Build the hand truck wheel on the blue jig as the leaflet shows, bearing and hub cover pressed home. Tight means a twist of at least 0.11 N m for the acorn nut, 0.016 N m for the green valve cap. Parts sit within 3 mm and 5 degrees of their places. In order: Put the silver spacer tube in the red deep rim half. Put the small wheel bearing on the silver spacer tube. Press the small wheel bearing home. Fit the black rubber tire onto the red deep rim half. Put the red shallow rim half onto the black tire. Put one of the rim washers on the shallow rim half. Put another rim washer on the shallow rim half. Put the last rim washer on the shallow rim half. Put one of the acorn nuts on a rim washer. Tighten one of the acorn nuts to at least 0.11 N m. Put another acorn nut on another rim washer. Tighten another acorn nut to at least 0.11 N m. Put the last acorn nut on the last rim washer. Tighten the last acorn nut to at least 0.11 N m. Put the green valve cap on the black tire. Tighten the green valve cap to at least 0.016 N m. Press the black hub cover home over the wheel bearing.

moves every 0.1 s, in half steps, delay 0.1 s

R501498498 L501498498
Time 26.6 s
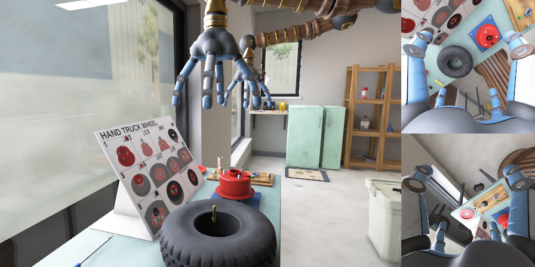C510 R557516548500600500479500402195t500390679i609500679m500609679r391500679e657422529 L510508413500600500521500598196t500610679i610500679m500390679r390500679e614444396

Li503500499r497500499
Li513500495r487500495
Li523500489r477500489
Li529500483r471500483
Li523500484r477500484
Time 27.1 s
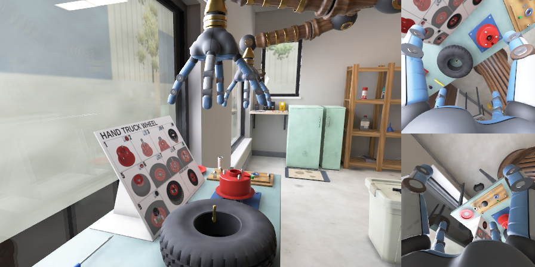C510 R557517548500600500479500402195t500390679i609500679m500609679r391500679e657422529 L510508413500600500521500598196t500610679i627500671m500390679r373500671e613444396

Li512500490r488500490
Li505500495r495500495
Li505500496r495500496
Li505500496r495500496
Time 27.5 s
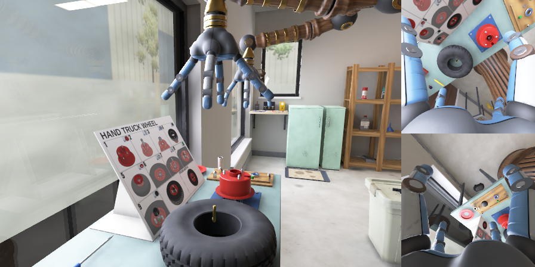C510 R557517548500600500479500402195t500390679i609500679m500609679r391500679e657422529 L510508413500600500521500598196t500610679i641500662m500390679r359500662e613444396

hold
L499498496i503500497r497500497
L494496493500500502500
L488492493e487502497
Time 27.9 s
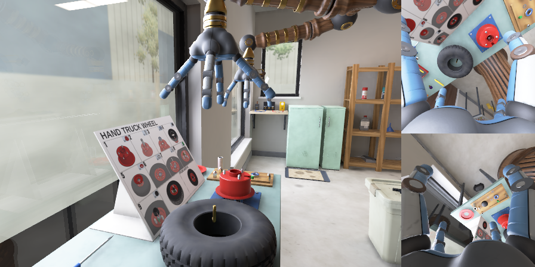C510 R557517548500600500479500402195t500390679i609500679m500609679r391500679e657422529 L510508413500600500521500598196t500610679i645500658m500390679r355500658e613444396

L482490492503498503500e480504494
L477488489e478504495
L473486488503500503500e476504493
L468484485503500505500e473506490
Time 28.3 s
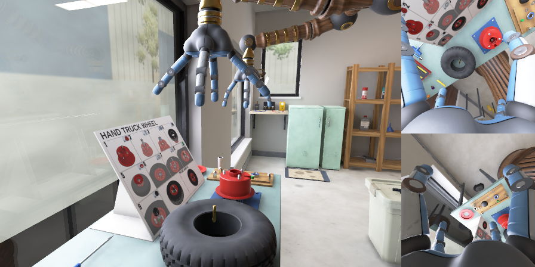C510 R557517548500600500479500402195t500390679i609500679m500609679r391500679e657422529 L505506411498600501520499598196t500610679i646500657m500390679r354500657e610445395

L465482484504500507500e471508488
L462480480504498507500e466510487
L460480479505498505500e463510484
L455478476506500507500e460510481
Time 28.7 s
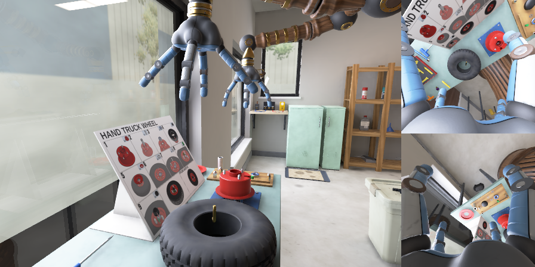C510 R557517548500600500479500402195t500390679i609500679m500609679r391500679e657422529 L496502408493600503520498598196t500610679i646500657m500390679r354500657e604448392

L455478474504500507500e460512479
L456478471504500507500e459514475
L456480469504500507500e459514473
R503496497 L457480467504502507500e460514468
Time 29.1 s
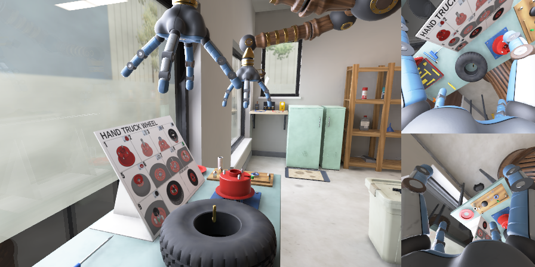C510 R557517548500600500479500402195t500390679i609500679m500609679r391500679e657422529 L486497403489599506520496598196t500610679i646500657m500390679r354500657e596451387

L459480466504502507500e459514466
L460482462501502506500e461516464
L464486461501502506500e460516462
L468490460503504505500e464518459
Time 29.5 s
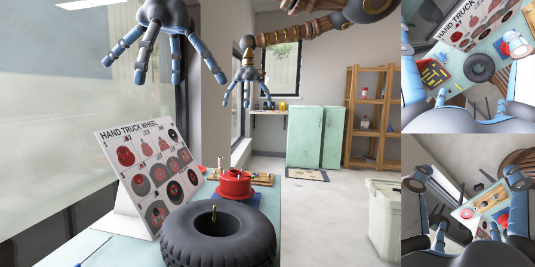C510 R557516548500600500479500402195t500390679i609500679m500609679r391500679e657422529 L476493395485599507522496598196t500610679i646500657m500390679r354500657e587454379

L470490462503504505500e465516457
L476494458501504504500e467516454
L480498459500506502500e471516454
L486504458500506500500e472518451
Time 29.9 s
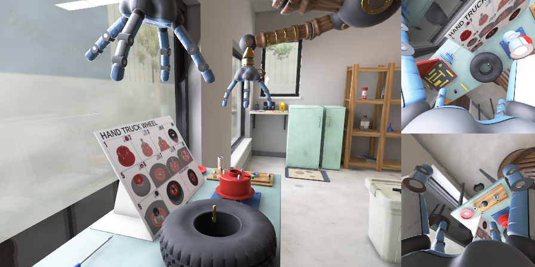C510 R557516548500600500479500402195t500390679i609500679m500609679r391500679e657421529 L470492387482598508525496597196t500610679i646500657m500390679r354500657e580458369

L490506459500506500500e476516450
L495510460502506500500e480516451
L499514461501508498500e482516451
L505516462501508496500e485514452
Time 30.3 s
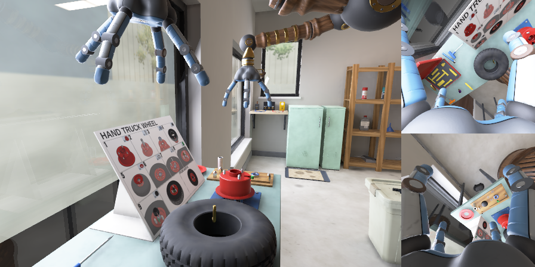C510 R557516548500600500479500402195t500390679i609500679m500609679r391500679e657422529 L467494379483598509530496595196t500610679i646500657m500390679r354500657e576463358

L508518463501508496500e489512453
L510522465499510496500e491512455
L513522466499510494500e492512457
L515522468501510494500e493510461
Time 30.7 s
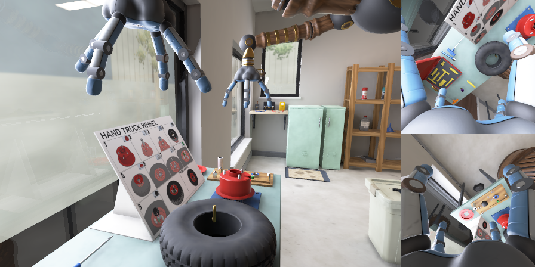C510 R557516548500600500479500402195t500390679i609500679m500609679r391500679e657421529 L469499372487599509537496593196t500610679i646500657m500390679r354500657e574466346

L517522469501512494500e495510462
L520524471501512494500e498508464
L518524473501512494500e499506467
L521524475501512494500e499506469
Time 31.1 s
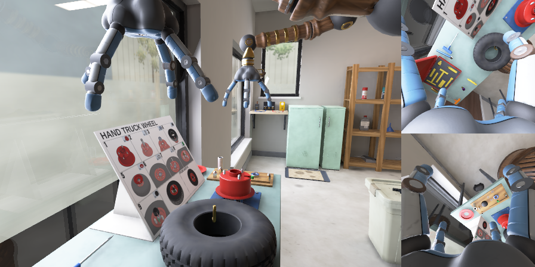C510 R557516548500600500479500402195t500390679i609500679m500609679r391500679e657422529 L473504366493599510545494589196t500610679i646500657m500390679r354500657e574469337

L521522477503510493500e499506471
L521522477503510493500e500506473
L524522478501512494500e500504475
L523520482501510494500e501504479
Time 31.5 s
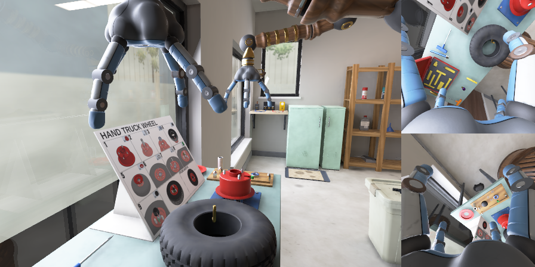C510 R557516548500600500479500402195t500390679i609500679m500609679r391500679e657422529 L478510361499599511552491585196t500610679i646500657m500390679r354500657e575471330

L523518484503508493500e500502482
L523520484503508493500e502504483
L522518487503508493500e503502485
L520516487503508493500e501502485
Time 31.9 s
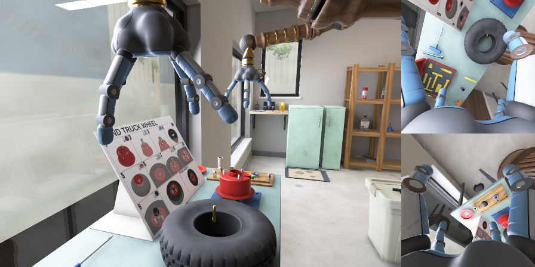C510 R557516548500600500479500402195t500390679i609500679m500609679r391500679e657422529 L482514358504599512557488581196t500610679i646500657m500390679r354500657e577473325

L520512489503506495500e501502487
L518512490501506496500e502502489
L515510492501506496500e500500492
L513508493e499500494
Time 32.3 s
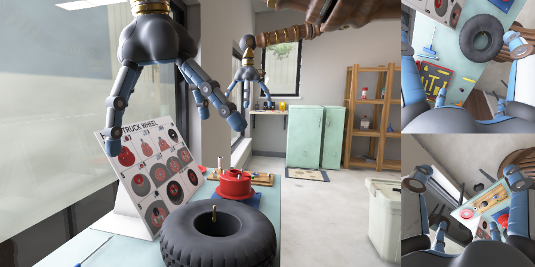C510 R557516548500600500479500402195t500390679i609500679m500609679r391500679e657422529 L486517356509599513561485578196t500610679i646500657m500390679r354500657e578473322

L511506493501502498500
L509504494
hold
L503498497500502500500
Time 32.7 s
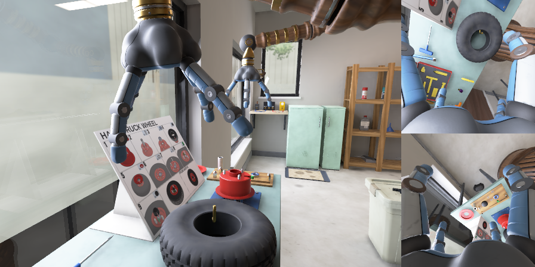C510 R557516548500600500479500402195t500390679i609500679m500609679r391500679e657422529 L488519356511599513562483577196t500610679i646500657m500390679r354500657e579474321

hold
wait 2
L501500498
L503498495
hold
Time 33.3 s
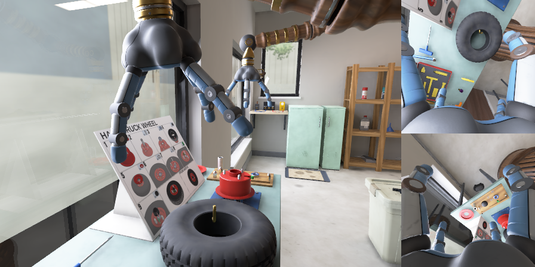C510 R557516548500600500479500402195t500390679i609500679m500609679r391500679e657422529 L488519356511599513562483576196t500610679i646500657m500390679r354500657e579474321

hold
R501498496 L503500497t500499500m500501500
R493498489t500506500i494500500m500494500r506500500 L509500496t500494500m500506500
R488498482t500512500i489500500m500489500r511500500 L515500494502500500500t500488500m500512500
R482498477t500511500i489500500m500489500r511500500 L521502493t500489500m500512500
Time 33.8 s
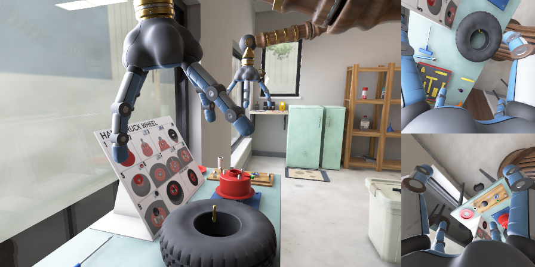C510 R556517547500600500479500402195t500392679i608500679m500608679r392500679e656422529 L489519355511599513562483576195t500607679i646500657m500393679r354500657e580474321

R479498474t500508500i489500500m500489500r511500500 L525504492t500491500m500511500
R479500472t500505500i489500500m500489500r511500500 L523502493t500494500m500511500
R479500474t500505500i489500500m500489500r511500500 L517502494t500495500m500511500
R479498474t500506500i489500500m500489500r511500500 Lt500495500m500511500
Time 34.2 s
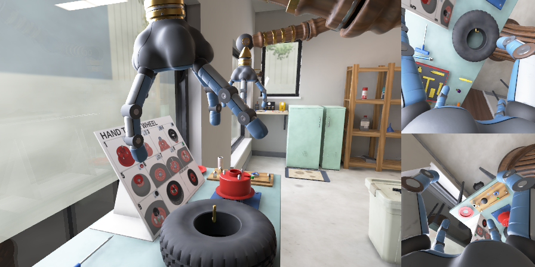C510 R551517542500600500479500402168t500405679i592500679m500592679r408500679e653423529 L494519354511598514562482576166t500594679i646500657m500408679r354500657e584476320

R479498474t500507500i489500500m500489500r511500500 Lt500493500m500511500
R479500474t500508500i489500500m500489500r511500500 Lt500492500m500511500
R479500474t500508500i489500500m500489500r511500500 Lt500492500m500511500
R479498474t500509500i489500500m500489500r511500500 L503498497500498500500t500492500m500512500
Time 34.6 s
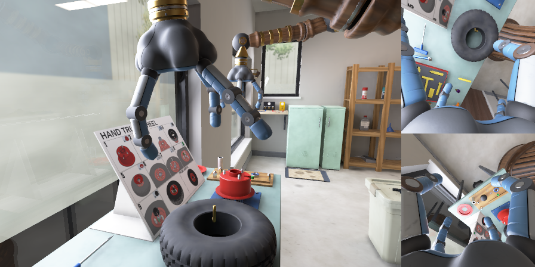C510 R547517537500600500479500402145t500414679i579500679m500579679r421500679e648424528 L495520354511598514562482576144t500586679i646500657m500422679r354500657e585476320

R479498474t500509500i489500500m500489500r511500500 Lt500492500m500512500
R481498474t500509500i488500500m500488500r512500500 Lt500492500m500505500
R479498474t500509500i488500500m500488500r512500500 Lt500492500m500505500
R479498474t500510500i488500500m500488500r512500500 Lt500492500m500504500
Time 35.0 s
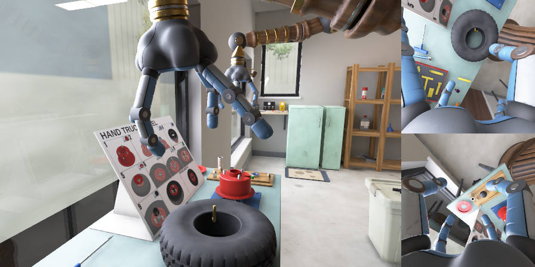C510 R542517532500600500479500402121t500425679i565500679m500565679r435500679e644426528 L495519354511598514562482577121t500575679i646500657m500435679r354500657e585476320

R479500474t500511500i487500500m500487500r513500500 Lt500489500
R479500474t500512500i487500500m500487500r513500500 Lt500495499i499500501m500508499r501500501
R479498474t500512500i487500500m500487500r513500500e473498500 Lt500483496i494500505m500526493r506500505
R479498474t500513499i487500499m500487499r513500499 Lt500498500i500500501m500501500r500500501
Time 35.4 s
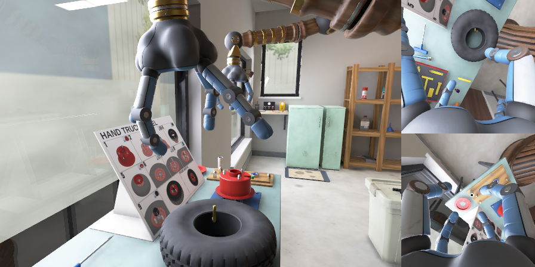C510 R537518527500600500479500402092t500439679i550500679m500550679r450500679e639427527 L495519354511598514562482577106t500564679i646500657m500439679r354500657e585476320

R481498474t500513499i487500499m500487499r513500499 Lt500501501m500492502r498500499
R481500474t500513500i488500500m500488500r512500500 Li503500497
R479500474t500512500i495500500m500495500r505500500
R479498474t500512500i496500500m500496500r504500500
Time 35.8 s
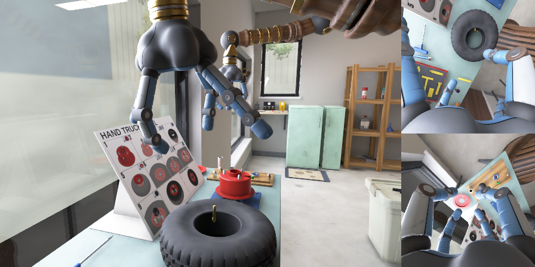C510 R532518522500600500479500402060t500455679i535500679m500535679r465500679e634427526 L495519354511598514562482577101t500561679i645500658m500441679r354500657e585476320

R479498474t500503499i494500498m500494498r506500498
R479500474t500513494i476500489m500476489r524500489
R479500474t500504500i500500501m500500501r500500501
R479498474t500501502i506500503m500506503r494500503
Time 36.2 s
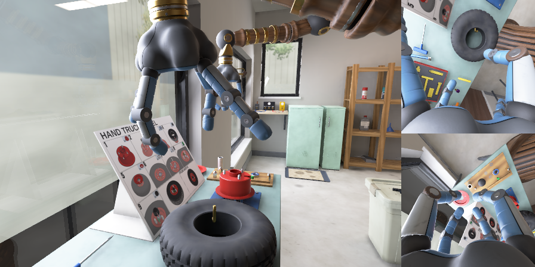C510 R527518516500600500479500402038t500467677i524500676m500524676r476500676e629428525 L495519354511598514562482577103t500562679i646500657m500439679r355500659e585476320

R480498476t500498503i512500505m500512505r488500505
R482498477
R487498480
hold
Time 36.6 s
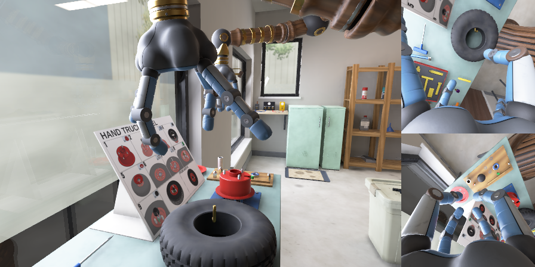C510 R522519512500600500479500402041t500469679i530500679m500530679r470500679e624429524 L495519354511598514562482577103t500562679i646500657m500439679r355500659e585476320

hold
L501498498
hold
R501498496
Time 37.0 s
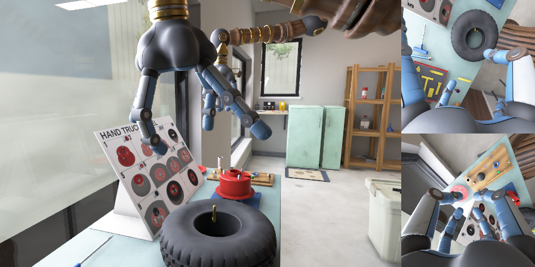C510 R521519510500600500479500402042t500469679i531500679m500531679r469500679e623429523 L495519354511598514562482577103t500562679i646500657m500439679r355500659e585476320

hold
hold
hold
hold
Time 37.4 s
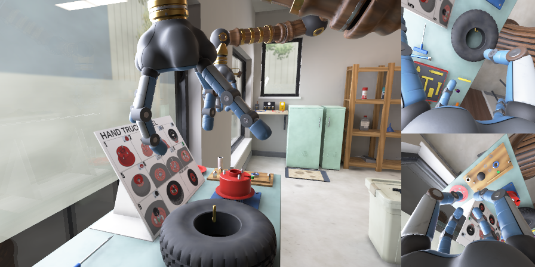C510 R521519510500600500479500402042t500469679i531500679m500531679r469500679e623429523 L495519354511598514562482577103t500562679i646500657m500439679r355500659e585476320

hold
R505496497
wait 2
R501496496
hold
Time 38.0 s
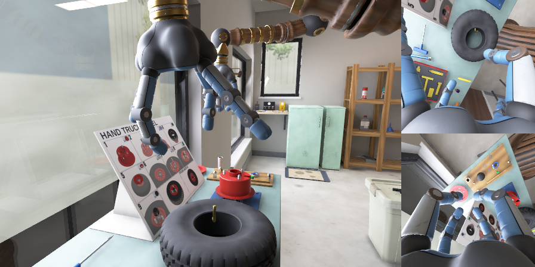C510 R521518510500600500479500402042t500469679i531500679m500531679r469500679e624429523 L495519354511598514562482577103t500562679i646500657m500439679r355500659e585476320

R501498498
R501504498 L501506498
R501514498e492512502 L501516498e494514499
R503526497e494528501 L503528497e492530500
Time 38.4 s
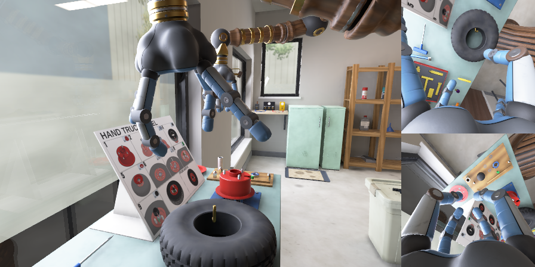C510 R521519510500600500479500402042t500469679i531500679m500531679r469500679e624430523 L495521354511598514562482577103t500562679i646500657m500439679r355500659e585476320

R503536497e494540499 L501536498e494538499
R501544498e493542497 L501546498e494538501
R501548498e493544496 L501550498e496540501
R501542498e493542497 L501542498e494540501
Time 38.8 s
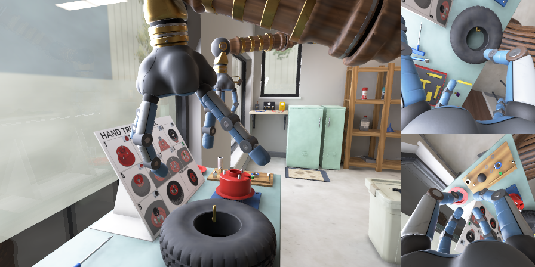C510 R521529510500600500479500402042t500469679i531500679m500531679r469500679e623437523 L495530354511598514562482577103t500562679i646500657m500439679r355500659e585484319

R501540498e493542497 L501540496e494540501
R501540498e493542497 L501540498e494540501
R503538497e494542499 L501540498e494540501
R503538497e496542499 L501540498e494540501
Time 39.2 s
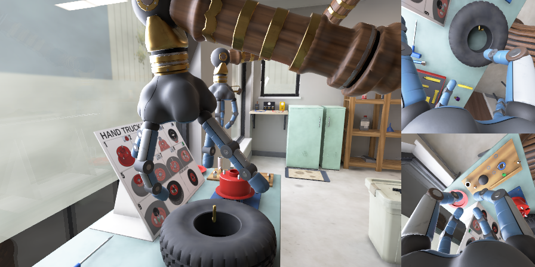C510 R521539510500600500479500402042t500469679i531500679m500531679r469500679e623447523 L495540354511598514562482577103t500562679i646500657m500439679r355500659e586493319

R501538498e494542499 L501540498e494540501
R501538498e494542499 L501540498e494540501
R501538498e494540499 L501538498e494540501
R501538498e494540499 L501538498e494540501
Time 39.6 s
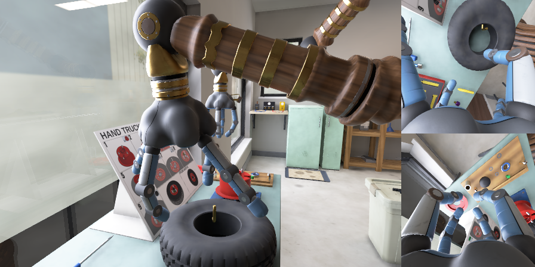C510 R521548510500600500479500402042t500469679i531500679m500531679r469500679e623456523 L495549354511598514562482577103t500562679i646500657m500439679r355500659e585503319

R501538498e494542499 L501540498e494540501
R501538498e496542499 L501540498e494540501
R501540498e495542497 L501540498e494540501
R501536498e496540499 L501536498e494538501
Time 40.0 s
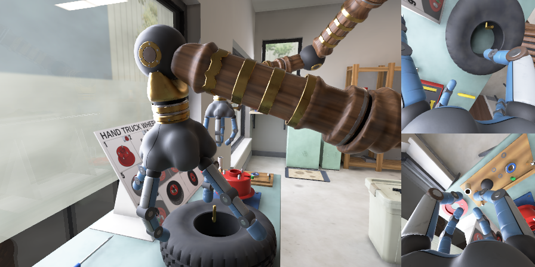C510 R521557510500600500479500402042t500469679i531500679m500531679r469500679e623465523 L495558354511598514562482577103t500562679i646500657m500439679r355500659e585512319

R501526498e494536501 L503528497e492538502
R501514498e495524503 L501516498e492526502
L501506498
hold
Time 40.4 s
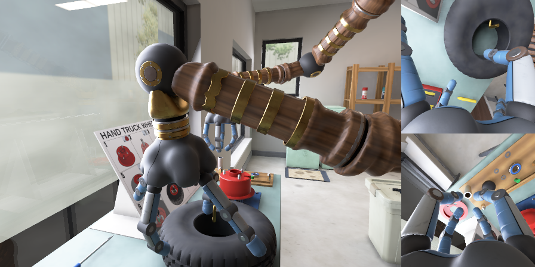C510 R521563510500600500479500402042t500469679i531500679m500531679r469500679e623473524 L494563354511598514562483577103t500562679i646500657m500439679r355500659e585520319

hold
hold
hold
hold
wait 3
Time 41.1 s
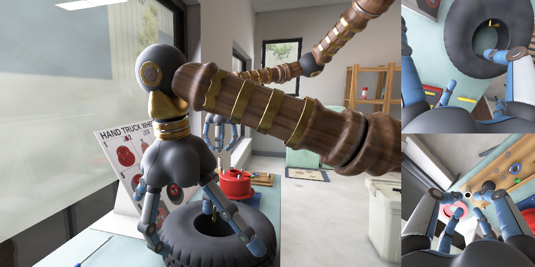C510 R521562510500600500479500402042t500469679i531500679m500531679r469500679e623473524 L495564354511598514562482577103t500562679i646500657m500439679r355500659e585520319

hold
R501508498
R502520500
R504530499
R504538499502500501500
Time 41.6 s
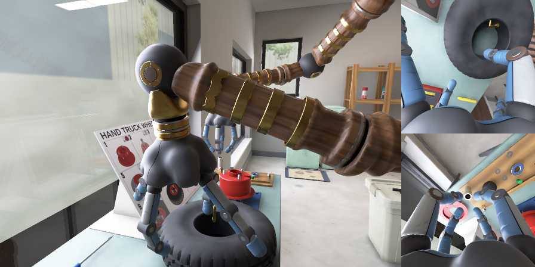C510 R521566510500600500479500402042t500469679i531500679m500531679r469500679e623474523 L495564354511598514562482577103t500562679i646500657m500439679r355500659e585520319

R501536498
R501530498
R501522498500500500500
R501516498
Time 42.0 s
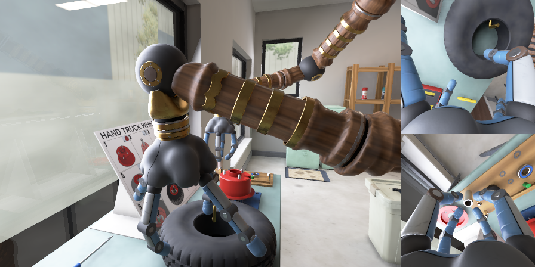C510 R521574510500600500479500402042t500469679i531500679m500531679r469500679e623477521 L495564354511598514562482577103t500562679i646500657m500439679r355500659e585520319

hold
hold
Rt500503500i497500500m500497500r503500500
Rt500505500i495500500m500495500r505500500
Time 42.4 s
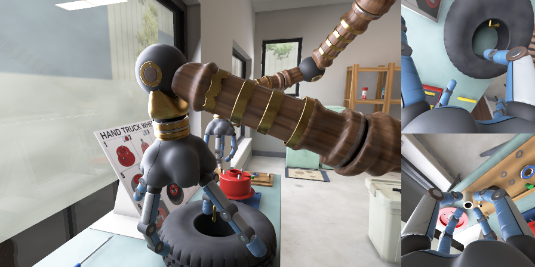C510 R521575510500600500479500402042t500469679i531500679m500531679r469500679e622478520 L495564354511598514562482577103t500562679i646500657m500439679r355500659e585520319

Ri495500500m500495500r505500500
Rt500505500i495500500m500495500r505500500
Rt500505500i495500500m500495500r505500500
Rt500505500i495500500m500495500r505500500
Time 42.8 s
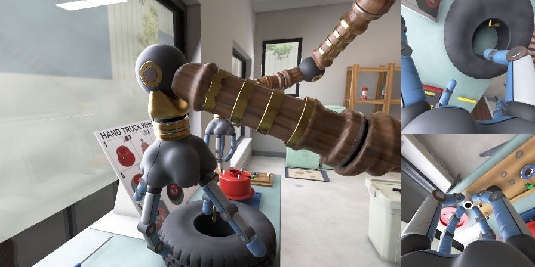C510 R521575510500600500479500402030t500475679i525500679m500525679r475500679e622478520 L495564354511598514562482577103t500562679i646500657m500439679r355500659e585520319

Rt500505500i494500500m500494500r506500500
Rt500505500i494500500m500494500r506500500
Rt500505500i494500500m500494500r506500500
Rt500502499i496500498m500496498r504500498
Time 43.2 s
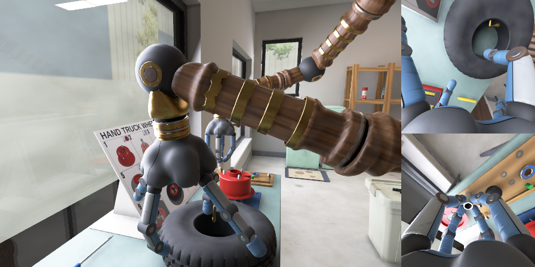C510 R521575510500600500479500402020t500480680i520500680m500520680r480500680e622478520 L495564354511598514562482577103t500562679i646500657m500439679r355500659e585520319

R501500498t500506496i490500494m500490494r509500494
Rt500509494i485500491m500485491r514500491
Rt500510494i484500491m500484491r515500491
hold
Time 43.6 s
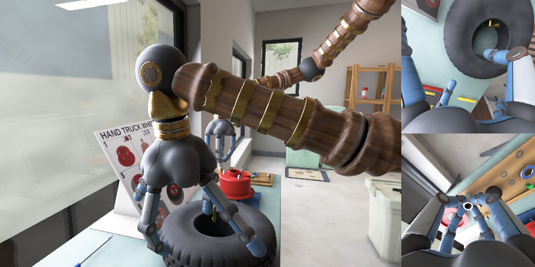C510 R521575510500600500479500402018t500481679i519500679m500519679r481500679e622478520 L495564354511598514562482577103t500562679i646500657m500439679r355500659e585520319

Rm500485492
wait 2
R505488495
R508476490
R517466477
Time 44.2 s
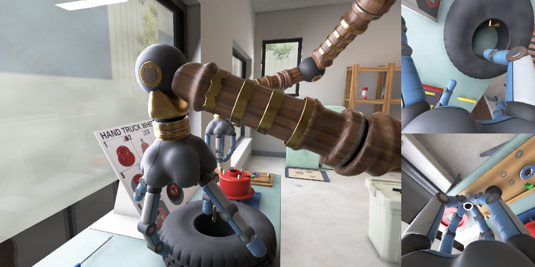C510 R522575510500600500479500402018t500481678i519500679m500519679r482500679e623478520 L495564354511598514562482577103t500562679i646500657m500439679r355500659e585520319

R528458463
R538452444e525494509
R538450427e522494507
R529454413
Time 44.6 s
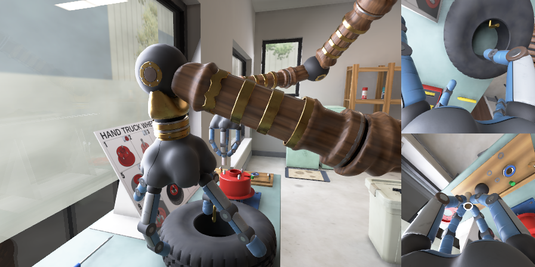C510 R527566502499600501479501402018t500481678i519500679m500519679r482500679e629477522 L495564354511598514562482577103t500562679i646500657m500439679r355500659e585520319

R516460404
R503468399
R496474396
R494476397
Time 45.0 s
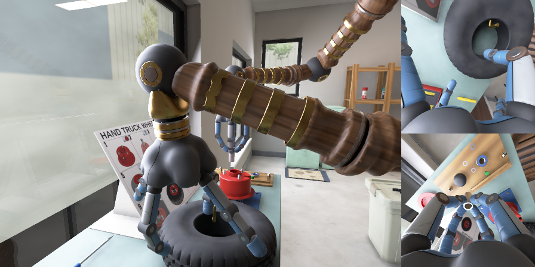C510 R531557482499600501479501402018t500481678i519500679m500519679r482500679e628479520 L495564354511598514562482577103t500562679i646500657m500439679r355500659e585520319

R495474399
R495474399
R495476399
R494478407
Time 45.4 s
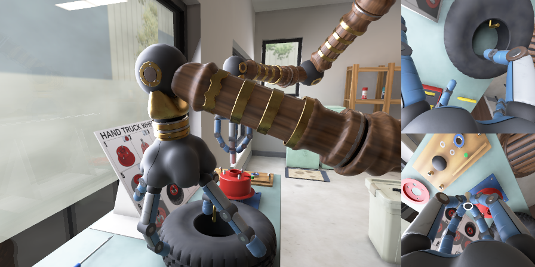C510 R529552460500600501479501402018t500481678i519500679m500519679r482500679e618483515 L495564354511598514562482577103t500562679i646500657m500439679r355500659e585520319

R494480415i484499491m501485492r514500493
R496482431
R497486445
R499490461
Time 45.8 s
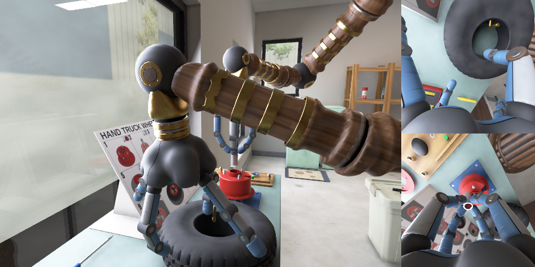C510 R528548442500600501479501402018t500481678i519500679m500519679r481500679e608486508 L495564354511598514562482577103t500562679i646500657m500439679r355500659e585520319

R500492473
hold
hold
R502498500
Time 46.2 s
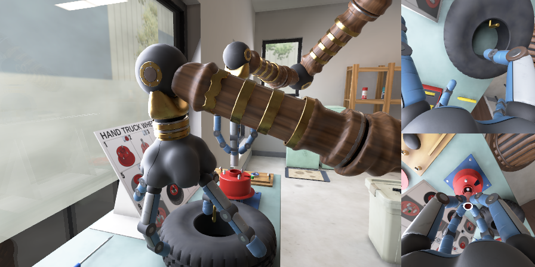C510 R528546436500600501479501402018t500481678i519500679m500519679r481500679e604487505 L495564354511598514562482577103t500562679i646500657m500439679r355500659e585520319

hold
hold
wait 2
R502508500e497496503
R504516501
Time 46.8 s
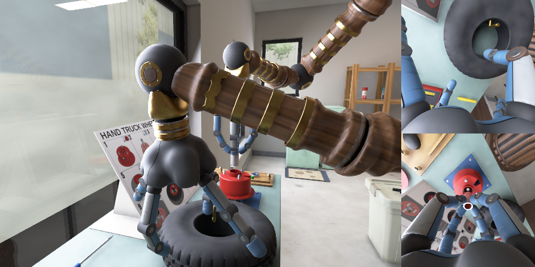C510 R528547436500600500479500402018t500481678i519500679m500519679r481500679e604487505 L495564354511598514562482577103t500562679i646500657m500439679r355500659e585520319

R504524501
R504528499
R504530499
R501530498
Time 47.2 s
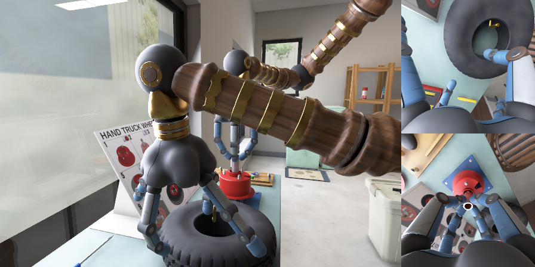C510 R528553436500600500479500402018t500481678i519500679m500519679r481500679e605488505 L495564354511598514562482577103t500562679i646500657m500439679r355500659e585520319

R501530498
R501528498
R501522498
R502516500t500507497i488500494m501489494r510500495
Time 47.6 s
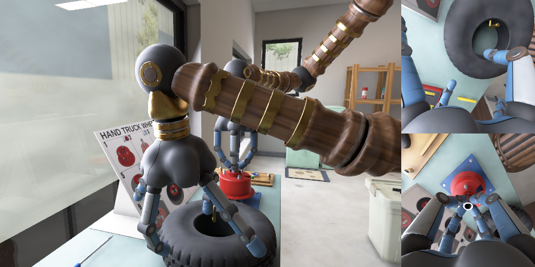C510 R528559436500600500479500402018t500481678i519500679m500519679r481500679e607490504 L495564354511598514562482577103t500562679i646500657m500439679r355500659e585520319

Rt500502499i496500498m500496498r504500498
R501500498t500499500i501500500m500501500r499500500
Ri501500500r499500500
Rt500499499i502500500m500502500r498500500
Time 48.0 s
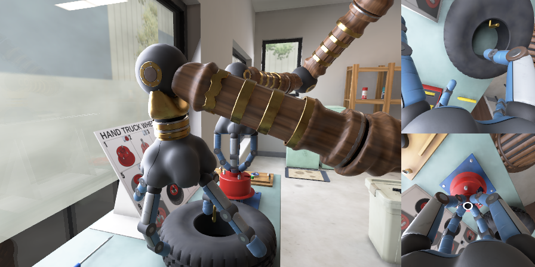C510 R528561436500600500479500402020t500479679i520499679m500519679r480500679e607490504 L495564354511598514562482577103t500562679i646500657m500439679r355500659e585520319

Rt500498500i502500500m500503500r498500500
Rt500494500i507500500m500507500r494500500
Rt500493500i509501500m500510500r493500500
Rt500496500i510501500m500508500
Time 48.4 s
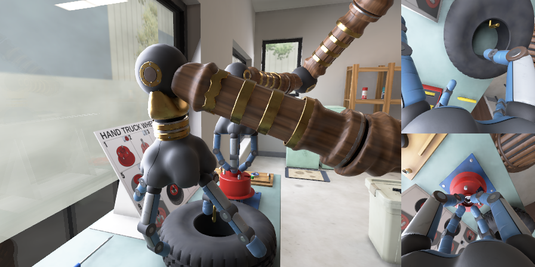C510 R528561436500600500479500402029t500475679i523499679m500524679r476500679e607490504 L495564354511598514562482577103t500562679i646500657m500439679r355500659e585520319

Ri505501500m500503500
Ri501500500
Ri498500500m500499500
Rm500499500
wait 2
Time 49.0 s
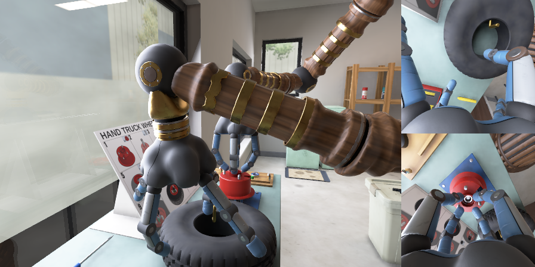C510 R528561436500600500479500402036t500472679i528500679m500528679r472500679e607490504 L495564354511598514562482577103t500562679i646500657m500439679r355500659e585520319

R504490499
R505480503t500497500i502500500m500502500r498500500
R510476516500498500500t500493500i506500500m500506500r494500500
R519480530500494500500t500494500
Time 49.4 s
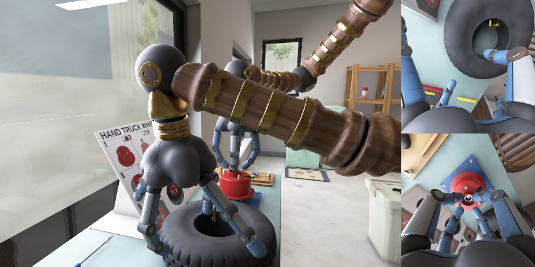C510 R528558437500600500479500402038t500471679i529500679m500529679r471500679e607490504 L495564354511598514562482577103t500562679i646500657m500439679r355500659e585520319

R530490550500486500500
R538500567500478500500
R545512578500474500500
R546524582500474500500
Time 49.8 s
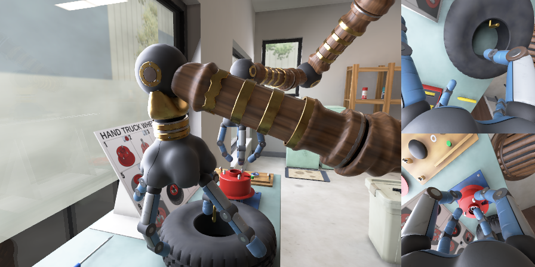C510 R535557449499600500492500400048t500466679i534500679m500534679r466500679e616485512 L495564354511598514562482577103t500562679i646500657m500439679r355500659e585520319

R545530580500474498500
R545532576500474498500
R545532576500474500500
R543532576500474500500
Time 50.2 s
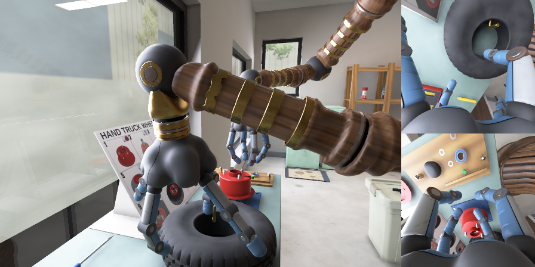C510 R545565467499600500512500401048t500466679i534500679m500534679r466500679e630477522 L495564354511598514562482577103t500562679i646500657m500439679r355500659e585520319

R539530569502478500500
R535526560502480500500
R529520546500484500500
R523514538500488500500
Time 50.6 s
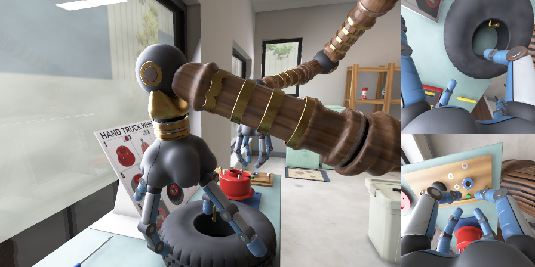C510 R553571483500600500529500404048t500466679i534500679m500534679r466500679e640470528 L495564354511598514562482577103t500562679i646500657m500439679r355500659e585520319

R517510527500490500500
R512506518500494500500
hold
R502500500
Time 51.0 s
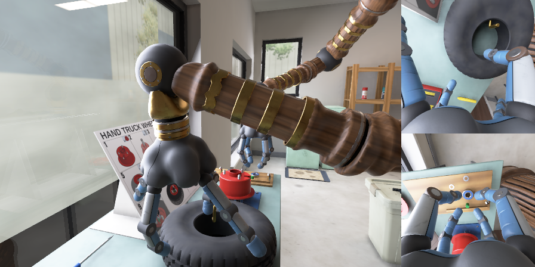C510 R556574488500600500535500406048t500466679i534500679m500534679r466500679e645466530 L495564354511598514562482577103t500562679i646500657m500439679r355500659e585520319

hold
hold
hold
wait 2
R501506498502498500500
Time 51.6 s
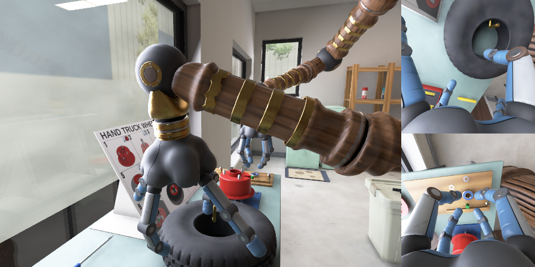C510 R556574488500600500535500406048t500466679i534500679m500534679r466500679e645466530 L495564354511598514562482577103t500562679i646500657m500439679r355500659e585520319

R501516498
R501526496
R501532498
R502530500
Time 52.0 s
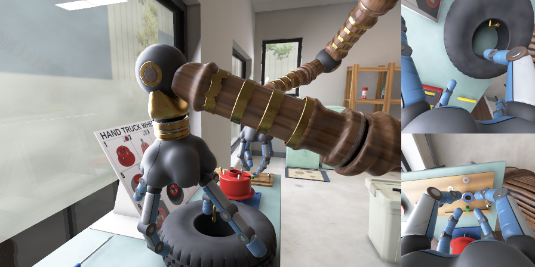C510 R556579488500600500536500407048t500466679i534500679m500534679r466500679e644468529 L495564354511598514562482577103t500562679i646500657m500439679r355500659e585520319

R501524498
R501520498
R501514498
hold
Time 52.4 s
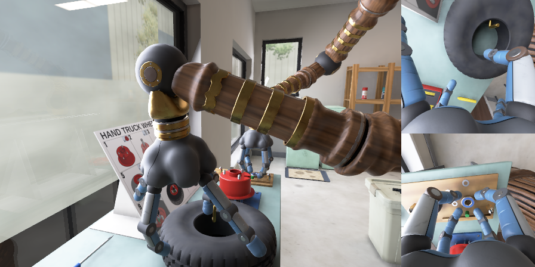C510 R556584488500600500536500407048t500466679i534500679m500534679r466500679e643471527 L495564354511598514562482577103t500562679i646500657m500439679r355500659e585520319

R502500500
Rt500503500i498500500m500498500r503500500
Rt500505500i495500500m500495500r506500500
Rt500505500
Rt500505500i495500500m500495500r506500500
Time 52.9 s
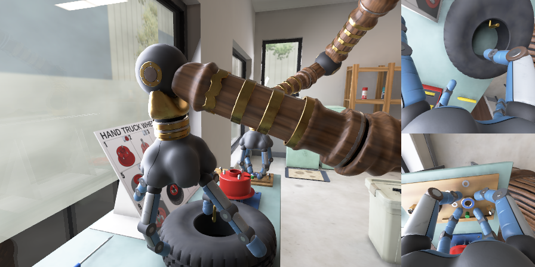C510 R556585488500600500536500407044t500469679i532500679m500532679r468500679e643471527 L495564354511598514562482577103t500562679i646500657m500439679r355500659e585520319

Rt500505500i495500500m500495500r506500500
Rt500505500i495500500m500495500r506500500
Rt500501500i498500500m500495500r506500500
Rt500501499m500499499r502500499
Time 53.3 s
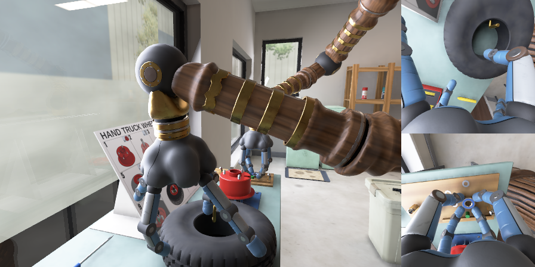C510 R556585488500600500536500407033t500474679i527501679m500527679r475500679e643471527 L495564354511598514562482577103t500562679i646500657m500439679r355500659e585520319

Rt500505498i493499497m500494497r507500497
Rt500510495i487499493m500489494r512500493
Rt500512495i483499492m500485493r515500492
Rm500486493
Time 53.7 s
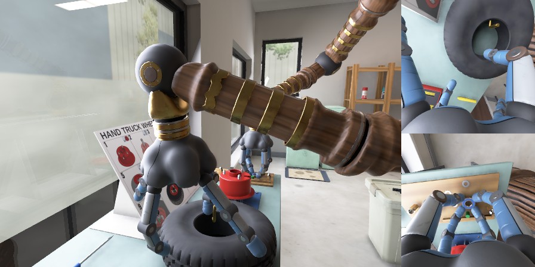C510 R556585488500600500536500407030t500476679i526501679m500525678r477500679e643471527 L495564354511598514562482577103t500562679i646500657m500439679r355500659e585520319

Rt500510495
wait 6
R499488496
R498476492
R494460483
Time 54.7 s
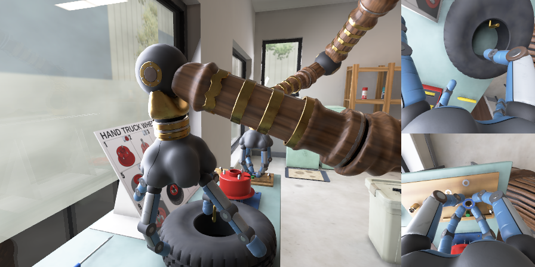C510 R556583488500600500536500407029t500476679i526501679m500525678r477500679e643471527 L495564354511598514562482577103t500562679i646500657m500439679r355500659e585520319

R487444472
R481428461
R476422450
R469426439
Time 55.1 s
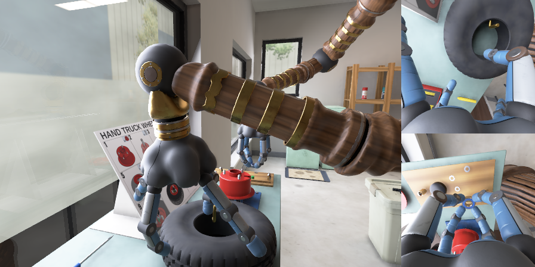C510 R552570481500600500536501407029t500476679i526501679m500525678r477500679e640467529 L495564354511598514562482577103t500562679i646500657m500439679r355500659e585520319

R463438429e438508490
R456456418
R455474412
R454486408
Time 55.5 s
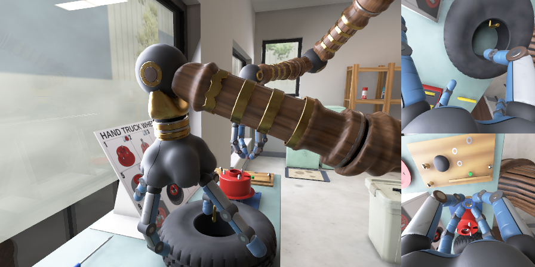C510 R543558465500600500536500407029t500476679i526501679m500525678r477500679e628468527 L495564354511598514562483577103t500562679i646500657m500439679r355500659e585520319

R454492408
R456496416
R462496425
R469496437
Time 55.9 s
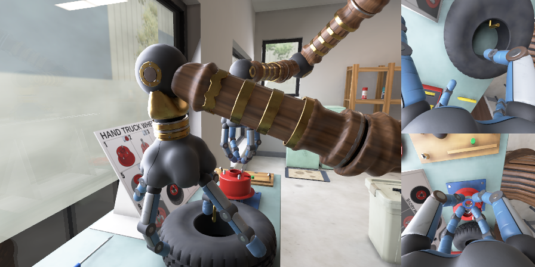C510 R533557447500600501536500407029t500476679i526501679m500525678r477500679e610474519 L494564354511598514562483577103t500562679i646500657m500439679r355500659e585520319

R476496450i484499492m501486493
R483496465
R490496476
R497498486
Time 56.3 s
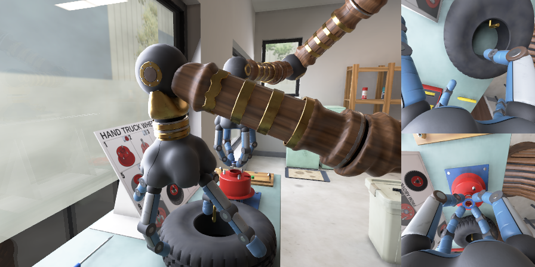C510 R528557437500600501536500407029t500476679i526501679m500525678r477500678e600477512 L495564354511598514562482577103t500562679i646500657m500439679r355500659e585520319

hold
hold
hold
hold
hold
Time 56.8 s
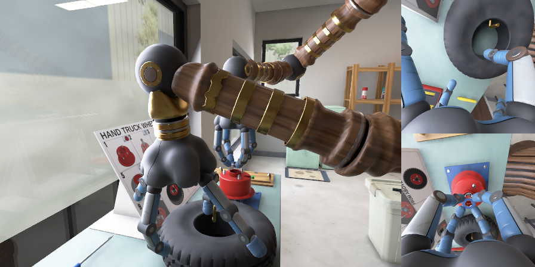C510 R528557436500600500536500407029t500476679i526501679m500525678r477500678e599477511 L495564354511598514562482577103t500562679i646500657m500439679r355500659e585520319

hold
R502506500
R502514501
R502518500
R502514500
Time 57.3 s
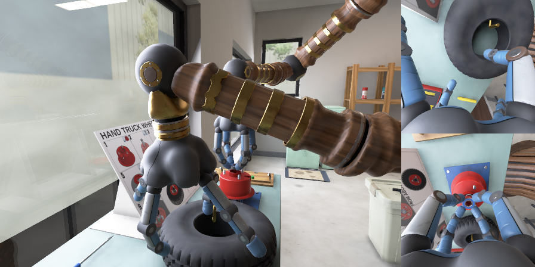C510 R528559436500600500536500407029t500476679i526501679m500525678r477500678e599477511 L495564354511598514562482577103t500562679i646500657m500439679r355500659e585520319

R502512500
R502510500
hold
hold
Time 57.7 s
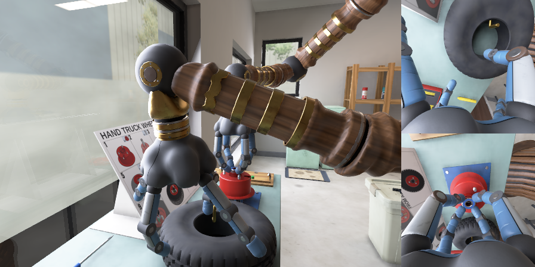C510 R528562436500600500536500407029t500477678i526501679m500525678r477500678e599478511 L495564354511598514562482577103t500562679i646500657m500439679r355500659e585520319

Rt500507497i488499494m501490495r510500495
Rt500502499i496500498m500496498r503500498
Rt500499500i501500500m500501500r499500500
Rt500499500i501500500
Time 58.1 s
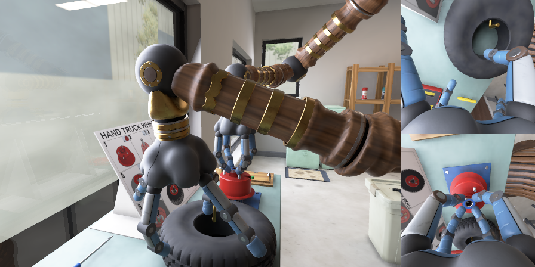C510 R528562436500600500536500407030t500476679i527501679m501526679r477500678e599479511 L495564354511598514562482577103t500562679i646500657m500439679r355500659e585520319

Rt500498500i501500500m500501500r498500500
R501498498t500498500i502500500m500502500r498500500
Rt500497500i503500500m500503500r497500500
Rt500497500i502499500r495500500
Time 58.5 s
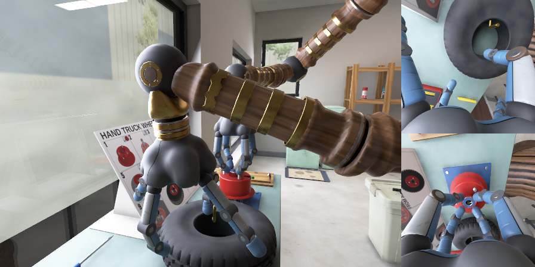C510 R528562436500600500536500407035t500473679i529501679m501528679r475500679e600479511 L495564354511598514562482577103t500562679i646500657m500439679r355500659e585520319

Rt500497500
Rm499501500
hold
R501492498
R501484498
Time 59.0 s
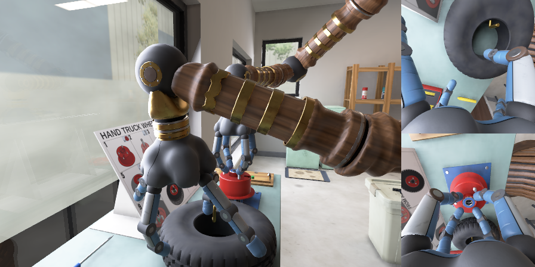C510 R528562436500600500536500407040t500470679i531500679m500529679r470500679e600479511 L495564354511598514562482577103t500562679i646500657m500439679r355500659e585520319

R502480500
R502482500
hold
hold
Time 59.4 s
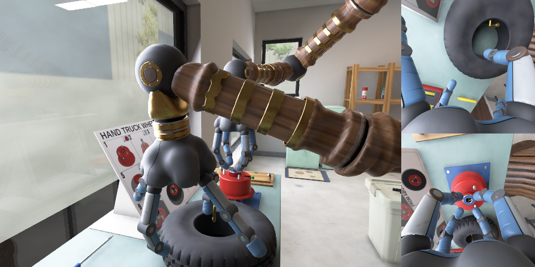C510 R528558436500600500536500407040t500470679i531500679m500530679r470500679e599477511 L495564354511598514562482577103t500562679i646500657m500439679r355500659e585520319

Rt500502500i496500499m500498500r502500500
Rt500508500i490500499m500492500r508500500
Rt500512500i487500499m500488500r511500500
Rt500512500i488500500m500488500r512500500
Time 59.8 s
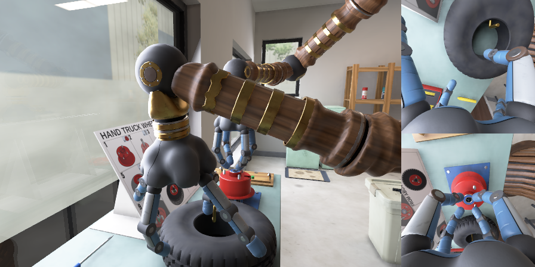C510 R528558436500600500536500407031t500475679i525500679m500526679r474500679e599477511 L495564354511598514562482577103t500562679i646500657m500439679r355500659e585520319

Rt500501499i498500499m500497499r502500499
Rt500504498i493500497m500492497r508500497
Rt500504500i496500500m500496500r505500500
Rt500503501i497500501r503500501
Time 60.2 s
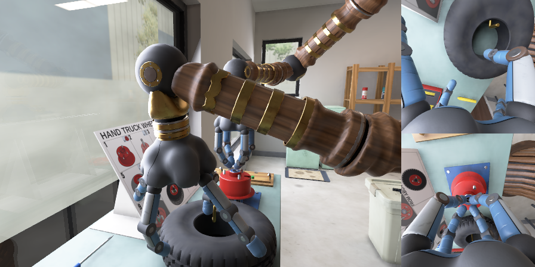C510 R528558436500600500536500407013t500483678i516500677m500516678r483500677e599477511 L495564354511598514562482577103t500562679i646500657m500439679r355500659e585520319

Ri501500501m500501501
Rt500503498i495500497m500494497r506500497
Rt500501500i499500500m500499500r501500500
R501504498t500503499i496500498m500495498r504500498
R503510497t500506497i491500495m500491495r508500495
R503512497t500509495i486500492m500486492r514500492
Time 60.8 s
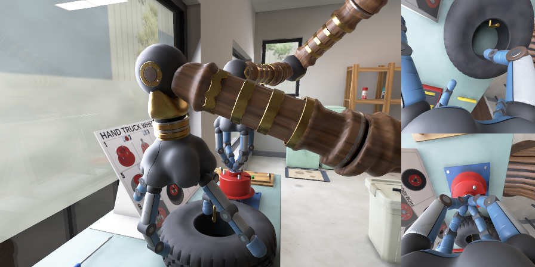C510 R528559436500600500536500407005t500487678i512500677m500512678r487500678e599478511 L495564354511598514562482577103t500562679i646500657m500439679r355500659e585520319

R502512500t500498501i502500502m500502501r498500502
R502514500m500503502
R503514497
R504522499
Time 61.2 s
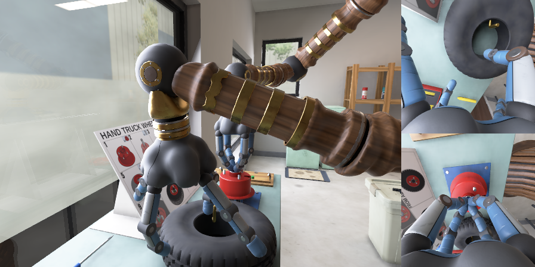C510 R528561436500600500536500407004t500488677i512500677m500512677r488500678e600478511 L495564354511598514562482577103t500562679i646500657m500439679r355500659e585520319

R504528499500500498500t500498502
R504534499i503500502r497500502
R503538497
Rt500497503i502500502
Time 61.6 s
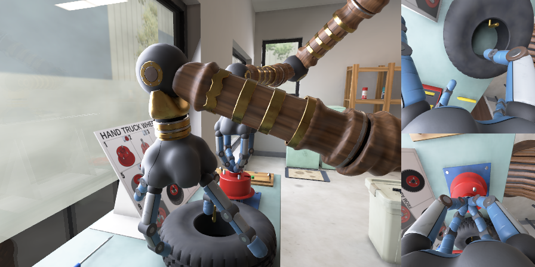C510 R528561436500600500536501407004t500488677i512500677m500512677r488500677e600478511 L495564354511598514562482577103t500562679i646500657m500439679r355500659e585520319

Rt500496503m500503502r496500503
Ri503500502
Rt500495503
Rt500494503i504499502m500504503r495499503
R505530497
R505520497r494499503
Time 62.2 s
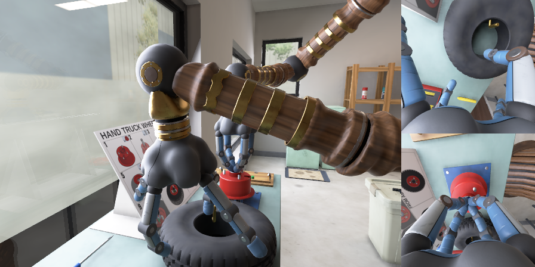C510 R528561436500600501536501407004t500488678i512500678m500512678r488500678e599479510 L495564354511598514562482577103t500562679i646500657m500439679r355500659e585520320

R504508499t500493504i503500502m500505504
R504494501t500490504i505500501m500509503r490500504
R505482503t500483503i510500501m500513502r484500503
R505470503t500480501i513500500m500517500r482500501
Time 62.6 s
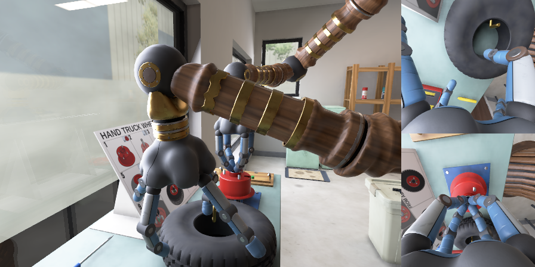C510 R528560437500600500536500407016t500481681i515500679m500517680r482500680e599478511 L494564354511598514562482577103t500562679i646500657m500439679r355500659e585520319

R505466503t500486498i517500500m500516499r485500498
R505468505t500489498i518500500m500516499r486500498
R504470507i514500501m500511500
R502470508i508500500m500507500
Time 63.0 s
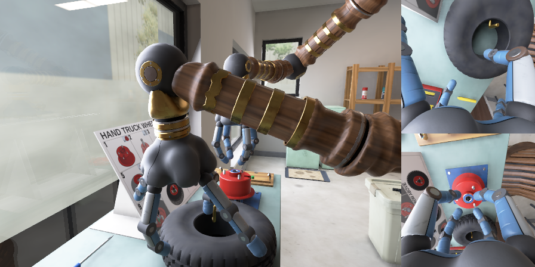C510 R529553438500600500536500407053t500462679i534500678m500535679r464500679e600476513 L495563354511598514562482577103t500562679i646500657m500439679r355500659e585520319

R504474507
R503480505
Ri501500500
hold
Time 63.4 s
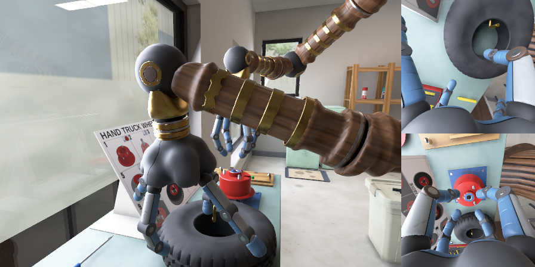C510 R529548440500600500536500407060t500460679i539500678m500540679r460500679e601473515 L495564354511598514562482577103t500562679i646500657m500439679r355500659e585520319

hold
hold
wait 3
R505498511t500495500i505500500m500505500r495500500 L502494500
R508496527t500489500i511500500m500511500r489500500 L502490500500502500500
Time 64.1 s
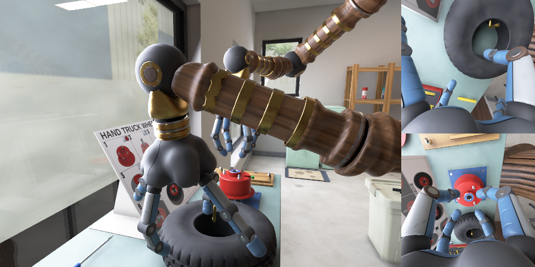C510 R529549440500600500536500407060t500460679i540500679m500540679r460500679e600473515 L495564354511598514562482577103t500562679i646500657m500439679r355500659e585520319

R513494546t500484500i516500500m500516500r485500500 L502490500
R517494564500498500500t500483500i518500500m500518500r483500500 L502492500
R521494581t500483500i518500500m500518500r482500500 L502494500
R524492593t500483500i518500500m500518500r482500500
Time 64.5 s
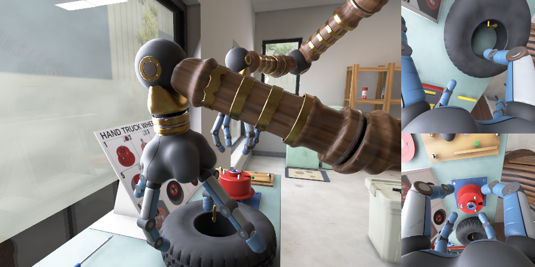C510 R532548452500600500537500407097t500441679i558500679m500558679r443500679e608471520 L495562354511598514562482576103t500562679i646500657m500439679r355500659e585520320

R523492599500498500500t500483500i518500500m500518500r481500500
R524492601t500484500i517500500m500517500r483500500
R526492601
R523490599
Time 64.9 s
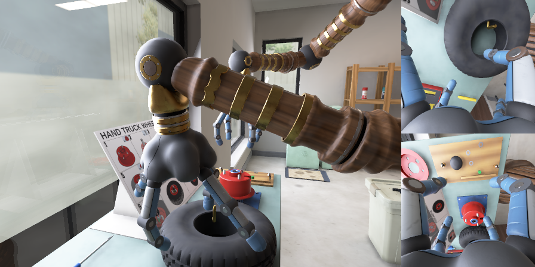C510 R537546475500600500538500407140t500420679i579500679m500579679r421500679e623464529 L495561354511598514562482576103t500562679i646500657m500439679r355500659e584520320

R523490599502498500500
R523492599
R525492599
R525490599500500500500
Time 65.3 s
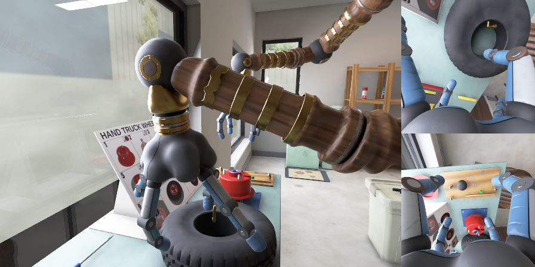C510 R542545498500600500539500408146t500417679i582500679m500582679r418500679e636457534 L495562354511598514562482576103t500562679i646500657m500439679r355500659e584520320

R523490599500498502500e540472511
R523492599e533470511
R522492591
R521492579502500500500
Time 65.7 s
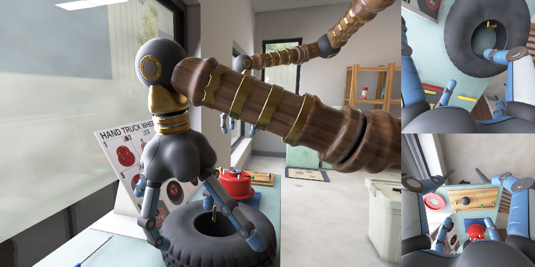C510 R547543520500600500540500408146t500417679i582500679m500583679r418500679e647451536 L495562354511598514562482576103t500562679i646500657m500439679r355500659e584520320

R518492566
R514494552
R511494537500498500500
R507496523
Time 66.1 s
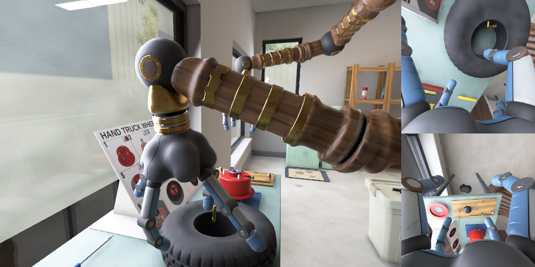C510 R550542535500600500540500408146t500417679i582500679m500583679r418500679e651448537 L495562354511598514562482576103t500562679i646500657m500439679r355500659e584520320

R504496509
hold
hold
hold
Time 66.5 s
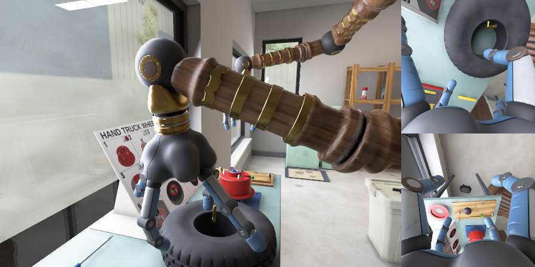C510 R550542537500600499541499409146t500417679i582500679m500583679r418500679e652447537 L495562354511598513562482576103t500562679i646500657m500439679r355500659e584520320

L503508497
L503518497
R501498498 L503530497
L501536498
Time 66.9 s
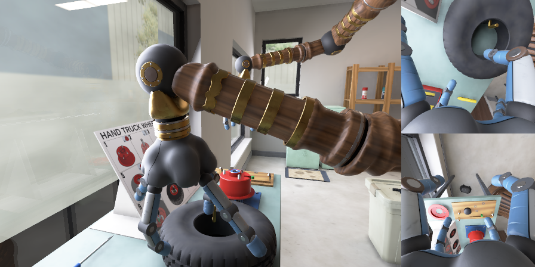C510 R550542537500600500541500409146t500417679i582500679m500583679r418500679e652447537 L495564354511598513562482576103t500562679i646500657m500439679r355500659e585520319

L501534498
L501530498
L501526498
L503524497
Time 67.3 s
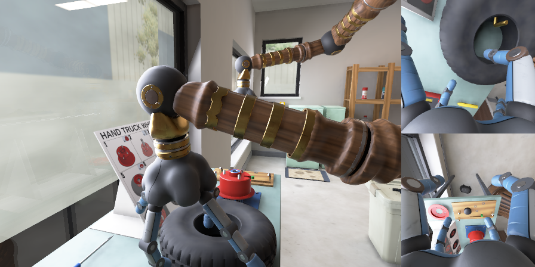C510 R550542537500600500541500409146t500417679i582500679m500583679r418500679e652447537 L495572354512598513562482576103t500562679i646500657m500439679r355500659e586521319

L501520498
L501514498
L501506498
L501502498
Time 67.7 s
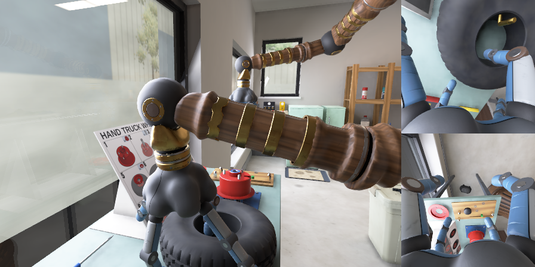C510 R550542537500600500541500409146t500417679i582500679m500583679r418500679e652447537 L495576354511598513562482576103t500562679i646500657m500439679r355500659e587521319

Lt500497500m500504500
Lt500495500m500506500
Lt500495500
Lt500495500m500506500
Lt500495500m500506500
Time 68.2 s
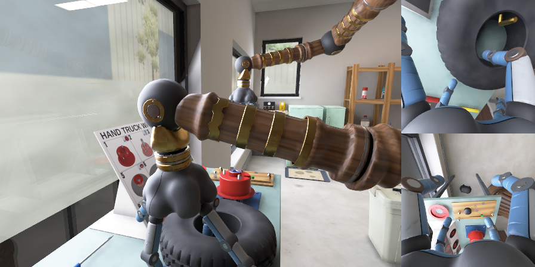C510 R550542537500600500541500409146t500417679i582500679m500583679r418500679e652447537 L495576354511598513562482576094t500557679i646500657m500444679r355500659e587521319

Lt500495500m500506500
Lt500495500m500506500
Lt500495500m500506500
Lt500495500m500506500
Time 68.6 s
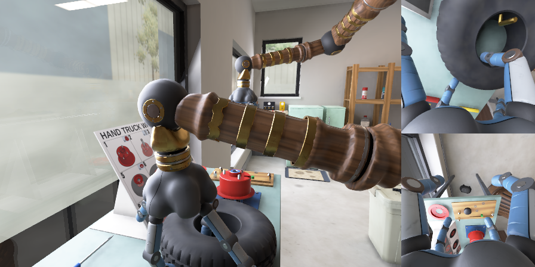C510 R550542537500600500541500409146t500417679i582500679m500583679r418500679e652447537 L495576354511598513562482576081t500551679i646500657m500451679r355500659e587521319

Lt500499500m500506500
Lm500502500
Lt500486495i498500502m500519492r501500500
Lt500472489i495500504m500537482r504500503
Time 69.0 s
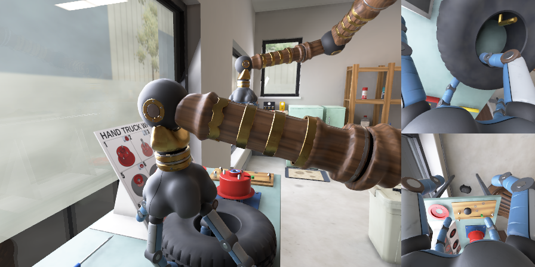C510 R550542537500600500541500409146t500417679i582500679m500583679r418500679e652447537 L495576354511598513562483576075t500549679i646500657m500455680r355500659e587521319

Lt500463482i492500506m500548471r507500506
Li492500506m500547472r507500505
Lt500465483i492500506m499548472r505500504
Li492500505r505500503
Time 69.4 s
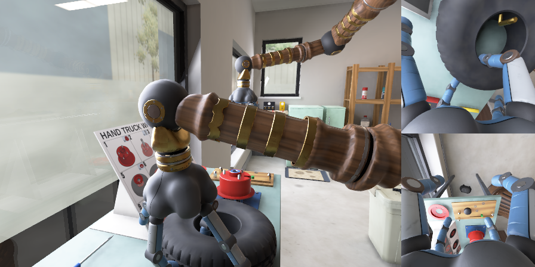C510 R550542537500600500541500409146t500417679i582500679m500583679r418500679e652447537 L495577354511598513563483576070t500546678i638500664m500457678r366500667e588521319

Li492500505r506500504
Li492500505
L501496498i494500504r506500504
L501486498i494500504
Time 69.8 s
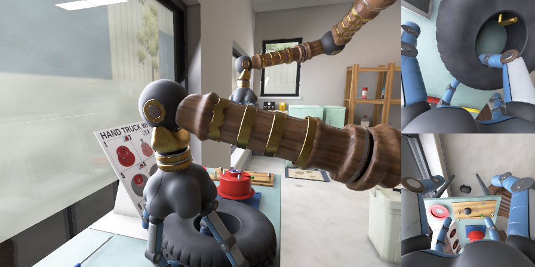C510 R550542537500600500541500409146t500417679i582500679m500583679r418500679e652447537 L495577354511599513563483576070t500546678i628500670m500457678r372500671e588521319

L502476500i494500504
L502466508502502500500i494500504r501500500
L502460518504506499500i493500504m502547473
L497452530503518497500i494500503
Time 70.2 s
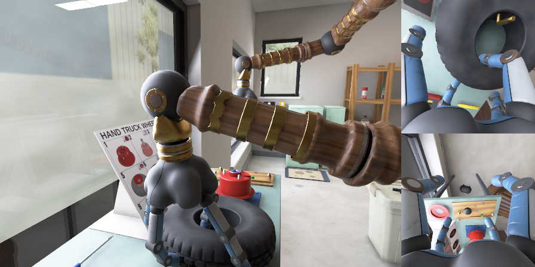C510 R550542537500600500541500409146t500417679i582500679m500583679r418500679e652447537 L495572356510599512564484575070t500546678i621500675m498457678r376500674e588521319

L489452542503532497500r503500502
L487456550503538497500r505500502
L492462553505536495500
L495466548506530492500e450480508
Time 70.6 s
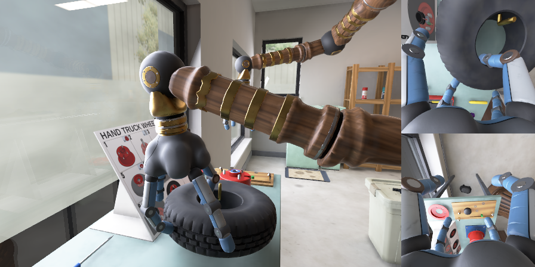C510 R550542537500600500541500409146t500417679i582500679m500583679r418500679e652447537 L493564366512599509580485558070t500546678i616500677m500457678r380500675e581519322

L497470540505526495500r504500501e448480488
L498474533505524495500e447478477
L499470541505528495500e439472477
L500466553505532495500e431466485
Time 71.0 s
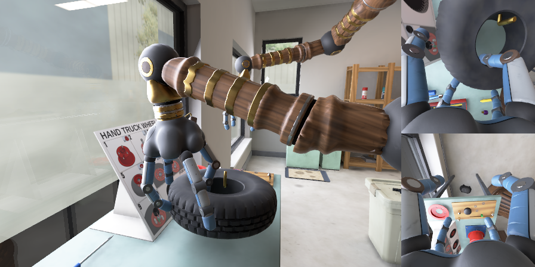C510 R550542537500600500541500409146t500417679i582500679m500583679r418500679e652447537 L492558376515599507590483540070t500546678i616500677m500457678r384500677e571515321

L504466559503536495500e432462500
L505466565503536493500e437460513
L508468568504536493500e442460526
L510470570505536495500e449462535
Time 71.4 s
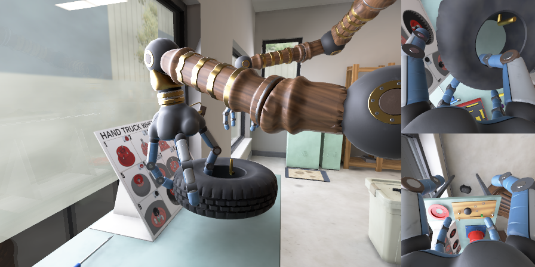C510 R550542537500600500541500409146t500417679i582500679m500583679r418500679e652447537 L493552390517599502598483514070t500546678i616500677m500457678r385500677e559508320

L514474569503538495500e454462542
L517478570501538494500e458460547
L519480572501536494500e460460550
L521482573503536493500e465460553
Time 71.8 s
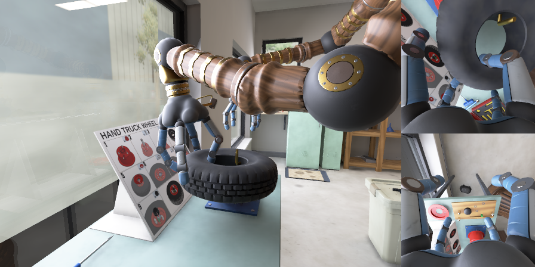C510 R550542537500600500541500409146t500417679i582500679m500583679r418500679e652447537 L495548406518598497597482485070t500546678i616500677m500457678r385500677e550501328

L523486573503536495500e470460556
L525490572501536496500e473458560
L527492572499536496500e476456565
L529492571499538494500e481454566
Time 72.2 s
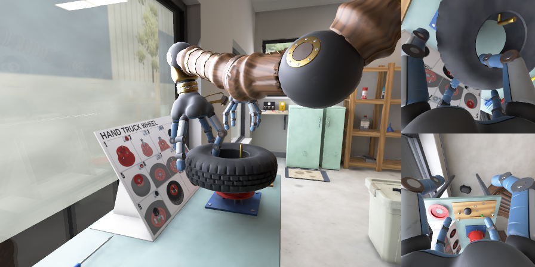C510 R550542537500600500541500409146t500417679i582500679m500583679r418500679e652447537 L500547423517598492589482458070t500546678i616500677m500457678r385500677e545494339

L533492568499538494500e485456567
L534492568499536496500e489456568
L536492565499536496500
L536492565499536496500
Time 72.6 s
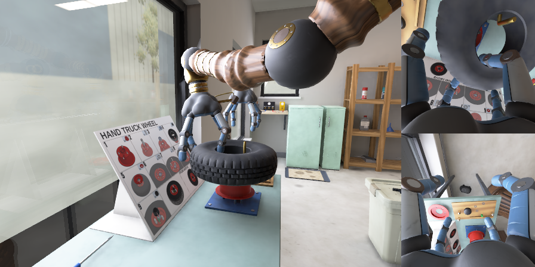C510 R550542537500600500541500409146t500417679i582500679m500583679r418500679e652447537 L507547439514598487573481434070t500546678i616500677m500457678r385500677e543487352

L537492563499536496500
L538492559497536497500
L531492546497528497500
L524492533497520497500
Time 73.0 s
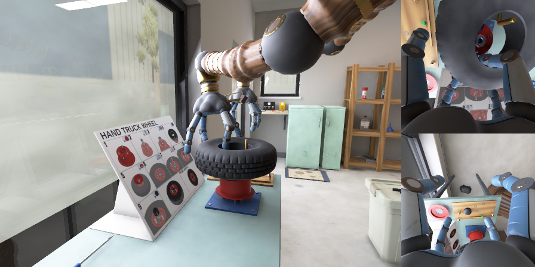C510 R550542537500600500541500409146t500417679i582500679m500583679r418500679e652447537 L515547453511598484552481417070t500546678i616500677m500457678r385500677e544480364

L514492515497512497500
hold
hold
hold
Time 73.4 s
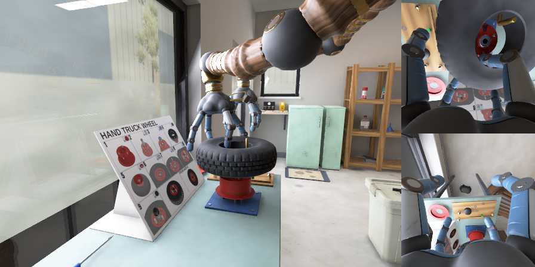C510 R550542537500600500541500409146t500417679i582500679m500583679r418500679e652447537 L517547457510598484546481413070t500546678i616500677m500457678r385500677e545478369

L503494497493500497500
L503494497
hold
L501492496
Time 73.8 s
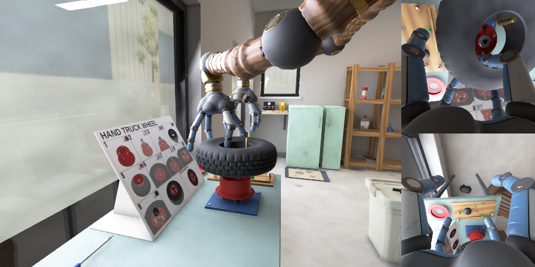C510 R550542537500600500541500409146t500417679i582500679m500583679r418500679e652447537 L517547457510598483546480413070t500546678i616500677m500457678r385500677e546477370

L501492496493500497500
hold
hold
hold
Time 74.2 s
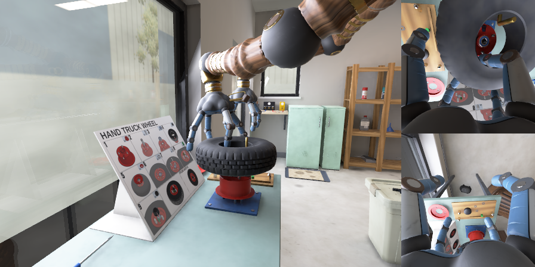C510 R550542537500600500541500409146t500417679i582500679m500583679r418500679e652447537 L517547456510598482546479414070t500546678i616500677m500457678r385500677e546477370

hold
hold
L503492495
hold
L503494495
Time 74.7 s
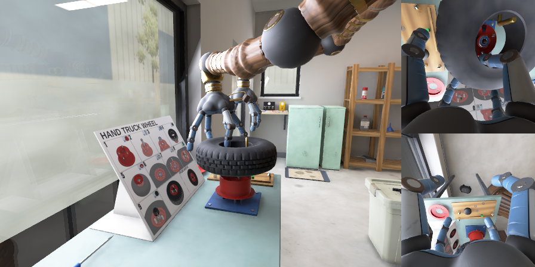C510 R550542537500600500541500409146t500417679i582500679m500583679r418500679e652447537 L517547456510598482546479414070t500546678i616500677m500457678r385500677e546477370

L503494495
hold
L503496497
L503506497
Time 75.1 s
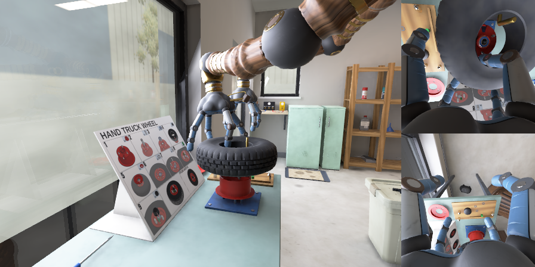C510 R550542537500600500541500409146t500417679i582500679m500583679r418500679e652447537 L517547456510598482546479414070t500546678i616500677m500457678r385500677e546477370

L503518497496502499500
L506528499496504501500
L506532499496504501500
L503530497
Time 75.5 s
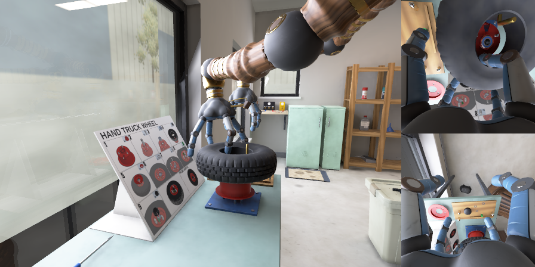C510 R550542537500600500541500409146t500417679i582500679m500583679r418500679e652447537 L518553457509598482545480413070t500546678i616500677m500457678r385500677e547478371

L503526497
L503526495
L503526495
L503526495
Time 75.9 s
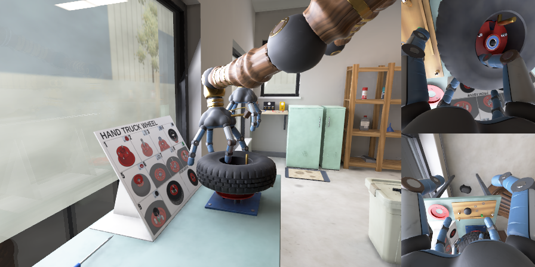C510 R550542537500600500541500409146t500417679i582500679m500583679r418500679e652447537 L518561457508598481544480413070t500546678i616500677m500457678r385500677e549479372

L503524495
L501518496
L501510496
hold
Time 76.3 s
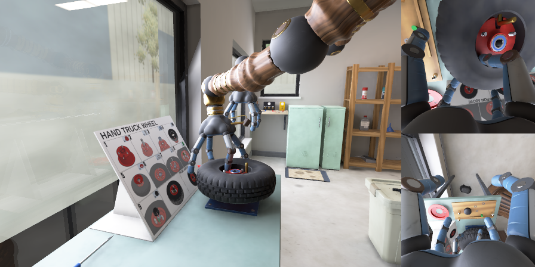C510 R550542537500600500541500409146t500417679i582500679m500583679r418500679e652447537 L518567457508598481544480413070t500546678i616500677m500457678r385500677e551479374

hold
hold
L503500495500500502500t500478491m500530487
Lt500496499m500506499
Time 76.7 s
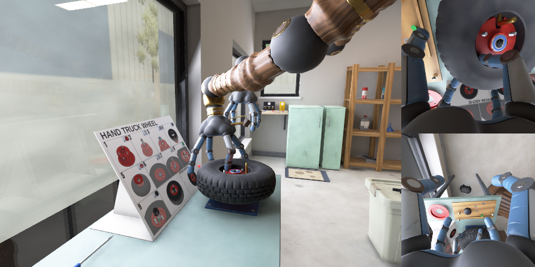C510 R550542537500600500541500409146t500417679i582500679m500583679r418500679e652447537 L518567457508598481544480413070t500546678i616500677m500457678r385500677e551479374

Lt500501500m500499500
Lt500502500m500499500
Lt500502500m500499500
Lt500502500m500500499
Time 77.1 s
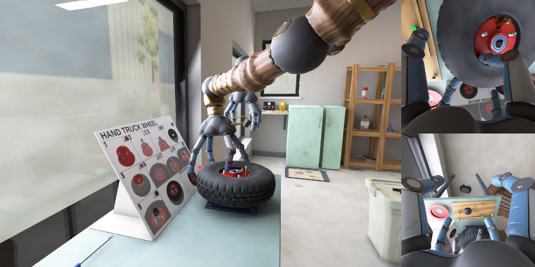C510 R550542537500600500541500409146t500417679i582500679m500583679r418500679e652447537 L518567457508598481544480413076t500549678i616500677m500454679r385500677e551479374

Lt500505500i511500494m500494499r489500495
Lt500506500i517500491m500493500r483500491
Lt500506500i517500490r479500488
Lt500502501i516500489m500498501r481500487
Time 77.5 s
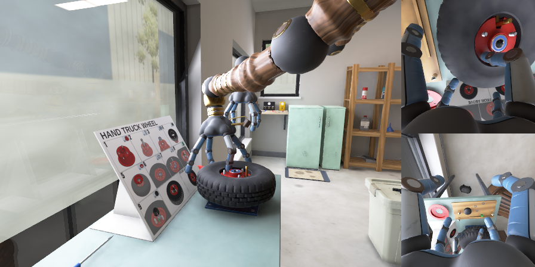C510 R550542537500600500541500409146t500417679i582500679m500583679r418500679e652447537 L518568457508598481544480413087t500554678i629500670m500449678r372500671e551479374

L503494497t500498500i513500490r487500490
L503488497t500497500i510500492r492500494
L501478496i506500495
L501464496r498500498
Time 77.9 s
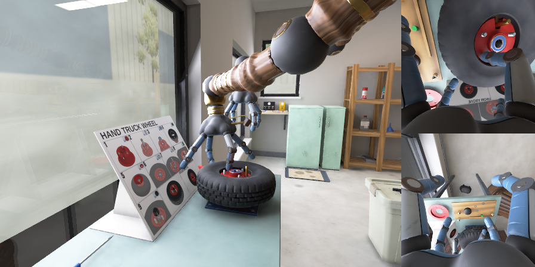C510 R550542537500600500541500409146t500417679i582500679m500583679r418500679e652447537 L518566457508598481544480413087t500554679i644500659m500447679r355500659e551480374

L503454495502500500500e484490492
L502450489504500501500
L499452486509500504500
L498458484518500506500
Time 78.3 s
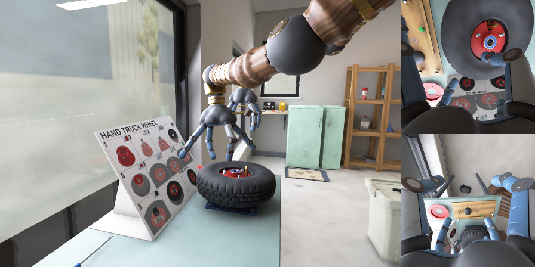C510 R550542537500600499541500409146t500417679i582500679m500583679r418500679e652447537 L518557456507599484545483412086t500553679i645500658m500447679r355500658e548480369

L498464482523500509500
L500474482518500508500
L501484487512500505500
L501492494
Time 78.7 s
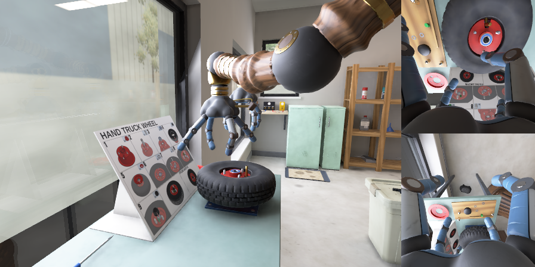C510 R550542537500600500541500409146t500417679i582500679m500583679r418500679e652447537 L517550453501600499545498411086t500553679i645500658m500447679r354500658e547489355

L501496498502500500500
hold
hold
hold
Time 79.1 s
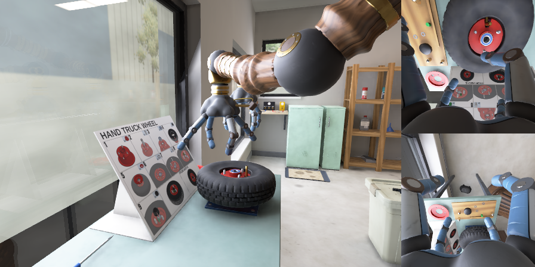C510 R550542537500600499541499409146t500417679i582500679m500583679r418500679e652447537 L517549453500600500545500411086t500553679i645500658m500447679r354500658e547490353

hold
hold
hold
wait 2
L500498498
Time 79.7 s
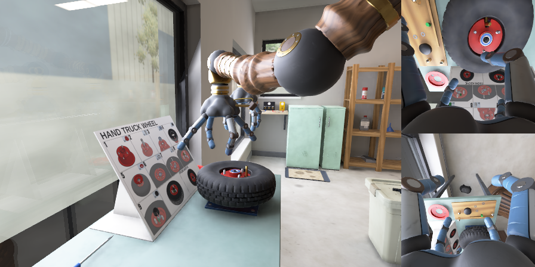C510 R550542537500600500541500409146t500417679i582500679m500583679r418500679e652447537 L517549453500600500545500411086t500553679i645500658m500447679r354500658e547490353

hold
L502498500
hold
hold
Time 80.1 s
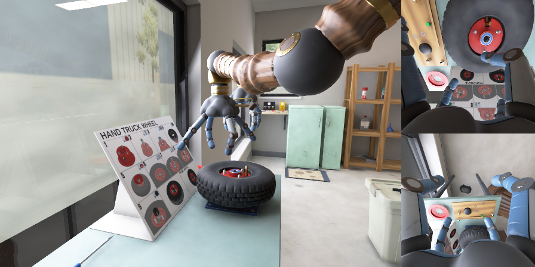C510 R550542537500600500541500409146t500417679i582500679m500583679r418500679e652447537 L517549453500600500545500411086t500553679i645500658m500447679r354500658e547490353

R492504492 L499498486
R478510487 L496496472
R462518478 L489496453
R446526472 L485496436
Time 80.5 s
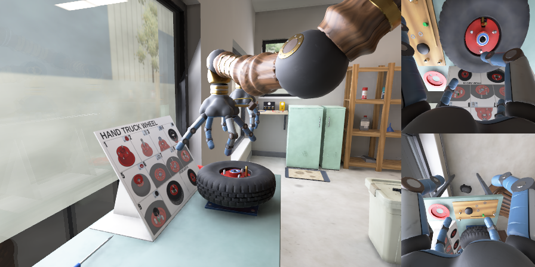C510 R547544535500600499541499409146t500417679i582500679m500583679r418500679e650449537 L516549450500600500545500411086t500553679i645500658m500447679r354500658e547491351

R433536467 L479494419
R423542461502500501500e410526486 L478494408e501522436
R418542458 L477494403
R416542458 L477492401
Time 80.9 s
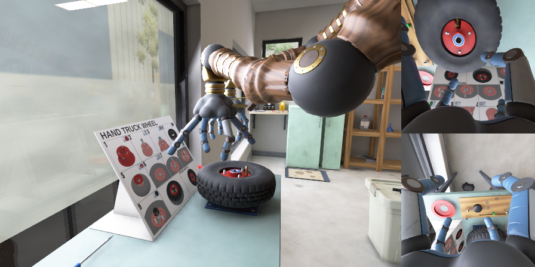C510 R531553528500600500541500409146t500417679i582500679m500583679r418500679e634454535 L511548432500600501545501411086t500553679i645500658m500447679r354500658e548498337

R419544460 L477492401
R419544460 L477494401
R417544460 L475494401
R419542460e405520455 L475494401e509510444
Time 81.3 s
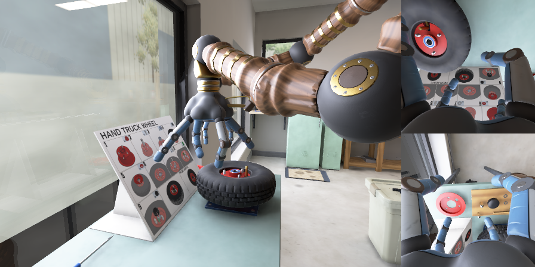C510 R512563519501600500541499409146t500417679i582500679m500583679r418500679e614460528 L505547410500600501545501411086t500553679i645500658m500447679r354500658e553504322

R425538462e411516453 L477494401
R433534467e421514453 L475492401
R444528472 L477492401
R456520478 L477494401
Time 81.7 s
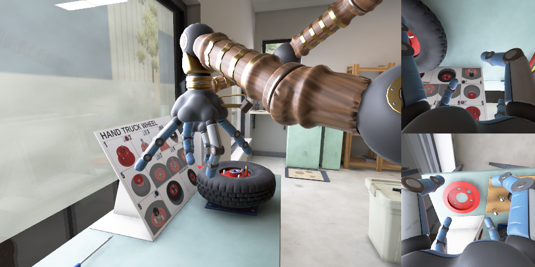C510 R496572512501600500541499409146t500417679i582500679m500583679r418500679e595464518 L499545389500600501545501411086t500553679i645500658m500447679r354500658e558508309

R472514484 L475494401
R481508490 L475494401e509500453
R492502494 L477492401498500500500e504494446
L477492403e502490446
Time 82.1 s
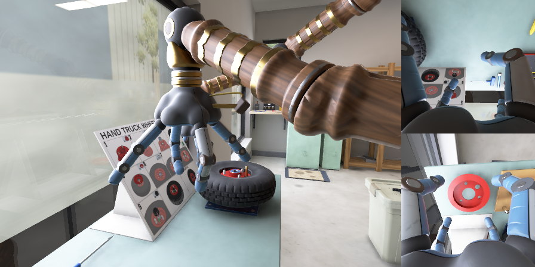C510 R489576509500600500541500409146t500417679i582500679m500583679r418500679e587466512 L494544367500600501545501411086t500553679i645500658m500447679r354500658e563510298

L477494411e499490453
L480494423e499490461
L485496436e498490467
L488496449e492486467
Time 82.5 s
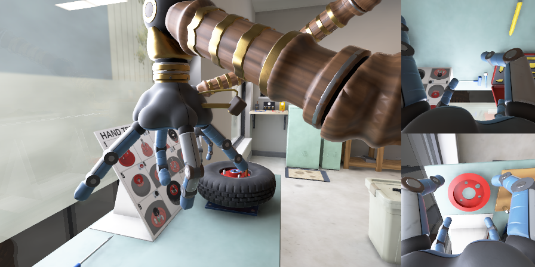C510 R489576509500600500541500409146t500417679i582500679m500583679r418500679e587466512 L489543349500600501545501411086t500553679i645500658m500447679r354500658e565509287

L493496463e488484468
L496496474e488484474
L499498488
L501500496
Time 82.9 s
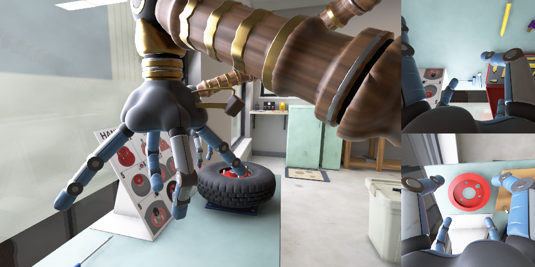C510 R489576509500600500541500409146t500417679i582500679m500583679r418500679e587466512 L487542342500600500545500411086t500553679i645500658m500447679r354500658e565506280

hold
hold
hold
hold
R502506500
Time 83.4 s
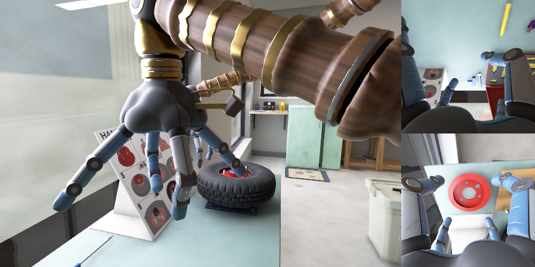C510 R489576509500600500541500409146t500417679i582500679m500583679r418500679e587466512 L487543342500600500545500411086t500553679i645500658m500447679r354500658e565506280

R504516499
R506526499
R505532503500502500500
R504530501
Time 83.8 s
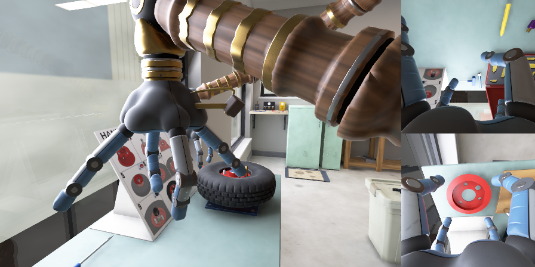C510 R490579509500600500541500409146t500417679i582500679m500583679r418500679e586468510 L487543342500600500545500411086t500553679i645500658m500447679r354500658e565506280

R504526499
R504518499
R501512498
R501506498
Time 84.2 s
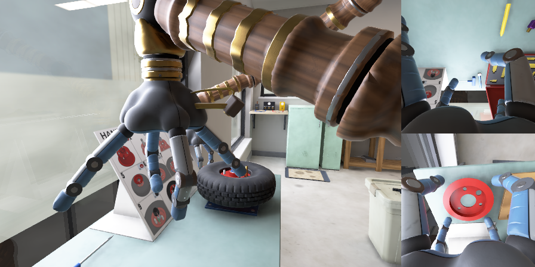C510 R490586509500600500540500408146t500417679i582500679m500583679r418500679e585471507 L487543342500600500545500411086t500553679i645500658m500447679r354500658e565506280

hold
hold
Rt500504500i497500500m500498500r503500500
Rt500506500i495500500m500496500r505500500
Ri495500500m500496500
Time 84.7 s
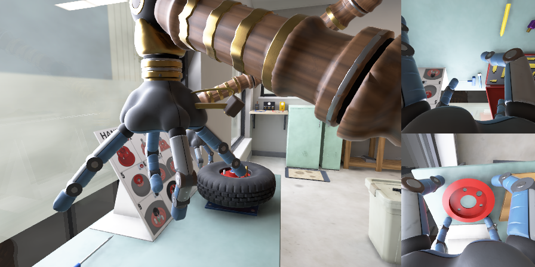C510 R490587509500600500540500408143t500419679i581500679m500582679r419500679e585471507 L487543342500600500545500411086t500553679i645500658m500447679r354500658e565506280

Ri495500500m500496500r505500500
Ri495500500m500496500r505500500
Ri495500500m500495500r505500500
Rt500502500i495500500m500495500r505500500
Rt500503500i495500500m500495500r505500500
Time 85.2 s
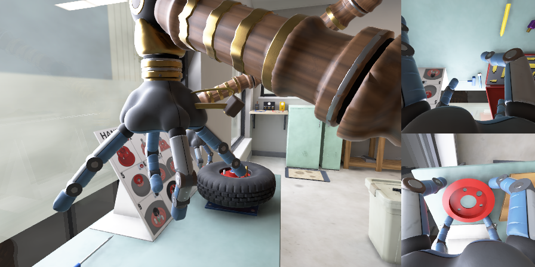C510 R490587509500600500540500408133t500423679i574500679m500576679r426500679e585471507 L487543342500600500545500411086t500553679i645500658m500447679r354500658e565506280

Rt500503500i500501500m500495500r505500500
Rt500504500m500495500r500501500
Rt500504500m500501500
Rt500504500m500501500r499500500
Rt500502500i496500500m500496500r504500500
Rt500505499i489500499m500488499r511500499
Rt500510499i483500499m500482498r517500498
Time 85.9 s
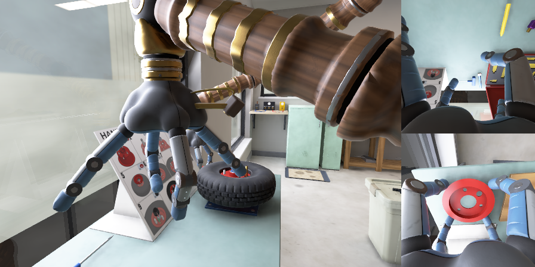C510 R490587509500600500540500408124t500428679i573500679m500572679r428500679e585471507 L487543342500600500545500411086t500553679i645500658m500447679r354500658e565506280

Rm500482498
Rt500510499
Rm500484498
hold
hold
hold
R502496500
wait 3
R505486497
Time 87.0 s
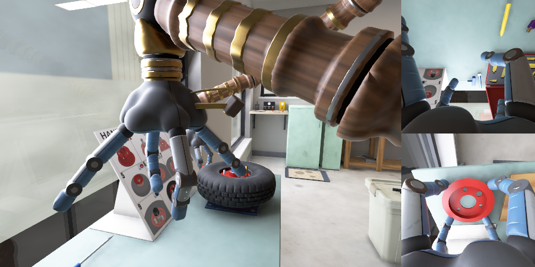C510 R490587509500600500540500408122t500429679i571500679m500570679r430500679e585471507 L487543342500600500545500411086t500553679i645500658m500447679r354500658e565506280

R509474494
R518460490500506500500
R529450483500514500500e526482531
R542440476500522500500
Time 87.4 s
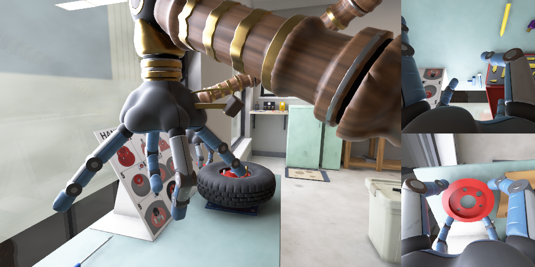C510 R492582508500600500538500408122t500429679i571500679m500570679r430500679e588470510 L487543342500600500545500411086t500553679i645500658m500447679r354500658e565506280

R552434467500528498500
R556432460500530498500
R555434456500530498500i485501498m501484498r515502498
R551442447498530499500e537498518
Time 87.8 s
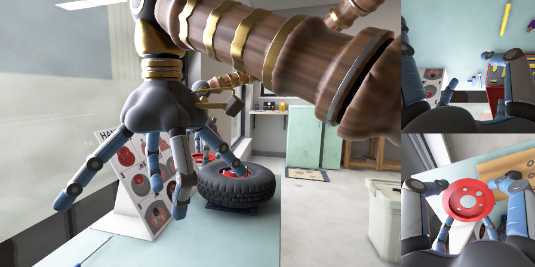C510 R502569502500600501519501402122t500429679i571500679m500570679r430500679e601467520 L487543342500600500545500411086t500553679i645500658m500447679r354500658e565506280

R548452433498530499500e527502510
R541464422500530498500e514512499
R535474414500530498500e504520489
R530482409498530499500e496526482
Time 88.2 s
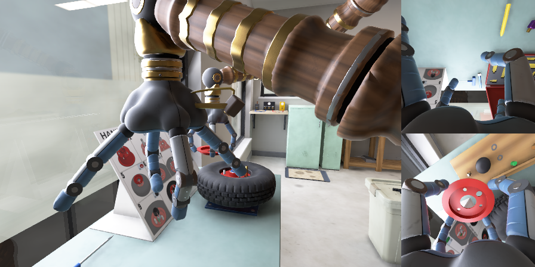C510 R512559488499600501496501400122t500429679i571500679m500570679r430500679e609468523 L487543342500600500545500411086t500553679i645500658m500447679r354500658e565506280

R527488407498528499500
R527490407500522498500
R527488405500514498500
R527488405
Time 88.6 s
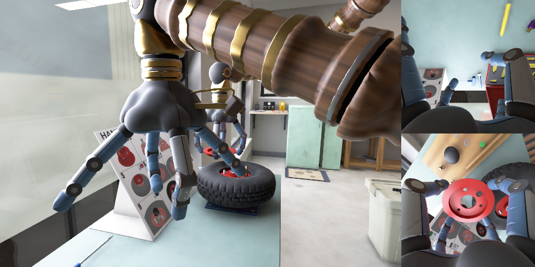C510 R519556468500600501475500403122t500429679i571500679m500570679r430500679e610474519 L487543342500600500545500411086t500553679i645500658m500447679r354500658e565506280

R527488407500502500500
R525488416
R523490425
R520490438e477510481
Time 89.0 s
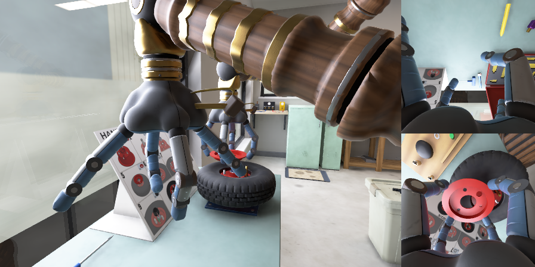C510 R524554448500600501471501404122t500429679i571500679m500570679r430500679e606479513 L487543342500600500545500411086t500553679i645500658m500447679r354500658e565506280

R515492451e478506485
R511494467
R509496477
R505496488
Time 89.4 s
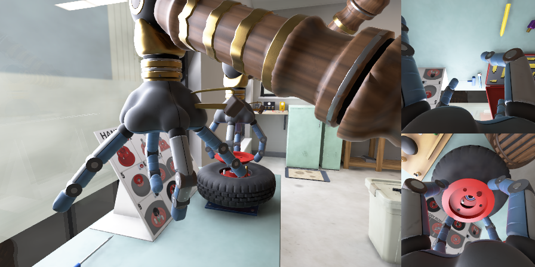C510 R527553437500600501472501404122t500429679i571500679m500570679r430500679e602481510 L487543341500600500545500411086t500553679i645500658m500447679r354500658e565506280

hold
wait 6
Ri485502498m501484498
R502498500
R502500500
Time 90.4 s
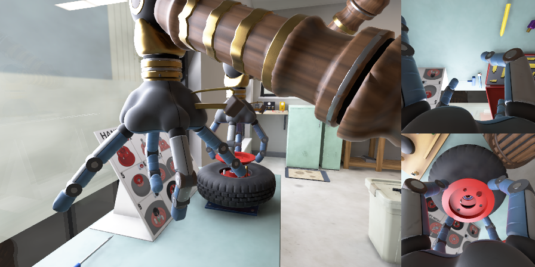C510 R528552436500600500472500404122t500429679i571501679m500571679r430500679e602482509 L487543342500600500545500411086t500553679i645500658m500447679r354500658e565506280

hold
hold
hold
R504504499500496500500
R504512501500492500500
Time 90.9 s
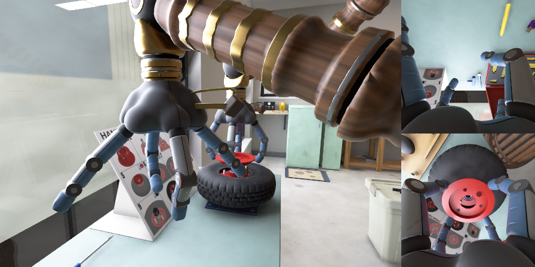C510 R528553436500600500472500404122t500429679i571501679m500571679r430500679e602482509 L487543342500600500545500411086t500553679i645500658m500447679r354500658e565506280

R502516501
R502516501
R504516499
R504516499
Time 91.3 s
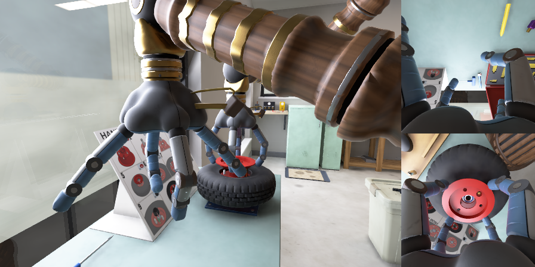C510 R528557436500600500475500403122t500429679i571501679m500571679r430500679e602482509 L487543342500600500545500411086t500553679i645500658m500447679r354500658e565506280

R502514500
R502512500
hold
hold
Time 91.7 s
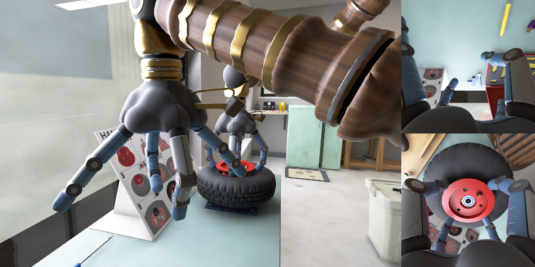C510 R528560436500600500475501403122t500429679i571501679m500571679r430500679e603484508 L487543342500600500545500411086t500553679i645500658m500447679r354500658e565506280

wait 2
Rt500505499i492501499m501492499r508501499
Rt500501500i500500501m500499500r501500500
Rt500499500i501500500m500501500r499500500
R502496500t500498500i502500500m500502500r499500500
Rt500498500i502500500m500502500r498500500
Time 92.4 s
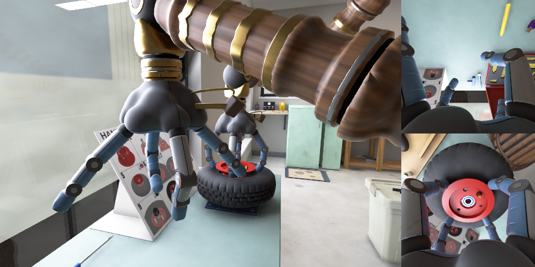C510 R528560436500600501475501403124t500428679i573501679m500572679r428500679e603484508 L487543342500600500545500411086t500553679i645500658m500447679r354500658e565506280

R502494500t500497500i503500500m500503500r497500500
R502490500t500495500i505500500m500505500r494500500
R502482500i504499500
R503474503
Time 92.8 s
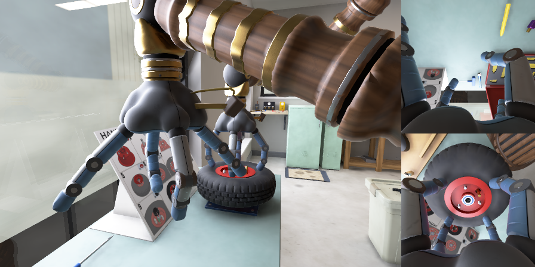C510 R528559436500600500475500403132t500424679i576501679m500576679r424500679e603483508 L487543342500600500545500411086t500553679i645500658m500447679r354500658e565506280

R506466507
R509462510
R509464512
R507474511
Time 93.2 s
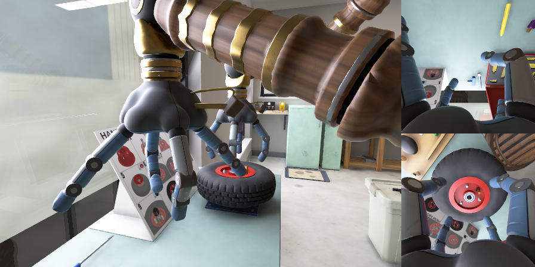C510 R529551438500600500475500403135t500422679i578500679m500577679r423500679e603481511 L487543341500600500545500411086t500553679i645500658m500447679r354500658e565506280

R506484507
R505492503
hold
R502498500
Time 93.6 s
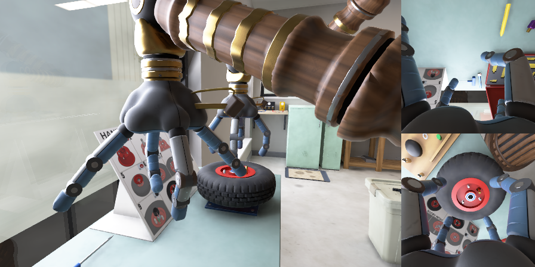C510 R530548440500600500475500403135t500422679i578500679m500577679r423500679e604480512 L487543342500600500545500411086t500553679i645500658m500447679r354500658e565506280

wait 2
Rt500495501i510500500m500505501r490500501
Rt500485502i530500498m500516502r470500498
Rt500476501i544500493m500525501r452500491
Rt500478500i552500481m500526499r451500484
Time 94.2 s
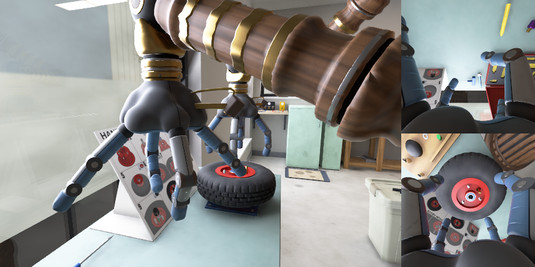C510 R530548440500600500475500403157t500411681i597500679m500588681r403500679e604480512 L487543342500600500545500411086t500553679i645500658m500447679r354500658e565506280

R502498500498500500500t500484498i534500485m500517498r466500485
Rt500492498i520500488r482500488
Ri508500494r490500492
Ri506500495
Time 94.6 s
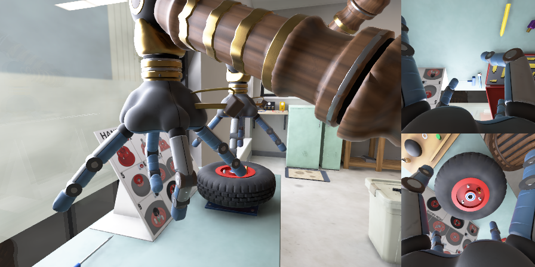C510 R530548440500600499475500403195t500391679i641500662m500609679r359500662e605480512 L487543342500600500545500411086t500553679i645500658m500447679r354500658e565506280

R502500500t500506500m500498500
R506502509t500513501m500492500
R508502519t500512500m500489500
R512502524t500509500m500489500
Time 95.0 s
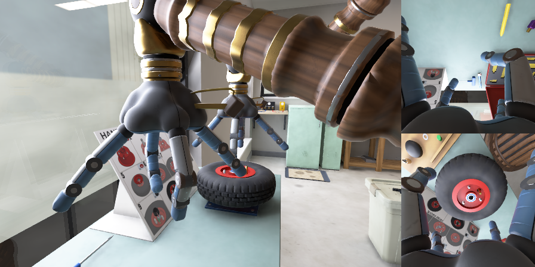C510 R530549441500600500475500403184t500400679i646500657m500604680r358500661e606480513 L487543341500600500545500411086t500553679i645500658m500447679r354500658e565506280

R515504527t500505499m500490499
R513504530t500504500m500490500
R513504528t500505500m500489500
R513504528t500506500m500489500
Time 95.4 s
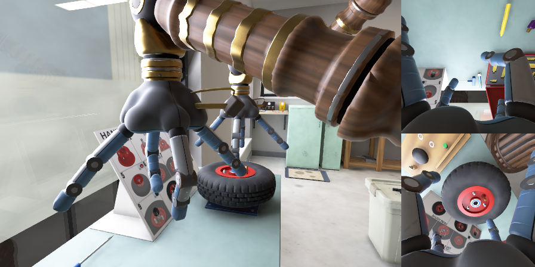C510 R533550447500600499475499403162t500408679i646500657m500590679r358500661e611479516 L487543342500600500545500411086t500553679i645500658m500447679r354500658e565506280

R515506527t500507500m500489500
R515506527t500508500m500489500
R513504528t500508500m500489500
R513502530t500508500m500489500
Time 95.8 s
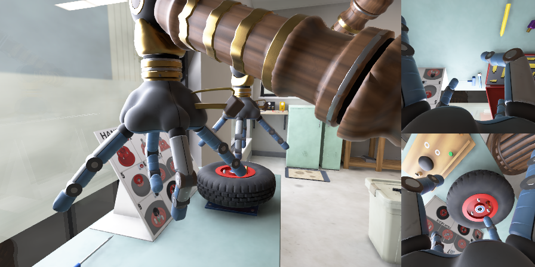C510 R535551454500600499475499403139t500417679i646500657m500576679r358500661e617478519 L487543342500600500545500411086t500553679i645500658m500447679r354500658e565506280

R513504530t500507500m500488500
R513504528t500508500m500488500
R513504528t500508500m500488500
R513504528t500510500m500488500e515486513
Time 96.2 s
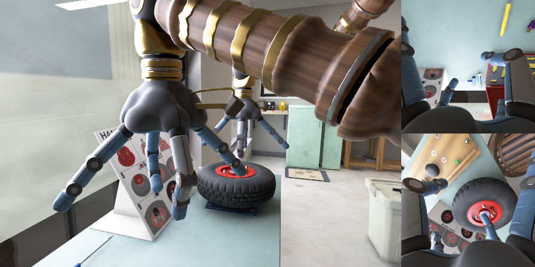C510 R538553461500600499475499403115t500427679i646500657m500562679r358500661e622476521 L487543342500600500545500411086t500553679i645500658m500447679r354500658e565506280

R515504527t500512500m500487500e515486511
R515504527t500512500m500487498
R513506528t500512500m500487492
R513506528t500512500m500488488
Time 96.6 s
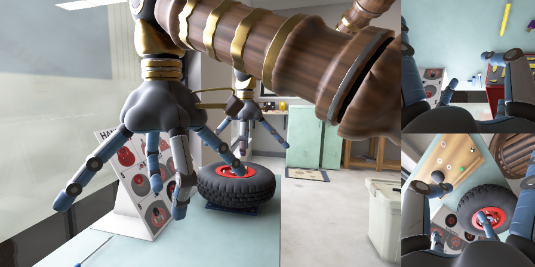C510 R541554467500600499475499403085t500442679i646500657m500547678r358500661e627474524 L487543342500600500545500411086t500553679i645500658m500447679r354500658e565506280

R514508525502502500500t500512498m500489486
R514508525t500512493m500489491
R514508525t500511490m500489496
R514510525500502500500t500510488m500490499
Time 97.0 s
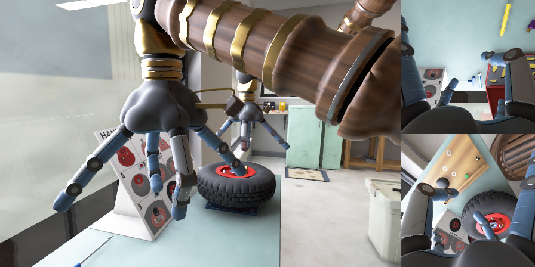C510 R543556473500600500474500403054t500458674i646500657m500532663r358500661e632472525 L487543342500600500545500411086t500553679i645500658m500447679r354500658e565506280

R516512525t500512491m500495500
R516512523t500510495m500496500
R514514523t500507498
R516514523t500504499
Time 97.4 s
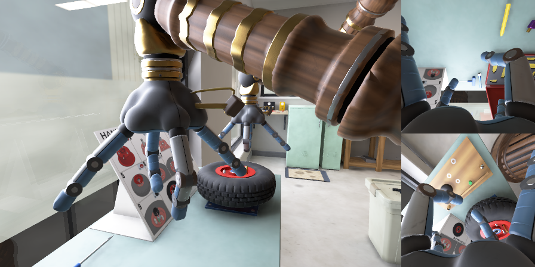C510 R546559479500600500473500404033t500472664i646500657m500524663r358500661e637472526 L487543342500600500545500411086t500553679i645500658m500447679r354500658e565506280

R516514523500502500500t500504500
R515516521t500501500
R515518519t500498499i499500501m500496498
R515518519502502501500t500502500i499500500m500500499r495500496
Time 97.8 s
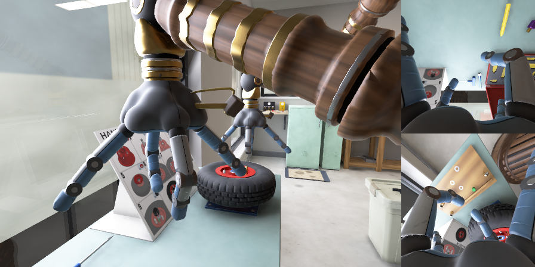C510 R549563484500600499473500404028t500475663i646500657m500523663r358500661e642471527 L487543342500600500545500411086t500553679i645500658m500447679r354500658e565506280

R514518517t500503500m500501500
R516518517500502500500i501500499r497500497
R516520517
R514520517
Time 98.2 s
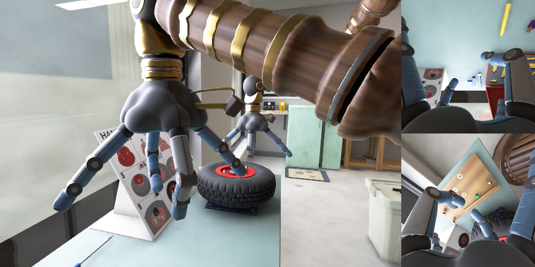C510 R552568489500600500471500404026t500477663i646500657m500523663r354500658e646472526 L487543342500600500545500411086t500553679i645500658m500447679r354500658e565506280

R514520517
R515518519500502500500
R514518517
R516520517
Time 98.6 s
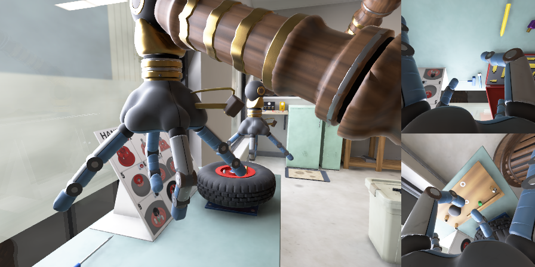C510 R555572493500600500471500404026t500477663i646500657m500523663r354500657e649472526 L487543342500600500545500411086t500553679i645500658m500447679r354500658e565506280

R516520517502502500500
R514518517
R514518517
R514516515
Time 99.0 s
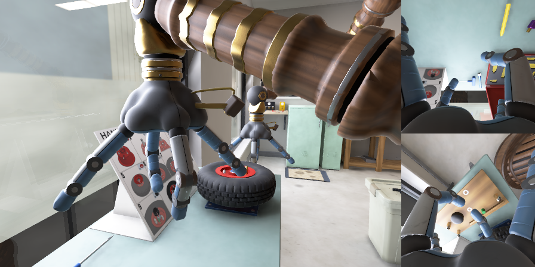C510 R558577498500600500470500405026t500477663i646500657m500523663r354500657e652473525 L487543342500600500545500411086t500553679i645500658m500447679r354500658e565506280

R511512510500502502500
R507506504
hold
hold
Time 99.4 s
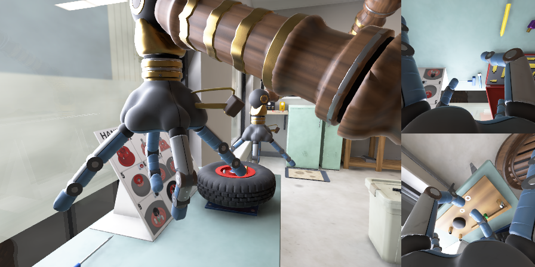C510 R560580500500600500469500405026t500477663i646500657m500523663r354500657e655473525 L487543342500600500545500411086t500553679i645500658m500447679r354500658e565506280

hold
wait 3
R501508498
R500518498
R500524498500500498500
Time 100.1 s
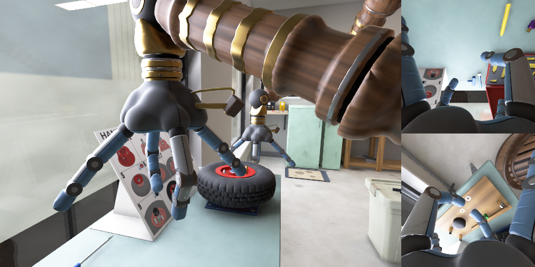C510 R560581500500600500469500405026t500477663i646500657m500523663r354500657e655473525 L487543342500600500545500411086t500553679i645500658m500447679r354500658e565506280

R500528498
R501526498
R501518498
R502514500
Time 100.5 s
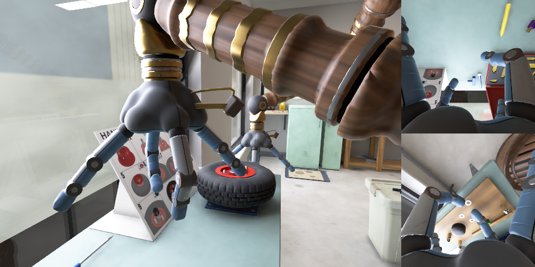C510 R560587500501600500469500405026t500477663i646500657m500523663r354500657e653476523 L487543342500600500545500411086t500553679i645500658m500447679r354500658e565506280

R501512498
hold
R501500498
Rt500503500m500498501
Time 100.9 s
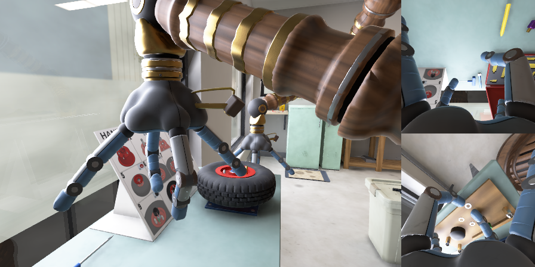C510 R560590500501600500469500405026t500477663i646500657m500522662r354500657e652477523 L487543342500600500545500411086t500553679i645500658m500447679r354500658e565506280

Rt500505500m500496501
Rt500501500m500496501
Rt500499499m500496500
Rm500495500
hold
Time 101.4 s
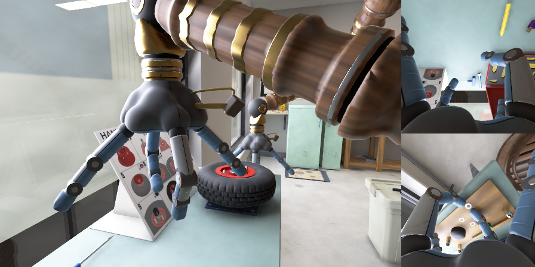C510 R560590500501600500469500405020t500478663i646500657m500518662r354500657e652477523 L487543342500600500545500411086t500553679i645500658m500447679r354500658e565506280

Rm500496501
Rm500496501
Rm500496501
Rm500496501
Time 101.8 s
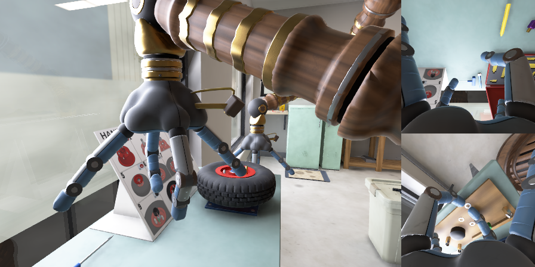C510 R560590500501600500469500405016t500477663i646500657m500513662r354500657e652477523 L487543342500600500545500411086t500553679i645500658m500447679r354500658e565506280

Rm500496501
Rm500501500
Rt500502499i497500503m500499498r503500502
Rt500505498i493500506m500496497r507500506
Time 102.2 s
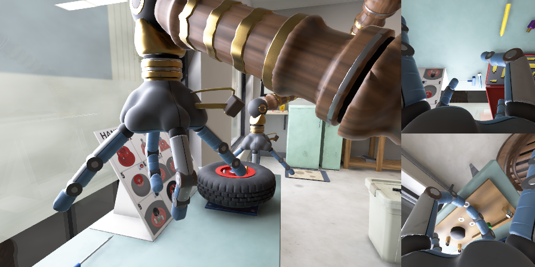C510 R560590500501600500469500405011t500477663i646500657m500508662r354500657e652477523 L487543342500600500545500411086t500553679i645500658m500447679r354500658e565506280

Rt500504498i493500506m500496498r508500506
Ri492500506r508500506
Ri492500506m500497498r508500506
Ri492500506r508500506
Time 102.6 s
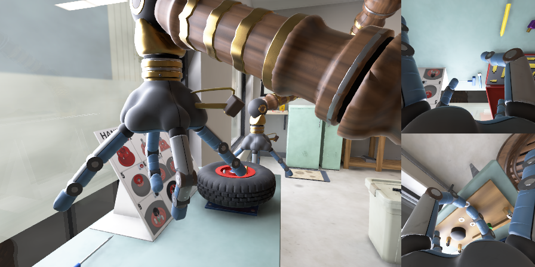C510 R560590500500600500469500405008t500480662i639500663m500507661r361500663e652477522 L487543342500600500545500411086t500553679i645500658m500447679r354500658e565506280

Ri492500505m500496497r508500506
Ri493500505r508500505
Ri494500504r508500505
R503498497i495500503r508500505
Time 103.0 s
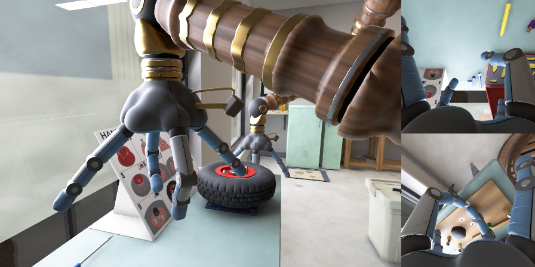C510 R559589500499600500469500405008t500480662i629500670m500507661r364500665e653477522 L487543342500600500545500411086t500553679i645500658m500447679r354500658e565506280

R503494497t500502499i498500501r508500505
R503488497
R501484496i499500500r507500505
R498480492r506500504
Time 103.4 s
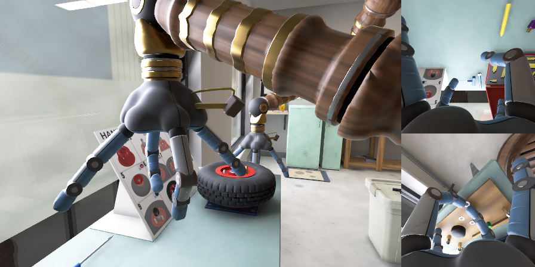C510 R560588500500600500469500405008t500480662i625500673m500507661r369500668e653477523 L487543342500600500545500411086t500553679i645500658m500447679r354500658e565506280

R497474488i498500501r506500504
R496466482i497500501r506500503
R491452471
R486440460
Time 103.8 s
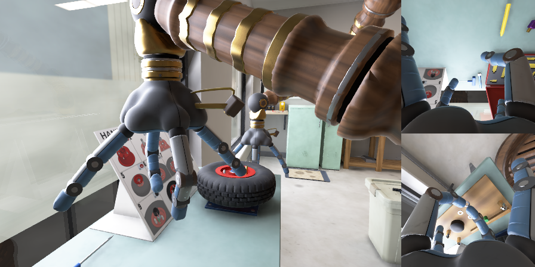C510 R559583498500600500469500405008t500480662i623500674m500507661r377500673e653475524 L487543342500600500545500411086t500553679i645500658m500447679r354500658e565506280

R484428450
R482422443
R476428434500498500500
R474440424500496500500
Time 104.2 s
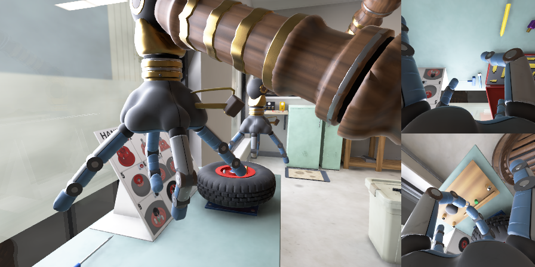C510 R555568488500600500469500405008t500480662i621500674m500507661r379500674e649472526 L487543342500600500545500411086t500553679i645500658m500447679r354500658e565506280

R470456415500488498500
R466472409500480498500
R463486406500476500500
R465496405498476500500
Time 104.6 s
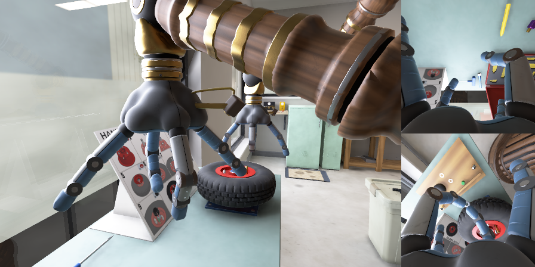C510 R548558470501600501477501403008t500480662i621500674m500507661r379500674e635473525 L487543342500600500545500411086t500553679i645500658m500447679r354500658e565506280

R465500405498476500500
R465498405500476502500
R465498405500476502500
R466500407498476500500
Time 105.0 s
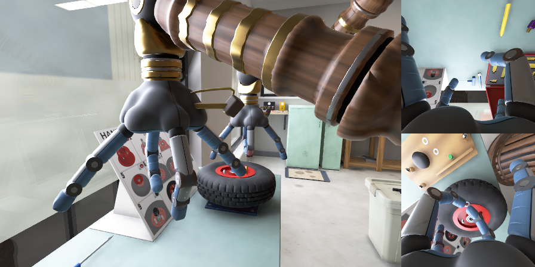C510 R540557449501600501496501400008t500480662i621500674m500507661r379500674e616477519 L487543342500600500545500411086t500553679i645500658m500447679r354500658e565506280

R470500417498478500500
R474500426500480502500
R478504440500484502500
R481508455498488500500
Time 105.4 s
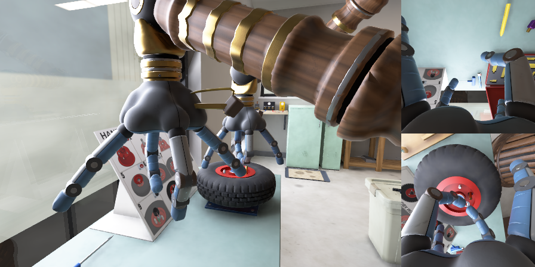C510 R533558430501600501513501401008t500480662i621500674m500507661r379500674e599479510 L487543341500600500545500411086t500553679i645500658m500447679r354500658e565506280

R490510482498492500500
R499510504499494502500
R504506509
hold
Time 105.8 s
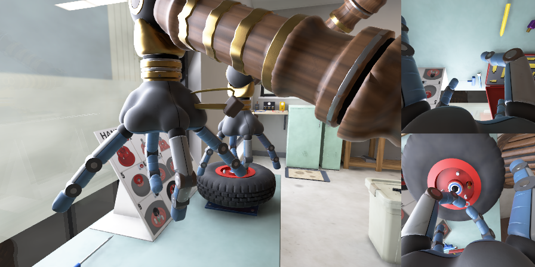C510 R530560425501600500520500402008t500480662i621500674m500507661r379500674e594480506 L487543341500600500545500411086t500553679i645500658m500447679r354500658e565506280

R502500501
hold
hold
hold
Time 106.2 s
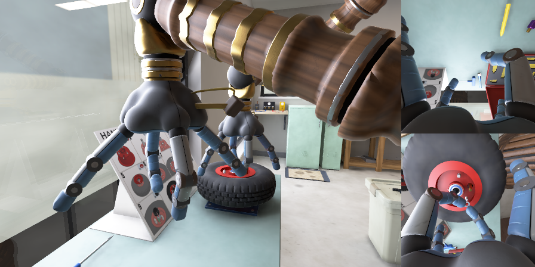C510 R530561426500600500521500402008t500480662i621500674m500507661r379500674e595480507 L487543342500600500545500411086t500553679i645500658m500447679r354500658e565506280

hold
R502506500
R502514500
R502516500
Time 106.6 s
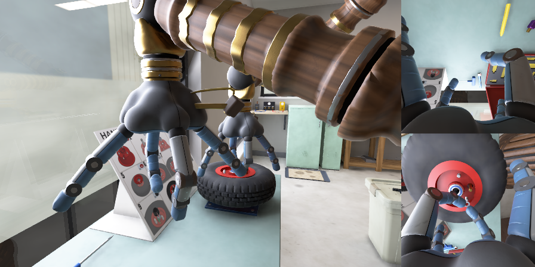C510 R530562426500600500521500402008t500480662i621500674m500507661r379500674e595480507 L487543341500600500545500411086t500553679i645500658m500447679r354500658e565506280

R502514500
R502510500
R502508500t500502499
Rt500501500m500499499
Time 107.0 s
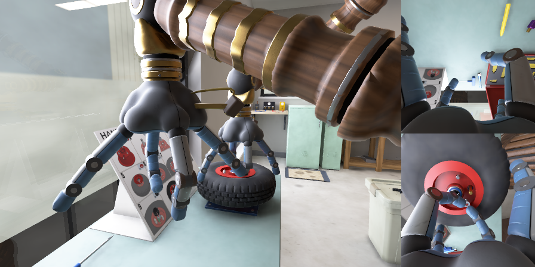C510 R530565426500600500521500402008t500480662i621500674m500507661r379500674e595481506 L487543341500600500545500411086t500553679i645500658m500447679r354500658e565506280

Rt500499500m500501500
R500500500t500498500m500502500
Rt500497500m500503500
Rt500497500m500503500
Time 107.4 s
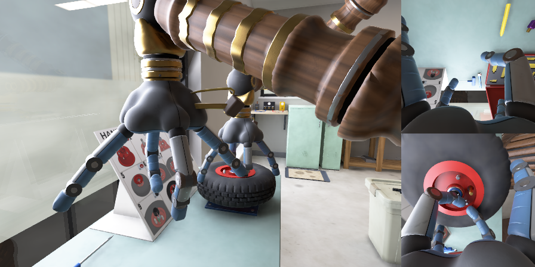C510 R530565426500600500521500402010t500478663i621500674m500508661r379500674e595481506 L487543341500600500545500411086t500553679i645500658m500447679r354500658e565506280

Rt500497500m500504500
Rt500499500
Rt500502500
Rt500504500
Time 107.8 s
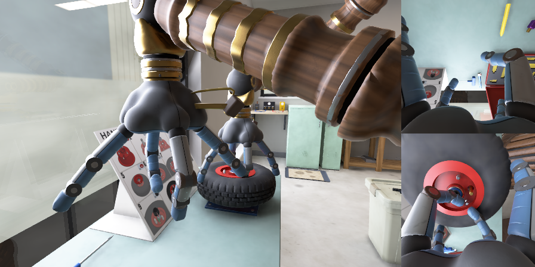C510 R530565426500600500521500402017t500475663i621500674m500512661r379500674e595481506 L487543341500600500545500411086t500553679i645500658m500447679r354500658e565506280

Rt500505500i499500501
Rt500503500
hold
R502496500
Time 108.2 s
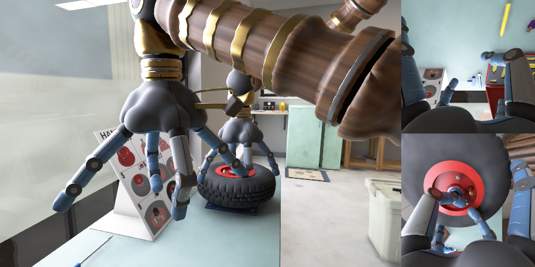C510 R530565426500600500521500402012t500480663i622500674m500513661r379500674e595481506 L487543341500600500545500411086t500553679i645500658m500447679r354500658e565506280

R502488500i499500500
R502480501
R507470513t500497500i511500493m500508501r489500494
R513464528i518500489m500510501r485500491
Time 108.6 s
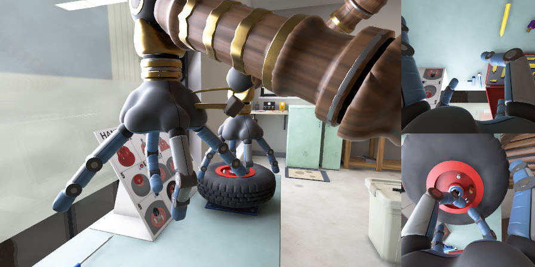C510 R530562426500600500521500402013t500480663i621500674m500513661r379500674e595481506 L487543341500600500545500411086t500553679i645500658m500447679r354500658e565506280

R519470555i519500488r484500490
R525482578i514500490m500504501r487500490
R528492592i508500493m500502501r490500492
R529496596i505500496r493500494
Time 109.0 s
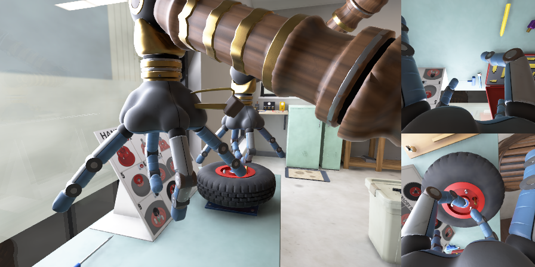C510 R534557440500600500521500402025t500478663i642500661m500522662r360500662e603476515 L487543341500600500545500411086t500553679i645500658m500447679r354500658e565506280

R529498596502494500500
R526498594502488500500i502500499r498500498
R526498594500480498500 L501498498
R527500596500476498500
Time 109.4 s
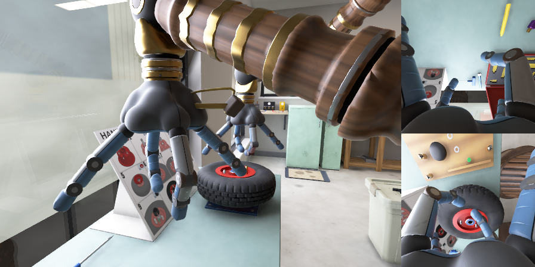C510 R540557462500600500527500404025t500478663i646500657m500523663r355500658e618468525 L487543342500600500545500411086t500553679i645500658m500447679r354500658e565506280

R527506596502474500500r499500500
R526516593502474500500
R520534586500474500500
R515552574500474500500
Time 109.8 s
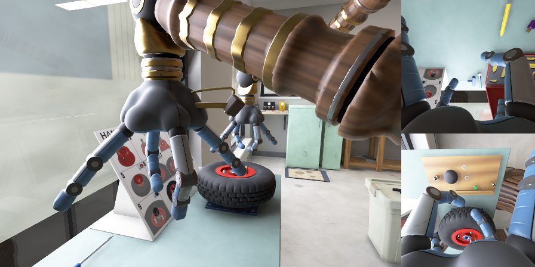C510 R545560483500600500546500411025t500478663i645500658m500523663r353500657e629458533 L487542342500600500545500411086t500553679i645500658m500447679r354500658e565506280

R510560559500476502500
R508560543500480502500
R505552532502482500500
R504542524502486500500
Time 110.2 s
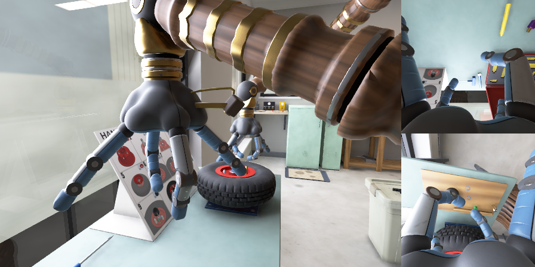C510 R547574496500600500561500421025t500478663i645500658m500523663r354500657e634457533 L487543342500600500545500411086t500553679i645500658m500447679r354500658e565506280

R504530516500490502500
R502518510500494502500
hold
hold
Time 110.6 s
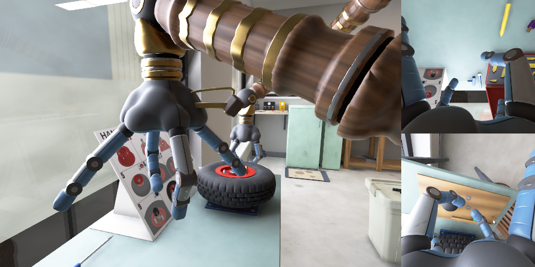C510 R547580499500600500567500426025t500478663i645500658m500523663r354500657e633459533 L487543342500600500545500411086t500553679i645500658m500447679r354500658e565506280

R501498498
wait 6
R501496496
hold
R501498498
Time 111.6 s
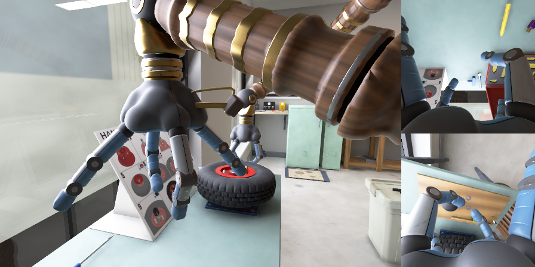C510 R547580499500600500567500425025t500478663i645500658m500523663r354500657e633459533 L487543342500600500545500411086t500553679i645500658m500447679r354500658e565506280

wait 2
R501508498
R501518498
R503526497
R503528497
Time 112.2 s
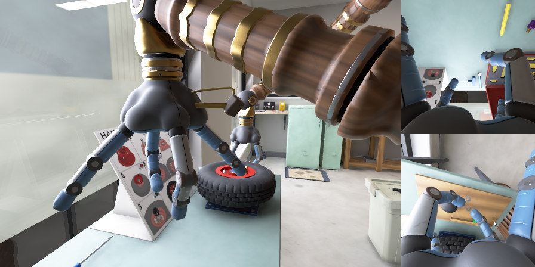C510 R547582499500600500567500425025t500478663i645500658m500523663r354500657e632460532 L487543342500600500545500411086t500553679i645500658m500447679r354500658e565506280

R501524498
R501518498
R501514496
R501512498
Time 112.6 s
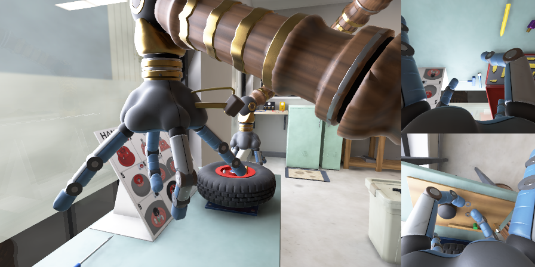C510 R547588499500600500567500425025t500478663i645500658m500523663r354500657e632463530 L487543342500600500545500411086t500553679i645500658m500447679r354500658e565506280

R501506498
hold
Rt500502501m500498501
Rt500504501m500496501
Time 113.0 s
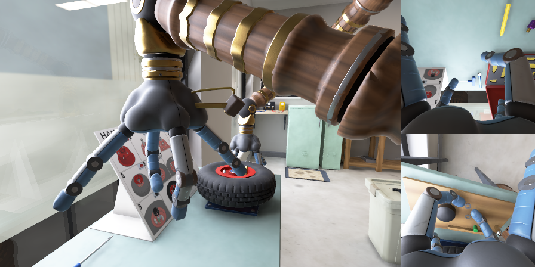C510 R547590499500600500567500425025t500478662i645500658m500522662r354500657e631464530 L487543342500600500545500411086t500553679i645500658m500447679r354500658e565506280

Rt500504500m500495500
R502500500t500505500m500495500
Rt500505500m500495500
Rt500504500m500495500
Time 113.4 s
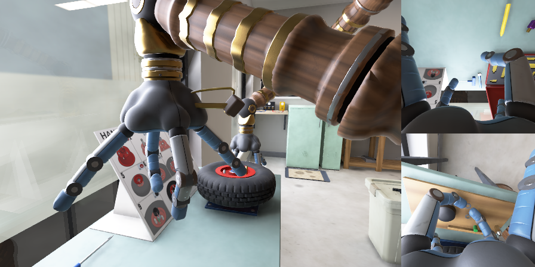C510 R547590499500600500567500425013t500484662i645500658m500517662r354500657e631464530 L487543342500600500545500411086t500553679i645500658m500447679r354500658e565506280

Rt500504500m500495500
Rt500504500m500496500
Rt500501499m500498498
Rt500503497i497500503m500495496r504500504
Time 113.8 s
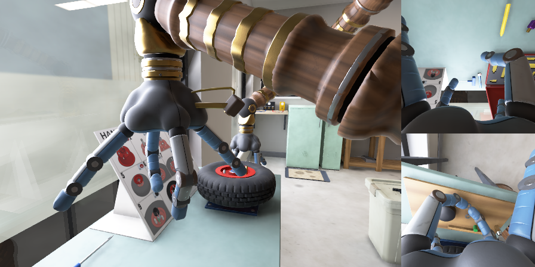C510 R547589499500600500567500425008t500487664i645500658m500514664r354500657e631464530 L487543342500600500545500411086t500553679i645500658m500447679r354500658e565506280

Ri493500506r508500507
Ri491500508r509500507
Rt500504498i492500507m500494497r508500507
Ri494500505r507500505
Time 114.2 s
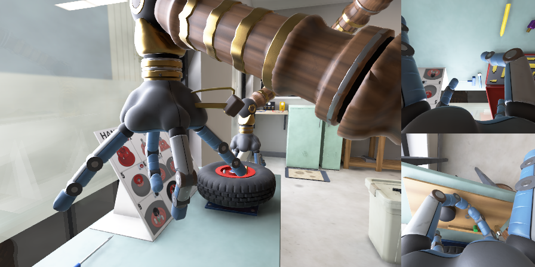C510 R547589499500600500567500425008t500486663i638500664m500514663r362500665e631464530 L487543342500600500545500411086t500553679i645500658m500447679r354500658e565506280

Ri496500503r508500505
hold
R501494498i498500501m500494496r506500504
R501488498r508500505
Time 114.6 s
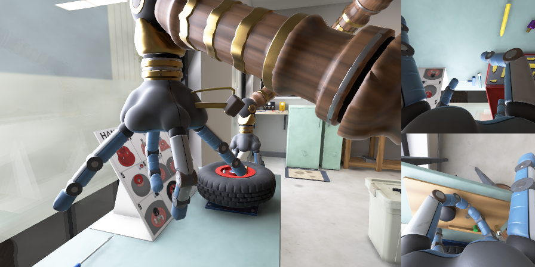C510 R547589499500600500567500425008t500486663i633500668m500514663r369500669e631464530 L487543342500600500545500411086t500553679i645500658m500447679r354500658e565506280

R500482498
R500478498r504500502
R499472494r503500501
R496464491r502500501
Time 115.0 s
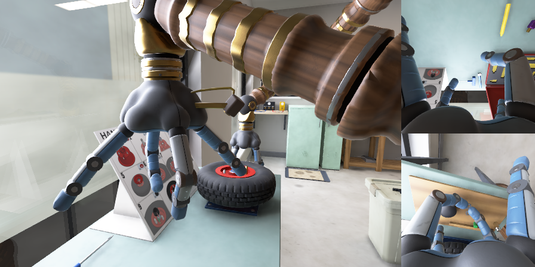C510 R547585499500600500567500425008t500486663i627500672m500514663r376500673e632463531 L487543342500600500545500411086t500553679i645500658m500447679r354500658e565506280

R491448490r503500501
R488430484
R484416477
R479410470
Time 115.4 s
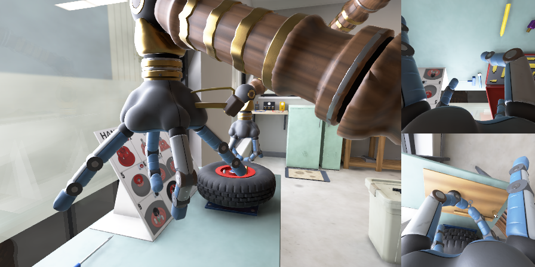C510 R545573496499600500567500425008t500486663i627500672m500514663r379500674e631457533 L487543342500600500545500411086t500553679i645500658m500447679r354500658e565506280

R472420451500496500500
R466436434500492500500
R462462417500486498500
R462482408500482498500
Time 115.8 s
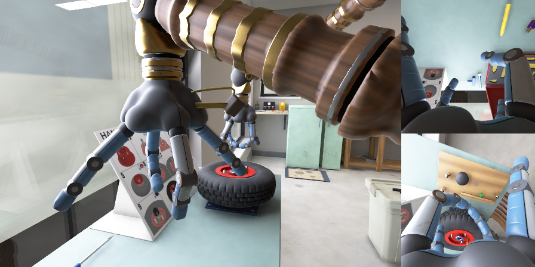C510 R538557485499600500570501428008t500486663i627500672m500514663r379500674e625451535 L487543342500600500545500411086t500553679i645500658m500447679r354500658e565506280

R463494404500480500500
R463496406500480500500
R463498406500480500500
R463500406500480500500
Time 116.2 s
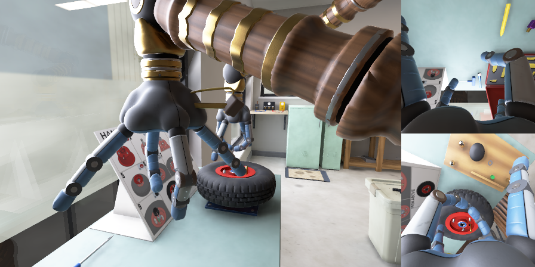C510 R529556464500600500580500440008t500486663i627500672m500514663r379500674e607453529 L487543342500600500545500411086t500553679i645500658m500447679r354500658e565506280

R467502413499482502500
R472504424499484502500
R479508437500486500500
R486510450500490500500
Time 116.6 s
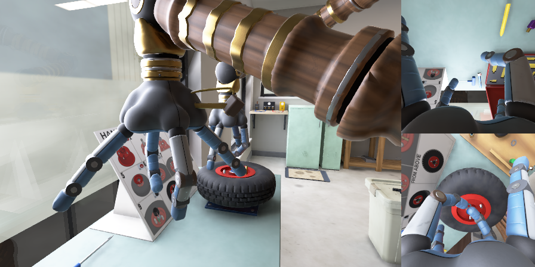C510 R522557446500600500587500451008t500486663i627500672m500514663r379500674e591456520 L487543341500600500545500411086t500553679i645500658m500447679r354500658e565506280

R490508467500494502500e470504478
R495504479499496502500
R499502488498496500500
hold
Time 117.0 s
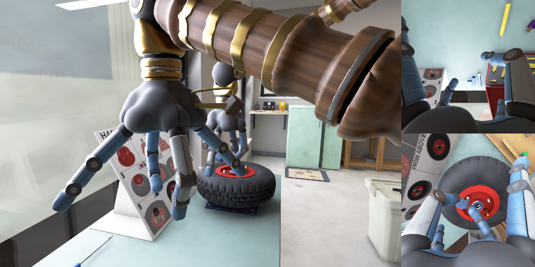C510 R520559439500600500590500456008t500487663i627500672m500514663r379500674e585458515 L487543341500600500545500411086t500553679i645500658m500447679r354500658e565506280

hold
hold
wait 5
R502500501
hold
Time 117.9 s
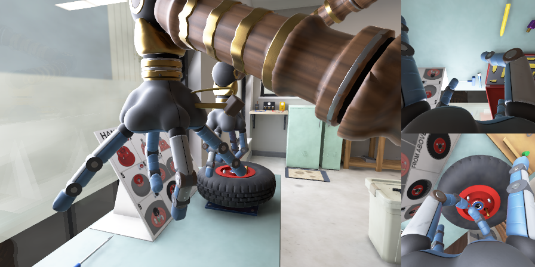C510 R520559439500600500590500456008t500486663i627500672m500514663r379500674e584458515 L487543341500600500545500411086t500553679i645500658m500447679r354500658e565506280

hold
hold
R502508500
R504518499
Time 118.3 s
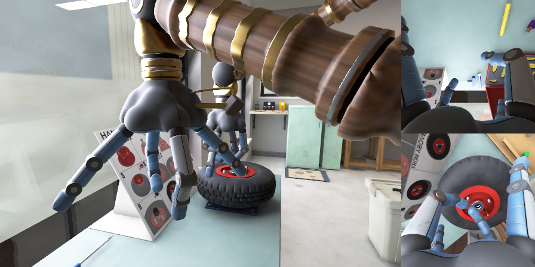C510 R520559439500600500590500456008t500486663i627500672m500514663r379500674e585458515 L487543341500600500545500411086t500553679i645500658m500447679r354500658e565506280

R504522499
R502520500
R500516500
R500512500t500503498i504500497m500496497
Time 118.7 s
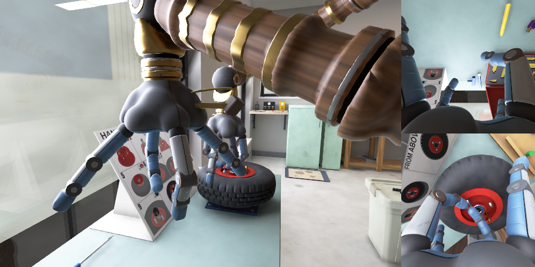C510 R520564439500600500590500456008t500486663i627500672m500514663r379500674e585460514 L487543341500600500545500411086t500553679i645500658m500447679r354500658e565506280

R502506500t500501499i502500499m500499499
Rt500499500i501500500m500501500
Rt500498501m500501500
Rt500497501m500502500
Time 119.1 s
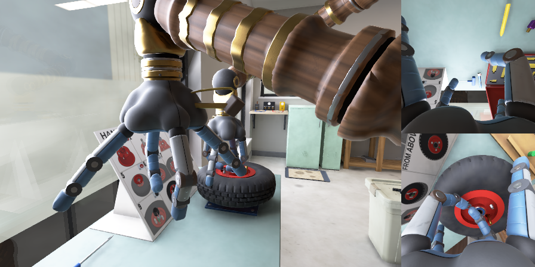C510 R520565439500600500590500456008t500487663i627500673m500515663r379500674e585461513 L487543341500600500545500411086t500553679i645500658m500447679r354500658e565506280

Rt500496501i499500501m500503500
Rt500492501i504500498m500506500r494500497
Ri512500492m500505500r486500492
Rt500494501i509500493m500503500r484500490
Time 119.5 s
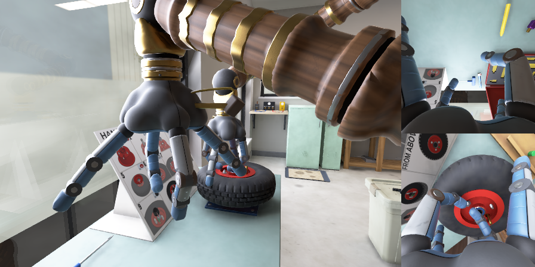C510 R520565439500600500590500456017t500482662i629500671m500519663r376500673e585461514 L487543341500600500545500411086t500553679i645500658m500447679r354500658e565506280

Rt500496501i513500490r485500490
Rr488500491
hold
Ri505500495r495500496
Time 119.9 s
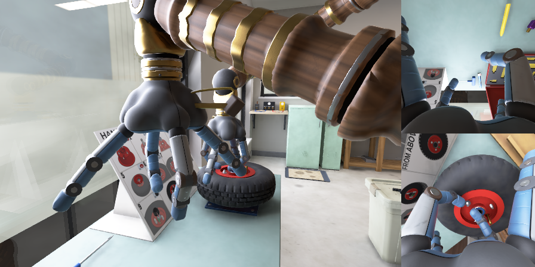C510 R520565439500600500590500456023t500478662i641500662m500520663r358500661e585461514 L487543341500600500545500411086t500553679i645500658m500447679r354500658e565506280

Rt500499501i504500496
Rt500500501i504500496
R502498500i503500497
R502490500
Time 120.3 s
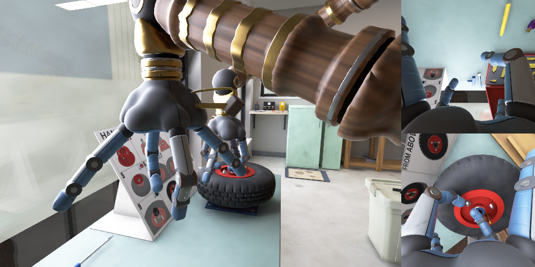C510 R520565439500600500590500456023t500478663i642500662m500520663r354500658e585461514 L487543341500600500545500411086t500553679i645500658m500447679r354500658e565506280

R503482503500502500500t500498501i503500497m500502500
R508476515500508500500t500499500i503500497
R512476526500514500500i503500497
R515480529500524500500i503500497m500501500
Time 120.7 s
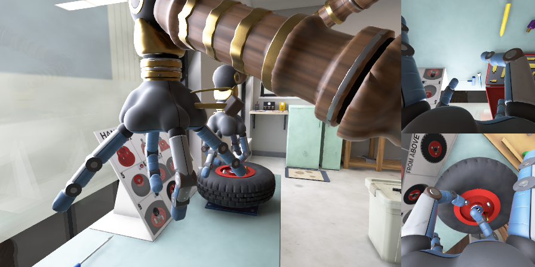C510 R521561441500600500588500452025t500477664i639500664m500522663r354500658e586460515 L487543341500600500545500411086t500553679i645500658m500447679r354500658e565506280

R516484531500532500500i504500497
R516488531500536500500
R514490534502536500500
R514492534502536500500i505500496
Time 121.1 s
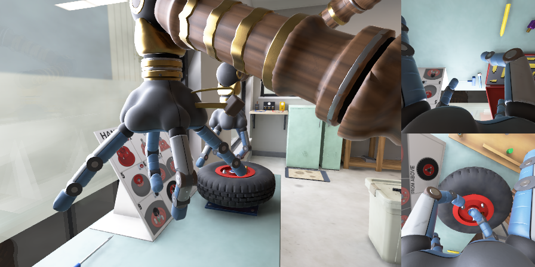C510 R524558449500600500573500432026t500477663i640500663m500522663r354500658e594460520 L487543342500600500545500411086t500553679i645500658m500447679r354500658e565506280

R516492533500536500500i505500496
R516492533500536500500i504500496
R516494533500536500500
R516494533500536500500i503500497
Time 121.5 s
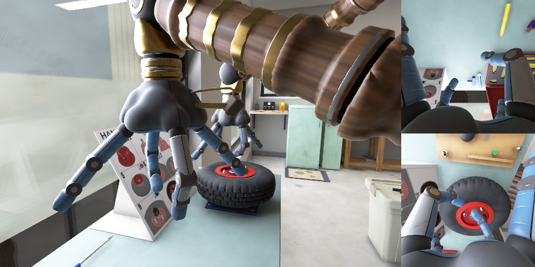C510 R527557456500600500551500414026t500477663i644500660m500522663r354500658e603462523 L487543342500600500545500411086t500553679i645500658m500447679r354500658e565506280

R516494533502536500500e527506508
R516494533502536500500e527504508
R516494533500536500500
R516498531500536500500
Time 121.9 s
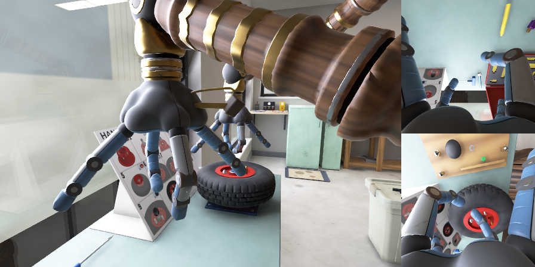C510 R530556464500600501525501403026t500477663i644500660m500522663r354500658e611464525 L487543342500600500545500411086t500553679i645500658m500447679r354500658e565506280

R518500531500536498500
R518504533500536500500
R518508531500536500500
R519510528500536500500
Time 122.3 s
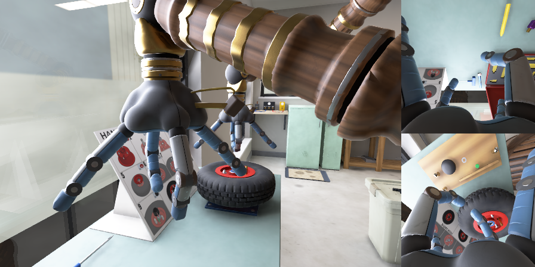C510 R533557472500600500497500400026t500477663i644500660m500522663r354500658e620468526 L487543342500600500545500411086t500553679i645500658m500447679r354500658e565506280

R517514529502536500500
R519518526502536500500
R520520522500536500500
R517522521500536500500
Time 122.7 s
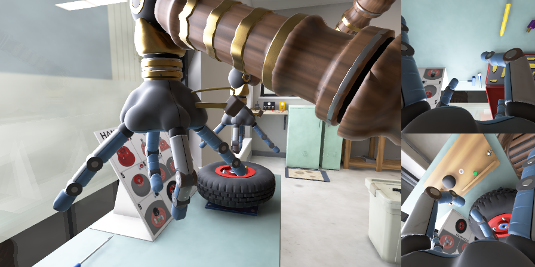C510 R537560478500600500469500405026t500477663i644500660m500522663r354500658e628472525 L487543342500600500545500411086t500553679i645500658m500447679r354500658e565506280

R517526519502536500500
R517528519502536500500
R518528514500534500500
R516526515500534500500
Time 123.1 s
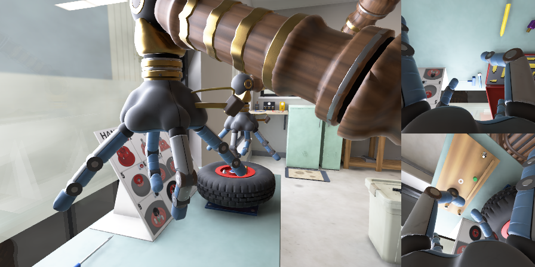C510 R540567483501600500444500417026t500477663i644500660m500522663r354500658e635479522 L487543342500600500545500411086t500553679i645500658m500447679r354500658e565506280

R516528515500536500500
R516528515502536501500
R517528512502536501500
R518528514500536500500
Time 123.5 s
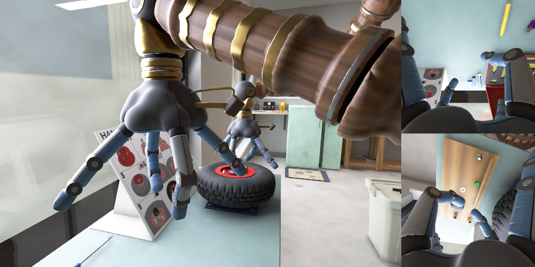C510 R544573486500600500423500436026t500477663i644500660m500522663r354500658e641485517 L487543342500600500545500411086t500553679i645500658m500447679r354500658e565506280

R516528515500534500500
R513524511500530500500
R510516508500522500500
R505508503502512500500
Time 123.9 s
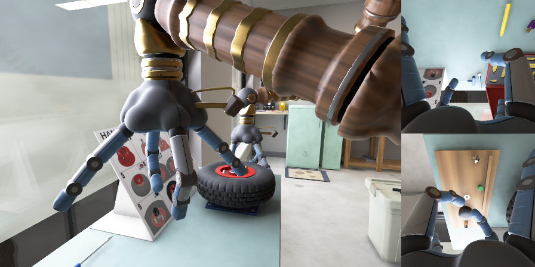C510 R547579490500600499410500457026t500477663i644500660m500522663r354500658e647491512 L487543342500600500545500411086t500553679i645500658m500447679r354500658e565506280

hold
hold
hold
R504498499
hold
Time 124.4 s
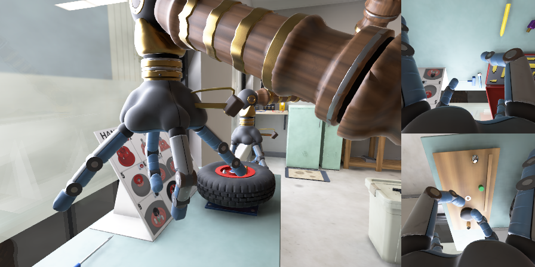C510 R547580490500600500408500460026t500477663i644500660m500522663r354500658e647492511 L487543342500600500545500411086t500553679i645500658m500447679r354500658e565506280

hold
hold
hold
R500506498
R500516498
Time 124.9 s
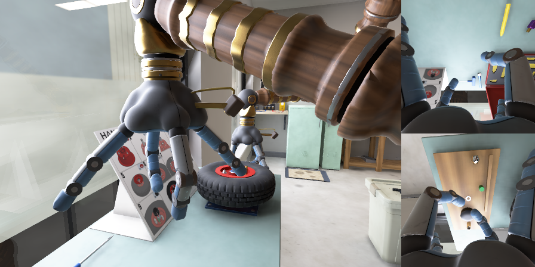C510 R547580490500600500408500460026t500477663i644500660m500522663r354500658e648492511 L487543342500600500545500411086t500553679i645500658m500447679r354500658e565506280

R501526498
R501530498500498502500
R500524498
R502518500500500500500
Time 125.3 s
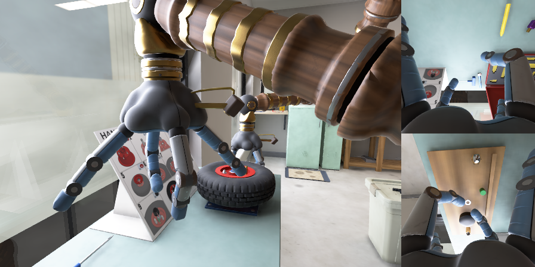C510 R547586490500600500409500459026t500477663i644500660m500522663r354500658e647493509 L487543342500600500545500411086t500553679i645500658m500447679r354500658e565506280

R501514498
R501512498
hold
hold
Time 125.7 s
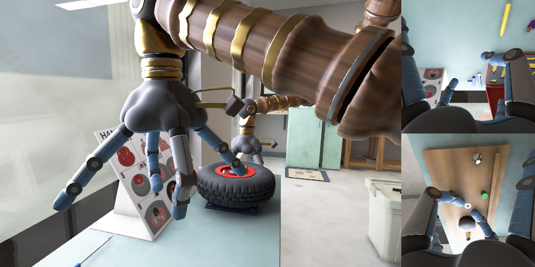C510 R547589490500600500409500459025t500477663i644500660m500522663r354500658e646494508 L487543342500600500545500411086t500553679i645500658m500447679r354500658e565506280

Rt500503500i502500498m500497500
Rt500505500m500495500
Rt500505500
Rt500505500m500495500
Rt500505500m500495500
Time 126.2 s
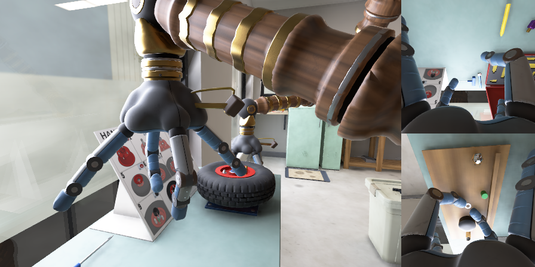C510 R547589490500600500409500459017t500482663i643500660m500518663r354500658e647494508 L487543342500600500545500411086t500553679i645500658m500447679r354500658e565506280

Rt500505500m500495500
Rt500505500m500495500
Rt500500499m500499499
Rt500502497i501500499m500496496r503500502
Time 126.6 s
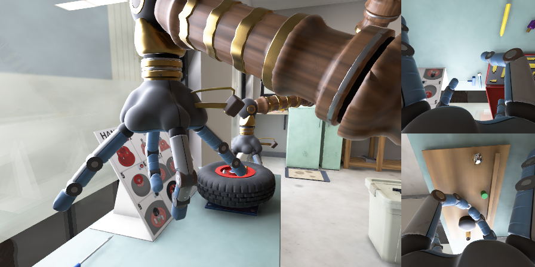C510 R547589490500600500409500459008t500487663i643500661m500514663r354500658e647494508 L487543342500600500545500411086t500553679i645500658m500447679r354500658e565506280

Ri496500503m500495496r507500506
Rt500503498i494500505r508500506
Ri494500504r508500506
Ri497500502r508500506
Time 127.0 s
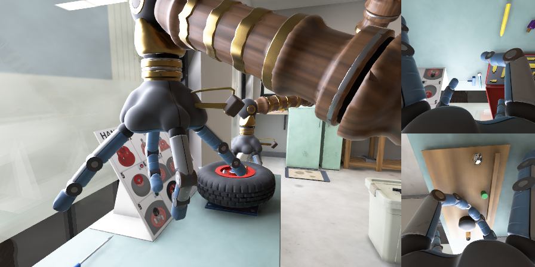C510 R547590490500600500409500459008t500486662i637500666m500514662r360500663e647494508 L487543342500600500545500411086t500553679i645500658m500447679r354500658e565506280

Ri498500501r508500505
Ri501500499r508500505
Rr508500505
R501492498r508500505
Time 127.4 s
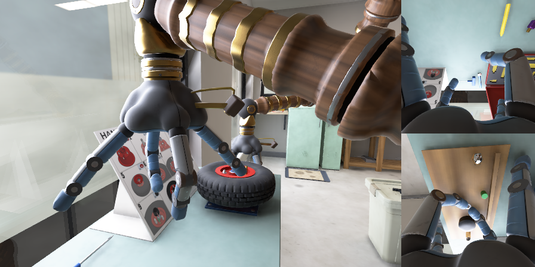C510 R547589490500600500409500459008t500486663i628500671m500514663r370500670e647494508 L487543342500600500545500411086t500553679i645500658m500447679r354500658e565506280

R501486498
R501482496
R500480492
R501474487500496500500
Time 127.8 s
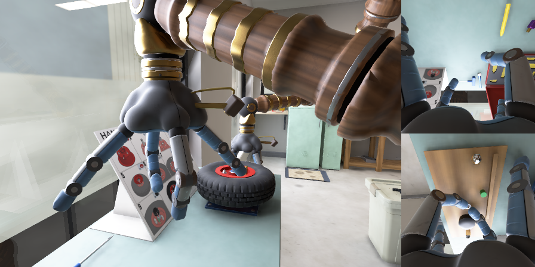C510 R547587490500600500409500459008t500486663i627500672m500514663r378500674e647494509 L487543342500600500545500411086t500553679i645500658m500447679r354500658e565506280

R502464481500492500500e493486514
R500450467500488500500
R502436454500484500500
R502424446500482500500
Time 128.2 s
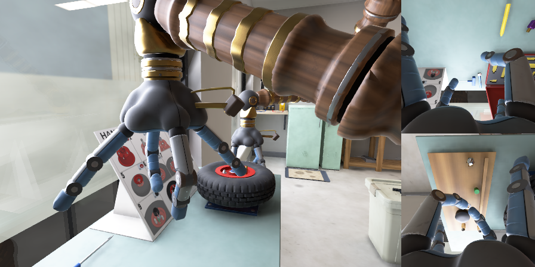C510 R547579485500600500411500454008t500486663i627500672m500514663r378500674e646491511 L487543342500600500545500411086t500553679i645500658m500447679r354500658e565506280

R500418438500480500500
R498420433500478498500
R496426429500478498500
R485448417500482498500
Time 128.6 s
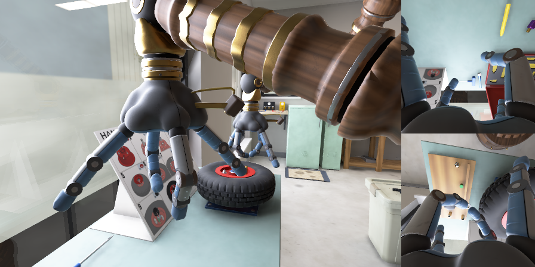C510 R546562472500600500419500441008t500486663i627500672m500514663r378500674e642488515 L487543342500600500545500411086t500553679i645500658m500447679r354500658e565506280

R473472410500488500500
R467498413498494500500
R466516426
R471522439
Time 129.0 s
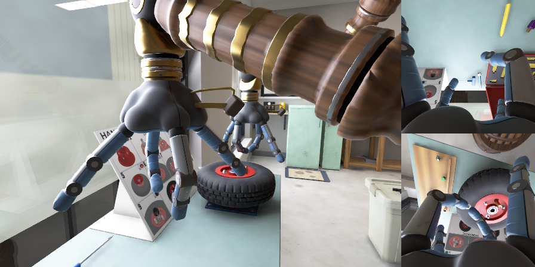C510 R541555454500600500425500434008t500486663i627500672m500514663r378500674e628490511 L487543342500600500545500411086t500553679i645500658m500447679r354500658e565506280

R478518452
R486512466
R491508480
R498504490
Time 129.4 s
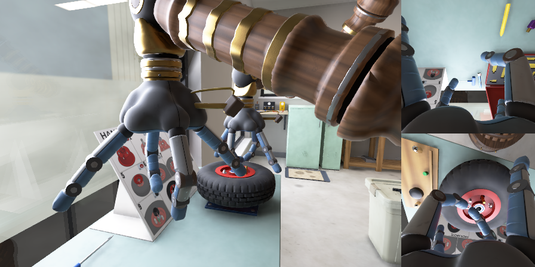C510 R536560443500600500425500434008t500486663i627500672m500514663r378500674e620494505 L487543341500600500545500411086t500553679i645500658m500447679r354500658e565506280

R501500496
hold
hold
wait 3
R502506501
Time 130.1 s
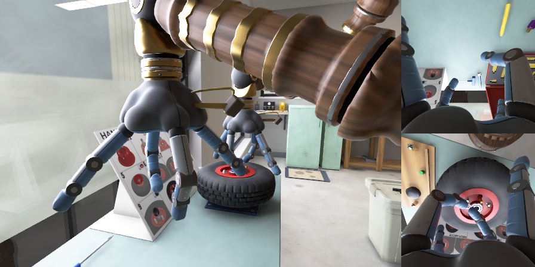C510 R535560442500600499425500434008t500486663i627500672m500514663r378500674e619494504 L487543341500600500545500411086t500553679i645500658m500447679r354500658e565506280

R502514501
R504516499
R502516500
R502514501
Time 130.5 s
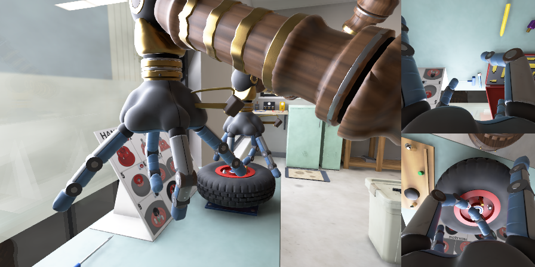C510 R535563442500600499425500434008t500486663i627500672m500514663r378500674e620495504 L487543341500600500545500411086t500553679i645500658m500447679r354500658e565506280

R502510501i504500498m500496498r501500500
Rt500501499i501500499m500499499
Rt500499500i499500500m500501500r500500501
Rt500498500i497500502r500500501
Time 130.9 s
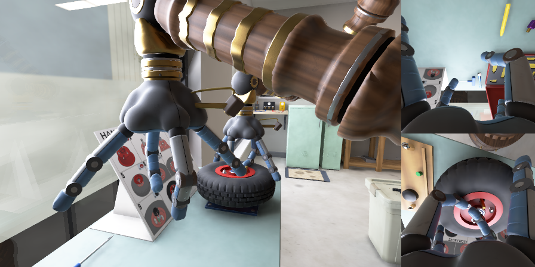C510 R535565442500600500425500434008t500486662i629500671m500514663r378500674e620495503 L487543341500600500545500411086t500553679i645500658m500447679r354500658e565506280

Rt500497501i500500501m500502500r501500500
Rt500496501m500503500r501500500
Rt500494501i504500497m500505500r497500498
Rt500494501i508500494r490500494
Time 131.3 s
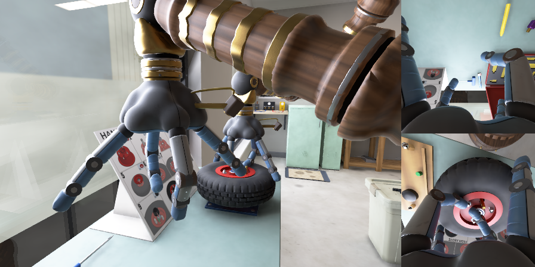C510 R535565442500600499425500434012t500484662i628500672m500516663r378500674e620495503 L487543341500600500545500411086t500553679i645500658m500447679r354500658e565506280

Rt500495501i511500492r482500488
Rr484500489
Ri515500488r487500490
Rt500498501i511500491
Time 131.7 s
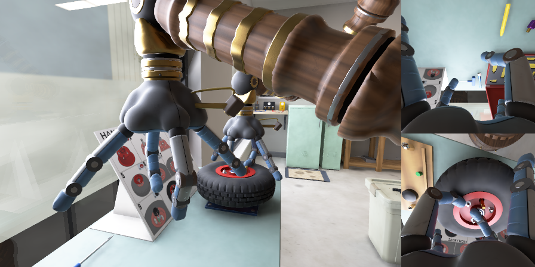C510 R535565442500600499425500434021t500479662i634500668m500520663r362500664e620495503 L487543341500600500545500411086t500553679i645500658m500447679r354500658e565506280

Ri508500493r496500496
Rt500499501i504500496
Ri503500497
Ri504500496r499500499
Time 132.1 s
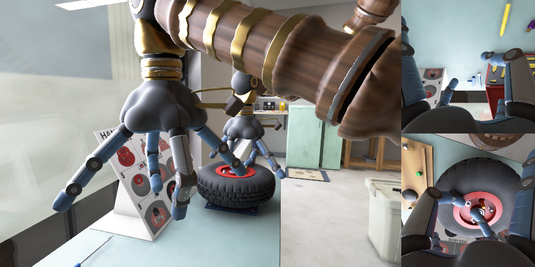C510 R535565442500600499425500434022t500478662i643500661m500520663r355500659e620495503 L487543341500600500545500411086t500553679i645500658m500447679r354500658e565506280

R502492500t500500501
R502484500
R504474499t500501500
R504466501
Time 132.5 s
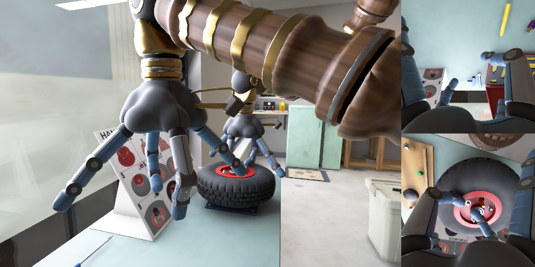C510 R535564442500600499425500434022t500478663i642500661m500520663r355500658e620495504 L487543341500600500545500411086t500553679i645500658m500447679r354500658e565506280

R508458506t500501500
R510452508502500500500
R510456508
R508464508
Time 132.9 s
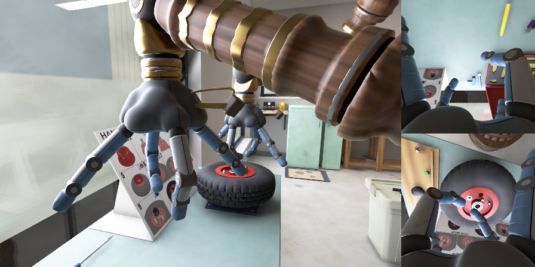C510 R536555443500600500425500434021t500479663i642500661m500520663r355500658e620493506 L487543341500600500545500411086t500553679i645500658m500447679r354500658e565506280

R508474506
R507482503
hold
R502496500
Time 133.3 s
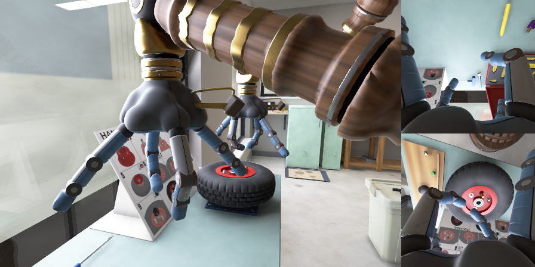C510 R538549445500600500425500434021t500479663i642500661m500520663r355500658e620492508 L487543342500600500545500411086t500553679i645500658m500447679r354500658e565506280

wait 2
Ri503500497m500501500
Rt500489508i498500501m500511508r504500504
Rt500463518i487500509m500535517r515500512
Rt500434518i477500514m500569519r528500518
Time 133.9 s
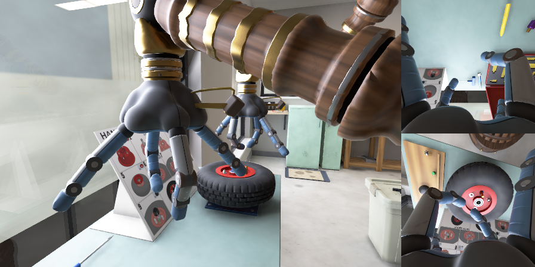C510 R538548445500600500425500434026t500477665i641500662m500523665r355500658e620491508 L487543341500600500545500411086t500553679i645500658m500447679r354500658e565506280

Rt500433507i476500512m500573508r530500517
Rt500449497i484500506m500555498r521500510
Rm500527494
Ri499500499
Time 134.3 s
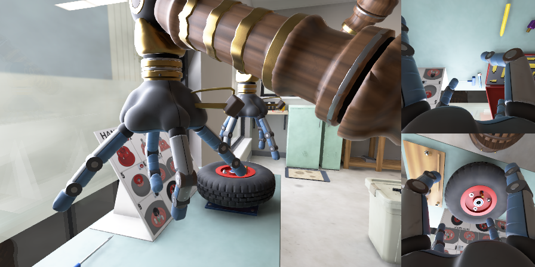C510 R538548445500600500425500434180t500401681i611500680m500600682r386500678e620491508 L487543342500600500545500411086t500553679i645500658m500447679r354500658e565506280

hold
R502500500500498500500t500506500i498500500m500498500r504500500
R510500506500494500500t500514500i492500500m500492500r509500500
R517500512500488500500t500512500i489500500m500488500r512500500
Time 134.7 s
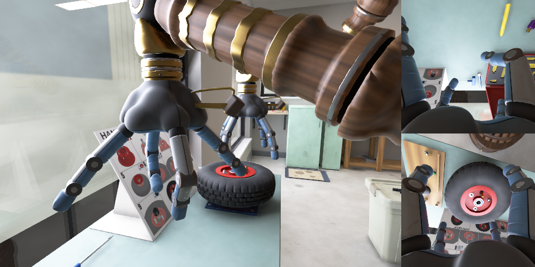C510 R538549445500600500426500433195t500392679i609500679m500609679r391500679e620491508 L487543341500600500545500411086t500553679i645500658m500447679r354500658e565506280

R523502517500484500500t500508500i490500500m500489500r511500500
R525504521500484500500t500504500i490500500m500489500r511500500
R526504523500484500500t500504500i490500500m500489500r511500500
R525502521500482500500t500504500i490500500m500489500r511500500
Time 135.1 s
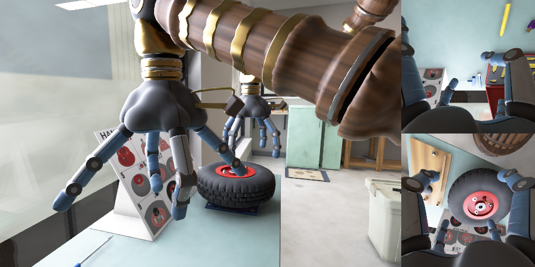C510 R542549449500600500433500426169t500406679i596500680m500595679r405500679e625488512 L487543342500600500545500411086t500553679i645500658m500447679r354500658e565506280

R525502521500482500500t500506500i490500500m500489500r511500500
R525502521500482500500t500507500i490500500m500489500r511500500
R525504521500482498500t500508500i490500500m500489500r511500500
R523504521500484498500t500508500i490500500m500489500r511500500
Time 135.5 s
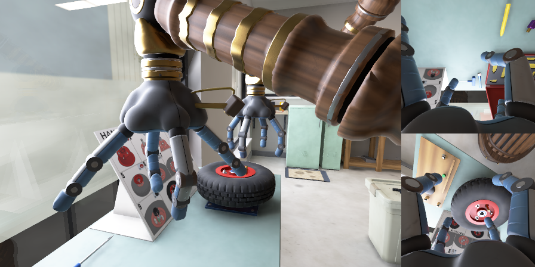C510 R547550454499600500444500417148t500413679i583500679m500581679r419500679e630484517 L487543342500600500545500411086t500553679i645500658m500447679r354500658e565506280

R523504521500482500500t500508500i489500500m500488500r511500500
R525506521500482500500t500508500i489500500m500488500r512500500
R523508519500482500500t500509500i489500500m500488500r512500500
R523508519500484500500t500509500i488500500m500488500r512500500
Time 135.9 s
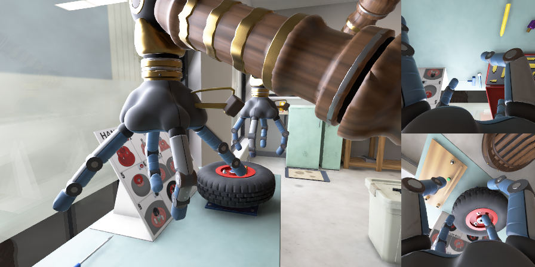C510 R552552459500600500457500410124t500423679i570500679m500567679r433500679e636479521 L487543342500600500545500411086t500553679i645500658m500447679r354500658e565506280

R523510519500484500500t500511500i488500500m500488500r512500500
R521512520500482500500t500512500i487500500m500487500r513500500
R521512520500482500500t500512500i487500500m500487500r513500500
R521512520500482500500t500513500i487500500m500487500r513500500
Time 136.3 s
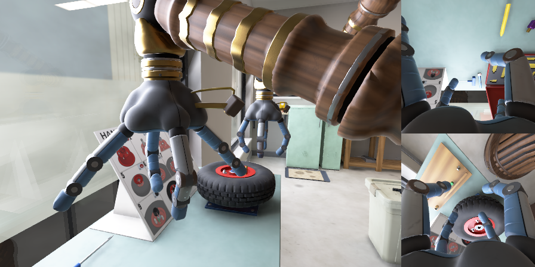C510 R557554464500600500469500405096t500437679i556500680m500552679r448500679e641475525 L487543342500600500545500411086t500553679i645500658m500447679r354500658e565506280

R519514520500482500500t500513499i486500499m500487499r513500499
R517516519500482500500t500513499i486500499m500487499r513500499
R519518518500482500500t500513500i487500500m500487500r513500500
R519518518502484500500t500512500i488500500m500488500r512500500
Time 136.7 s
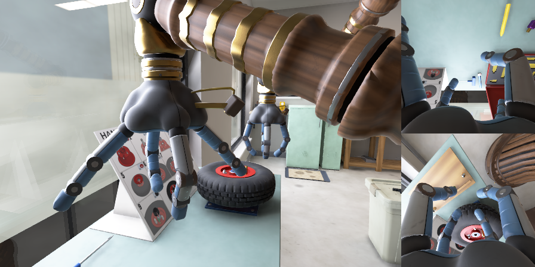C510 R561558468500600500483500401063t500453679i539500679m500536679r463500679e645470527 L487543342500600500545500411086t500553679i645500658m500447679r354500658e565506280

R516518517500484500500t500512500i487500500m500493500r510500500
R516520517500482500500t500512500i494500500m500494500
R514520517500482500500t500512500i494500500
R514522515500482500500t500502499i494500498m500494498r506500498
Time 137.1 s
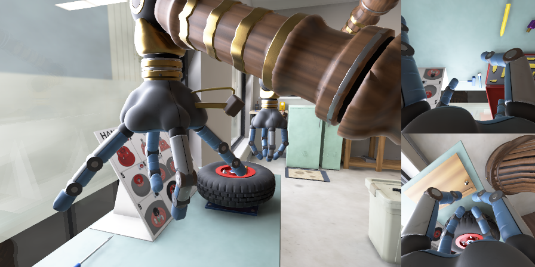C510 R564563473500600500496500400037t500469679i526500679m500525679r476500679e647466530 L487543342500600500545500411086t500553679i645500658m500447679r354500658e565506280

R514522517500482500500t500502500i498500500m500499500r501500500
R514520517500484500500t500502499i498500499m500498499r501500499
R511516514500486500500t500506499i495500498m500495498r504500498
R511512510500488500500t500503500i501500500m500501500r499500500
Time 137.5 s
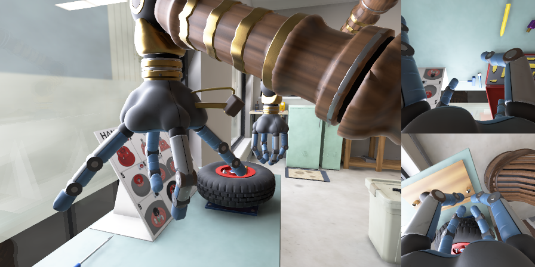C510 R567568477500600500510500401028t500474679i522500679m500522679r479500678e649463531 L487543342500600500545500411086t500553679i645500658m500447679r354500658e565506280

R507506504t500501500i497500499m500498499r502500500
Rt500499501i503500501m500503501r497500502
hold
R501498498
hold
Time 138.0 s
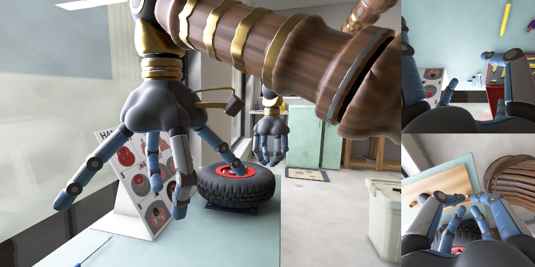C510 R568570478500600500515500401025t500477679i522500678m500522678r478500679e649462532 L487543342500600500545500411086t500553679i645500658m500447679r354500658e565506280

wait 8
R501498496
hold
hold
hold
R501508498
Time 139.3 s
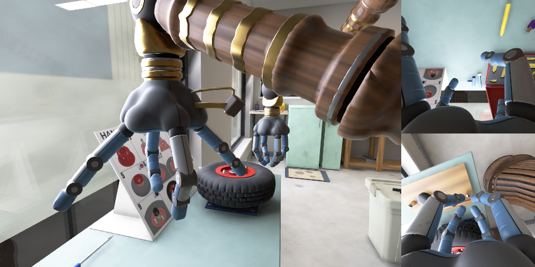C510 R568570478500600500515500401026t500477679i522500679m500522678r478500679e649462532 L487543342500600500545500411086t500553679i645500658m500447679r354500658e565506280

R501520498
R501530498
R501538498
R501536498
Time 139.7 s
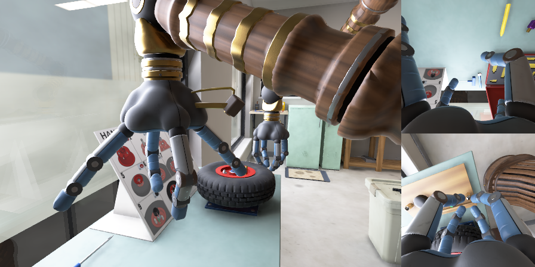C510 R568575478500600500515500401026t500477679i522500679m500522678r478500679e649464531 L487543342500600500545500411086t500553679i645500658m500447679r354500658e565506280

R501528498
R501522498
R503516497
hold
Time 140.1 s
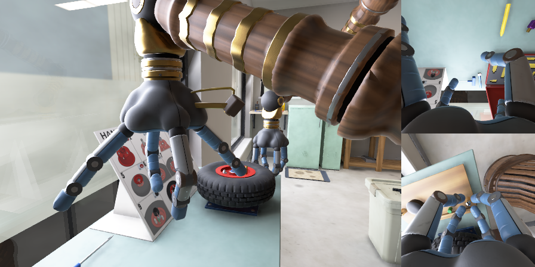C510 R568582478500600500515500401026t500477679i522500679m500522678r478500679e648467529 L487543342500600500545500411086t500553679i645500658m500447679r354500658e565506280

R501500498
Rt500503500i498500501m500498501r503500500
Rt500505500i496500501m500496501r505500500
Rt500505500i495500500m500495500r506500500
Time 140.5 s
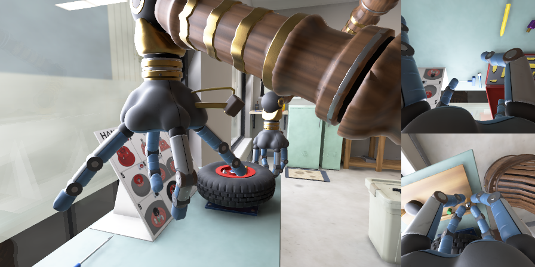C510 R568582478500600500515500401024t500478679i522500679m500522679r479500679e648468529 L487543342500600500545500411086t500553679i645500658m500447679r354500658e565506280

Rt500505500i493500500m500494500r506500500
Rt500505500i493500500m500494500r506500500
Rt500505500i494500500m500494500r506500500
Rt500501500i499500499m500493500r501500499
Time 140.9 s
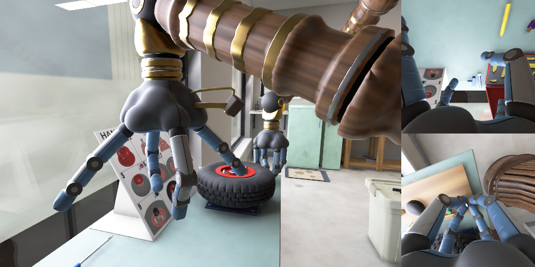C510 R568582478500600500515500401012t500484679i516500681m500516680r484501680e648468529 L487543342500600500545500411086t500553679i645500658m500447679r354500658e565506280

Rt500504497i491500495m500494496r508499495
Rt500508495i485500492m500489492r514500492
Rt500512493i481500489m500485489r518500489
Rt500511494i482500490m500486491r517500490
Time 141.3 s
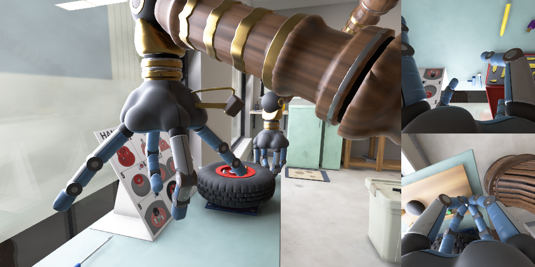C510 R568582478500600500515500401009t500485679i515500680m500513679r485500680e648468529 L487543342500600500545500411086t500553679i645500658m500447679r354500658e565506280

hold
Ri483499490
hold
hold
R499488496
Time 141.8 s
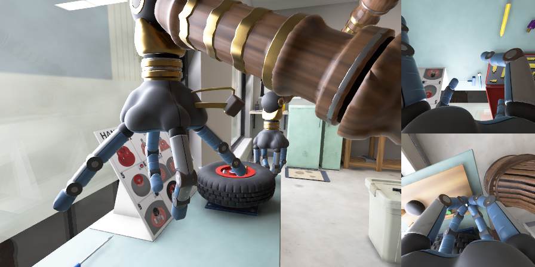C510 R568582478500600500515500401008t500485679i515500680m500513678r485500679e648468529 L487543342500600500545500411086t500553679i645500658m500447679r354500658e565506280

R496476491500496502500
R489462478502488501500
R480450466502478500500
R471442455500468500500
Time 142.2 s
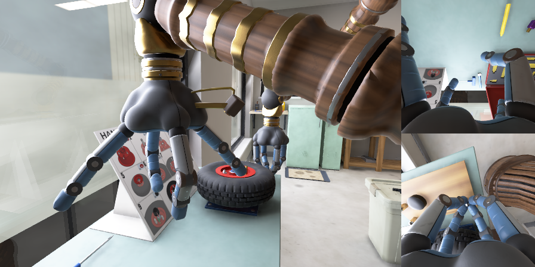C510 R567578476499600500519501402008t500485679i515500680m500513678r485500679e646466530 L487542342500600500545500411086t500553679i645500658m500447679r354500658e565506280

R467436448500464500500e432476510
R466434442500464498500
R466434442500464498500
R464434445500462500500
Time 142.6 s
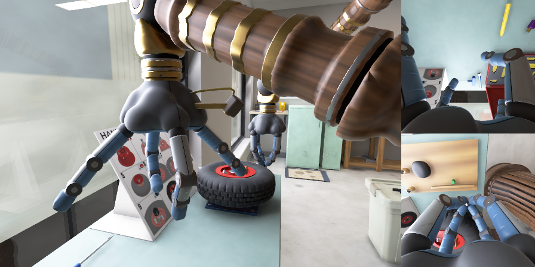C510 R559564465500600500544501410008t500485679i515500680m500513678r485500679e631460532 L487543342500600500545500411086t500553679i645500658m500447679r354500658e564506280

R464436443500462500500i483498490m499487493
R461444439500464500500
R456454436498464500500
R451472431498464500500
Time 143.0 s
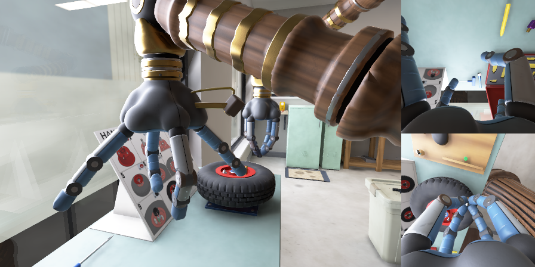C510 R551550452500600501568501427008t500485679i515500680m500513679r485500679e613453531 L487543342500600500545500411086t500553679i645500658m500447679r354500658e564506280

R447490430500464500500
R448508434500464500500
R451518440500466500500
R457520450499472502500
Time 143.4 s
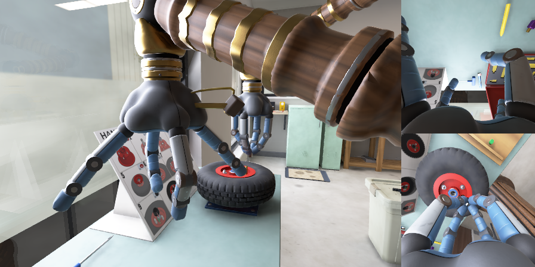C510 R539548438500600500586500449008t500485679i515500680m500513679r485500679e592451523 L487543342500600500545500411086t500553679i645500658m500447679r354500658e564506280

R468518460499478502500
R479514472499484502500
R488508482500490502500
R494502491
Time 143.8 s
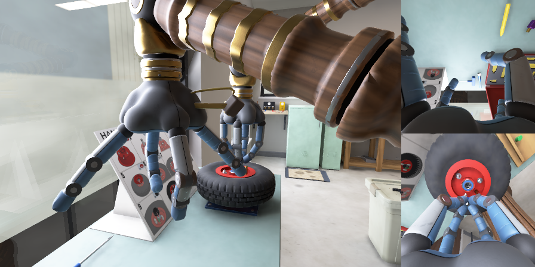C510 R531552428500600500594500465008t500485679i515500680m500513679r485500679e581453515 L487543341500600500545500411086t500553679i645500658m500447679r354500658e565506280

hold
R502498500498500500500
hold
Rt500511494i483497490m499488493r516498491
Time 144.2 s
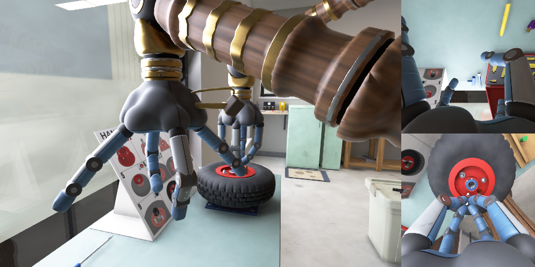C510 R530553427500600500594500467008t500485679i515500680m500513679r485500679e580453514 L487543341500600500545500411086t500553679i645500658m500447679r354500658e565506280

hold
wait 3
R502500501
hold
hold
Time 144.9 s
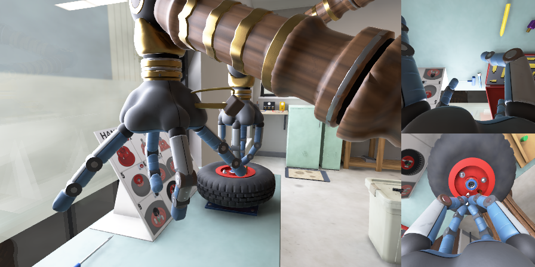C510 R530553427500600500594500467008t500485679i515500680m500513679r485500679e580453514 L487543341500600500545500411086t500553679i645500658m500447679r354500658e565506280

hold
R504506499
R504516501
R502518501
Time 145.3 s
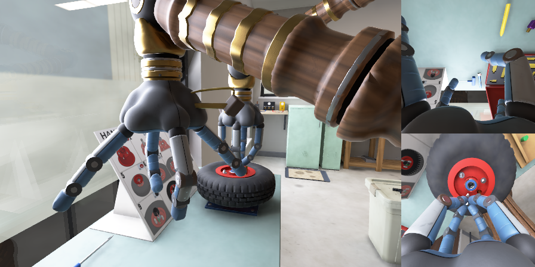C510 R530554427500600500594500467008t500485679i515500680m500513679r485500679e580453514 L487543341500600500545500411086t500553679i645500658m500447679r354500658e565506280

R502516500
R504514499
R504512499
R502512500
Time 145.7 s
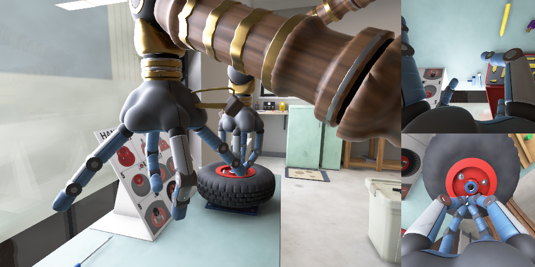C510 R530558428500600500594500467008t500485679i515500680m500513679r485500679e581455514 L487543341500600500545500411086t500553679i645500658m500447679r354500658e565506280

R502510500
hold
R502502501
hold
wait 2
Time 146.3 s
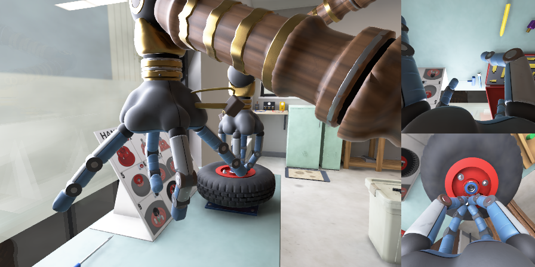C510 R530559427500600500594500467008t500485679i514499679m500513679r485500680e581456513 L487543341500600500545500411086t500553679i645500658m500447679r354500658e565506280

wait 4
R502502501502544500500i485498492m500489494
R502502501501590498500
R502502501500604500500t500510494i486498492m500490495r516499491
R502502501500606500500m500491495
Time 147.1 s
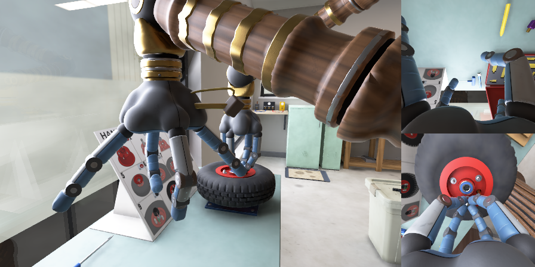C510 R530559427500600500572500430008t500486679i514499679m500513679r485500680e584462512 L487543341500600500545500411086t500553679i645500658m500447679r354500658e565506280

R502502501500606500500i486497493r515499492
R502502501502606500500i487497493
R502502501502604500500
R504502501500604500500
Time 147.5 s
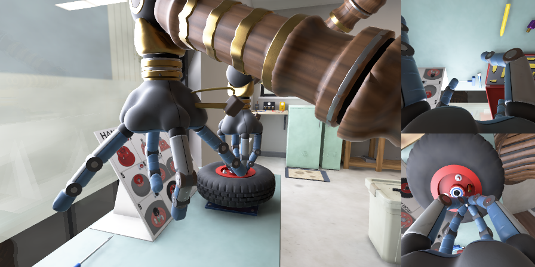C510 R530559427501600500500500400008t500486678i514499679m500514679r485500680e594478509 L487543341500600500545500411086t500553679i645500658m500447679r354500658e565506280

R504502501500606502500
R504502501502606500500
R502502501502606500500
R502502501502606500500
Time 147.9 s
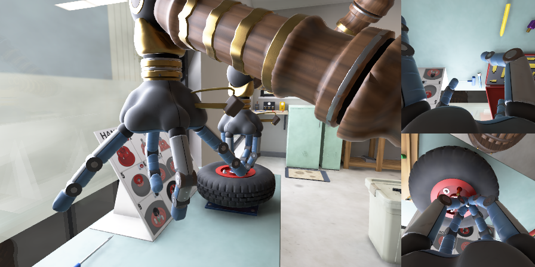C510 R530559427500600499428500430008t500486678i514500679m500514679r485501680e606493500 L487543341500600500545500411086t500553679i645500658m500447679r354500658e565506280

R504502501502606500500e540560435
R504502501502604500500t499508495i487498493r515497492
R504502501502604500500
R504502499502606500500
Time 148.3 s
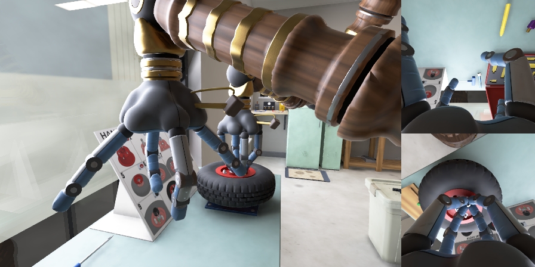C510 R530559428500600499400500502008t500486678i515499680m501514679r485501680e615507486 L487543341500600500545500411086t500553679i645500658m500447679r354500658e565506280

R504502499502606501500e531546413
R504502499502606501500
R502502500500606500500
R502502500500604500500e518530411
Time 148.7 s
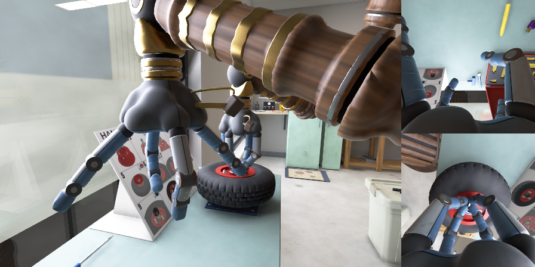C510 R530560428500600499433500574008t500486678i515499680m501514679r485500680e623518466 L487543341500600500545500411086t500553679i645500658m500447679r354500658e565506280

R504502499502604500500
R504502499502606500500i487500493m498491495e509514432
R502502500502606500500
R502502500502604500500
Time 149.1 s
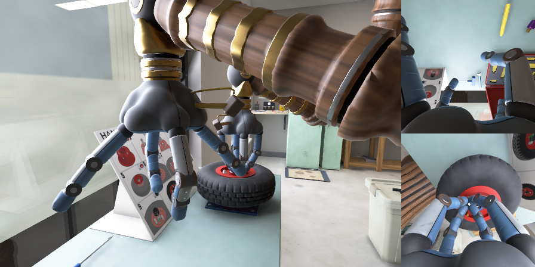C510 R530560428500600499506501600008t500486678i515500680m500514679r485500680e627523448 L487543341500600500545500411086t500553679i645500658m500447679r354500658e564506280

R502502500502602501500e502504475
R502502500500602502500
R502500500500600502500
R502500500500594500500
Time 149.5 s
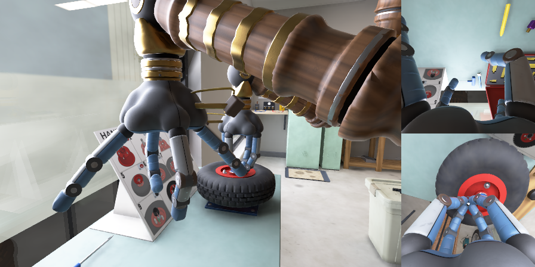C510 R530560428500600500574500567008t500486678i515500680m500514679r485500680e628524441 L487543341500600500545500411086t500553679i645500658m500447679r354500658e565506280

R502502501500566500500
R502502501500528500500
hold
hold
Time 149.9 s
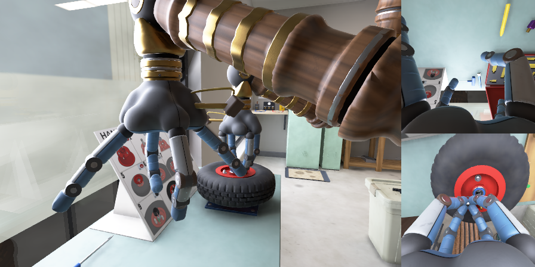C510 R530560428500600500594500533008t500486678i515500679m500514679r485500680e628524439 L487543341500600500545500411086t500553679i645500658m500447679r354500658e564506280

R500496500t500506497i492499496m499494497r510498494e492496527
Rt500501499i498500499m500499499r503500499e491494547
R502494501t500499500i501500500m500500499r499500500e493494541
R503492503499500502500t500498500m500501499r498500500e496496526
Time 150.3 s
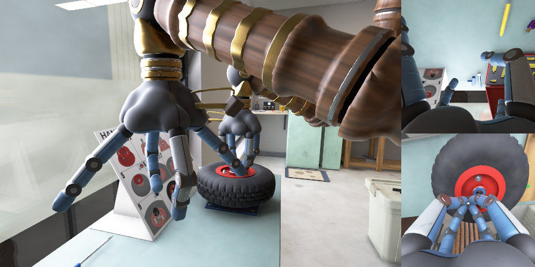C510 R530559427500600500594500533010t500486678i516500680m500515679r485500680e627523443 L487543341500600500545500411086t500553679i645500658m500447679r354500658e565506280

R502494501t500498500i502500500m500501500r497500500
Rt500497500i503500500m500502500r497500500
Rt500497500i504500500m500503500r497500500
Ri504500500m500504500r496500500
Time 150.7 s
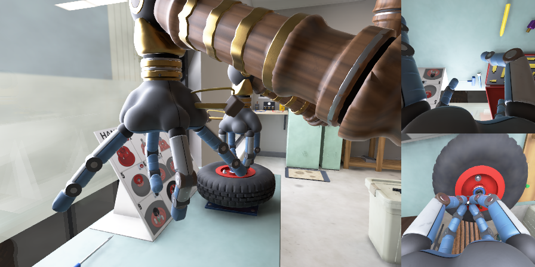C510 R530558427499600500594501533014t500483678i518500680m500517679r482500680e627523445 L487543341500600500545500411086t500553679i645500658m500447679r354500658e565506280

Ri502500499r498500499
Rt500499501
hold
R505500503
hold
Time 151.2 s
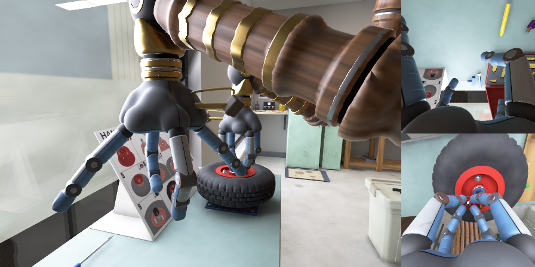C510 R530558427499600500594501533020t500481679i520500679m500520679r480500679e627523445 L487543341500600500545500411086t500553679i645500658m500447679r354500658e565506280

hold
hold
R502500501 L502496501
Re499492502 L502492501e494490499
Re501484498 L502484500e496482499
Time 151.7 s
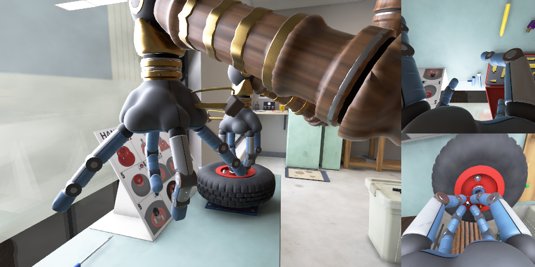C510 R530558428499600500594501533020t500480679i520500679m500520679r480500679e627523445 L487542341500600500545500411086t500553679i645500658m500447679r354500658e564506280

Re506478490 L502476500e496474501
R504502501e509474486 L504470501e496470501
Re510468481 L504464501e496464501
Re509466477 L502462500e496460501
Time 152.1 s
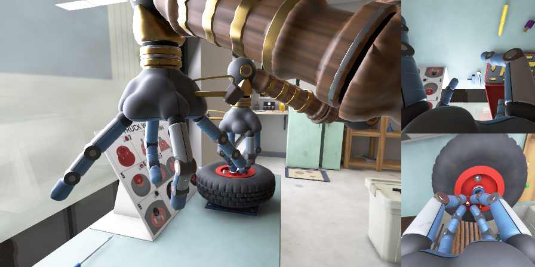C510 R530559428499600500594501533020t500480679i520500679m500520679r480500679e629519442 L487538341500600500545500411086t500553679i645500658m500447679r354500658e564501280

Re509464475 L502462501e496460501
Re509464475 L502462501e496460501
R502498501e507464478 L502462501e496462501
Re504468483 L502466501e496466501
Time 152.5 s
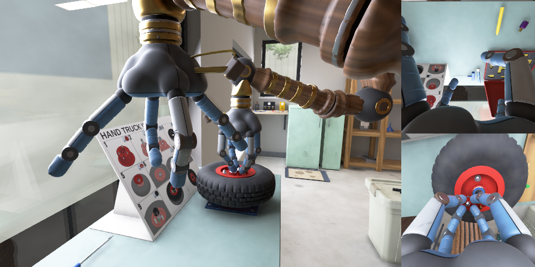C510 R530559428500600500594500533020t500480679i520500679m500520679r480500679e632511435 L487529341500600500545500411086t500553679i645500658m500447679r354500658e564493280

Re503474487 L502472501e496472501
R504498501e503480493 L502480501e496478501
Re500488500 L502486501e496486501
hold
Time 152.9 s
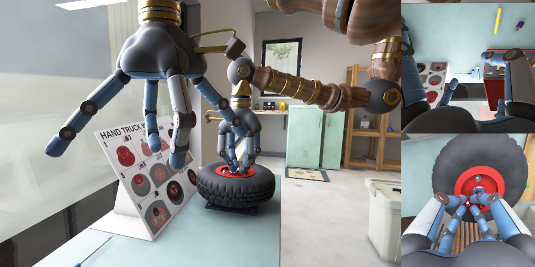C510 R530559428500600500594501533020t500480679i520500679m500520679r480500679e633506430 L487523341500600500545500411086t500553679i645500658m500447679r354500658e564487280

hold
hold
hold
R506496501
R506492501e497498515
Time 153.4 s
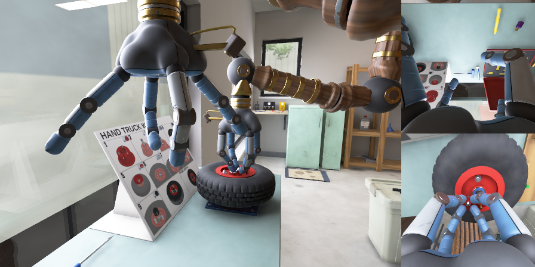C510 R530559428499600500594501533020t500480679i520500679m500520679r480500679e633505430 L487523341500600500545500411086t500553679i645500658m500447679r354500658e564486280

R507486503e495498522
R507482503500492500500e494500526
R504486501500458500500e492500529
R504494501500422500500e493498530
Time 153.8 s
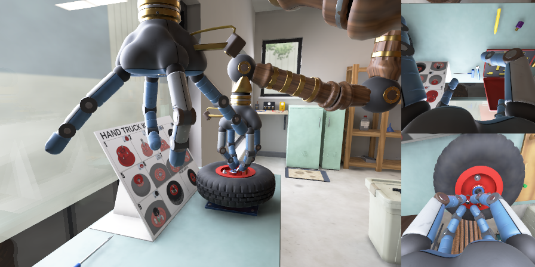C510 R530556428499600500593500536020t500480679i520500679m500520679r480500679e633505431 L487523341500600500545500411086t500553679i645500658m500447679r354500658e564486280

R505498503500406500500
R505498503500404500500
R506496501500402500500e493496551
R506496501500400500500
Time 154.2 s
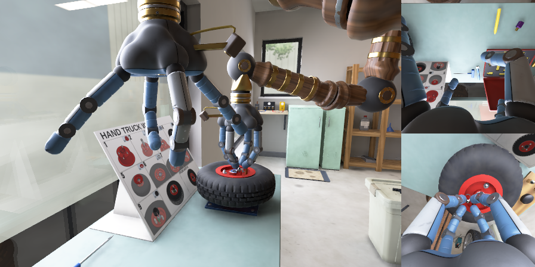C510 R530555428500600500552500586020t500480679i520500679m500520679r480500679e632505436 L487523341500600500545500411086t500553679i645500658m500447679r354500658e564486280

R505498503500400500500e484486596
R505500503498398500500
R505500503498398500500e473472605
R504498501498400499500
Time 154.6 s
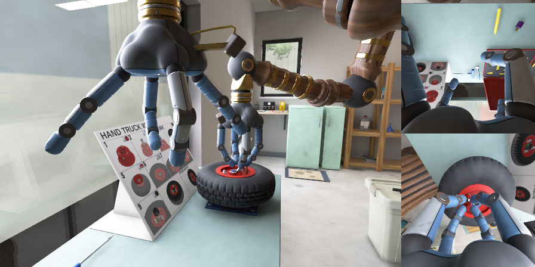C510 R530555428499600501476499597020t500480679i520500679m500520679r480500679e630502454 L487523341500600500545500411086t500553679i645500658m500447679r354500658e564486280

R502498500498400499500
R502498500498398500500e456456593
R500498500498398500500
R500498500498400499500
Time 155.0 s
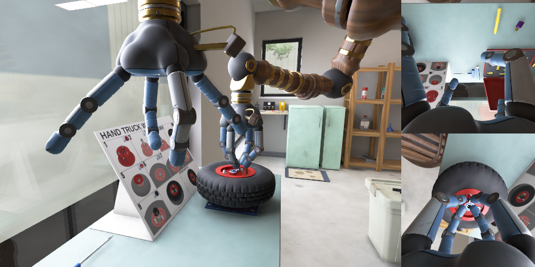C510 R531555428500600501415499552020t500480679i520500679m500520679r480500679e623494476 L487523342500600500545500411086t500553679i645500658m500447679r354500658e564486280

R502498500498400499500
R502498500498398500500e447438570
R500498500498398500500
R500498500498400500500
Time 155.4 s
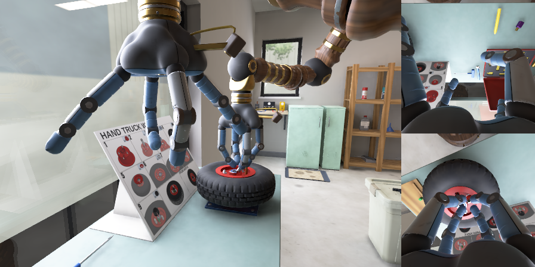C510 R531555428500600500403500477020t500480679i520500679m500520679r480500679e612482493 L487523342500600500545500411086t500553679i645500658m500447679r354500658e564486280

R501498498498400499500
R501498498500398498500
R502498500500398500500
R502498500498400500500e443430528
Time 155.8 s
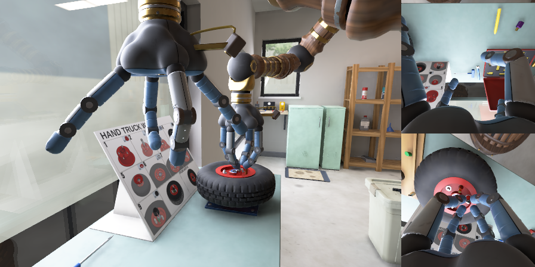C510 R530555428500600501448501415020t500481679i520500679m500520679r480500679e600467503 L487523342500600500545500411086t500553679i645500658m500447679r354500658e564486280

R502498500498400499500
R502500500500398498500
R502502500500398500500
R502500500498400500500
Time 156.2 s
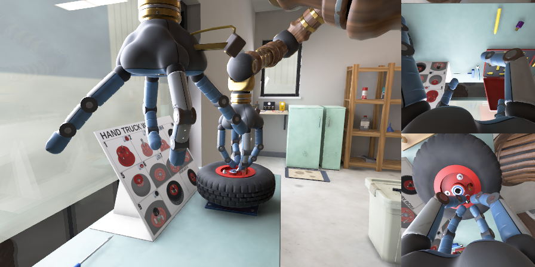C510 R531556428501600501523501403020t500480679i520500679m500520679r480500679e588452508 L487523342500600500545500411086t500553679i645500658m500447679r354500658e565486280

R502500500498400500500
R504502499500402500500
R504506499500434500500
R502512500500476500500
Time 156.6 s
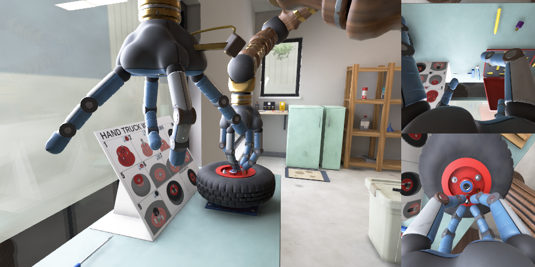C510 R531556428500600501584500446020t500481679i520500679m500520679r480500679e577439508 L487523342500600500545500411086t500553679i645500658m500447679r354500658e565486280

R502512500500496500500
R502508500 L504498499
R502504501
hold
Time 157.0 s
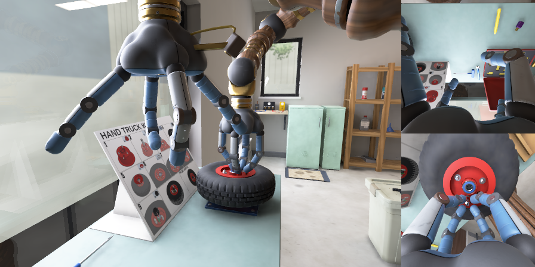C510 R531559427500600501590500456020t500480679i520500679m500520679r480500679e575439507 L487523341500600500545500411086t500553679i645500658m500447679r354500658e565486280

hold
Rt500504500i496500500m500496500r504500500
Rt500505500i495500500m500495500r505500500
Rt500505500i495500500m500495500r505500500
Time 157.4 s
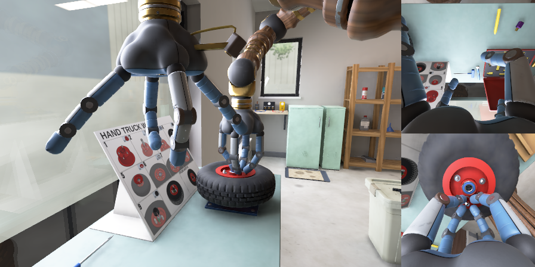C510 R531559428500600501590500456016t500483679i519500679m500519679r481500679e576439507 L487523341500600500545500411086t500553679i645500658m500447679r354500658e565486280

R502500500t500500499i495500500m500494500r505500500
Ri495500500m500494500r500500499
Rt500499500i495500500m500494500r500500499
Rt500503499i497500498m500497498r505500498
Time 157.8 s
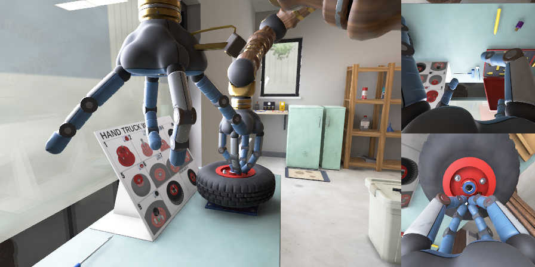C510 R531559428500600501590500456011t500483679i514500680m500513680r483500679e575439507 L487523341500600500545500411086t500553679i645500658m500447679r354500658e565486280

Rt500507497i493500495m500493495r510500496
R500500500t500510495i489501492m500489492r515500493
Rt500506497i493500495m500492495r510499495
R502498500500516500500i493500496
R502498500500556500500
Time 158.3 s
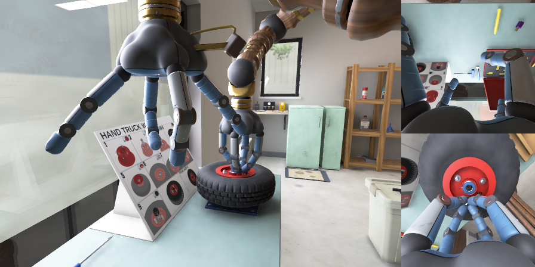C510 R531559428500600501589500455008t500485679i513500678m500513679r485501679e575439507 L487523341500600500545500411086t500553679i645500658m500447679r354500658e565486280

R502500500500590500500e539552501
R502500501500600500500t500506497i492500496m499491495r510498495
R502500501500600500500t500507496i491500495m499490494r511498494
R502500501500602500500t500508496i490500494m499488493r513497493
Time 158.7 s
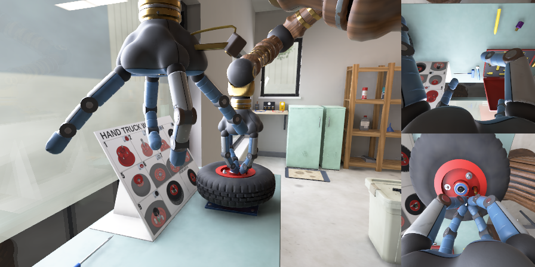C510 R530559427501600500542499409008t500485678i513500678m500513679r485501679e584449508 L487523341500600500545500411086t500553679i645500658m500447679r354500658e565486280

R502500501502602500500
R502500501502602500500
R502500501502602501500i490500495
R504500501502600501500
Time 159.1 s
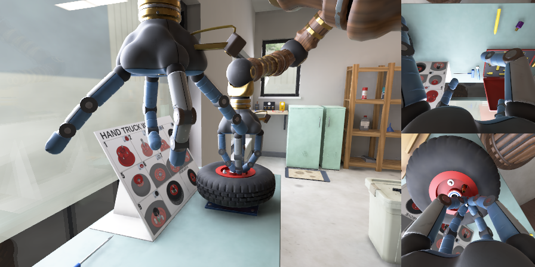C510 R530559427501600499466500406008t500485678i512500678m500513679r485501679e596464504 L487523341500600500545500411086t500553679i645500658m500447679r354500658e565486280

R505500503500600500500e551560461
R505500503500602500500
R505500503502602500500
R504500501502602500500
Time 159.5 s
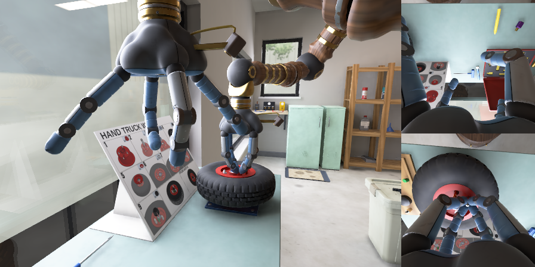C510 R530559427500600499409500458008t500486678i513501678m501513679r485502679e609478496 L487523341500600500545500411086t500553679i645500658m500447679r354500658e565486280

R504500501502600500500
R504500501502600500500
R504500501502602500500m498487492r512495493e539548423
R506500501502602500500
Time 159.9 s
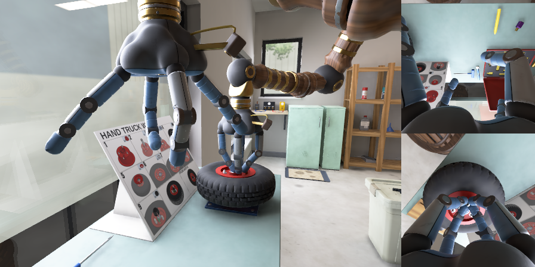C510 R530559427500600499406501534008t500486678i513500678m501513679r486501679e620491481 L487523341500600500545500411086t500553679i645500658m500447679r354500658e565486280

R506500501502600500500
R506500499502600500500
R506500499502602500500e525530404
R506500499502602501500
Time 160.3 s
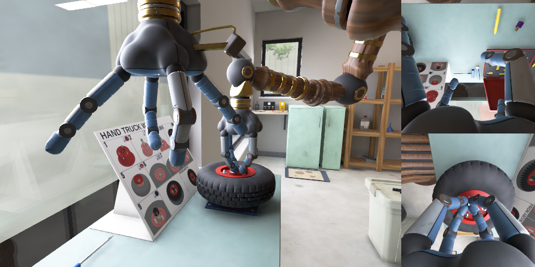C510 R530559428500600499457501591008t500485678i513500679m501513679r486500678e629500461 L487523341500600500545500411086t500553679i645500658m500447679r354500658e565486280

R506500499502590501500i489501493m497488493r511497494
R506500499502566500500
R506500499502546500500
R506500499502538500500
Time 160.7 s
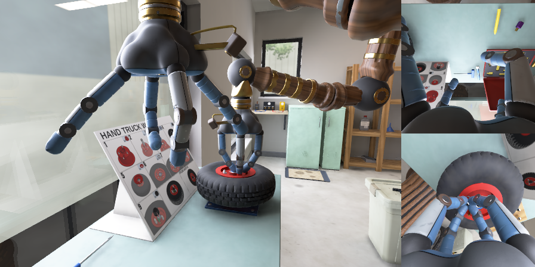C510 R530559428500600499517501598008t500485679i513500678m500513678r486500678e633504441 L487523341500600500545500411086t500553679i645500658m500447679r354500658e565486280

R503498497500536502500
R503498497500542502500e500502432
R506500499500566500500
R509502496502590500500i491500495m500489494
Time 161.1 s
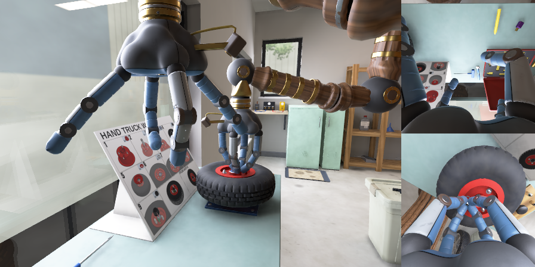C510 R530559428500600499549501587007t500485679i512500677m499512678r486499679e633505430 L487523342500600500545500411086t500553679i645500658m500447679r354500658e565486280

R503500497502600500500
R503500497502592501500
R503500497502552501500
R502500500502516500500
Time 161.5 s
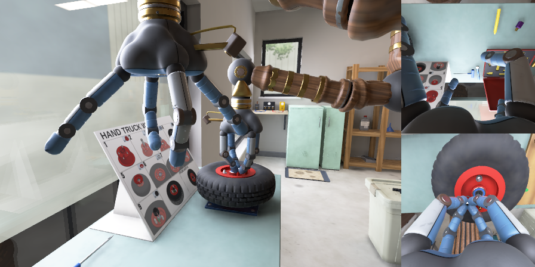C510 R531559428500600500593500536007t500485679i513500678m500512678r486499679e632502407 L487523341500600500545500411086t500553679i645500658m500447679r354500658e564486280

R502502500t500509495i490499495m500490494r511499494
hold
R502500500t500506497i493500497m500493496r508500496
R502498500t500502499i498500499m500498499r502500499
R502494500t500499500i501500500m500501500r499500500
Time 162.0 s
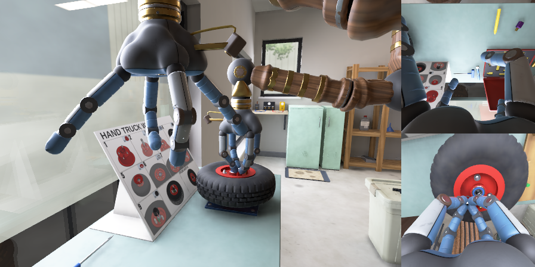C510 R531559428500600500595499533008t500485679i513500678m500512678r486499679e631502404 L487523341500600500545500411086t500553679i645500658m500447679r354500658e564486280

R502488500t500499500m500501500r499500500e494496493
R502482501500490502500t500498500i502500500m500502500r498500500e492494483
R502486501500460502500t500496500i503500500m500505500r496500500e498502509
R502492501500428500500t500497500i505500500m500506500r496500500e505514556
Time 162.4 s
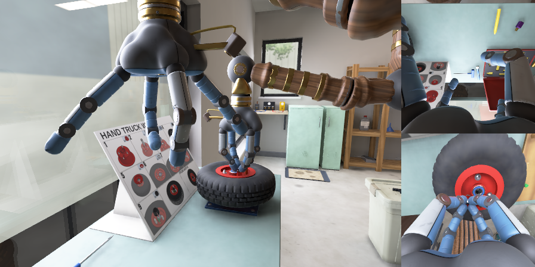C510 R530557427500600500593500536011t500483679i514500678m500513678r484499679e631501402 L487523341500600500545500411086t500553679i645500658m500447679r354500658e565486280

R505496503500410500500e508518588
R505498503498404500500i503500501m500503501r498501500
R505498503498402500500i502500501
R505498503498402500500e499504564
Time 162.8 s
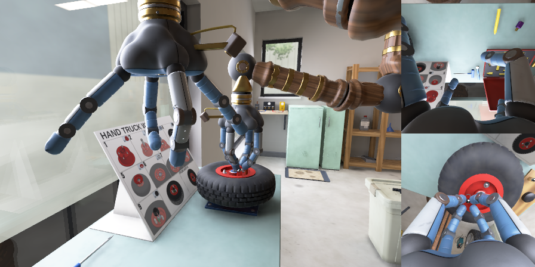C510 R530556427500600501554500584019t500480679i519500678m500519678r481499679e633504418 L487523341500600500545500411086t500553679i645500658m500447679r354500658e564486280

R506498501498402499500
R506498501500406500500
R506498499500408500500
R504500501498408500500
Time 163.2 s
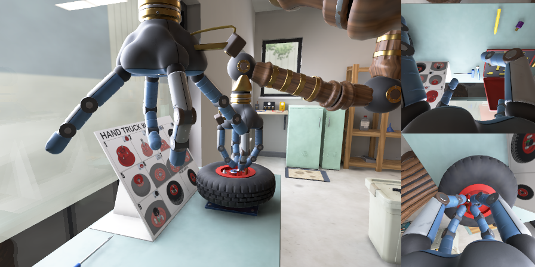C510 R530555427500600500482500598020t500480679i520500679m500520679r480500679e633505429 L487523341500600500545500411086t500553679i645500658m500447679r354500658e565486280

R504500501498408500500
R505500503500408500500
R506500501500408500500
R506500501500408500500
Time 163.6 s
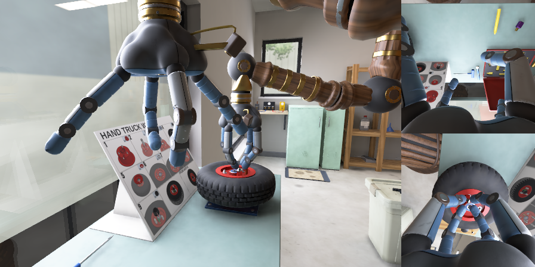C510 R530555427500600500422500563020t500480679i520500679m500520679r480500679e633505428 L487523341500600500545500411086t500553679i645500658m500447679r354500658e565486280

R504498501500408500500e496500493
R504498501500408500500
R505500503500406500500
R504500499500408500500
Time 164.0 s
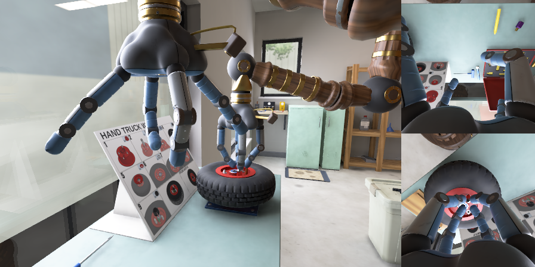C510 R530555428500600500400500497020t500480679i520500679m500520679r480500679e633505429 L487523341500600500545500411086t500553679i645500658m500447679r354500658e565486280

R504500499500408500500
R504498501500408500500
R502498501500408500500
R502500501500408500500
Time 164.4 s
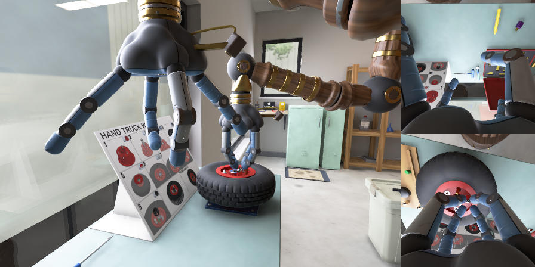C510 R530555427501600500426500433020t500480679i520500679m500520679r480500679e633505429 L487523341500600500545500411086t500553679i645500658m500447679r354500658e565486280

R504500501500410500500
R504500501500412502500
R504500501500410502500
R504500501500408500500
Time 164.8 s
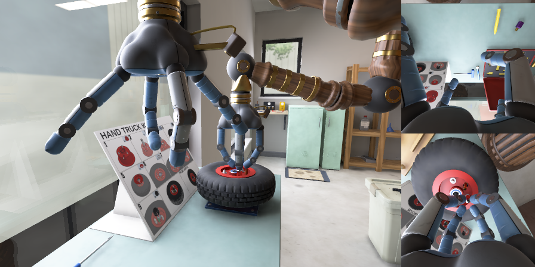C510 R530556427500600500487500401020t500480679i520500679m500520679r480500679e633505429 L487523341500600500545500411086t500553679i645500658m500447679r354500658e565486280

R502502501500408500500
R502502501500408500500
R504502501500408500500
R504502499500408500500
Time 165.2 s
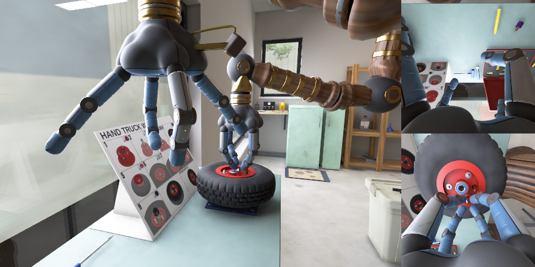C510 R530556428501600500555500416020t500480679i520500679m500520679r480500679e633505428 L487523341500600500545500411086t500553679i645500658m500447679r354500658e565486280

R504504501500424500500
R504510501500460502500
R502514501
R502512501498500500500
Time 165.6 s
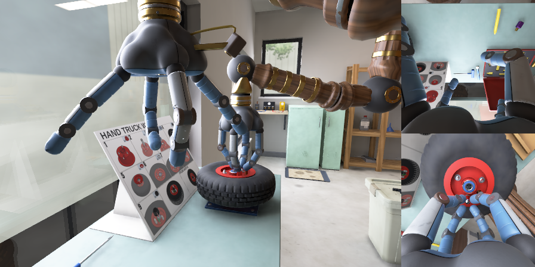C510 R530557427500600501590500456020t500480679i520500679m500520679r480500679e633505430 L487523341500600500545500411086t500553679i645500658m500447679r354500658e565486280

R504508501
R504502501500500500500
hold
hold
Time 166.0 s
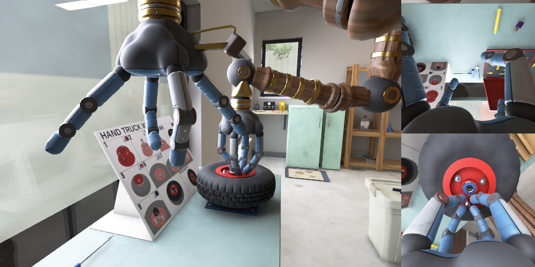C510 R530560428500600500590500456020t500480679i520500679m500520679r480500679e633505431 L487523341500600500545500411086t500553679i645500658m500447679r354500658e565486280

Rt500505500i496500500m500495500r504500500
Ri495500500r505500500
Rt500506500i495500500m500494500r505500500
Rt500506500i495500500m500494500r505500500
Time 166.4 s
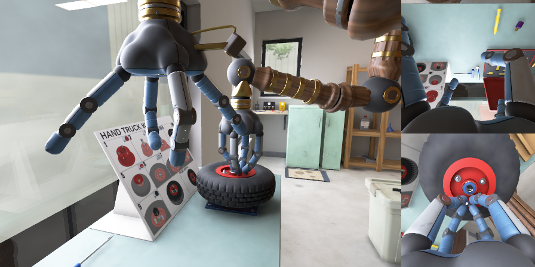C510 R530559428500600500590500456012t500484679i516500679m500516679r483500679e633505431 L487523341500600500545500411086t500553679i645500658m500447679r354500658e565486280

Rt500500499i495500500m500499500r500500499
Ri497500500r500500499
Rt500506497i495500497m500493496r507500497
Rt500510496i492500494m500488494r512500495
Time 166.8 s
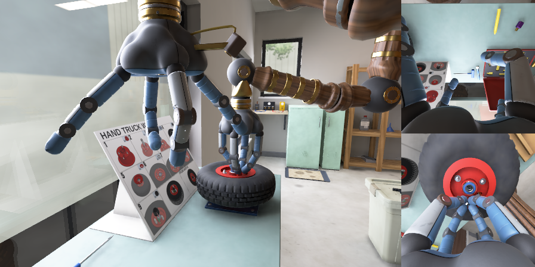C510 R530559428500600501590500456011t500484679i513500680m500515680r483500679e633505431 L487523341500600500545500411086t500553679i645500658m500447679r354500658e565486280

R504500499500514500500t500509497
R504500499500552500500t500508496i491500495
R504500501500582500500t500508496i491500495m499488494r511499494
R504502501500590500500t500509495i489501494m498487493r512498493
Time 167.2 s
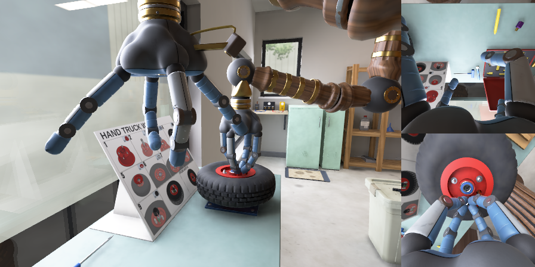C510 R530559427501600500575500434008t500486680i513500679m501514680r485501679e633505430 L487523341500600500545500411086t500553679i645500658m500447679r354500658e565486280

R504502501500592500500t500510495i488501493m498486492r513498493
R504500501500592500500
R504500501500592500500e500500498
R504502501500592502500
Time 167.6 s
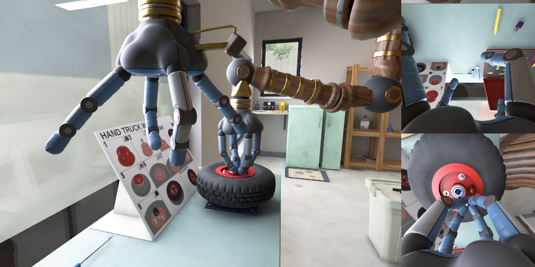C510 R530559427501600500515500401008t500487680i513500679m501514679r486501679e633505429 L487523341500600500545500411086t500553679i645500658m500447679r354500658e565486280

R504502501500600500500
R504500501500598500500
R502500501500594500500
R502502501500592500500
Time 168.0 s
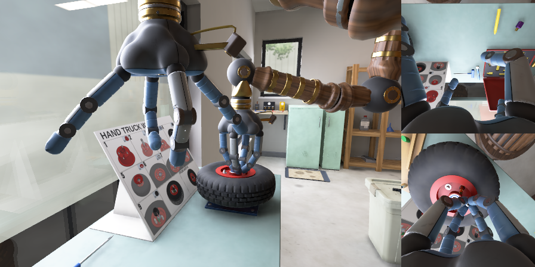C510 R530559427500600500446500416007t500487680i513500679m501514680r486501679e633505431 L487523341500600500545500411086t500553679i645500658m500447679r354500658e565486280

R504502501500592500500m497486492r512497493
R505500503500592500500
R505500503500592500500
R505502503500594502500
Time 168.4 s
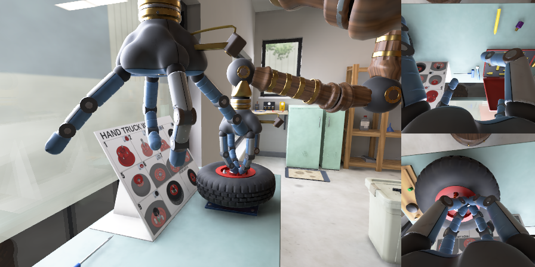C510 R530559427501600500404501471007t500487680i513500679m501514680r486501679e633505430 L487523341500600500545500411086t500553679i645500658m500447679r354500658e565486280

R505500503500594502500
R505500503498592500500
R505502503498592500500i488502493m496486492
R505502503500592500500e500500498
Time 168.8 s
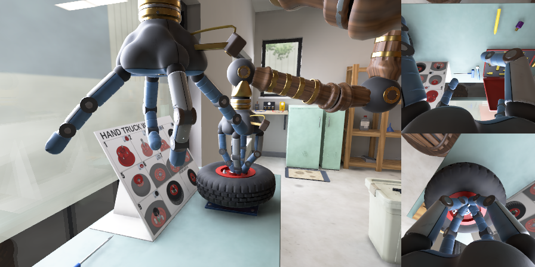C510 R530559427500600499409500541007t500487680i513500678m501514679r486501679e633505431 L487523341500600500545500411086t500553679i645500658m500447679r354500658e565486280

R505500503500592500500e500500500
R505500503500592500500e500500500
R507502503500592502500e501500504
R507502503500592502500
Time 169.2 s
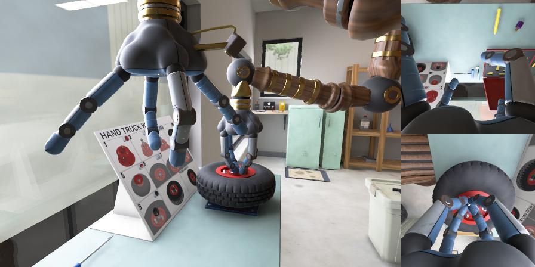C510 R530559427500600499455501589007t500487680i513500678m500514679r485501679e633505430 L487523341500600500545500411086t500553679i645500658m500447679r354500658e565486280

R507502503500614500500i489502494r513497493
R507502503500636500500
R507500503500638500500
R507500503500630500500
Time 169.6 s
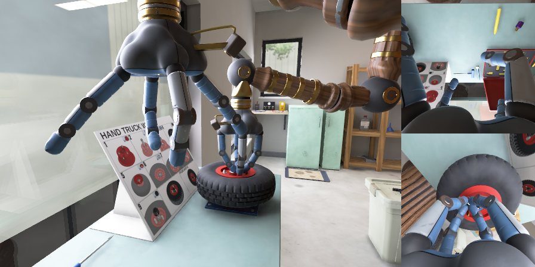C510 R530559427500600500514500599007t500487680i513500678m500514679r485500679e634505432 L487523341500600500545500411086t500553679i645500658m500447679r354500658e565486280

R507502503500620500500
R506502501500610500500
R506500501500600500500
R506502501500572500500
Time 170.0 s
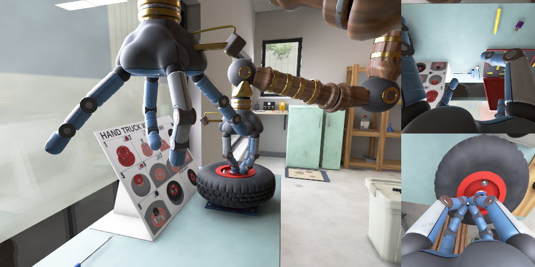C510 R530559427499600500584500554007t500487680i513500678m500514679r485500679e634505433 L487523341500600500545500411086t500553679i645500658m500447679r354500658e565486280

R504502501500532498500
hold
R506500501500500500500
hold
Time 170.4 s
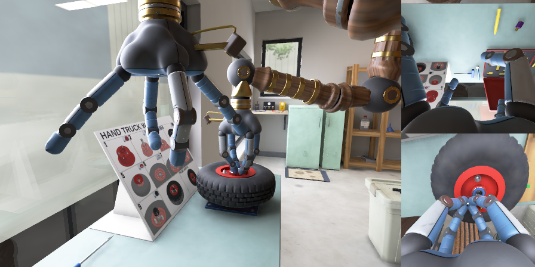C510 R530559428500600500594500533007t500487680i513500678m500514679r485500679e633505431 L487523341500600500545500411086t500553679i645500658m500447679r354500658e565486280

hold
hold
Rt500505497i495500497m498493496r507499496
R504496501t500501500i499500500m501500500r501500500
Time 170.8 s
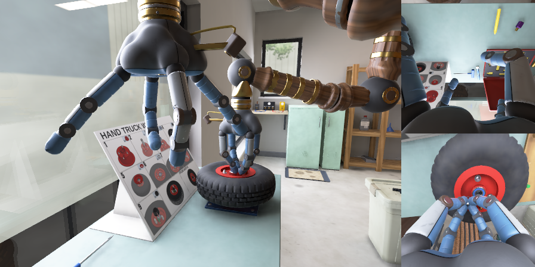C510 R530559428500600500594500533008t500486680i513500678m500514679r485500679e634505432 L487523341500600500545500411086t500553679i645500658m500447679r354500658e565486280

R504488501t500499500i501500500m500501500r499500500
R504480501500494500500t500499500i502500500m500502500r499500500
R506484499500462500500t500498500i503500500m500503500r498500500
R506494499500430500500t500494499i507500500m500506500r494500500
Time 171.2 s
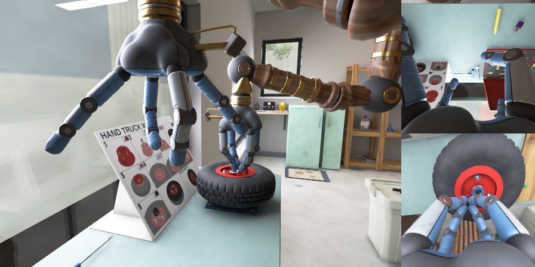C510 R530557428500600500592500539010t500485680i514500678m500515679r484500679e633505431 L487523341500600500545500411086t500553679i645500658m500447679r354500658e565486280

R504498501500416500500i505500500r496500499
R502498501500410500500t500497499
R502496500500408500500m500501500
R504496499500408500500
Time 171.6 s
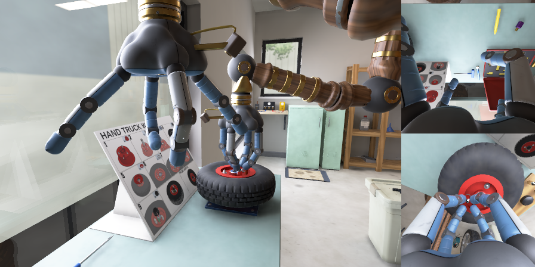C510 R530556428500600500549500587021t500480679i519500678m500520679r480500678e633505430 L487523341500600500545500411086t500553679i645500658m500447679r354500658e565486280

R504496501500408500500
R505498503500408500500
R505500503500408500500
R505500503500408500500
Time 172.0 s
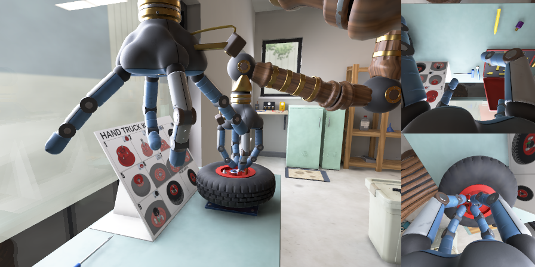C510 R530556427500600500481500598021t500480679i520500678m500520679r480500678e633505429 L487523341500600500545500411086t500553679i645500658m500447679r354500658e565486280

R504500501500408500500
R504498501500408500500
R504498501500408500500
R504500501498408500500
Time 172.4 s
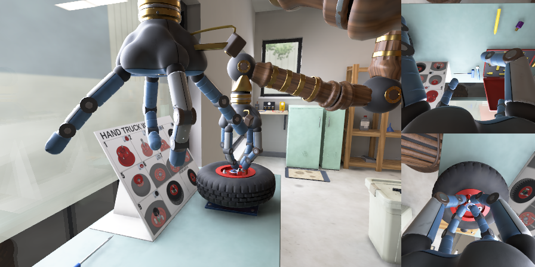C510 R530556428500600500421500561021t500480679i520500678m500520679r480500678e633505429 L487523341500600500545500411086t500553679i645500658m500447679r354500658e565486280

R504500501498408500500
R504500501500408500500
R504500501500408500500
R504500501500408500500
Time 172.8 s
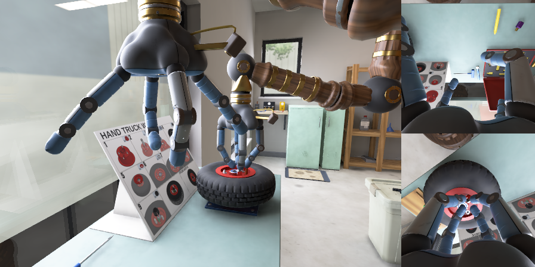C510 R530556427500600499400500495021t500480679i520500678m500520679r480500678e633505428 L487523341500600500545500411086t500553679i645500658m500447679r354500658e565486280

R504498499500408502500
R504498499500410502500
R504500501500410500500
R504500501500410500500
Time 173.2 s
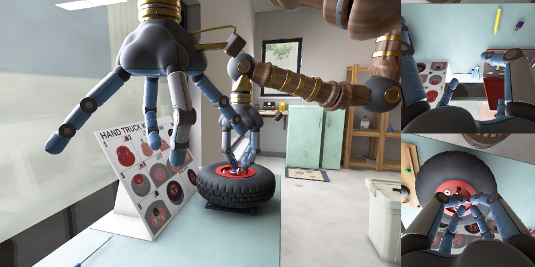C510 R530556427500600500427500431021t500480679i520500678m500520679r480500678e633505429 L487523341500600500545500411086t500553679i645500658m500447679r354500658e565486280

R504500501500410500500
R504498501500410500500
R504500499500410500500
R504500499500408502500
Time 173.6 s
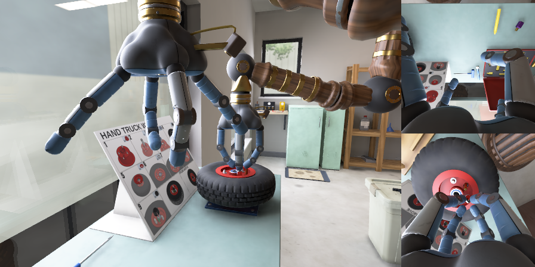C510 R530556428501600500488500401021t500480679i520500678m500520679r480500678e633505428 L487523341500600500545500411086t500553679i645500658m500447679r354500658e565486280

R504502501500408502500
R505502503500410500500
R504502501500412500500
R502502501500410500500
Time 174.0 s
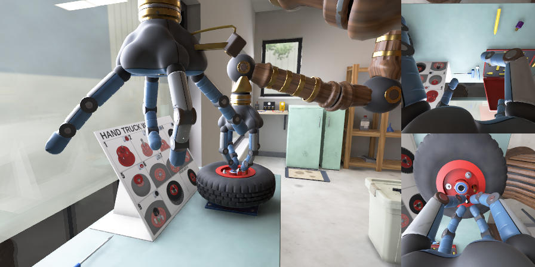C510 R530556427501600500555500417021t500480679i520500678m500520679r480500678e633505429 L487523341500600500545500411086t500553679i645500658m500447679r354500658e565486280

R502502501500412500500
R504506501500440502500
R504514501
R505514503500496500500
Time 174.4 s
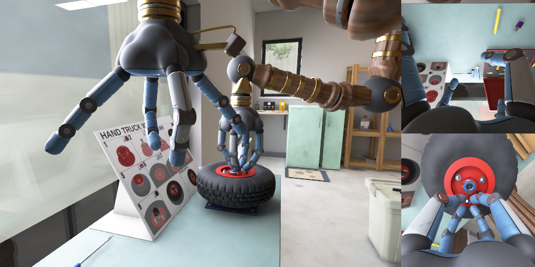C510 R530558428500600501590500456021t500480679i520500678m500520679r480500678e633505430 L487523341500600500545500411086t500553679i645500658m500447679r354500658e565486280

R504510501
hold
hold
Rt500502500i499500501m500497500r501500501
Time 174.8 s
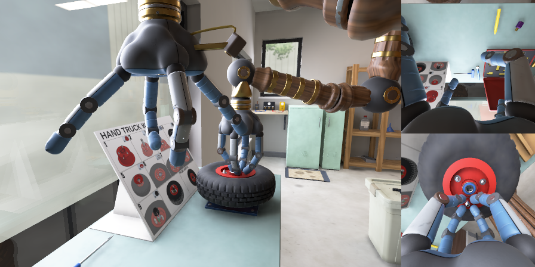C510 R530560428501600501590500456021t500480679i520500678m500520679r480500678e633505431 L487523341500600500545500411086t500553679i645500658m500447679r354500658e565486280

Rt500505500i496500501m500494500r504500501
R504500501t500505500i495500500r505500500
Rt500505499i494500499m500493499r506500499
Ri494500499m500496499r506500499
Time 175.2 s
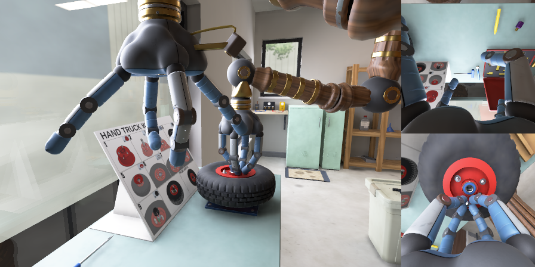C510 R530560428500600501590500456012t500484679i516500679m500516680r483500679e633505431 L487523341500600500545500411086t500553679i645500658m500447679r354500658e565486280

Rt500500499i495500500m500499499r501500500
Rt500502499i498500499m500495498r503500498
Rt500505497i494500495m500491495r508500495
Rt500508496i490500493m500487493r512500493
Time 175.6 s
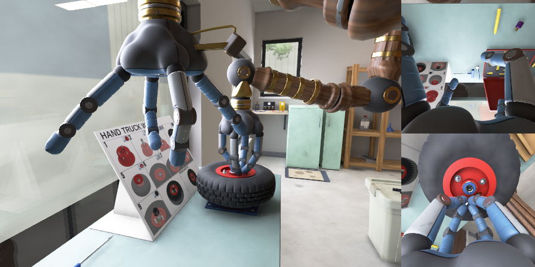C510 R530560428500600501590500456010t500485679i514500680m500515680r484500679e633505431 L487523341500600500545500411086t500553679i645500658m500447679r354500658e565486280

hold
R504498501500504500500
R504498501500532500500
R504500501500568502500
R504500501500588502500t500508496i489500494m499488493r512500493
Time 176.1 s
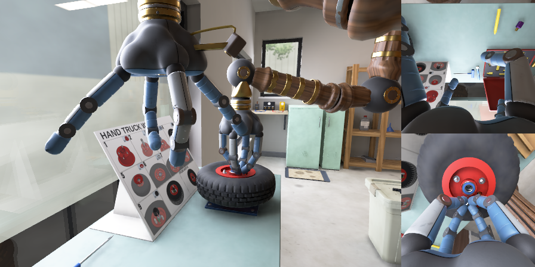C510 R530560427501600500585500447008t500486678i513500678m500513679r485500679e633505430 L487523341500600500545500411086t500553679i645500658m500447679r354500658e565486280

R502500501500592500500
R502500501500594500500
R504500501500594500500m499487493
R504500501500592500500e499500496
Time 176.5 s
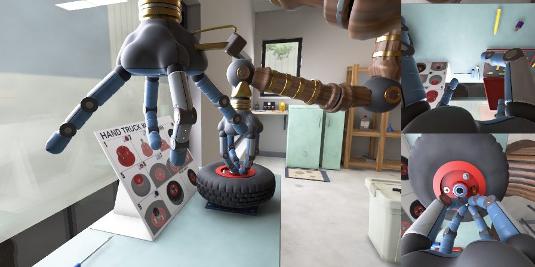C510 R530560427501600500531500405008t500486678i513500678m501513679r486500678e633505429 L487523341500600500545500411086t500553679i645500658m500447679r354500658e565486280

R505500503500592500500
R505500503500594502500
R505500503500594500500
R505500503500592500500
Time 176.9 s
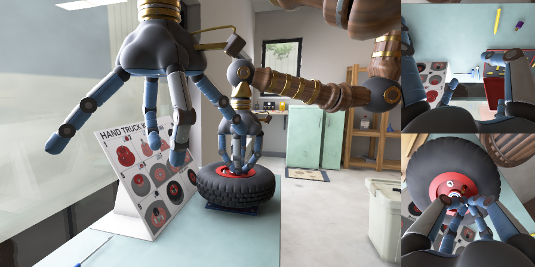C510 R530560427500600500462500408008t500486678i513500678m501513679r486500678e634505432 L487523341500600500545500411086t500553679i645500658m500447679r354500658e564486280

R505500503500592500500
R505500503500592500500m498488494r512498494
R505500503500592500500
R505500503500592500500
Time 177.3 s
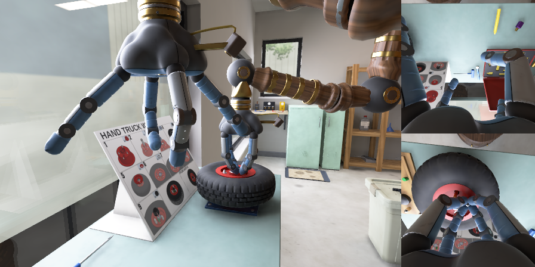C510 R530560427500600499411500455008t500486678i513500678m501513679r486500678e633505431 L487523341500600500545500411086t500553679i645500658m500447679r354500658e565486280

R505500503500592500500
R507500503500592500500e500500502
R507500503500592500500e501500514
R507500503500592500500e501500506
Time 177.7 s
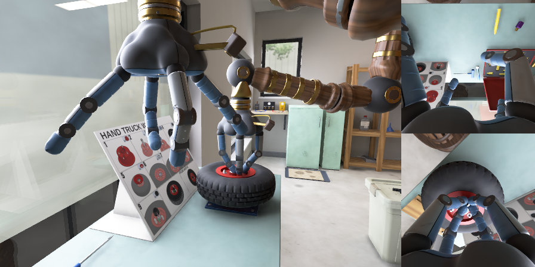C510 R530560427500600499403500524008t500486679i513500678m500513679r486500679e633505430 L487523341500600500545500411086t500553679i645500658m500447679r354500658e565486280

R507500503500594500500
R507500503500594500500
R507500503500592500500e500500500
R506500501500592500500e502500508
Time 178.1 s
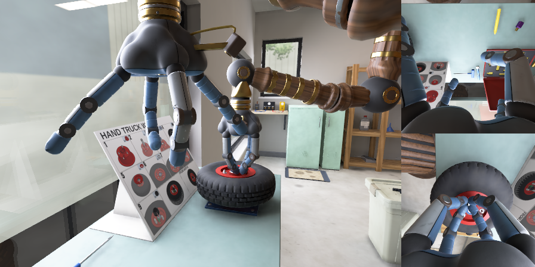C510 R530560427500600500443500582008t500485679i513499678m500513679r486499679e633505431 L487523341500600500545500411086t500553679i645500658m500447679r354500658e565486280

R506500501500592500500e500500502
R506500501500592500500e501500496
R506500501500592502500e501500498
R506500501500592502500
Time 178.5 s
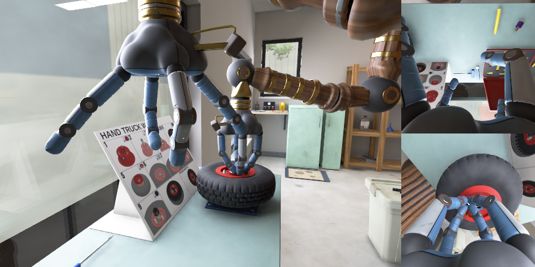C510 R530560428500600500510500599008t500485679i513500678m500513679r486499679e633505431 L487523341500600500545500411086t500553679i645500658m500447679r354500658e565486280

R506500501500608502500
R506500501500610500500
R504500501500602500500
R504500499500588500500
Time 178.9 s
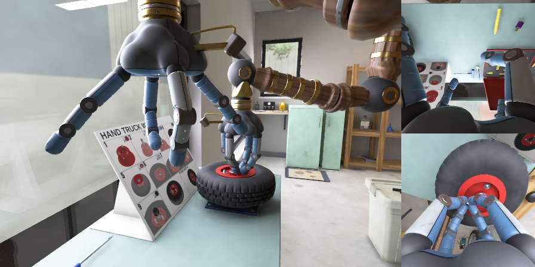C510 R530560428500600501572500569008t500485679i513500678m500513679r486499679e634505433 L487523341500600500545500411086t500553679i645500658m500447679r354500658e565486280

R504500499500552500500
hold
hold
R504498501t500506497i491501495m499492496r509500495
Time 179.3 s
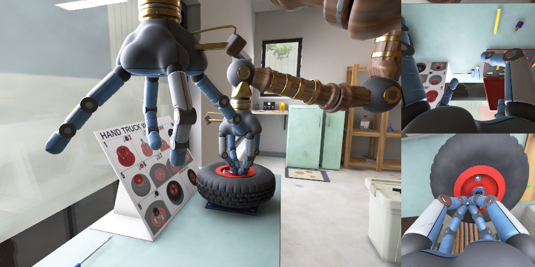C510 R530560428500600501594499534008t500486679i513500678m500513679r486499679e633505431 L487523341500600500545500411086t500553679i645500658m500447679r354500658e565486280

R504494501t500502499i497500499m500497499r503500499
R504486501t500499500i501500500m500501500r499500500
R504480501499494502500t500499500i501500500r499500500
R506486501500462500500t500497500i503500500m500502500r498500500
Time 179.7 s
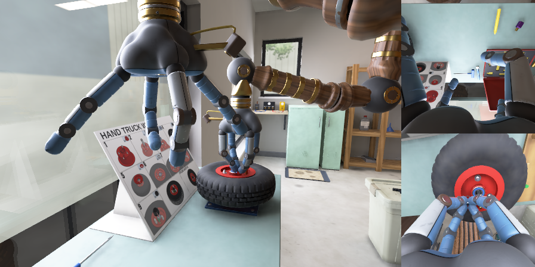C510 R530558427500600500594500535008t500485679i513500678m500513679r485499679e633505430 L487523341500600500545500411086t500553679i645500658m500447679r354500658e565486280

R506494501500426500500t500495500i506500500m500507500r495500500
R504498499500410500500
R505498503500408500500
R504496501500408500500i502500501m500502500
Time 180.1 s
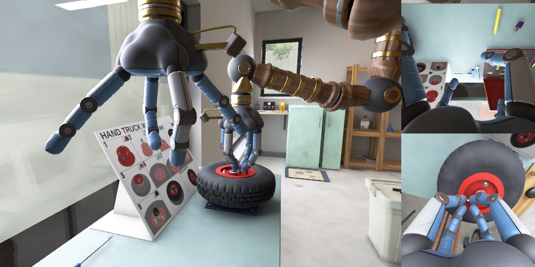C510 R530557427500600500561500579019t500480679i518500678m500519679r481499679e633505430 L487523341500600500545500411086t500553679i645500658m500447679r354500658e565486280

R504496501500408500500
R504498501500408500500
R504500501500408500500
R504500501500408500500
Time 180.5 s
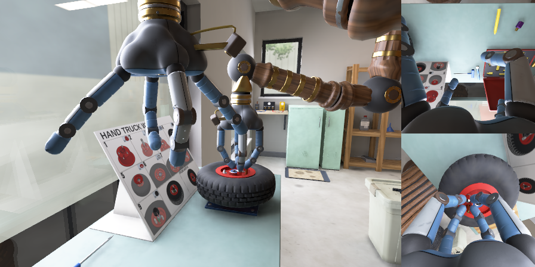C510 R530556427500600500495500600020t500480679i520500679m500520679r480500679e633505429 L487523341500600500545500411086t500553679i645500658m500447679r354500658e565486280

R506500501500408500500
R507498503500408500500
R505498503500408500500e496500493
R504500501498408500500
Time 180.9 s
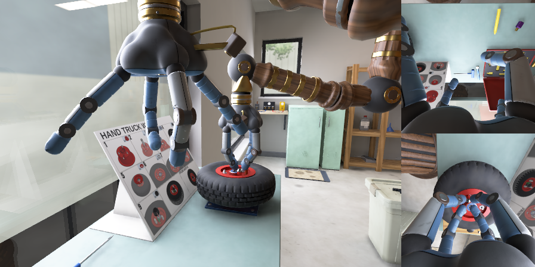C510 R530556427500600500431500573020t500480679i520500679m500520679r480500679e633505430 L487523341500600500545500411086t500553679i645500658m500447679r354500658e565486280

R504500501500404500500
R504500499500406500500
R502500500500408500500
R504500499500408500500
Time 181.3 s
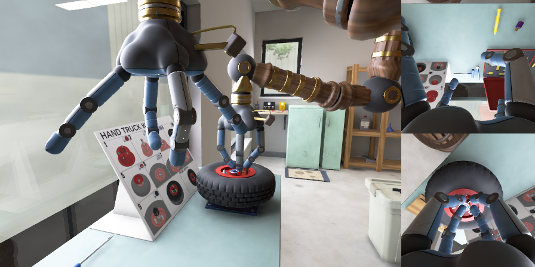C510 R530556428500600500400500509020t500480679i520500679m500520679r480500679e633505430 L487523341500600500545500411086t500553679i645500658m500447679r354500658e565486280

R504500501500410500500
R505498503500412500500
R504498501500412500500
R504500501500410500500
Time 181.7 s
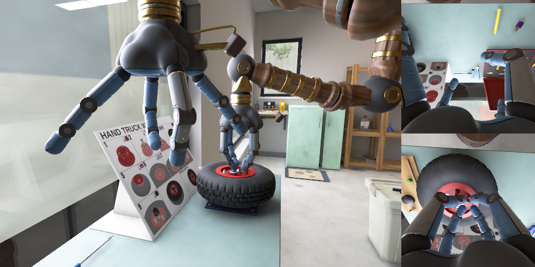C510 R530556427500600500418500443020t500480679i520500679m500520679r480500679e633505430 L487523341500600500545500411086t500553679i645500658m500447679r354500658e564486280

R504500501500408500500
R502500501500408500500
R502500501500408500500
R504500501500408502500
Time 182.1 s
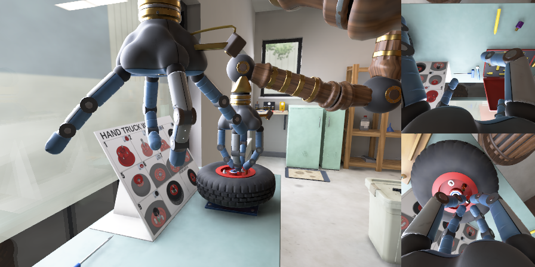C510 R530556428501600500474500403020t500480679i520500679m500520679r480500679e633505428 L487523341500600500545500411086t500553679i645500658m500447679r354500658e565486280

R504500499500410502500
R504502501500412500500
R504502501500412500500
R504502501500412500500
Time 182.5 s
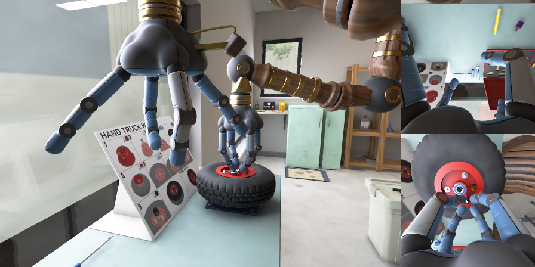C510 R530557427501600500542500409020t500480679i520500679m500520679r480500679e633505428 L487523341500600500545500411086t500553679i645500658m500447679r354500658e565486280

R504502501500410500500
R504504501500414502500
R504508501500444502500
R504512501
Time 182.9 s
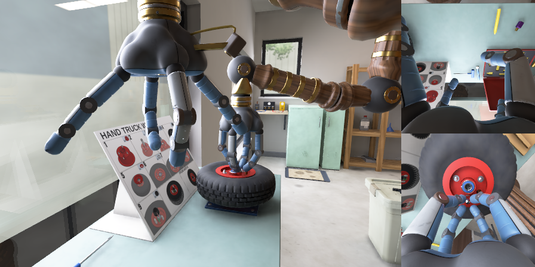C510 R530558427500600501588500453020t500480679i520500679m500520679r480500679e633505430 L487523341500600500545500411086t500553679i645500658m500447679r354500658e565486280

R504514501
R502510501
R502504501
hold
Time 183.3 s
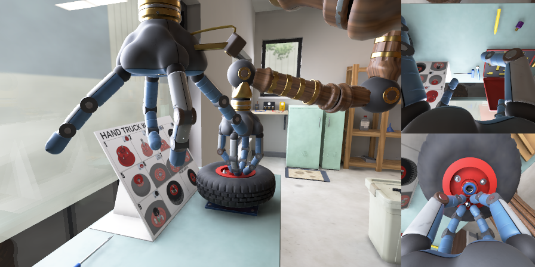C510 R530560427500600501590500456020t500480679i520500679m500520679r480499679e634505432 L487523341500600500545500411086t500553679i645500658m500447679r354500658e565486280

hold
Rt500502500i497500500m500498500r502501500
Rt500505500i494500500m500495500r505501500
Rm500495500r505500500
Rt500505500i494500499m500494499r506500499
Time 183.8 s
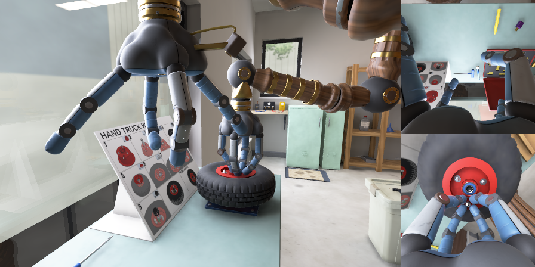C510 R530560427500600501590500456017t500482679i518500679m500518679r482500679e634505432 L487523341500600500545500411086t500553679i645500658m500447679r354500658e565486280

Rt500499500m500494500r501500500
Rt500502498i495500497m500496497r505500497
Rt500506497i491500495m500492495r509500495
Rt500508496i489500493m500490493r512500493
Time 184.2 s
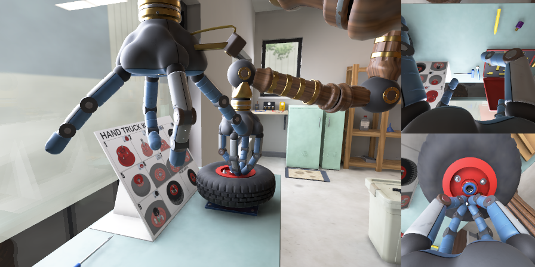C510 R530560427500600501590500456011t500484679i514500679m500515679r484500679e634505432 L487523341500600500545500411086t500553679i645500658m500447679r354500658e565486280

R504500501500504500500t500506497i492500495m500492495r509500495
R504500501500536500500
R504500501500572500500m499493496
R504500501500590500500i491500495m499492495r509499495
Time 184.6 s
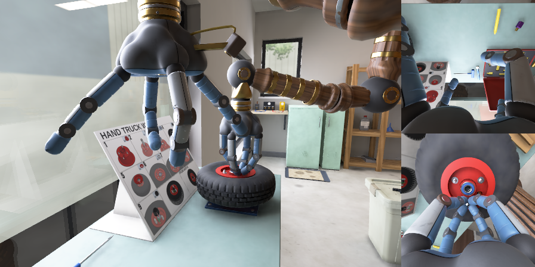C510 R530561427500600501579500439010t500485678i514500679m501515678r485501679e634505432 L487523341500600500545500411086t500553679i645500658m500447679r354500658e564486280

R504500501500594500500i491501495m499490495r510499494
R504500501500594500500t500506497i490502495m498489494r511498494
R504500501500594500500i489501494m498488494r512498494
R504500501500594502500e500500500
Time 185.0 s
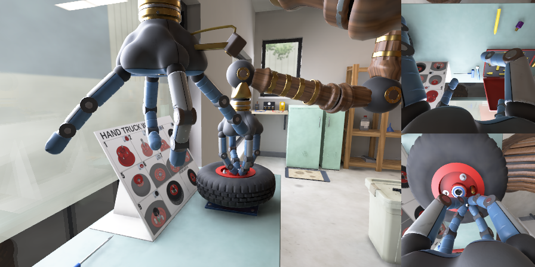C510 R530560427501600500520500402009t500486678i514499678m501515678r485501678e633505429 L487523341500600500545500411086t500553679i645500658m500447679r354500658e565486280

R504500501500594502500e500500508
R505500503500594500500t500507496m497489494r511499494
R505500503498594500500e498500492
R506500501500594500500
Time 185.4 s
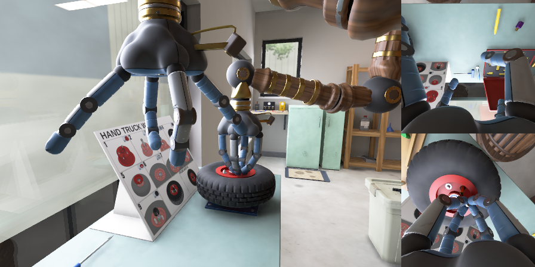C510 R530560427501600500449500414009t500486678i513499678m501514678r486500679e633505429 L487523341500600500545500411086t500553679i645500658m500447679r354500658e564486280

R506500501500594500500
R506500501500592500500
R506500501500590500500
R506500501500590500500e501500504
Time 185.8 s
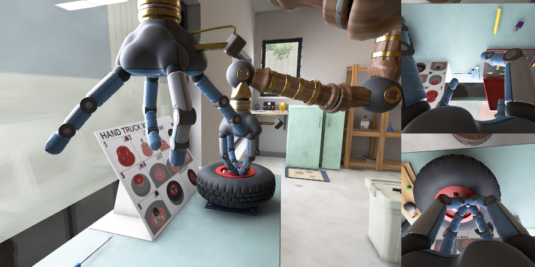C510 R530560427501600500405501468009t500486678i513499678m501514678r486500679e633505430 L487523341500600500545500411086t500553679i645500658m500447679r354500658e564486280

R506500501500588502500
R507500503500562500500
R507500503498524500500
Re500500500
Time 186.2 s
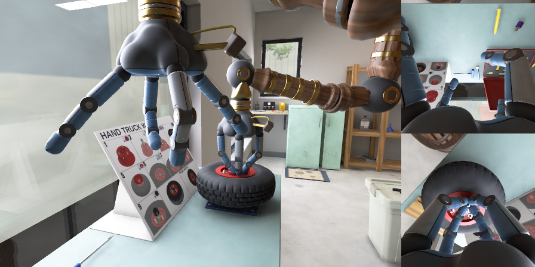C510 R530560427500600500402500521009t500486678i513500678m500514678r485500679e633505431 L487523341500600500545500411086t500553679i645500658m500447679r354500658e565486280

R507500503500500500500
hold
hold
hold
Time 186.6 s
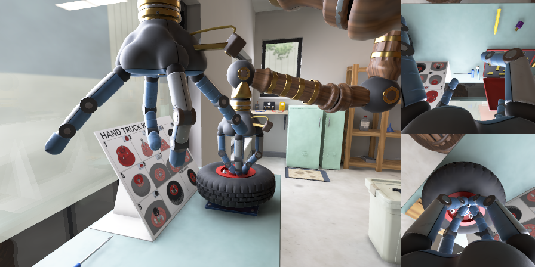C510 R530560427500600500402500522008t500486678i513500678m501515678r485500679e634505432 L487523341500600500545500411086t500553679i645500658m500447679r354500658e565486280

R507500503500504500500t500511494i482501489m497481488r520498488
R507500503500528500500t500518489i472501481m497471480r529498480
R506500501500554500500t500519488i471501479m497470478r530498478
R506500501500564500500t500518488
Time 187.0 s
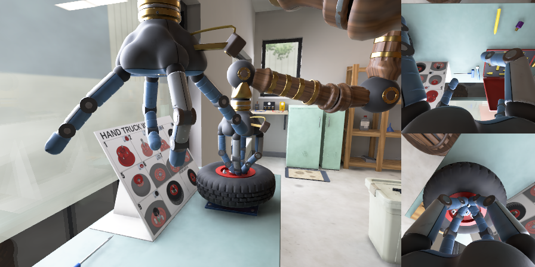C510 R530560427500600500407500537007t500487677i513500678m501514678r486500678e634505432 L487523341500600500545500411086t500553679i645500658m500447679r354500658e565486280

R507500503500566500500i471501480m497470479
R507500503500568500500
R507500503500568500500
R506500501500568500500
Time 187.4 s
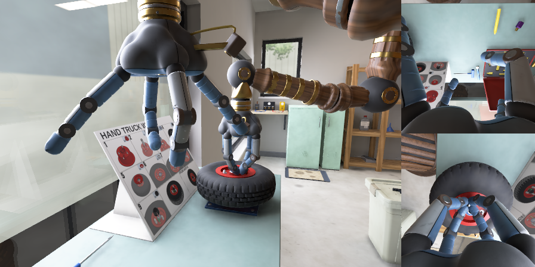C510 R530561427500600500437500578006t500488677i512500678m501514678r487501678e634505433 L487523341500600500545500411086t500553679i645500658m500447679r354500658e565486280

R506500501500566500500
R506500501500548500500
R507500503500528500500
R507500503500520500500
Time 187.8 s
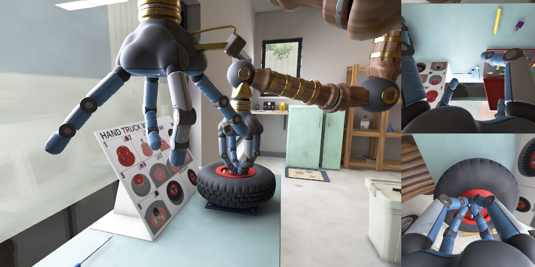C510 R530561427500600500474500597006t500488677i512500678m501514678r487501678e634505433 L487523341500600500545500411086t500553679i645500658m500447679r354500658e565486280

R506500501500520500500
R506500501500520500500
R506500501500520500500 L502498501
R506500501500520500500
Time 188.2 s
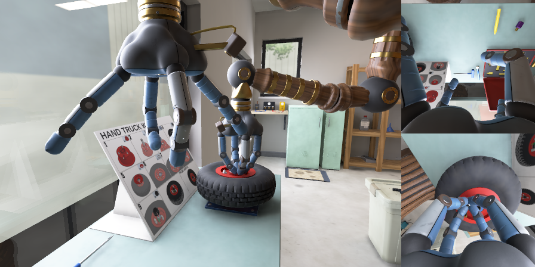C510 R530561427500600500489500599006t500488677i513499678m501513678r487501678e634505433 L487523341500600500545500411086t500553679i645500658m500447679r354500658e565486280

R506500501500518500500
R506502501500518500500i471503480m495470479
R506502501500520500500
R506502501500520500500
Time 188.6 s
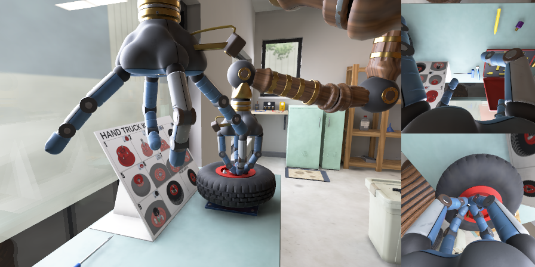C510 R530561427500600500504500600006t500488677i513499678m501513678r487501678e634505433 L487523341500600500545500411086t500553679i645500658m500447679r354500658e564486280

R506502501500520500500
R506502501500520500500
R506502501498520500500
R506502501498520500500i471504480m494470479r529496479
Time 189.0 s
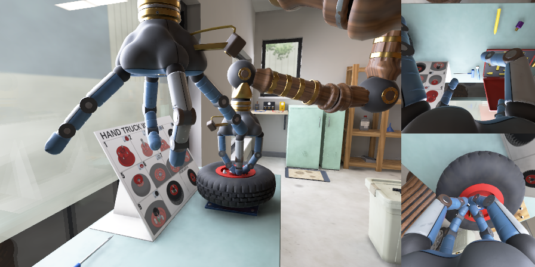C510 R530561427500600500520500598006t500488677i513499678m501514678r487501678e634505433 L487523341500600500545500411086t500553679i645500658m500447679r354500658e564486280

R506502501500518500500
R506502501500510500500
hold
hold
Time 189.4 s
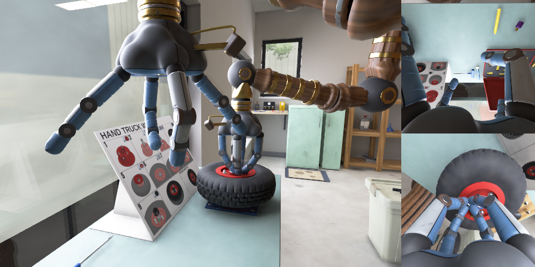C510 R530561427499600500529500596006t500488677i513499678m502513678r487501678e634505435 L487523341500600500545500411086t500553679i645500658m500447679r354500658e564486280

R506502501500508500500t501520487i468505476m493467476r532495476
R506502501500516500500t501521486i466505474m493465474r534495474
R506502501500520500500t501522485i465505473m493465473r535495473
R506502501500520498500t501522485
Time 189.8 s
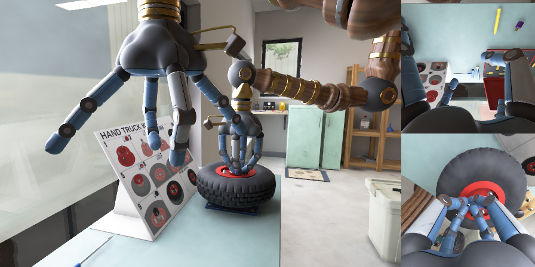C510 R530561427499600500537500593006t500488677i513499678m501513678r487501678e634505435 L487523341500600500545500411086t500553679i645500658m500447679r354500658e564486280

R506502501500518498500t501522485i465506473
R506504501500518500500t501522485
R506504501500520500500t501522485
R506504501500520500500
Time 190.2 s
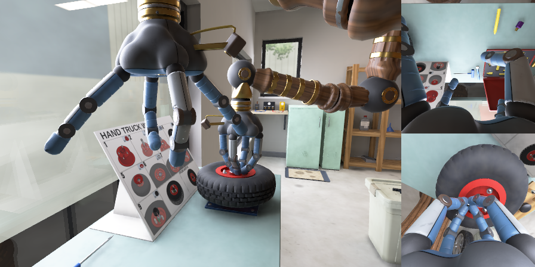C510 R530561427500600501550500587006t500488677i512499678m502513677r487501678e634505434 L487523341500600500545500411086t500553679i645500658m500447679r354500658e564486280

R506504501500518500500
R506504501500518500500
R506504501498520500500
R506504501498520500500t501522485i465508473m491466473r534493473
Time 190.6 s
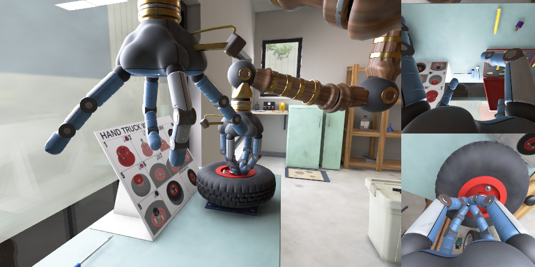C510 R530561427499600501562500579006t500488677i513498678m503513677r487502678e634505434 L487523341500600500545500411086t500553679i645500658m500447679r354500658e564486280

R506504501500520500500
R506504501500520498500
R506504501500518498500t501522485i466510473m489466474r535491473
R506504501500518500500t501522485i466511474r535490473
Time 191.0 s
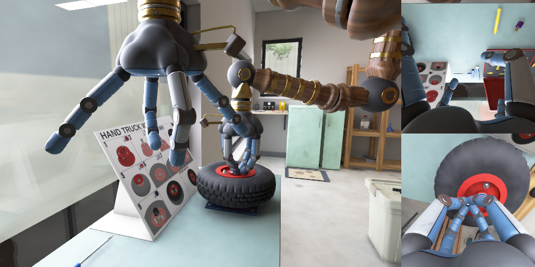C510 R530561428500600500573500569005t500487677i512497678m503512677r487503678e634505434 L487523341500600500545500411086t500553679i645500658m500447679r354500658e564486280

Rt501522485i466512474r535489473
R506504501500504500500t501522485
Rt501522485i466513474m488466474r535488473
Rt501522484
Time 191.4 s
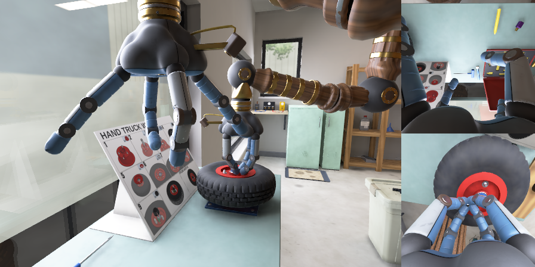C510 R530561428500600500577500564005t500487677i512497678m503512677r487503678e634505434 L487523341500600500545500411086t500553679i645500658m500447679r354500658e564486280

Rt501517489i473506481m495473481r529495480
R506506499t500506497i491504495m496491495r510496495
R506504499498502499500t500499500i501500500m500501500r499500500
R506496501t500499500m499501500
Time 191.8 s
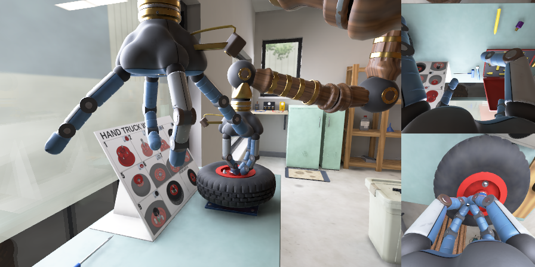C510 R530561428500600500577500564007t500487678i513496678m504513677r487504678e634505434 L487523341500600500545500411086t500553679i645500658m500447679r354500658e564486280

R507488503500500500500t500498500i501501500m499502500r498499500
R505488503502498501500t500499499i501501499r498499499
Rt500497499i503501499m499503500r497500500
Rt500497500i505502500m498504500r496499500
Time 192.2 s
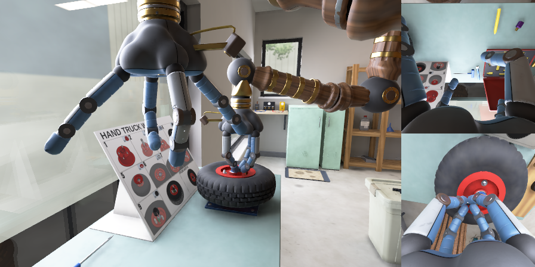C510 R530559428500600500577500564011t500484677i515497678m503515677r484503678e634505432 L487523341500600500545500411086t500553679i645500658m500447679r354500658e564486280

Rt500497501i505502501m498504501r496498501
Rt500498501i504502501m498504501
Rt500498501r498498501
Rm499502501
Rt500497501i502501501m499503501r497499501
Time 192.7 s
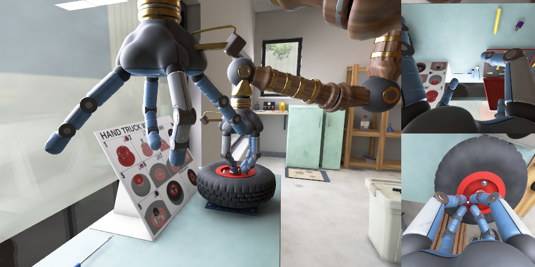C510 R530559428500600500577500564020t500480678i520499678m501520678r480501679e634505432 L487523341500600500545500411086t500553679i645500658m500447679r354500658e564486280

R505488513500494500500i502501500r497500500e495498530
R504476528500488500500m499504501r498500500e491496560
R502468543498476500500e489494575
R502470551498468500500e489492575
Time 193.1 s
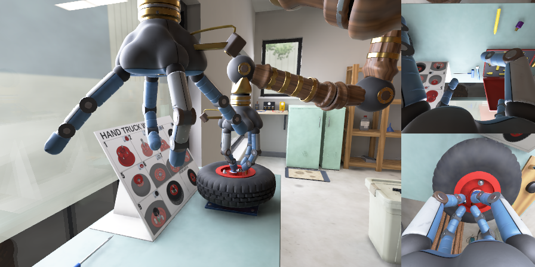C510 R530556431500600501573499569025t500478679i522500679m500522679r477500679e633505437 L487523341500600500545500411086t500553679i645500658m500447679r354500658e564486280

R502478553500466500500m501500500
R502482551500464500500m500499500
R502484551498464500500
R502484551498466500500e491484568
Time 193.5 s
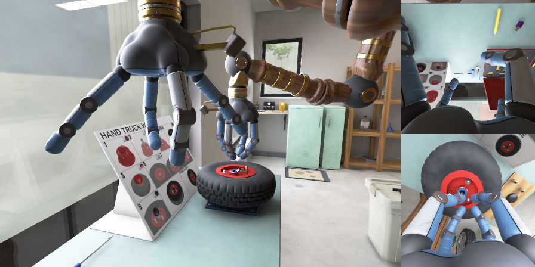C510 R529551442500600500552500586026t500478679i522500679m500523679r477500679e632503451 L487523341500600500545500411086t500553679i645500658m500447679r354500658e564486280

R500488551500466500500
R498492552500464500500
R495496550500464500500
R493502551500466500500
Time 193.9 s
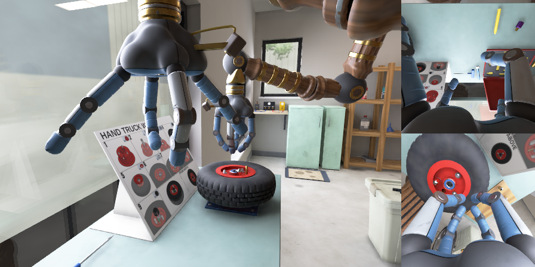C510 R529549454500600500526500596025t500478679i522500679m500523679r477500679e631499465 L487523341500600500545500411086t500553679i645500658m500447679r354500658e565486280

R491508549500466500500e488474560
R491514547500466500500
R488520546498466500500
R487524542498466500500
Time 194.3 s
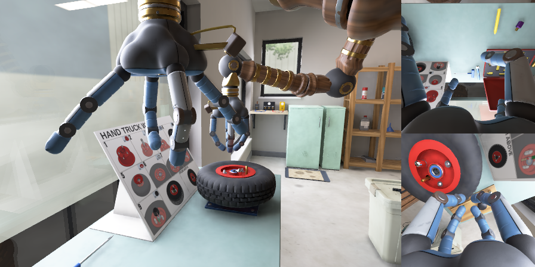C510 R526552465500600500500500600025t500478679i522500679m500523679r477500679e629494477 L487523341500600500545500411086t500553679i645500658m500447679r354500658e565486280

R486526538500464500500
R486530536500464500500e481474541
R484532537500466502500e481474540
R484530535500466502500
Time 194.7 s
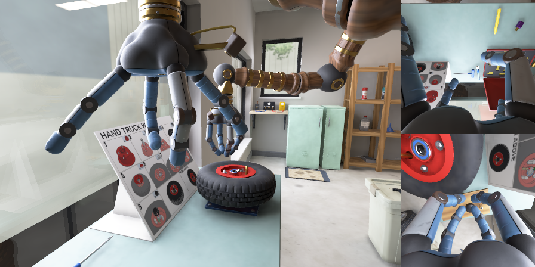C510 R522558474501600500472500596025t500478679i522500679m500523679r477500679e626489486 L487523341500600500545500411086t500553679i645500658m500447679r354500658e565486280

R485530534500466500500e479484517
R485530534500466500500e478486513
R485530534500466502500
R487528532500468502500
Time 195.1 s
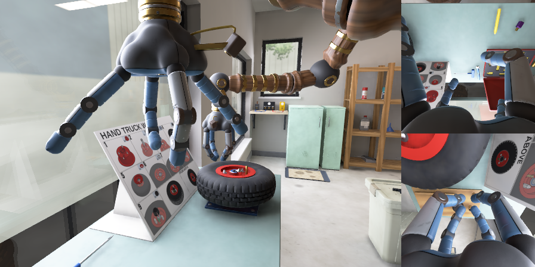C510 R518566481501600500448500585025t500478679i522500679m500523679r477500679e622485491 L487523342500600500545500411086t500553679i645500658m500447679r354500658e565486280

R491522525500474502500
R495514515500482500500
R498506509
R500500502500498502500
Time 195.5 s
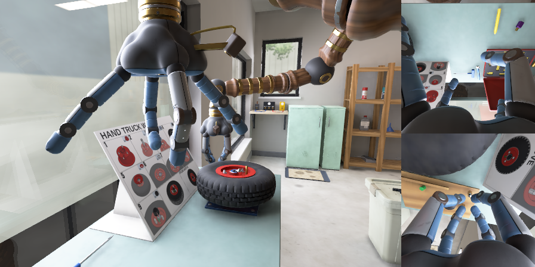C510 R516571486501600500434500575025t500478679i522500679m500523679r477500679e619482494 L487523342500600500545500411086t500553679i645500658m500447679r354500658e565486280

hold
hold
R502498500
hold
hold
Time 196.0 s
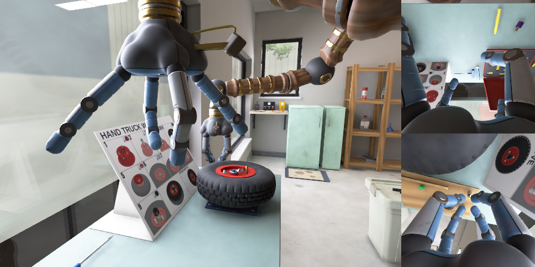C510 R516571487500600500434500575025t500478679i522500679m500523679r477500679e619482494 L487523342500600500545500411086t500553679i645500658m500447679r354500658e565486280

hold
hold
R501496498
R501496496
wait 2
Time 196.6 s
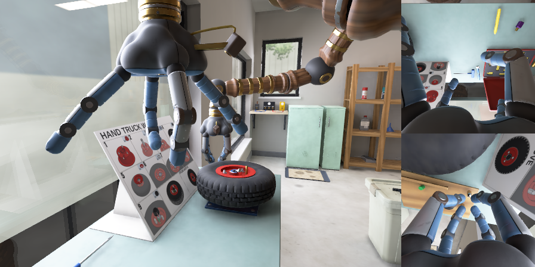C510 R516570486500600500434500575025t500478679i522500679m500523679r477500679e619482494 L487523342500600500545500411086t500553679i645500658m500447679r354500658e565486280

hold
R501508498500498500500
R500518498500494500500
R498528499498492500500
R500534498498492500500e481496498
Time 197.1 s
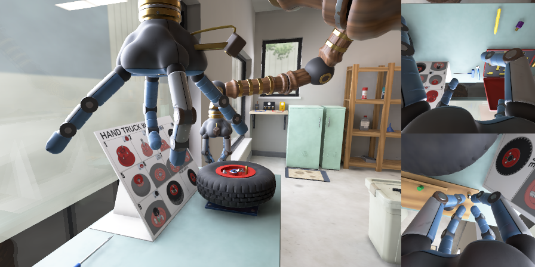C510 R515573486500600500432500573025t500478679i522500679m500523679r477500679e618482494 L487523342500600500545500411086t500553679i645500658m500447679r354500658e565486280

R500534498
R501528498
R503520497
R502514500
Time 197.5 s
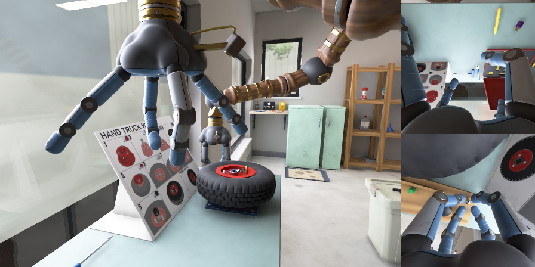C510 R515580486500600499429501571025t500478679i522500679m500523679r477500679e616482493 L487523342500600500545500411086t500553679i645500658m500447679r354500658e565486280

hold
R501500498
Rt500503500i498500500m500497500r503500500
Rt500506500i496500500m500495500r505500500
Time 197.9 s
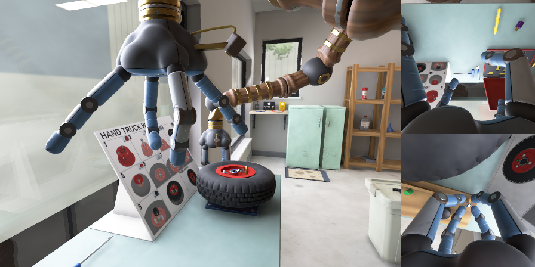C510 R515582486500600499429501571025t500478679i522500679m500523679r477500679e615483492 L487523342500600500545500411086t500553679i645500658m500447679r354500658e565486280

Ri496500500m500495500r505500500
Rt500506500i495500500m500494500r505500500
Rt500506500i495500500m500494500r505500500
Rt500504500i495500500m500497500r506500500
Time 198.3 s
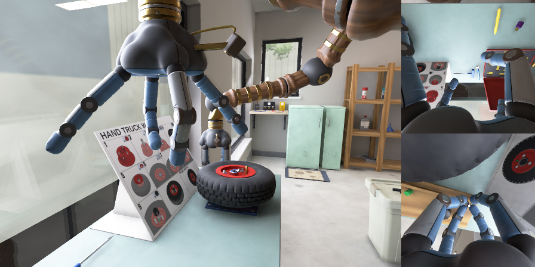C510 R515582486500600499429500571014t500484679i518500679m500518679r482500679e615483492 L487523342500600500545500411086t500553679i645500658m500447679r354500658e565486280

Rt500500499i495500500m500499499r501500499
Ri495500500
Rt500506498i496500498m500493497r507500497
Rt500510496i492500495m500487494r513500494
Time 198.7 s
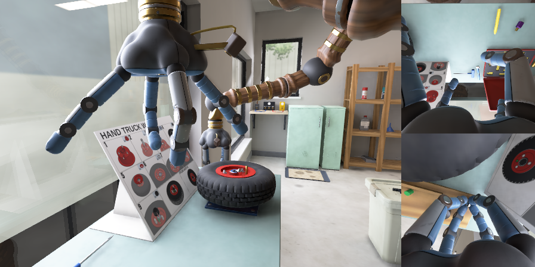C510 R515582486500600499429500571013t500484680i514500680m500517680r483500680e615483492 L487523342500600500545500411086t500553679i645500658m500447679r354500658e565486280

Rt500511495i491500493m500486493r515500493
Rt500511494i489500493m500485492r515499492
Rt500509495i490500494m499486493r513499493
hold
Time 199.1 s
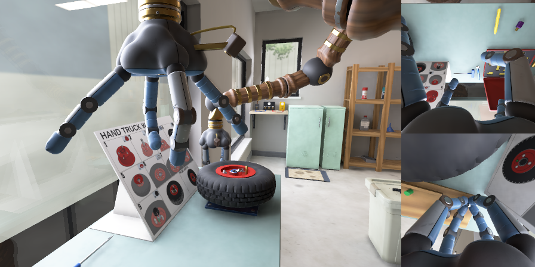C510 R515582486500600499430500571010t500486680i513500678m500516680r485501680e615483492 L487523342500600500545500411086t500553679i645500658m500447679r354500658e565486280

hold
R503488497i491501495
R505476495500496500500
R508468490500484500500
R509464486500470500500
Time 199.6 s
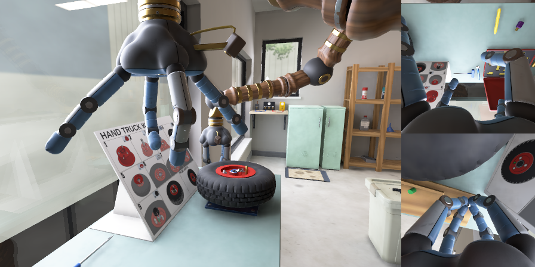C510 R515579485500600499427500569010t500486680i513500678m500516680r485501680e616483492 L487523342500600500545500411086t500553679i645500658m500447679r354500658e565486280

R510462483500464500500e498480525
R510462483500464500500t500511494i489501493m499484491r515498492e498478527
R512464483500464498500t500512494i487501493m499482490r517498491e498482525
R512464481500464498500t500512493i487501492r518498490e495482524
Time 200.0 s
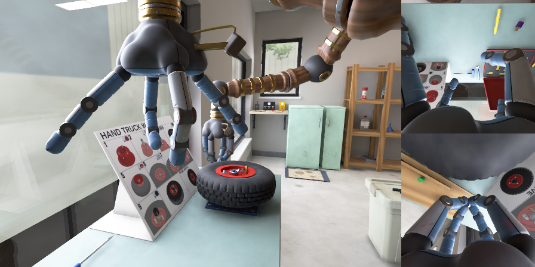C510 R517571481500600500412500547010t500487680i513500678m500516680r485501680e619480497 L487523342500600500545500411086t500553679i645500658m500447679r354500658e565486280

R512462483500464500500
R512464481500464500500r517498490
R511466479500464498500
R509466477500464498500
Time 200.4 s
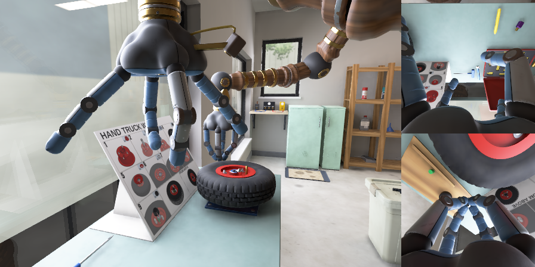C510 R520563477500600500402500520009t500487679i513500678m500516680r485501680e620476503 L487523342500600500545500411086t500553679i645500658m500447679r354500658e565486280

R508468471500464500500
R507472470500462500500
R509476467500462498500e479476517
R506478466500464498500e477476516
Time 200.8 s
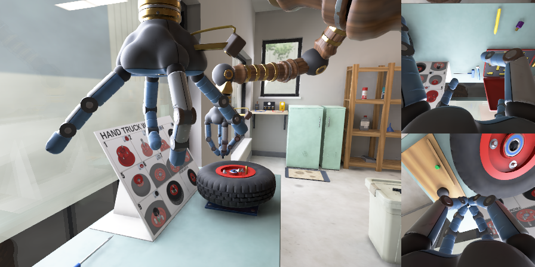C510 R521557472500600501400500491009t500487679i513500678m500516680r485501680e619472507 L487523342500600500545500411086t500553679i645500658m500447679r354500658e565486280

R504480464498464500500e476480510
R503484462498464500500
R503488458500464500500
R501492459500464500500m498482489r517497490
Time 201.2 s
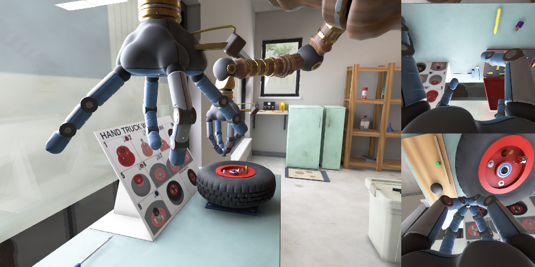C510 R522553463500600500407500464009t500487679i513500678m500516680r485501680e615467510 L487523342500600500545500411086t500553679i645500658m500447679r354500658e565486280

R499496461500464498500
R499498459500464498500
R501498459498464500500
R501498459498464500500
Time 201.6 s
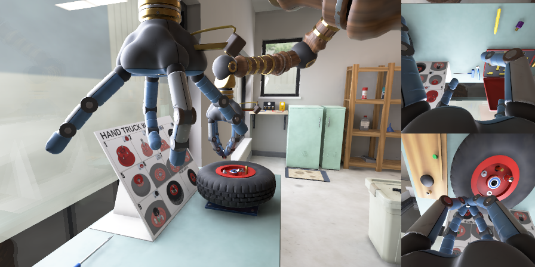C510 R521553455501600500421501439009t500487679i513500678m500515680r485501680e608465510 L487523342500600500545500411086t500553679i645500658m500447679r354500658e565486280

R499498459500464500500
R499498459500464500500e460482495
R499498459500464500500t499512494i488502493
R499498461500466500500
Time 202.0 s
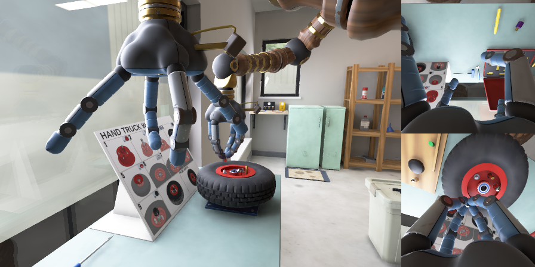C510 R521553446501600500441501419009t500487679i513500678m500515680r485501680e601462509 L487523342500600500545500411086t500553679i645500658m500447679r354500658e565486280

R501498469498472500500
R501498477499478502500
R501498487t499509495i493502496m498486493r513497493
R501498496500498500500t499509495
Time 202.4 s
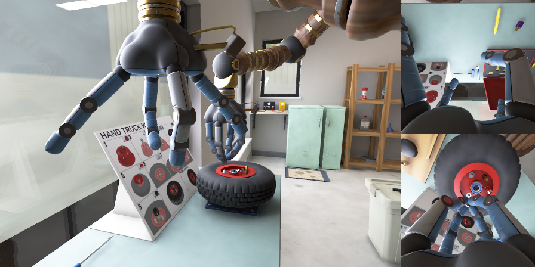C510 R520553439500600500458500409009t500487680i513500678m500515680r485501680e596459508 L487523341500600500545500411086t500553679i645500658m500447679r354500658e565486280

R502498500t499509495r514497492
Rt499509495m499486492
hold
hold
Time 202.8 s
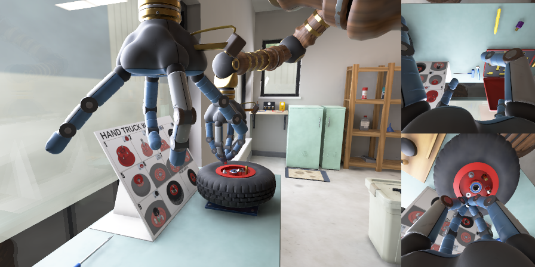C510 R520553439500600500458500409010t500486680i513500678m500516680r485500680e596459508 L487523342500600500545500411086t500553679i645500658m500447679r354500658e565486280

hold
R502508500
R502516500
R502518500
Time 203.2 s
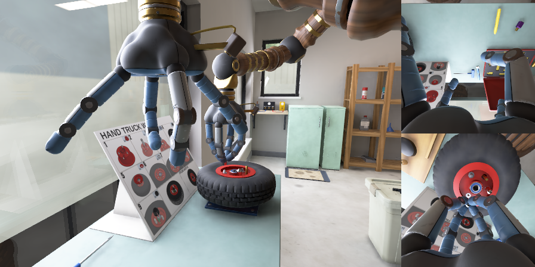C510 R520554439500600500458500409010t500486680i513500678m500516680r485500680e596460507 L487523341500600500545500411086t500553679i645500658m500447679r354500658e565486280

R502516500
R502514500
R502512500
R504510499t499509495i493501496r514498492
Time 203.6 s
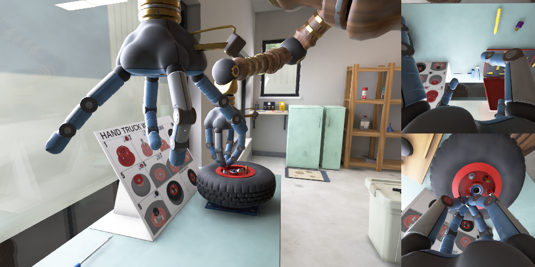C510 R520558439500600500458500409010t500486680i513500678m500516680r485500680e596461506 L487523341500600500545500411086t500553679i645500658m500447679r354500658e565486280

R504510499
hold
Rt499510495i492500496m499485492r515498492
Rt499511494i490500495m499483491r516498491
Rt499512493i489500494m499482490r518498490
R502502500500506500500t499512493
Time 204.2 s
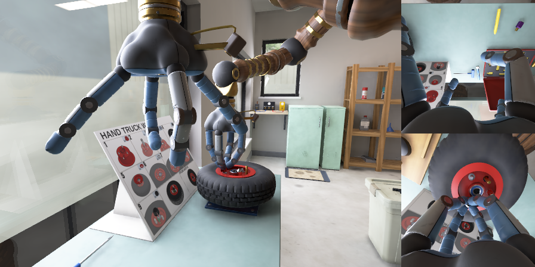C510 R520559439500600500458500409010t500486680i513500678m500516680r485500680e596462506 L487523341500600500545500411086t500553679i645500658m500447679r354500658e565486280

R502502500500544500500t499512494i490501495r517498491
R502502500500584500500t499511494i491501495m499483491r516498491e529548473
R502502500500602500500t499511494m499484491
R502502500502606500500t499511494
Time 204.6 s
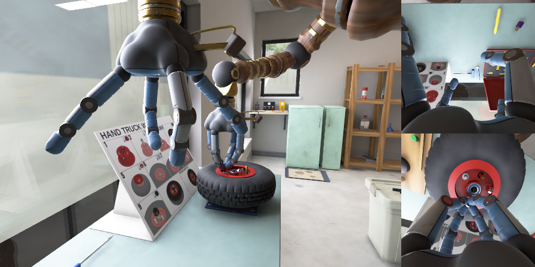C510 R520559439500600500431500428009t500486680i513500678m500515680r485501680e600467503 L487523341500600500545500411086t500553679i645500658m500447679r354500658e565486280

R502502500502606500500t499511494i491501495
R502502500500606500500t499511494r515498491e537556446
R502502500500606500500
R502502501502606500500
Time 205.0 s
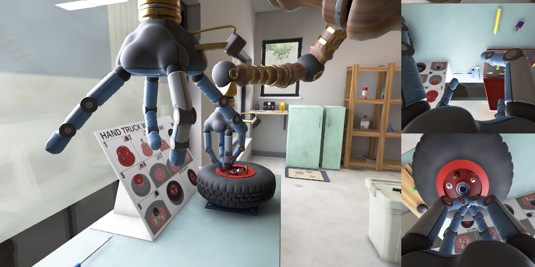C510 R520559439500600499400500500009t500486680i513500678m500515680r486501679e609481492 L487523341500600500545500411086t500553679i645500658m500447679r354500658e564486280

R502502501502606500500e529548432
R502502500502606501500
R502502500502606501500t499511494m498485491r514497492e523542425
R502502501502606500500
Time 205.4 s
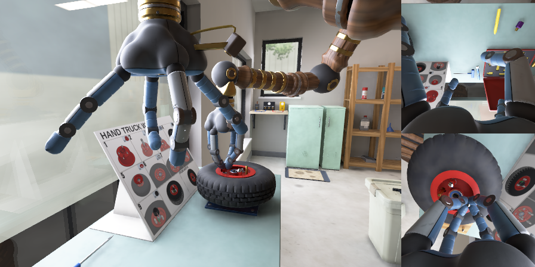C510 R520559439500600499430501572009t500486680i513499678m500515680r485501679e617492477 L487523341500600500545500411086t500553679i645500658m500447679r354500658e565486280

R502502501500606500500e516530426
R502502500502606501500
R504502499502606500500t499511494i492502496m499485492e508520439
R504502499502606500500
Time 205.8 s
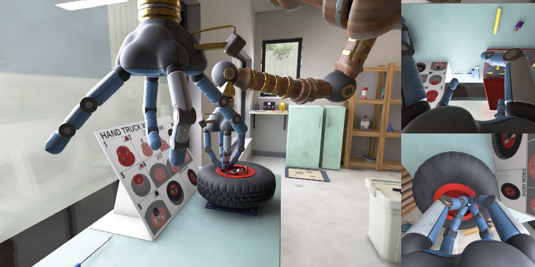C510 R520559439500600499504501600009t500486680i513499678m500515679r485501679e621499461 L487523341500600500545500411086t500553679i645500658m500447679r354500658e565486280

R504502499502606500500e503510458
R504502499502606501500
R504502499500604502500
R504502499500596500500e498502482
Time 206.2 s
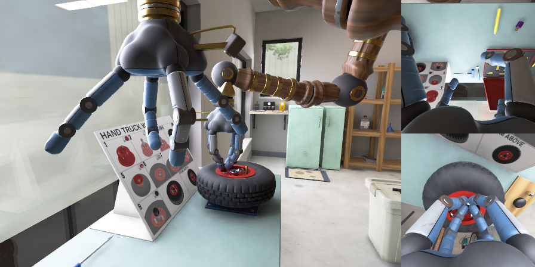C510 R520560439500600500575500566009t500486680i514500678m500515680r486501679e623502450 L487523341500600500545500411086t500553679i645500658m500447679r354500658e564486280

R504502499500562500500
Rt499511494i491503495m498485492r515496492
R504502499500504500500
hold
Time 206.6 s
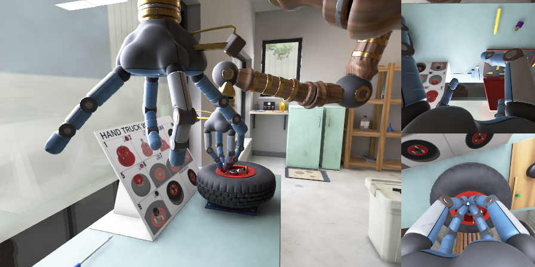C510 R520560439499600500597501525009t500486680i514500678m500515680r486501679e624502447 L487523341500600500545500411086t500553679i645500658m500447679r354500658e565486280

Rt499509496i493502497m498488494r511497494
R504500499t500503499i497501499m499495498r504499498
R504496499t500499500i501500500m500501500r499500500
R504490499r499500500
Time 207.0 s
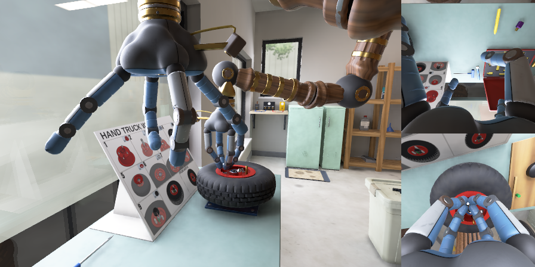C510 R520559439500600500597500525010t500486680i514500679m500516680r485501679e623502447 L487523341500600500545500411086t500553679i645500658m500447679r354500658e565486280

R504482499500496500500t500499499i502500499m500502499r498500499
R502484500500460500500t500498499i502500499m500503499
R502490500500420500500t500494500i505500500m500505500r495500500e487492534
R502496501500402500500t500495499m500503500e489492542
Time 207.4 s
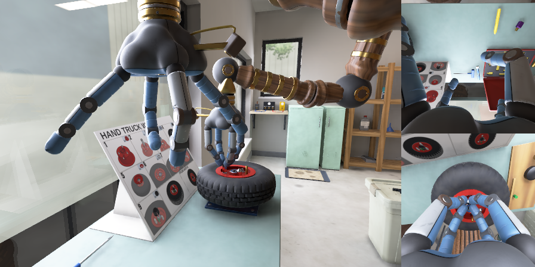C510 R520557439500600500593500537014t500484680i516499678m500517679r484501679e623502448 L487523341500600500545500411086t500553679i645500658m500447679r354500658e565486280

R503496503500400500500
R502496501500398500500t500500499r499499500e488488546
R502496501500398500500i500501500
R502496501500400500500e484478563
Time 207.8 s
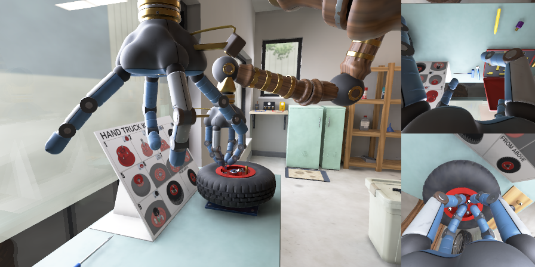C510 R520556439500600500541500591021t500479679i520499678m500520679r480501679e622501456 L487523341500600500545500411086t500553679i645500658m500447679r354500658e564486280

R502496500498400499500
R502498501498398499500e476468573
R502500501498398500500
R502498501498400500500e472460574
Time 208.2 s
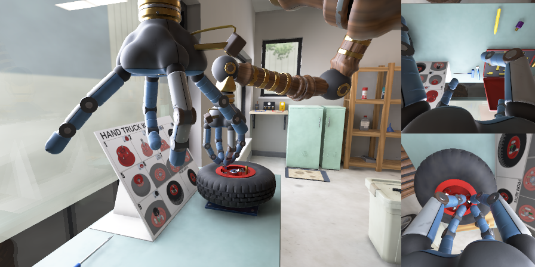C510 R520556439500600500464500593021t500480679i520500678m500520679r480500679e619495470 L487523341500600500545500411086t500553679i645500658m500447679r354500658e565486280

R502496501500400498500
R502496501500398500500e461450571
R502498500498398500500
R502498500498400499500
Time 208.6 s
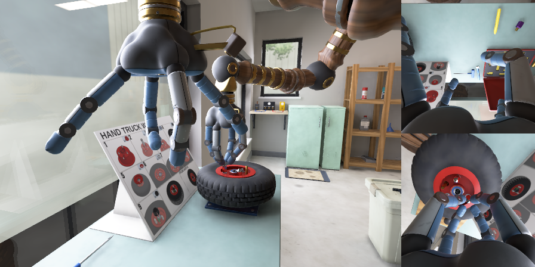C510 R520556439500600501409500541021t500480679i520500678m500520679r480500679e613486486 L487523341500600500545500411086t500553679i645500658m500447679r354500658e565486280

R501498498498400499500e456442556
R502498500498400500500
R500496500500398500500
R502496500500398500500
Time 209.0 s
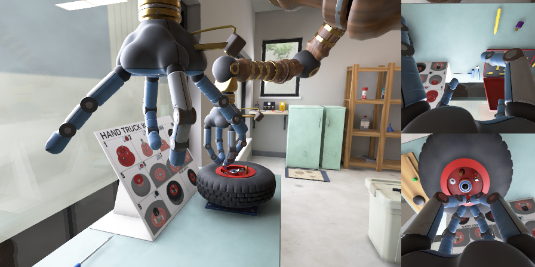C510 R520556439500600501406500465021t500480679i520500678m500520679r480500679e605474498 L487523341500600500545500411086t500553679i645500658m500447679r354500658e565486280

R502496500498400499500e453438536
R502498500498400499500
R500498500500398500500
R502498500500398500500
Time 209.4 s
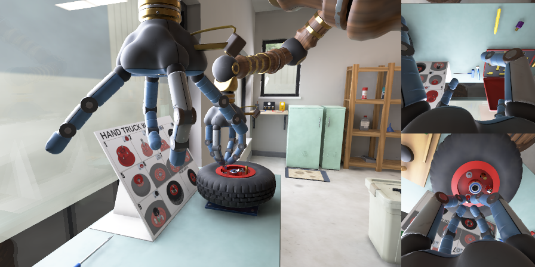C510 R520556439500600500458500409021t500480679i520500678m500520679r480500679e595460507 L487523341500600500545500411086t500553679i645500658m500447679r354500658e565486280

R502496500500400500500
R502498500500400500500e453440511
R502500500500398498500
R502500500500398498500
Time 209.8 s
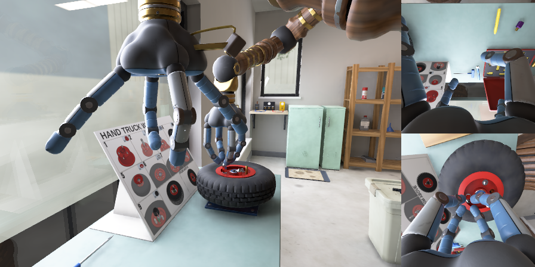C510 R520556439499600501535501406021t500480679i520500678m500520679r480500679e586447510 L487523342500600500545500411086t500553679i645500658m500447679r354500658e565486280

R502500500498400500500
R504500499498400500500
R502502500500404500500e459452491
R502506500500438500500
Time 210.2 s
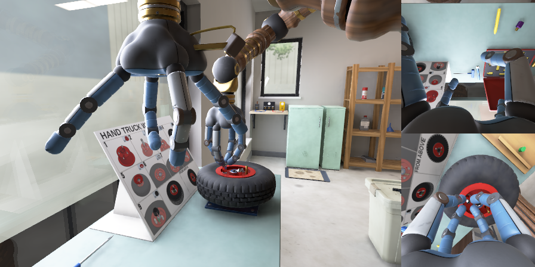C510 R520556439500600500591500458021t500480679i520500678m500520679r480500679e578436511 L487523341500600500545500411086t500553679i645500658m500447679r354500658e565486280

R502512500500478500500
R504512499
R502508501
R502504501
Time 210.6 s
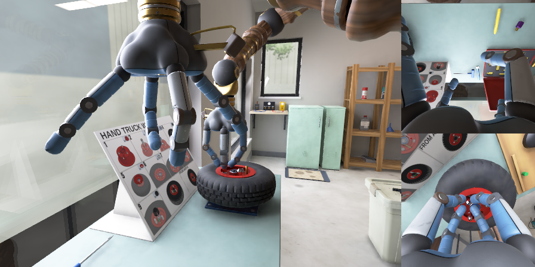C510 R520559439500600500599500485021t500480679i520500678m500520679r480500679e574433509 L487523341500600500545500411086t500553679i645500658m500447679r354500658e565486280

hold
Rt500502500i499500500m500497500r502500500
Rt500505500i496500500m500495500r505500500
Rm500494500r505500500
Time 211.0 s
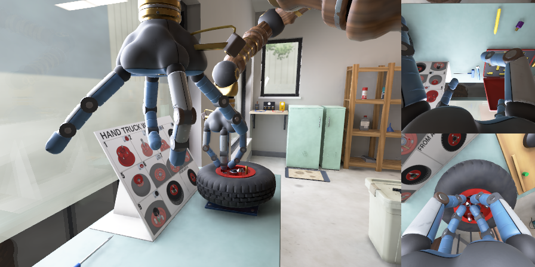C510 R520559439500600500599500485018t500481679i520500679m500519679r481500679e574433509 L487523341500600500545500411086t500553679i645500658m500447679r354500658e565486280

Rt500505500i495500500m500494499r506500499
Rt500505500i495500500m500494499r506500499
Rt500499500i495500500m500499499r501500499
R502500500t500502498i497500498m500495497r505500497
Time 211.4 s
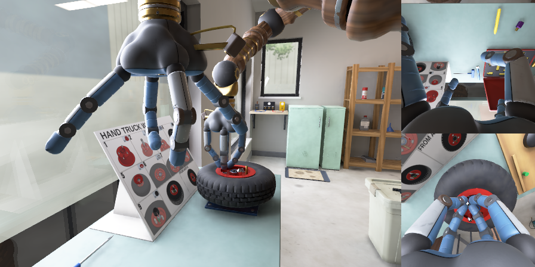C510 R520559439500600500599500485010t500485680i515500680m500515680r485500680e574433509 L487523341500600500545500411086t500553679i645500658m500447679r354500658e565486280

Rt500506496i493500495m500491495r509500495
R502500500500504500500i493500495m500490495
R502498500500538500500
R502498500500580500500
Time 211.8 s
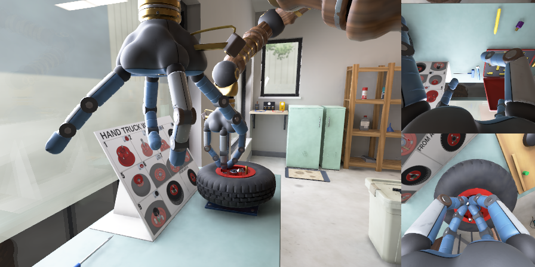C510 R520559439500600500598500479008t500486678i515500678m501514679r486500679e574434509 L487523341500600500545500411086t500553679i645500658m500447679r354500658e565486280

R502500500500598500500i492500496m499491495r509500495
R502500500500602500500t500507496i491500495m499490494r510500494e536552496
R502500500500602502500i490500494m499488494r511500494
R502500500500602502500t500508496
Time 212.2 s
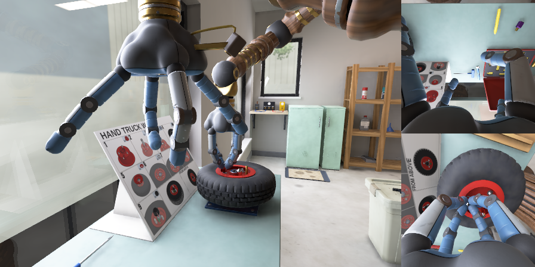C510 R520559439500600500558500418008t500486678i514500678m501514679r486500679e582444510 L487523342500600500545500411086t500553679i645500658m500447679r354500658e565486280

R502498500500602500500i490500494m499488493r511500494
R502500500502600500500e533554482
R502500500502600500500
R502500500500602500500
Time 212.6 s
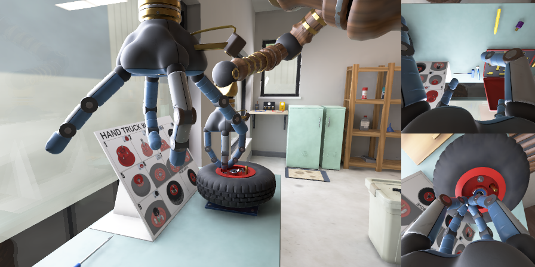C510 R520559439500600500484500401008t500486678i514500678m500514679r486500679e592457508 L487523341500600500545500411086t500553679i645500658m500447679r354500658e565486280

R502500500500602500500
R502500500500600500500e535554465
R502500500502600500500
R501500498502602500500
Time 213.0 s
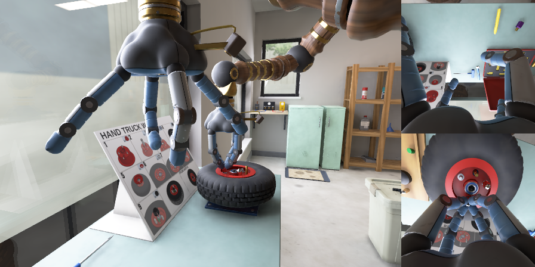C510 R520559439500600500419500442008t500486678i514500678m501514679r486500678e601470501 L487523341500600500545500411086t500553679i645500658m500447679r354500658e565486280

R501498498500602502500
R504498499500600502500e535552447
R504500499502600500500
R501500498502602500500
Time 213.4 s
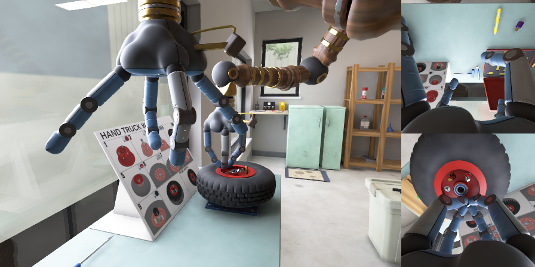C510 R520559439501600500401501516008t500486679i514500678m501514679r486500678e611482490 L487523341500600500545500411086t500553679i645500658m500447679r354500658e565486280

R501498498500602502500e526546434
R501500498500600502500
R501500498502600500500e518536430
R501498498502602500500
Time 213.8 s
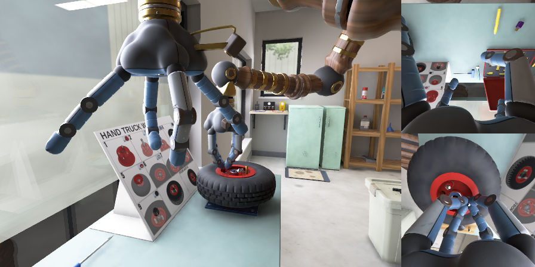C510 R520559439501600499441501581008t500486679i514500678m500514679r486500678e618493475 L487523341500600500545500411086t500553679i645500658m500447679r354500658e565486280

R501500498502602501500e513528433
R501498498502600501500
R501498498500600502500e506516445
R501500498500600502500
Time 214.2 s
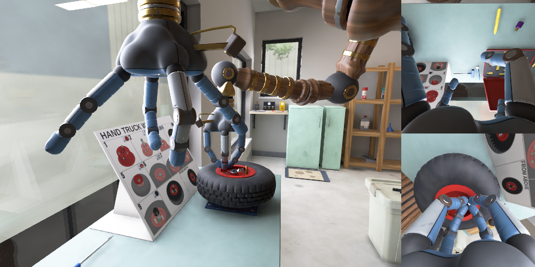C510 R520559439501600499516501599008t500486678i514500678m500514679r486500678e621499460 L487523341500600500545500411086t500553679i645500658m500447679r354500658e564486280

R501500498502600501500
R501498498502600501500i491500495m498488493r511499494e497506472
R501500498500600502500
R502500500500594500500
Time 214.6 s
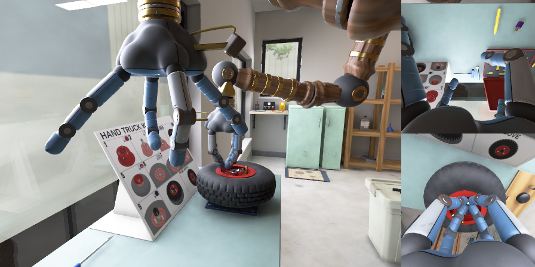C510 R520560439500600500581500559008t500486679i514500678m500514679r486500678e623502450 L487523341500600500545500411086t500553679i645500658m500447679r354500658e565486280

R502498500500562500500
R500498498502524501500
hold
R502500500
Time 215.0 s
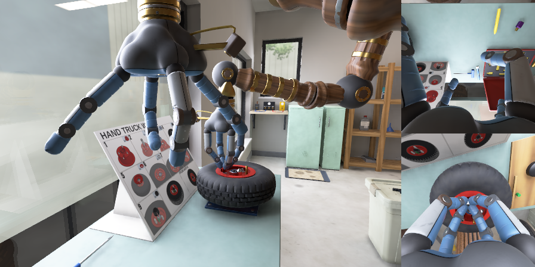C510 R520560439500600500597500524008t500486679i514500678m500513678r486500678e623503446 L487523341500600500545500411086t500553679i645500658m500447679r354500658e565486280

Rt500507496i492500496m499490495r509499495
R502496500t500503498i497500498m500496498r504500498
R502494500t500499500i501500500m500501500r499500500
R502488500t500499500i501500500m500501500
R502480500500496500500t500498500i501500500m500502500r498500500
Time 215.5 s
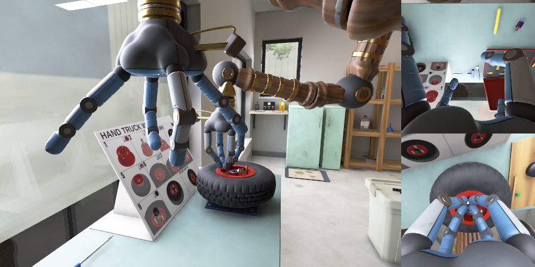C510 R520559439500600500597500525010t500485679i515500678m501514679r486500679e624503446 L487523341500600500545500411086t500553679i645500658m500447679r354500658e564486280

R502482501500464500500t500498500i502500500r497500500e488492526
R500492502500424500500t500496500i504500500m500505500r495500500e490492535
R500496502500404500500e490492537
R502496501498398499500i502500501
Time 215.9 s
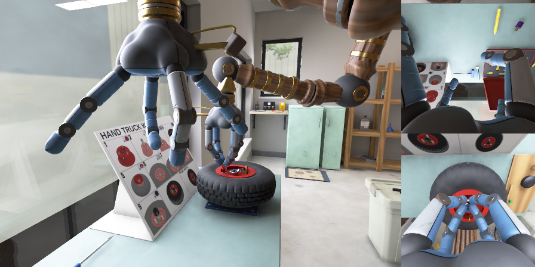C510 R520556439500600500586500551015t500482679i517500678m501517679r483500678e623502449 L487523341500600500545500411086t500553679i645500658m500447679r354500658e565486280

R502496501498398499500t500499500i501500501e490488544
R502496501500398500500e489486550
R504496501500400500500e487482559
R504498501498400500500
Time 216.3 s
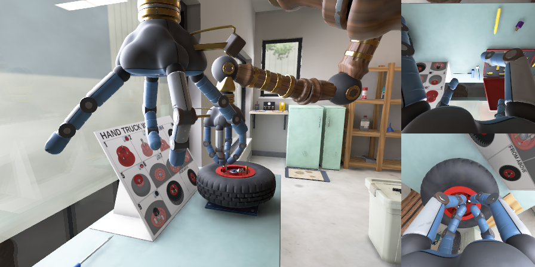C510 R519556439500600500524500597020t500480679i520500679m501520679r480499678e621500458 L487523341500600500545500411086t500553679i645500658m500447679r354500658e565486280

R502498501498398500500e480472571
R502498501500398500500
R502498501500400498500e469460577
R500498500498400499500
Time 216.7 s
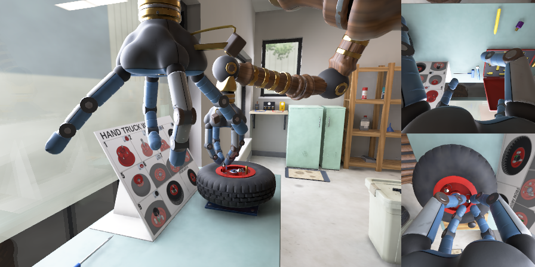C510 R520556439500600501448499586020t500480679i520500679m501520679r480499678e619495472 L487523341500600500545500411086t500553679i645500658m500447679r354500658e565486280

R500498500498400499500e466452572
R502498500498398500500
R502498500498398500500
R502496500500400498500e456442558
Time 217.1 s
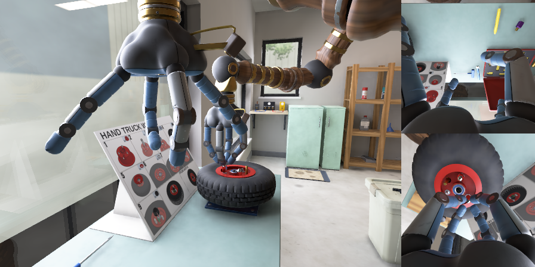C510 R520556439500600501403500524020t500480679i520500679m501520679r480500678e612484488 L487523341500600500545500411086t500553679i645500658m500447679r354500658e565486280

R502496500500400498500
R500498500498398500500
R502498500498398500500e456440541
R502496501500400500500
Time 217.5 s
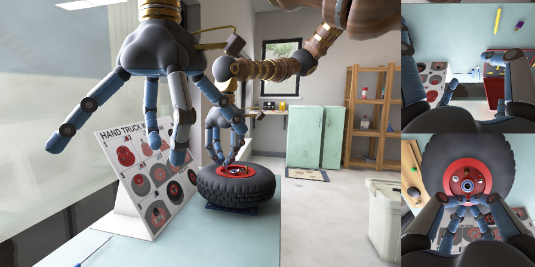C510 R520556439500600501414500449020t500480679i520500679m501520679r480500678e603472500 L487523341500600500545500411086t500553679i645500658m500447679r354500658e565486280

R502498500500400500500
R502498500498398499500
R502498500498398499500
R500498500500400500500e451438518
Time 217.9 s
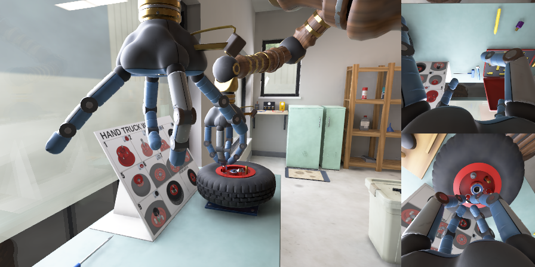C510 R520556439500600500475500403020t500480679i520500679m501520679r480500678e594459507 L487523342500600500545500411086t500553679i645500658m500447679r354500658e565486280

R501498498500400500500
R502498500500398500500
R502500500500398500500
R502502500500400500500
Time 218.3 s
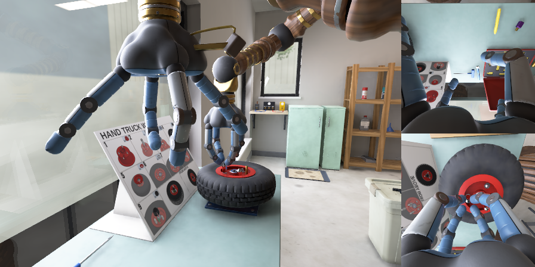C510 R520556439500600501551501414020t500480679i520500679m501520679r480500678e584445511 L487523341500600500545500411086t500553679i645500658m500447679r354500658e565486280

R502502500500400498500
R502500500500402498500e459448493
R502504500498434500500
R502512501498476500500
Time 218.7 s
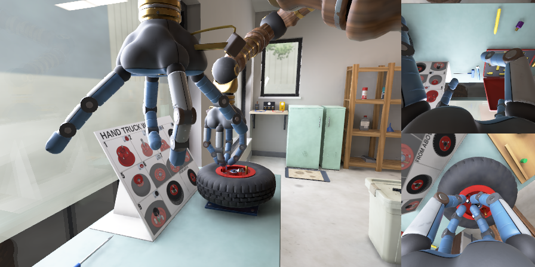C510 R520557439500600500597500474020t500480679i520500679m501520679r480500678e576434510 L487523342500600500545500411086t500553679i645500658m500447679r354500658e565486280

R504514499500496500500
R504510499
hold
R502500500
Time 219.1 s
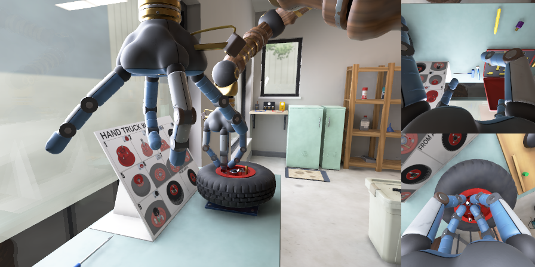C510 R520559439500600500599500485020t500480679i520500679m501520679r480499678e575434509 L487523342500600500545500411086t500553679i645500658m500447679r354500658e565486280

Rt500501500i498500500m499498500r501501500
Rt500505500i495500500m499495500r504501500
Ri495500500
Rt500505500i495500500m500495500r504500500
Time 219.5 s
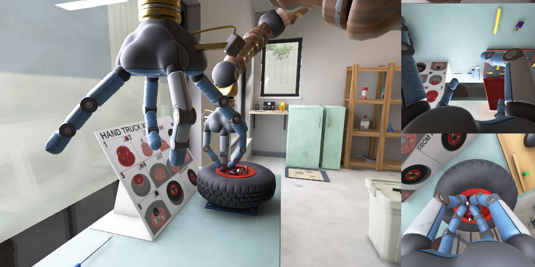C510 R520560439500600500599500485015t500483679i517500679m500517679r482500679e575434509 L487523341500600500545500411086t500553679i645500658m500447679r354500658e565486280

Rt500500499i494500500m500494500r505500500
Rt500499499i499500499m500499499
R502500500t500501500i497500499m500497499r501500500
Rt500505499i493500496m500493496r505500497
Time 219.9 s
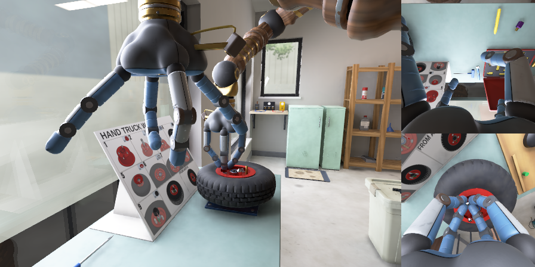C510 R520559439500600500599500485012t500484678i515500680m500515680r485500680e575434509 L487523341500600500545500411086t500553679i645500658m500447679r354500658e565486280

Rt500507497i489500494m500489494r508500494
Rt500507496i488500493m500488493r510500494
R502500500500502500500t500506497i490500495m501490495r508500496
R502500500500536500500i489500495m501490495r508500496
R502500500500576500500
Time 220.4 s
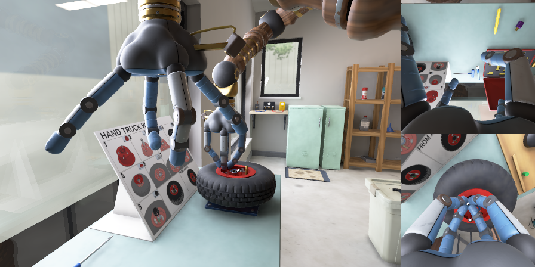C510 R520560439500600500599500484009t500486678i514500679m499514679r486500678e575434509 L487523341500600500545500411086t500553679i645500658m500447679r354500658e565486280

R502500500500596500500t500507497i488500494m500488494r509500495
R502500500500602502500t500507496i487501492m500487493r510500494e536552498
R502500500500604502500t500508496i486501492r511499494
R502500500500604500500t500508495
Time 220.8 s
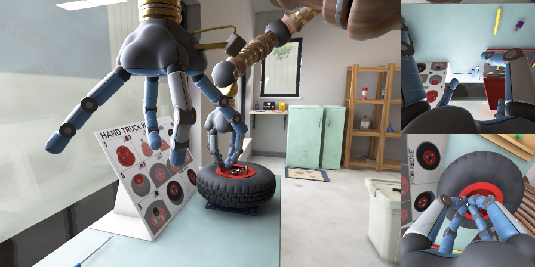C510 R520559439500600500568500427008t500486679i514500680m500514679r486501678e583444510 L487523341500600500545500411086t500553679i645500658m500447679r354500658e565486280

R502500500500602500500
R502500500500602500500e537556481
R501500498502602500500
R502500500502600500500
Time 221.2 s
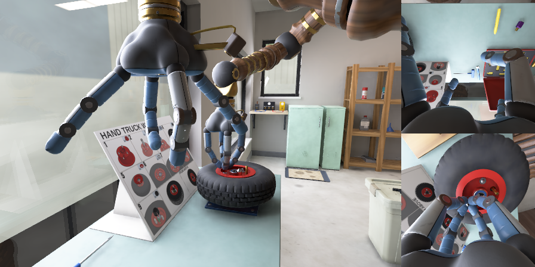C510 R520559439500600500495500400008t500486678i514500679m500514679r486500678e592457507 L487523341500600500545500411086t500553679i645500658m500447679r354500658e565486280

R502500500500600502500
R502500500500602502500
R502500500502602500500e534556459
R502500500502602500500
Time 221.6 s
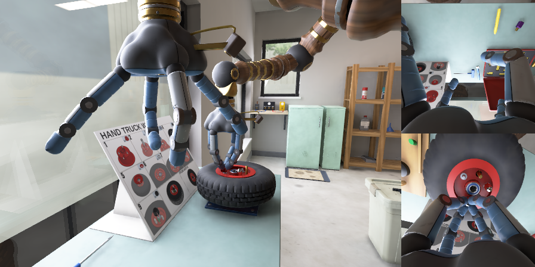C510 R520559439500600500426500433008t500486678i514500679m500514679r486500678e602471501 L487523341500600500545500411086t500553679i645500658m500447679r354500658e565486280

R502500500502602500500
R502500500500600500500e534552445
R502500500500600502500
R504500499502602501500e528546436
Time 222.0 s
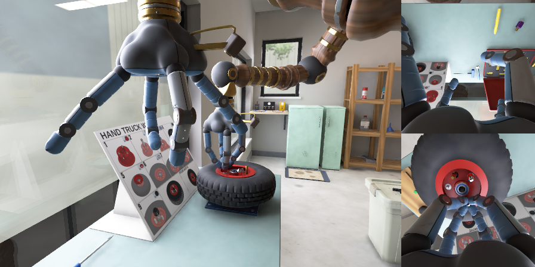C510 R520560439501600499400501504008t500486678i514500679m500514679r486500678e611483490 L487523341500600500545500411086t500553679i645500658m500447679r354500658e565486280

R504500499502602500500m499487492r510500494
R501500498502600500500
R501500498502600500500e518536430
R504500499500602502500
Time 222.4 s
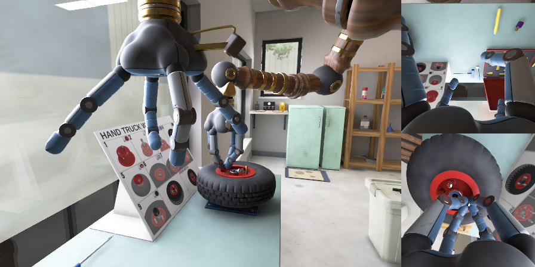C510 R520560439501600500432501574008t500486678i513500679m499514679r486500678e618493474 L487523341500600500545500411086t500553679i645500658m500447679r354500658e565486280

R504500499500602502500e513526435
R501500498502600500500
R501500498502600500500
R503500497502600501500e504512456
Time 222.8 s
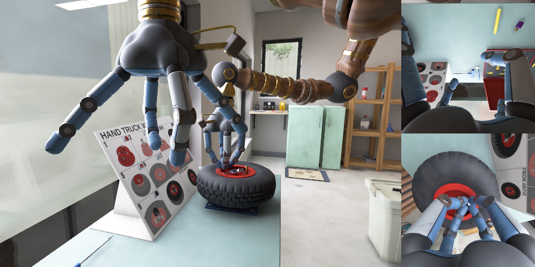C510 R520560439501600499504501600008t500486678i513500679m499514679r486500678e622499459 L487523341500600500545500411086t500553679i645500658m500447679r354500658e565486280

R503500497502600501500
R501500498500600500500
R501500498500600500500e497502480
R501500498500596502500
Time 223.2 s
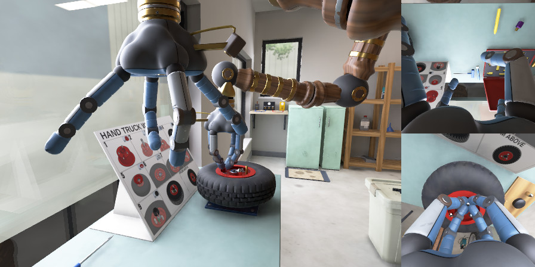C510 R520560439500600499574500568008t500486678i513500679m499514679r486500678e623502449 L487523341500600500545500411086t500553679i645500658m500447679r354500658e565486280

R501500498500566502500
R501500498500526500500
hold
hold
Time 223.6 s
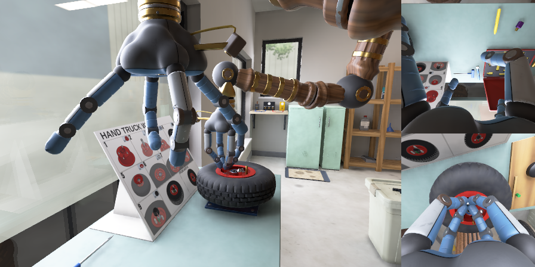C510 R520560439500600500597500524008t500486678i513500679m499513678r486500678e624502446 L487523341500600500545500411086t500553679i645500658m500447679r354500658e565486280

R501496498t500505497i491501495m500492496r506500497
R501494498t500501499i498500499m500498499r502500499
R501486498t500499500i501500500m500501500r499500500
R501478498500490502500t500499500i501500500m500502500r499500500
R500482500500456502500t500498500i501500499m500503500r497500500e489494523
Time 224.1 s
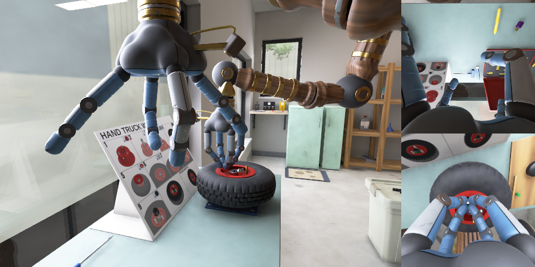C510 R520559439500600500597500524009t500485678i515500680m499514679r486500678e623502446 L487523341500600500545500411086t500553679i645500658m500447679r354500658e565486280

R500492500500418500500t500496500i506500499m500505500r495500500e488492536
R500496502500400500500m500505500e488492538
R502498501500398500500
R502496501500398500500t500499501m501502501e488488544
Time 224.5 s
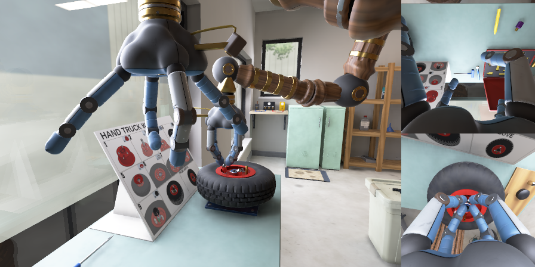C510 R520556439500600500571500570017t500482678i518500678m499518678r482500678e623502451 L487523341500600500545500411086t500553679i645500658m500447679r354500658e565486280

R502496500500398498500r499500501
R503496503500398500500e483482559
R502498501498400500500
R502498501498400499500e480472571
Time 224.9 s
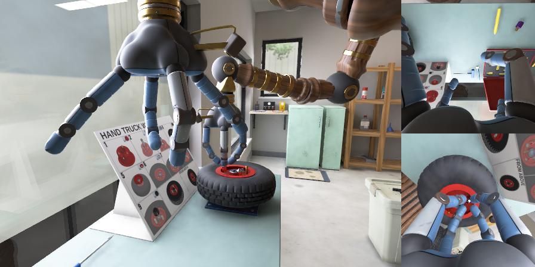C510 R520556439500600501501499600020t500480679i520500679m500520679r480500679e621499461 L487523341500600500545500411086t500553679i645500658m500447679r354500658e565486280

R502498501498398499500
R502498501498398500500e473460576
R502498500498400500500
R502498501500400500500e464452572
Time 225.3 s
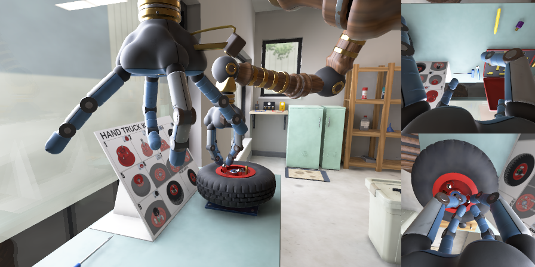C510 R520556439500600500430500571020t500480679i520500679m500520679r480500679e617492476 L487523341500600500545500411086t500553679i645500658m500447679r354500658e565486280

R502498500500398500500
R502498500498398499500
R502496500498400499500e458444557
R500496500498400500500
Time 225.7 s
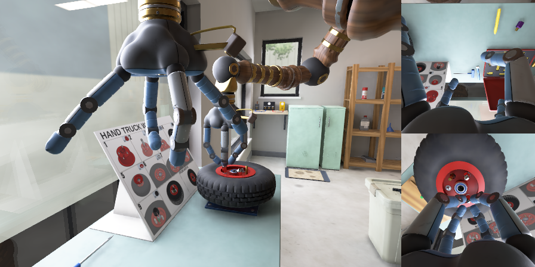C510 R520556439500600501400500501020t500481679i520500679m500520679r480500679e610482491 L487523341500600500545500411086t500553679i645500658m500447679r354500658e565486280

R500498500500400500500
R502498500500398498500
R502498501498398499500e453438538
R502498500498400500500
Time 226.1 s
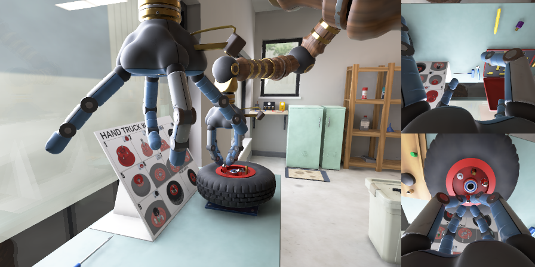C510 R520556439500600501428501430020t500481679i520500679m500520679r480500679e601469502 L487523342500600500545500411086t500553679i645500658m500447679r354500658e565486280

R502498500500400500500
R502496500500398500500
R502496500498398500500e453438517
R501500498498400499500
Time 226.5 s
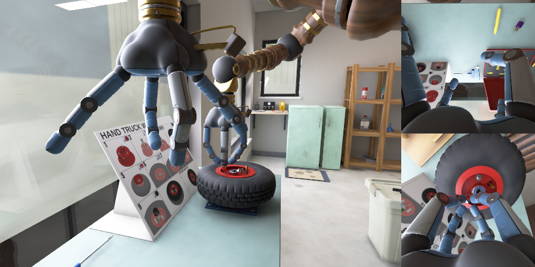C510 R520556439500600501499501400020t500481679i520500679m500520679r480500679e592456508 L487523342500600500545500411086t500553679i645500658m500447679r354500658e565486280

R502500500500400500500
R502500501500400500500
R502500500500398500500
R502502500500398500500
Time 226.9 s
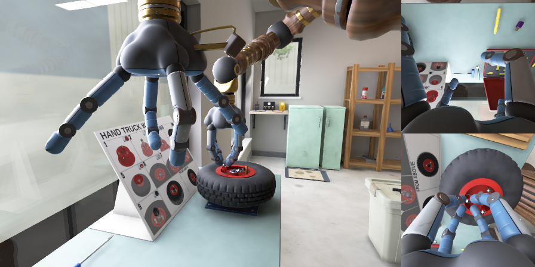C510 R520556439500600500569500428020t500481679i520500679m500520679r480500679e583443511 L487523341500600500545500411086t500553679i645500658m500447679r354500658e565486280

R502502500500406500500e459452493
R502506500500442500500
R502512500
R504514499
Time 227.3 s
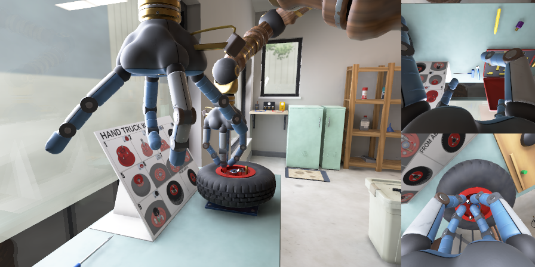C510 R520558439499600500599501484020t500481679i520500679m500520679r480500679e575434510 L487523341500600500545500411086t500553679i645500658m500447679r354500658e565486280

R504508499
R502502500
R502500500
Rt500503500i498500501m500496500r503500500
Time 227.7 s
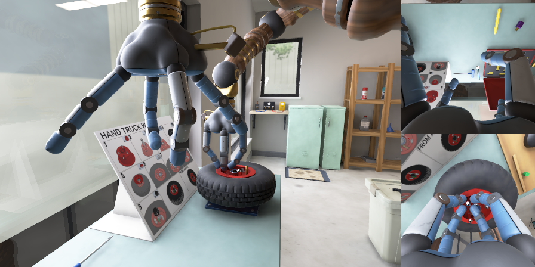C510 R520560439500600500599500485020t500481679i520500679m500520679r480500679e575435509 L487523342500600500545500411086t500553679i645500658m500447679r354500658e565486280

Rt500506500i496500501m500494500r506500500
Ri495500500m500494500
Rt500506499i493500499m500493499r506500499
Rt500501499i493500499m500498499r506500499
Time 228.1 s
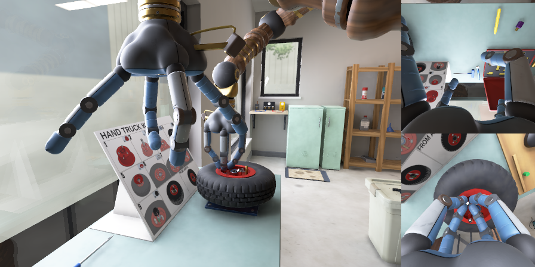C510 R520560439500600500599500484011t500485680i517500680m500516680r484500680e575435509 L487523341500600500545500411086t500553679i645500658m500447679r354500658e565486280

Rt500503498i496500498m500495497r504500498
Rt500507496i493500495m500491494r508500495
Rt500510495i489501492m500487492r512500492
R502500500500506500500i488501493m500487493r513500493
R502498500500542500500r512500493
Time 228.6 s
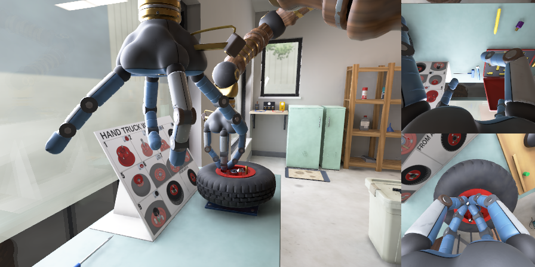C510 R520560439500600500599500484008t500486679i515500679m500514679r486500679e575435509 L487523341500600500545500411086t500553679i645500658m500447679r354500658e565486280

R502498500500582500500
R504500499500600500500
R504500499500602500500e536552496
R504500499500602500500
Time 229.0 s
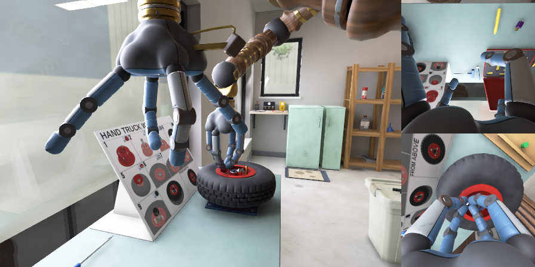C510 R520560439500600500578500437008t500486679i515499678m501514679r487501678e582443510 L487523341500600500545500411086t500553679i645500658m500447679r354500658e565486280

R504500499500600500500
R504500499500600500500
R504500499500602500500
R503500497502602500500
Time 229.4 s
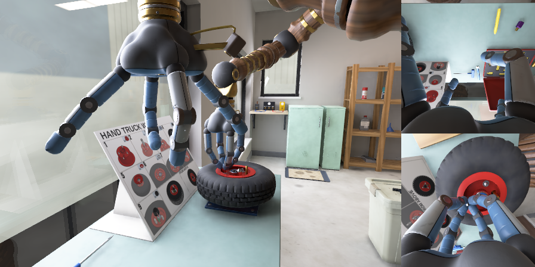C510 R520560439500600500511500401008t500486679i515499678m501514679r487500678e591456508 L487523341500600500545500411086t500553679i645500658m500447679r354500658e565486280

R503500497502602500500e534556469
R503500497500602500500m498487493r511498494
R503500497500600500500
R503500497502600500500
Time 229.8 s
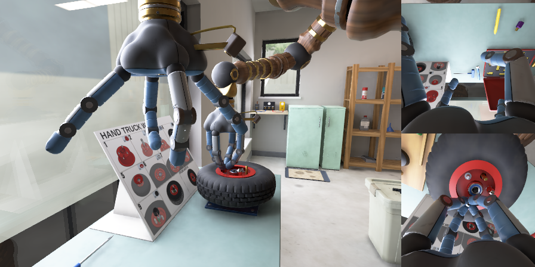C510 R520560439500600500437500422008t500486679i514499678m501514679r487500678e601469502 L487523342500600500545500411086t500553679i645500658m500447679r354500658e565486280

R501500498502602500500e532554451
R501500498500602502500
R501500498500602502500
R501500498500602500500e528550438
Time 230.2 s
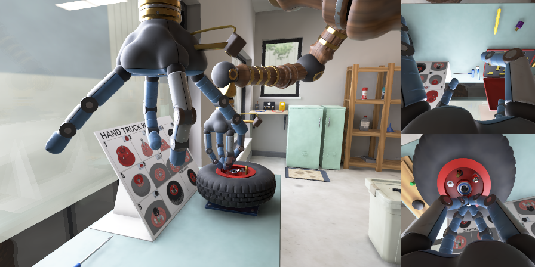C510 R520560439500600500401500489008t500486679i514499678m500514679r486500679e610481492 L487523341500600500545500411086t500553679i645500658m500447679r354500658e565486280

R501500498502600500500
R501500498502600500500
R501500498502602501500e522538427
R501500498502602501500
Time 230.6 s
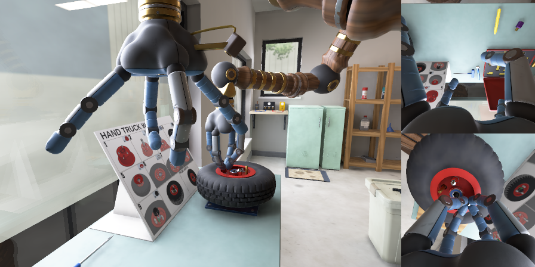C510 R520560439501600499422501562008t500486679i514499678m500514679r486500679e617492477 L487523342500600500545500411086t500553679i645500658m500447679r354500658e564486280

R501500498500600502500e515528431
R501500498500600502500t500509495i490501495
R501500498502602500500e507520441
R501500498502602500500
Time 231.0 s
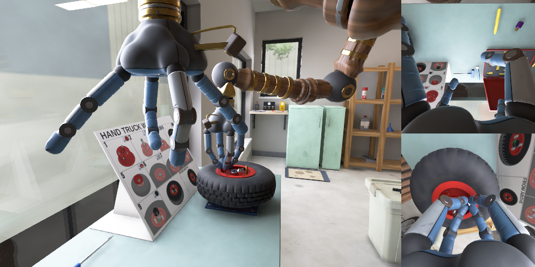C510 R520560439500600499488501599008t500486679i514500678m500514679r486500679e621499461 L487523341500600500545500411086t500553679i645500658m500447679r354500658e565486280

R501500498502600501500e503510460
R502500500502600501500
R502500500500600502500
R502500500500600502500e497502480
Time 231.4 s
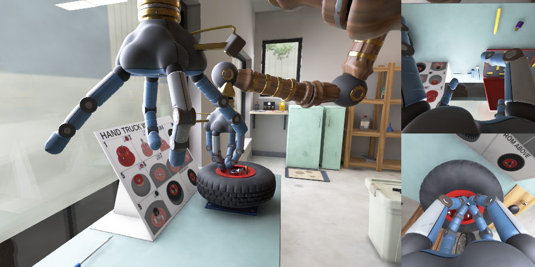C510 R520560439501600500562500579008t500486679i514500678m500514679r486500679e623502451 L487523341500600500545500411086t500553679i645500658m500447679r354500658e564486280

R502500500500594500500
R502500500500558500500
R502500500502520500500
hold
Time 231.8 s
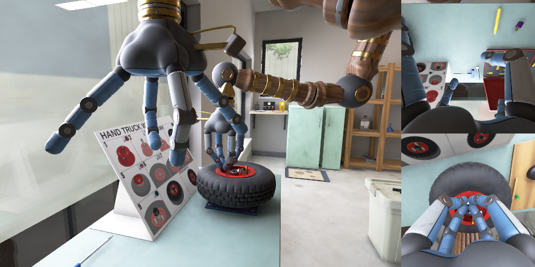C510 R520560439500600499597500526008t500486679i514499679m500514679r486500679e623502446 L487523341500600500545500411086t500553679i645500658m500447679r354500658e565486280

hold
R502498500t500508496i492501496m499489494r509499495
R502494500t500503498i497500498m500496498r503500498
R502486500t500499500i501500500m500501500r499500500
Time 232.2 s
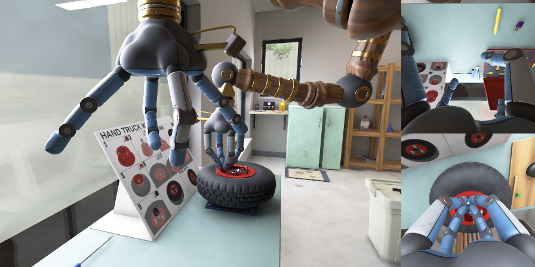C510 R520560439500600500597500525008t500486679i515500679m500514679r486500679e623502446 L487523341500600500545500411086t500553679i645500658m500447679r354500658e565486280

R502480500499492502500t500499500m500501500
R502484501499458502500t500498500i502500500m500502500r497500500
R504492501500422500500t500495500i505500500m500505500r495500500e490494529
R502496501502404500500t500495500m500505500r495500501e488492538
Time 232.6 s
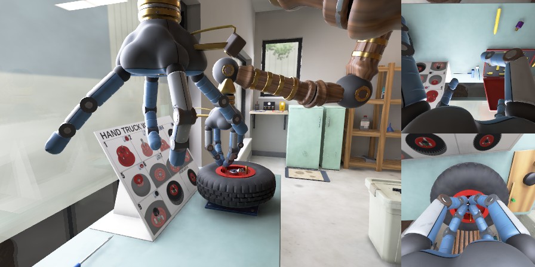C510 R520557439499600499589501546011t500485679i516500678m500516679r485500678e623502446 L487523341500600500545500411086t500553679i645500658m500447679r354500658e565486280

R503496503500400500500r496500501
R502496501500400498500m500502500e489490542
R502496500500400500500r499500500
R502498501498398500500e487482557
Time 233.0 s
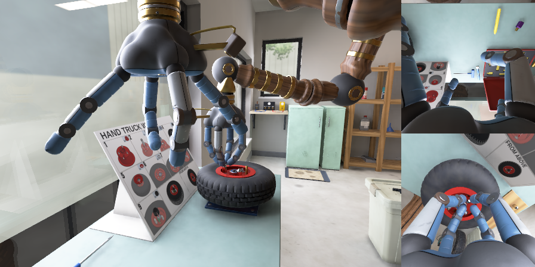C510 R520556439500600501532499595020t500480679i520500678m500520679r480500679e622501454 L487523341500600500545500411086t500553679i645500658m500447679r354500658e565486280

R504498501498398499500
R503498503500400500500e480474572
R502500501500400500500
R502500501500398498500e473462576
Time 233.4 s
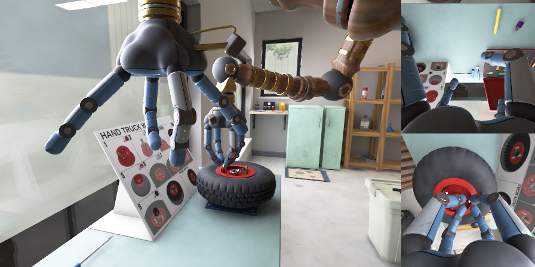C510 R520556439500600501456499590020t500480679i520500678m500520679r480500679e620497466 L487523341500600500545500411086t500553679i645500658m500447679r354500658e565486280

R502498500498398499500
R502498501498400499500e468454573
R502498501498400500500
R500498500498398500500
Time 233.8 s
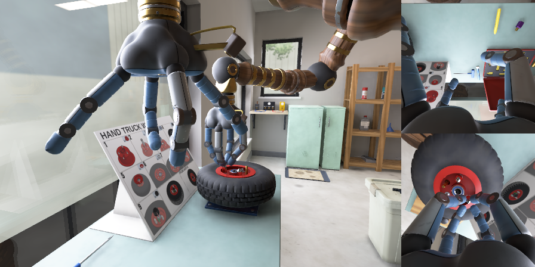C510 R520557439500600501405500532020t500480679i520500678m500520679r480500679e614488482 L487523341500600500545500411086t500553679i645500658m500447679r354500658e565486280

R500498500498398499500e456444560
R502498500500400498500
R502496500500400500500
R501496498498398500500e455440545
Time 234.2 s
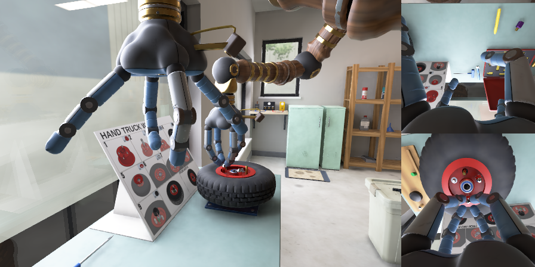C510 R520557439500600501410501456020t500480679i520500678m500520679r480500679e606477496 L487523341500600500545500411086t500553679i645500658m500447679r354500658e565486280

R500498500498398499500
R500498500498400499500
R502498500498400500500
R504498499500398500500e454438523
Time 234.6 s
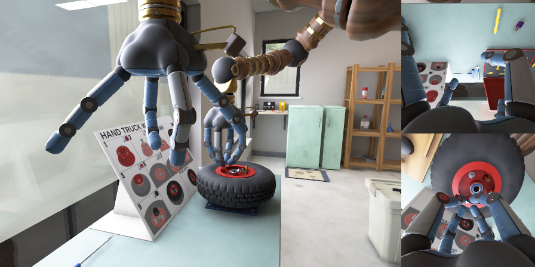C510 R520557439500600500468500405020t500480679i520500678m500520679r480500679e597464505 L487523342500600500545500411086t500553679i645500658m500447679r354500658e565486280

R504498499500398500500
R502500500500400500500
R502500500500400500500
R502500500500398498500
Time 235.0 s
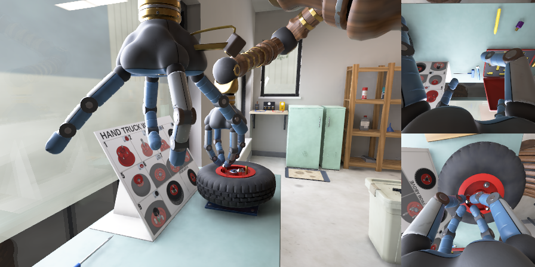C510 R520557439499600501544501410020t500480679i520500678m500520679r480500679e588450509 L487523341500600500545500411086t500553679i645500658m500447679r354500658e565486280

R502500500498398499500e453444501
R500502500498400500500
R502502500500404500500
R502506500500438500500
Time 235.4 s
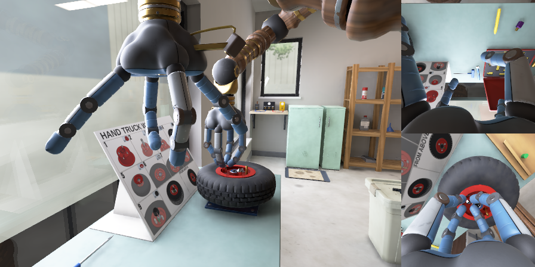C510 R520558439500600500594500467020t500480679i520500678m500520679r480500679e579438510 L487523341500600500545500411086t500553679i645500658m500447679r354500658e565486280

R502512500
R502512500500498500500
R504508499
R504504499
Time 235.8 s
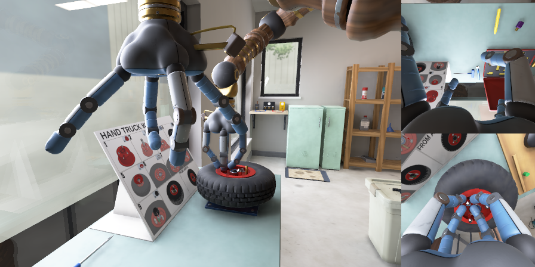C510 R520560439500600500599500485020t500480679i520500678m500520679r480500679e576436509 L487523341500600500545500411086t500553679i645500658m500447679r354500658e565486280

hold
hold
Rt500506500i496500501m500494500r505500500
hold
Rt500506500i495500500m500494500r505500500
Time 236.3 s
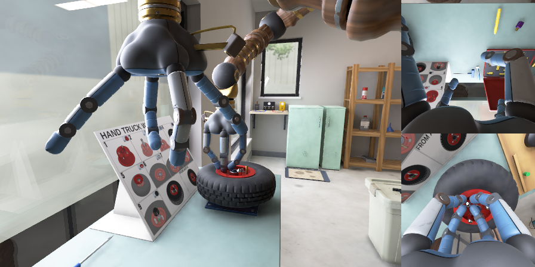C510 R520561439500600500599500485015t500483679i519500679m500518680r482500679e576436509 L487523341500600500545500411086t500553679i645500658m500447679r354500658e565486280

Rt500500499i493500499m500498499r506500499
R502500500t500500499i498500499r506500500
Rt500505498i495500497m500493497r504500498
Rt500509497i491500495m500489495r508500495
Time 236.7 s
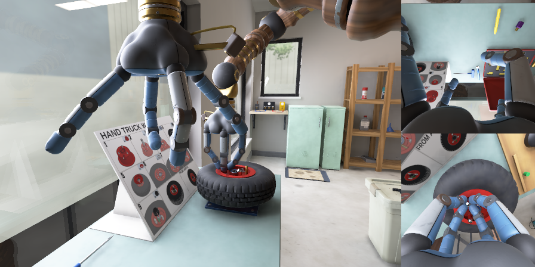C510 R520560439500600500599500485013t500484679i516500680m500516680r485500681e576436509 L487523341500600500545500411086t500553679i645500658m500447679r354500658e565486280

Rt500511494i486500492m500485492r512500491
R502500500500520500500t500510494
R502500500500560500500
R502498500500592500500t500509495r511501494
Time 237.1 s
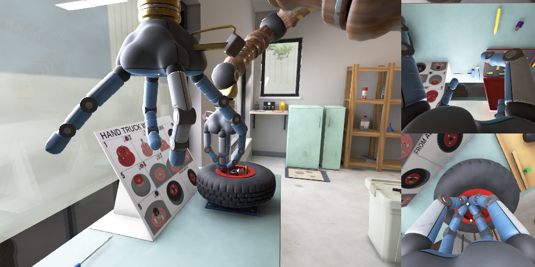C510 R520561439500600500596500472010t500486679i515500679m501515679r487500678e576437509 L487523341500600500545500411086t500553679i645500658m500447679r354500658e565486280

R504500501500604500500e538552497
R504500499500606502500
R502500500500606502500
R502500500500606500500
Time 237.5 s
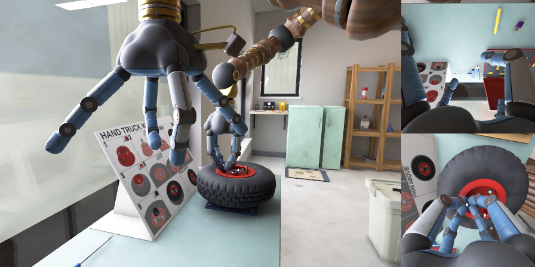C510 R520561439500600500548500412010t500486679i515500679m501515679r487499678e585448509 L487523341500600500545500411086t500553679i645500658m500447679r354500658e565486280

R504500499500606500500
R504500499502608500500e537558475
R501500498502608500500
R501500498500606500500
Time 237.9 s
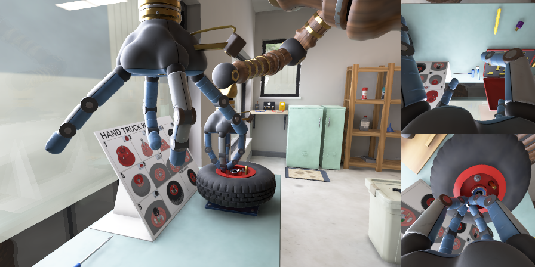C510 R520561439500600500468500405010t500486679i515500679m501515679r486499678e596462505 L487523341500600500545500411086t500553679i645500658m500447679r354500658e565486280

R504500499500606500500
R504500499502606500500
R501500498502606500500m498486492e535556449
R501500498502606501500
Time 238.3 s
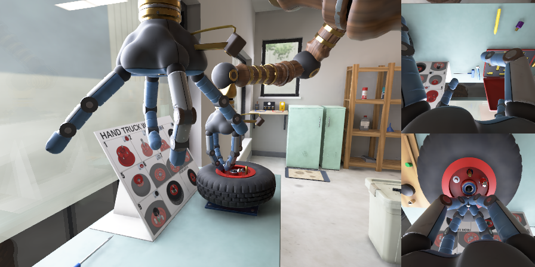C510 R520561439501600500409501459010t500485679i515500679m501515679r487500678e606476496 L487523341500600500545500411086t500553679i645500658m500447679r354500658e565486280

R501500498502606501500
R502500500500590500500e526542445
R502500500500548500500
hold
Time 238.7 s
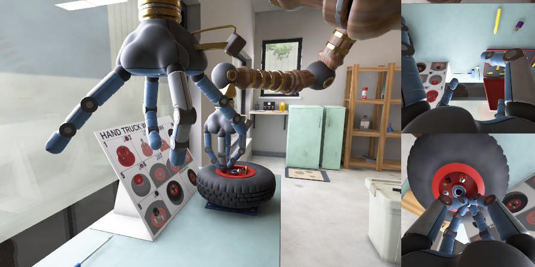C510 R520561439501600499404501529009t500485679i515500679m501515679r486500678e614487484 L487523341500600500545500411086t500553679i645500658m500447679r354500658e565486280

hold
hold
Rt500512494i485499491m498484491r514502492
R501500498500506500500t500519489i475499484m498474484r523501485
R501500498500530500500t500523485i469499478m498468478r529501479
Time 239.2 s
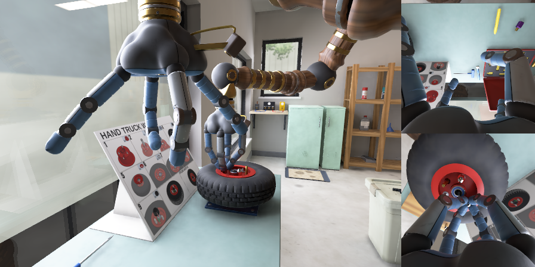C510 R520561439501600500405501530009t500485679i515500679m501514679r487500678e614488483 L487523341500600500545500411086t500553679i645500658m500447679r354500658e565486280

R502500500500554500500r529501479
R502500500500566502500i470499479e512526456
R502500500502570501500
R502500500502568500500
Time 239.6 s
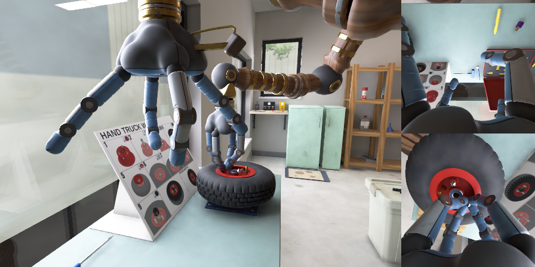C510 R520561439500600499421501561008t500486679i514500678m500514679r487499678e617492476 L487523341500600500545500411086t500553679i645500658m500447679r354500658e565486280

R502500500500568500500e507520453
R502500500500568500500
R502500500500564502500
R502500500502548501500
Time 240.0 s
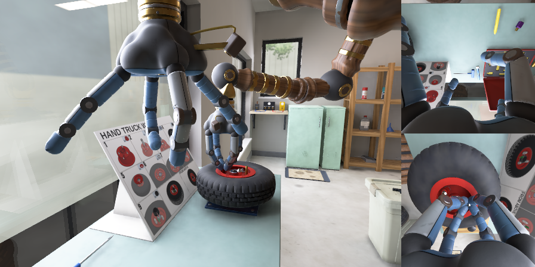C510 R520561439501600499462501592008t500487679i514499678m501514679r487500678e620497465 L487523341500600500545500411086t500553679i645500658m500447679r354500658e565486280

R502500500502530500500e495502489
R502500500500522500500
R502500500500520500500
R502500500500520500500i471500479m496468477
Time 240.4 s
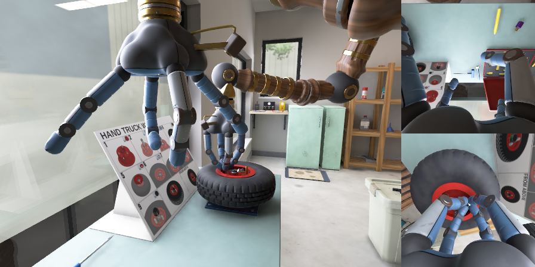C510 R520561439501600500489500599008t500487678i513499678m501514679r487501678e622499460 L487523341500600500545500411086t500553679i645500658m500447679r354500658e565486280

R502500500500520502500
R502500500500520502500
R502502500500520500500
R502502501500518500500
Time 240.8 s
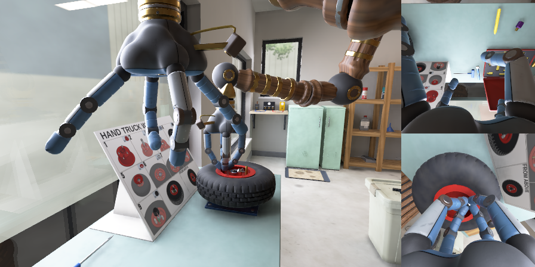C510 R520561439500600500504500600007t500487678i513499678m502514679r487501678e622500457 L487523341500600500545500411086t500553679i645500658m500447679r354500658e565486280

R502502501500518500500t500521487i471502479m495468477r529498480e494498501
R502502500500520500500
R502502500500520500500
R502502501500520500500
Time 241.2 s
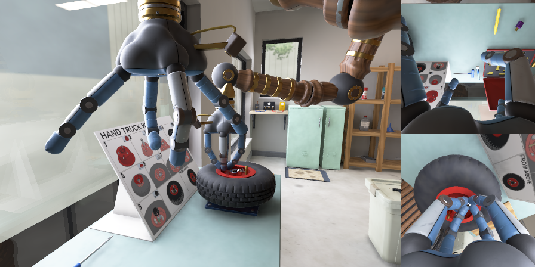C510 R520561439500600499519500598007t500487678i513499678m502514679r487501678e622501455 L487523341500600500545500411086t500553679i645500658m500447679r354500658e565486280

R502502500500520500500
R502502500500520500500m494468477r529497479
R502502501500520500500
hold
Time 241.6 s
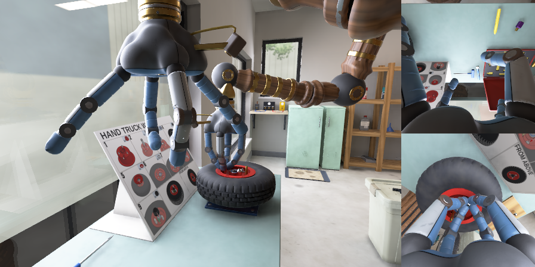C510 R520561439500600499533501594007t500487678i513499678m502514679r487501678e623501453 L487523341500600500545500411086t500553679i645500658m500447679r354500658e565486280

hold
R502502500500510500500t501523485i468503476m493464473r532497476
R502502500500516500500t501525484i465504474m493462471r534497474
R502504501500518502500t501525483i465504473m493461470
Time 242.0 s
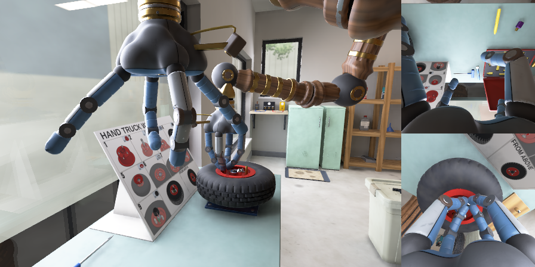C510 R520561439500600499541500591007t500487678i513499678m502514679r487501678e623501452 L487523341500600500545500411086t500553679i645500658m500447679r354500658e565486280

R502504501500520502500r535496473
R502504501500520500500
R502504501500520500500t501525483e492498510
R502504501500520500500t501525483m492462470
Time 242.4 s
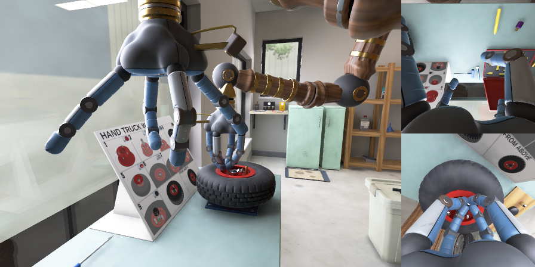C510 R520561439500600500553500585007t500488678i513499678m502514679r488501678e623502450 L487523341500600500545500411086t500553679i645500658m500447679r354500658e565486280

R502504501500518500500
R502504501500518500500
R502504501500520500500t501525483i465506473r534494473
R502504501500520500500
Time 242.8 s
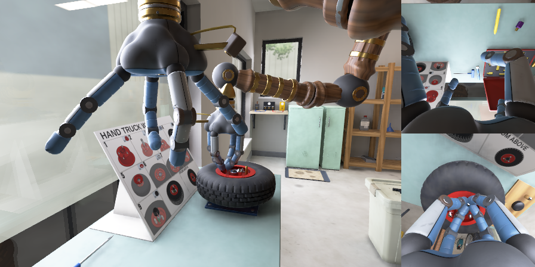C510 R520561439500600500564500577006t500488678i513498678m502514678r488502678e623502450 L487523341500600500545500411086t500553679i645500658m500447679r354500658e564486280

R502504501500520500500
R502504501500520500500t501525483i466508474m491462471r535492473
R502506500500520500500
R502506500500520500500t501525483i467510474m490462471r535490473
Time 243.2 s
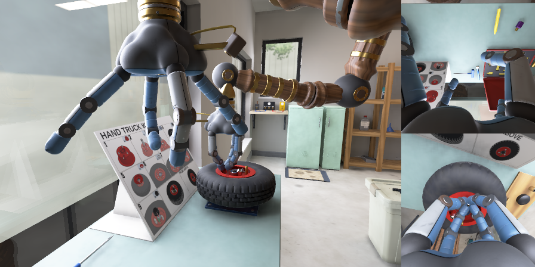C510 R520561439500600500575500566006t500488678i512497678m502513678r488504678e623502449 L487523341500600500545500411086t500553679i645500658m500447679r354500658e564486280

R504506501500518500500
Rt501525483i467512474r535488473
R502506500500504500500
hold
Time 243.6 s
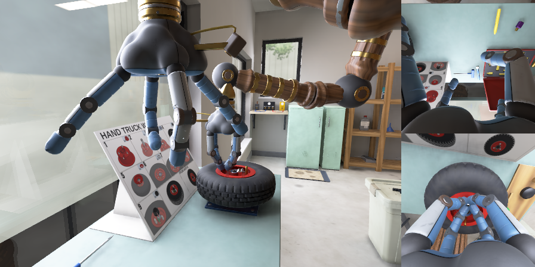C510 R520561439500600500582500557006t500488678i512496678m502513678r488504678e623502448 L487523341500600500545500411086t500553679i645500658m500447679r354500658e564486280

Rt501524483i467513474m489462470r535487472
Rt501519488i473506481m495470479r529494480
R504506501t500507497i491504495m496489495r510496495
R505504503t500499500i501500500m500501500r499500500
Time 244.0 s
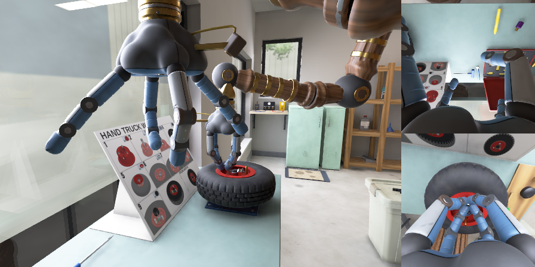C510 R520561439500600500582500557006t500488678i512496678m503514678r488504678e623502448 L487523341500600500545500411086t500553679i645500658m500447679r354500658e564486280

R503498503m499501500
R503488505t500501499i499501499m499499499r501499499
R504476518500494500500t500501499i499501499m499499499r501499499
R507472531500486500500t500498499i503501499m500503499r498499499
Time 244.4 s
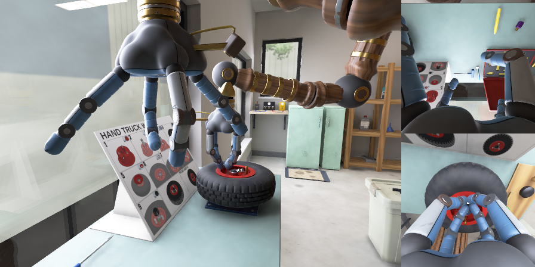C510 R520559439500600500582500557010t500485679i514496678m503515679r486504678e623502448 L487523341500600500545500411086t500553679i645500658m500447679r354500658e564486280

R510476543500478500500t500492499i507502500m499508500r491498500
R510484549500470500500t500492500i507502501m498508501r491497501e499494529
R508490552500466500500i506502502
R508496553500464500500t500498501i503502501
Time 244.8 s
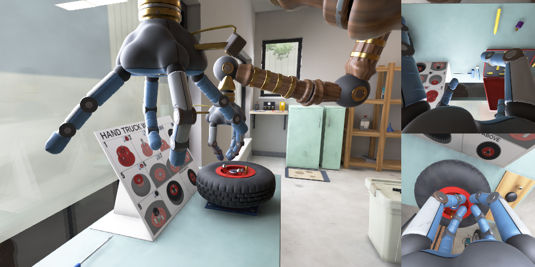C510 R521554449500600500570500572023t500478678i520498678m501521679r479501678e624502450 L487523341500600500545500411086t500553679i645500658m500447679r354500658e565486280

R506500552500464500500m499501500
R506502552500466498500i501501500
R506506552500466498500e497490540
R506510550500466500500r500499500e501490539
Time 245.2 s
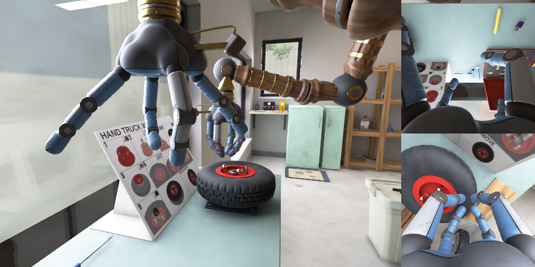C510 R522555461500600500548500588026t500477679i522500679m500523679r477501678e625501455 L487523341500600500545500411086t500553679i645500658m500447679r354500658e565486280

R506514550500466502500e500490535
R505516548500466500500
R504518551500466500500
R503518547500466500500
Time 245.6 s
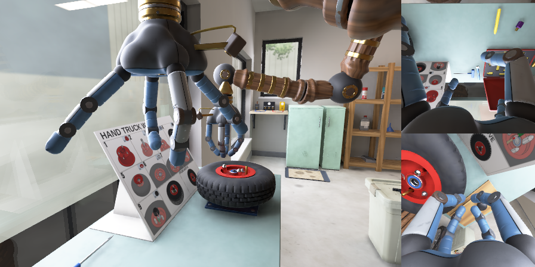C510 R522558472501600500523500597026t500477679i523500679m500523679r477500678e626499463 L487523341500600500545500411086t500553679i645500658m500447679r354500658e565486280

R503520549500466500500
R503520547500466500500
R503518549500466502500e498484544
R503520547500466502500
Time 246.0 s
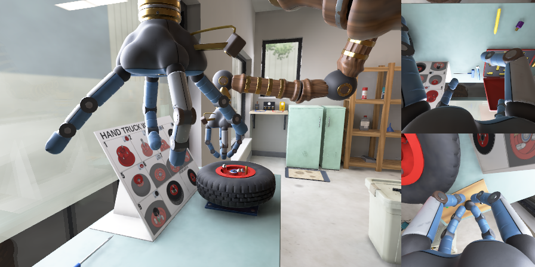C510 R522563483501600500496500600026t500477679i523500679m500523679r477500678e626497470 L487523341500600500545500411086t500553679i645500658m500447679r354500658e565486280

R503520549500466500500
R502518545500466500500
R502516543500468500500
R501516541500470500500
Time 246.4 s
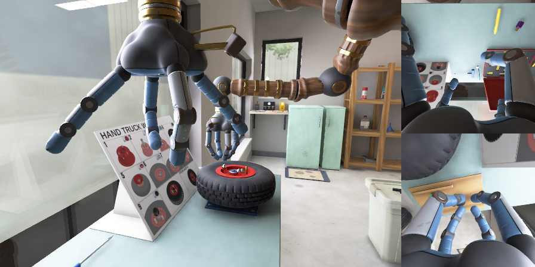C510 R523568493501600500470500595026t500477679i523500679m500523679r477500678e626493478 L487523342500600500545500411086t500553679i645500658m500447679r354500658e565486280

R501512531500476502500
R503506520500486502500
R504502509500494500500
hold
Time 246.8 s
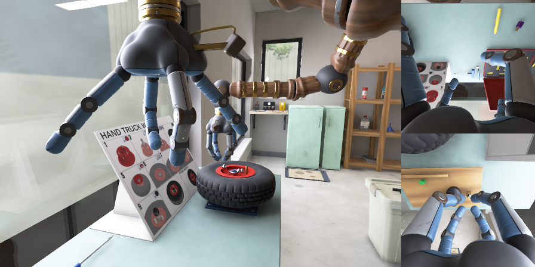C510 R523571500501600500455500590026t500477679i523500679m500523679r477500678e625491483 L487523342500600500545500411086t500553679i645500658m500447679r354500658e565486280

hold
hold
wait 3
R501508498e494494508
R499518496
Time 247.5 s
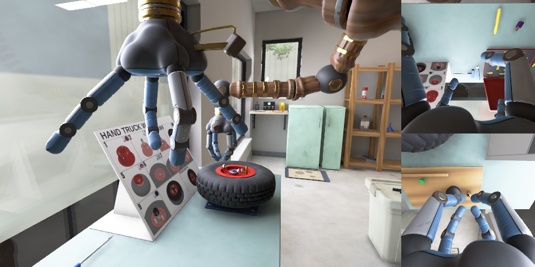C510 R522571500501600500455500589026t500477679i523500679m500523679r477500678e625491483 L487523342500600500545500411086t500553679i645500658m500447679r354500658e565486280

R500528498500498502500
R500534498
R501532498
R501526498
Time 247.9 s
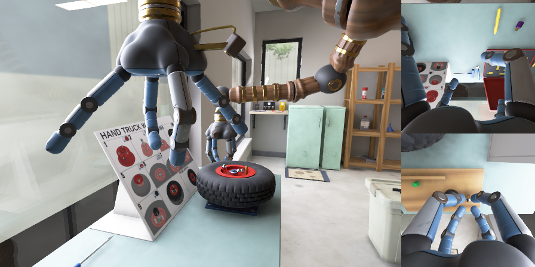C510 R522578499500600500455500589026t500477679i523500679m500523679r477500678e624491483 L487523342500600500545500411086t500553679i645500658m500447679r354500658e565486280

R501520498
R501514498
hold
R502500500
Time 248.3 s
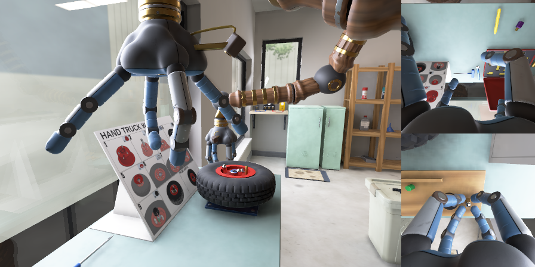C510 R522582499500600500455500589026t500477679i523500679m500523679r477500678e623491482 L487523342500600500545500411086t500553679i645500658m500447679r354500658e565486280

Rt500503500i497500500m500497500r502500500
Rt500505500i495500500m500495500r504500500
Rt500505500
Rt500505500i495500500m500495500r504500500
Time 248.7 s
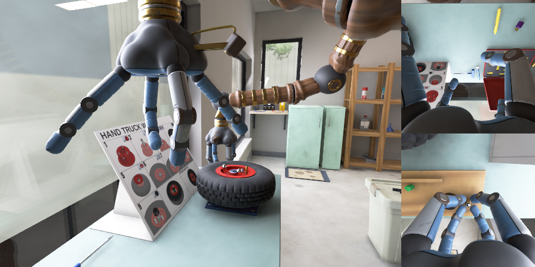C510 R522582499500600500455500589019t500481679i520500679m500520679r480500679e623491482 L487523342500600500545500411086t500553679i645500658m500447679r354500658e565486280

Rt500505500i495500500m500495500r504500500
Rt500505500i495500500m500495500r504500500
Ri494500500m500494500r505500500
Rt500503498i496500497m500495497r504500498
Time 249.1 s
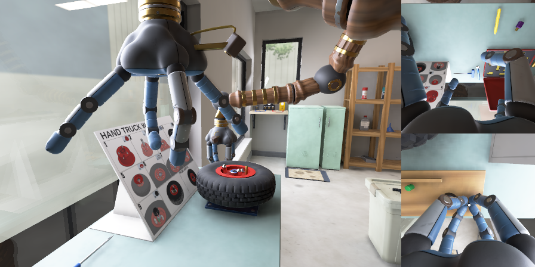C510 R522582499500600500455500589011t500486680i515500680m500516680r483500679e623491482 L487523342500600500545500411086t500553679i645500658m500447679r354500658e565486280

Rt500506495i490500493m500490493r509500494
Rt500510493i485500490m500485490r514500491
Rt500510494
hold
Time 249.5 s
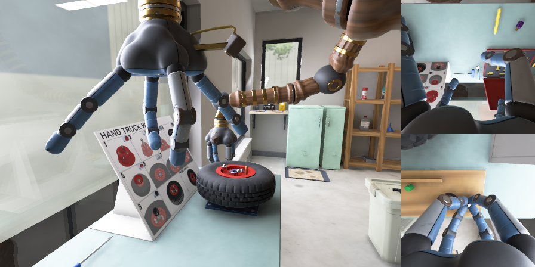C510 R522582499500600500455500589008t500486678i514500678m500515679r484500678e623491482 L487523342500600500545500411086t500553679i645500658m500447679r354500658e565486280

hold
R503488495
R504478491500498500500
R507472484500484500500e504496509
R507470476500470500500e508494515
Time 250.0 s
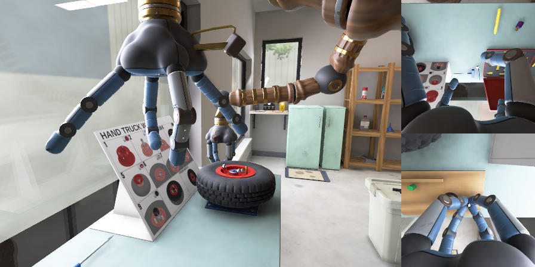C510 R522580498500600500454500589008t500486678i514500678m500515679r484500678e624491481 L487523342500600500545500411086t500553679i645500658m500447679r354500658e565486280

R508470473500464500500
R508470473498462500500
R508470473498462499500
R510472473500464498500
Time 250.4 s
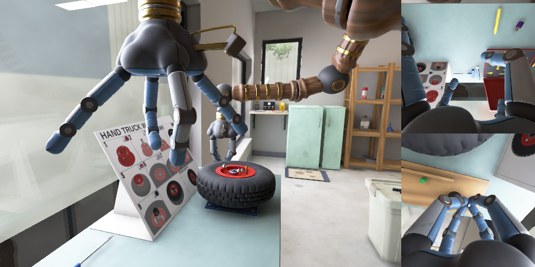C510 R523574493499600500433499574008t500486678i514500678m500515679r484500678e627491483 L487523342500600500545500411086t500553679i645500658m500447679r354500658e565486280

R510474471500464500500e502490518
R509474469500462500500
R508472471500464500500
R508472471500464498500
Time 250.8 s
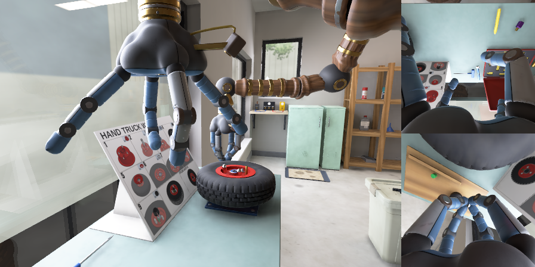C510 R525568487499600500414499552008t500487678i514500678m500515679r484500678e630490487 L487523342500600500545500411086t500553679i645500658m500447679r354500658e565486280

R508474471500464498500
R508474471498462500500
R509474469498462500500e496484526
R509474469500464498500
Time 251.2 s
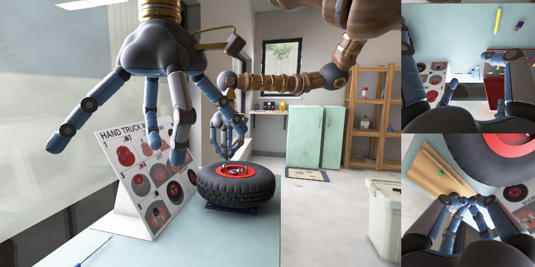C510 R526562480500600500403500525008t500487678i514500678m500515679r484500678e631487490 L487523342500600500545500411086t500553679i645500658m500447679r354500658e565486280

R509476469500464498500
R509480467500464500500
R509482467500464500500
R510482465498464500500
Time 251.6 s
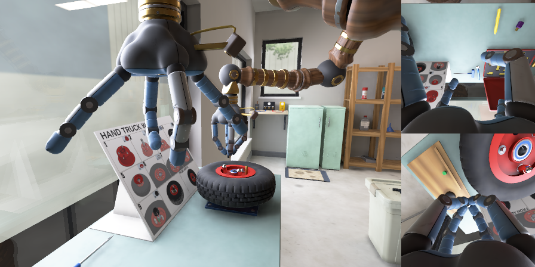C510 R528557474500600500400500497008t500487678i514500678m500515679r484500678e630484495 L487523342500600500545500411086t500553679i645500658m500447679r354500658e565486280

R510484465498464500500
R510486465500462498500
R510488463500462498500
R510492463500464500500
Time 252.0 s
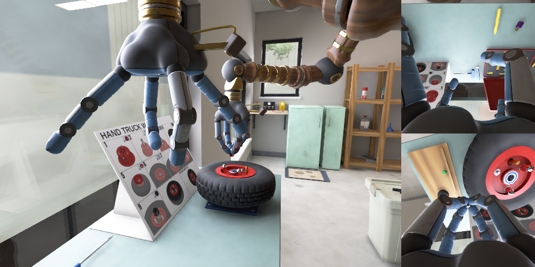C510 R530554466500600500405500469008t500487678i514500678m500514679r484500678e629481499 L487523342500600500545500411086t500553679i645500658m500447679r354500658e565486280

R511494460500464500500e481482517
R512494462498464500500
R509496461498464500500
R510498463500464500500
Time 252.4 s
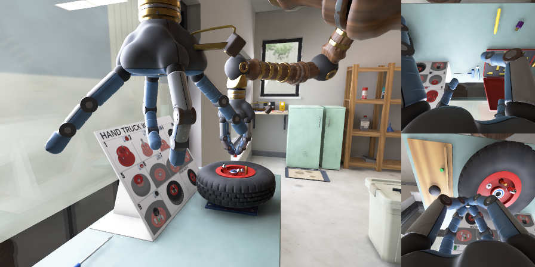C510 R531553458500600500418500443008t500487678i514500678m500514679r484500678e626478502 L487523342500600500545500411086t500553679i645500658m500447679r354500658e565486280

R512498462500462500500
R511498460498462500500
R509498461500464498500
R510498463500466498500i487500492r514501492
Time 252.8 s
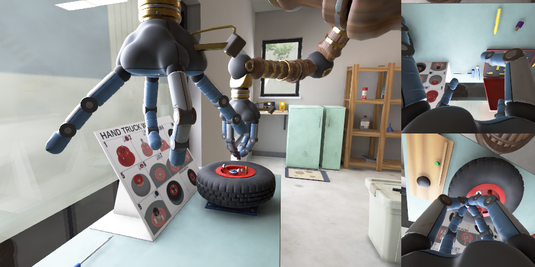C510 R533553449500600500438500422008t500487678i514500678m500514679r484500678e622475505 L487523342500600500545500411086t500553679i645500658m500447679r354500658e565486280

R509500469500470500500
R507500478498478500500
R505498486498488500500
hold
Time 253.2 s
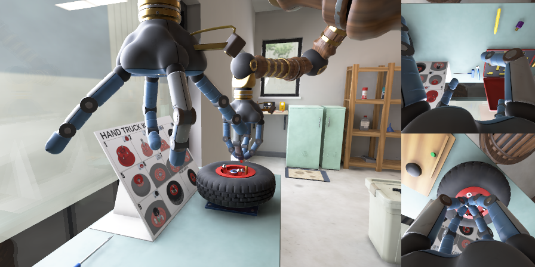C510 R535553443501600500457500410008t500487678i514500678m500515679r484500678e617472506 L487523341500600500545500411086t500553679i645500658m500447679r354500658e565486280

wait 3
R502498500
hold
hold
R502508500
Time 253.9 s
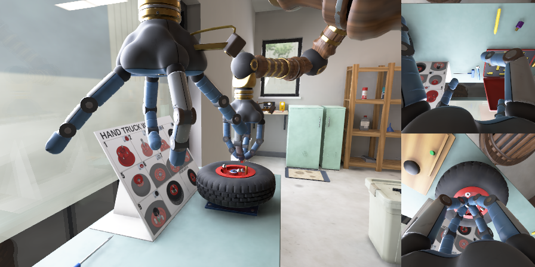C510 R535553442501600499458500409008t500487678i514500678m500515679r484500678e617472506 L487523341500600500545500411086t500553679i645500658m500447679r354500658e565486280

R502516501
R502518501
R502516501t500508496i487501493m499485491
R502514500
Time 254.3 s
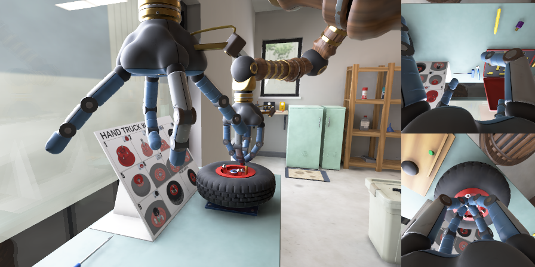C510 R535556442501600499458500409008t500487678i514500678m500515679r484500678e617473505 L487523341500600500545500411086t500553679i645500658m500447679r354500658e565486280

R502512500
R502512500
R502510500
hold
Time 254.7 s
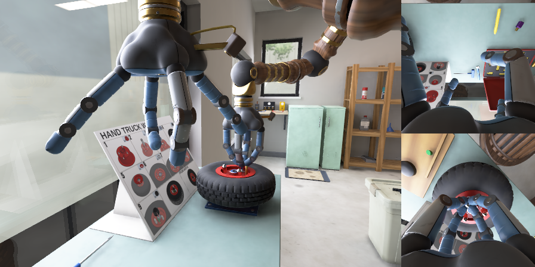C510 R535559442501600499458500409008t500486678i514500678m500514678r484500678e618474504 L487523341500600500545500411086t500553679i645500658m500447679r354500658e565486280

hold
hold
R502502500502544501500
R502502500502590501500i488500493m500487492r512501493
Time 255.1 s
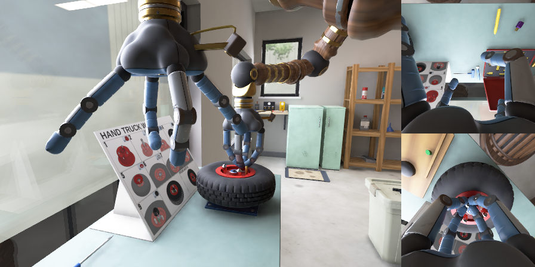C510 R535560442500600500454500411008t500487678i514500679m500514678r485500678e618474504 L487523341500600500545500411086t500553679i645500658m500447679r354500658e565486280

R502500500502606501500t500507496i488500494m499487493
R502500500502608500500r511500494
R500500502500608500500i489501494
R500500502500606500500m499487493
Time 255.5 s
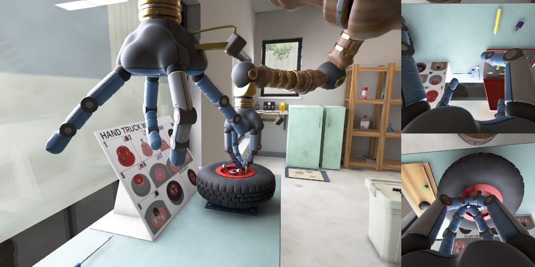C510 R535560442500600500404500471008t500486678i514499679m501514678r485500678e628487490 L487523341500600500545500411086t500553679i645500658m500447679r354500658e565486280

R502500500502606500500
R502502500502606500500
R502500501502606500500
R502500501502606500500
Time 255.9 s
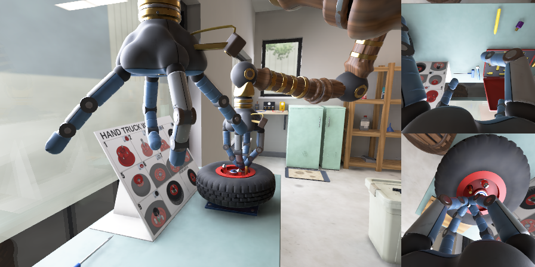C510 R535560442501600499413501550008t500486678i514499679m501514678r485500678e635498469 L487523341500600500545500411086t500553679i645500658m500447679r354500658e564486280

R502500501502606500500m498488493r510500494
R504500501502604500500
R504500499502602500500
R504500499502600500500
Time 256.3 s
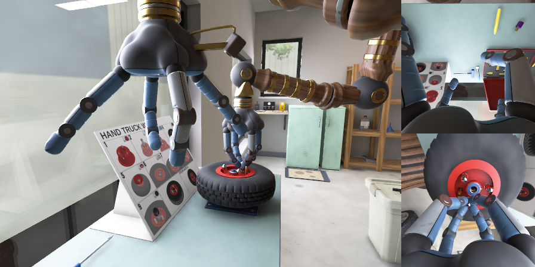C510 R535560442501600499477501597008t500486678i514499679m501514678r485500677e638504449 L487523341500600500545500411086t500553679i645500658m500447679r354500658e564486280

R504500499502598500500
R504500501502596500500
R504500499500592500500
R504500499500588500500r509500495
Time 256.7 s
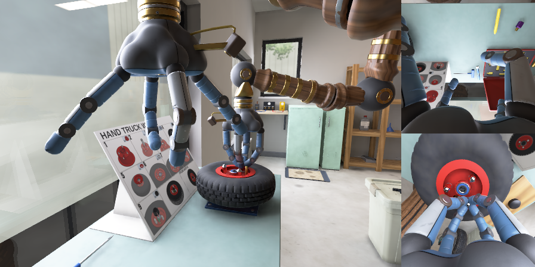C510 R535560442501600499550500587008t500486678i514499679m501514678r485500677e638505442 L487523341500600500545500411086t500553679i645500658m500447679r354500658e564486280

R504500499500586500500
R504500499500590500500
R504500499500586500500
R504500499500554500500
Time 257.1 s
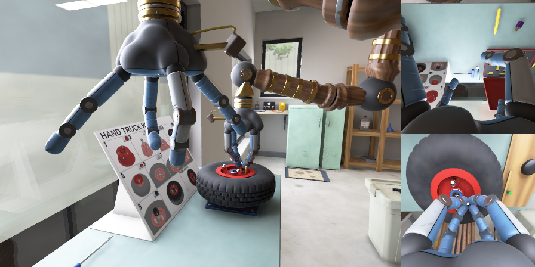C510 R535560442500600499593500536008t500486678i514499679m501514678r485500677e638505441 L487523341500600500545500411086t500553679i645500658m500447679r354500658e565486280

hold
R502500500500502500500
hold
Rt500505497i491501495m499491495r507499496
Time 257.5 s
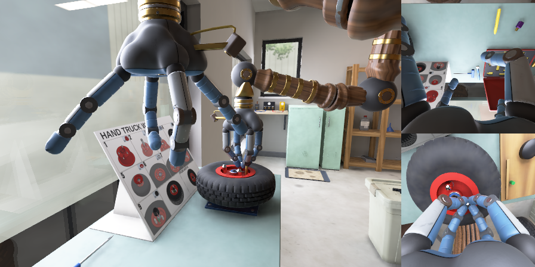C510 R535560442500600499598500520008t500486678i514499679m500514678r485500677e638505441 L487523341500600500545500411086t500553679i645500658m500447679r354500658e564486280

R504496499t500502499i497500499m500497499r502500499
R504494499t500499500i501500500m500501500r499500500
R504486499t500499500i501500500m500501500r499500500e494500499
R502480500500494500500t500498500i502500500m500502500r498500500e494500499
R502486500500458500500t500497500i503500500m500503500r497500500e493500497
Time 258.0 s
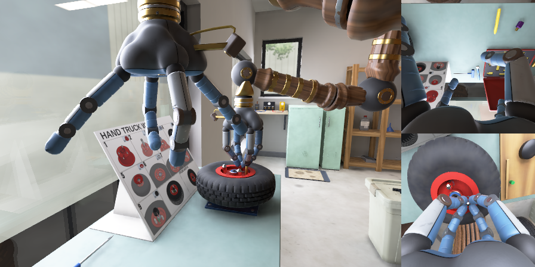C510 R535558442500600499598500521011t500485679i516499679m501516679r484500678e638505442 L487523341500600500545500411086t500553679i645500658m500447679r354500658e564486280

R504494501500422500500t500496500i504500500m500504500r497500501e494500501
R504496501500404500500
R502496500500400500500t500498500i502501500
R502496500500400500500m499501500
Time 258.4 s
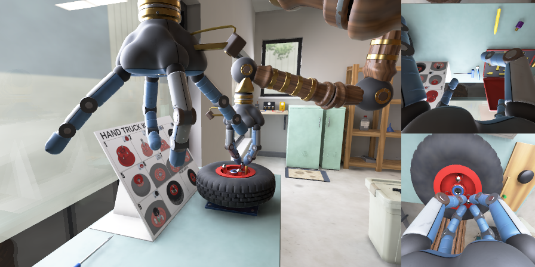C510 R535556442501600500575500566018t500481679i519499679m501519679r481500678e638504445 L487523341500600500545500411086t500553679i645500658m500447679r354500658e564486280

R504496501498398500500
R503496503498398500500
R503498503498400500500
R502498501498400500500
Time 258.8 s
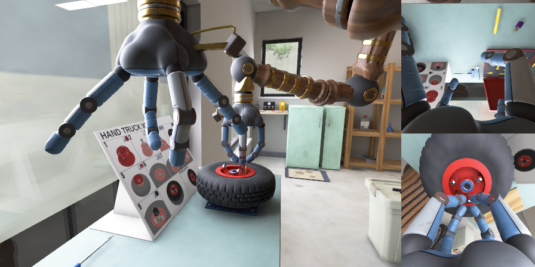C510 R535556442501600500507500600020t500480679i520500679m500520679r481500678e636501460 L487523341500600500545500411086t500553679i645500658m500447679r354500658e564486280

R502498500498398500500
R504498499498398500500
R504498501498400500500e464448593
R504500499498400500500
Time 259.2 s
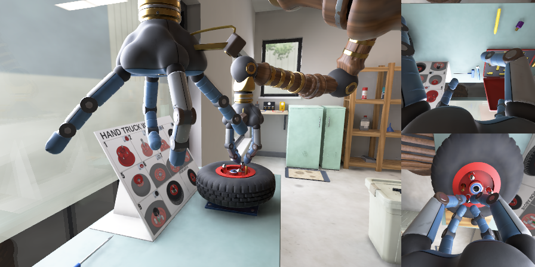C510 R535556442501600501434500576020t500480679i520500679m500520679r481500678e631493481 L487523341500600500545500411086t500553679i645500658m500447679r354500658e564486280

R502500501498400499500
R502498501498400499500
R504498499498400500500
R504498499500406500500e462450546
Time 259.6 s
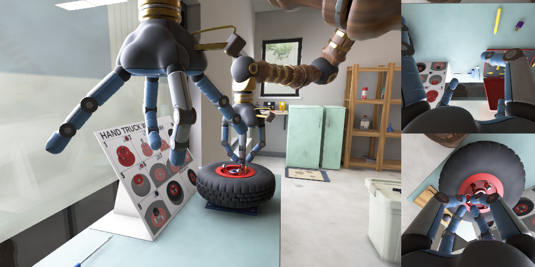C510 R535556442500600501400500508020t500480679i520500679m500520679r481500678e622480498 L487523342500600500545500411086t500553679i645500658m500447679r354500658e564486280

R502498501500416500500
R502498500498416499500
R502498500500408498500
R502498500500402500500
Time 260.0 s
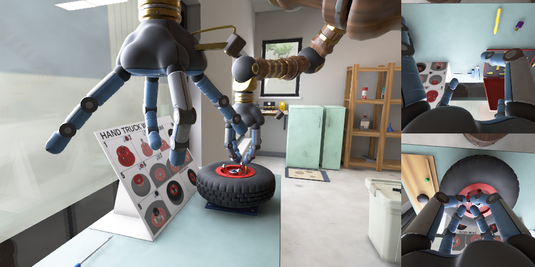C510 R535555442500600501418500442020t500480679i520500679m500520679r481500678e614469508 L487523341500600500545500411086t500553679i645500658m500447679r354500658e565486280

R502498500498398500500
R502498500498398500500
R502498500500400500500
R504498499500400500500
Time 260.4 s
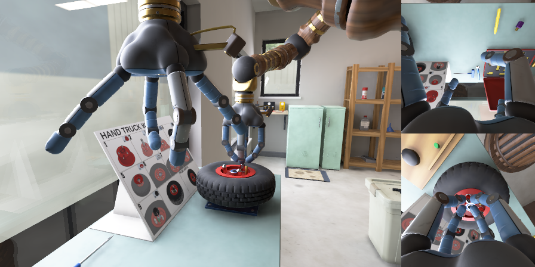C510 R535556442499600501482500402020t500480679i520500679m500520679r481500678e602454516 L487523342500600500545500411086t500553679i645500658m500447679r354500658e565486280

R504498499500400498500
R502500500500400498500
R500500500500398500500
R502500500500398500500
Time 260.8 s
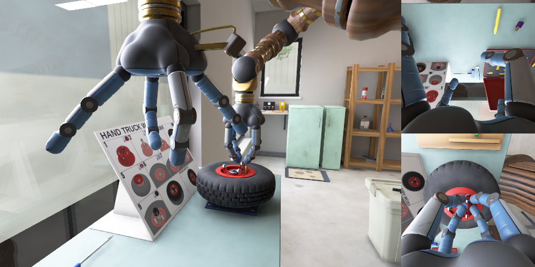C510 R535556442500600500556501417020t500480679i520500679m500520679r481500678e590439518 L487523342500600500545500411086t500553679i645500658m500447679r354500658e565486280

R502500500498400500500e441436487
R502504500498420500500
R502510500500460500500
R502512500
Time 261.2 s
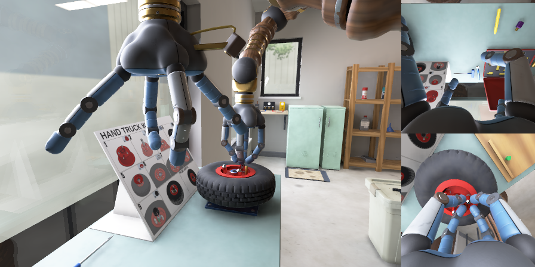C510 R535557442499600500597501475020t500480679i520500679m500520679r481500678e579426516 L487523341500600500545500411086t500553679i645500658m500447679r354500658e565486280

R504510501500500500500
R504506499
R502502500
hold
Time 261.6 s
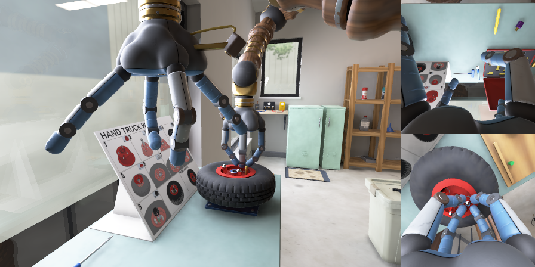C510 R535559442499600500598500480020t500480679i520500679m500520679r481500678e578427515 L487523342500600500545500411086t500553679i645500658m500447679r354500658e565486280

Rt500502500i498500500m500498500r501500500
Rt500505500i495500500m500495500r504500500
Ri495500500
Rt500505500i494500500m500495500r504500500
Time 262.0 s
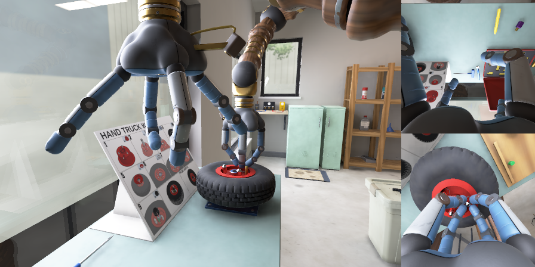C510 R535559442499600500598501480014t500483679i517500679m500517679r483500679e578427515 L487523341500600500545500411086t500553679i645500658m500447679r354500658e565486280

Rt500505500i494500500m500495500r505500500
Rt500499500i497500500m500500499r502500500
Rt500503497i495500496m500495496r504500497
Rt500506496i491500494m500490494r509500495
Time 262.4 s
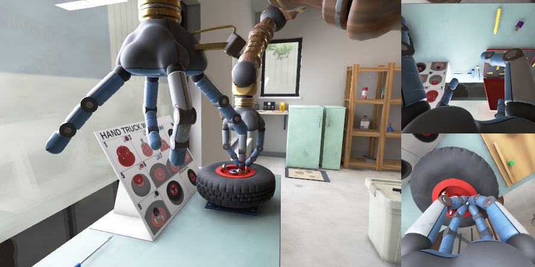C510 R535559442499600500598501480011t500485680i514500680m500516679r485500680e578427515 L487523341500600500545500411086t500553679i645500658m500447679r354500658e565486280

R501500498500504500500t500509495i488500492m500488494r512500493
R501500498500538500500
R502500500500580500500t500507496
R502500500500598500500i488500493
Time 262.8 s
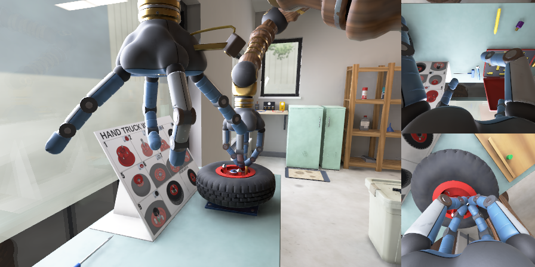C510 R535559442500600500592500460008t500487678i513500679m500514678r486500678e580429516 L487523342500600500545500411086t500553679i645500658m500447679r354500658e565486280

R502500500500602500500
R502500500500602500500
R502500500500602502500
R501500498502602501500
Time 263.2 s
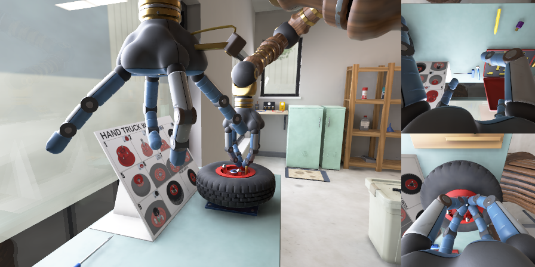C510 R535559442500600500537500407008t500487678i513500679m500514678r486500678e592444517 L487523342500600500545500411086t500553679i645500658m500447679r354500658e565486280

R501500498502602500500
R502500500500600500500
R502500500500600500500e549564472
R502500500502602500500
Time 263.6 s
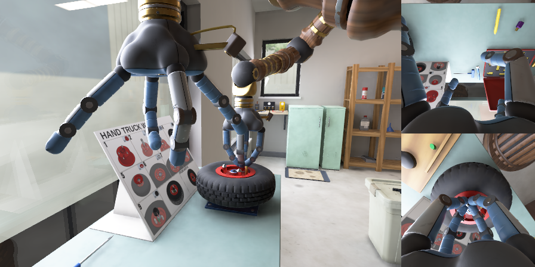C510 R535559442500600500460500408008t500486678i513500679m500514678r486500678e606459513 L487523342500600500545500411086t500553679i645500658m500447679r354500658e565486280

R502500500502602500500
R502500500502600501500
R502500500502600501500
R502500500500600500500
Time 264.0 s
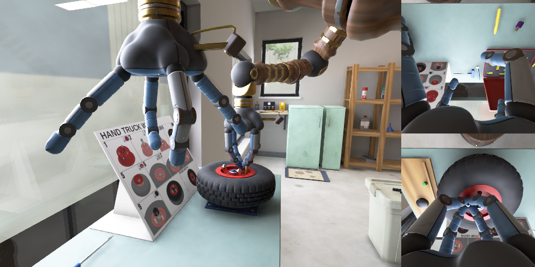C510 R535559442500600500407501463008t500486678i513500679m500514678r486500678e617474504 L487523341500600500545500411086t500553679i645500658m500447679r354500658e565486280

R502500500500602500500
R502500500502602500500
R502500500502600500500e532552425
R502500500502600501500m498490495r511499493
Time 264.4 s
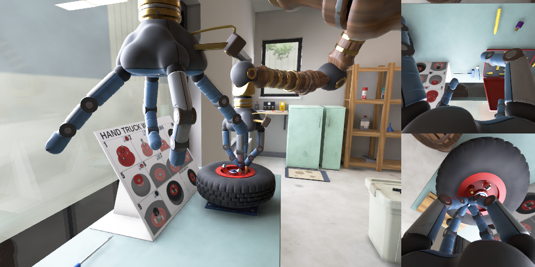C510 R535559442501600499408501540008t500486678i513500679m500514678r486500678e628488489 L487523341500600500545500411086t500553679i645500658m500447679r354500658e564486280

R502500500502600501500
R502500500502600500500
R502500500502602500500
R504500499502602500500
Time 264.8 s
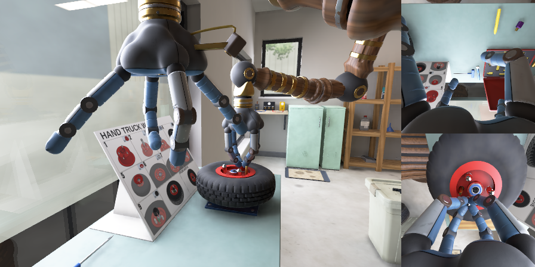C510 R535559442501600499463501593008t500486678i513500679m500514678r486499678e635498469 L487523341500600500545500411086t500553679i645500658m500447679r354500658e564486280

R504500499502600500500
R504500499502600500500
R504500499502600501500
R504500499502598501500
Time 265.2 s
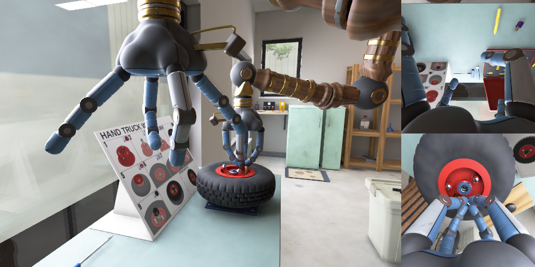C510 R535559442501600499539501592008t500486678i513500679m500514678r486499678e638504449 L487523341500600500545500411086t500553679i645500658m500447679r354500658e564486280

R504500499500596500500
R502500500500596500500
R502500500500594500500
R502500500500566500500
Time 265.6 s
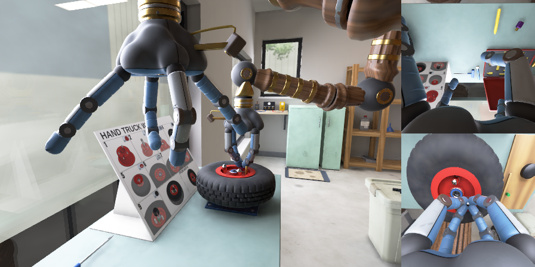C510 R535559442500600499591500541008t500487678i513500679m500514678r486499678e638505443 L487523341500600500545500411086t500553679i645500658m500447679r354500658e564486280

R502500500500526500500
hold
hold
R502496500t500504498i492500496m499493497r508499496
R502494500t500501499i498500499m500498499r502500499
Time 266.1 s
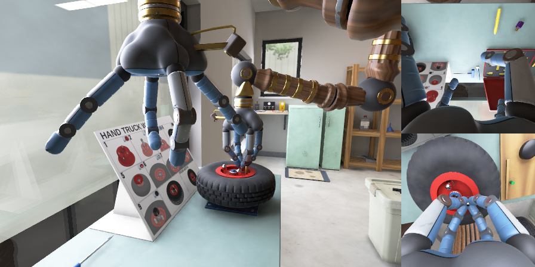C510 R535559442500600499598500521008t500486678i513500679m500514678r486499678e638505442 L487523341500600500545500411086t500553679i645500658m500447679r354500658e564486280

R504486499t500499500i501500500m500501500r499500500
R504480499500494502500t500498500i501500500r498500500e494498499
R502486500500460500500t500497500i503500500m500502500r497500500e493498506
R504494499500422500500t500496500i506500500m500505500r496500500e493498512
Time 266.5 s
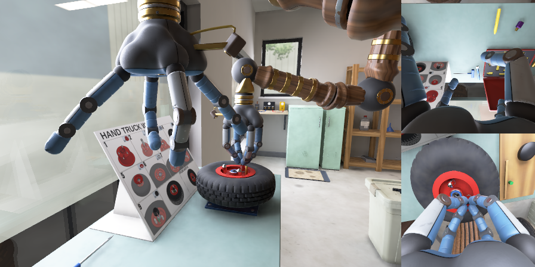C510 R535556442500600499596501527010t500485678i514500679m500515679r485499678e638505442 L487523341500600500545500411086t500553679i645500658m500447679r354500658e564486280

R504496501500404500500t500496501r496500501
R503496503500400500500
R502496501500398500500
R502496500498398500500m500501500
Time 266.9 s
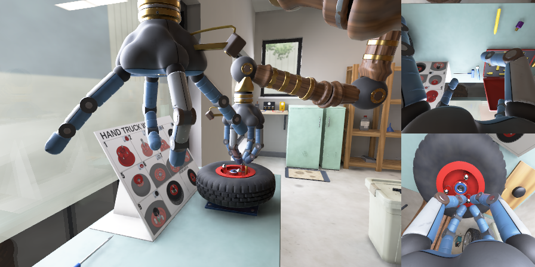C510 R535556442501600500553500585018t500481679i519500679m500519679r481499679e637504449 L487523341500600500545500411086t500553679i645500658m500447679r354500658e564486280

R504498501498400500500t500499500
R504498501498400500500e481466601
R502498501498400500500
R502500501498398500500
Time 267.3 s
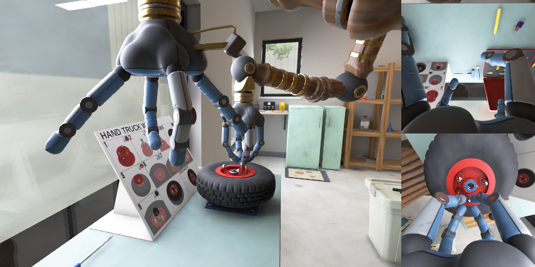C510 R535555442501600501478500598020t500480679i520500679m500520678r481499679e635498469 L487523341500600500545500411086t500553679i645500658m500447679r354500658e564486280

R502500500498398500500
R504498499498400500500e459444588
R504498499498400499500
R502500501498400499500
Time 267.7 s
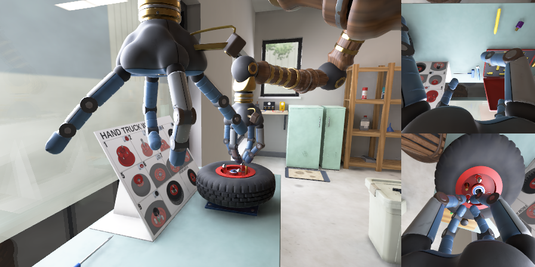C510 R535555442500600501416500554020t500480679i520500679m500520679r481499679e627488489 L487523341500600500545500411086t500553679i645500658m500447679r354500658e565486280

R502500501498408500500
R502498501498416500500e463454546
R504498499500414500500
R504498499500406500500
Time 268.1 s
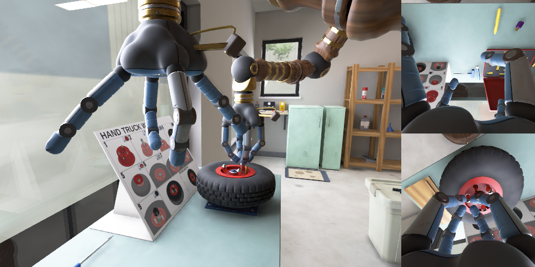C510 R535556442500600501401500486020t500480679i520500679m500520679r481499679e619476503 L487523342500600500545500411086t500553679i645500658m500447679r354500658e565486280

R502498500500402498500
R502498500500400498500
R502498500498400500500
R502498500498400500500
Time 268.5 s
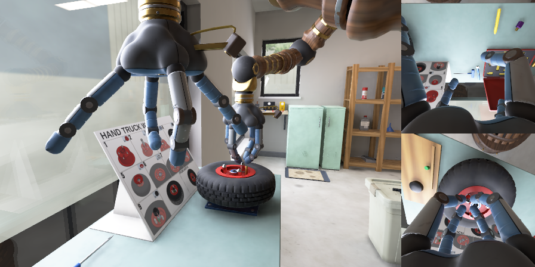C510 R535556442500600501438501422020t500480679i520500679m500520679r481499679e608462512 L487523342500600500545500411086t500553679i645500658m500447679r354500658e565486280

R502498500500398500500
R502498500500398498500
R504498499500400498500
R502500500500400500500
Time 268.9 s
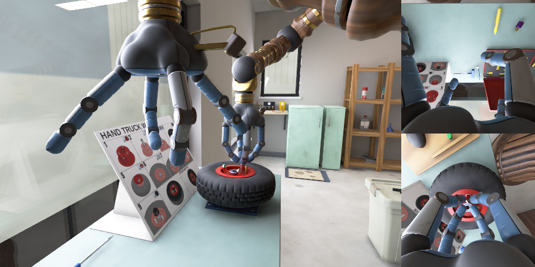C510 R535556442500600501511501401020t500480679i520500679m500520679r481499679e596447517 L487523342500600500545500411086t500553679i645500658m500447679r354500658e565486280

R502502500498400500500
R502500500500400500500
R502500500500398500500
R502500500500398498500
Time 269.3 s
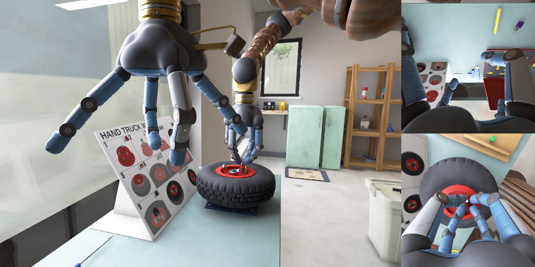C510 R535556442499600500578501437020t500480679i520500679m500520679r481499679e585433518 L487523342500600500545500411086t500553679i645500658m500447679r354500658e565486280

R502504500500420498500
R502510500500460500500
R504514499
R504510499
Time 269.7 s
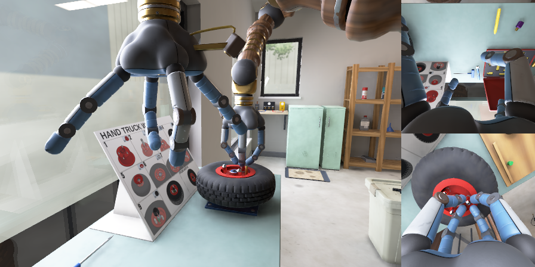C510 R535558442500600500598500480020t500480679i520500679m500520679r481499679e576424515 L487523341500600500545500411086t500553679i645500658m500447679r354500658e565486280

R504506499
R502502500
hold
Rt500502500i498500500m500498500r502501500
Rt500505500i496500500m500496500r505501500
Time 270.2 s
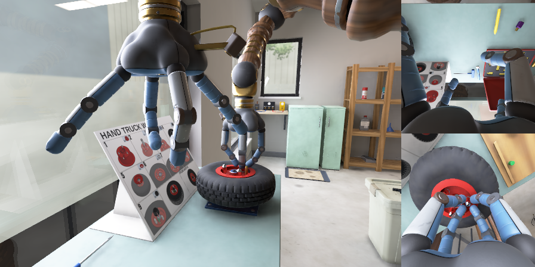C510 R535559442500600500598500480020t500480679i520500679m500520679r481499679e576425514 L487523342500600500545500411086t500553679i645500658m500447679r354500658e565486280

Ri495500500m500496500
Rt500505500i495500500m500495500r505500500
Rt500505500i495500500m500495500r503500500
Rt500500499i500499500m500495500r500500499
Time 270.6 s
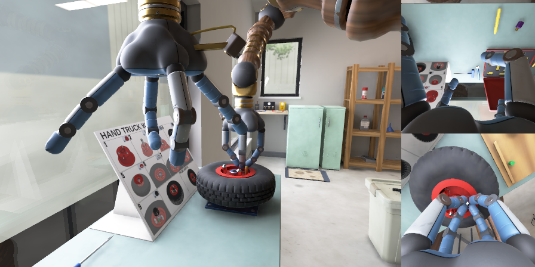C510 R535559442500600500598500480011t500485679i516500679m500516679r484500679e576425514 L487523341500600500545500411086t500553679i645500658m500447679r354500658e565486280

Rt500502498i495500497m500496497r506500497
Rt500506496i491500494m500492494r510500494
R502500500500504500500t500509496i487500493m500489493r513500493
R502500500500538500500t500508496i489500494e515520505
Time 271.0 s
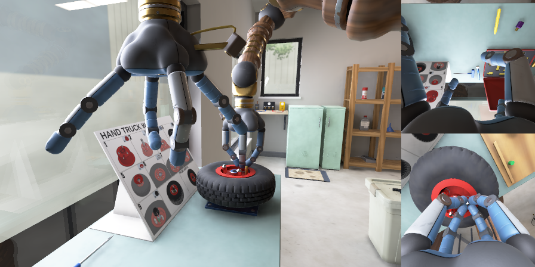C510 R535559442500600500598500479009t500485679i514500679m500514679r485500679e576425514 L487523341500600500545500411086t500553679i645500658m500447679r354500658e565486280

R502500500500580500500i489500494
R502500500500598502500r512499494
R502500500500602502500
R502500500500602500500
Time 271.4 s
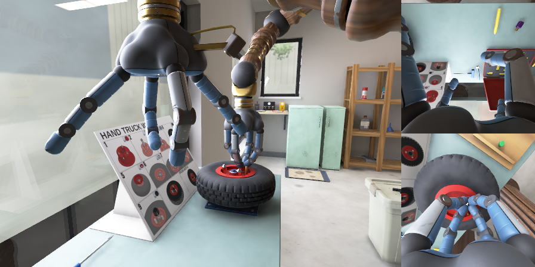C510 R535559442500600500576500435008t500486678i514500678m500514678r486501678e584434516 L487523341500600500545500411086t500553679i645500658m500447679r354500658e565486280

R502500500500602500500
R502500500500600500500e551564490
R502500500500600500500
R502500500502602501500
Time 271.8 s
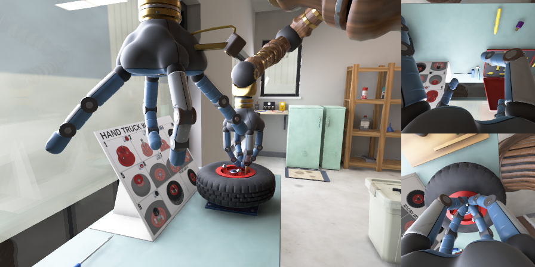C510 R535559442500600500508500400008t500486678i514500678m500514678r486501679e596449516 L487523341500600500545500411086t500553679i645500658m500447679r354500658e565486280

R502500500502602501500
R502500500500600500500i489501494r511497494
R502500500500600500500
R502500500502602500500e545564456
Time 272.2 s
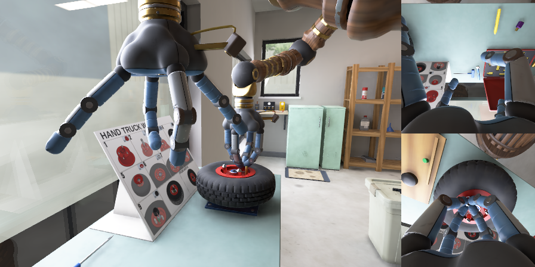C510 R535559442500600500436500424008t500486678i514500678m500514678r486501679e609464511 L487523341500600500545500411086t500553679i645500658m500447679r354500658e565486280

R502500500502602500500
R501500498502600501500
R502500500500600502500
R502500500500602500500
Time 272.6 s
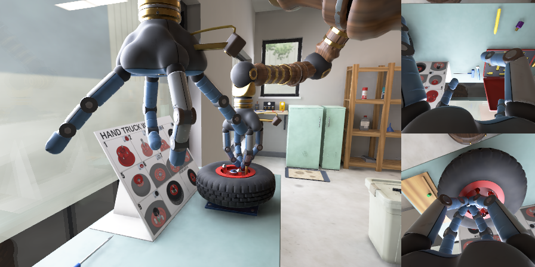C510 R535560442501600500400501491008t500486678i514500678m500514678r486500679e621478500 L487523341500600500545500411086t500553679i645500658m500447679r354500658e565486280

R502500500502602500500
R502500500502600500500m498489494e531550423
R502500500502600501500
R502500500502600501500
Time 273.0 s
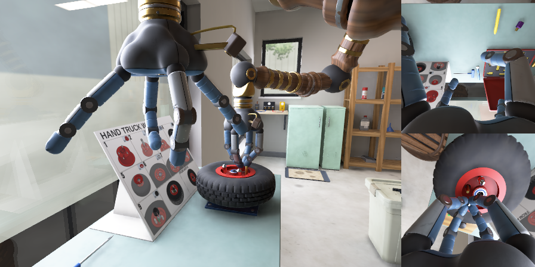C510 R535560442501600499423501564008t500486679i514500678m500514678r486500679e630491483 L487523341500600500545500411086t500553679i645500658m500447679r354500658e565486280

R502500500502600500500
R502500500502600500500
R502500500502602501500
R501500498502602501500
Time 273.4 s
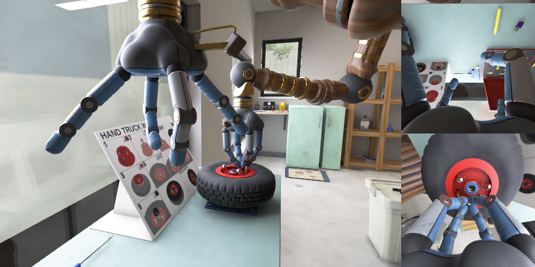C510 R535560442501600499491501600008t500486679i514500678m500513678r486500679e636501462 L487523341500600500545500411086t500553679i645500658m500447679r354500658e564486280

R502500500502600500500
R502500500502600500500
R502500500502600501500
R502500500500598502500
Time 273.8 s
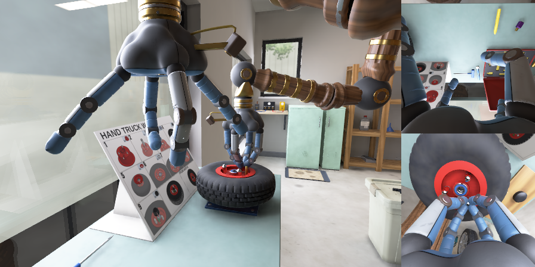C510 R535560442501600499564500577008t500486679i514500678m499514678r486500679e638504445 L487523341500600500545500411086t500553679i645500658m500447679r354500658e564486280

R502500500500594500500
R502500500500562500500
R502500500500524500500
hold
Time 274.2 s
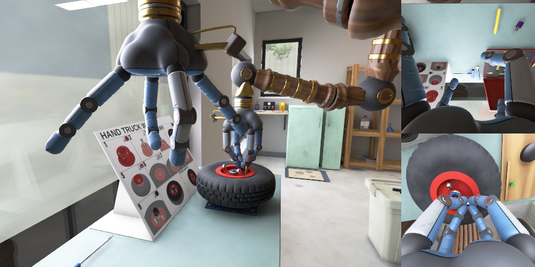C510 R535560442500600499597500522008t500486678i514500678m499514678r486500679e638505442 L487523341500600500545500411086t500553679i645500658m500447679r354500658e564486280

hold
R502498500t500505497i494500497m500493496r507499496
R502494500t500501499i499500499m500499499r501500499
R502486500t500499500i501500500m500501500r499500500
R502480500500492502500t500498500i501500500m500501500r499500500e495500503
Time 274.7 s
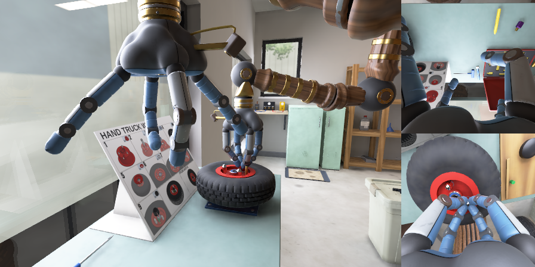C510 R535559442500600499598500520009t500486678i514500678m499514679r485500679e638505442 L487523341500600500545500411086t500553679i645500658m500447679r354500658e564486280

R504486499500458502500t500497500i503500500m500502500r497500500
R504494501500420500500t500495500i505500500m500505500r495500500
R504496501500404500500
R504496501500400500500
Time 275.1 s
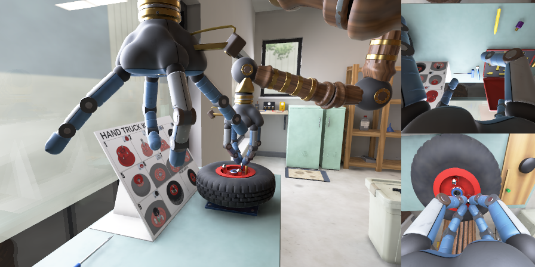C510 R535556442500600499587500550014t500483678i516500678m499516678r483500679e638504446 L487523341500600500545500411086t500553679i645500658m500447679r354500658e564486280

R502496501500398500500i502500501m501502501
R502496501498398500500
R502498501498400500500
R502498500498400500500
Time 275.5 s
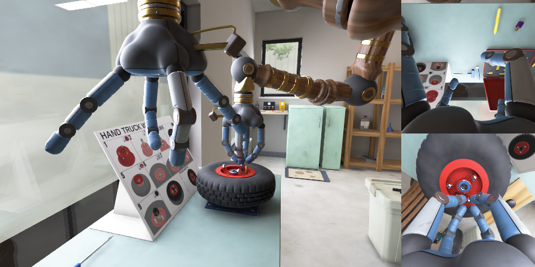C510 R535556442501600500526500597020t500480678i520500679m500520679r481500679e636501462 L487523341500600500545500411086t500553679i645500658m500447679r354500658e564486280

R504498499498398500500
R502498500498398500500
R502500501498400500500e461446589
R502500501498400499500
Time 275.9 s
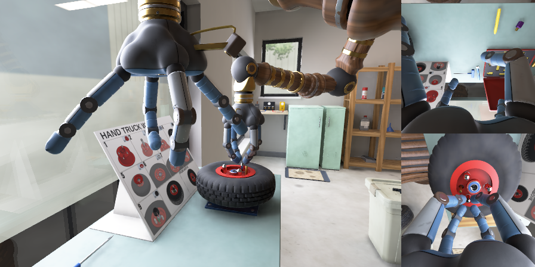C510 R535556442500600501450500587020t500480678i520500679m500520679r480500679e631492482 L487523341500600500545500411086t500553679i645500658m500447679r354500658e564486280

R504500501498400499500
R502498500498400500500
R502498500498408500500
R504498499500416500500e464456539
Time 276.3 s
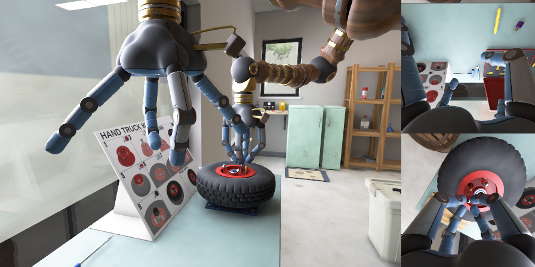C510 R535556442500600501404500527020t500480678i520500679m500520679r480500679e621479499 L487523342500600500545500411086t500553679i645500658m500447679r354500658e565486280

R504498499500414500500
R502498500498408499500
R502498501498402499500
R502500500500400500500
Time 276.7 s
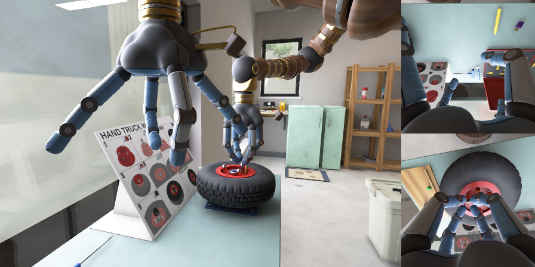C510 R535556442500600501408501460020t500480678i520500679m500520679r480500679e613468509 L487523341500600500545500411086t500553679i645500658m500447679r354500658e565486280

R502500500500400500500
R502498500500398500500
R502496500498398500500
R502498500498400499500e440428514
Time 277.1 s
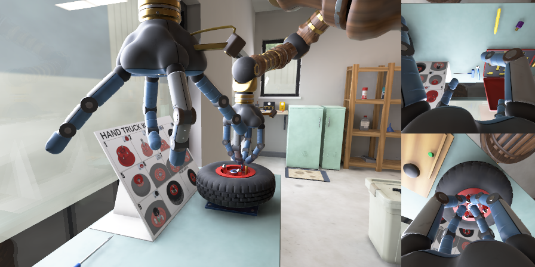C510 R535556442499600501463501407020t500480678i520500679m500520679r480500679e601453516 L487523342500600500545500411086t500553679i645500658m500447679r354500658e565486280

R502498500500400498500
R502500500500400500500
R502500500500400500500
R502500500500398500500
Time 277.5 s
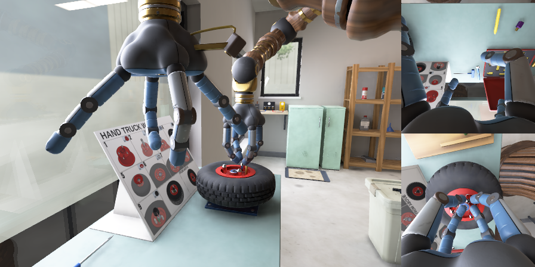C510 R535556442499600500539501408020t500480678i520500679m500520679r480500679e588438518 L487523342500600500545500411086t500553679i645500658m500447679r354500658e565486280

R502500500500398500500
R502502500500400500500
R502504500500420500500
R502510500500460500500e483492490
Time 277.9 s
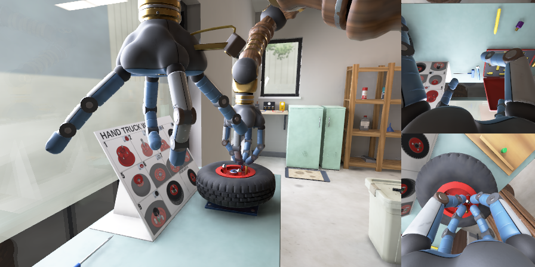C510 R535557442499600500593501462020t500480678i520500679m500520679r480500679e577424515 L487523342500600500545500411086t500553679i645500658m500447679r354500658e565486280

R504512499500490498500e503516497
R504510499
R502506501
hold
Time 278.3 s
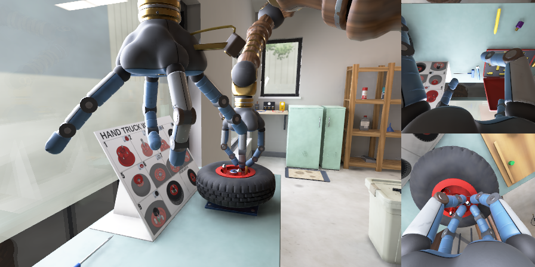C510 R535559442500600500598500480020t500480678i520500679m500520679r480500679e575425514 L487523341500600500545500411086t500553679i645500658m500447679r354500658e565486280

hold
R501500498t500501501i498500500m500497500r502500500
Rt500504501i495500500m500494500r505500500
Rt500505500
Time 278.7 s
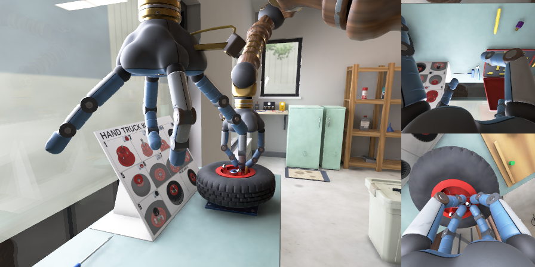C510 R535560442500600500598500480018t500481679i519500679m500519679r481500679e575425514 L487523341500600500545500411086t500553679i645500658m500447679r354500658e565486280

Rt500506500i494500500m500494500r505500500
Rt500506500i494500500m500499499r505500500
Rt500502498i497500498m500495497r503500498
Rt500504496i493499495m500490494r507500495
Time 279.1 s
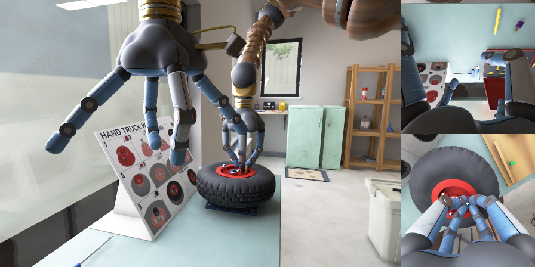C510 R535560442500600500598500480011t500486680i515501680m500516680r485500680e575425514 L487523341500600500545500411086t500553679i645500658m500447679r354500658e565486280

R504500499t500507494i489499492m500486492r511500492
R502498500500504500500t500508495i488500493r512500493
R502498500500538502500m500488494
R502498500500580502500m499488494
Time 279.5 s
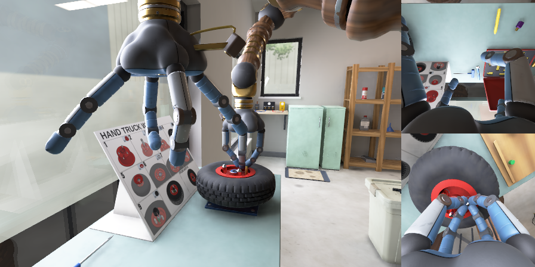C510 R535560442500600500597500474009t500486678i514500678m501514679r486500678e576425514 L487523341500600500545500411086t500553679i645500658m500447679r354500658e565486280

R502498500500598500500
R502498500500602500500
R502498500500602502500
R502498500500600502500
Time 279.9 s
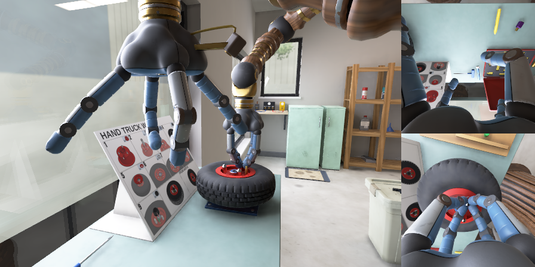C510 R535560442500600500554500416008t500486678i514500678m501514679r486500678e587438517 L487523342500600500545500411086t500553679i645500658m500447679r354500658e565486280

R502500500500600500500
R502500500500602500500e548564485
R502500500502602500500
R502500500502600500500
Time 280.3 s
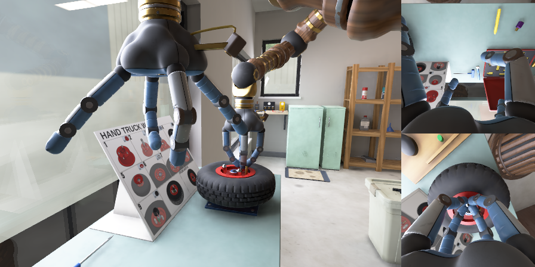C510 R535560442500600500478500402008t500486678i514500678m501514679r486500678e600453515 L487523341500600500545500411086t500553679i645500658m500447679r354500658e565486280

R502500500502600500500
R502498500502602501500
R502500500500602502500
R502500500500600500500
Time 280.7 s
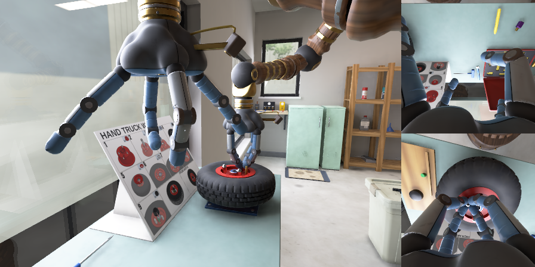C510 R535560442500600500416500446008t500486678i514500678m501514679r486500678e612468509 L487523341500600500545500411086t500553679i645500658m500447679r354500658e565486280

R502498500502600500500t500507497i489502494m497488493r511499494
R502500500502600500500
R502500500502600501500e540556433
R502500500502602501500
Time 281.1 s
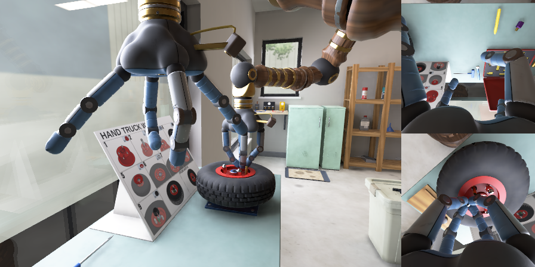C510 R535560442501600500402501521008t500486678i514500678m501514679r486500678e624483496 L487523341500600500545500411086t500553679i645500658m500447679r354500658e564486280

R502500500502602500500
R502500500500600500500
R502500500502600500500e526542412
R504500499502600500500
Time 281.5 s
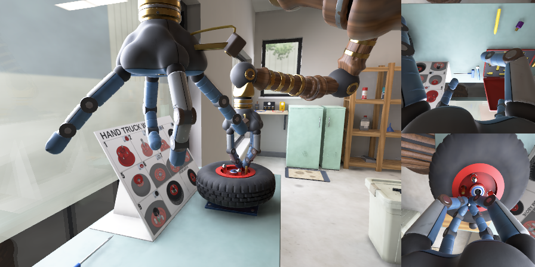C510 R535560442501600499445501584008t500486678i514500678m500514679r486500678e633495478 L487523341500600500545500411086t500553679i645500658m500447679r354500658e564486280

R504500499502600501500
R502500500502600501500
R504500499502600500500
R504500499502602500500
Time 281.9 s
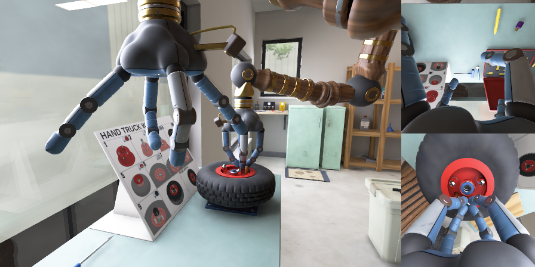C510 R535560442500600499520501598008t500486678i514500678m500514679r486500678e638502457 L487523341500600500545500411086t500553679i645500658m500447679r354500658e565486280

R502500500502602500500
R504500499502600500500
R504500499500598500500
R502500500500594500500
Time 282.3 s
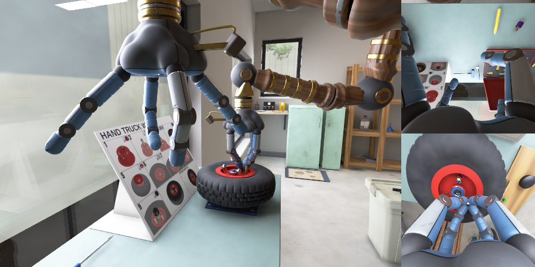C510 R535560442500600499583500555008t500486678i513501678m500514679r486500678e638504444 L487523341500600500545500411086t500553679i645500658m500447679r354500658e565486280

R502500500500562500500
R504500499500522502500
hold
R502500500500500500500
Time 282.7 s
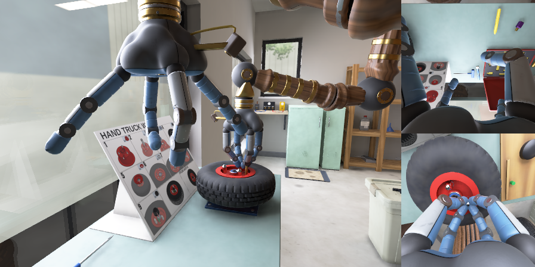C510 R535560442499600499598501521008t500486678i513501678m500514679r486500678e639504443 L487523341500600500545500411086t500553679i645500658m500447679r354500658e565486280

hold
hold
R502498500t500506497i491501495m498490495r510498494
R502494500t500502499i496500498m499496498r504499498
R504486499t500499500i501500500m500501500r499500500
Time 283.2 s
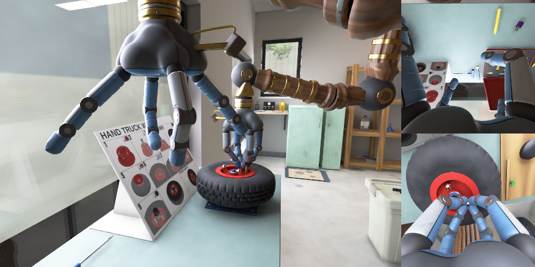C510 R535560442500600499598500521008t500486678i513501678m500514679r486500678e639504443 L487523341500600500545500411086t500553679i645500658m500447679r354500658e565486280

R504480499500494500500t500499500i501500500e493502497
R502484500500458500500t500497500i502500500m500502500r497501500
R502492500500422500500t500495500i505500500m500506500r495500500
R504496501500404500500i505499500m500505500
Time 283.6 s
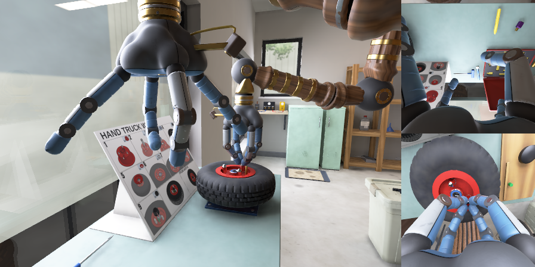C510 R535557442500600499594500534010t500485678i514501678m500515679r485500678e638505444 L487523341500600500545500411086t500553679i645500658m500447679r354500658e564486280

R504498501500400500500i504499501r496500501
R502498501500400502500t500498501r498500501
R502496501498400500500
R502496501498398500500i501500500
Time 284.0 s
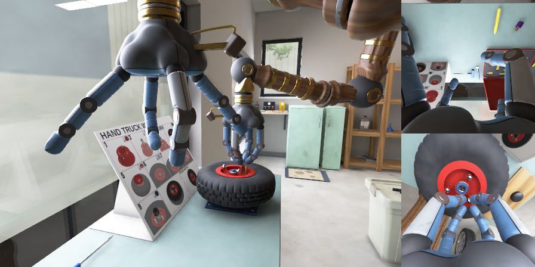C510 R535556442500600500545500589019t500481679i519500679m500520679r481500679e637502456 L487523341500600500545500411086t500553679i645500658m500447679r354500658e564486280

R502498501498398500500
R504500501498400500500e472456597
R502500500498400500500
R502500501498400500500
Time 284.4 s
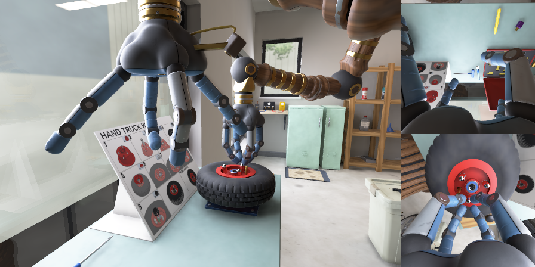C510 R535556442501600500469500595020t500480679i520500679m500520679r480500679e632495477 L487523341500600500545500411086t500553679i645500658m500447679r354500658e564486280

R502500501498400500500
R502498501498398499500e453440579
R502498500500400498500
R502498500498408500500e462452550
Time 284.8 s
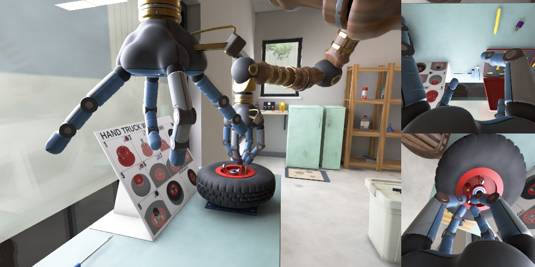C510 R535556442501600501411500545020t500480679i520500679m500520679r480500679e624483496 L487523341500600500545500411086t500553679i645500658m500447679r354500658e565486280

R504500499498416500500
R504498499498414500500
R502498500500406500500
R502500501500402498500
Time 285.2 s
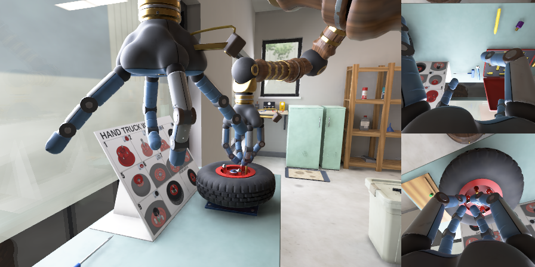C510 R535556442500600501403500477020t500480679i520500679m500520679r480500679e615471506 L487523341500600500545500411086t500553679i645500658m500447679r354500658e565486280

R502500500500400498500
R502498500498400500500
R502498500498400500500
R502498500500400500500
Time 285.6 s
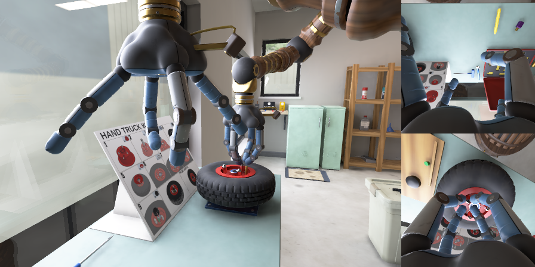C510 R535557442500600501446501416020t500480679i520500679m500520679r480500679e604457514 L487523342500600500545500411086t500553679i645500658m500447679r354500658e565486280

R502498500500398500500
R502498500500398498500
R502500500500400498500e438432500
R502502500500400500500
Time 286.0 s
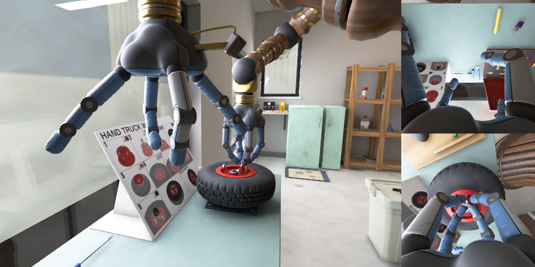C510 R535557442499600501521501402020t500480679i520500679m500520679r480500679e592442518 L487523342500600500545500411086t500553679i645500658m500447679r354500658e565486280

R502500500500400500500
R504500499498400500500
R502500500498398500500
R502504500500418500500
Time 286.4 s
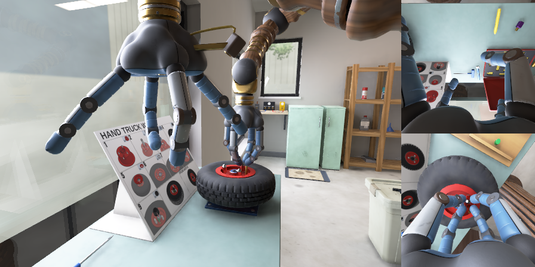C510 R535557442499600500584501445020t500480679i520500679m500520679r480500679e580428516 L487523342500600500545500411086t500553679i645500658m500447679r354500658e565486280

R502510500500460500500e480494486
R502514500e503518495
R502510500500500500500e505520497
R502506501e499510496
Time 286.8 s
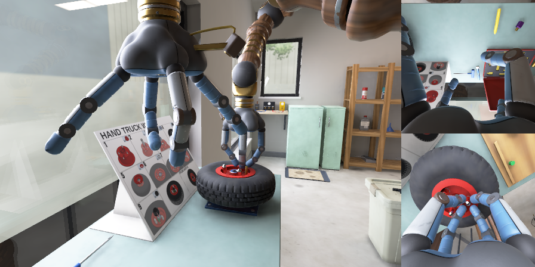C510 R535560442499600499598500480020t500480679i520500679m500520679r480500679e575424514 L487523341500600500545500411086t500553679i645500658m500447679r354500658e565486280

hold
hold
R501498498t500503500i498500500m500498500r502500500
Rt500506500i495500500m500495500r505500500
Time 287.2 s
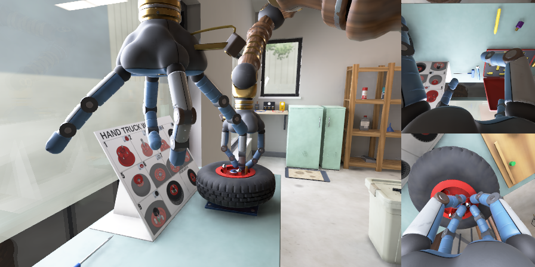C510 R535561442499600500598500480020t500480679i520500679m500520679r480500679e575425514 L487523342500600500545500411086t500553679i645500658m500447679r354500658e565486280

Rr505500500
Rt500506500i495500500m500495500r506500500
Rt500501500i494500500m500499500r501500500
Rt500504497i495500497m500495497r505500497
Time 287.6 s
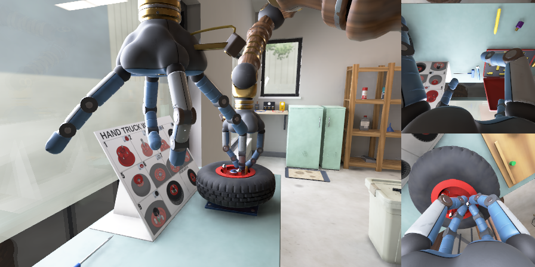C510 R535560442499600500598501480011t500485680i516500680m500516680r484500680e575425514 L487523341500600500545500411086t500553679i645500658m500447679r354500658e565486280

Rt500507495i491500494m500490494r509500494
Rt500508495i490500493m501489493r512500493
R504500499500506500500m501490494
R504498499500542500500
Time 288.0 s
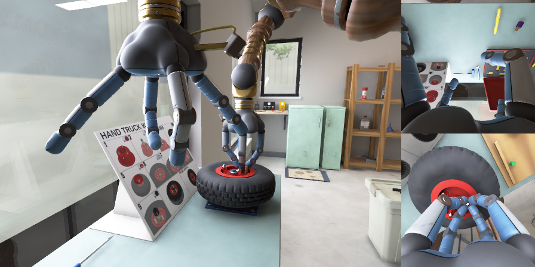C510 R535561442499600500598500479009t500486679i515500679m500515678r485500679e575425514 L487523342500600500545500411086t500553679i645500658m500447679r354500658e565486280

R504498499500582500500m500490495
R504498499500602500500t500508496i489501494r512499494
R504498499500608500500
R502500500500608500500i489502493m499489494
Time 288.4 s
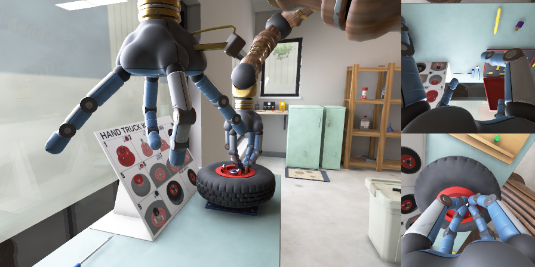C510 R535561442499600500567500426009t500486679i515499679m500515678r485501679e584435516 L487523342500600500545500411086t500553679i645500658m500447679r354500658e565486280

R501500498500606500500r512499493
R503500497502606500500
R502500500502608500500i490502495m495490495r512497493
R502502500502608500500e553570473
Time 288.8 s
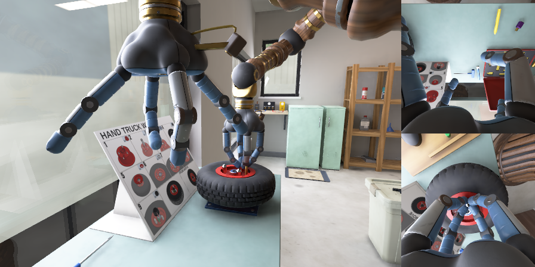C510 R535560442500600500492500400008t500487679i514499677m502514678r486501678e598450516 L487523342500600500545500411086t500553679i645500658m500447679r354500658e565486280

R502502500502608500500
R502502500502608501500
R502502500502608501500
R500502500500606500500i491501495m496489494
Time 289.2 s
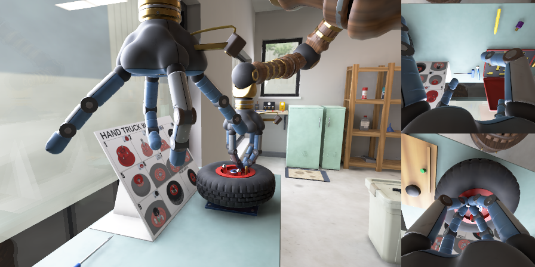C510 R535560442500600500421500438008t500487679i514500678m501514679r486500678e611466509 L487523341500600500545500411086t500553679i645500658m500447679r354500658e565486280

R500502500500606500500e546568442
R502502500502608500500
R502502500502602500500
R502502500502566500500
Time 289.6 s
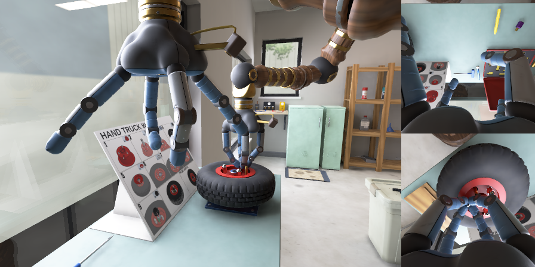C510 R535560442501600500401501515008t500486679i514500678m500514678r486500678e623481497 L487523341500600500545500411086t500553679i645500658m500447679r354500658e565486280

R502502500502524501500
hold
hold
R502502500500500500500t500510494i489502494m496487492r514499492
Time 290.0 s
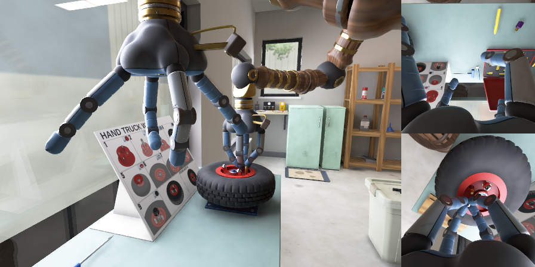C510 R535560442500600500406500534008t500486679i514500678m500514678r486500678e627487491 L487523341500600500545500411086t500553679i645500658m500447679r354500658e564486280

R502502500500504500500t500517489i479502487m496477485r523499485
R502502501500528500500t500521486i473501482m497471480r529499480
R502502501500554500500m497471479r529499479
R502502500500566500500e517532449
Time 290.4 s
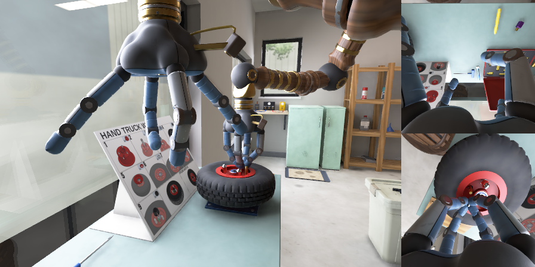C510 R535560442501600500412501548006t500487678i513500677m500513678r487500678e628488489 L487523341500600500545500411086t500553679i645500658m500447679r354500658e564486280

R502502500502568500500r529499480
R502500500502568500500
R502500500500568500500
R502502500500568502500
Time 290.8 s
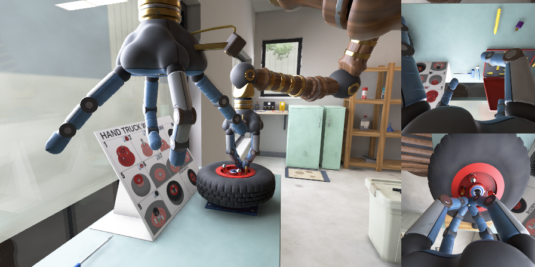C510 R535560442501600500448501585006t500487678i513500677m500513678r487500677e633495476 L487523341500600500545500411086t500553679i645500658m500447679r354500658e564486280

R502500500502564501500
R502500500502546500500
R502502500500528500500
R502502500500520500500
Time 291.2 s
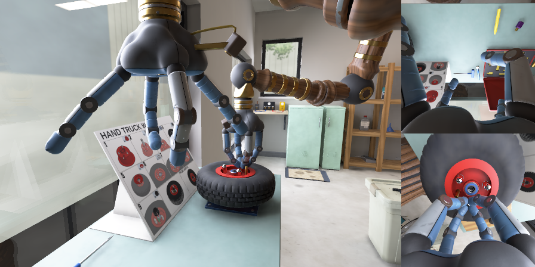C510 R535560442501600499487501599006t500487678i512500677m500513678r487500678e636500463 L487523341500600500545500411086t500553679i645500658m500447679r354500658e564486280

R502502500500520500500
R502502500500520502500
R502502500502518501500
R502502500502518500500
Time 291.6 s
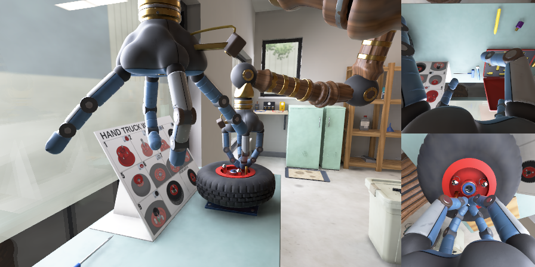C510 R535560442500600499503501600006t500487678i512500677m500513678r487500677e637502459 L487523341500600500545500411086t500553679i645500658m500447679r354500658e564486280

R502502500500518500500
R502502500500520500500
R502502500500520502500
R502502500500518502500
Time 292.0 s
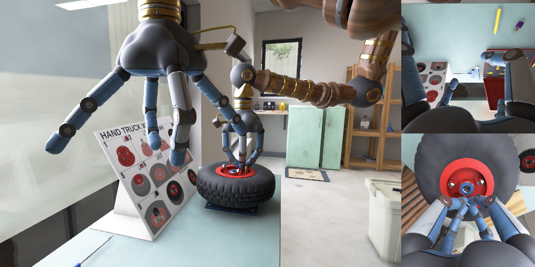C510 R535561442501600499518500598006t500487678i512500677m500513678r487500678e637503455 L487523341500600500545500411086t500553679i645500658m500447679r354500658e564486280

R502502500500518500500
R502502500500520500500
R502502500500520500500t500521486i475501483m496471479
R502502500500518500500e499498504
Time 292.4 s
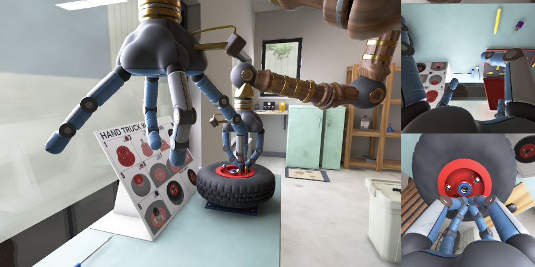C510 R535560442501600499533500595006t500487678i512500677m500513678r487500678e638503451 L487523341500600500545500411086t500553679i645500658m500447679r354500658e564486280

R504502499500518502500e499496521
hold
R502502500500502500500
hold
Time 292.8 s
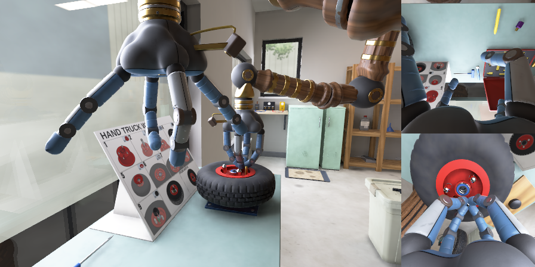C510 R535560442500600499542500591006t500487678i512499677m500513678r487500677e638503454 L487523341500600500545500411086t500553679i645500658m500447679r354500658e564486280

hold
R502504500500508500500t500523484i472501481m495468476r531499478
R502504500500516500500t500525482i470501478m495466473r533499475
R502504500500518500500r534498475e501500494
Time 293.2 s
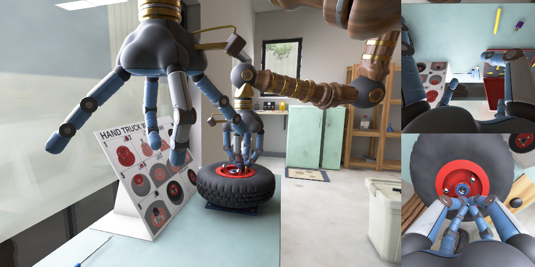C510 R535561442501600499546500589006t500488678i512499677m500513678r487501677e638503452 L487523341500600500545500411086t500553679i645500658m500447679r354500658e564486280

R502504500500518502500m495465473e500498508
R502504500500518502500i470502478r534498474e499498515
R502504501500518500500
R502504500500518500500
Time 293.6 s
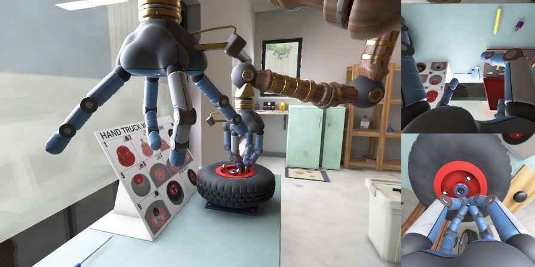C510 R535561442500600500558500581006t500488678i512499677m500513678r487501677e638503454 L487523341500600500545500411086t500553679i645500658m500447679r354500658e564486280

R502504500500518500500
R502504500500518500500
R502504501500520500500
R502504501500520500500
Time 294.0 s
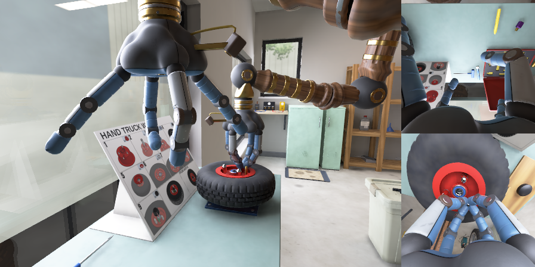C510 R535561442500600499569500572006t500488678i512498677m501513678r487502677e638504451 L487523341500600500545500411086t500553679i645500658m500447679r354500658e564486280

R502504500500518500500t500525482i470504478m493465472r534495474
R502506501500518500500
R504506501500518502500i471506479m491465472r534494474
R504506499500518502500e499498506
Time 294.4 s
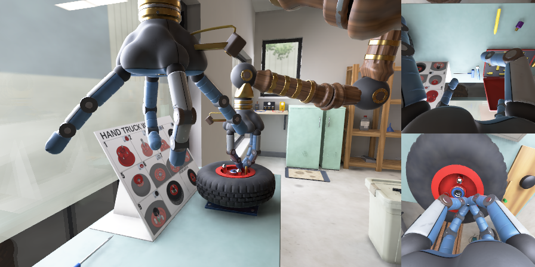C510 R535561442500600499579500561005t500488677i512497677m503513678r487503677e638504448 L487523341500600500545500411086t500553679i645500658m500447679r354500658e564486280

R502506501500518500500e496498511
Ri471507480r535492474
R504506499500504500500i472508480m489464472r534491475
hold
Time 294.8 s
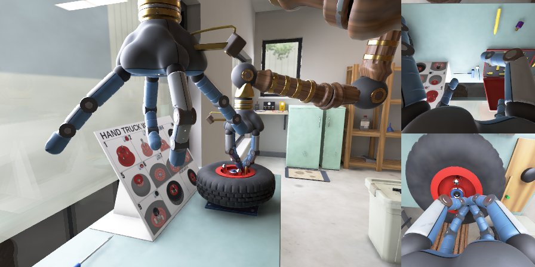C510 R535561442500600499585500553005t500488677i512497677m503513678r487503677e638504450 L487523341500600500545500411086t500553679i645500658m500447679r354500658e564486280

Ri472509480r535491474
hold
Ri472510480m488464471r535490473
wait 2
Rt501524483i473511481m487464471r534490474
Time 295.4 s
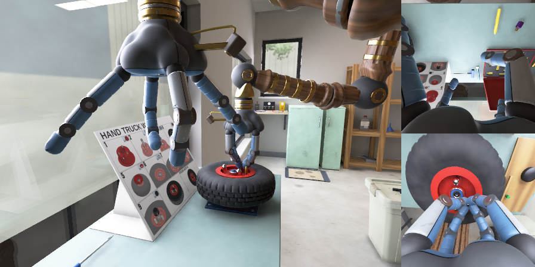C510 R535561442500600499585501553005t500488677i512497677m503513678r487500677e638504451 L487523341500600500545500411086t500553679i645500658m500447679r354500658e564486280

Rt501520487i477506484m492468476r529497479
Rt500507496i492503496m496487493r510504495
R506506499t500499500i501499500m501500500r498504501
R506498501t500499500i502500500m501501500r498504501
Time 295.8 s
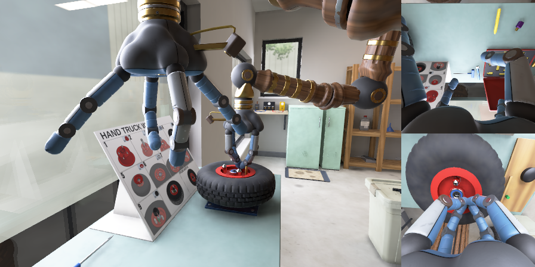C510 R534560442500600499585501553007t500488677i511498677m502514678r487493677e638504451 L487523341500600500545500411086t500553679i645500658m500447679r354500658e564486280

R507488503500498500500t500501500i500500499m501499500r500504501
R510478514500492500500t500500499i500500499m500499499r499504500
R513472530500484500500t500497499i503500500m500502499r497504499
R515474540500474500500t500493500i506501501m499506500r493503500
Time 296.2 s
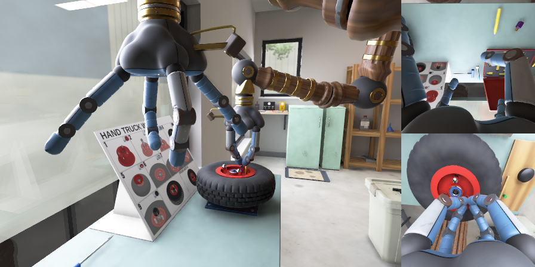C510 R536557444500600499583500556008t500486677i513498677m503514678r486497678e639503452 L487523341500600500545500411086t500553679i645500658m500447679r354500658e564486280

R516480543500466500500i507502502m498506501
R517484545500462500500t500495501m498505501
R519486545500462500500t500498501r498500501e507480564
R519492547500464500500i502501501e509468588
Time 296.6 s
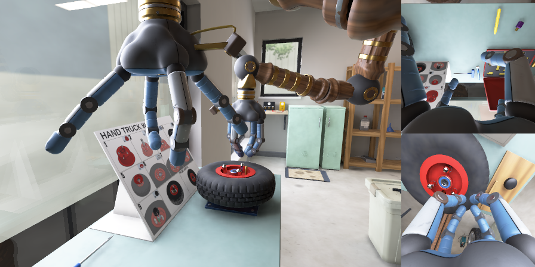C510 R539553454500600500565500576022t500479678i520499678m501521678r479500678e641501463 L487523341500600500545500411086t500553679i645500658m500447679r354500658e564486280

R519498547500464500500e510462594
R521506544500464498500m499501500e512466575
R522514542498464500500e514470558
R521522538498464500500
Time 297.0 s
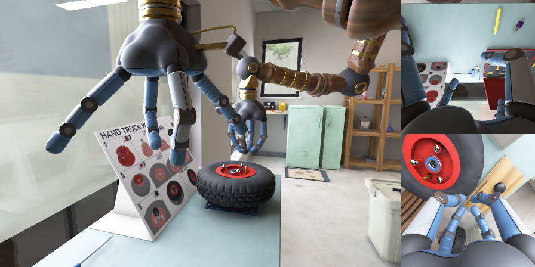C510 R543554464501600500542500591023t500479679i521500679m500522678r478500679e644494481 L487523342500600500545500411086t500553679i645500658m500447679r354500658e564486280

R520526534500464500500
R519532530500464500500t500499500
R521536526500462500500
R521536526500464500500
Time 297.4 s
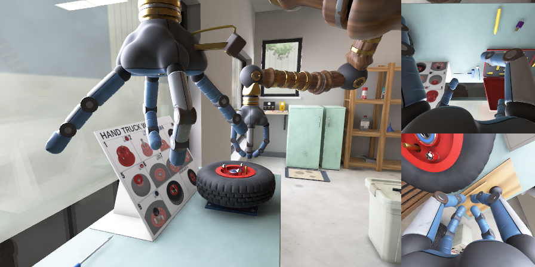C510 R547560472500600500514500599024t500478679i521500679m500522679r478500679e648488491 L487523342500600500545500411086t500553679i645500658m500447679r354500658e564486280

R520538524500464500500
R517538521500464500500
R517536519500466500500
R516528515498472500500
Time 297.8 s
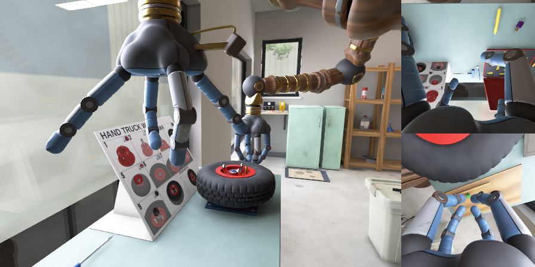C510 R550569477501600501486500599025t500478679i521500679m500522679r478500679e651482498 L487523342500600500545500411086t500553679i645500658m500447679r354500658e564486280

R511518512498480500500
R508508506
R502502501500498502500
hold
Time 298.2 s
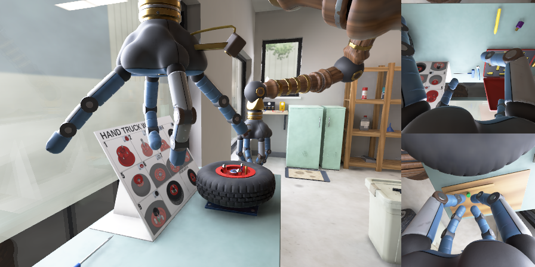C510 R552573479500600500474500597025t500478679i521500679m500522679r478500679e651480502 L487523342500600500545500411086t500553679i645500658m500447679r354500658e564486280

R501498498
hold
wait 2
R501506498
R501516498e488500501
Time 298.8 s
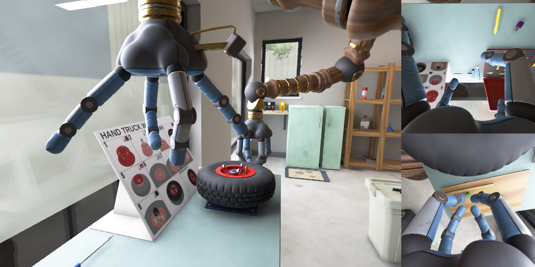C510 R552573479500600500474500597025t500478679i521500679m500522679r478500679e652480502 L487523342500600500545500411086t500553679i645500658m500447679r354500658e564486280

R501524498
R501530498
R501530498
R501524498
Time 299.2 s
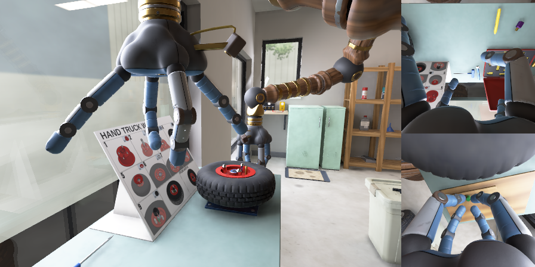C510 R552579479500600500474500597025t500478679i521500679m500522679r478500679e650480501 L487523342500600500545500411086t500553679i645500658m500447679r354500658e564486280

R501518498
R502512500
R502506500
hold
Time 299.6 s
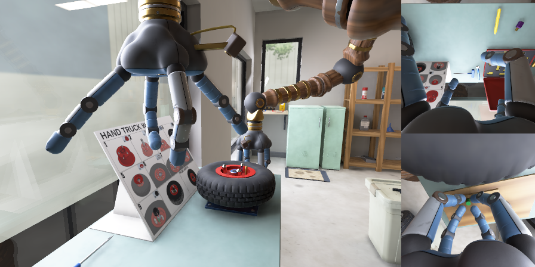C510 R552583479500600500474500597024t500478679i521500679m500522679r478500679e650482500 L487523342500600500545500411086t500553679i645500658m500447679r354500658e564486280

Rt500502500i498500500m500498500r502500500
Rt500504500i495500500m500496500r505500500
Rm500496500
Rt500504500i495500500m500495500r505500500
Rt500504500i495500500m500495500r505500500
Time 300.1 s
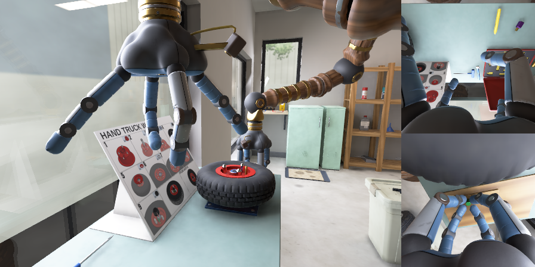C510 R552583479500600500474500597018t500481678i517500679m500519679r482500679e650482499 L487523342500600500545500411086t500553679i645500658m500447679r354500658e564486280

Rt500504500m500495500r505500500
Rt500504500i495500500m500495500r506500500
Rt500504500i500499500m500495500r501500499
R504500501501502498500t500504500i501500500m500500499
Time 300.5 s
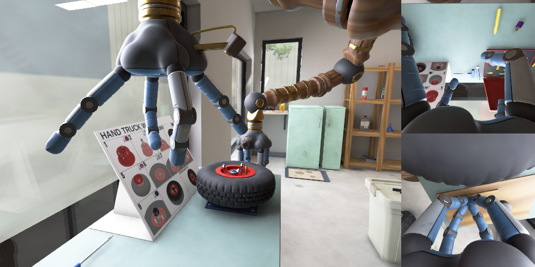C510 R552583479500600500474500597009t500486679i513500679m500515679r486499680e650482499 L487523342500600500545500411086t500553679i645500658m500447679r354500658e564486280

Rt500501499i497500498m500496498r505501498
R502502500500500500500t500502498i493500497m500494496r508500497
R507502504m500493497
R513500511r506500497
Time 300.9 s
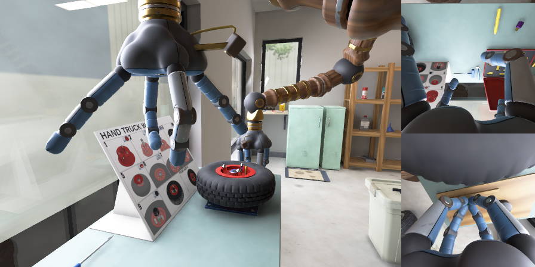C510 R552583479500600500475500597007t500487679i513500679m500514679r487500679e650482499 L487523342500600500545500411086t500553679i645500658m500447679r354500658e564486280

R516500517
R519502518
R518502516
R515500513t500502499i496501498m500497498r504500498
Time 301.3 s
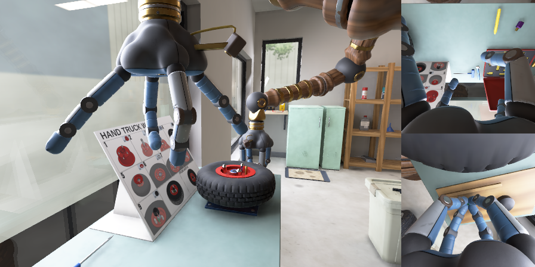C510 R555583482500600500475500597006t500487679i513499679m500513679r487499679e653481501 L487523342500600500545500411086t500553679i645500658m500447679r354500658e564486280

Rt500501499i499500499m500499499r501500499
Rt500499500i501500500m500501500r499500500
Rt500498500i501500500m500501500r499500500
Rt500498500i502500500m500502500r498500500
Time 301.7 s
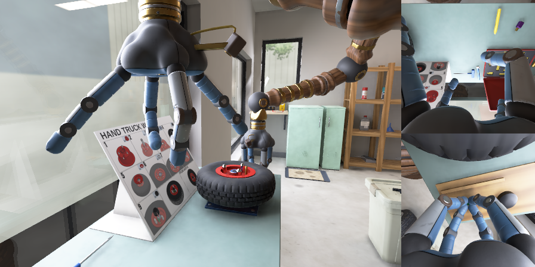C510 R556583484500600500475500597009t500486679i514499679m500514679r486499679e654480501 L487523342500600500545500411086t500553679i645500658m500447679r354500658e564486280

Rt500497500i503500500m500502500r497500500
Rt500495500i507500500m500506500r493500500
R502500500t500494500i507500500m500507500r492500500
Rr495501500
hold
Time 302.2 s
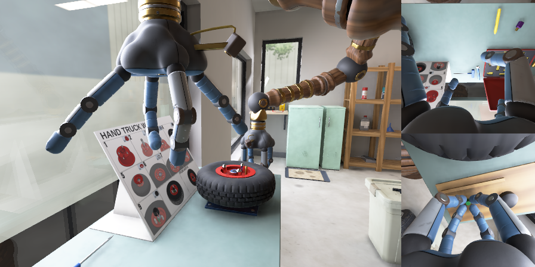C510 R556583484500600500475500597019t500480679i519499679m500519679r481499679e654480501 L487523342500600500545500411086t500553679i645500658m500447679r354500658e564486280

hold
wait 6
R501504498
R501508498t500502500i497501500m500497500r503500500
R501506498t500505500i495501500m500495500r506500500
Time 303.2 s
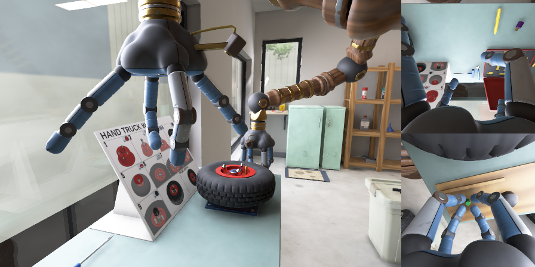C510 R556584484500600500475500597024t500478679i522499679m500522679r478500679e654480501 L487523342500600500545500411086t500553679i645500658m500447679r354500658e564486280

Ri495500500m500495500
Rt500505500i494500499m500494499r506500499
Rt500504500i494500499m500494499r506500499
Rt500504500i495500500m500495500r506500500
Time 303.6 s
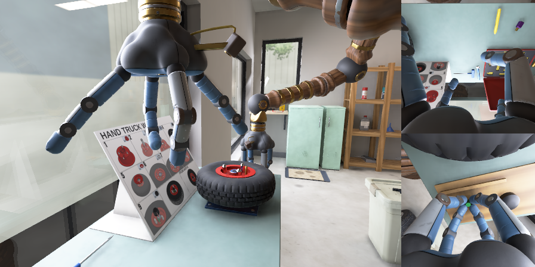C510 R556585484500600500475500597014t500483679i517500679m500517679r484500679e654480501 L487523342500600500545500411086t500553679i645500658m500447679r354500658e564486280

Rt500501500i499500500m500499500r501500500
Rt500503498i494500496m500494496r506500496
Rt500507495i488500492m500489492r512500492
Rt500510494i485500491m500486491r515500490
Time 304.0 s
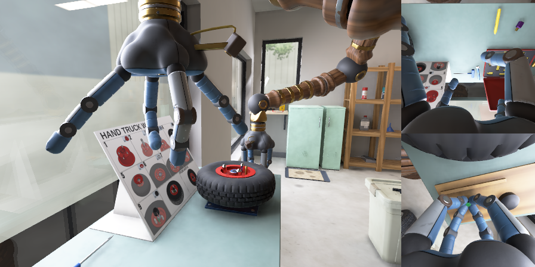C510 R556585484500600500475500597009t500485679i515500679m500514679r486500680e654480501 L487523342500600500545500411086t500553679i645500658m500447679r354500658e564486280

Rm500487493
Rm500488493r514500492
hold
hold
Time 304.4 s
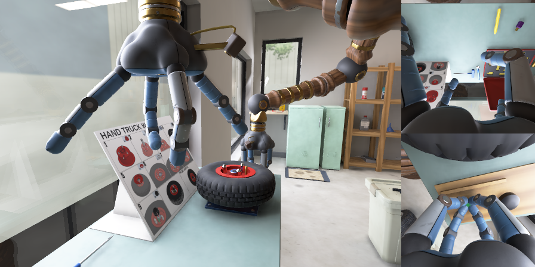C510 R556585484500600500475500597007t500486678i514500678m500513678r487500678e654480501 L487523342500600500545500411086t500553679i645500658m500447679r354500658e564486280

R501488496
R499476494500496500500
R495466489500484500500
R493460481500472500500
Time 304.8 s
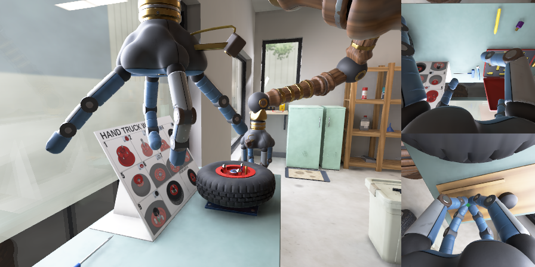C510 R556582483500600500473500596007t500486678i514500678m500513678r487500678e654480501 L487523342500600500545500411086t500553679i645500658m500447679r354500658e564486280

R491458478500468500500
R490458476500466500500e473472533
R491458478500464500500
R490458476500464500500
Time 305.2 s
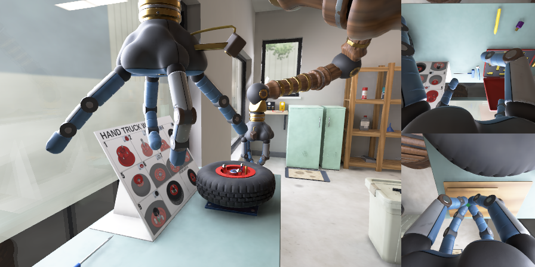C510 R554573479500600500452500588007t500486678i514500678m500513678r487500678e650475508 L487523342500600500545500411086t500553679i645500658m500447679r354500658e564486280

R489458472500464500500
R489460470500466500500
R488464468500466500500
R488466466500464500500r514498492
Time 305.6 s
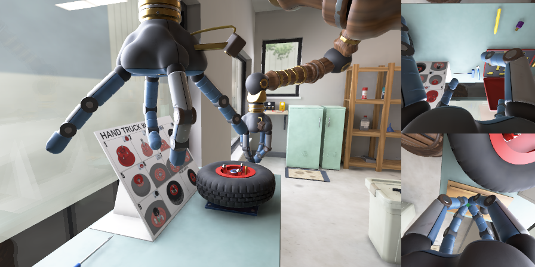C510 R551565473500600501430499571007t500486678i514500678m500513678r487500678e644469513 L487523342500600500545500411086t500553679i645500658m500447679r354500658e564486280

R485470464500464500500
R485472462500466500500
R486476458498466500500
R486478456498464500500
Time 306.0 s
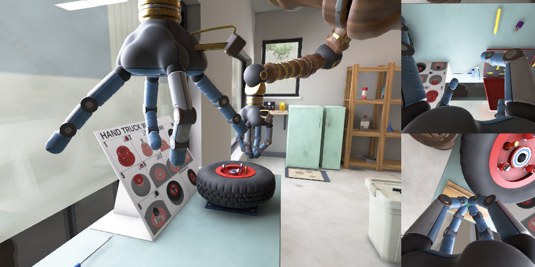C510 R548558465500600501413499549007t500486678i514500678m500513678r487500678e636465517 L487523342500600500545500411086t500553679i645500658m500447679r354500658e564486280

R486480458500464500500e444480507
R488482456500466500500
R487484454500466500500
R485486454500464500500
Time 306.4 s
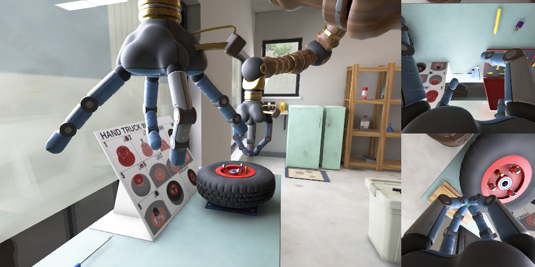C510 R545554456500600500403500524007t500486678i514500678m500513678r487500678e626461518 L487523342500600500545500411086t500553679i645500658m500447679r354500658e565486280

R485486454500464500500
R487486454498466500500m501489494r514500492
R488486456498466500500
R488486456500464500500
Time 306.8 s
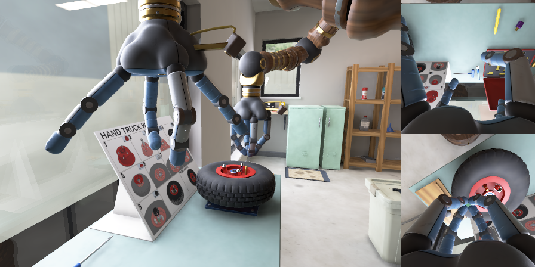C510 R541551446500600500400500496007t500486678i514500678m500513678r487500678e614458517 L487523342500600500545500411086t500553679i645500658m500447679r354500658e565486280

R488486456500466500500
R488488458500468500500e444484489
R490490467500476500500
R493492479500484500500
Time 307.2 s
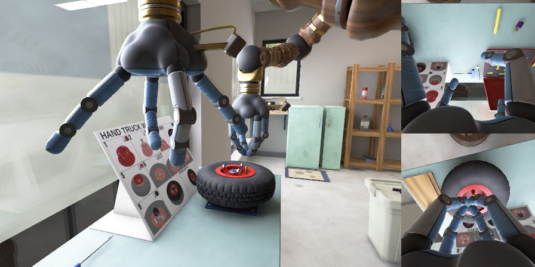C510 R538548436500600500405500470007t500486678i514500678m500513678r487500678e603455515 L487523342500600500545500411086t500553679i645500658m500447679r354500658e565486280

R500494490498492500500
hold
hold
R502500500500500500500
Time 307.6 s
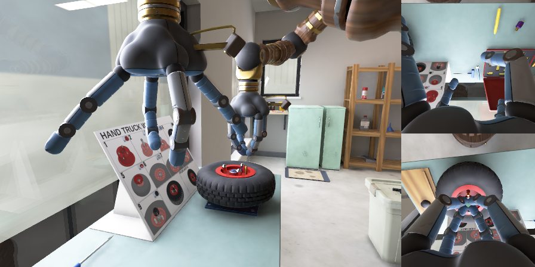C510 R537547434500600499407500463007t500486678i514500678m500513678r487500678e600454514 L487523341500600500545500411086t500553679i645500658m500447679r354500658e565486280

hold
hold
hold
hold
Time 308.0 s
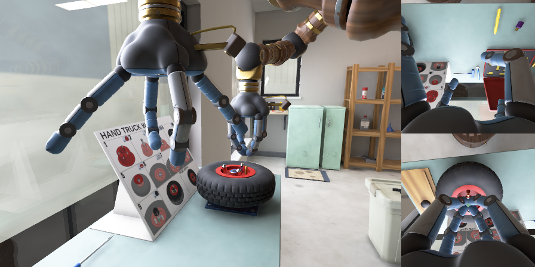C510 R537547434500600499407500463007t500486678i514500678m500513678r487500678e600454514 L487523341500600500545500411086t500553679i645500658m500447679r354500658e565486280

R502508500
R502520500
R502528500
R502530500
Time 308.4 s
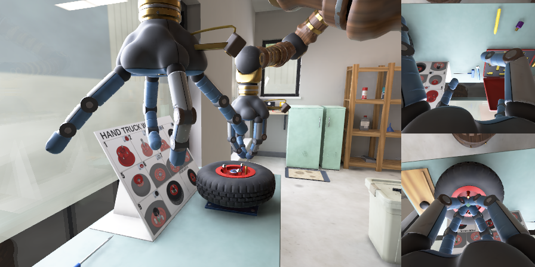C510 R537550434500600499407500463007t500486678i514500678m500513678r487500678e600455514 L487523341500600500545500411086t500553679i645500658m500447679r354500658e565486280

R500524500
R500516498
R502514500
R504512499
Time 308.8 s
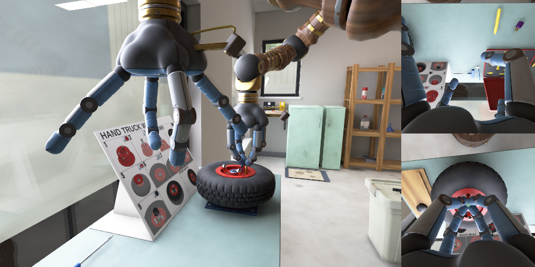C510 R536556434500600499407500463007t500486678i514500678m500513678r487500678e600457512 L487523341500600500545500411086t500553679i645500658m500447679r354500658e565486280

R504510499
R502512500
hold
hold
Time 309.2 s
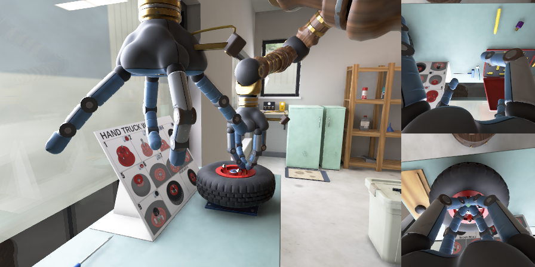C510 R537558433500600499407500463007t500487678i514500678m501513678r487500678e600459511 L487523341500600500545500411086t500553679i645500658m500447679r354500658e565486280

hold
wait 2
R502500500502544500500t500508495m500490494r513498492
R502500500502590500500e542558470
R502500500502604500500t500507496i487500493m499491495r512498493
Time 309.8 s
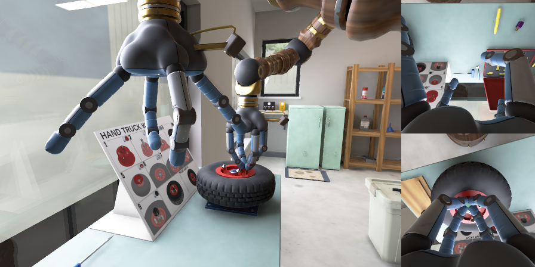C510 R537558433500600500401500485007t500486678i514500678m501513678r487500678e603462510 L487523341500600500545500411086t500553679i645500658m500447679r354500658e565486280

R502500500502604501500
R502498500502604501500i488500493
R502500500500606500500m500492496r511499494e552566441
R502500500500606500500
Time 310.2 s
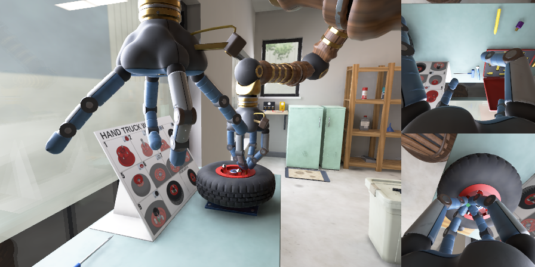C510 R537558433501600500421501562007t500486678i514500678m500513678r487499678e616477500 L487523341500600500545500411086t500553679i645500658m500447679r354500658e565486280

R502498500502604501500
R502498500502604501500e543556420
R502500500502604500500
R502500500502604500500
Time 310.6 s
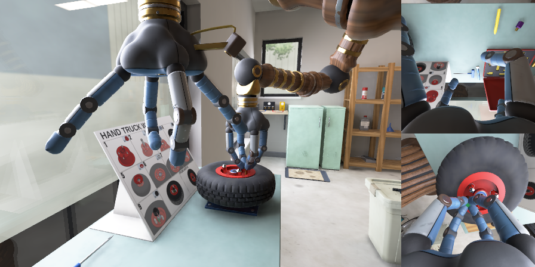C510 R537558434501600499491501600007t500486678i513500678m500513678r487499679e628491484 L487523341500600500545500411086t500553679i645500658m500447679r354500658e564486280

R502498500502604501500e532542408
R502498500502604501500
R502500500502600500500
R502498500502590500500
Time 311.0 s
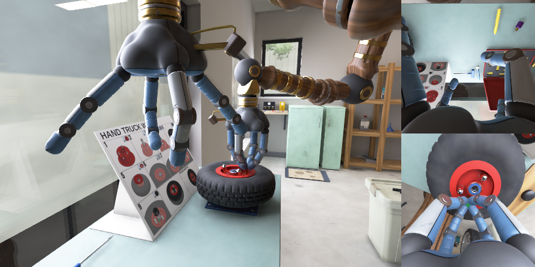C510 R537558433501600499565500576007t500486678i513500678m500513678r486500679e636500464 L487523341500600500545500411086t500553679i645500658m500447679r354500658e564486280

R501498498502578501500i490500494m501492495
R502498500502564501500
R502498500500536500500
R502498500500510500500
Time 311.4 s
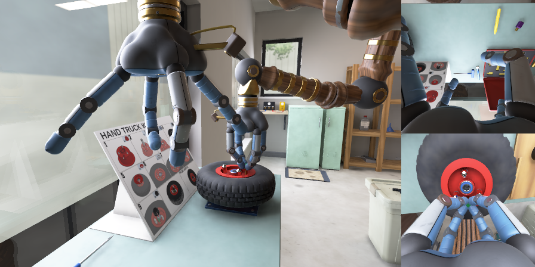C510 R537558433500600499595500530008t500487678i513500678m500514678r486500679e638504451 L487523341500600500545500411086t500553679i645500658m500447679r354500658e564486280

Rm501490495r513499493
hold
Rt500504498i492500496m501493497r509500495
R502496500t500501499i498500499m500498499r502500499
R504492499t500499500i501500500m500501500r499500500
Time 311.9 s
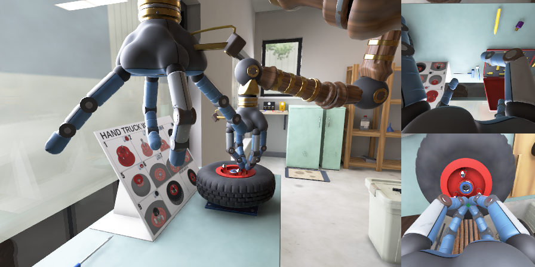C510 R537558433500600499596500529008t500487678i514500678m500514679r487500679e638504450 L487523341500600500545500411086t500553679i645500658m500447679r354500658e564486280

R504486499t500499500r499499500e496502484
R502480501500490500500t500498500i501500499m500502499r498499500
R504486501500452500500t500498499i502500499m500502499r497500499
R504494499500416500500t500496500i503500500m500503500r495500500
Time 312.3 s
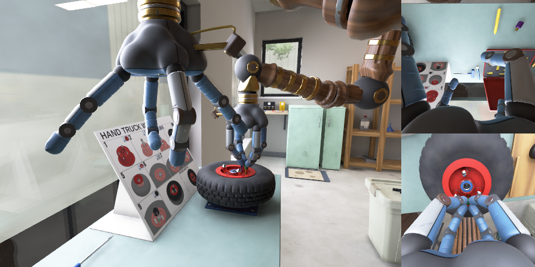C510 R536555433500600499593500537012t500485678i515500678m500516678r485500679e638504449 L487523341500600500545500411086t500553679i645500658m500447679r354500658e564486280

R502496501500402500500i504500501m500503501
R502496501500400500500t500497501
R502496501498398500500m500502500
R502496501498398500500
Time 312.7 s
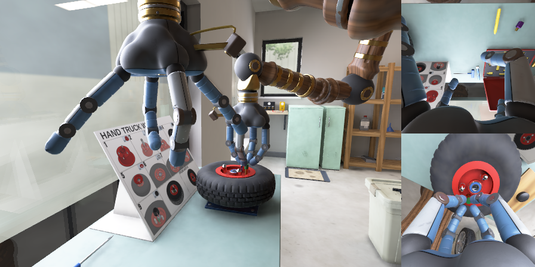C510 R537555433501600500543499590019t500481678i519500678m500519679r480500679e635501462 L487523341500600500545500411086t500553679i645500658m500447679r354500658e564486280

R502498501498400500500m500501500e465458595
R502498501498400500500
R504498501498400500500
R504498501498400500500e451442581
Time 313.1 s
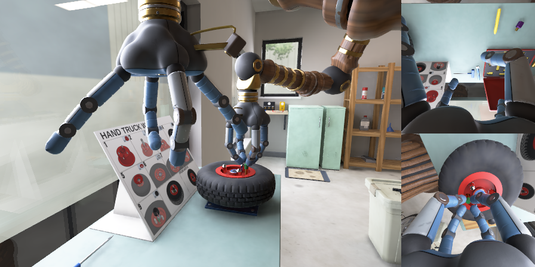C510 R537554433500600501467499594020t500480678i519500678m500520678r480500679e628492482 L487523341500600500545500411086t500553679i645500658m500447679r354500658e565486280

R502500500498400499500
R502500501500400498500
R504500501500398500500
R502498501498398500500e443430555
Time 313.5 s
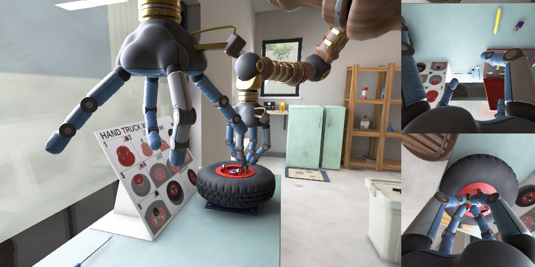C510 R537554433500600501410499544020t500480678i519500678m500520679r480500679e617479498 L487523341500600500545500411086t500553679i645500658m500447679r354500658e565486280

R502498500498400499500
R502498500498400499500
R502498500500400498500e440428533
R502498500500400500500
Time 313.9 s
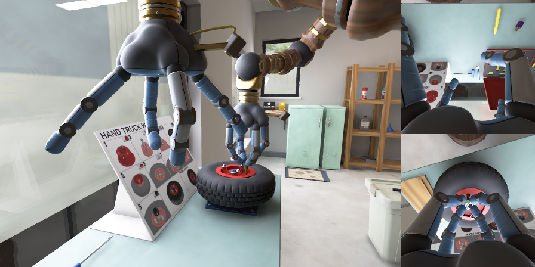C510 R537554433500600501405500467020t500480678i519500678m500520679r480500679e605464509 L487523342500600500545500411086t500553679i645500658m500447679r354500658e565486280

R502498500498400500500
R504498501500400498500
R502498501500400498500e436428509
R502500500500398500500
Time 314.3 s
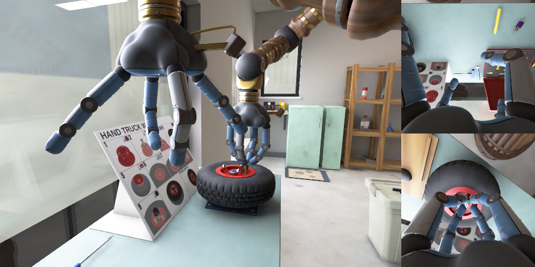C510 R537554433500600501456500410020t500480678i519500678m500520679r480500679e592448514 L487523342500600500545500411086t500553679i645500658m500447679r354500658e565486280

R502500500500398500500
R502500500500400498500
R502500500500400498500e441434485
R502500500498400500500
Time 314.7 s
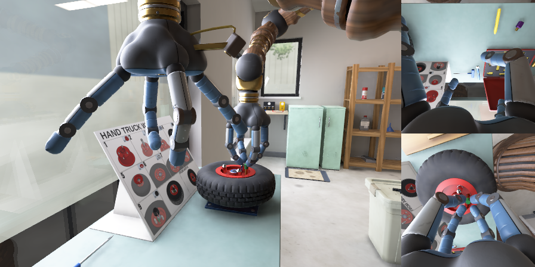C510 R537555433500600500532500405020t500480678i519500678m500520679r480500679e579433513 L487523342500600500545500411086t500553679i645500658m500447679r354500658e565486280

R502500500498400500500
R504502499500410500500
R502508500500446500500
R502514500e501514496
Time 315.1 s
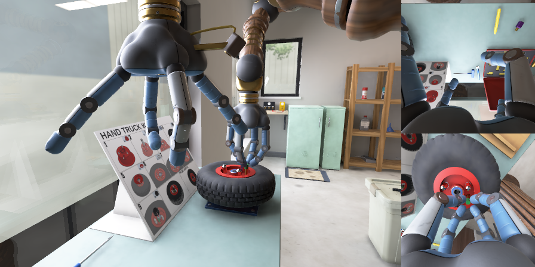C510 R537556433499600500585500448020t500480678i519500678m500520679r480500679e568420509 L487523341500600500545500411086t500553679i645500658m500447679r354500658e565486280

R502512501e515528505
R504508501e515528505
Re508518500
hold
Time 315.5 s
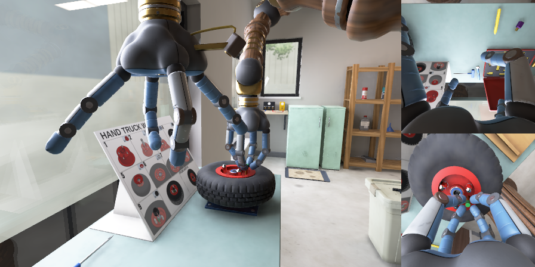C510 R537558433500600499587500450020t500480678i519500678m500520679r480500679e570424509 L487523342500600500545500411086t500553679i645500658m500447679r354500658e565486280

hold
Rt500503500i498500500m500497500r503500500
Rt500504500i496500500m500496500r505500500
Rt500504500m500495500r505500500
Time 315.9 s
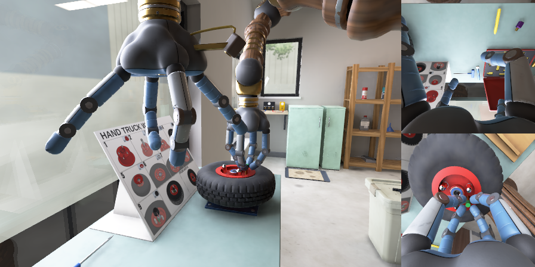C510 R537558433500600499586500450018t500482679i519500679m500519679r481500679e570425510 L487523341500600500545500411086t500553679i645500658m500447679r354500658e565486280

Rt500504500i496500500m500495500r506500500
Rt500504500i496500500m500495500r506500500
Rt500501500i496500500m500495500r501500499
R502500500i499500499m500498499r503500498
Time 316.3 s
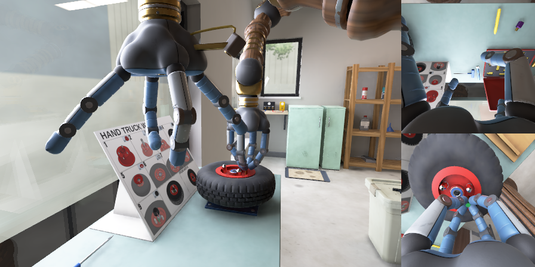C510 R537558433500600499586500450010t500485679i515500679m500515680r486500680e570425510 L487523341500600500545500411086t500553679i645500658m500447679r354500658e565486280

Rt500504498i495500497m500494496r508500496
Rt500508496i491500494m500490493r512500494
Rt500506497i492500496m500491495r510500495
R502498500500508500500
R502498500500546500500
R502498500500584500500
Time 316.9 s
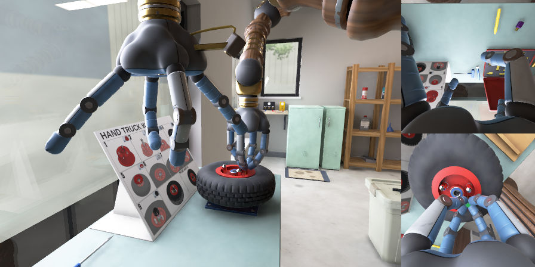C510 R537558433500600499585500448008t500486679i514500678m500514679r487500679e571425510 L487523341500600500545500411086t500553679i645500658m500447679r354500658e565486280

R502498500500600500500i492499495r510500494
R502500500500602500500t500507496i490499494m499490494r511500494
R504500499502602500500i489500494m499489494r512499493
R504498499502600501500t500508495m500488493r513499493
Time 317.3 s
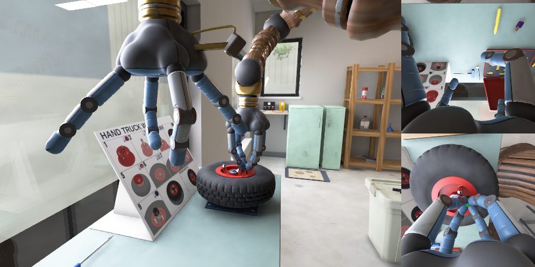C510 R537558433500600499530499405008t500486679i514500678m500514679r487500679e583439513 L487523342500600500545500411086t500553679i645500658m500447679r354500658e565486280

R502498500500600502500e552564494
R502498500500600500500
R502498500500600500500t500507496
R502498500500602500500
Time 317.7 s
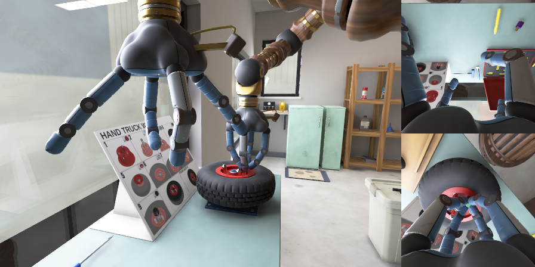C510 R537558433500600500455500411007t500487678i514500678m500513679r487500679e596454512 L487523341500600500545500411086t500553679i645500658m500447679r354500658e565486280

R504498499502602500500
R503498497502600500500
R503498497502600501500e552564457
R504498499502600501500
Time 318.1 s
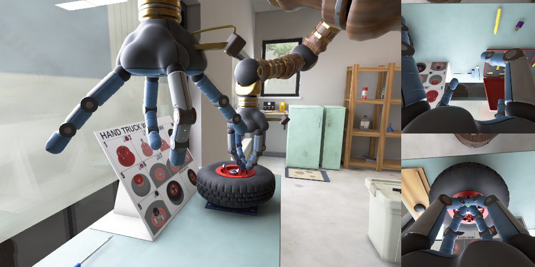C510 R537558433501600500405501469007t500486678i514500678m500513679r487500679e609470506 L487523342500600500545500411086t500553679i645500658m500447679r354500658e565486280

R502498500500600500500
R501498498500600500500
R501498498502600501500e543558430
R501498498502602501500
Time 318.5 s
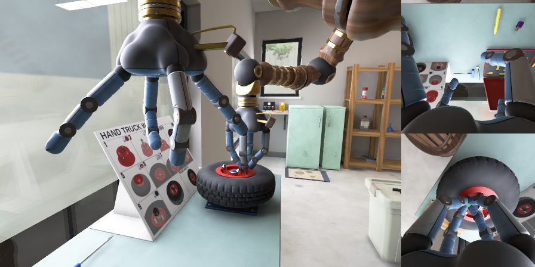C510 R537558433501600500410501545007t500486678i514500678m500513678r487500679e622484493 L487523341500600500545500411086t500553679i645500658m500447679r354500658e565486280

R501498498502602501500
R501498498500600500500e536546416
R501498498500600500500
R502498500502600501500
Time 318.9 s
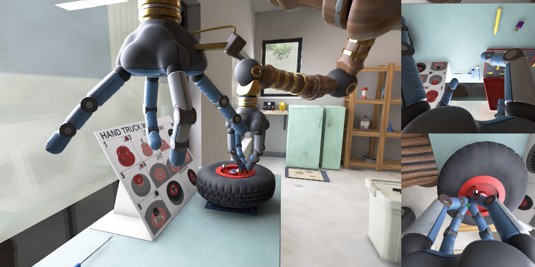C510 R537558433501600499468501595007t500486678i514500678m500513678r487500679e632495475 L487523341500600500545500411086t500553679i645500658m500447679r354500658e564486280

R501498498502600501500
R501498498502600500500
R502498500502600500500
R502498500502600500500
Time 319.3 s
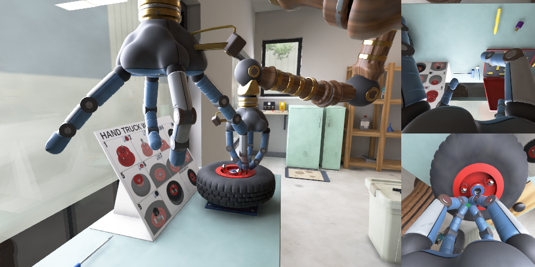C510 R537559433501600499544501590007t500486678i514500678m500513678r487500679e637502455 L487523341500600500545500411086t500553679i645500658m500447679r354500658e564486280

R502498500502600501500
R502498500502590501500
R502498500502552500500i488500493m500489494r512499493
R502498500500516500500
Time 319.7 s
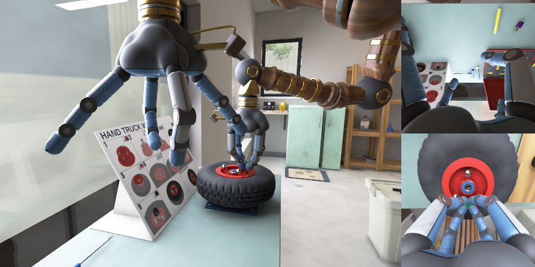C510 R537559433500600499593500536007t500486678i514500678m500513678r487500679e639504447 L487523341500600500545500411086t500553679i645500658m500447679r354500658e564486280

hold
Rt500505498i492500496m500492496r508499496
hold
Rt500504498i494500497m500494497r506500497
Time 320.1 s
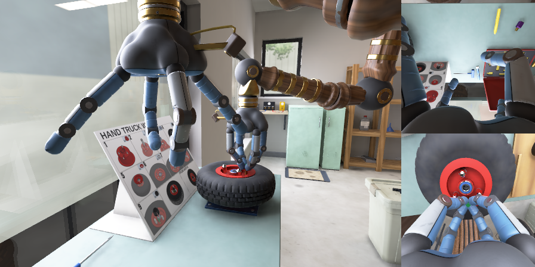C510 R537559433500600499596500529008t500486679i514501679m500514679r487499679e639504446 L487523341500600500545500411086t500553679i645500658m500447679r354500658e564486280

R502496500t500501499i498500499m500498499r502500499
R502492500t500499500i500500499m500500499r499500500e495500497
R502486500t500499500i501500500m500501500e492500502
R502480501500490500500t500498499i501500499m500501499r499500499e493500504
R504486501500454500500t500497499i502500499m500502499r498500499e491498514
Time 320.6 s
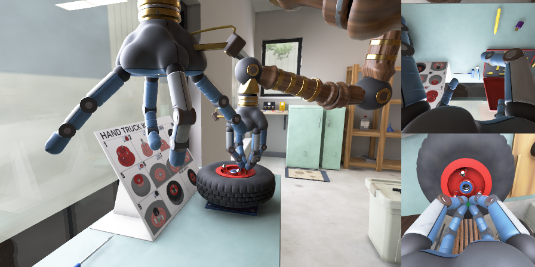C510 R536557433500600499596500529011t500485679i516501679m500516679r485500680e639504447 L487523341500600500545500411086t500553679i645500658m500447679r354500658e564486280

R504494501500416500500t500496500i504500500m500504500r494500500
R502496501500400500500i504499501
R502496501500400500500t500498501r496500500
R502496501498400500500
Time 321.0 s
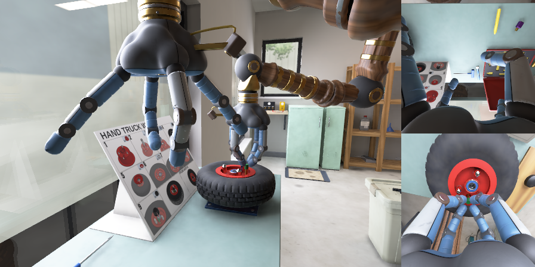C510 R537555433501600500567500574018t500481678i519501678m500519679r481500679e637503455 L487523341500600500545500411086t500553679i645500658m500447679r354500658e564486280

R502496501498398500500i501500500m500501500
R502496501498398500500t500499500e467460594
R504498501498400500500
R502500501498400500500
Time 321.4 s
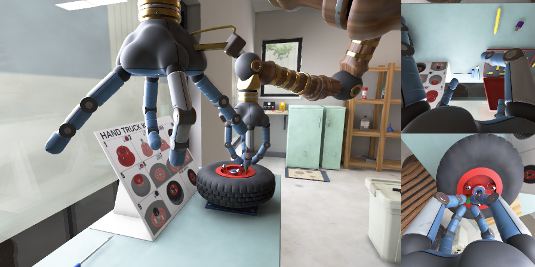C510 R537554433501600501495499600020t500480679i520500679m500520679r480500679e631496475 L487523341500600500545500411086t500553679i645500658m500447679r354500658e564486280

R502500501498400500500e452444583
R502498500498400499500
R502498500500402498500
R504500501498410500500e450440559
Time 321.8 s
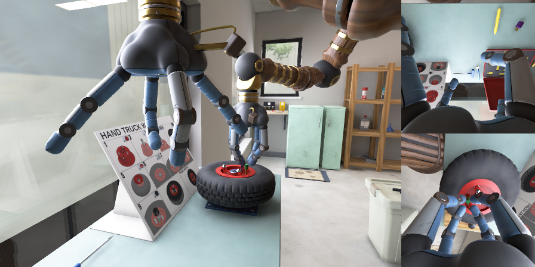C510 R536554433500600501426500568021t500480679i520500679m500520679r480500679e621484493 L487523341500600500545500411086t500553679i645500658m500447679r354500658e565486280

R504500501498416500500e463454544
R502498501498414500500
R502498500498406499500
R502498500500400498500
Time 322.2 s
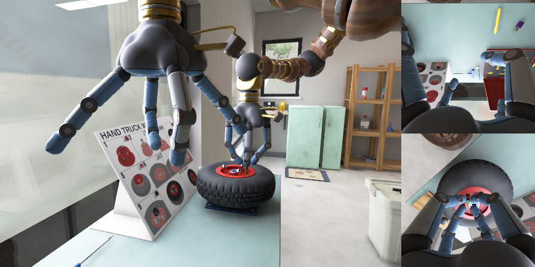C510 R537555433500600501400500505021t500480679i520500679m500520679r480500679e612472504 L487523341500600500545500411086t500553679i645500658m500447679r354500658e565486280

R502500500500400500500
R502498501500400500500
R502498501500400500500
R502498500498400499500
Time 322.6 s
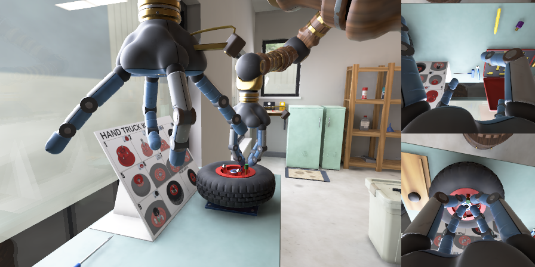C510 R537555433499600501425500434021t500480679i520500679m500520679r480500679e600458512 L487523342500600500545500411086t500553679i645500658m500447679r354500658e564486280

R504498499498400499500e439426510
R502498500500398500500
R502500500500398500500
R502502500500400500500
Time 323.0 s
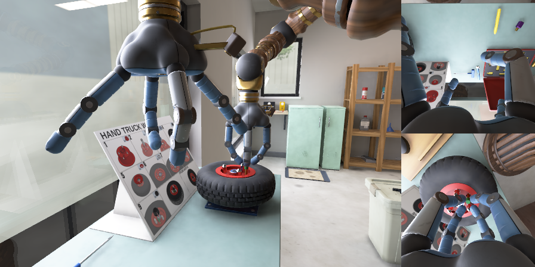C510 R537555433499600500493500400021t500480679i520500679m500520679r480500679e587441514 L487523342500600500545500411086t500553679i645500658m500447679r354500658e565486280

R502500500500400500500
R502500500500400500500
R502502500500400498500
R502506500500426498500e456456480
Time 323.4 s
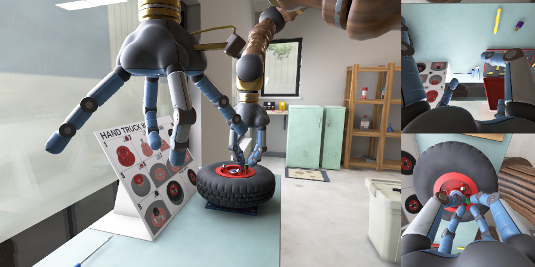C510 R537555433499600500565501424021t500480679i520500679m500520679r480500679e575428512 L487523341500600500545500411086t500553679i645500658m500447679r354500658e565486280

R502510500500468500500
R504512499
R504510501
R502506501
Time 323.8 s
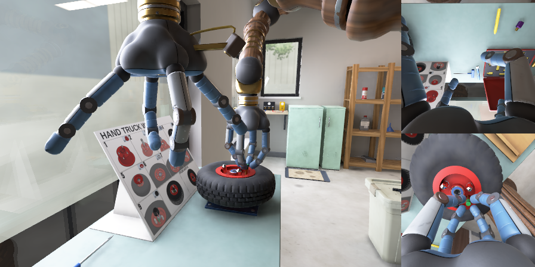C510 R537558433500600500587500450021t500480679i520500679m500520679r480500679e569423509 L487523341500600500545500411086t500553679i645500658m500447679r354500658e565486280

hold
hold
Rt500503500i497500500m500496500r503500500
Rt500505500i495500500m500495500r505500500
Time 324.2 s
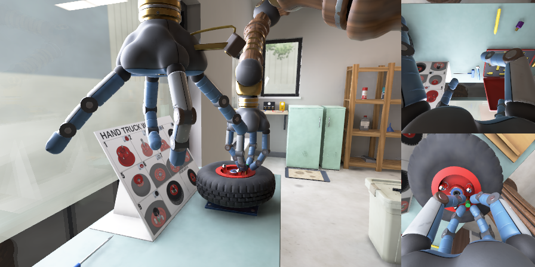C510 R537559433500600500587500450021t500480679i520500679m500520679r480500679e569424509 L487523341500600500545500411086t500553679i645500658m500447679r354500658e565486280

Rt500505500m500494500r505500500
Rt500505500i495500500m500494500r505500500
Rt500505500i495500500m500494500r506500500
Rt500500499i495500500m500499499r506500500
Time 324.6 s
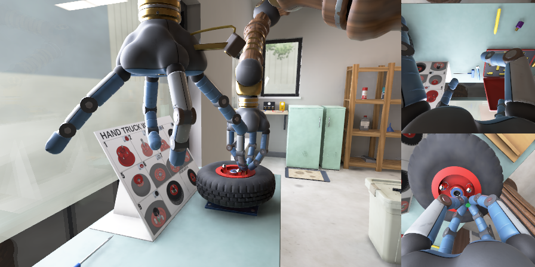C510 R537559433500600500587500450010t500485679i515500679m500515680r485500679e569424509 L487523341500600500545500411086t500553679i645500658m500447679r354500658e565486280

Rt500502498i497500498m500495497r503500498
Rt500506497i493500495m500491495r507500495
Rt500509496i489500492m500487493r511500492
Ri488500493m500486493r513500493
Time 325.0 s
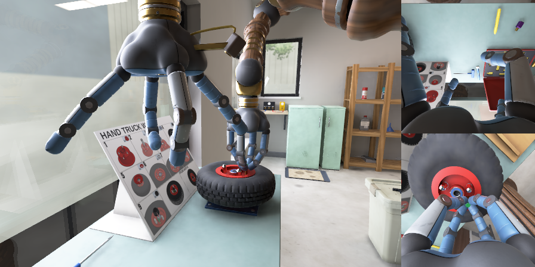C510 R537559433500600500587500450008t500486679i514500679m500514679r486500679e569424509 L487523341500600500545500411086t500553679i645500658m500447679r354500658e565486280

R502498500500510500500t500508495m500486492
R502498500500548500500
R502498500500584500500r512501493
R502498500500598500500
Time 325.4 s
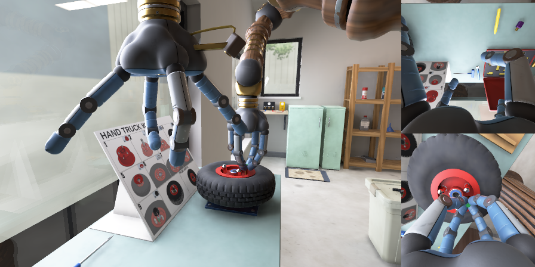C510 R537559433500600500571500430007t500486678i514500679m501513679r487499679e572427510 L487523341500600500545500411086t500553679i645500658m500447679r354500658e565486280

R502498500500600502500e552562510
R502498500500602502500
R502498500500602500500
R502498500500600500500
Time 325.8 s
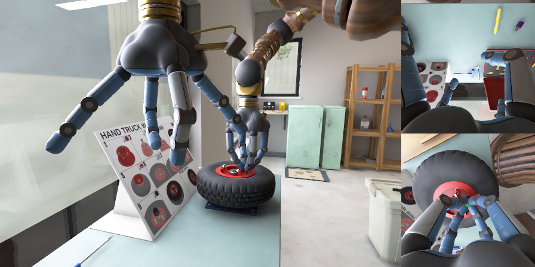C510 R537559433500600500501500400007t500486678i514500679m501513679r487500679e585441513 L487523342500600500545500411086t500553679i645500658m500447679r354500658e565486280

R502498500502600500500
R504498499502600500500e552564484
R503498497500600502500
R501498498500602502500
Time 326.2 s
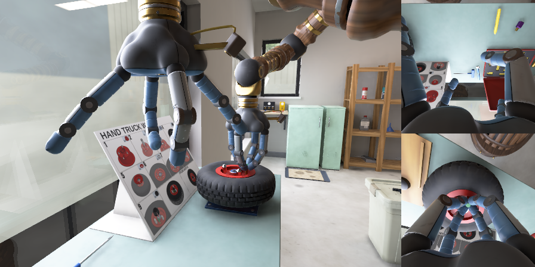C510 R537559434500600500431500428007t500486678i514500679m501513679r487500679e598456511 L487523341500600500545500411086t500553679i645500658m500447679r354500658e565486280

R501498498500602500500t500508496m499487493r511500493
R501498498502600500500e550564457
R501498498502600501500
R501498498502600501500
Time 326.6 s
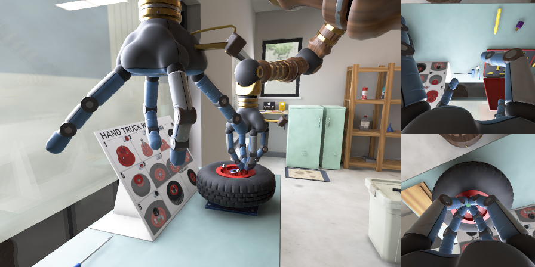C510 R537559433501600500400501497007t500486679i514500679m501513679r487499678e611472504 L487523342500600500545500411086t500553679i645500658m500447679r354500658e565486280

R502498500500600500500
R502498500500600500500e546560434
R501498498502602501500
R501498498502602501500
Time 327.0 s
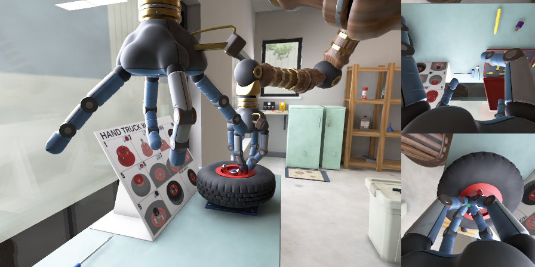C510 R537559434501600500427501569007t500486679i513500678m500513679r487499678e624486491 L487523341500600500545500411086t500553679i645500658m500447679r354500658e565486280

R501498498502600501500e536548418
R501498498502600500500
R501498498500600500500
R502498500502600501500
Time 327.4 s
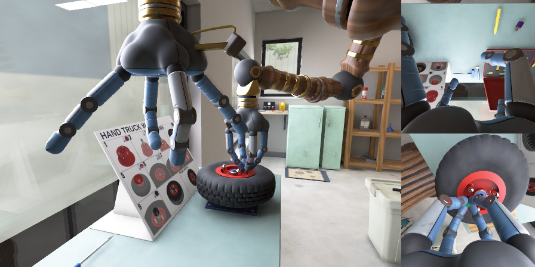C510 R537559433501600499497501600007t500486679i513500678m500513679r486499679e633497472 L487523341500600500545500411086t500553679i645500658m500447679r354500658e564486280

R504498499502600501500i489498494r512501493
R503498497502600500500
R502498500502600500500
R502498500502600500500
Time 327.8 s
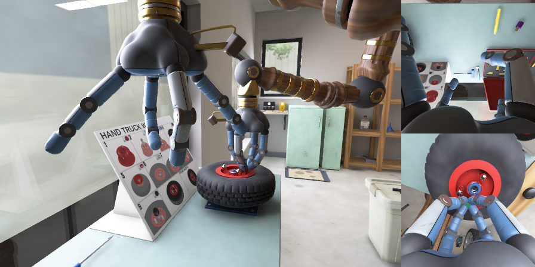C510 R537559433501600499568500573007t500486679i513500678m500513679r487499678e638503453 L487523341500600500545500411086t500553679i645500658m500447679r354500658e564486280

R502498500502590501500
R502498500500552502500
R502498500500516500500
hold
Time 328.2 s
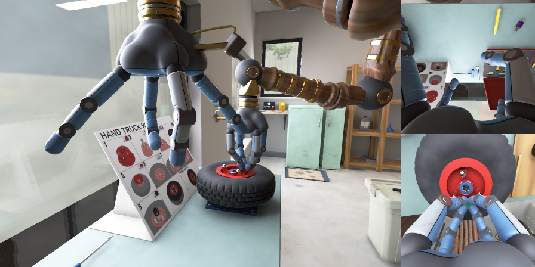C510 R537559433500600499596500529007t500486679i513499678m500513679r486500679e639504447 L487523341500600500545500411086t500553679i645500658m500447679r354500658e564486280

hold
R502494500t500506497i492500496m499491495r508500496
R502492500t500502499i498500499m500497499r503500499e496498501
R502484500t500499500i501500500m500501500r499500500e495498505
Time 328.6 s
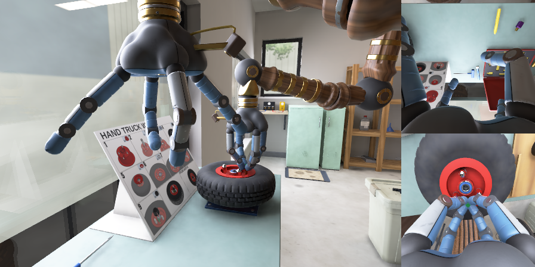C510 R537559433501600500596500529008t500486679i513500679m500513680r486500679e639504446 L487523341500600500545500411086t500553679i645500658m500447679r354500658e564486280

R502478500500492500500t500499500m500501500e493500504
R504484501500458500500t500498500i501500499m500501499r498500499e492498516
R504492501500418500500t500497500i503500500m500502499r497500500e490494537
R502496500498402500500t500495500i505500500m500506499r495500500
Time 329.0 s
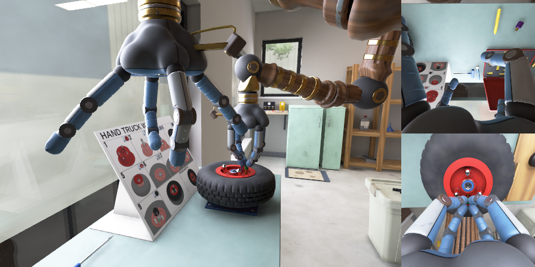C510 R537555433501600500587499550011t500484679i515500678m500515680r485500678e638504450 L487523341500600500545500411086t500553679i645500658m500447679r354500658e564486280

R502496501498400500500
R503496503500398500500i503500500
R502496501500398500500
R502498500498400500500e467458594
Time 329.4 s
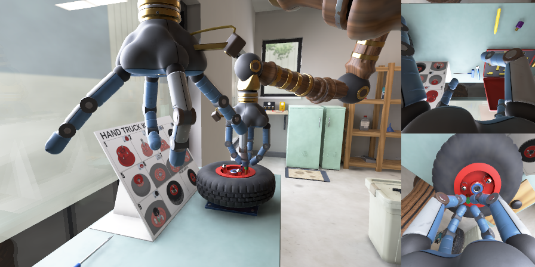C510 R537555433501600501526499597021t500480679i519500678m500520679r481500678e634500466 L487523341500600500545500411086t500553679i645500658m500447679r354500658e564486280

R502498501498400500500
R502500501498400500500
R504500501498400499500
R504498501498398499500i501500500e448438578
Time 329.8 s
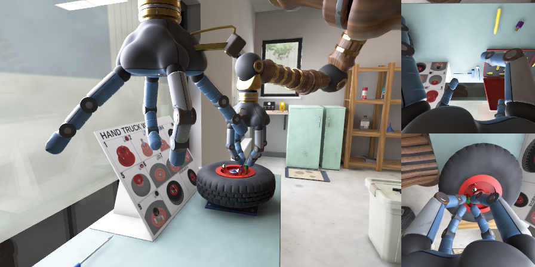C510 R536555433500600501451499587021t500480679i520500678m500521679r480500678e626490485 L487523341500600500545500411086t500553679i645500658m500447679r354500658e565486280

R502498500498400499500
R502500501498408500500
R502500501498416500500e464458539
R504498501500416498500
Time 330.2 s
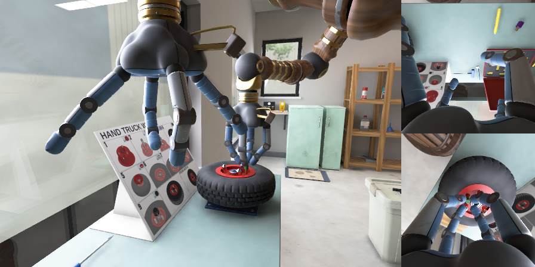C510 R536555433500600501405499531021t500480679i520500678m500521679r480500678e616476500 L487523341500600500545500411086t500553679i645500658m500447679r354500658e565486280

R504498499500408498500
R502498500498400500500
R502500500498400500500
R502498500500400500500
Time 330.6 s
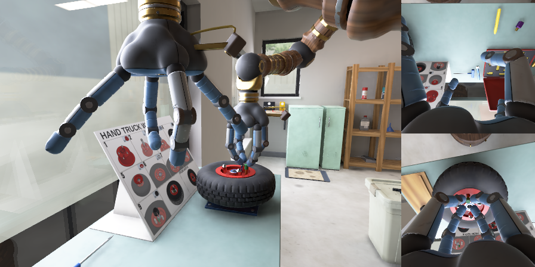C510 R537555433500600501408500460021t500480679i520500679m500521679r480500678e606465509 L487523341500600500545500411086t500553679i645500658m500447679r354500658e565486280

R502498500500400500500e435426521
R502498500500400498500
R502498501500398498500
R502498500498398500500
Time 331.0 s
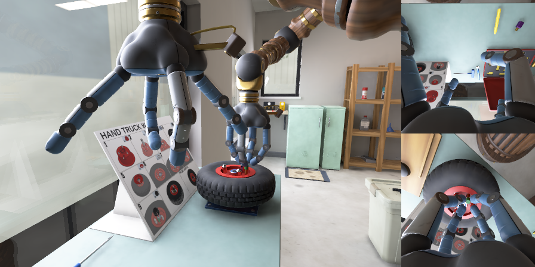C510 R537555433500600501463500407021t500480679i521500679m500521679r480500678e592449514 L487523342500600500545500411086t500553679i645500658m500447679r354500658e565486280

R502500500498400500500
R502502500500400500500e438432490
R502502500500400500500
R502500500500400500500
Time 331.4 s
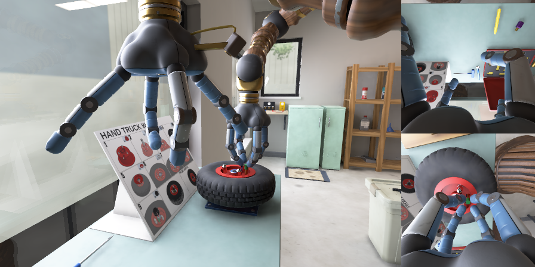C510 R537555433499600500539500408021t500480679i520500679m500521679r480500678e580434514 L487523342500600500545500411086t500553679i645500658m500447679r354500658e565486280

R502500500500400500500
R502504500500422500500
R502510500500464498500
R504512501
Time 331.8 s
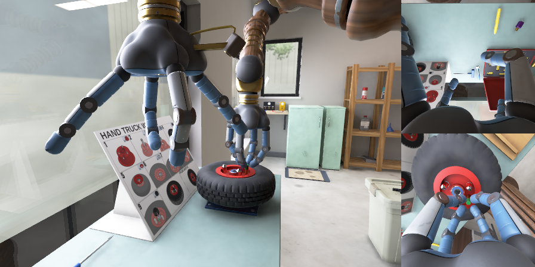C510 R537557433500600500586500449021t500480679i521500679m500521679r480500678e569422510 L487523341500600500545500411086t500553679i645500658m500447679r354500658e565486280

R504510499500500500500e508520500
R502506500e511522502
R502502500
hold
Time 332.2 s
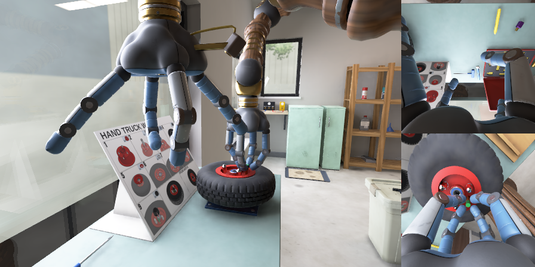C510 R537559433500600499587500450021t500480679i520500679m500521679r480500678e570425509 L487523342500600500545500411086t500553679i645500658m500447679r354500658e565486280

Rt500503500i498500500m500497500r502500500
Rt500505500i496500500m500495500r504500500
Rt500505500i496500500
Rt500505500i495500500m500495500r505500500
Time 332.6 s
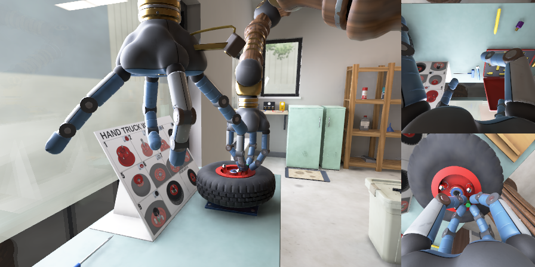C510 R537559433500600500587500450015t500483679i518500679m500518679r482500679e570425509 L487523341500600500545500411086t500553679i645500658m500447679r354500658e565486280

Rt500505500i495500500m500495500r505500500
Rt500501500i495500500m500495500r505500500
Rt500500499i497500500m500499500r500501500
Rt500505497i495500497m500494496r505500497
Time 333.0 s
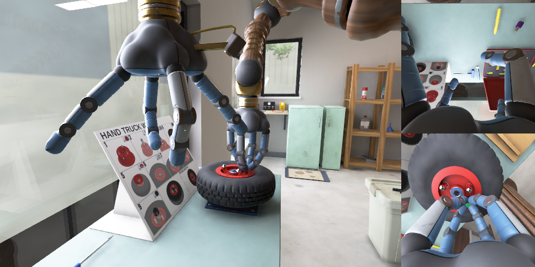C510 R537559433500600500587500450009t500486680i515500680m500515680r486500680e570425509 L487523341500600500545500411086t500553679i645500658m500447679r354500658e565486280

Rt500509496i491500494m500490494r510500494
Ri492500495
R502498500500506500500
R502498500500544500500t500507496r509500495
R502498500500582500500m499491495
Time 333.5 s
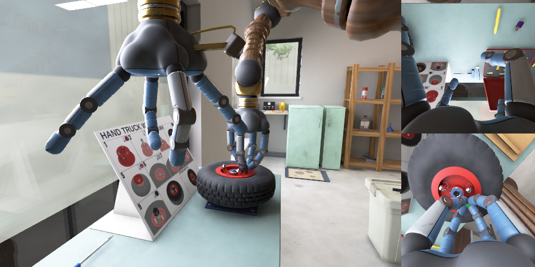C510 R537559433500600500583500445007t500487679i514500679m501514679r486500679e570425510 L487523341500600500545500411086t500553679i645500658m500447679r354500658e565486280

R504498499500598502500
R504498499500602502500t500508496i491500495m499489494r510500495
R502498500500602500500t500509495i489500494m499488493r511500493
R501500498500600500500m500487493r512500493e551564498
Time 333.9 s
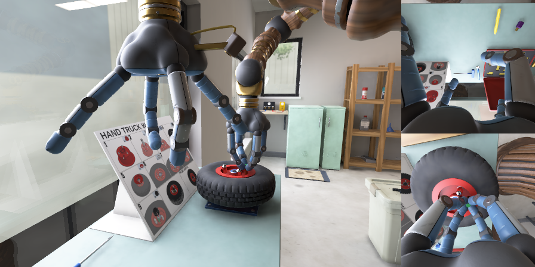C510 R537559433500600500523500403007t500487679i513500678m500514679r486500679e583439513 L487523342500600500545500411086t500553679i645500658m500447679r354500658e565486280

R501500498500600500500
R501498498500600500500
R502498500502600500500
R502498500502602501500
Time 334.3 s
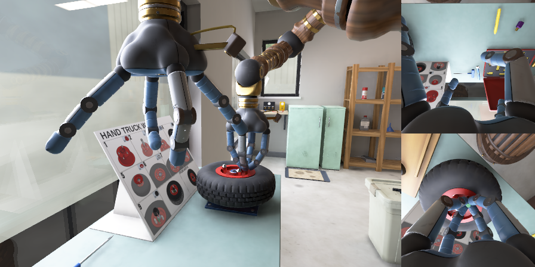C510 R537559433500600500448500415007t500487679i513500679m501514679r487499678e596453512 L487523342500600500545500411086t500553679i645500658m500447679r354500658e565486280

R501498498500602502500
R501498498500600502500e553564463
R502498500502600500500
R502498500502600500500
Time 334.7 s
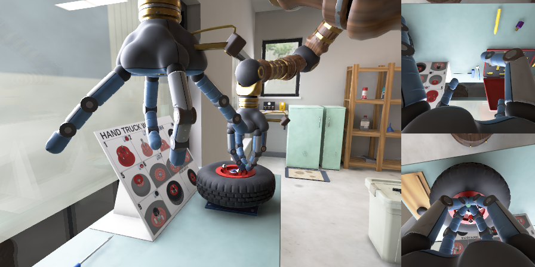C510 R537559433500600500403500476007t500487679i514500679m501514679r487499678e609469506 L487522342500600500545500411086t500553679i645500658m500447679r354500658e565486280

R502498500500600502500
R501498498500602502500
R501498498502602500500e542558433
R502498500502600500500
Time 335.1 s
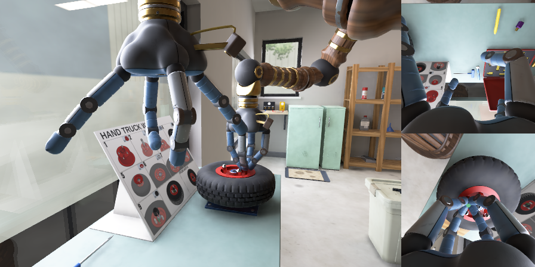C510 R537559433501600500415501552007t500487679i513500679m501514679r487499678e622484493 L487523341500600500545500411086t500553679i645500658m500447679r354500658e565486280

R502498500502600501500
R502498500502600501500
R502498500502600500500
R502498500502600500500e524536410
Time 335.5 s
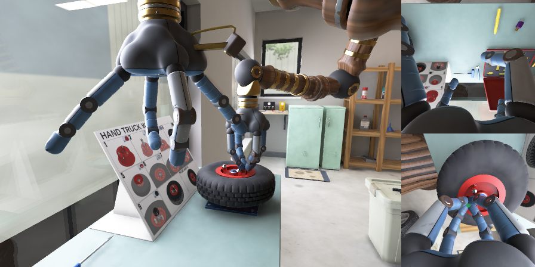C510 R537559433501600500476501597007t500487679i514500679m501514679r487499678e632495476 L487523341500600500545500411086t500553679i645500658m500447679r354500658e564486280

R502498500502600501500i489500493m498487492r511501494
R504498499502600501500
R504498499500600500500
R502498500500600500500
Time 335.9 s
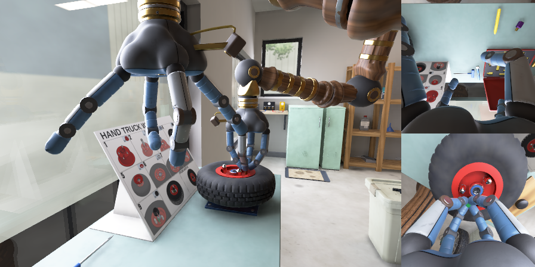C510 R537559433500600499551501586007t500487679i513499678m501514679r487501678e638502456 L487523341500600500545500411086t500553679i645500658m500447679r354500658e564486280

R502498500502600500500
R502498500502594500500i490503495r511497494
R504498499502558500500
Ri490506495m494487493r511494494
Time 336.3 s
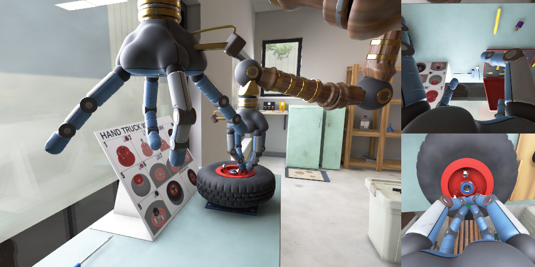C510 R537559433500600499595500532006t500488679i513497678m504513678r487503678e639504446 L487523341500600500545500411086t500553679i645500658m500447679r354500658e564486280

R502498500500502500500t500507496i492507496m493489494r509493495
Rt500508495i491507494m492488493r510493494
Rt500506497i492504496m496490495r508496496
R504496499t500502499i497501499m498497499r503499499
R504492499t500499500i501500500m500501500r500501500
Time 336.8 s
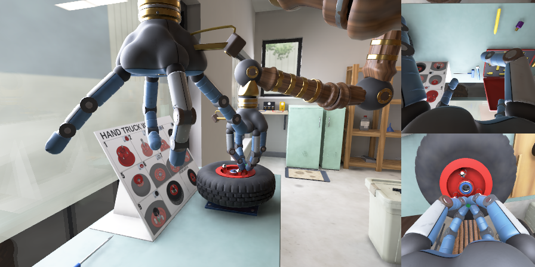C510 R537559433500600499596500529007t500487679i513497678m503514679r487503678e639504446 L487523341500600500545500411086t500553679i645500658m500447679r354500658e564486280

R502484501t500499500r499500500e495500503
R502478501t500499499i501501499m500502499r498500499e493500504
R505476503t500498499i502500499m500502499r498500499
R503476505500498500500t500494500i506501500m499506500r494499500
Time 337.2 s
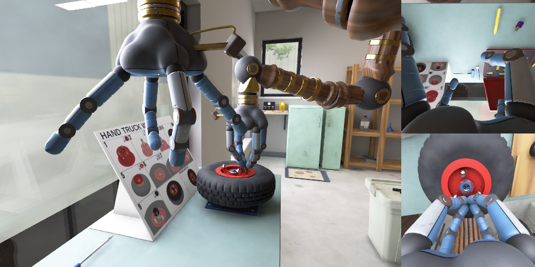C510 R536556433500600500596500529010t500486679i515497678m504515679r485503679e638504447 L487523341500600500545500411086t500553679i645500658m500447679r354500658e564486280

R501482506500486500500i505502501m498505501r495498501
R503490503500474500500t500496500m497503500
R503492503500468500500i502502501m498501500r498498500
R503492505500466500500m498500500
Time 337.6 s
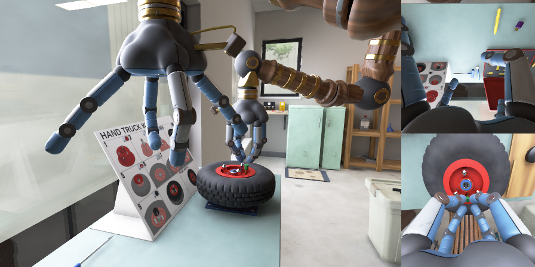C510 R536552434500600500592500539021t500480679i520499678m502520679r480501679e638504447 L487523341500600500545500411086t500553679i645500658m500447679r354500658e564486280

R503492505500464500500r499499500
R503492505500464500500
R503492503500466500500
R503492505500466500500
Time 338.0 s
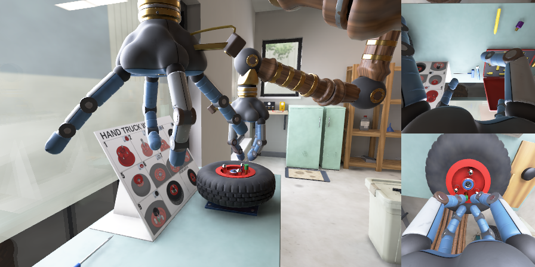C510 R536551435501600500578500562021t500479679i520500679m500521679r479500679e637503451 L487523341500600500545500411086t500553679i645500658m500447679r354500658e564486280

R503492505498466500500
R504492507498466500500
R504492507500466500500
R503494505500468500500
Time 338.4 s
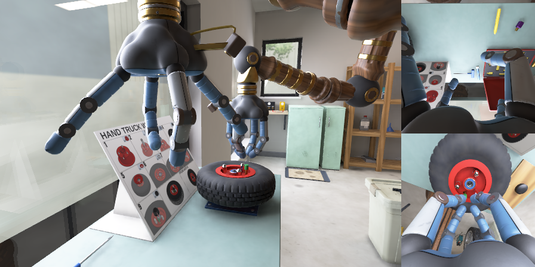C510 R536549436501600500559500581021t500479679i520500679m500520679r479500679e636502457 L487523341500600500545500411086t500553679i645500658m500447679r354500658e564486280

R503496503500480500500
hold
hold
hold
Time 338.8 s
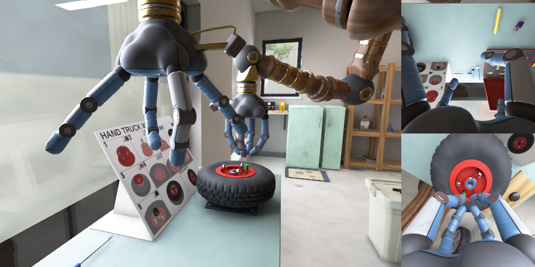C510 R536548437501600500546500589021t500479679i520500679m500520679r479500679e635501461 L487523341500600500545500411086t500553679i645500658m500447679r354500658e564486280

hold
R502500501
R503500503
hold
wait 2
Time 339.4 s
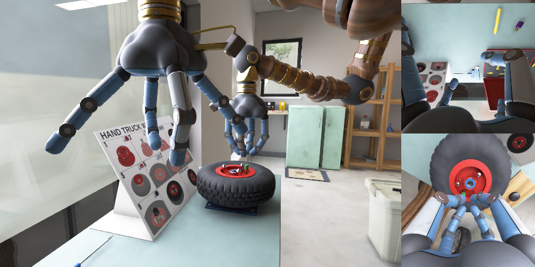C510 R536548437501600500546500589021t500479679i520500679m500520679r479500679e635501461 L487523341500600500545500411086t500553679i645500658m500447679r354500658e564486280

Rt500495502i507500503m500505502r494500503
Rt500474508i537500509m500526507r462500510
Rt500445508i572500506m500558508r428500506
Rt500433502i607500481m500575500r393500481
Rt500440493i587500472m500563493r414500472
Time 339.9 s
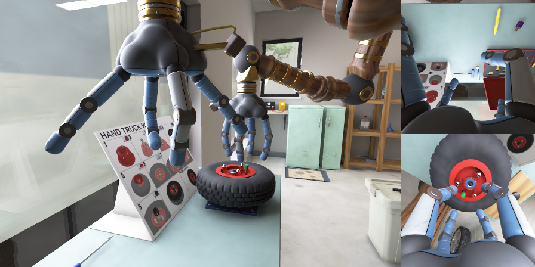C510 R536548437501600500546500589101t500438688i572500689m500559688r427500689e635501461 L487523341500600500545500411086t500553679i645500658m500447679r354500658e564486280

Rt500462491m500537491
Ri519500486r481500486
Ri509500492r491500492
Rt500499499
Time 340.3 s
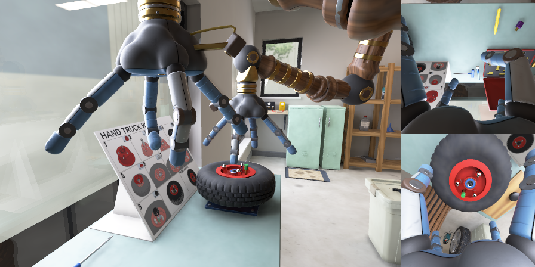C510 R536548437501600500546500589195t500389679i642500661m500609679r358500661e635501461 L487523341500600500545500411086t500553679i645500658m500447679r354500658e564486280

Rt500501500
R504500507t500510500m500495500
R504502518t500514500m500489500
R506504527t500512500m500489500
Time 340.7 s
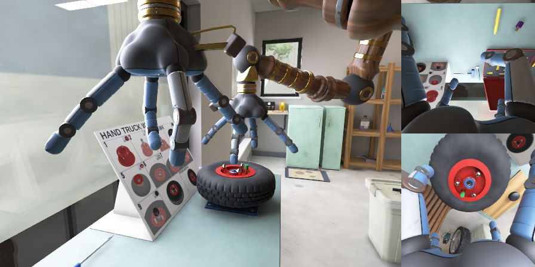C510 R537549438501600500546500589191t500395679i646500657m500606679r354500657e635501461 L487523341500600500545500411086t500553679i645500658m500447679r354500658e564486280

R506506534t500508500m500489500
R504506536t500505500m500489500
R506504535t500504500m500489500
R506504535500500502500t500505500m500489500
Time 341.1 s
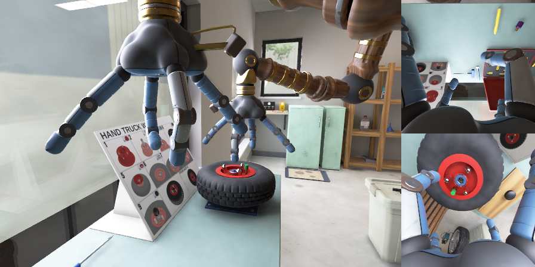C510 R537550446501600500546500589164t500407679i646500657m500591679r354500657e637500465 L487523341500600500545500411086t500553679i645500658m500447679r354500658e564486280

R505504538t500507500m500489500
R504504536t500508500m500489500
R506506535t500508500m500489500
R506506535t500508500m500489500
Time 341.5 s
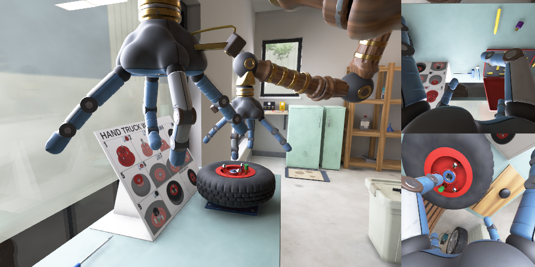C510 R538551454500600500546500589142t500415679i646500657m500578679r354500657e639499468 L487523341500600500545500411086t500553679i645500658m500447679r354500658e564486280

R505504538t500508500m500488500
R505504538t500508500m500488500
R506506535t500508500m500488500e503492520
R506504534t500508500m500488500
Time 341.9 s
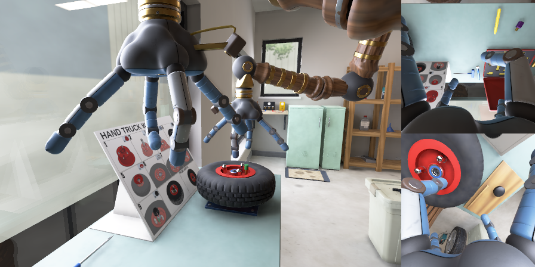C510 R538553462500600500546500589118t500426679i646500657m500563679r354500657e641498471 L487523341500600500545500411086t500553679i645500658m500447679r354500658e564486280

R504504536t500511500m500487500
R504506536t500512500m500487500
R506506535t500512500m500487500
R504506536t500512500m500494500
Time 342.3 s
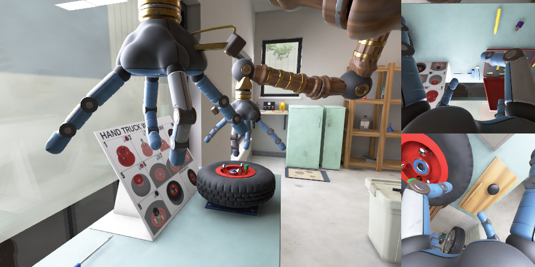C510 R539554470500600500546500589089t500439679i646500657m500548679r354500657e642496475 L487523341500600500545500411086t500553679i645500658m500447679r354500658e564486280

R502508536t500513500m500494500
R502512534t500513500
R501512533t500502499m500497499e498492519
R500514533t500503498i498500502m500492497r502500502
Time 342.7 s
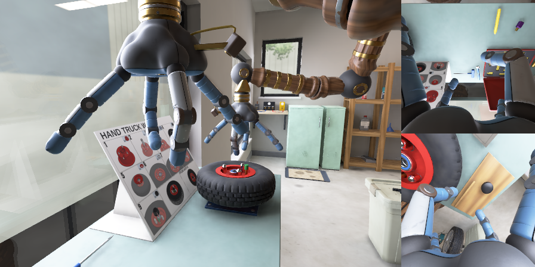C510 R539557478500600500546500589066t500455679i646500657m500541679r354500657e643495477 L487523342500600500545500411086t500553679i645500658m500447679r354500658e564486280

R499516531t500503500i500500501m500499500r499500500
R499518529t500503501
R496520528500500502500t500503501
R496522526t500501500m500499500r501500501
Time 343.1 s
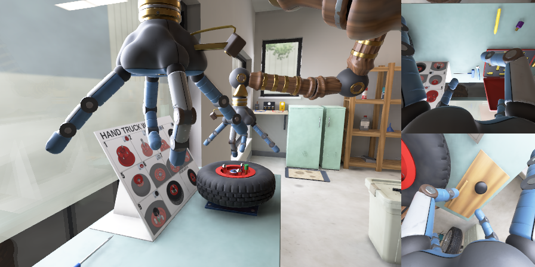C510 R538561485500600500546500589062t500457679i646500658m500539679r353500657e642494480 L487523342500600500545500411086t500553679i645500658m500447679r354500658e564486280

R495524524t500504498i498500502m500494497r503500502
R493524524t500502500i500500499m500501500r501500500
R493526522r499500499
R492526518e485492514
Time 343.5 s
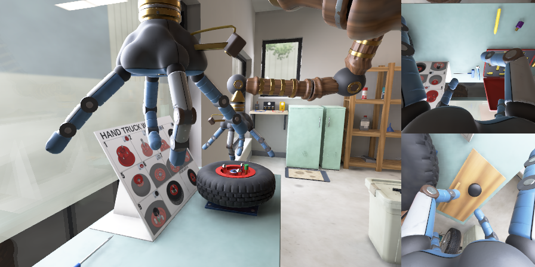C510 R536567491500600500546500589057t500460678i644500660m500537678r356500659e641493481 L487523342500600500545500411086t500553679i645500658m500447679r354500658e564486280

R492526518i503500497
R493524516i503500497
R495520514i503500497
R496512509
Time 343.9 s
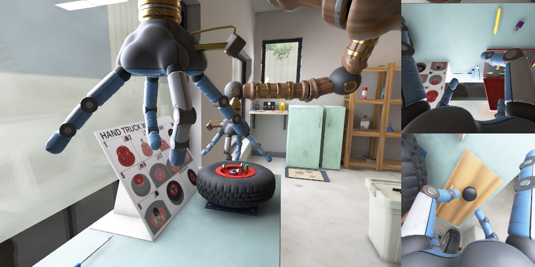C510 R534573495500600500546500589060t500460679i641500662m500540679r354500657e638492483 L487523342500600500545500411086t500553679i645500658m500447679r354500658e564486280

Ri506500495
hold
Ri505500496
Ri503500497
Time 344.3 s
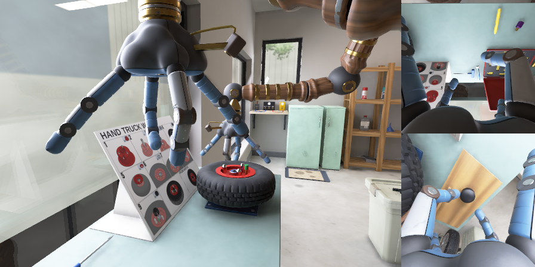C510 R534574496500600500546500589060t500460679i644500659m500540679r354500657e637492484 L487523342500600500545500411086t500553679i645500658m500447679r354500658e565486280

hold
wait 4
R501498498
hold
hold
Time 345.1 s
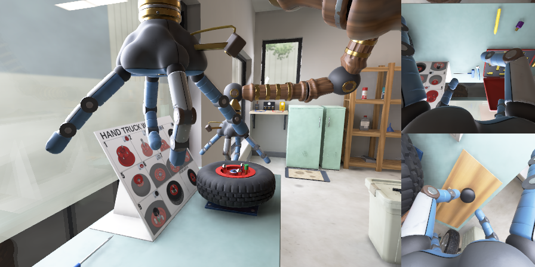C510 R534574496500600500546500589060t500460679i646500657m500540679r354500657e637492483 L487523342500600500545500411086t500553679i645500658m500447679r354500658e564486280

hold
R501506498
R501516498
R501526498
R501532498
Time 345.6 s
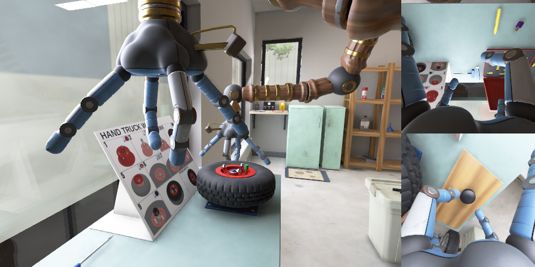C510 R534576496500600500546500589060t500460679i646500657m500540679r354500657e637492483 L487523342500600500545500411086t500553679i645500658m500447679r354500658e564486280

R501532498e488498503
R501526498
R502518500
R502512500
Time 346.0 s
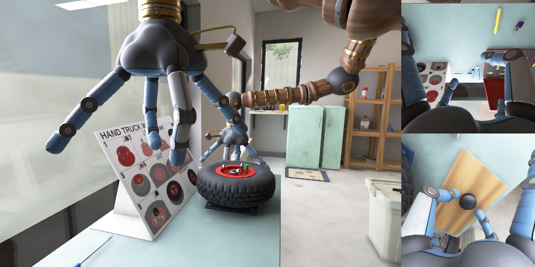C510 R533583496500600500546500589060t500460679i646500657m500540679r354500657e635493482 L487523342500600500545500411086t500553679i645500658m500447679r354500658e564486280

R502506500
hold
hold
Rt500503500m500497500
Rt500505500m500495500
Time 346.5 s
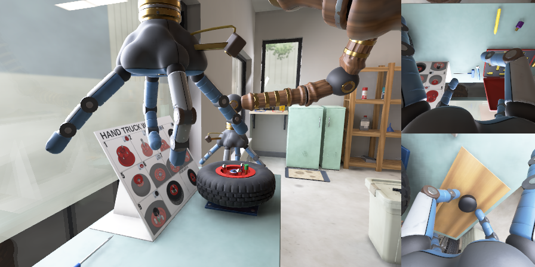C510 R533585496500600500546500589060t500460679i646500657m500540679r354500657e635493482 L487523342500600500545500411086t500553679i645500658m500447679r354500658e564486280

Rt500505500m500495500
Rt500505500m500495500
Rt500505500m500495500
Rt500505500m500495500
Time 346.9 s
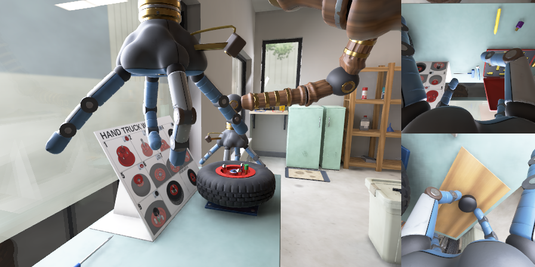C510 R533585496500600500546500589049t500466679i646500657m500535679r354500657e635493482 L487523342500600500545500411086t500553679i645500658m500447679r354500658e564486280

Rt500505500m500495500
Rt500502499i499500501m500496499r501500501
Rt500505497i495500504m500491496r505500504
Rt500509495i493500506m500485493r507500506
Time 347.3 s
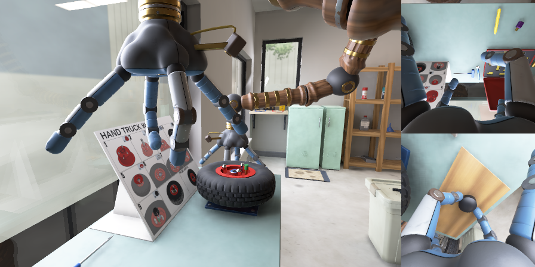C510 R533585496500600500546500589043t500469679i646500658m500532680r354500658e635493482 L487523342500600500545500411086t500553679i645500658m500447679r354500658e564486280

Rt500510495i492500506m500485493r508500506
Ri492500506m500485493r508500506
Rt500510496i492500506r508500506
Ri492500505r508500505
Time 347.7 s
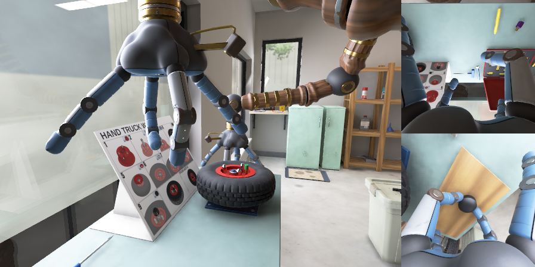C510 R533585496500600500546500589041t500470678i636500665m500531679r364500665e635493482 L487523342500600500545500411086t500553679i645500658m500447679r354500658e564486280

Ri492500505r508500505
R501496498i492500505r508500505
R503488495i492500505r508500505
R502476491i491500505r509500505
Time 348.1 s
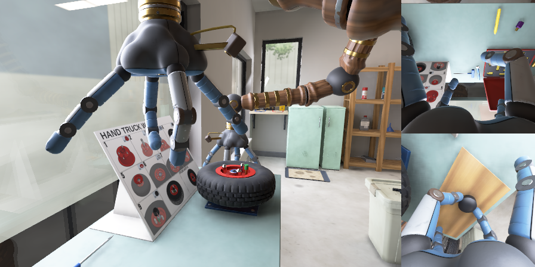C510 R533585495500600500546500589041t500470679i626500672m500531678r374500672e635493482 L487523342500600500545500411086t500553679i645500658m500447679r354500658e564486280

R501460479500498500500i491500504r508500504
R502446465500496500500e502498501
R501434451500494500500i496500502r504500502e502498501
R500424440500494500500e498502499
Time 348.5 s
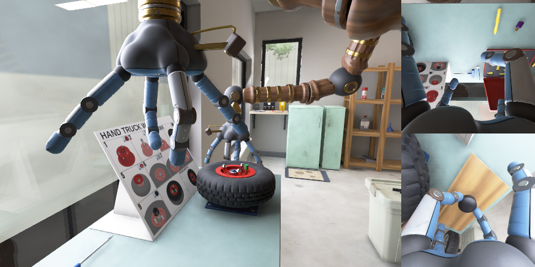C510 R533575490499600500544500590041t500470679i617500676m500531678r382500676e637493481 L487523342500600500545500411086t500553679i645500658m500447679r354500658e565486280

R498422431500494498500e493504496
R497426427500494498500e484502493
R495438419500494498500e479504489
R493452409500494498500e473506482
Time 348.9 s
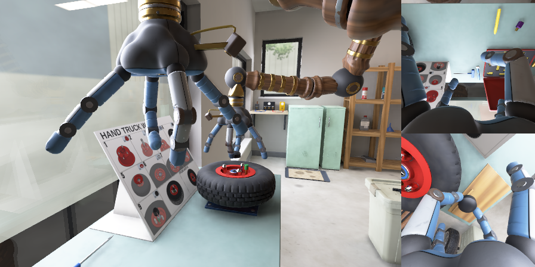C510 R532558475499600500540500592041t500470679i616500677m500531678r384500677e638494480 L487523341500600500545500411086t500553679i645500658m500447679r354500658e564486280

R491470401500494498500e470508476
R488484398500492500500e466510471
R490494404500494500500e468510470
R490498414500496500500e469508472
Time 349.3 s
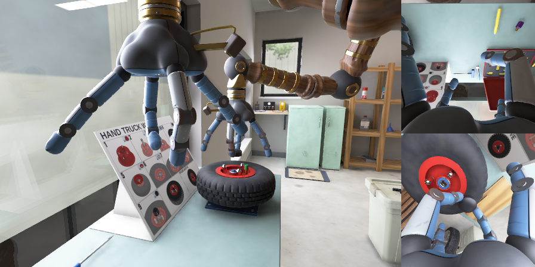C510 R530553453500600500535500594041t500470679i616500677m500531678r384500677e632496474 L487523341500600500545500411086t500553679i645500658m500447679r354500658e564486280

R494498430498496500500e474504475
R495498446498496500500
R497500462
R500500473500498500500
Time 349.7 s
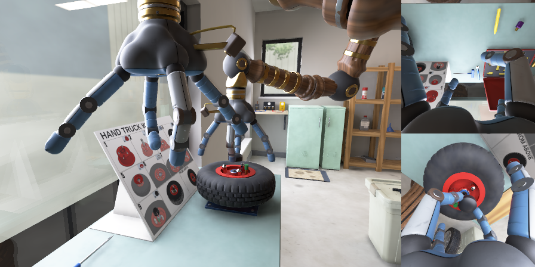C510 R528553438500600500532500595041t500470679i616500677m500531678r384500677e627497469 L487523341500600500545500411086t500553679i645500658m500447679r354500658e565486280

R501498487
hold
hold
hold
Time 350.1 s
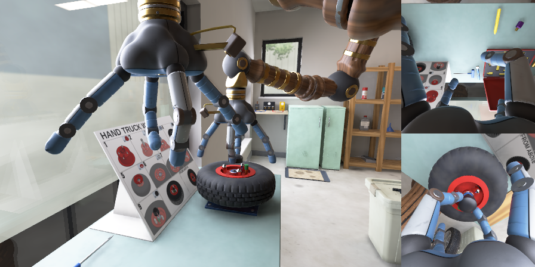C510 R527553436500600500532500595041t500470679i616500677m500531678r384500677e626498467 L487523341500600500545500411086t500553679i645500658m500447679r354500658e565486280

hold
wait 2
R504512499
R504524501
R502528501
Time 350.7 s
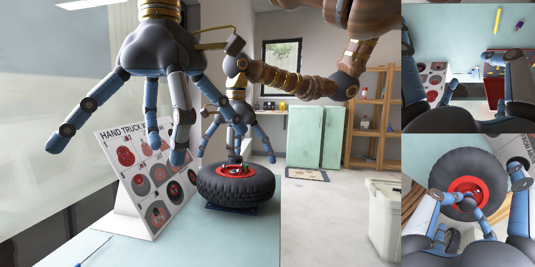C510 R527554436500600500532500595041t500470679i616500677m500531678r384500677e626498467 L487523341500600500545500411086t500553679i645500658m500447679r354500658e565486280

R502528501e500500502
R504524501e499500504
R502518501
R502514500
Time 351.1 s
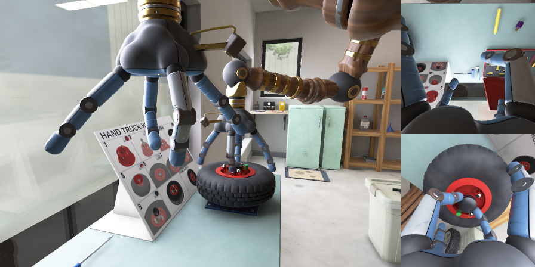C510 R528560436500600500532500595041t500470679i616500677m500531678r384500677e627498466 L487523341500600500545500411086t500553679i645500658m500447679r354500658e565486280

R504512499
R504508499
hold
R502504500
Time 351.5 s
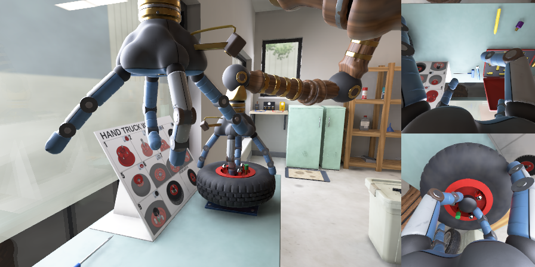C510 R528562436500600500532500595041t500470679i616500677m500531678r383500676e627499466 L487523341500600500545500411086t500553679i645500658m500447679r354500658e564486280

hold
Rt500513494i501500499m500481491r500500499
R502502500t500523487i504500498m500467481r497500499
R504500499t500532480i503500499m500455469r499500499
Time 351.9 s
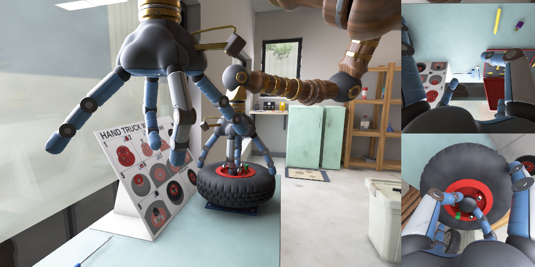C510 R528562436500600500532500595040t500470679i617500676m500531678r382500676e627499466 L487523341500600500545500411086t500553679i645500658m500447679r354500658e564486280

R504502499t500532479i500501500m500455468r501500501
R502506500i497500501m499455468r503500501
R502508501t500531480r504500502
R504512501i497500501
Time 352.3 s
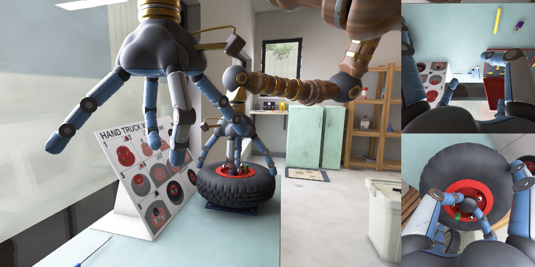C510 R528563436500600500532500595038t500472677i619500675m501530678r380500675e628499466 L487523341500600500545500411086t500553679i645500658m500447679r354500658e564486280

R504516499
R502518500
R502520500
R504520501
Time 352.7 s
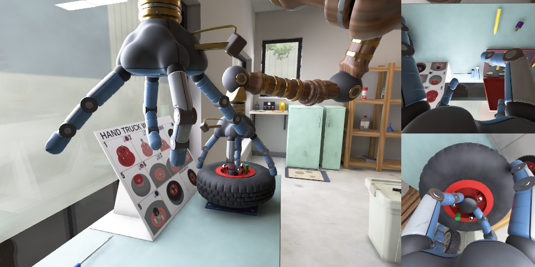C510 R527563436500600500532500595038t500472677i619500675m501530678r379500674e627499466 L487523341500600500545500411086t500553679i645500658m500447679r354500658e564486280

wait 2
R504512501500500502500
R504506501
R504500499
R504496499
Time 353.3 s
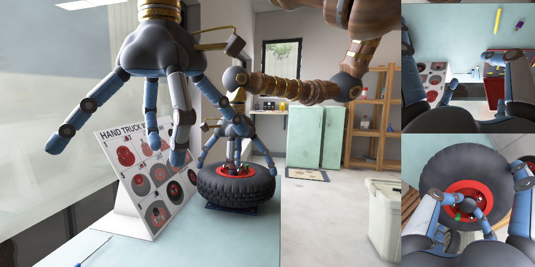C510 R528563436500600500531500595038t500472677i619500675m501530678r379500674e628499466 L487523341500600500545500411086t500553679i645500658m500447679r354500658e564486280

R504496499
hold
hold
hold
Rt500529482i496500502m499457471r506500503
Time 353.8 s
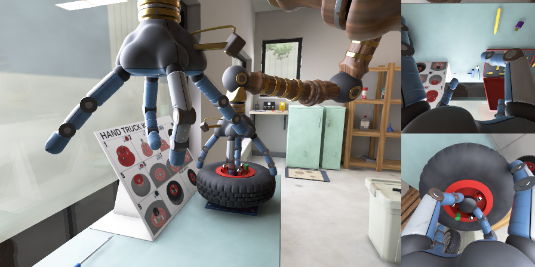C510 R528563436500600500532500595039t500472678i618500675m501530678r380500675e628499465 L487523341500600500545500411086t500553679i645500658m500447679r354500658e564486280

Rt500524487i495500503m499464478r508500504
Rt500518490i494500503m499471484r509500504
R504494499t500513494i492500504m499479490
R502490500t500508497m499487495
R502486500t500506498i494500502m499490496e494496508
R504484499t500505498i497501501m499492497r505500502e494494510
R504482499t500504498i503501498m499493497r499500500
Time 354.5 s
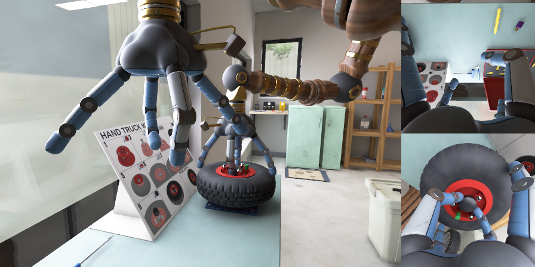C510 R528562436500600500532500595041t500471679i615499677m501531679r382500676e628499466 L487523341500600500545500411086t500553679i645500658m500447679r354500658e565486280

R502484500t500502499i510500496m499495498r493500497
R502490501i513500494r489500494
R502492501t500499501i513500493m500501500r488500494
Rt500499501i511500494r489500493
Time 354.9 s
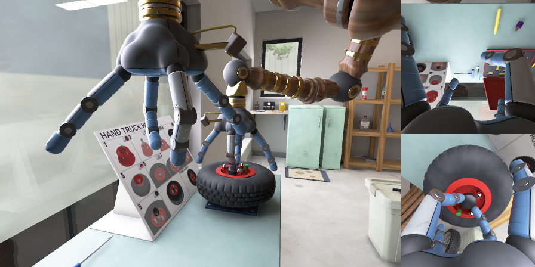C510 R528559436500600500532500595032t500474677i622500674m500526677r378500674e628498467 L487523341500600500545500411086t500553679i645500658m500447679r354500658e565486280

Rt500498501i520500486m500502501r480500486
Rt500499500i513500490m500500501r487500490
Ri506500495r493500495
hold
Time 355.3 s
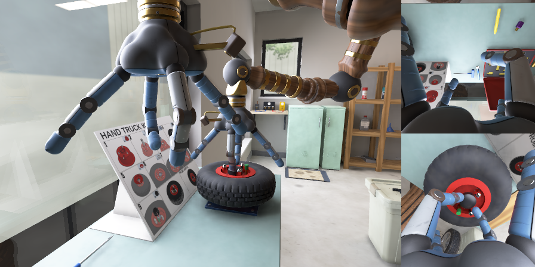C510 R528558436500600500532500595036t500472678i641500662m500528678r359500661e627498467 L487523341500600500545500411086t500553679i645500658m500447679r354500658e565486280

Ri499500501r502500501
Rt500499500i504500497r497500497
R502500501i502500498r498500498
Ri499500500r499500499
Ri498500501r501500501
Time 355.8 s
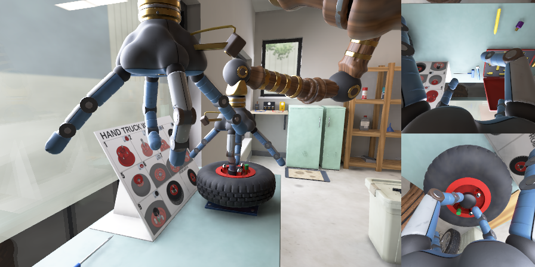C510 R528559436500600500532500595036t500471678i644500659m500527678r357500660e627498467 L487523341500600500545500411086t500553679i645500658m500447679r354500658e565486280

Ri499500501r502500502
hold
Rt500499500m500501500r501500501
Rt500495501i501500499m500506501r498500499
Rt500491501i503500497m500511501r496500497
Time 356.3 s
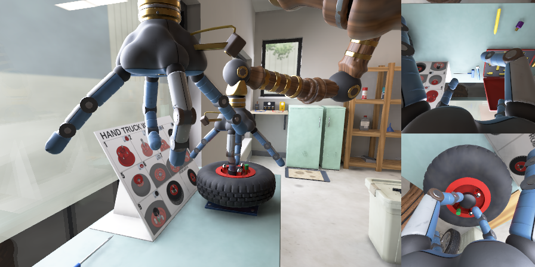C510 R528559436500600500532500595037t500471678i642500661m500527678r358500661e627498467 L487523341500600500545500411086t500553679i645500658m500447679r354500658e565486280

Rt500491500i504500497m500511500r497500497
Rt500494500m500508500r498500498
hold
hold
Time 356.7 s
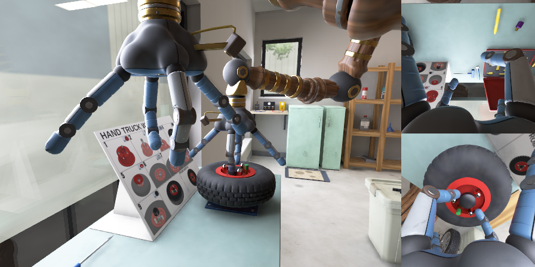C510 R528559436500600500532500595058t500461679i647500657m500539679r355500658e627498467 L487523341500600500545500411086t500553679i645500658m500447679r354500658e565486280

hold
R505494503
R508484506
R516476517t500494500m500505500
R528470532t500489500m500511500
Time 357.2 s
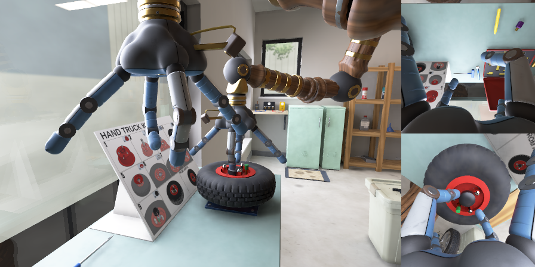C510 R528556437499600500531500595060t500460679i646500657m500540679r354500658e628498467 L487523341500600500545500411086t500553679i645500658m500447679r354500658e565486280

R539466552t500485500m500516500e527484553
R551464568t500483500m500518500e536470582
R560464578t500483500m500518500e548470573
R562464582t500486500m500515500e556474555
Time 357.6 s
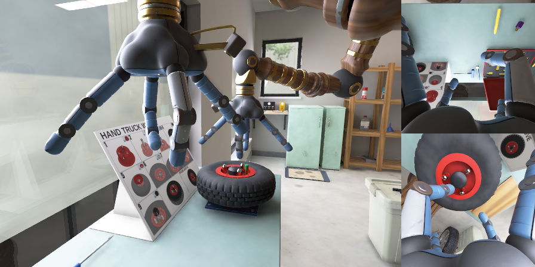C510 R537549449499600500532500595097t500441679i646500658m500558679r354500658e636495477 L487523341500600500545500411086t500553679i645500658m500447679r354500658e565486280

R564464579e558476546
R562464580e558474544
R562464580e557472540
R562464580e558470536
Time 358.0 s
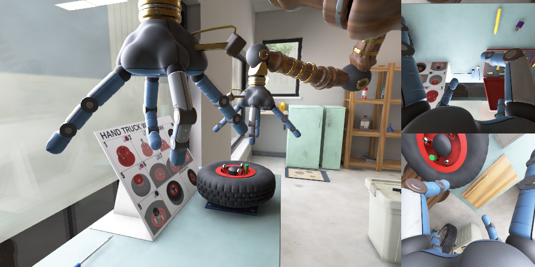C510 R551541467499600500531500595119t500430679i646500658m500569679r354500658e650489489 L487523342500600500545500411086t500553679i645500658m500447679r354500658e565486280

R562464580e557468532
R562466578e556468530
R557468575e554454545
R551470568e548426573
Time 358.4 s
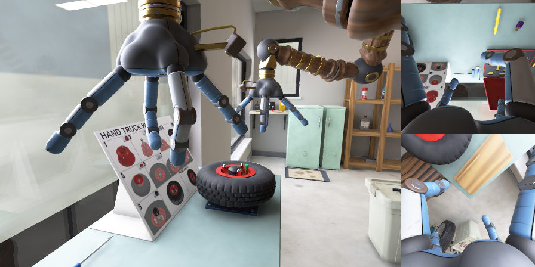C510 R564534485499600500532500595120t500430679i646500658m500570679r354500658e665482496 L487523342500600500545500411086t500553679i645500658m500447679r354500658e564486280

R544472557e540410581
R538476547e532420566
R529482536e523438546
R522488524e516454531
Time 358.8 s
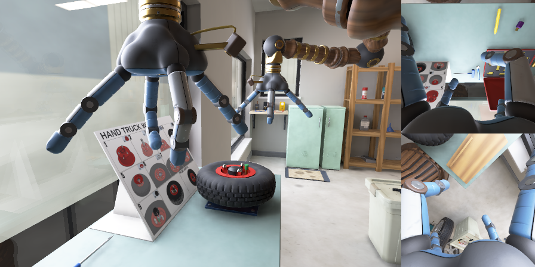C510 R573528498499600500532500595120t500430679i646500658m500570679r354500658e676465511 L487523342500600500545500411086t500553679i645500658m500447679r354500658e564486280

R513492511e507472519
R507494503e498488509
hold
hold
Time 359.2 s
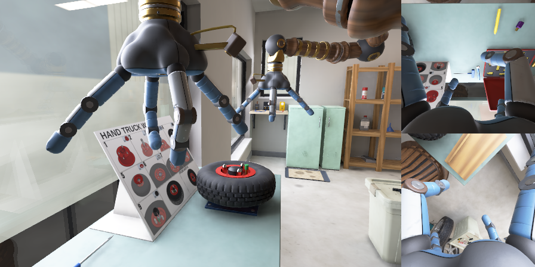C510 R575527500500600500532500595120t500430679i646500658m500570679r354500658e679458516 L487523342500600500545500411086t500553679i645500658m500447679r354500658e564486280

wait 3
R501498496
hold
R501498496
hold
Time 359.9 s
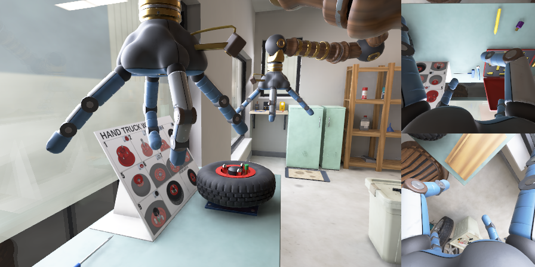C510 R575527500500600500532500595120t500430679i646500658m500570679r354500658e679458516 L487523342500600500545500411086t500553679i645500658m500447679r354500658e564486280

hold
hold
hold
hold
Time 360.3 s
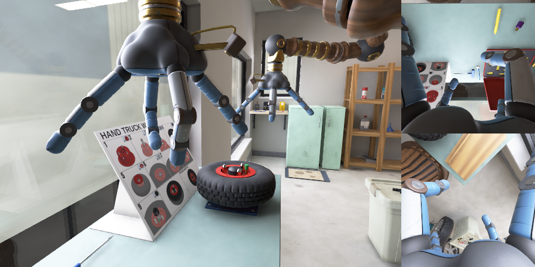C510 R575527500500600500532500595120t500430679i646500658m500570679r354500658e679458516 L487523342500600500545500411086t500553679i645500658m500447679r354500658e564486280

hold
hold
hold
hold
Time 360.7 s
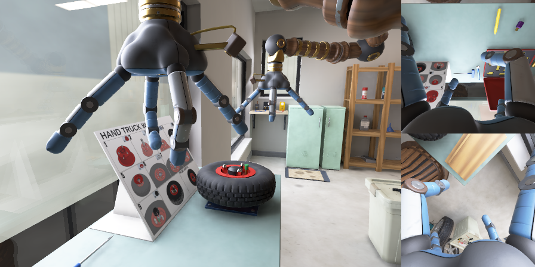C510 R575527500500600500532500595120t500430679i646500658m500570679r354500658e679458516 L487523342500600500545500411086t500553679i645500658m500447679r354500658e564486280

done
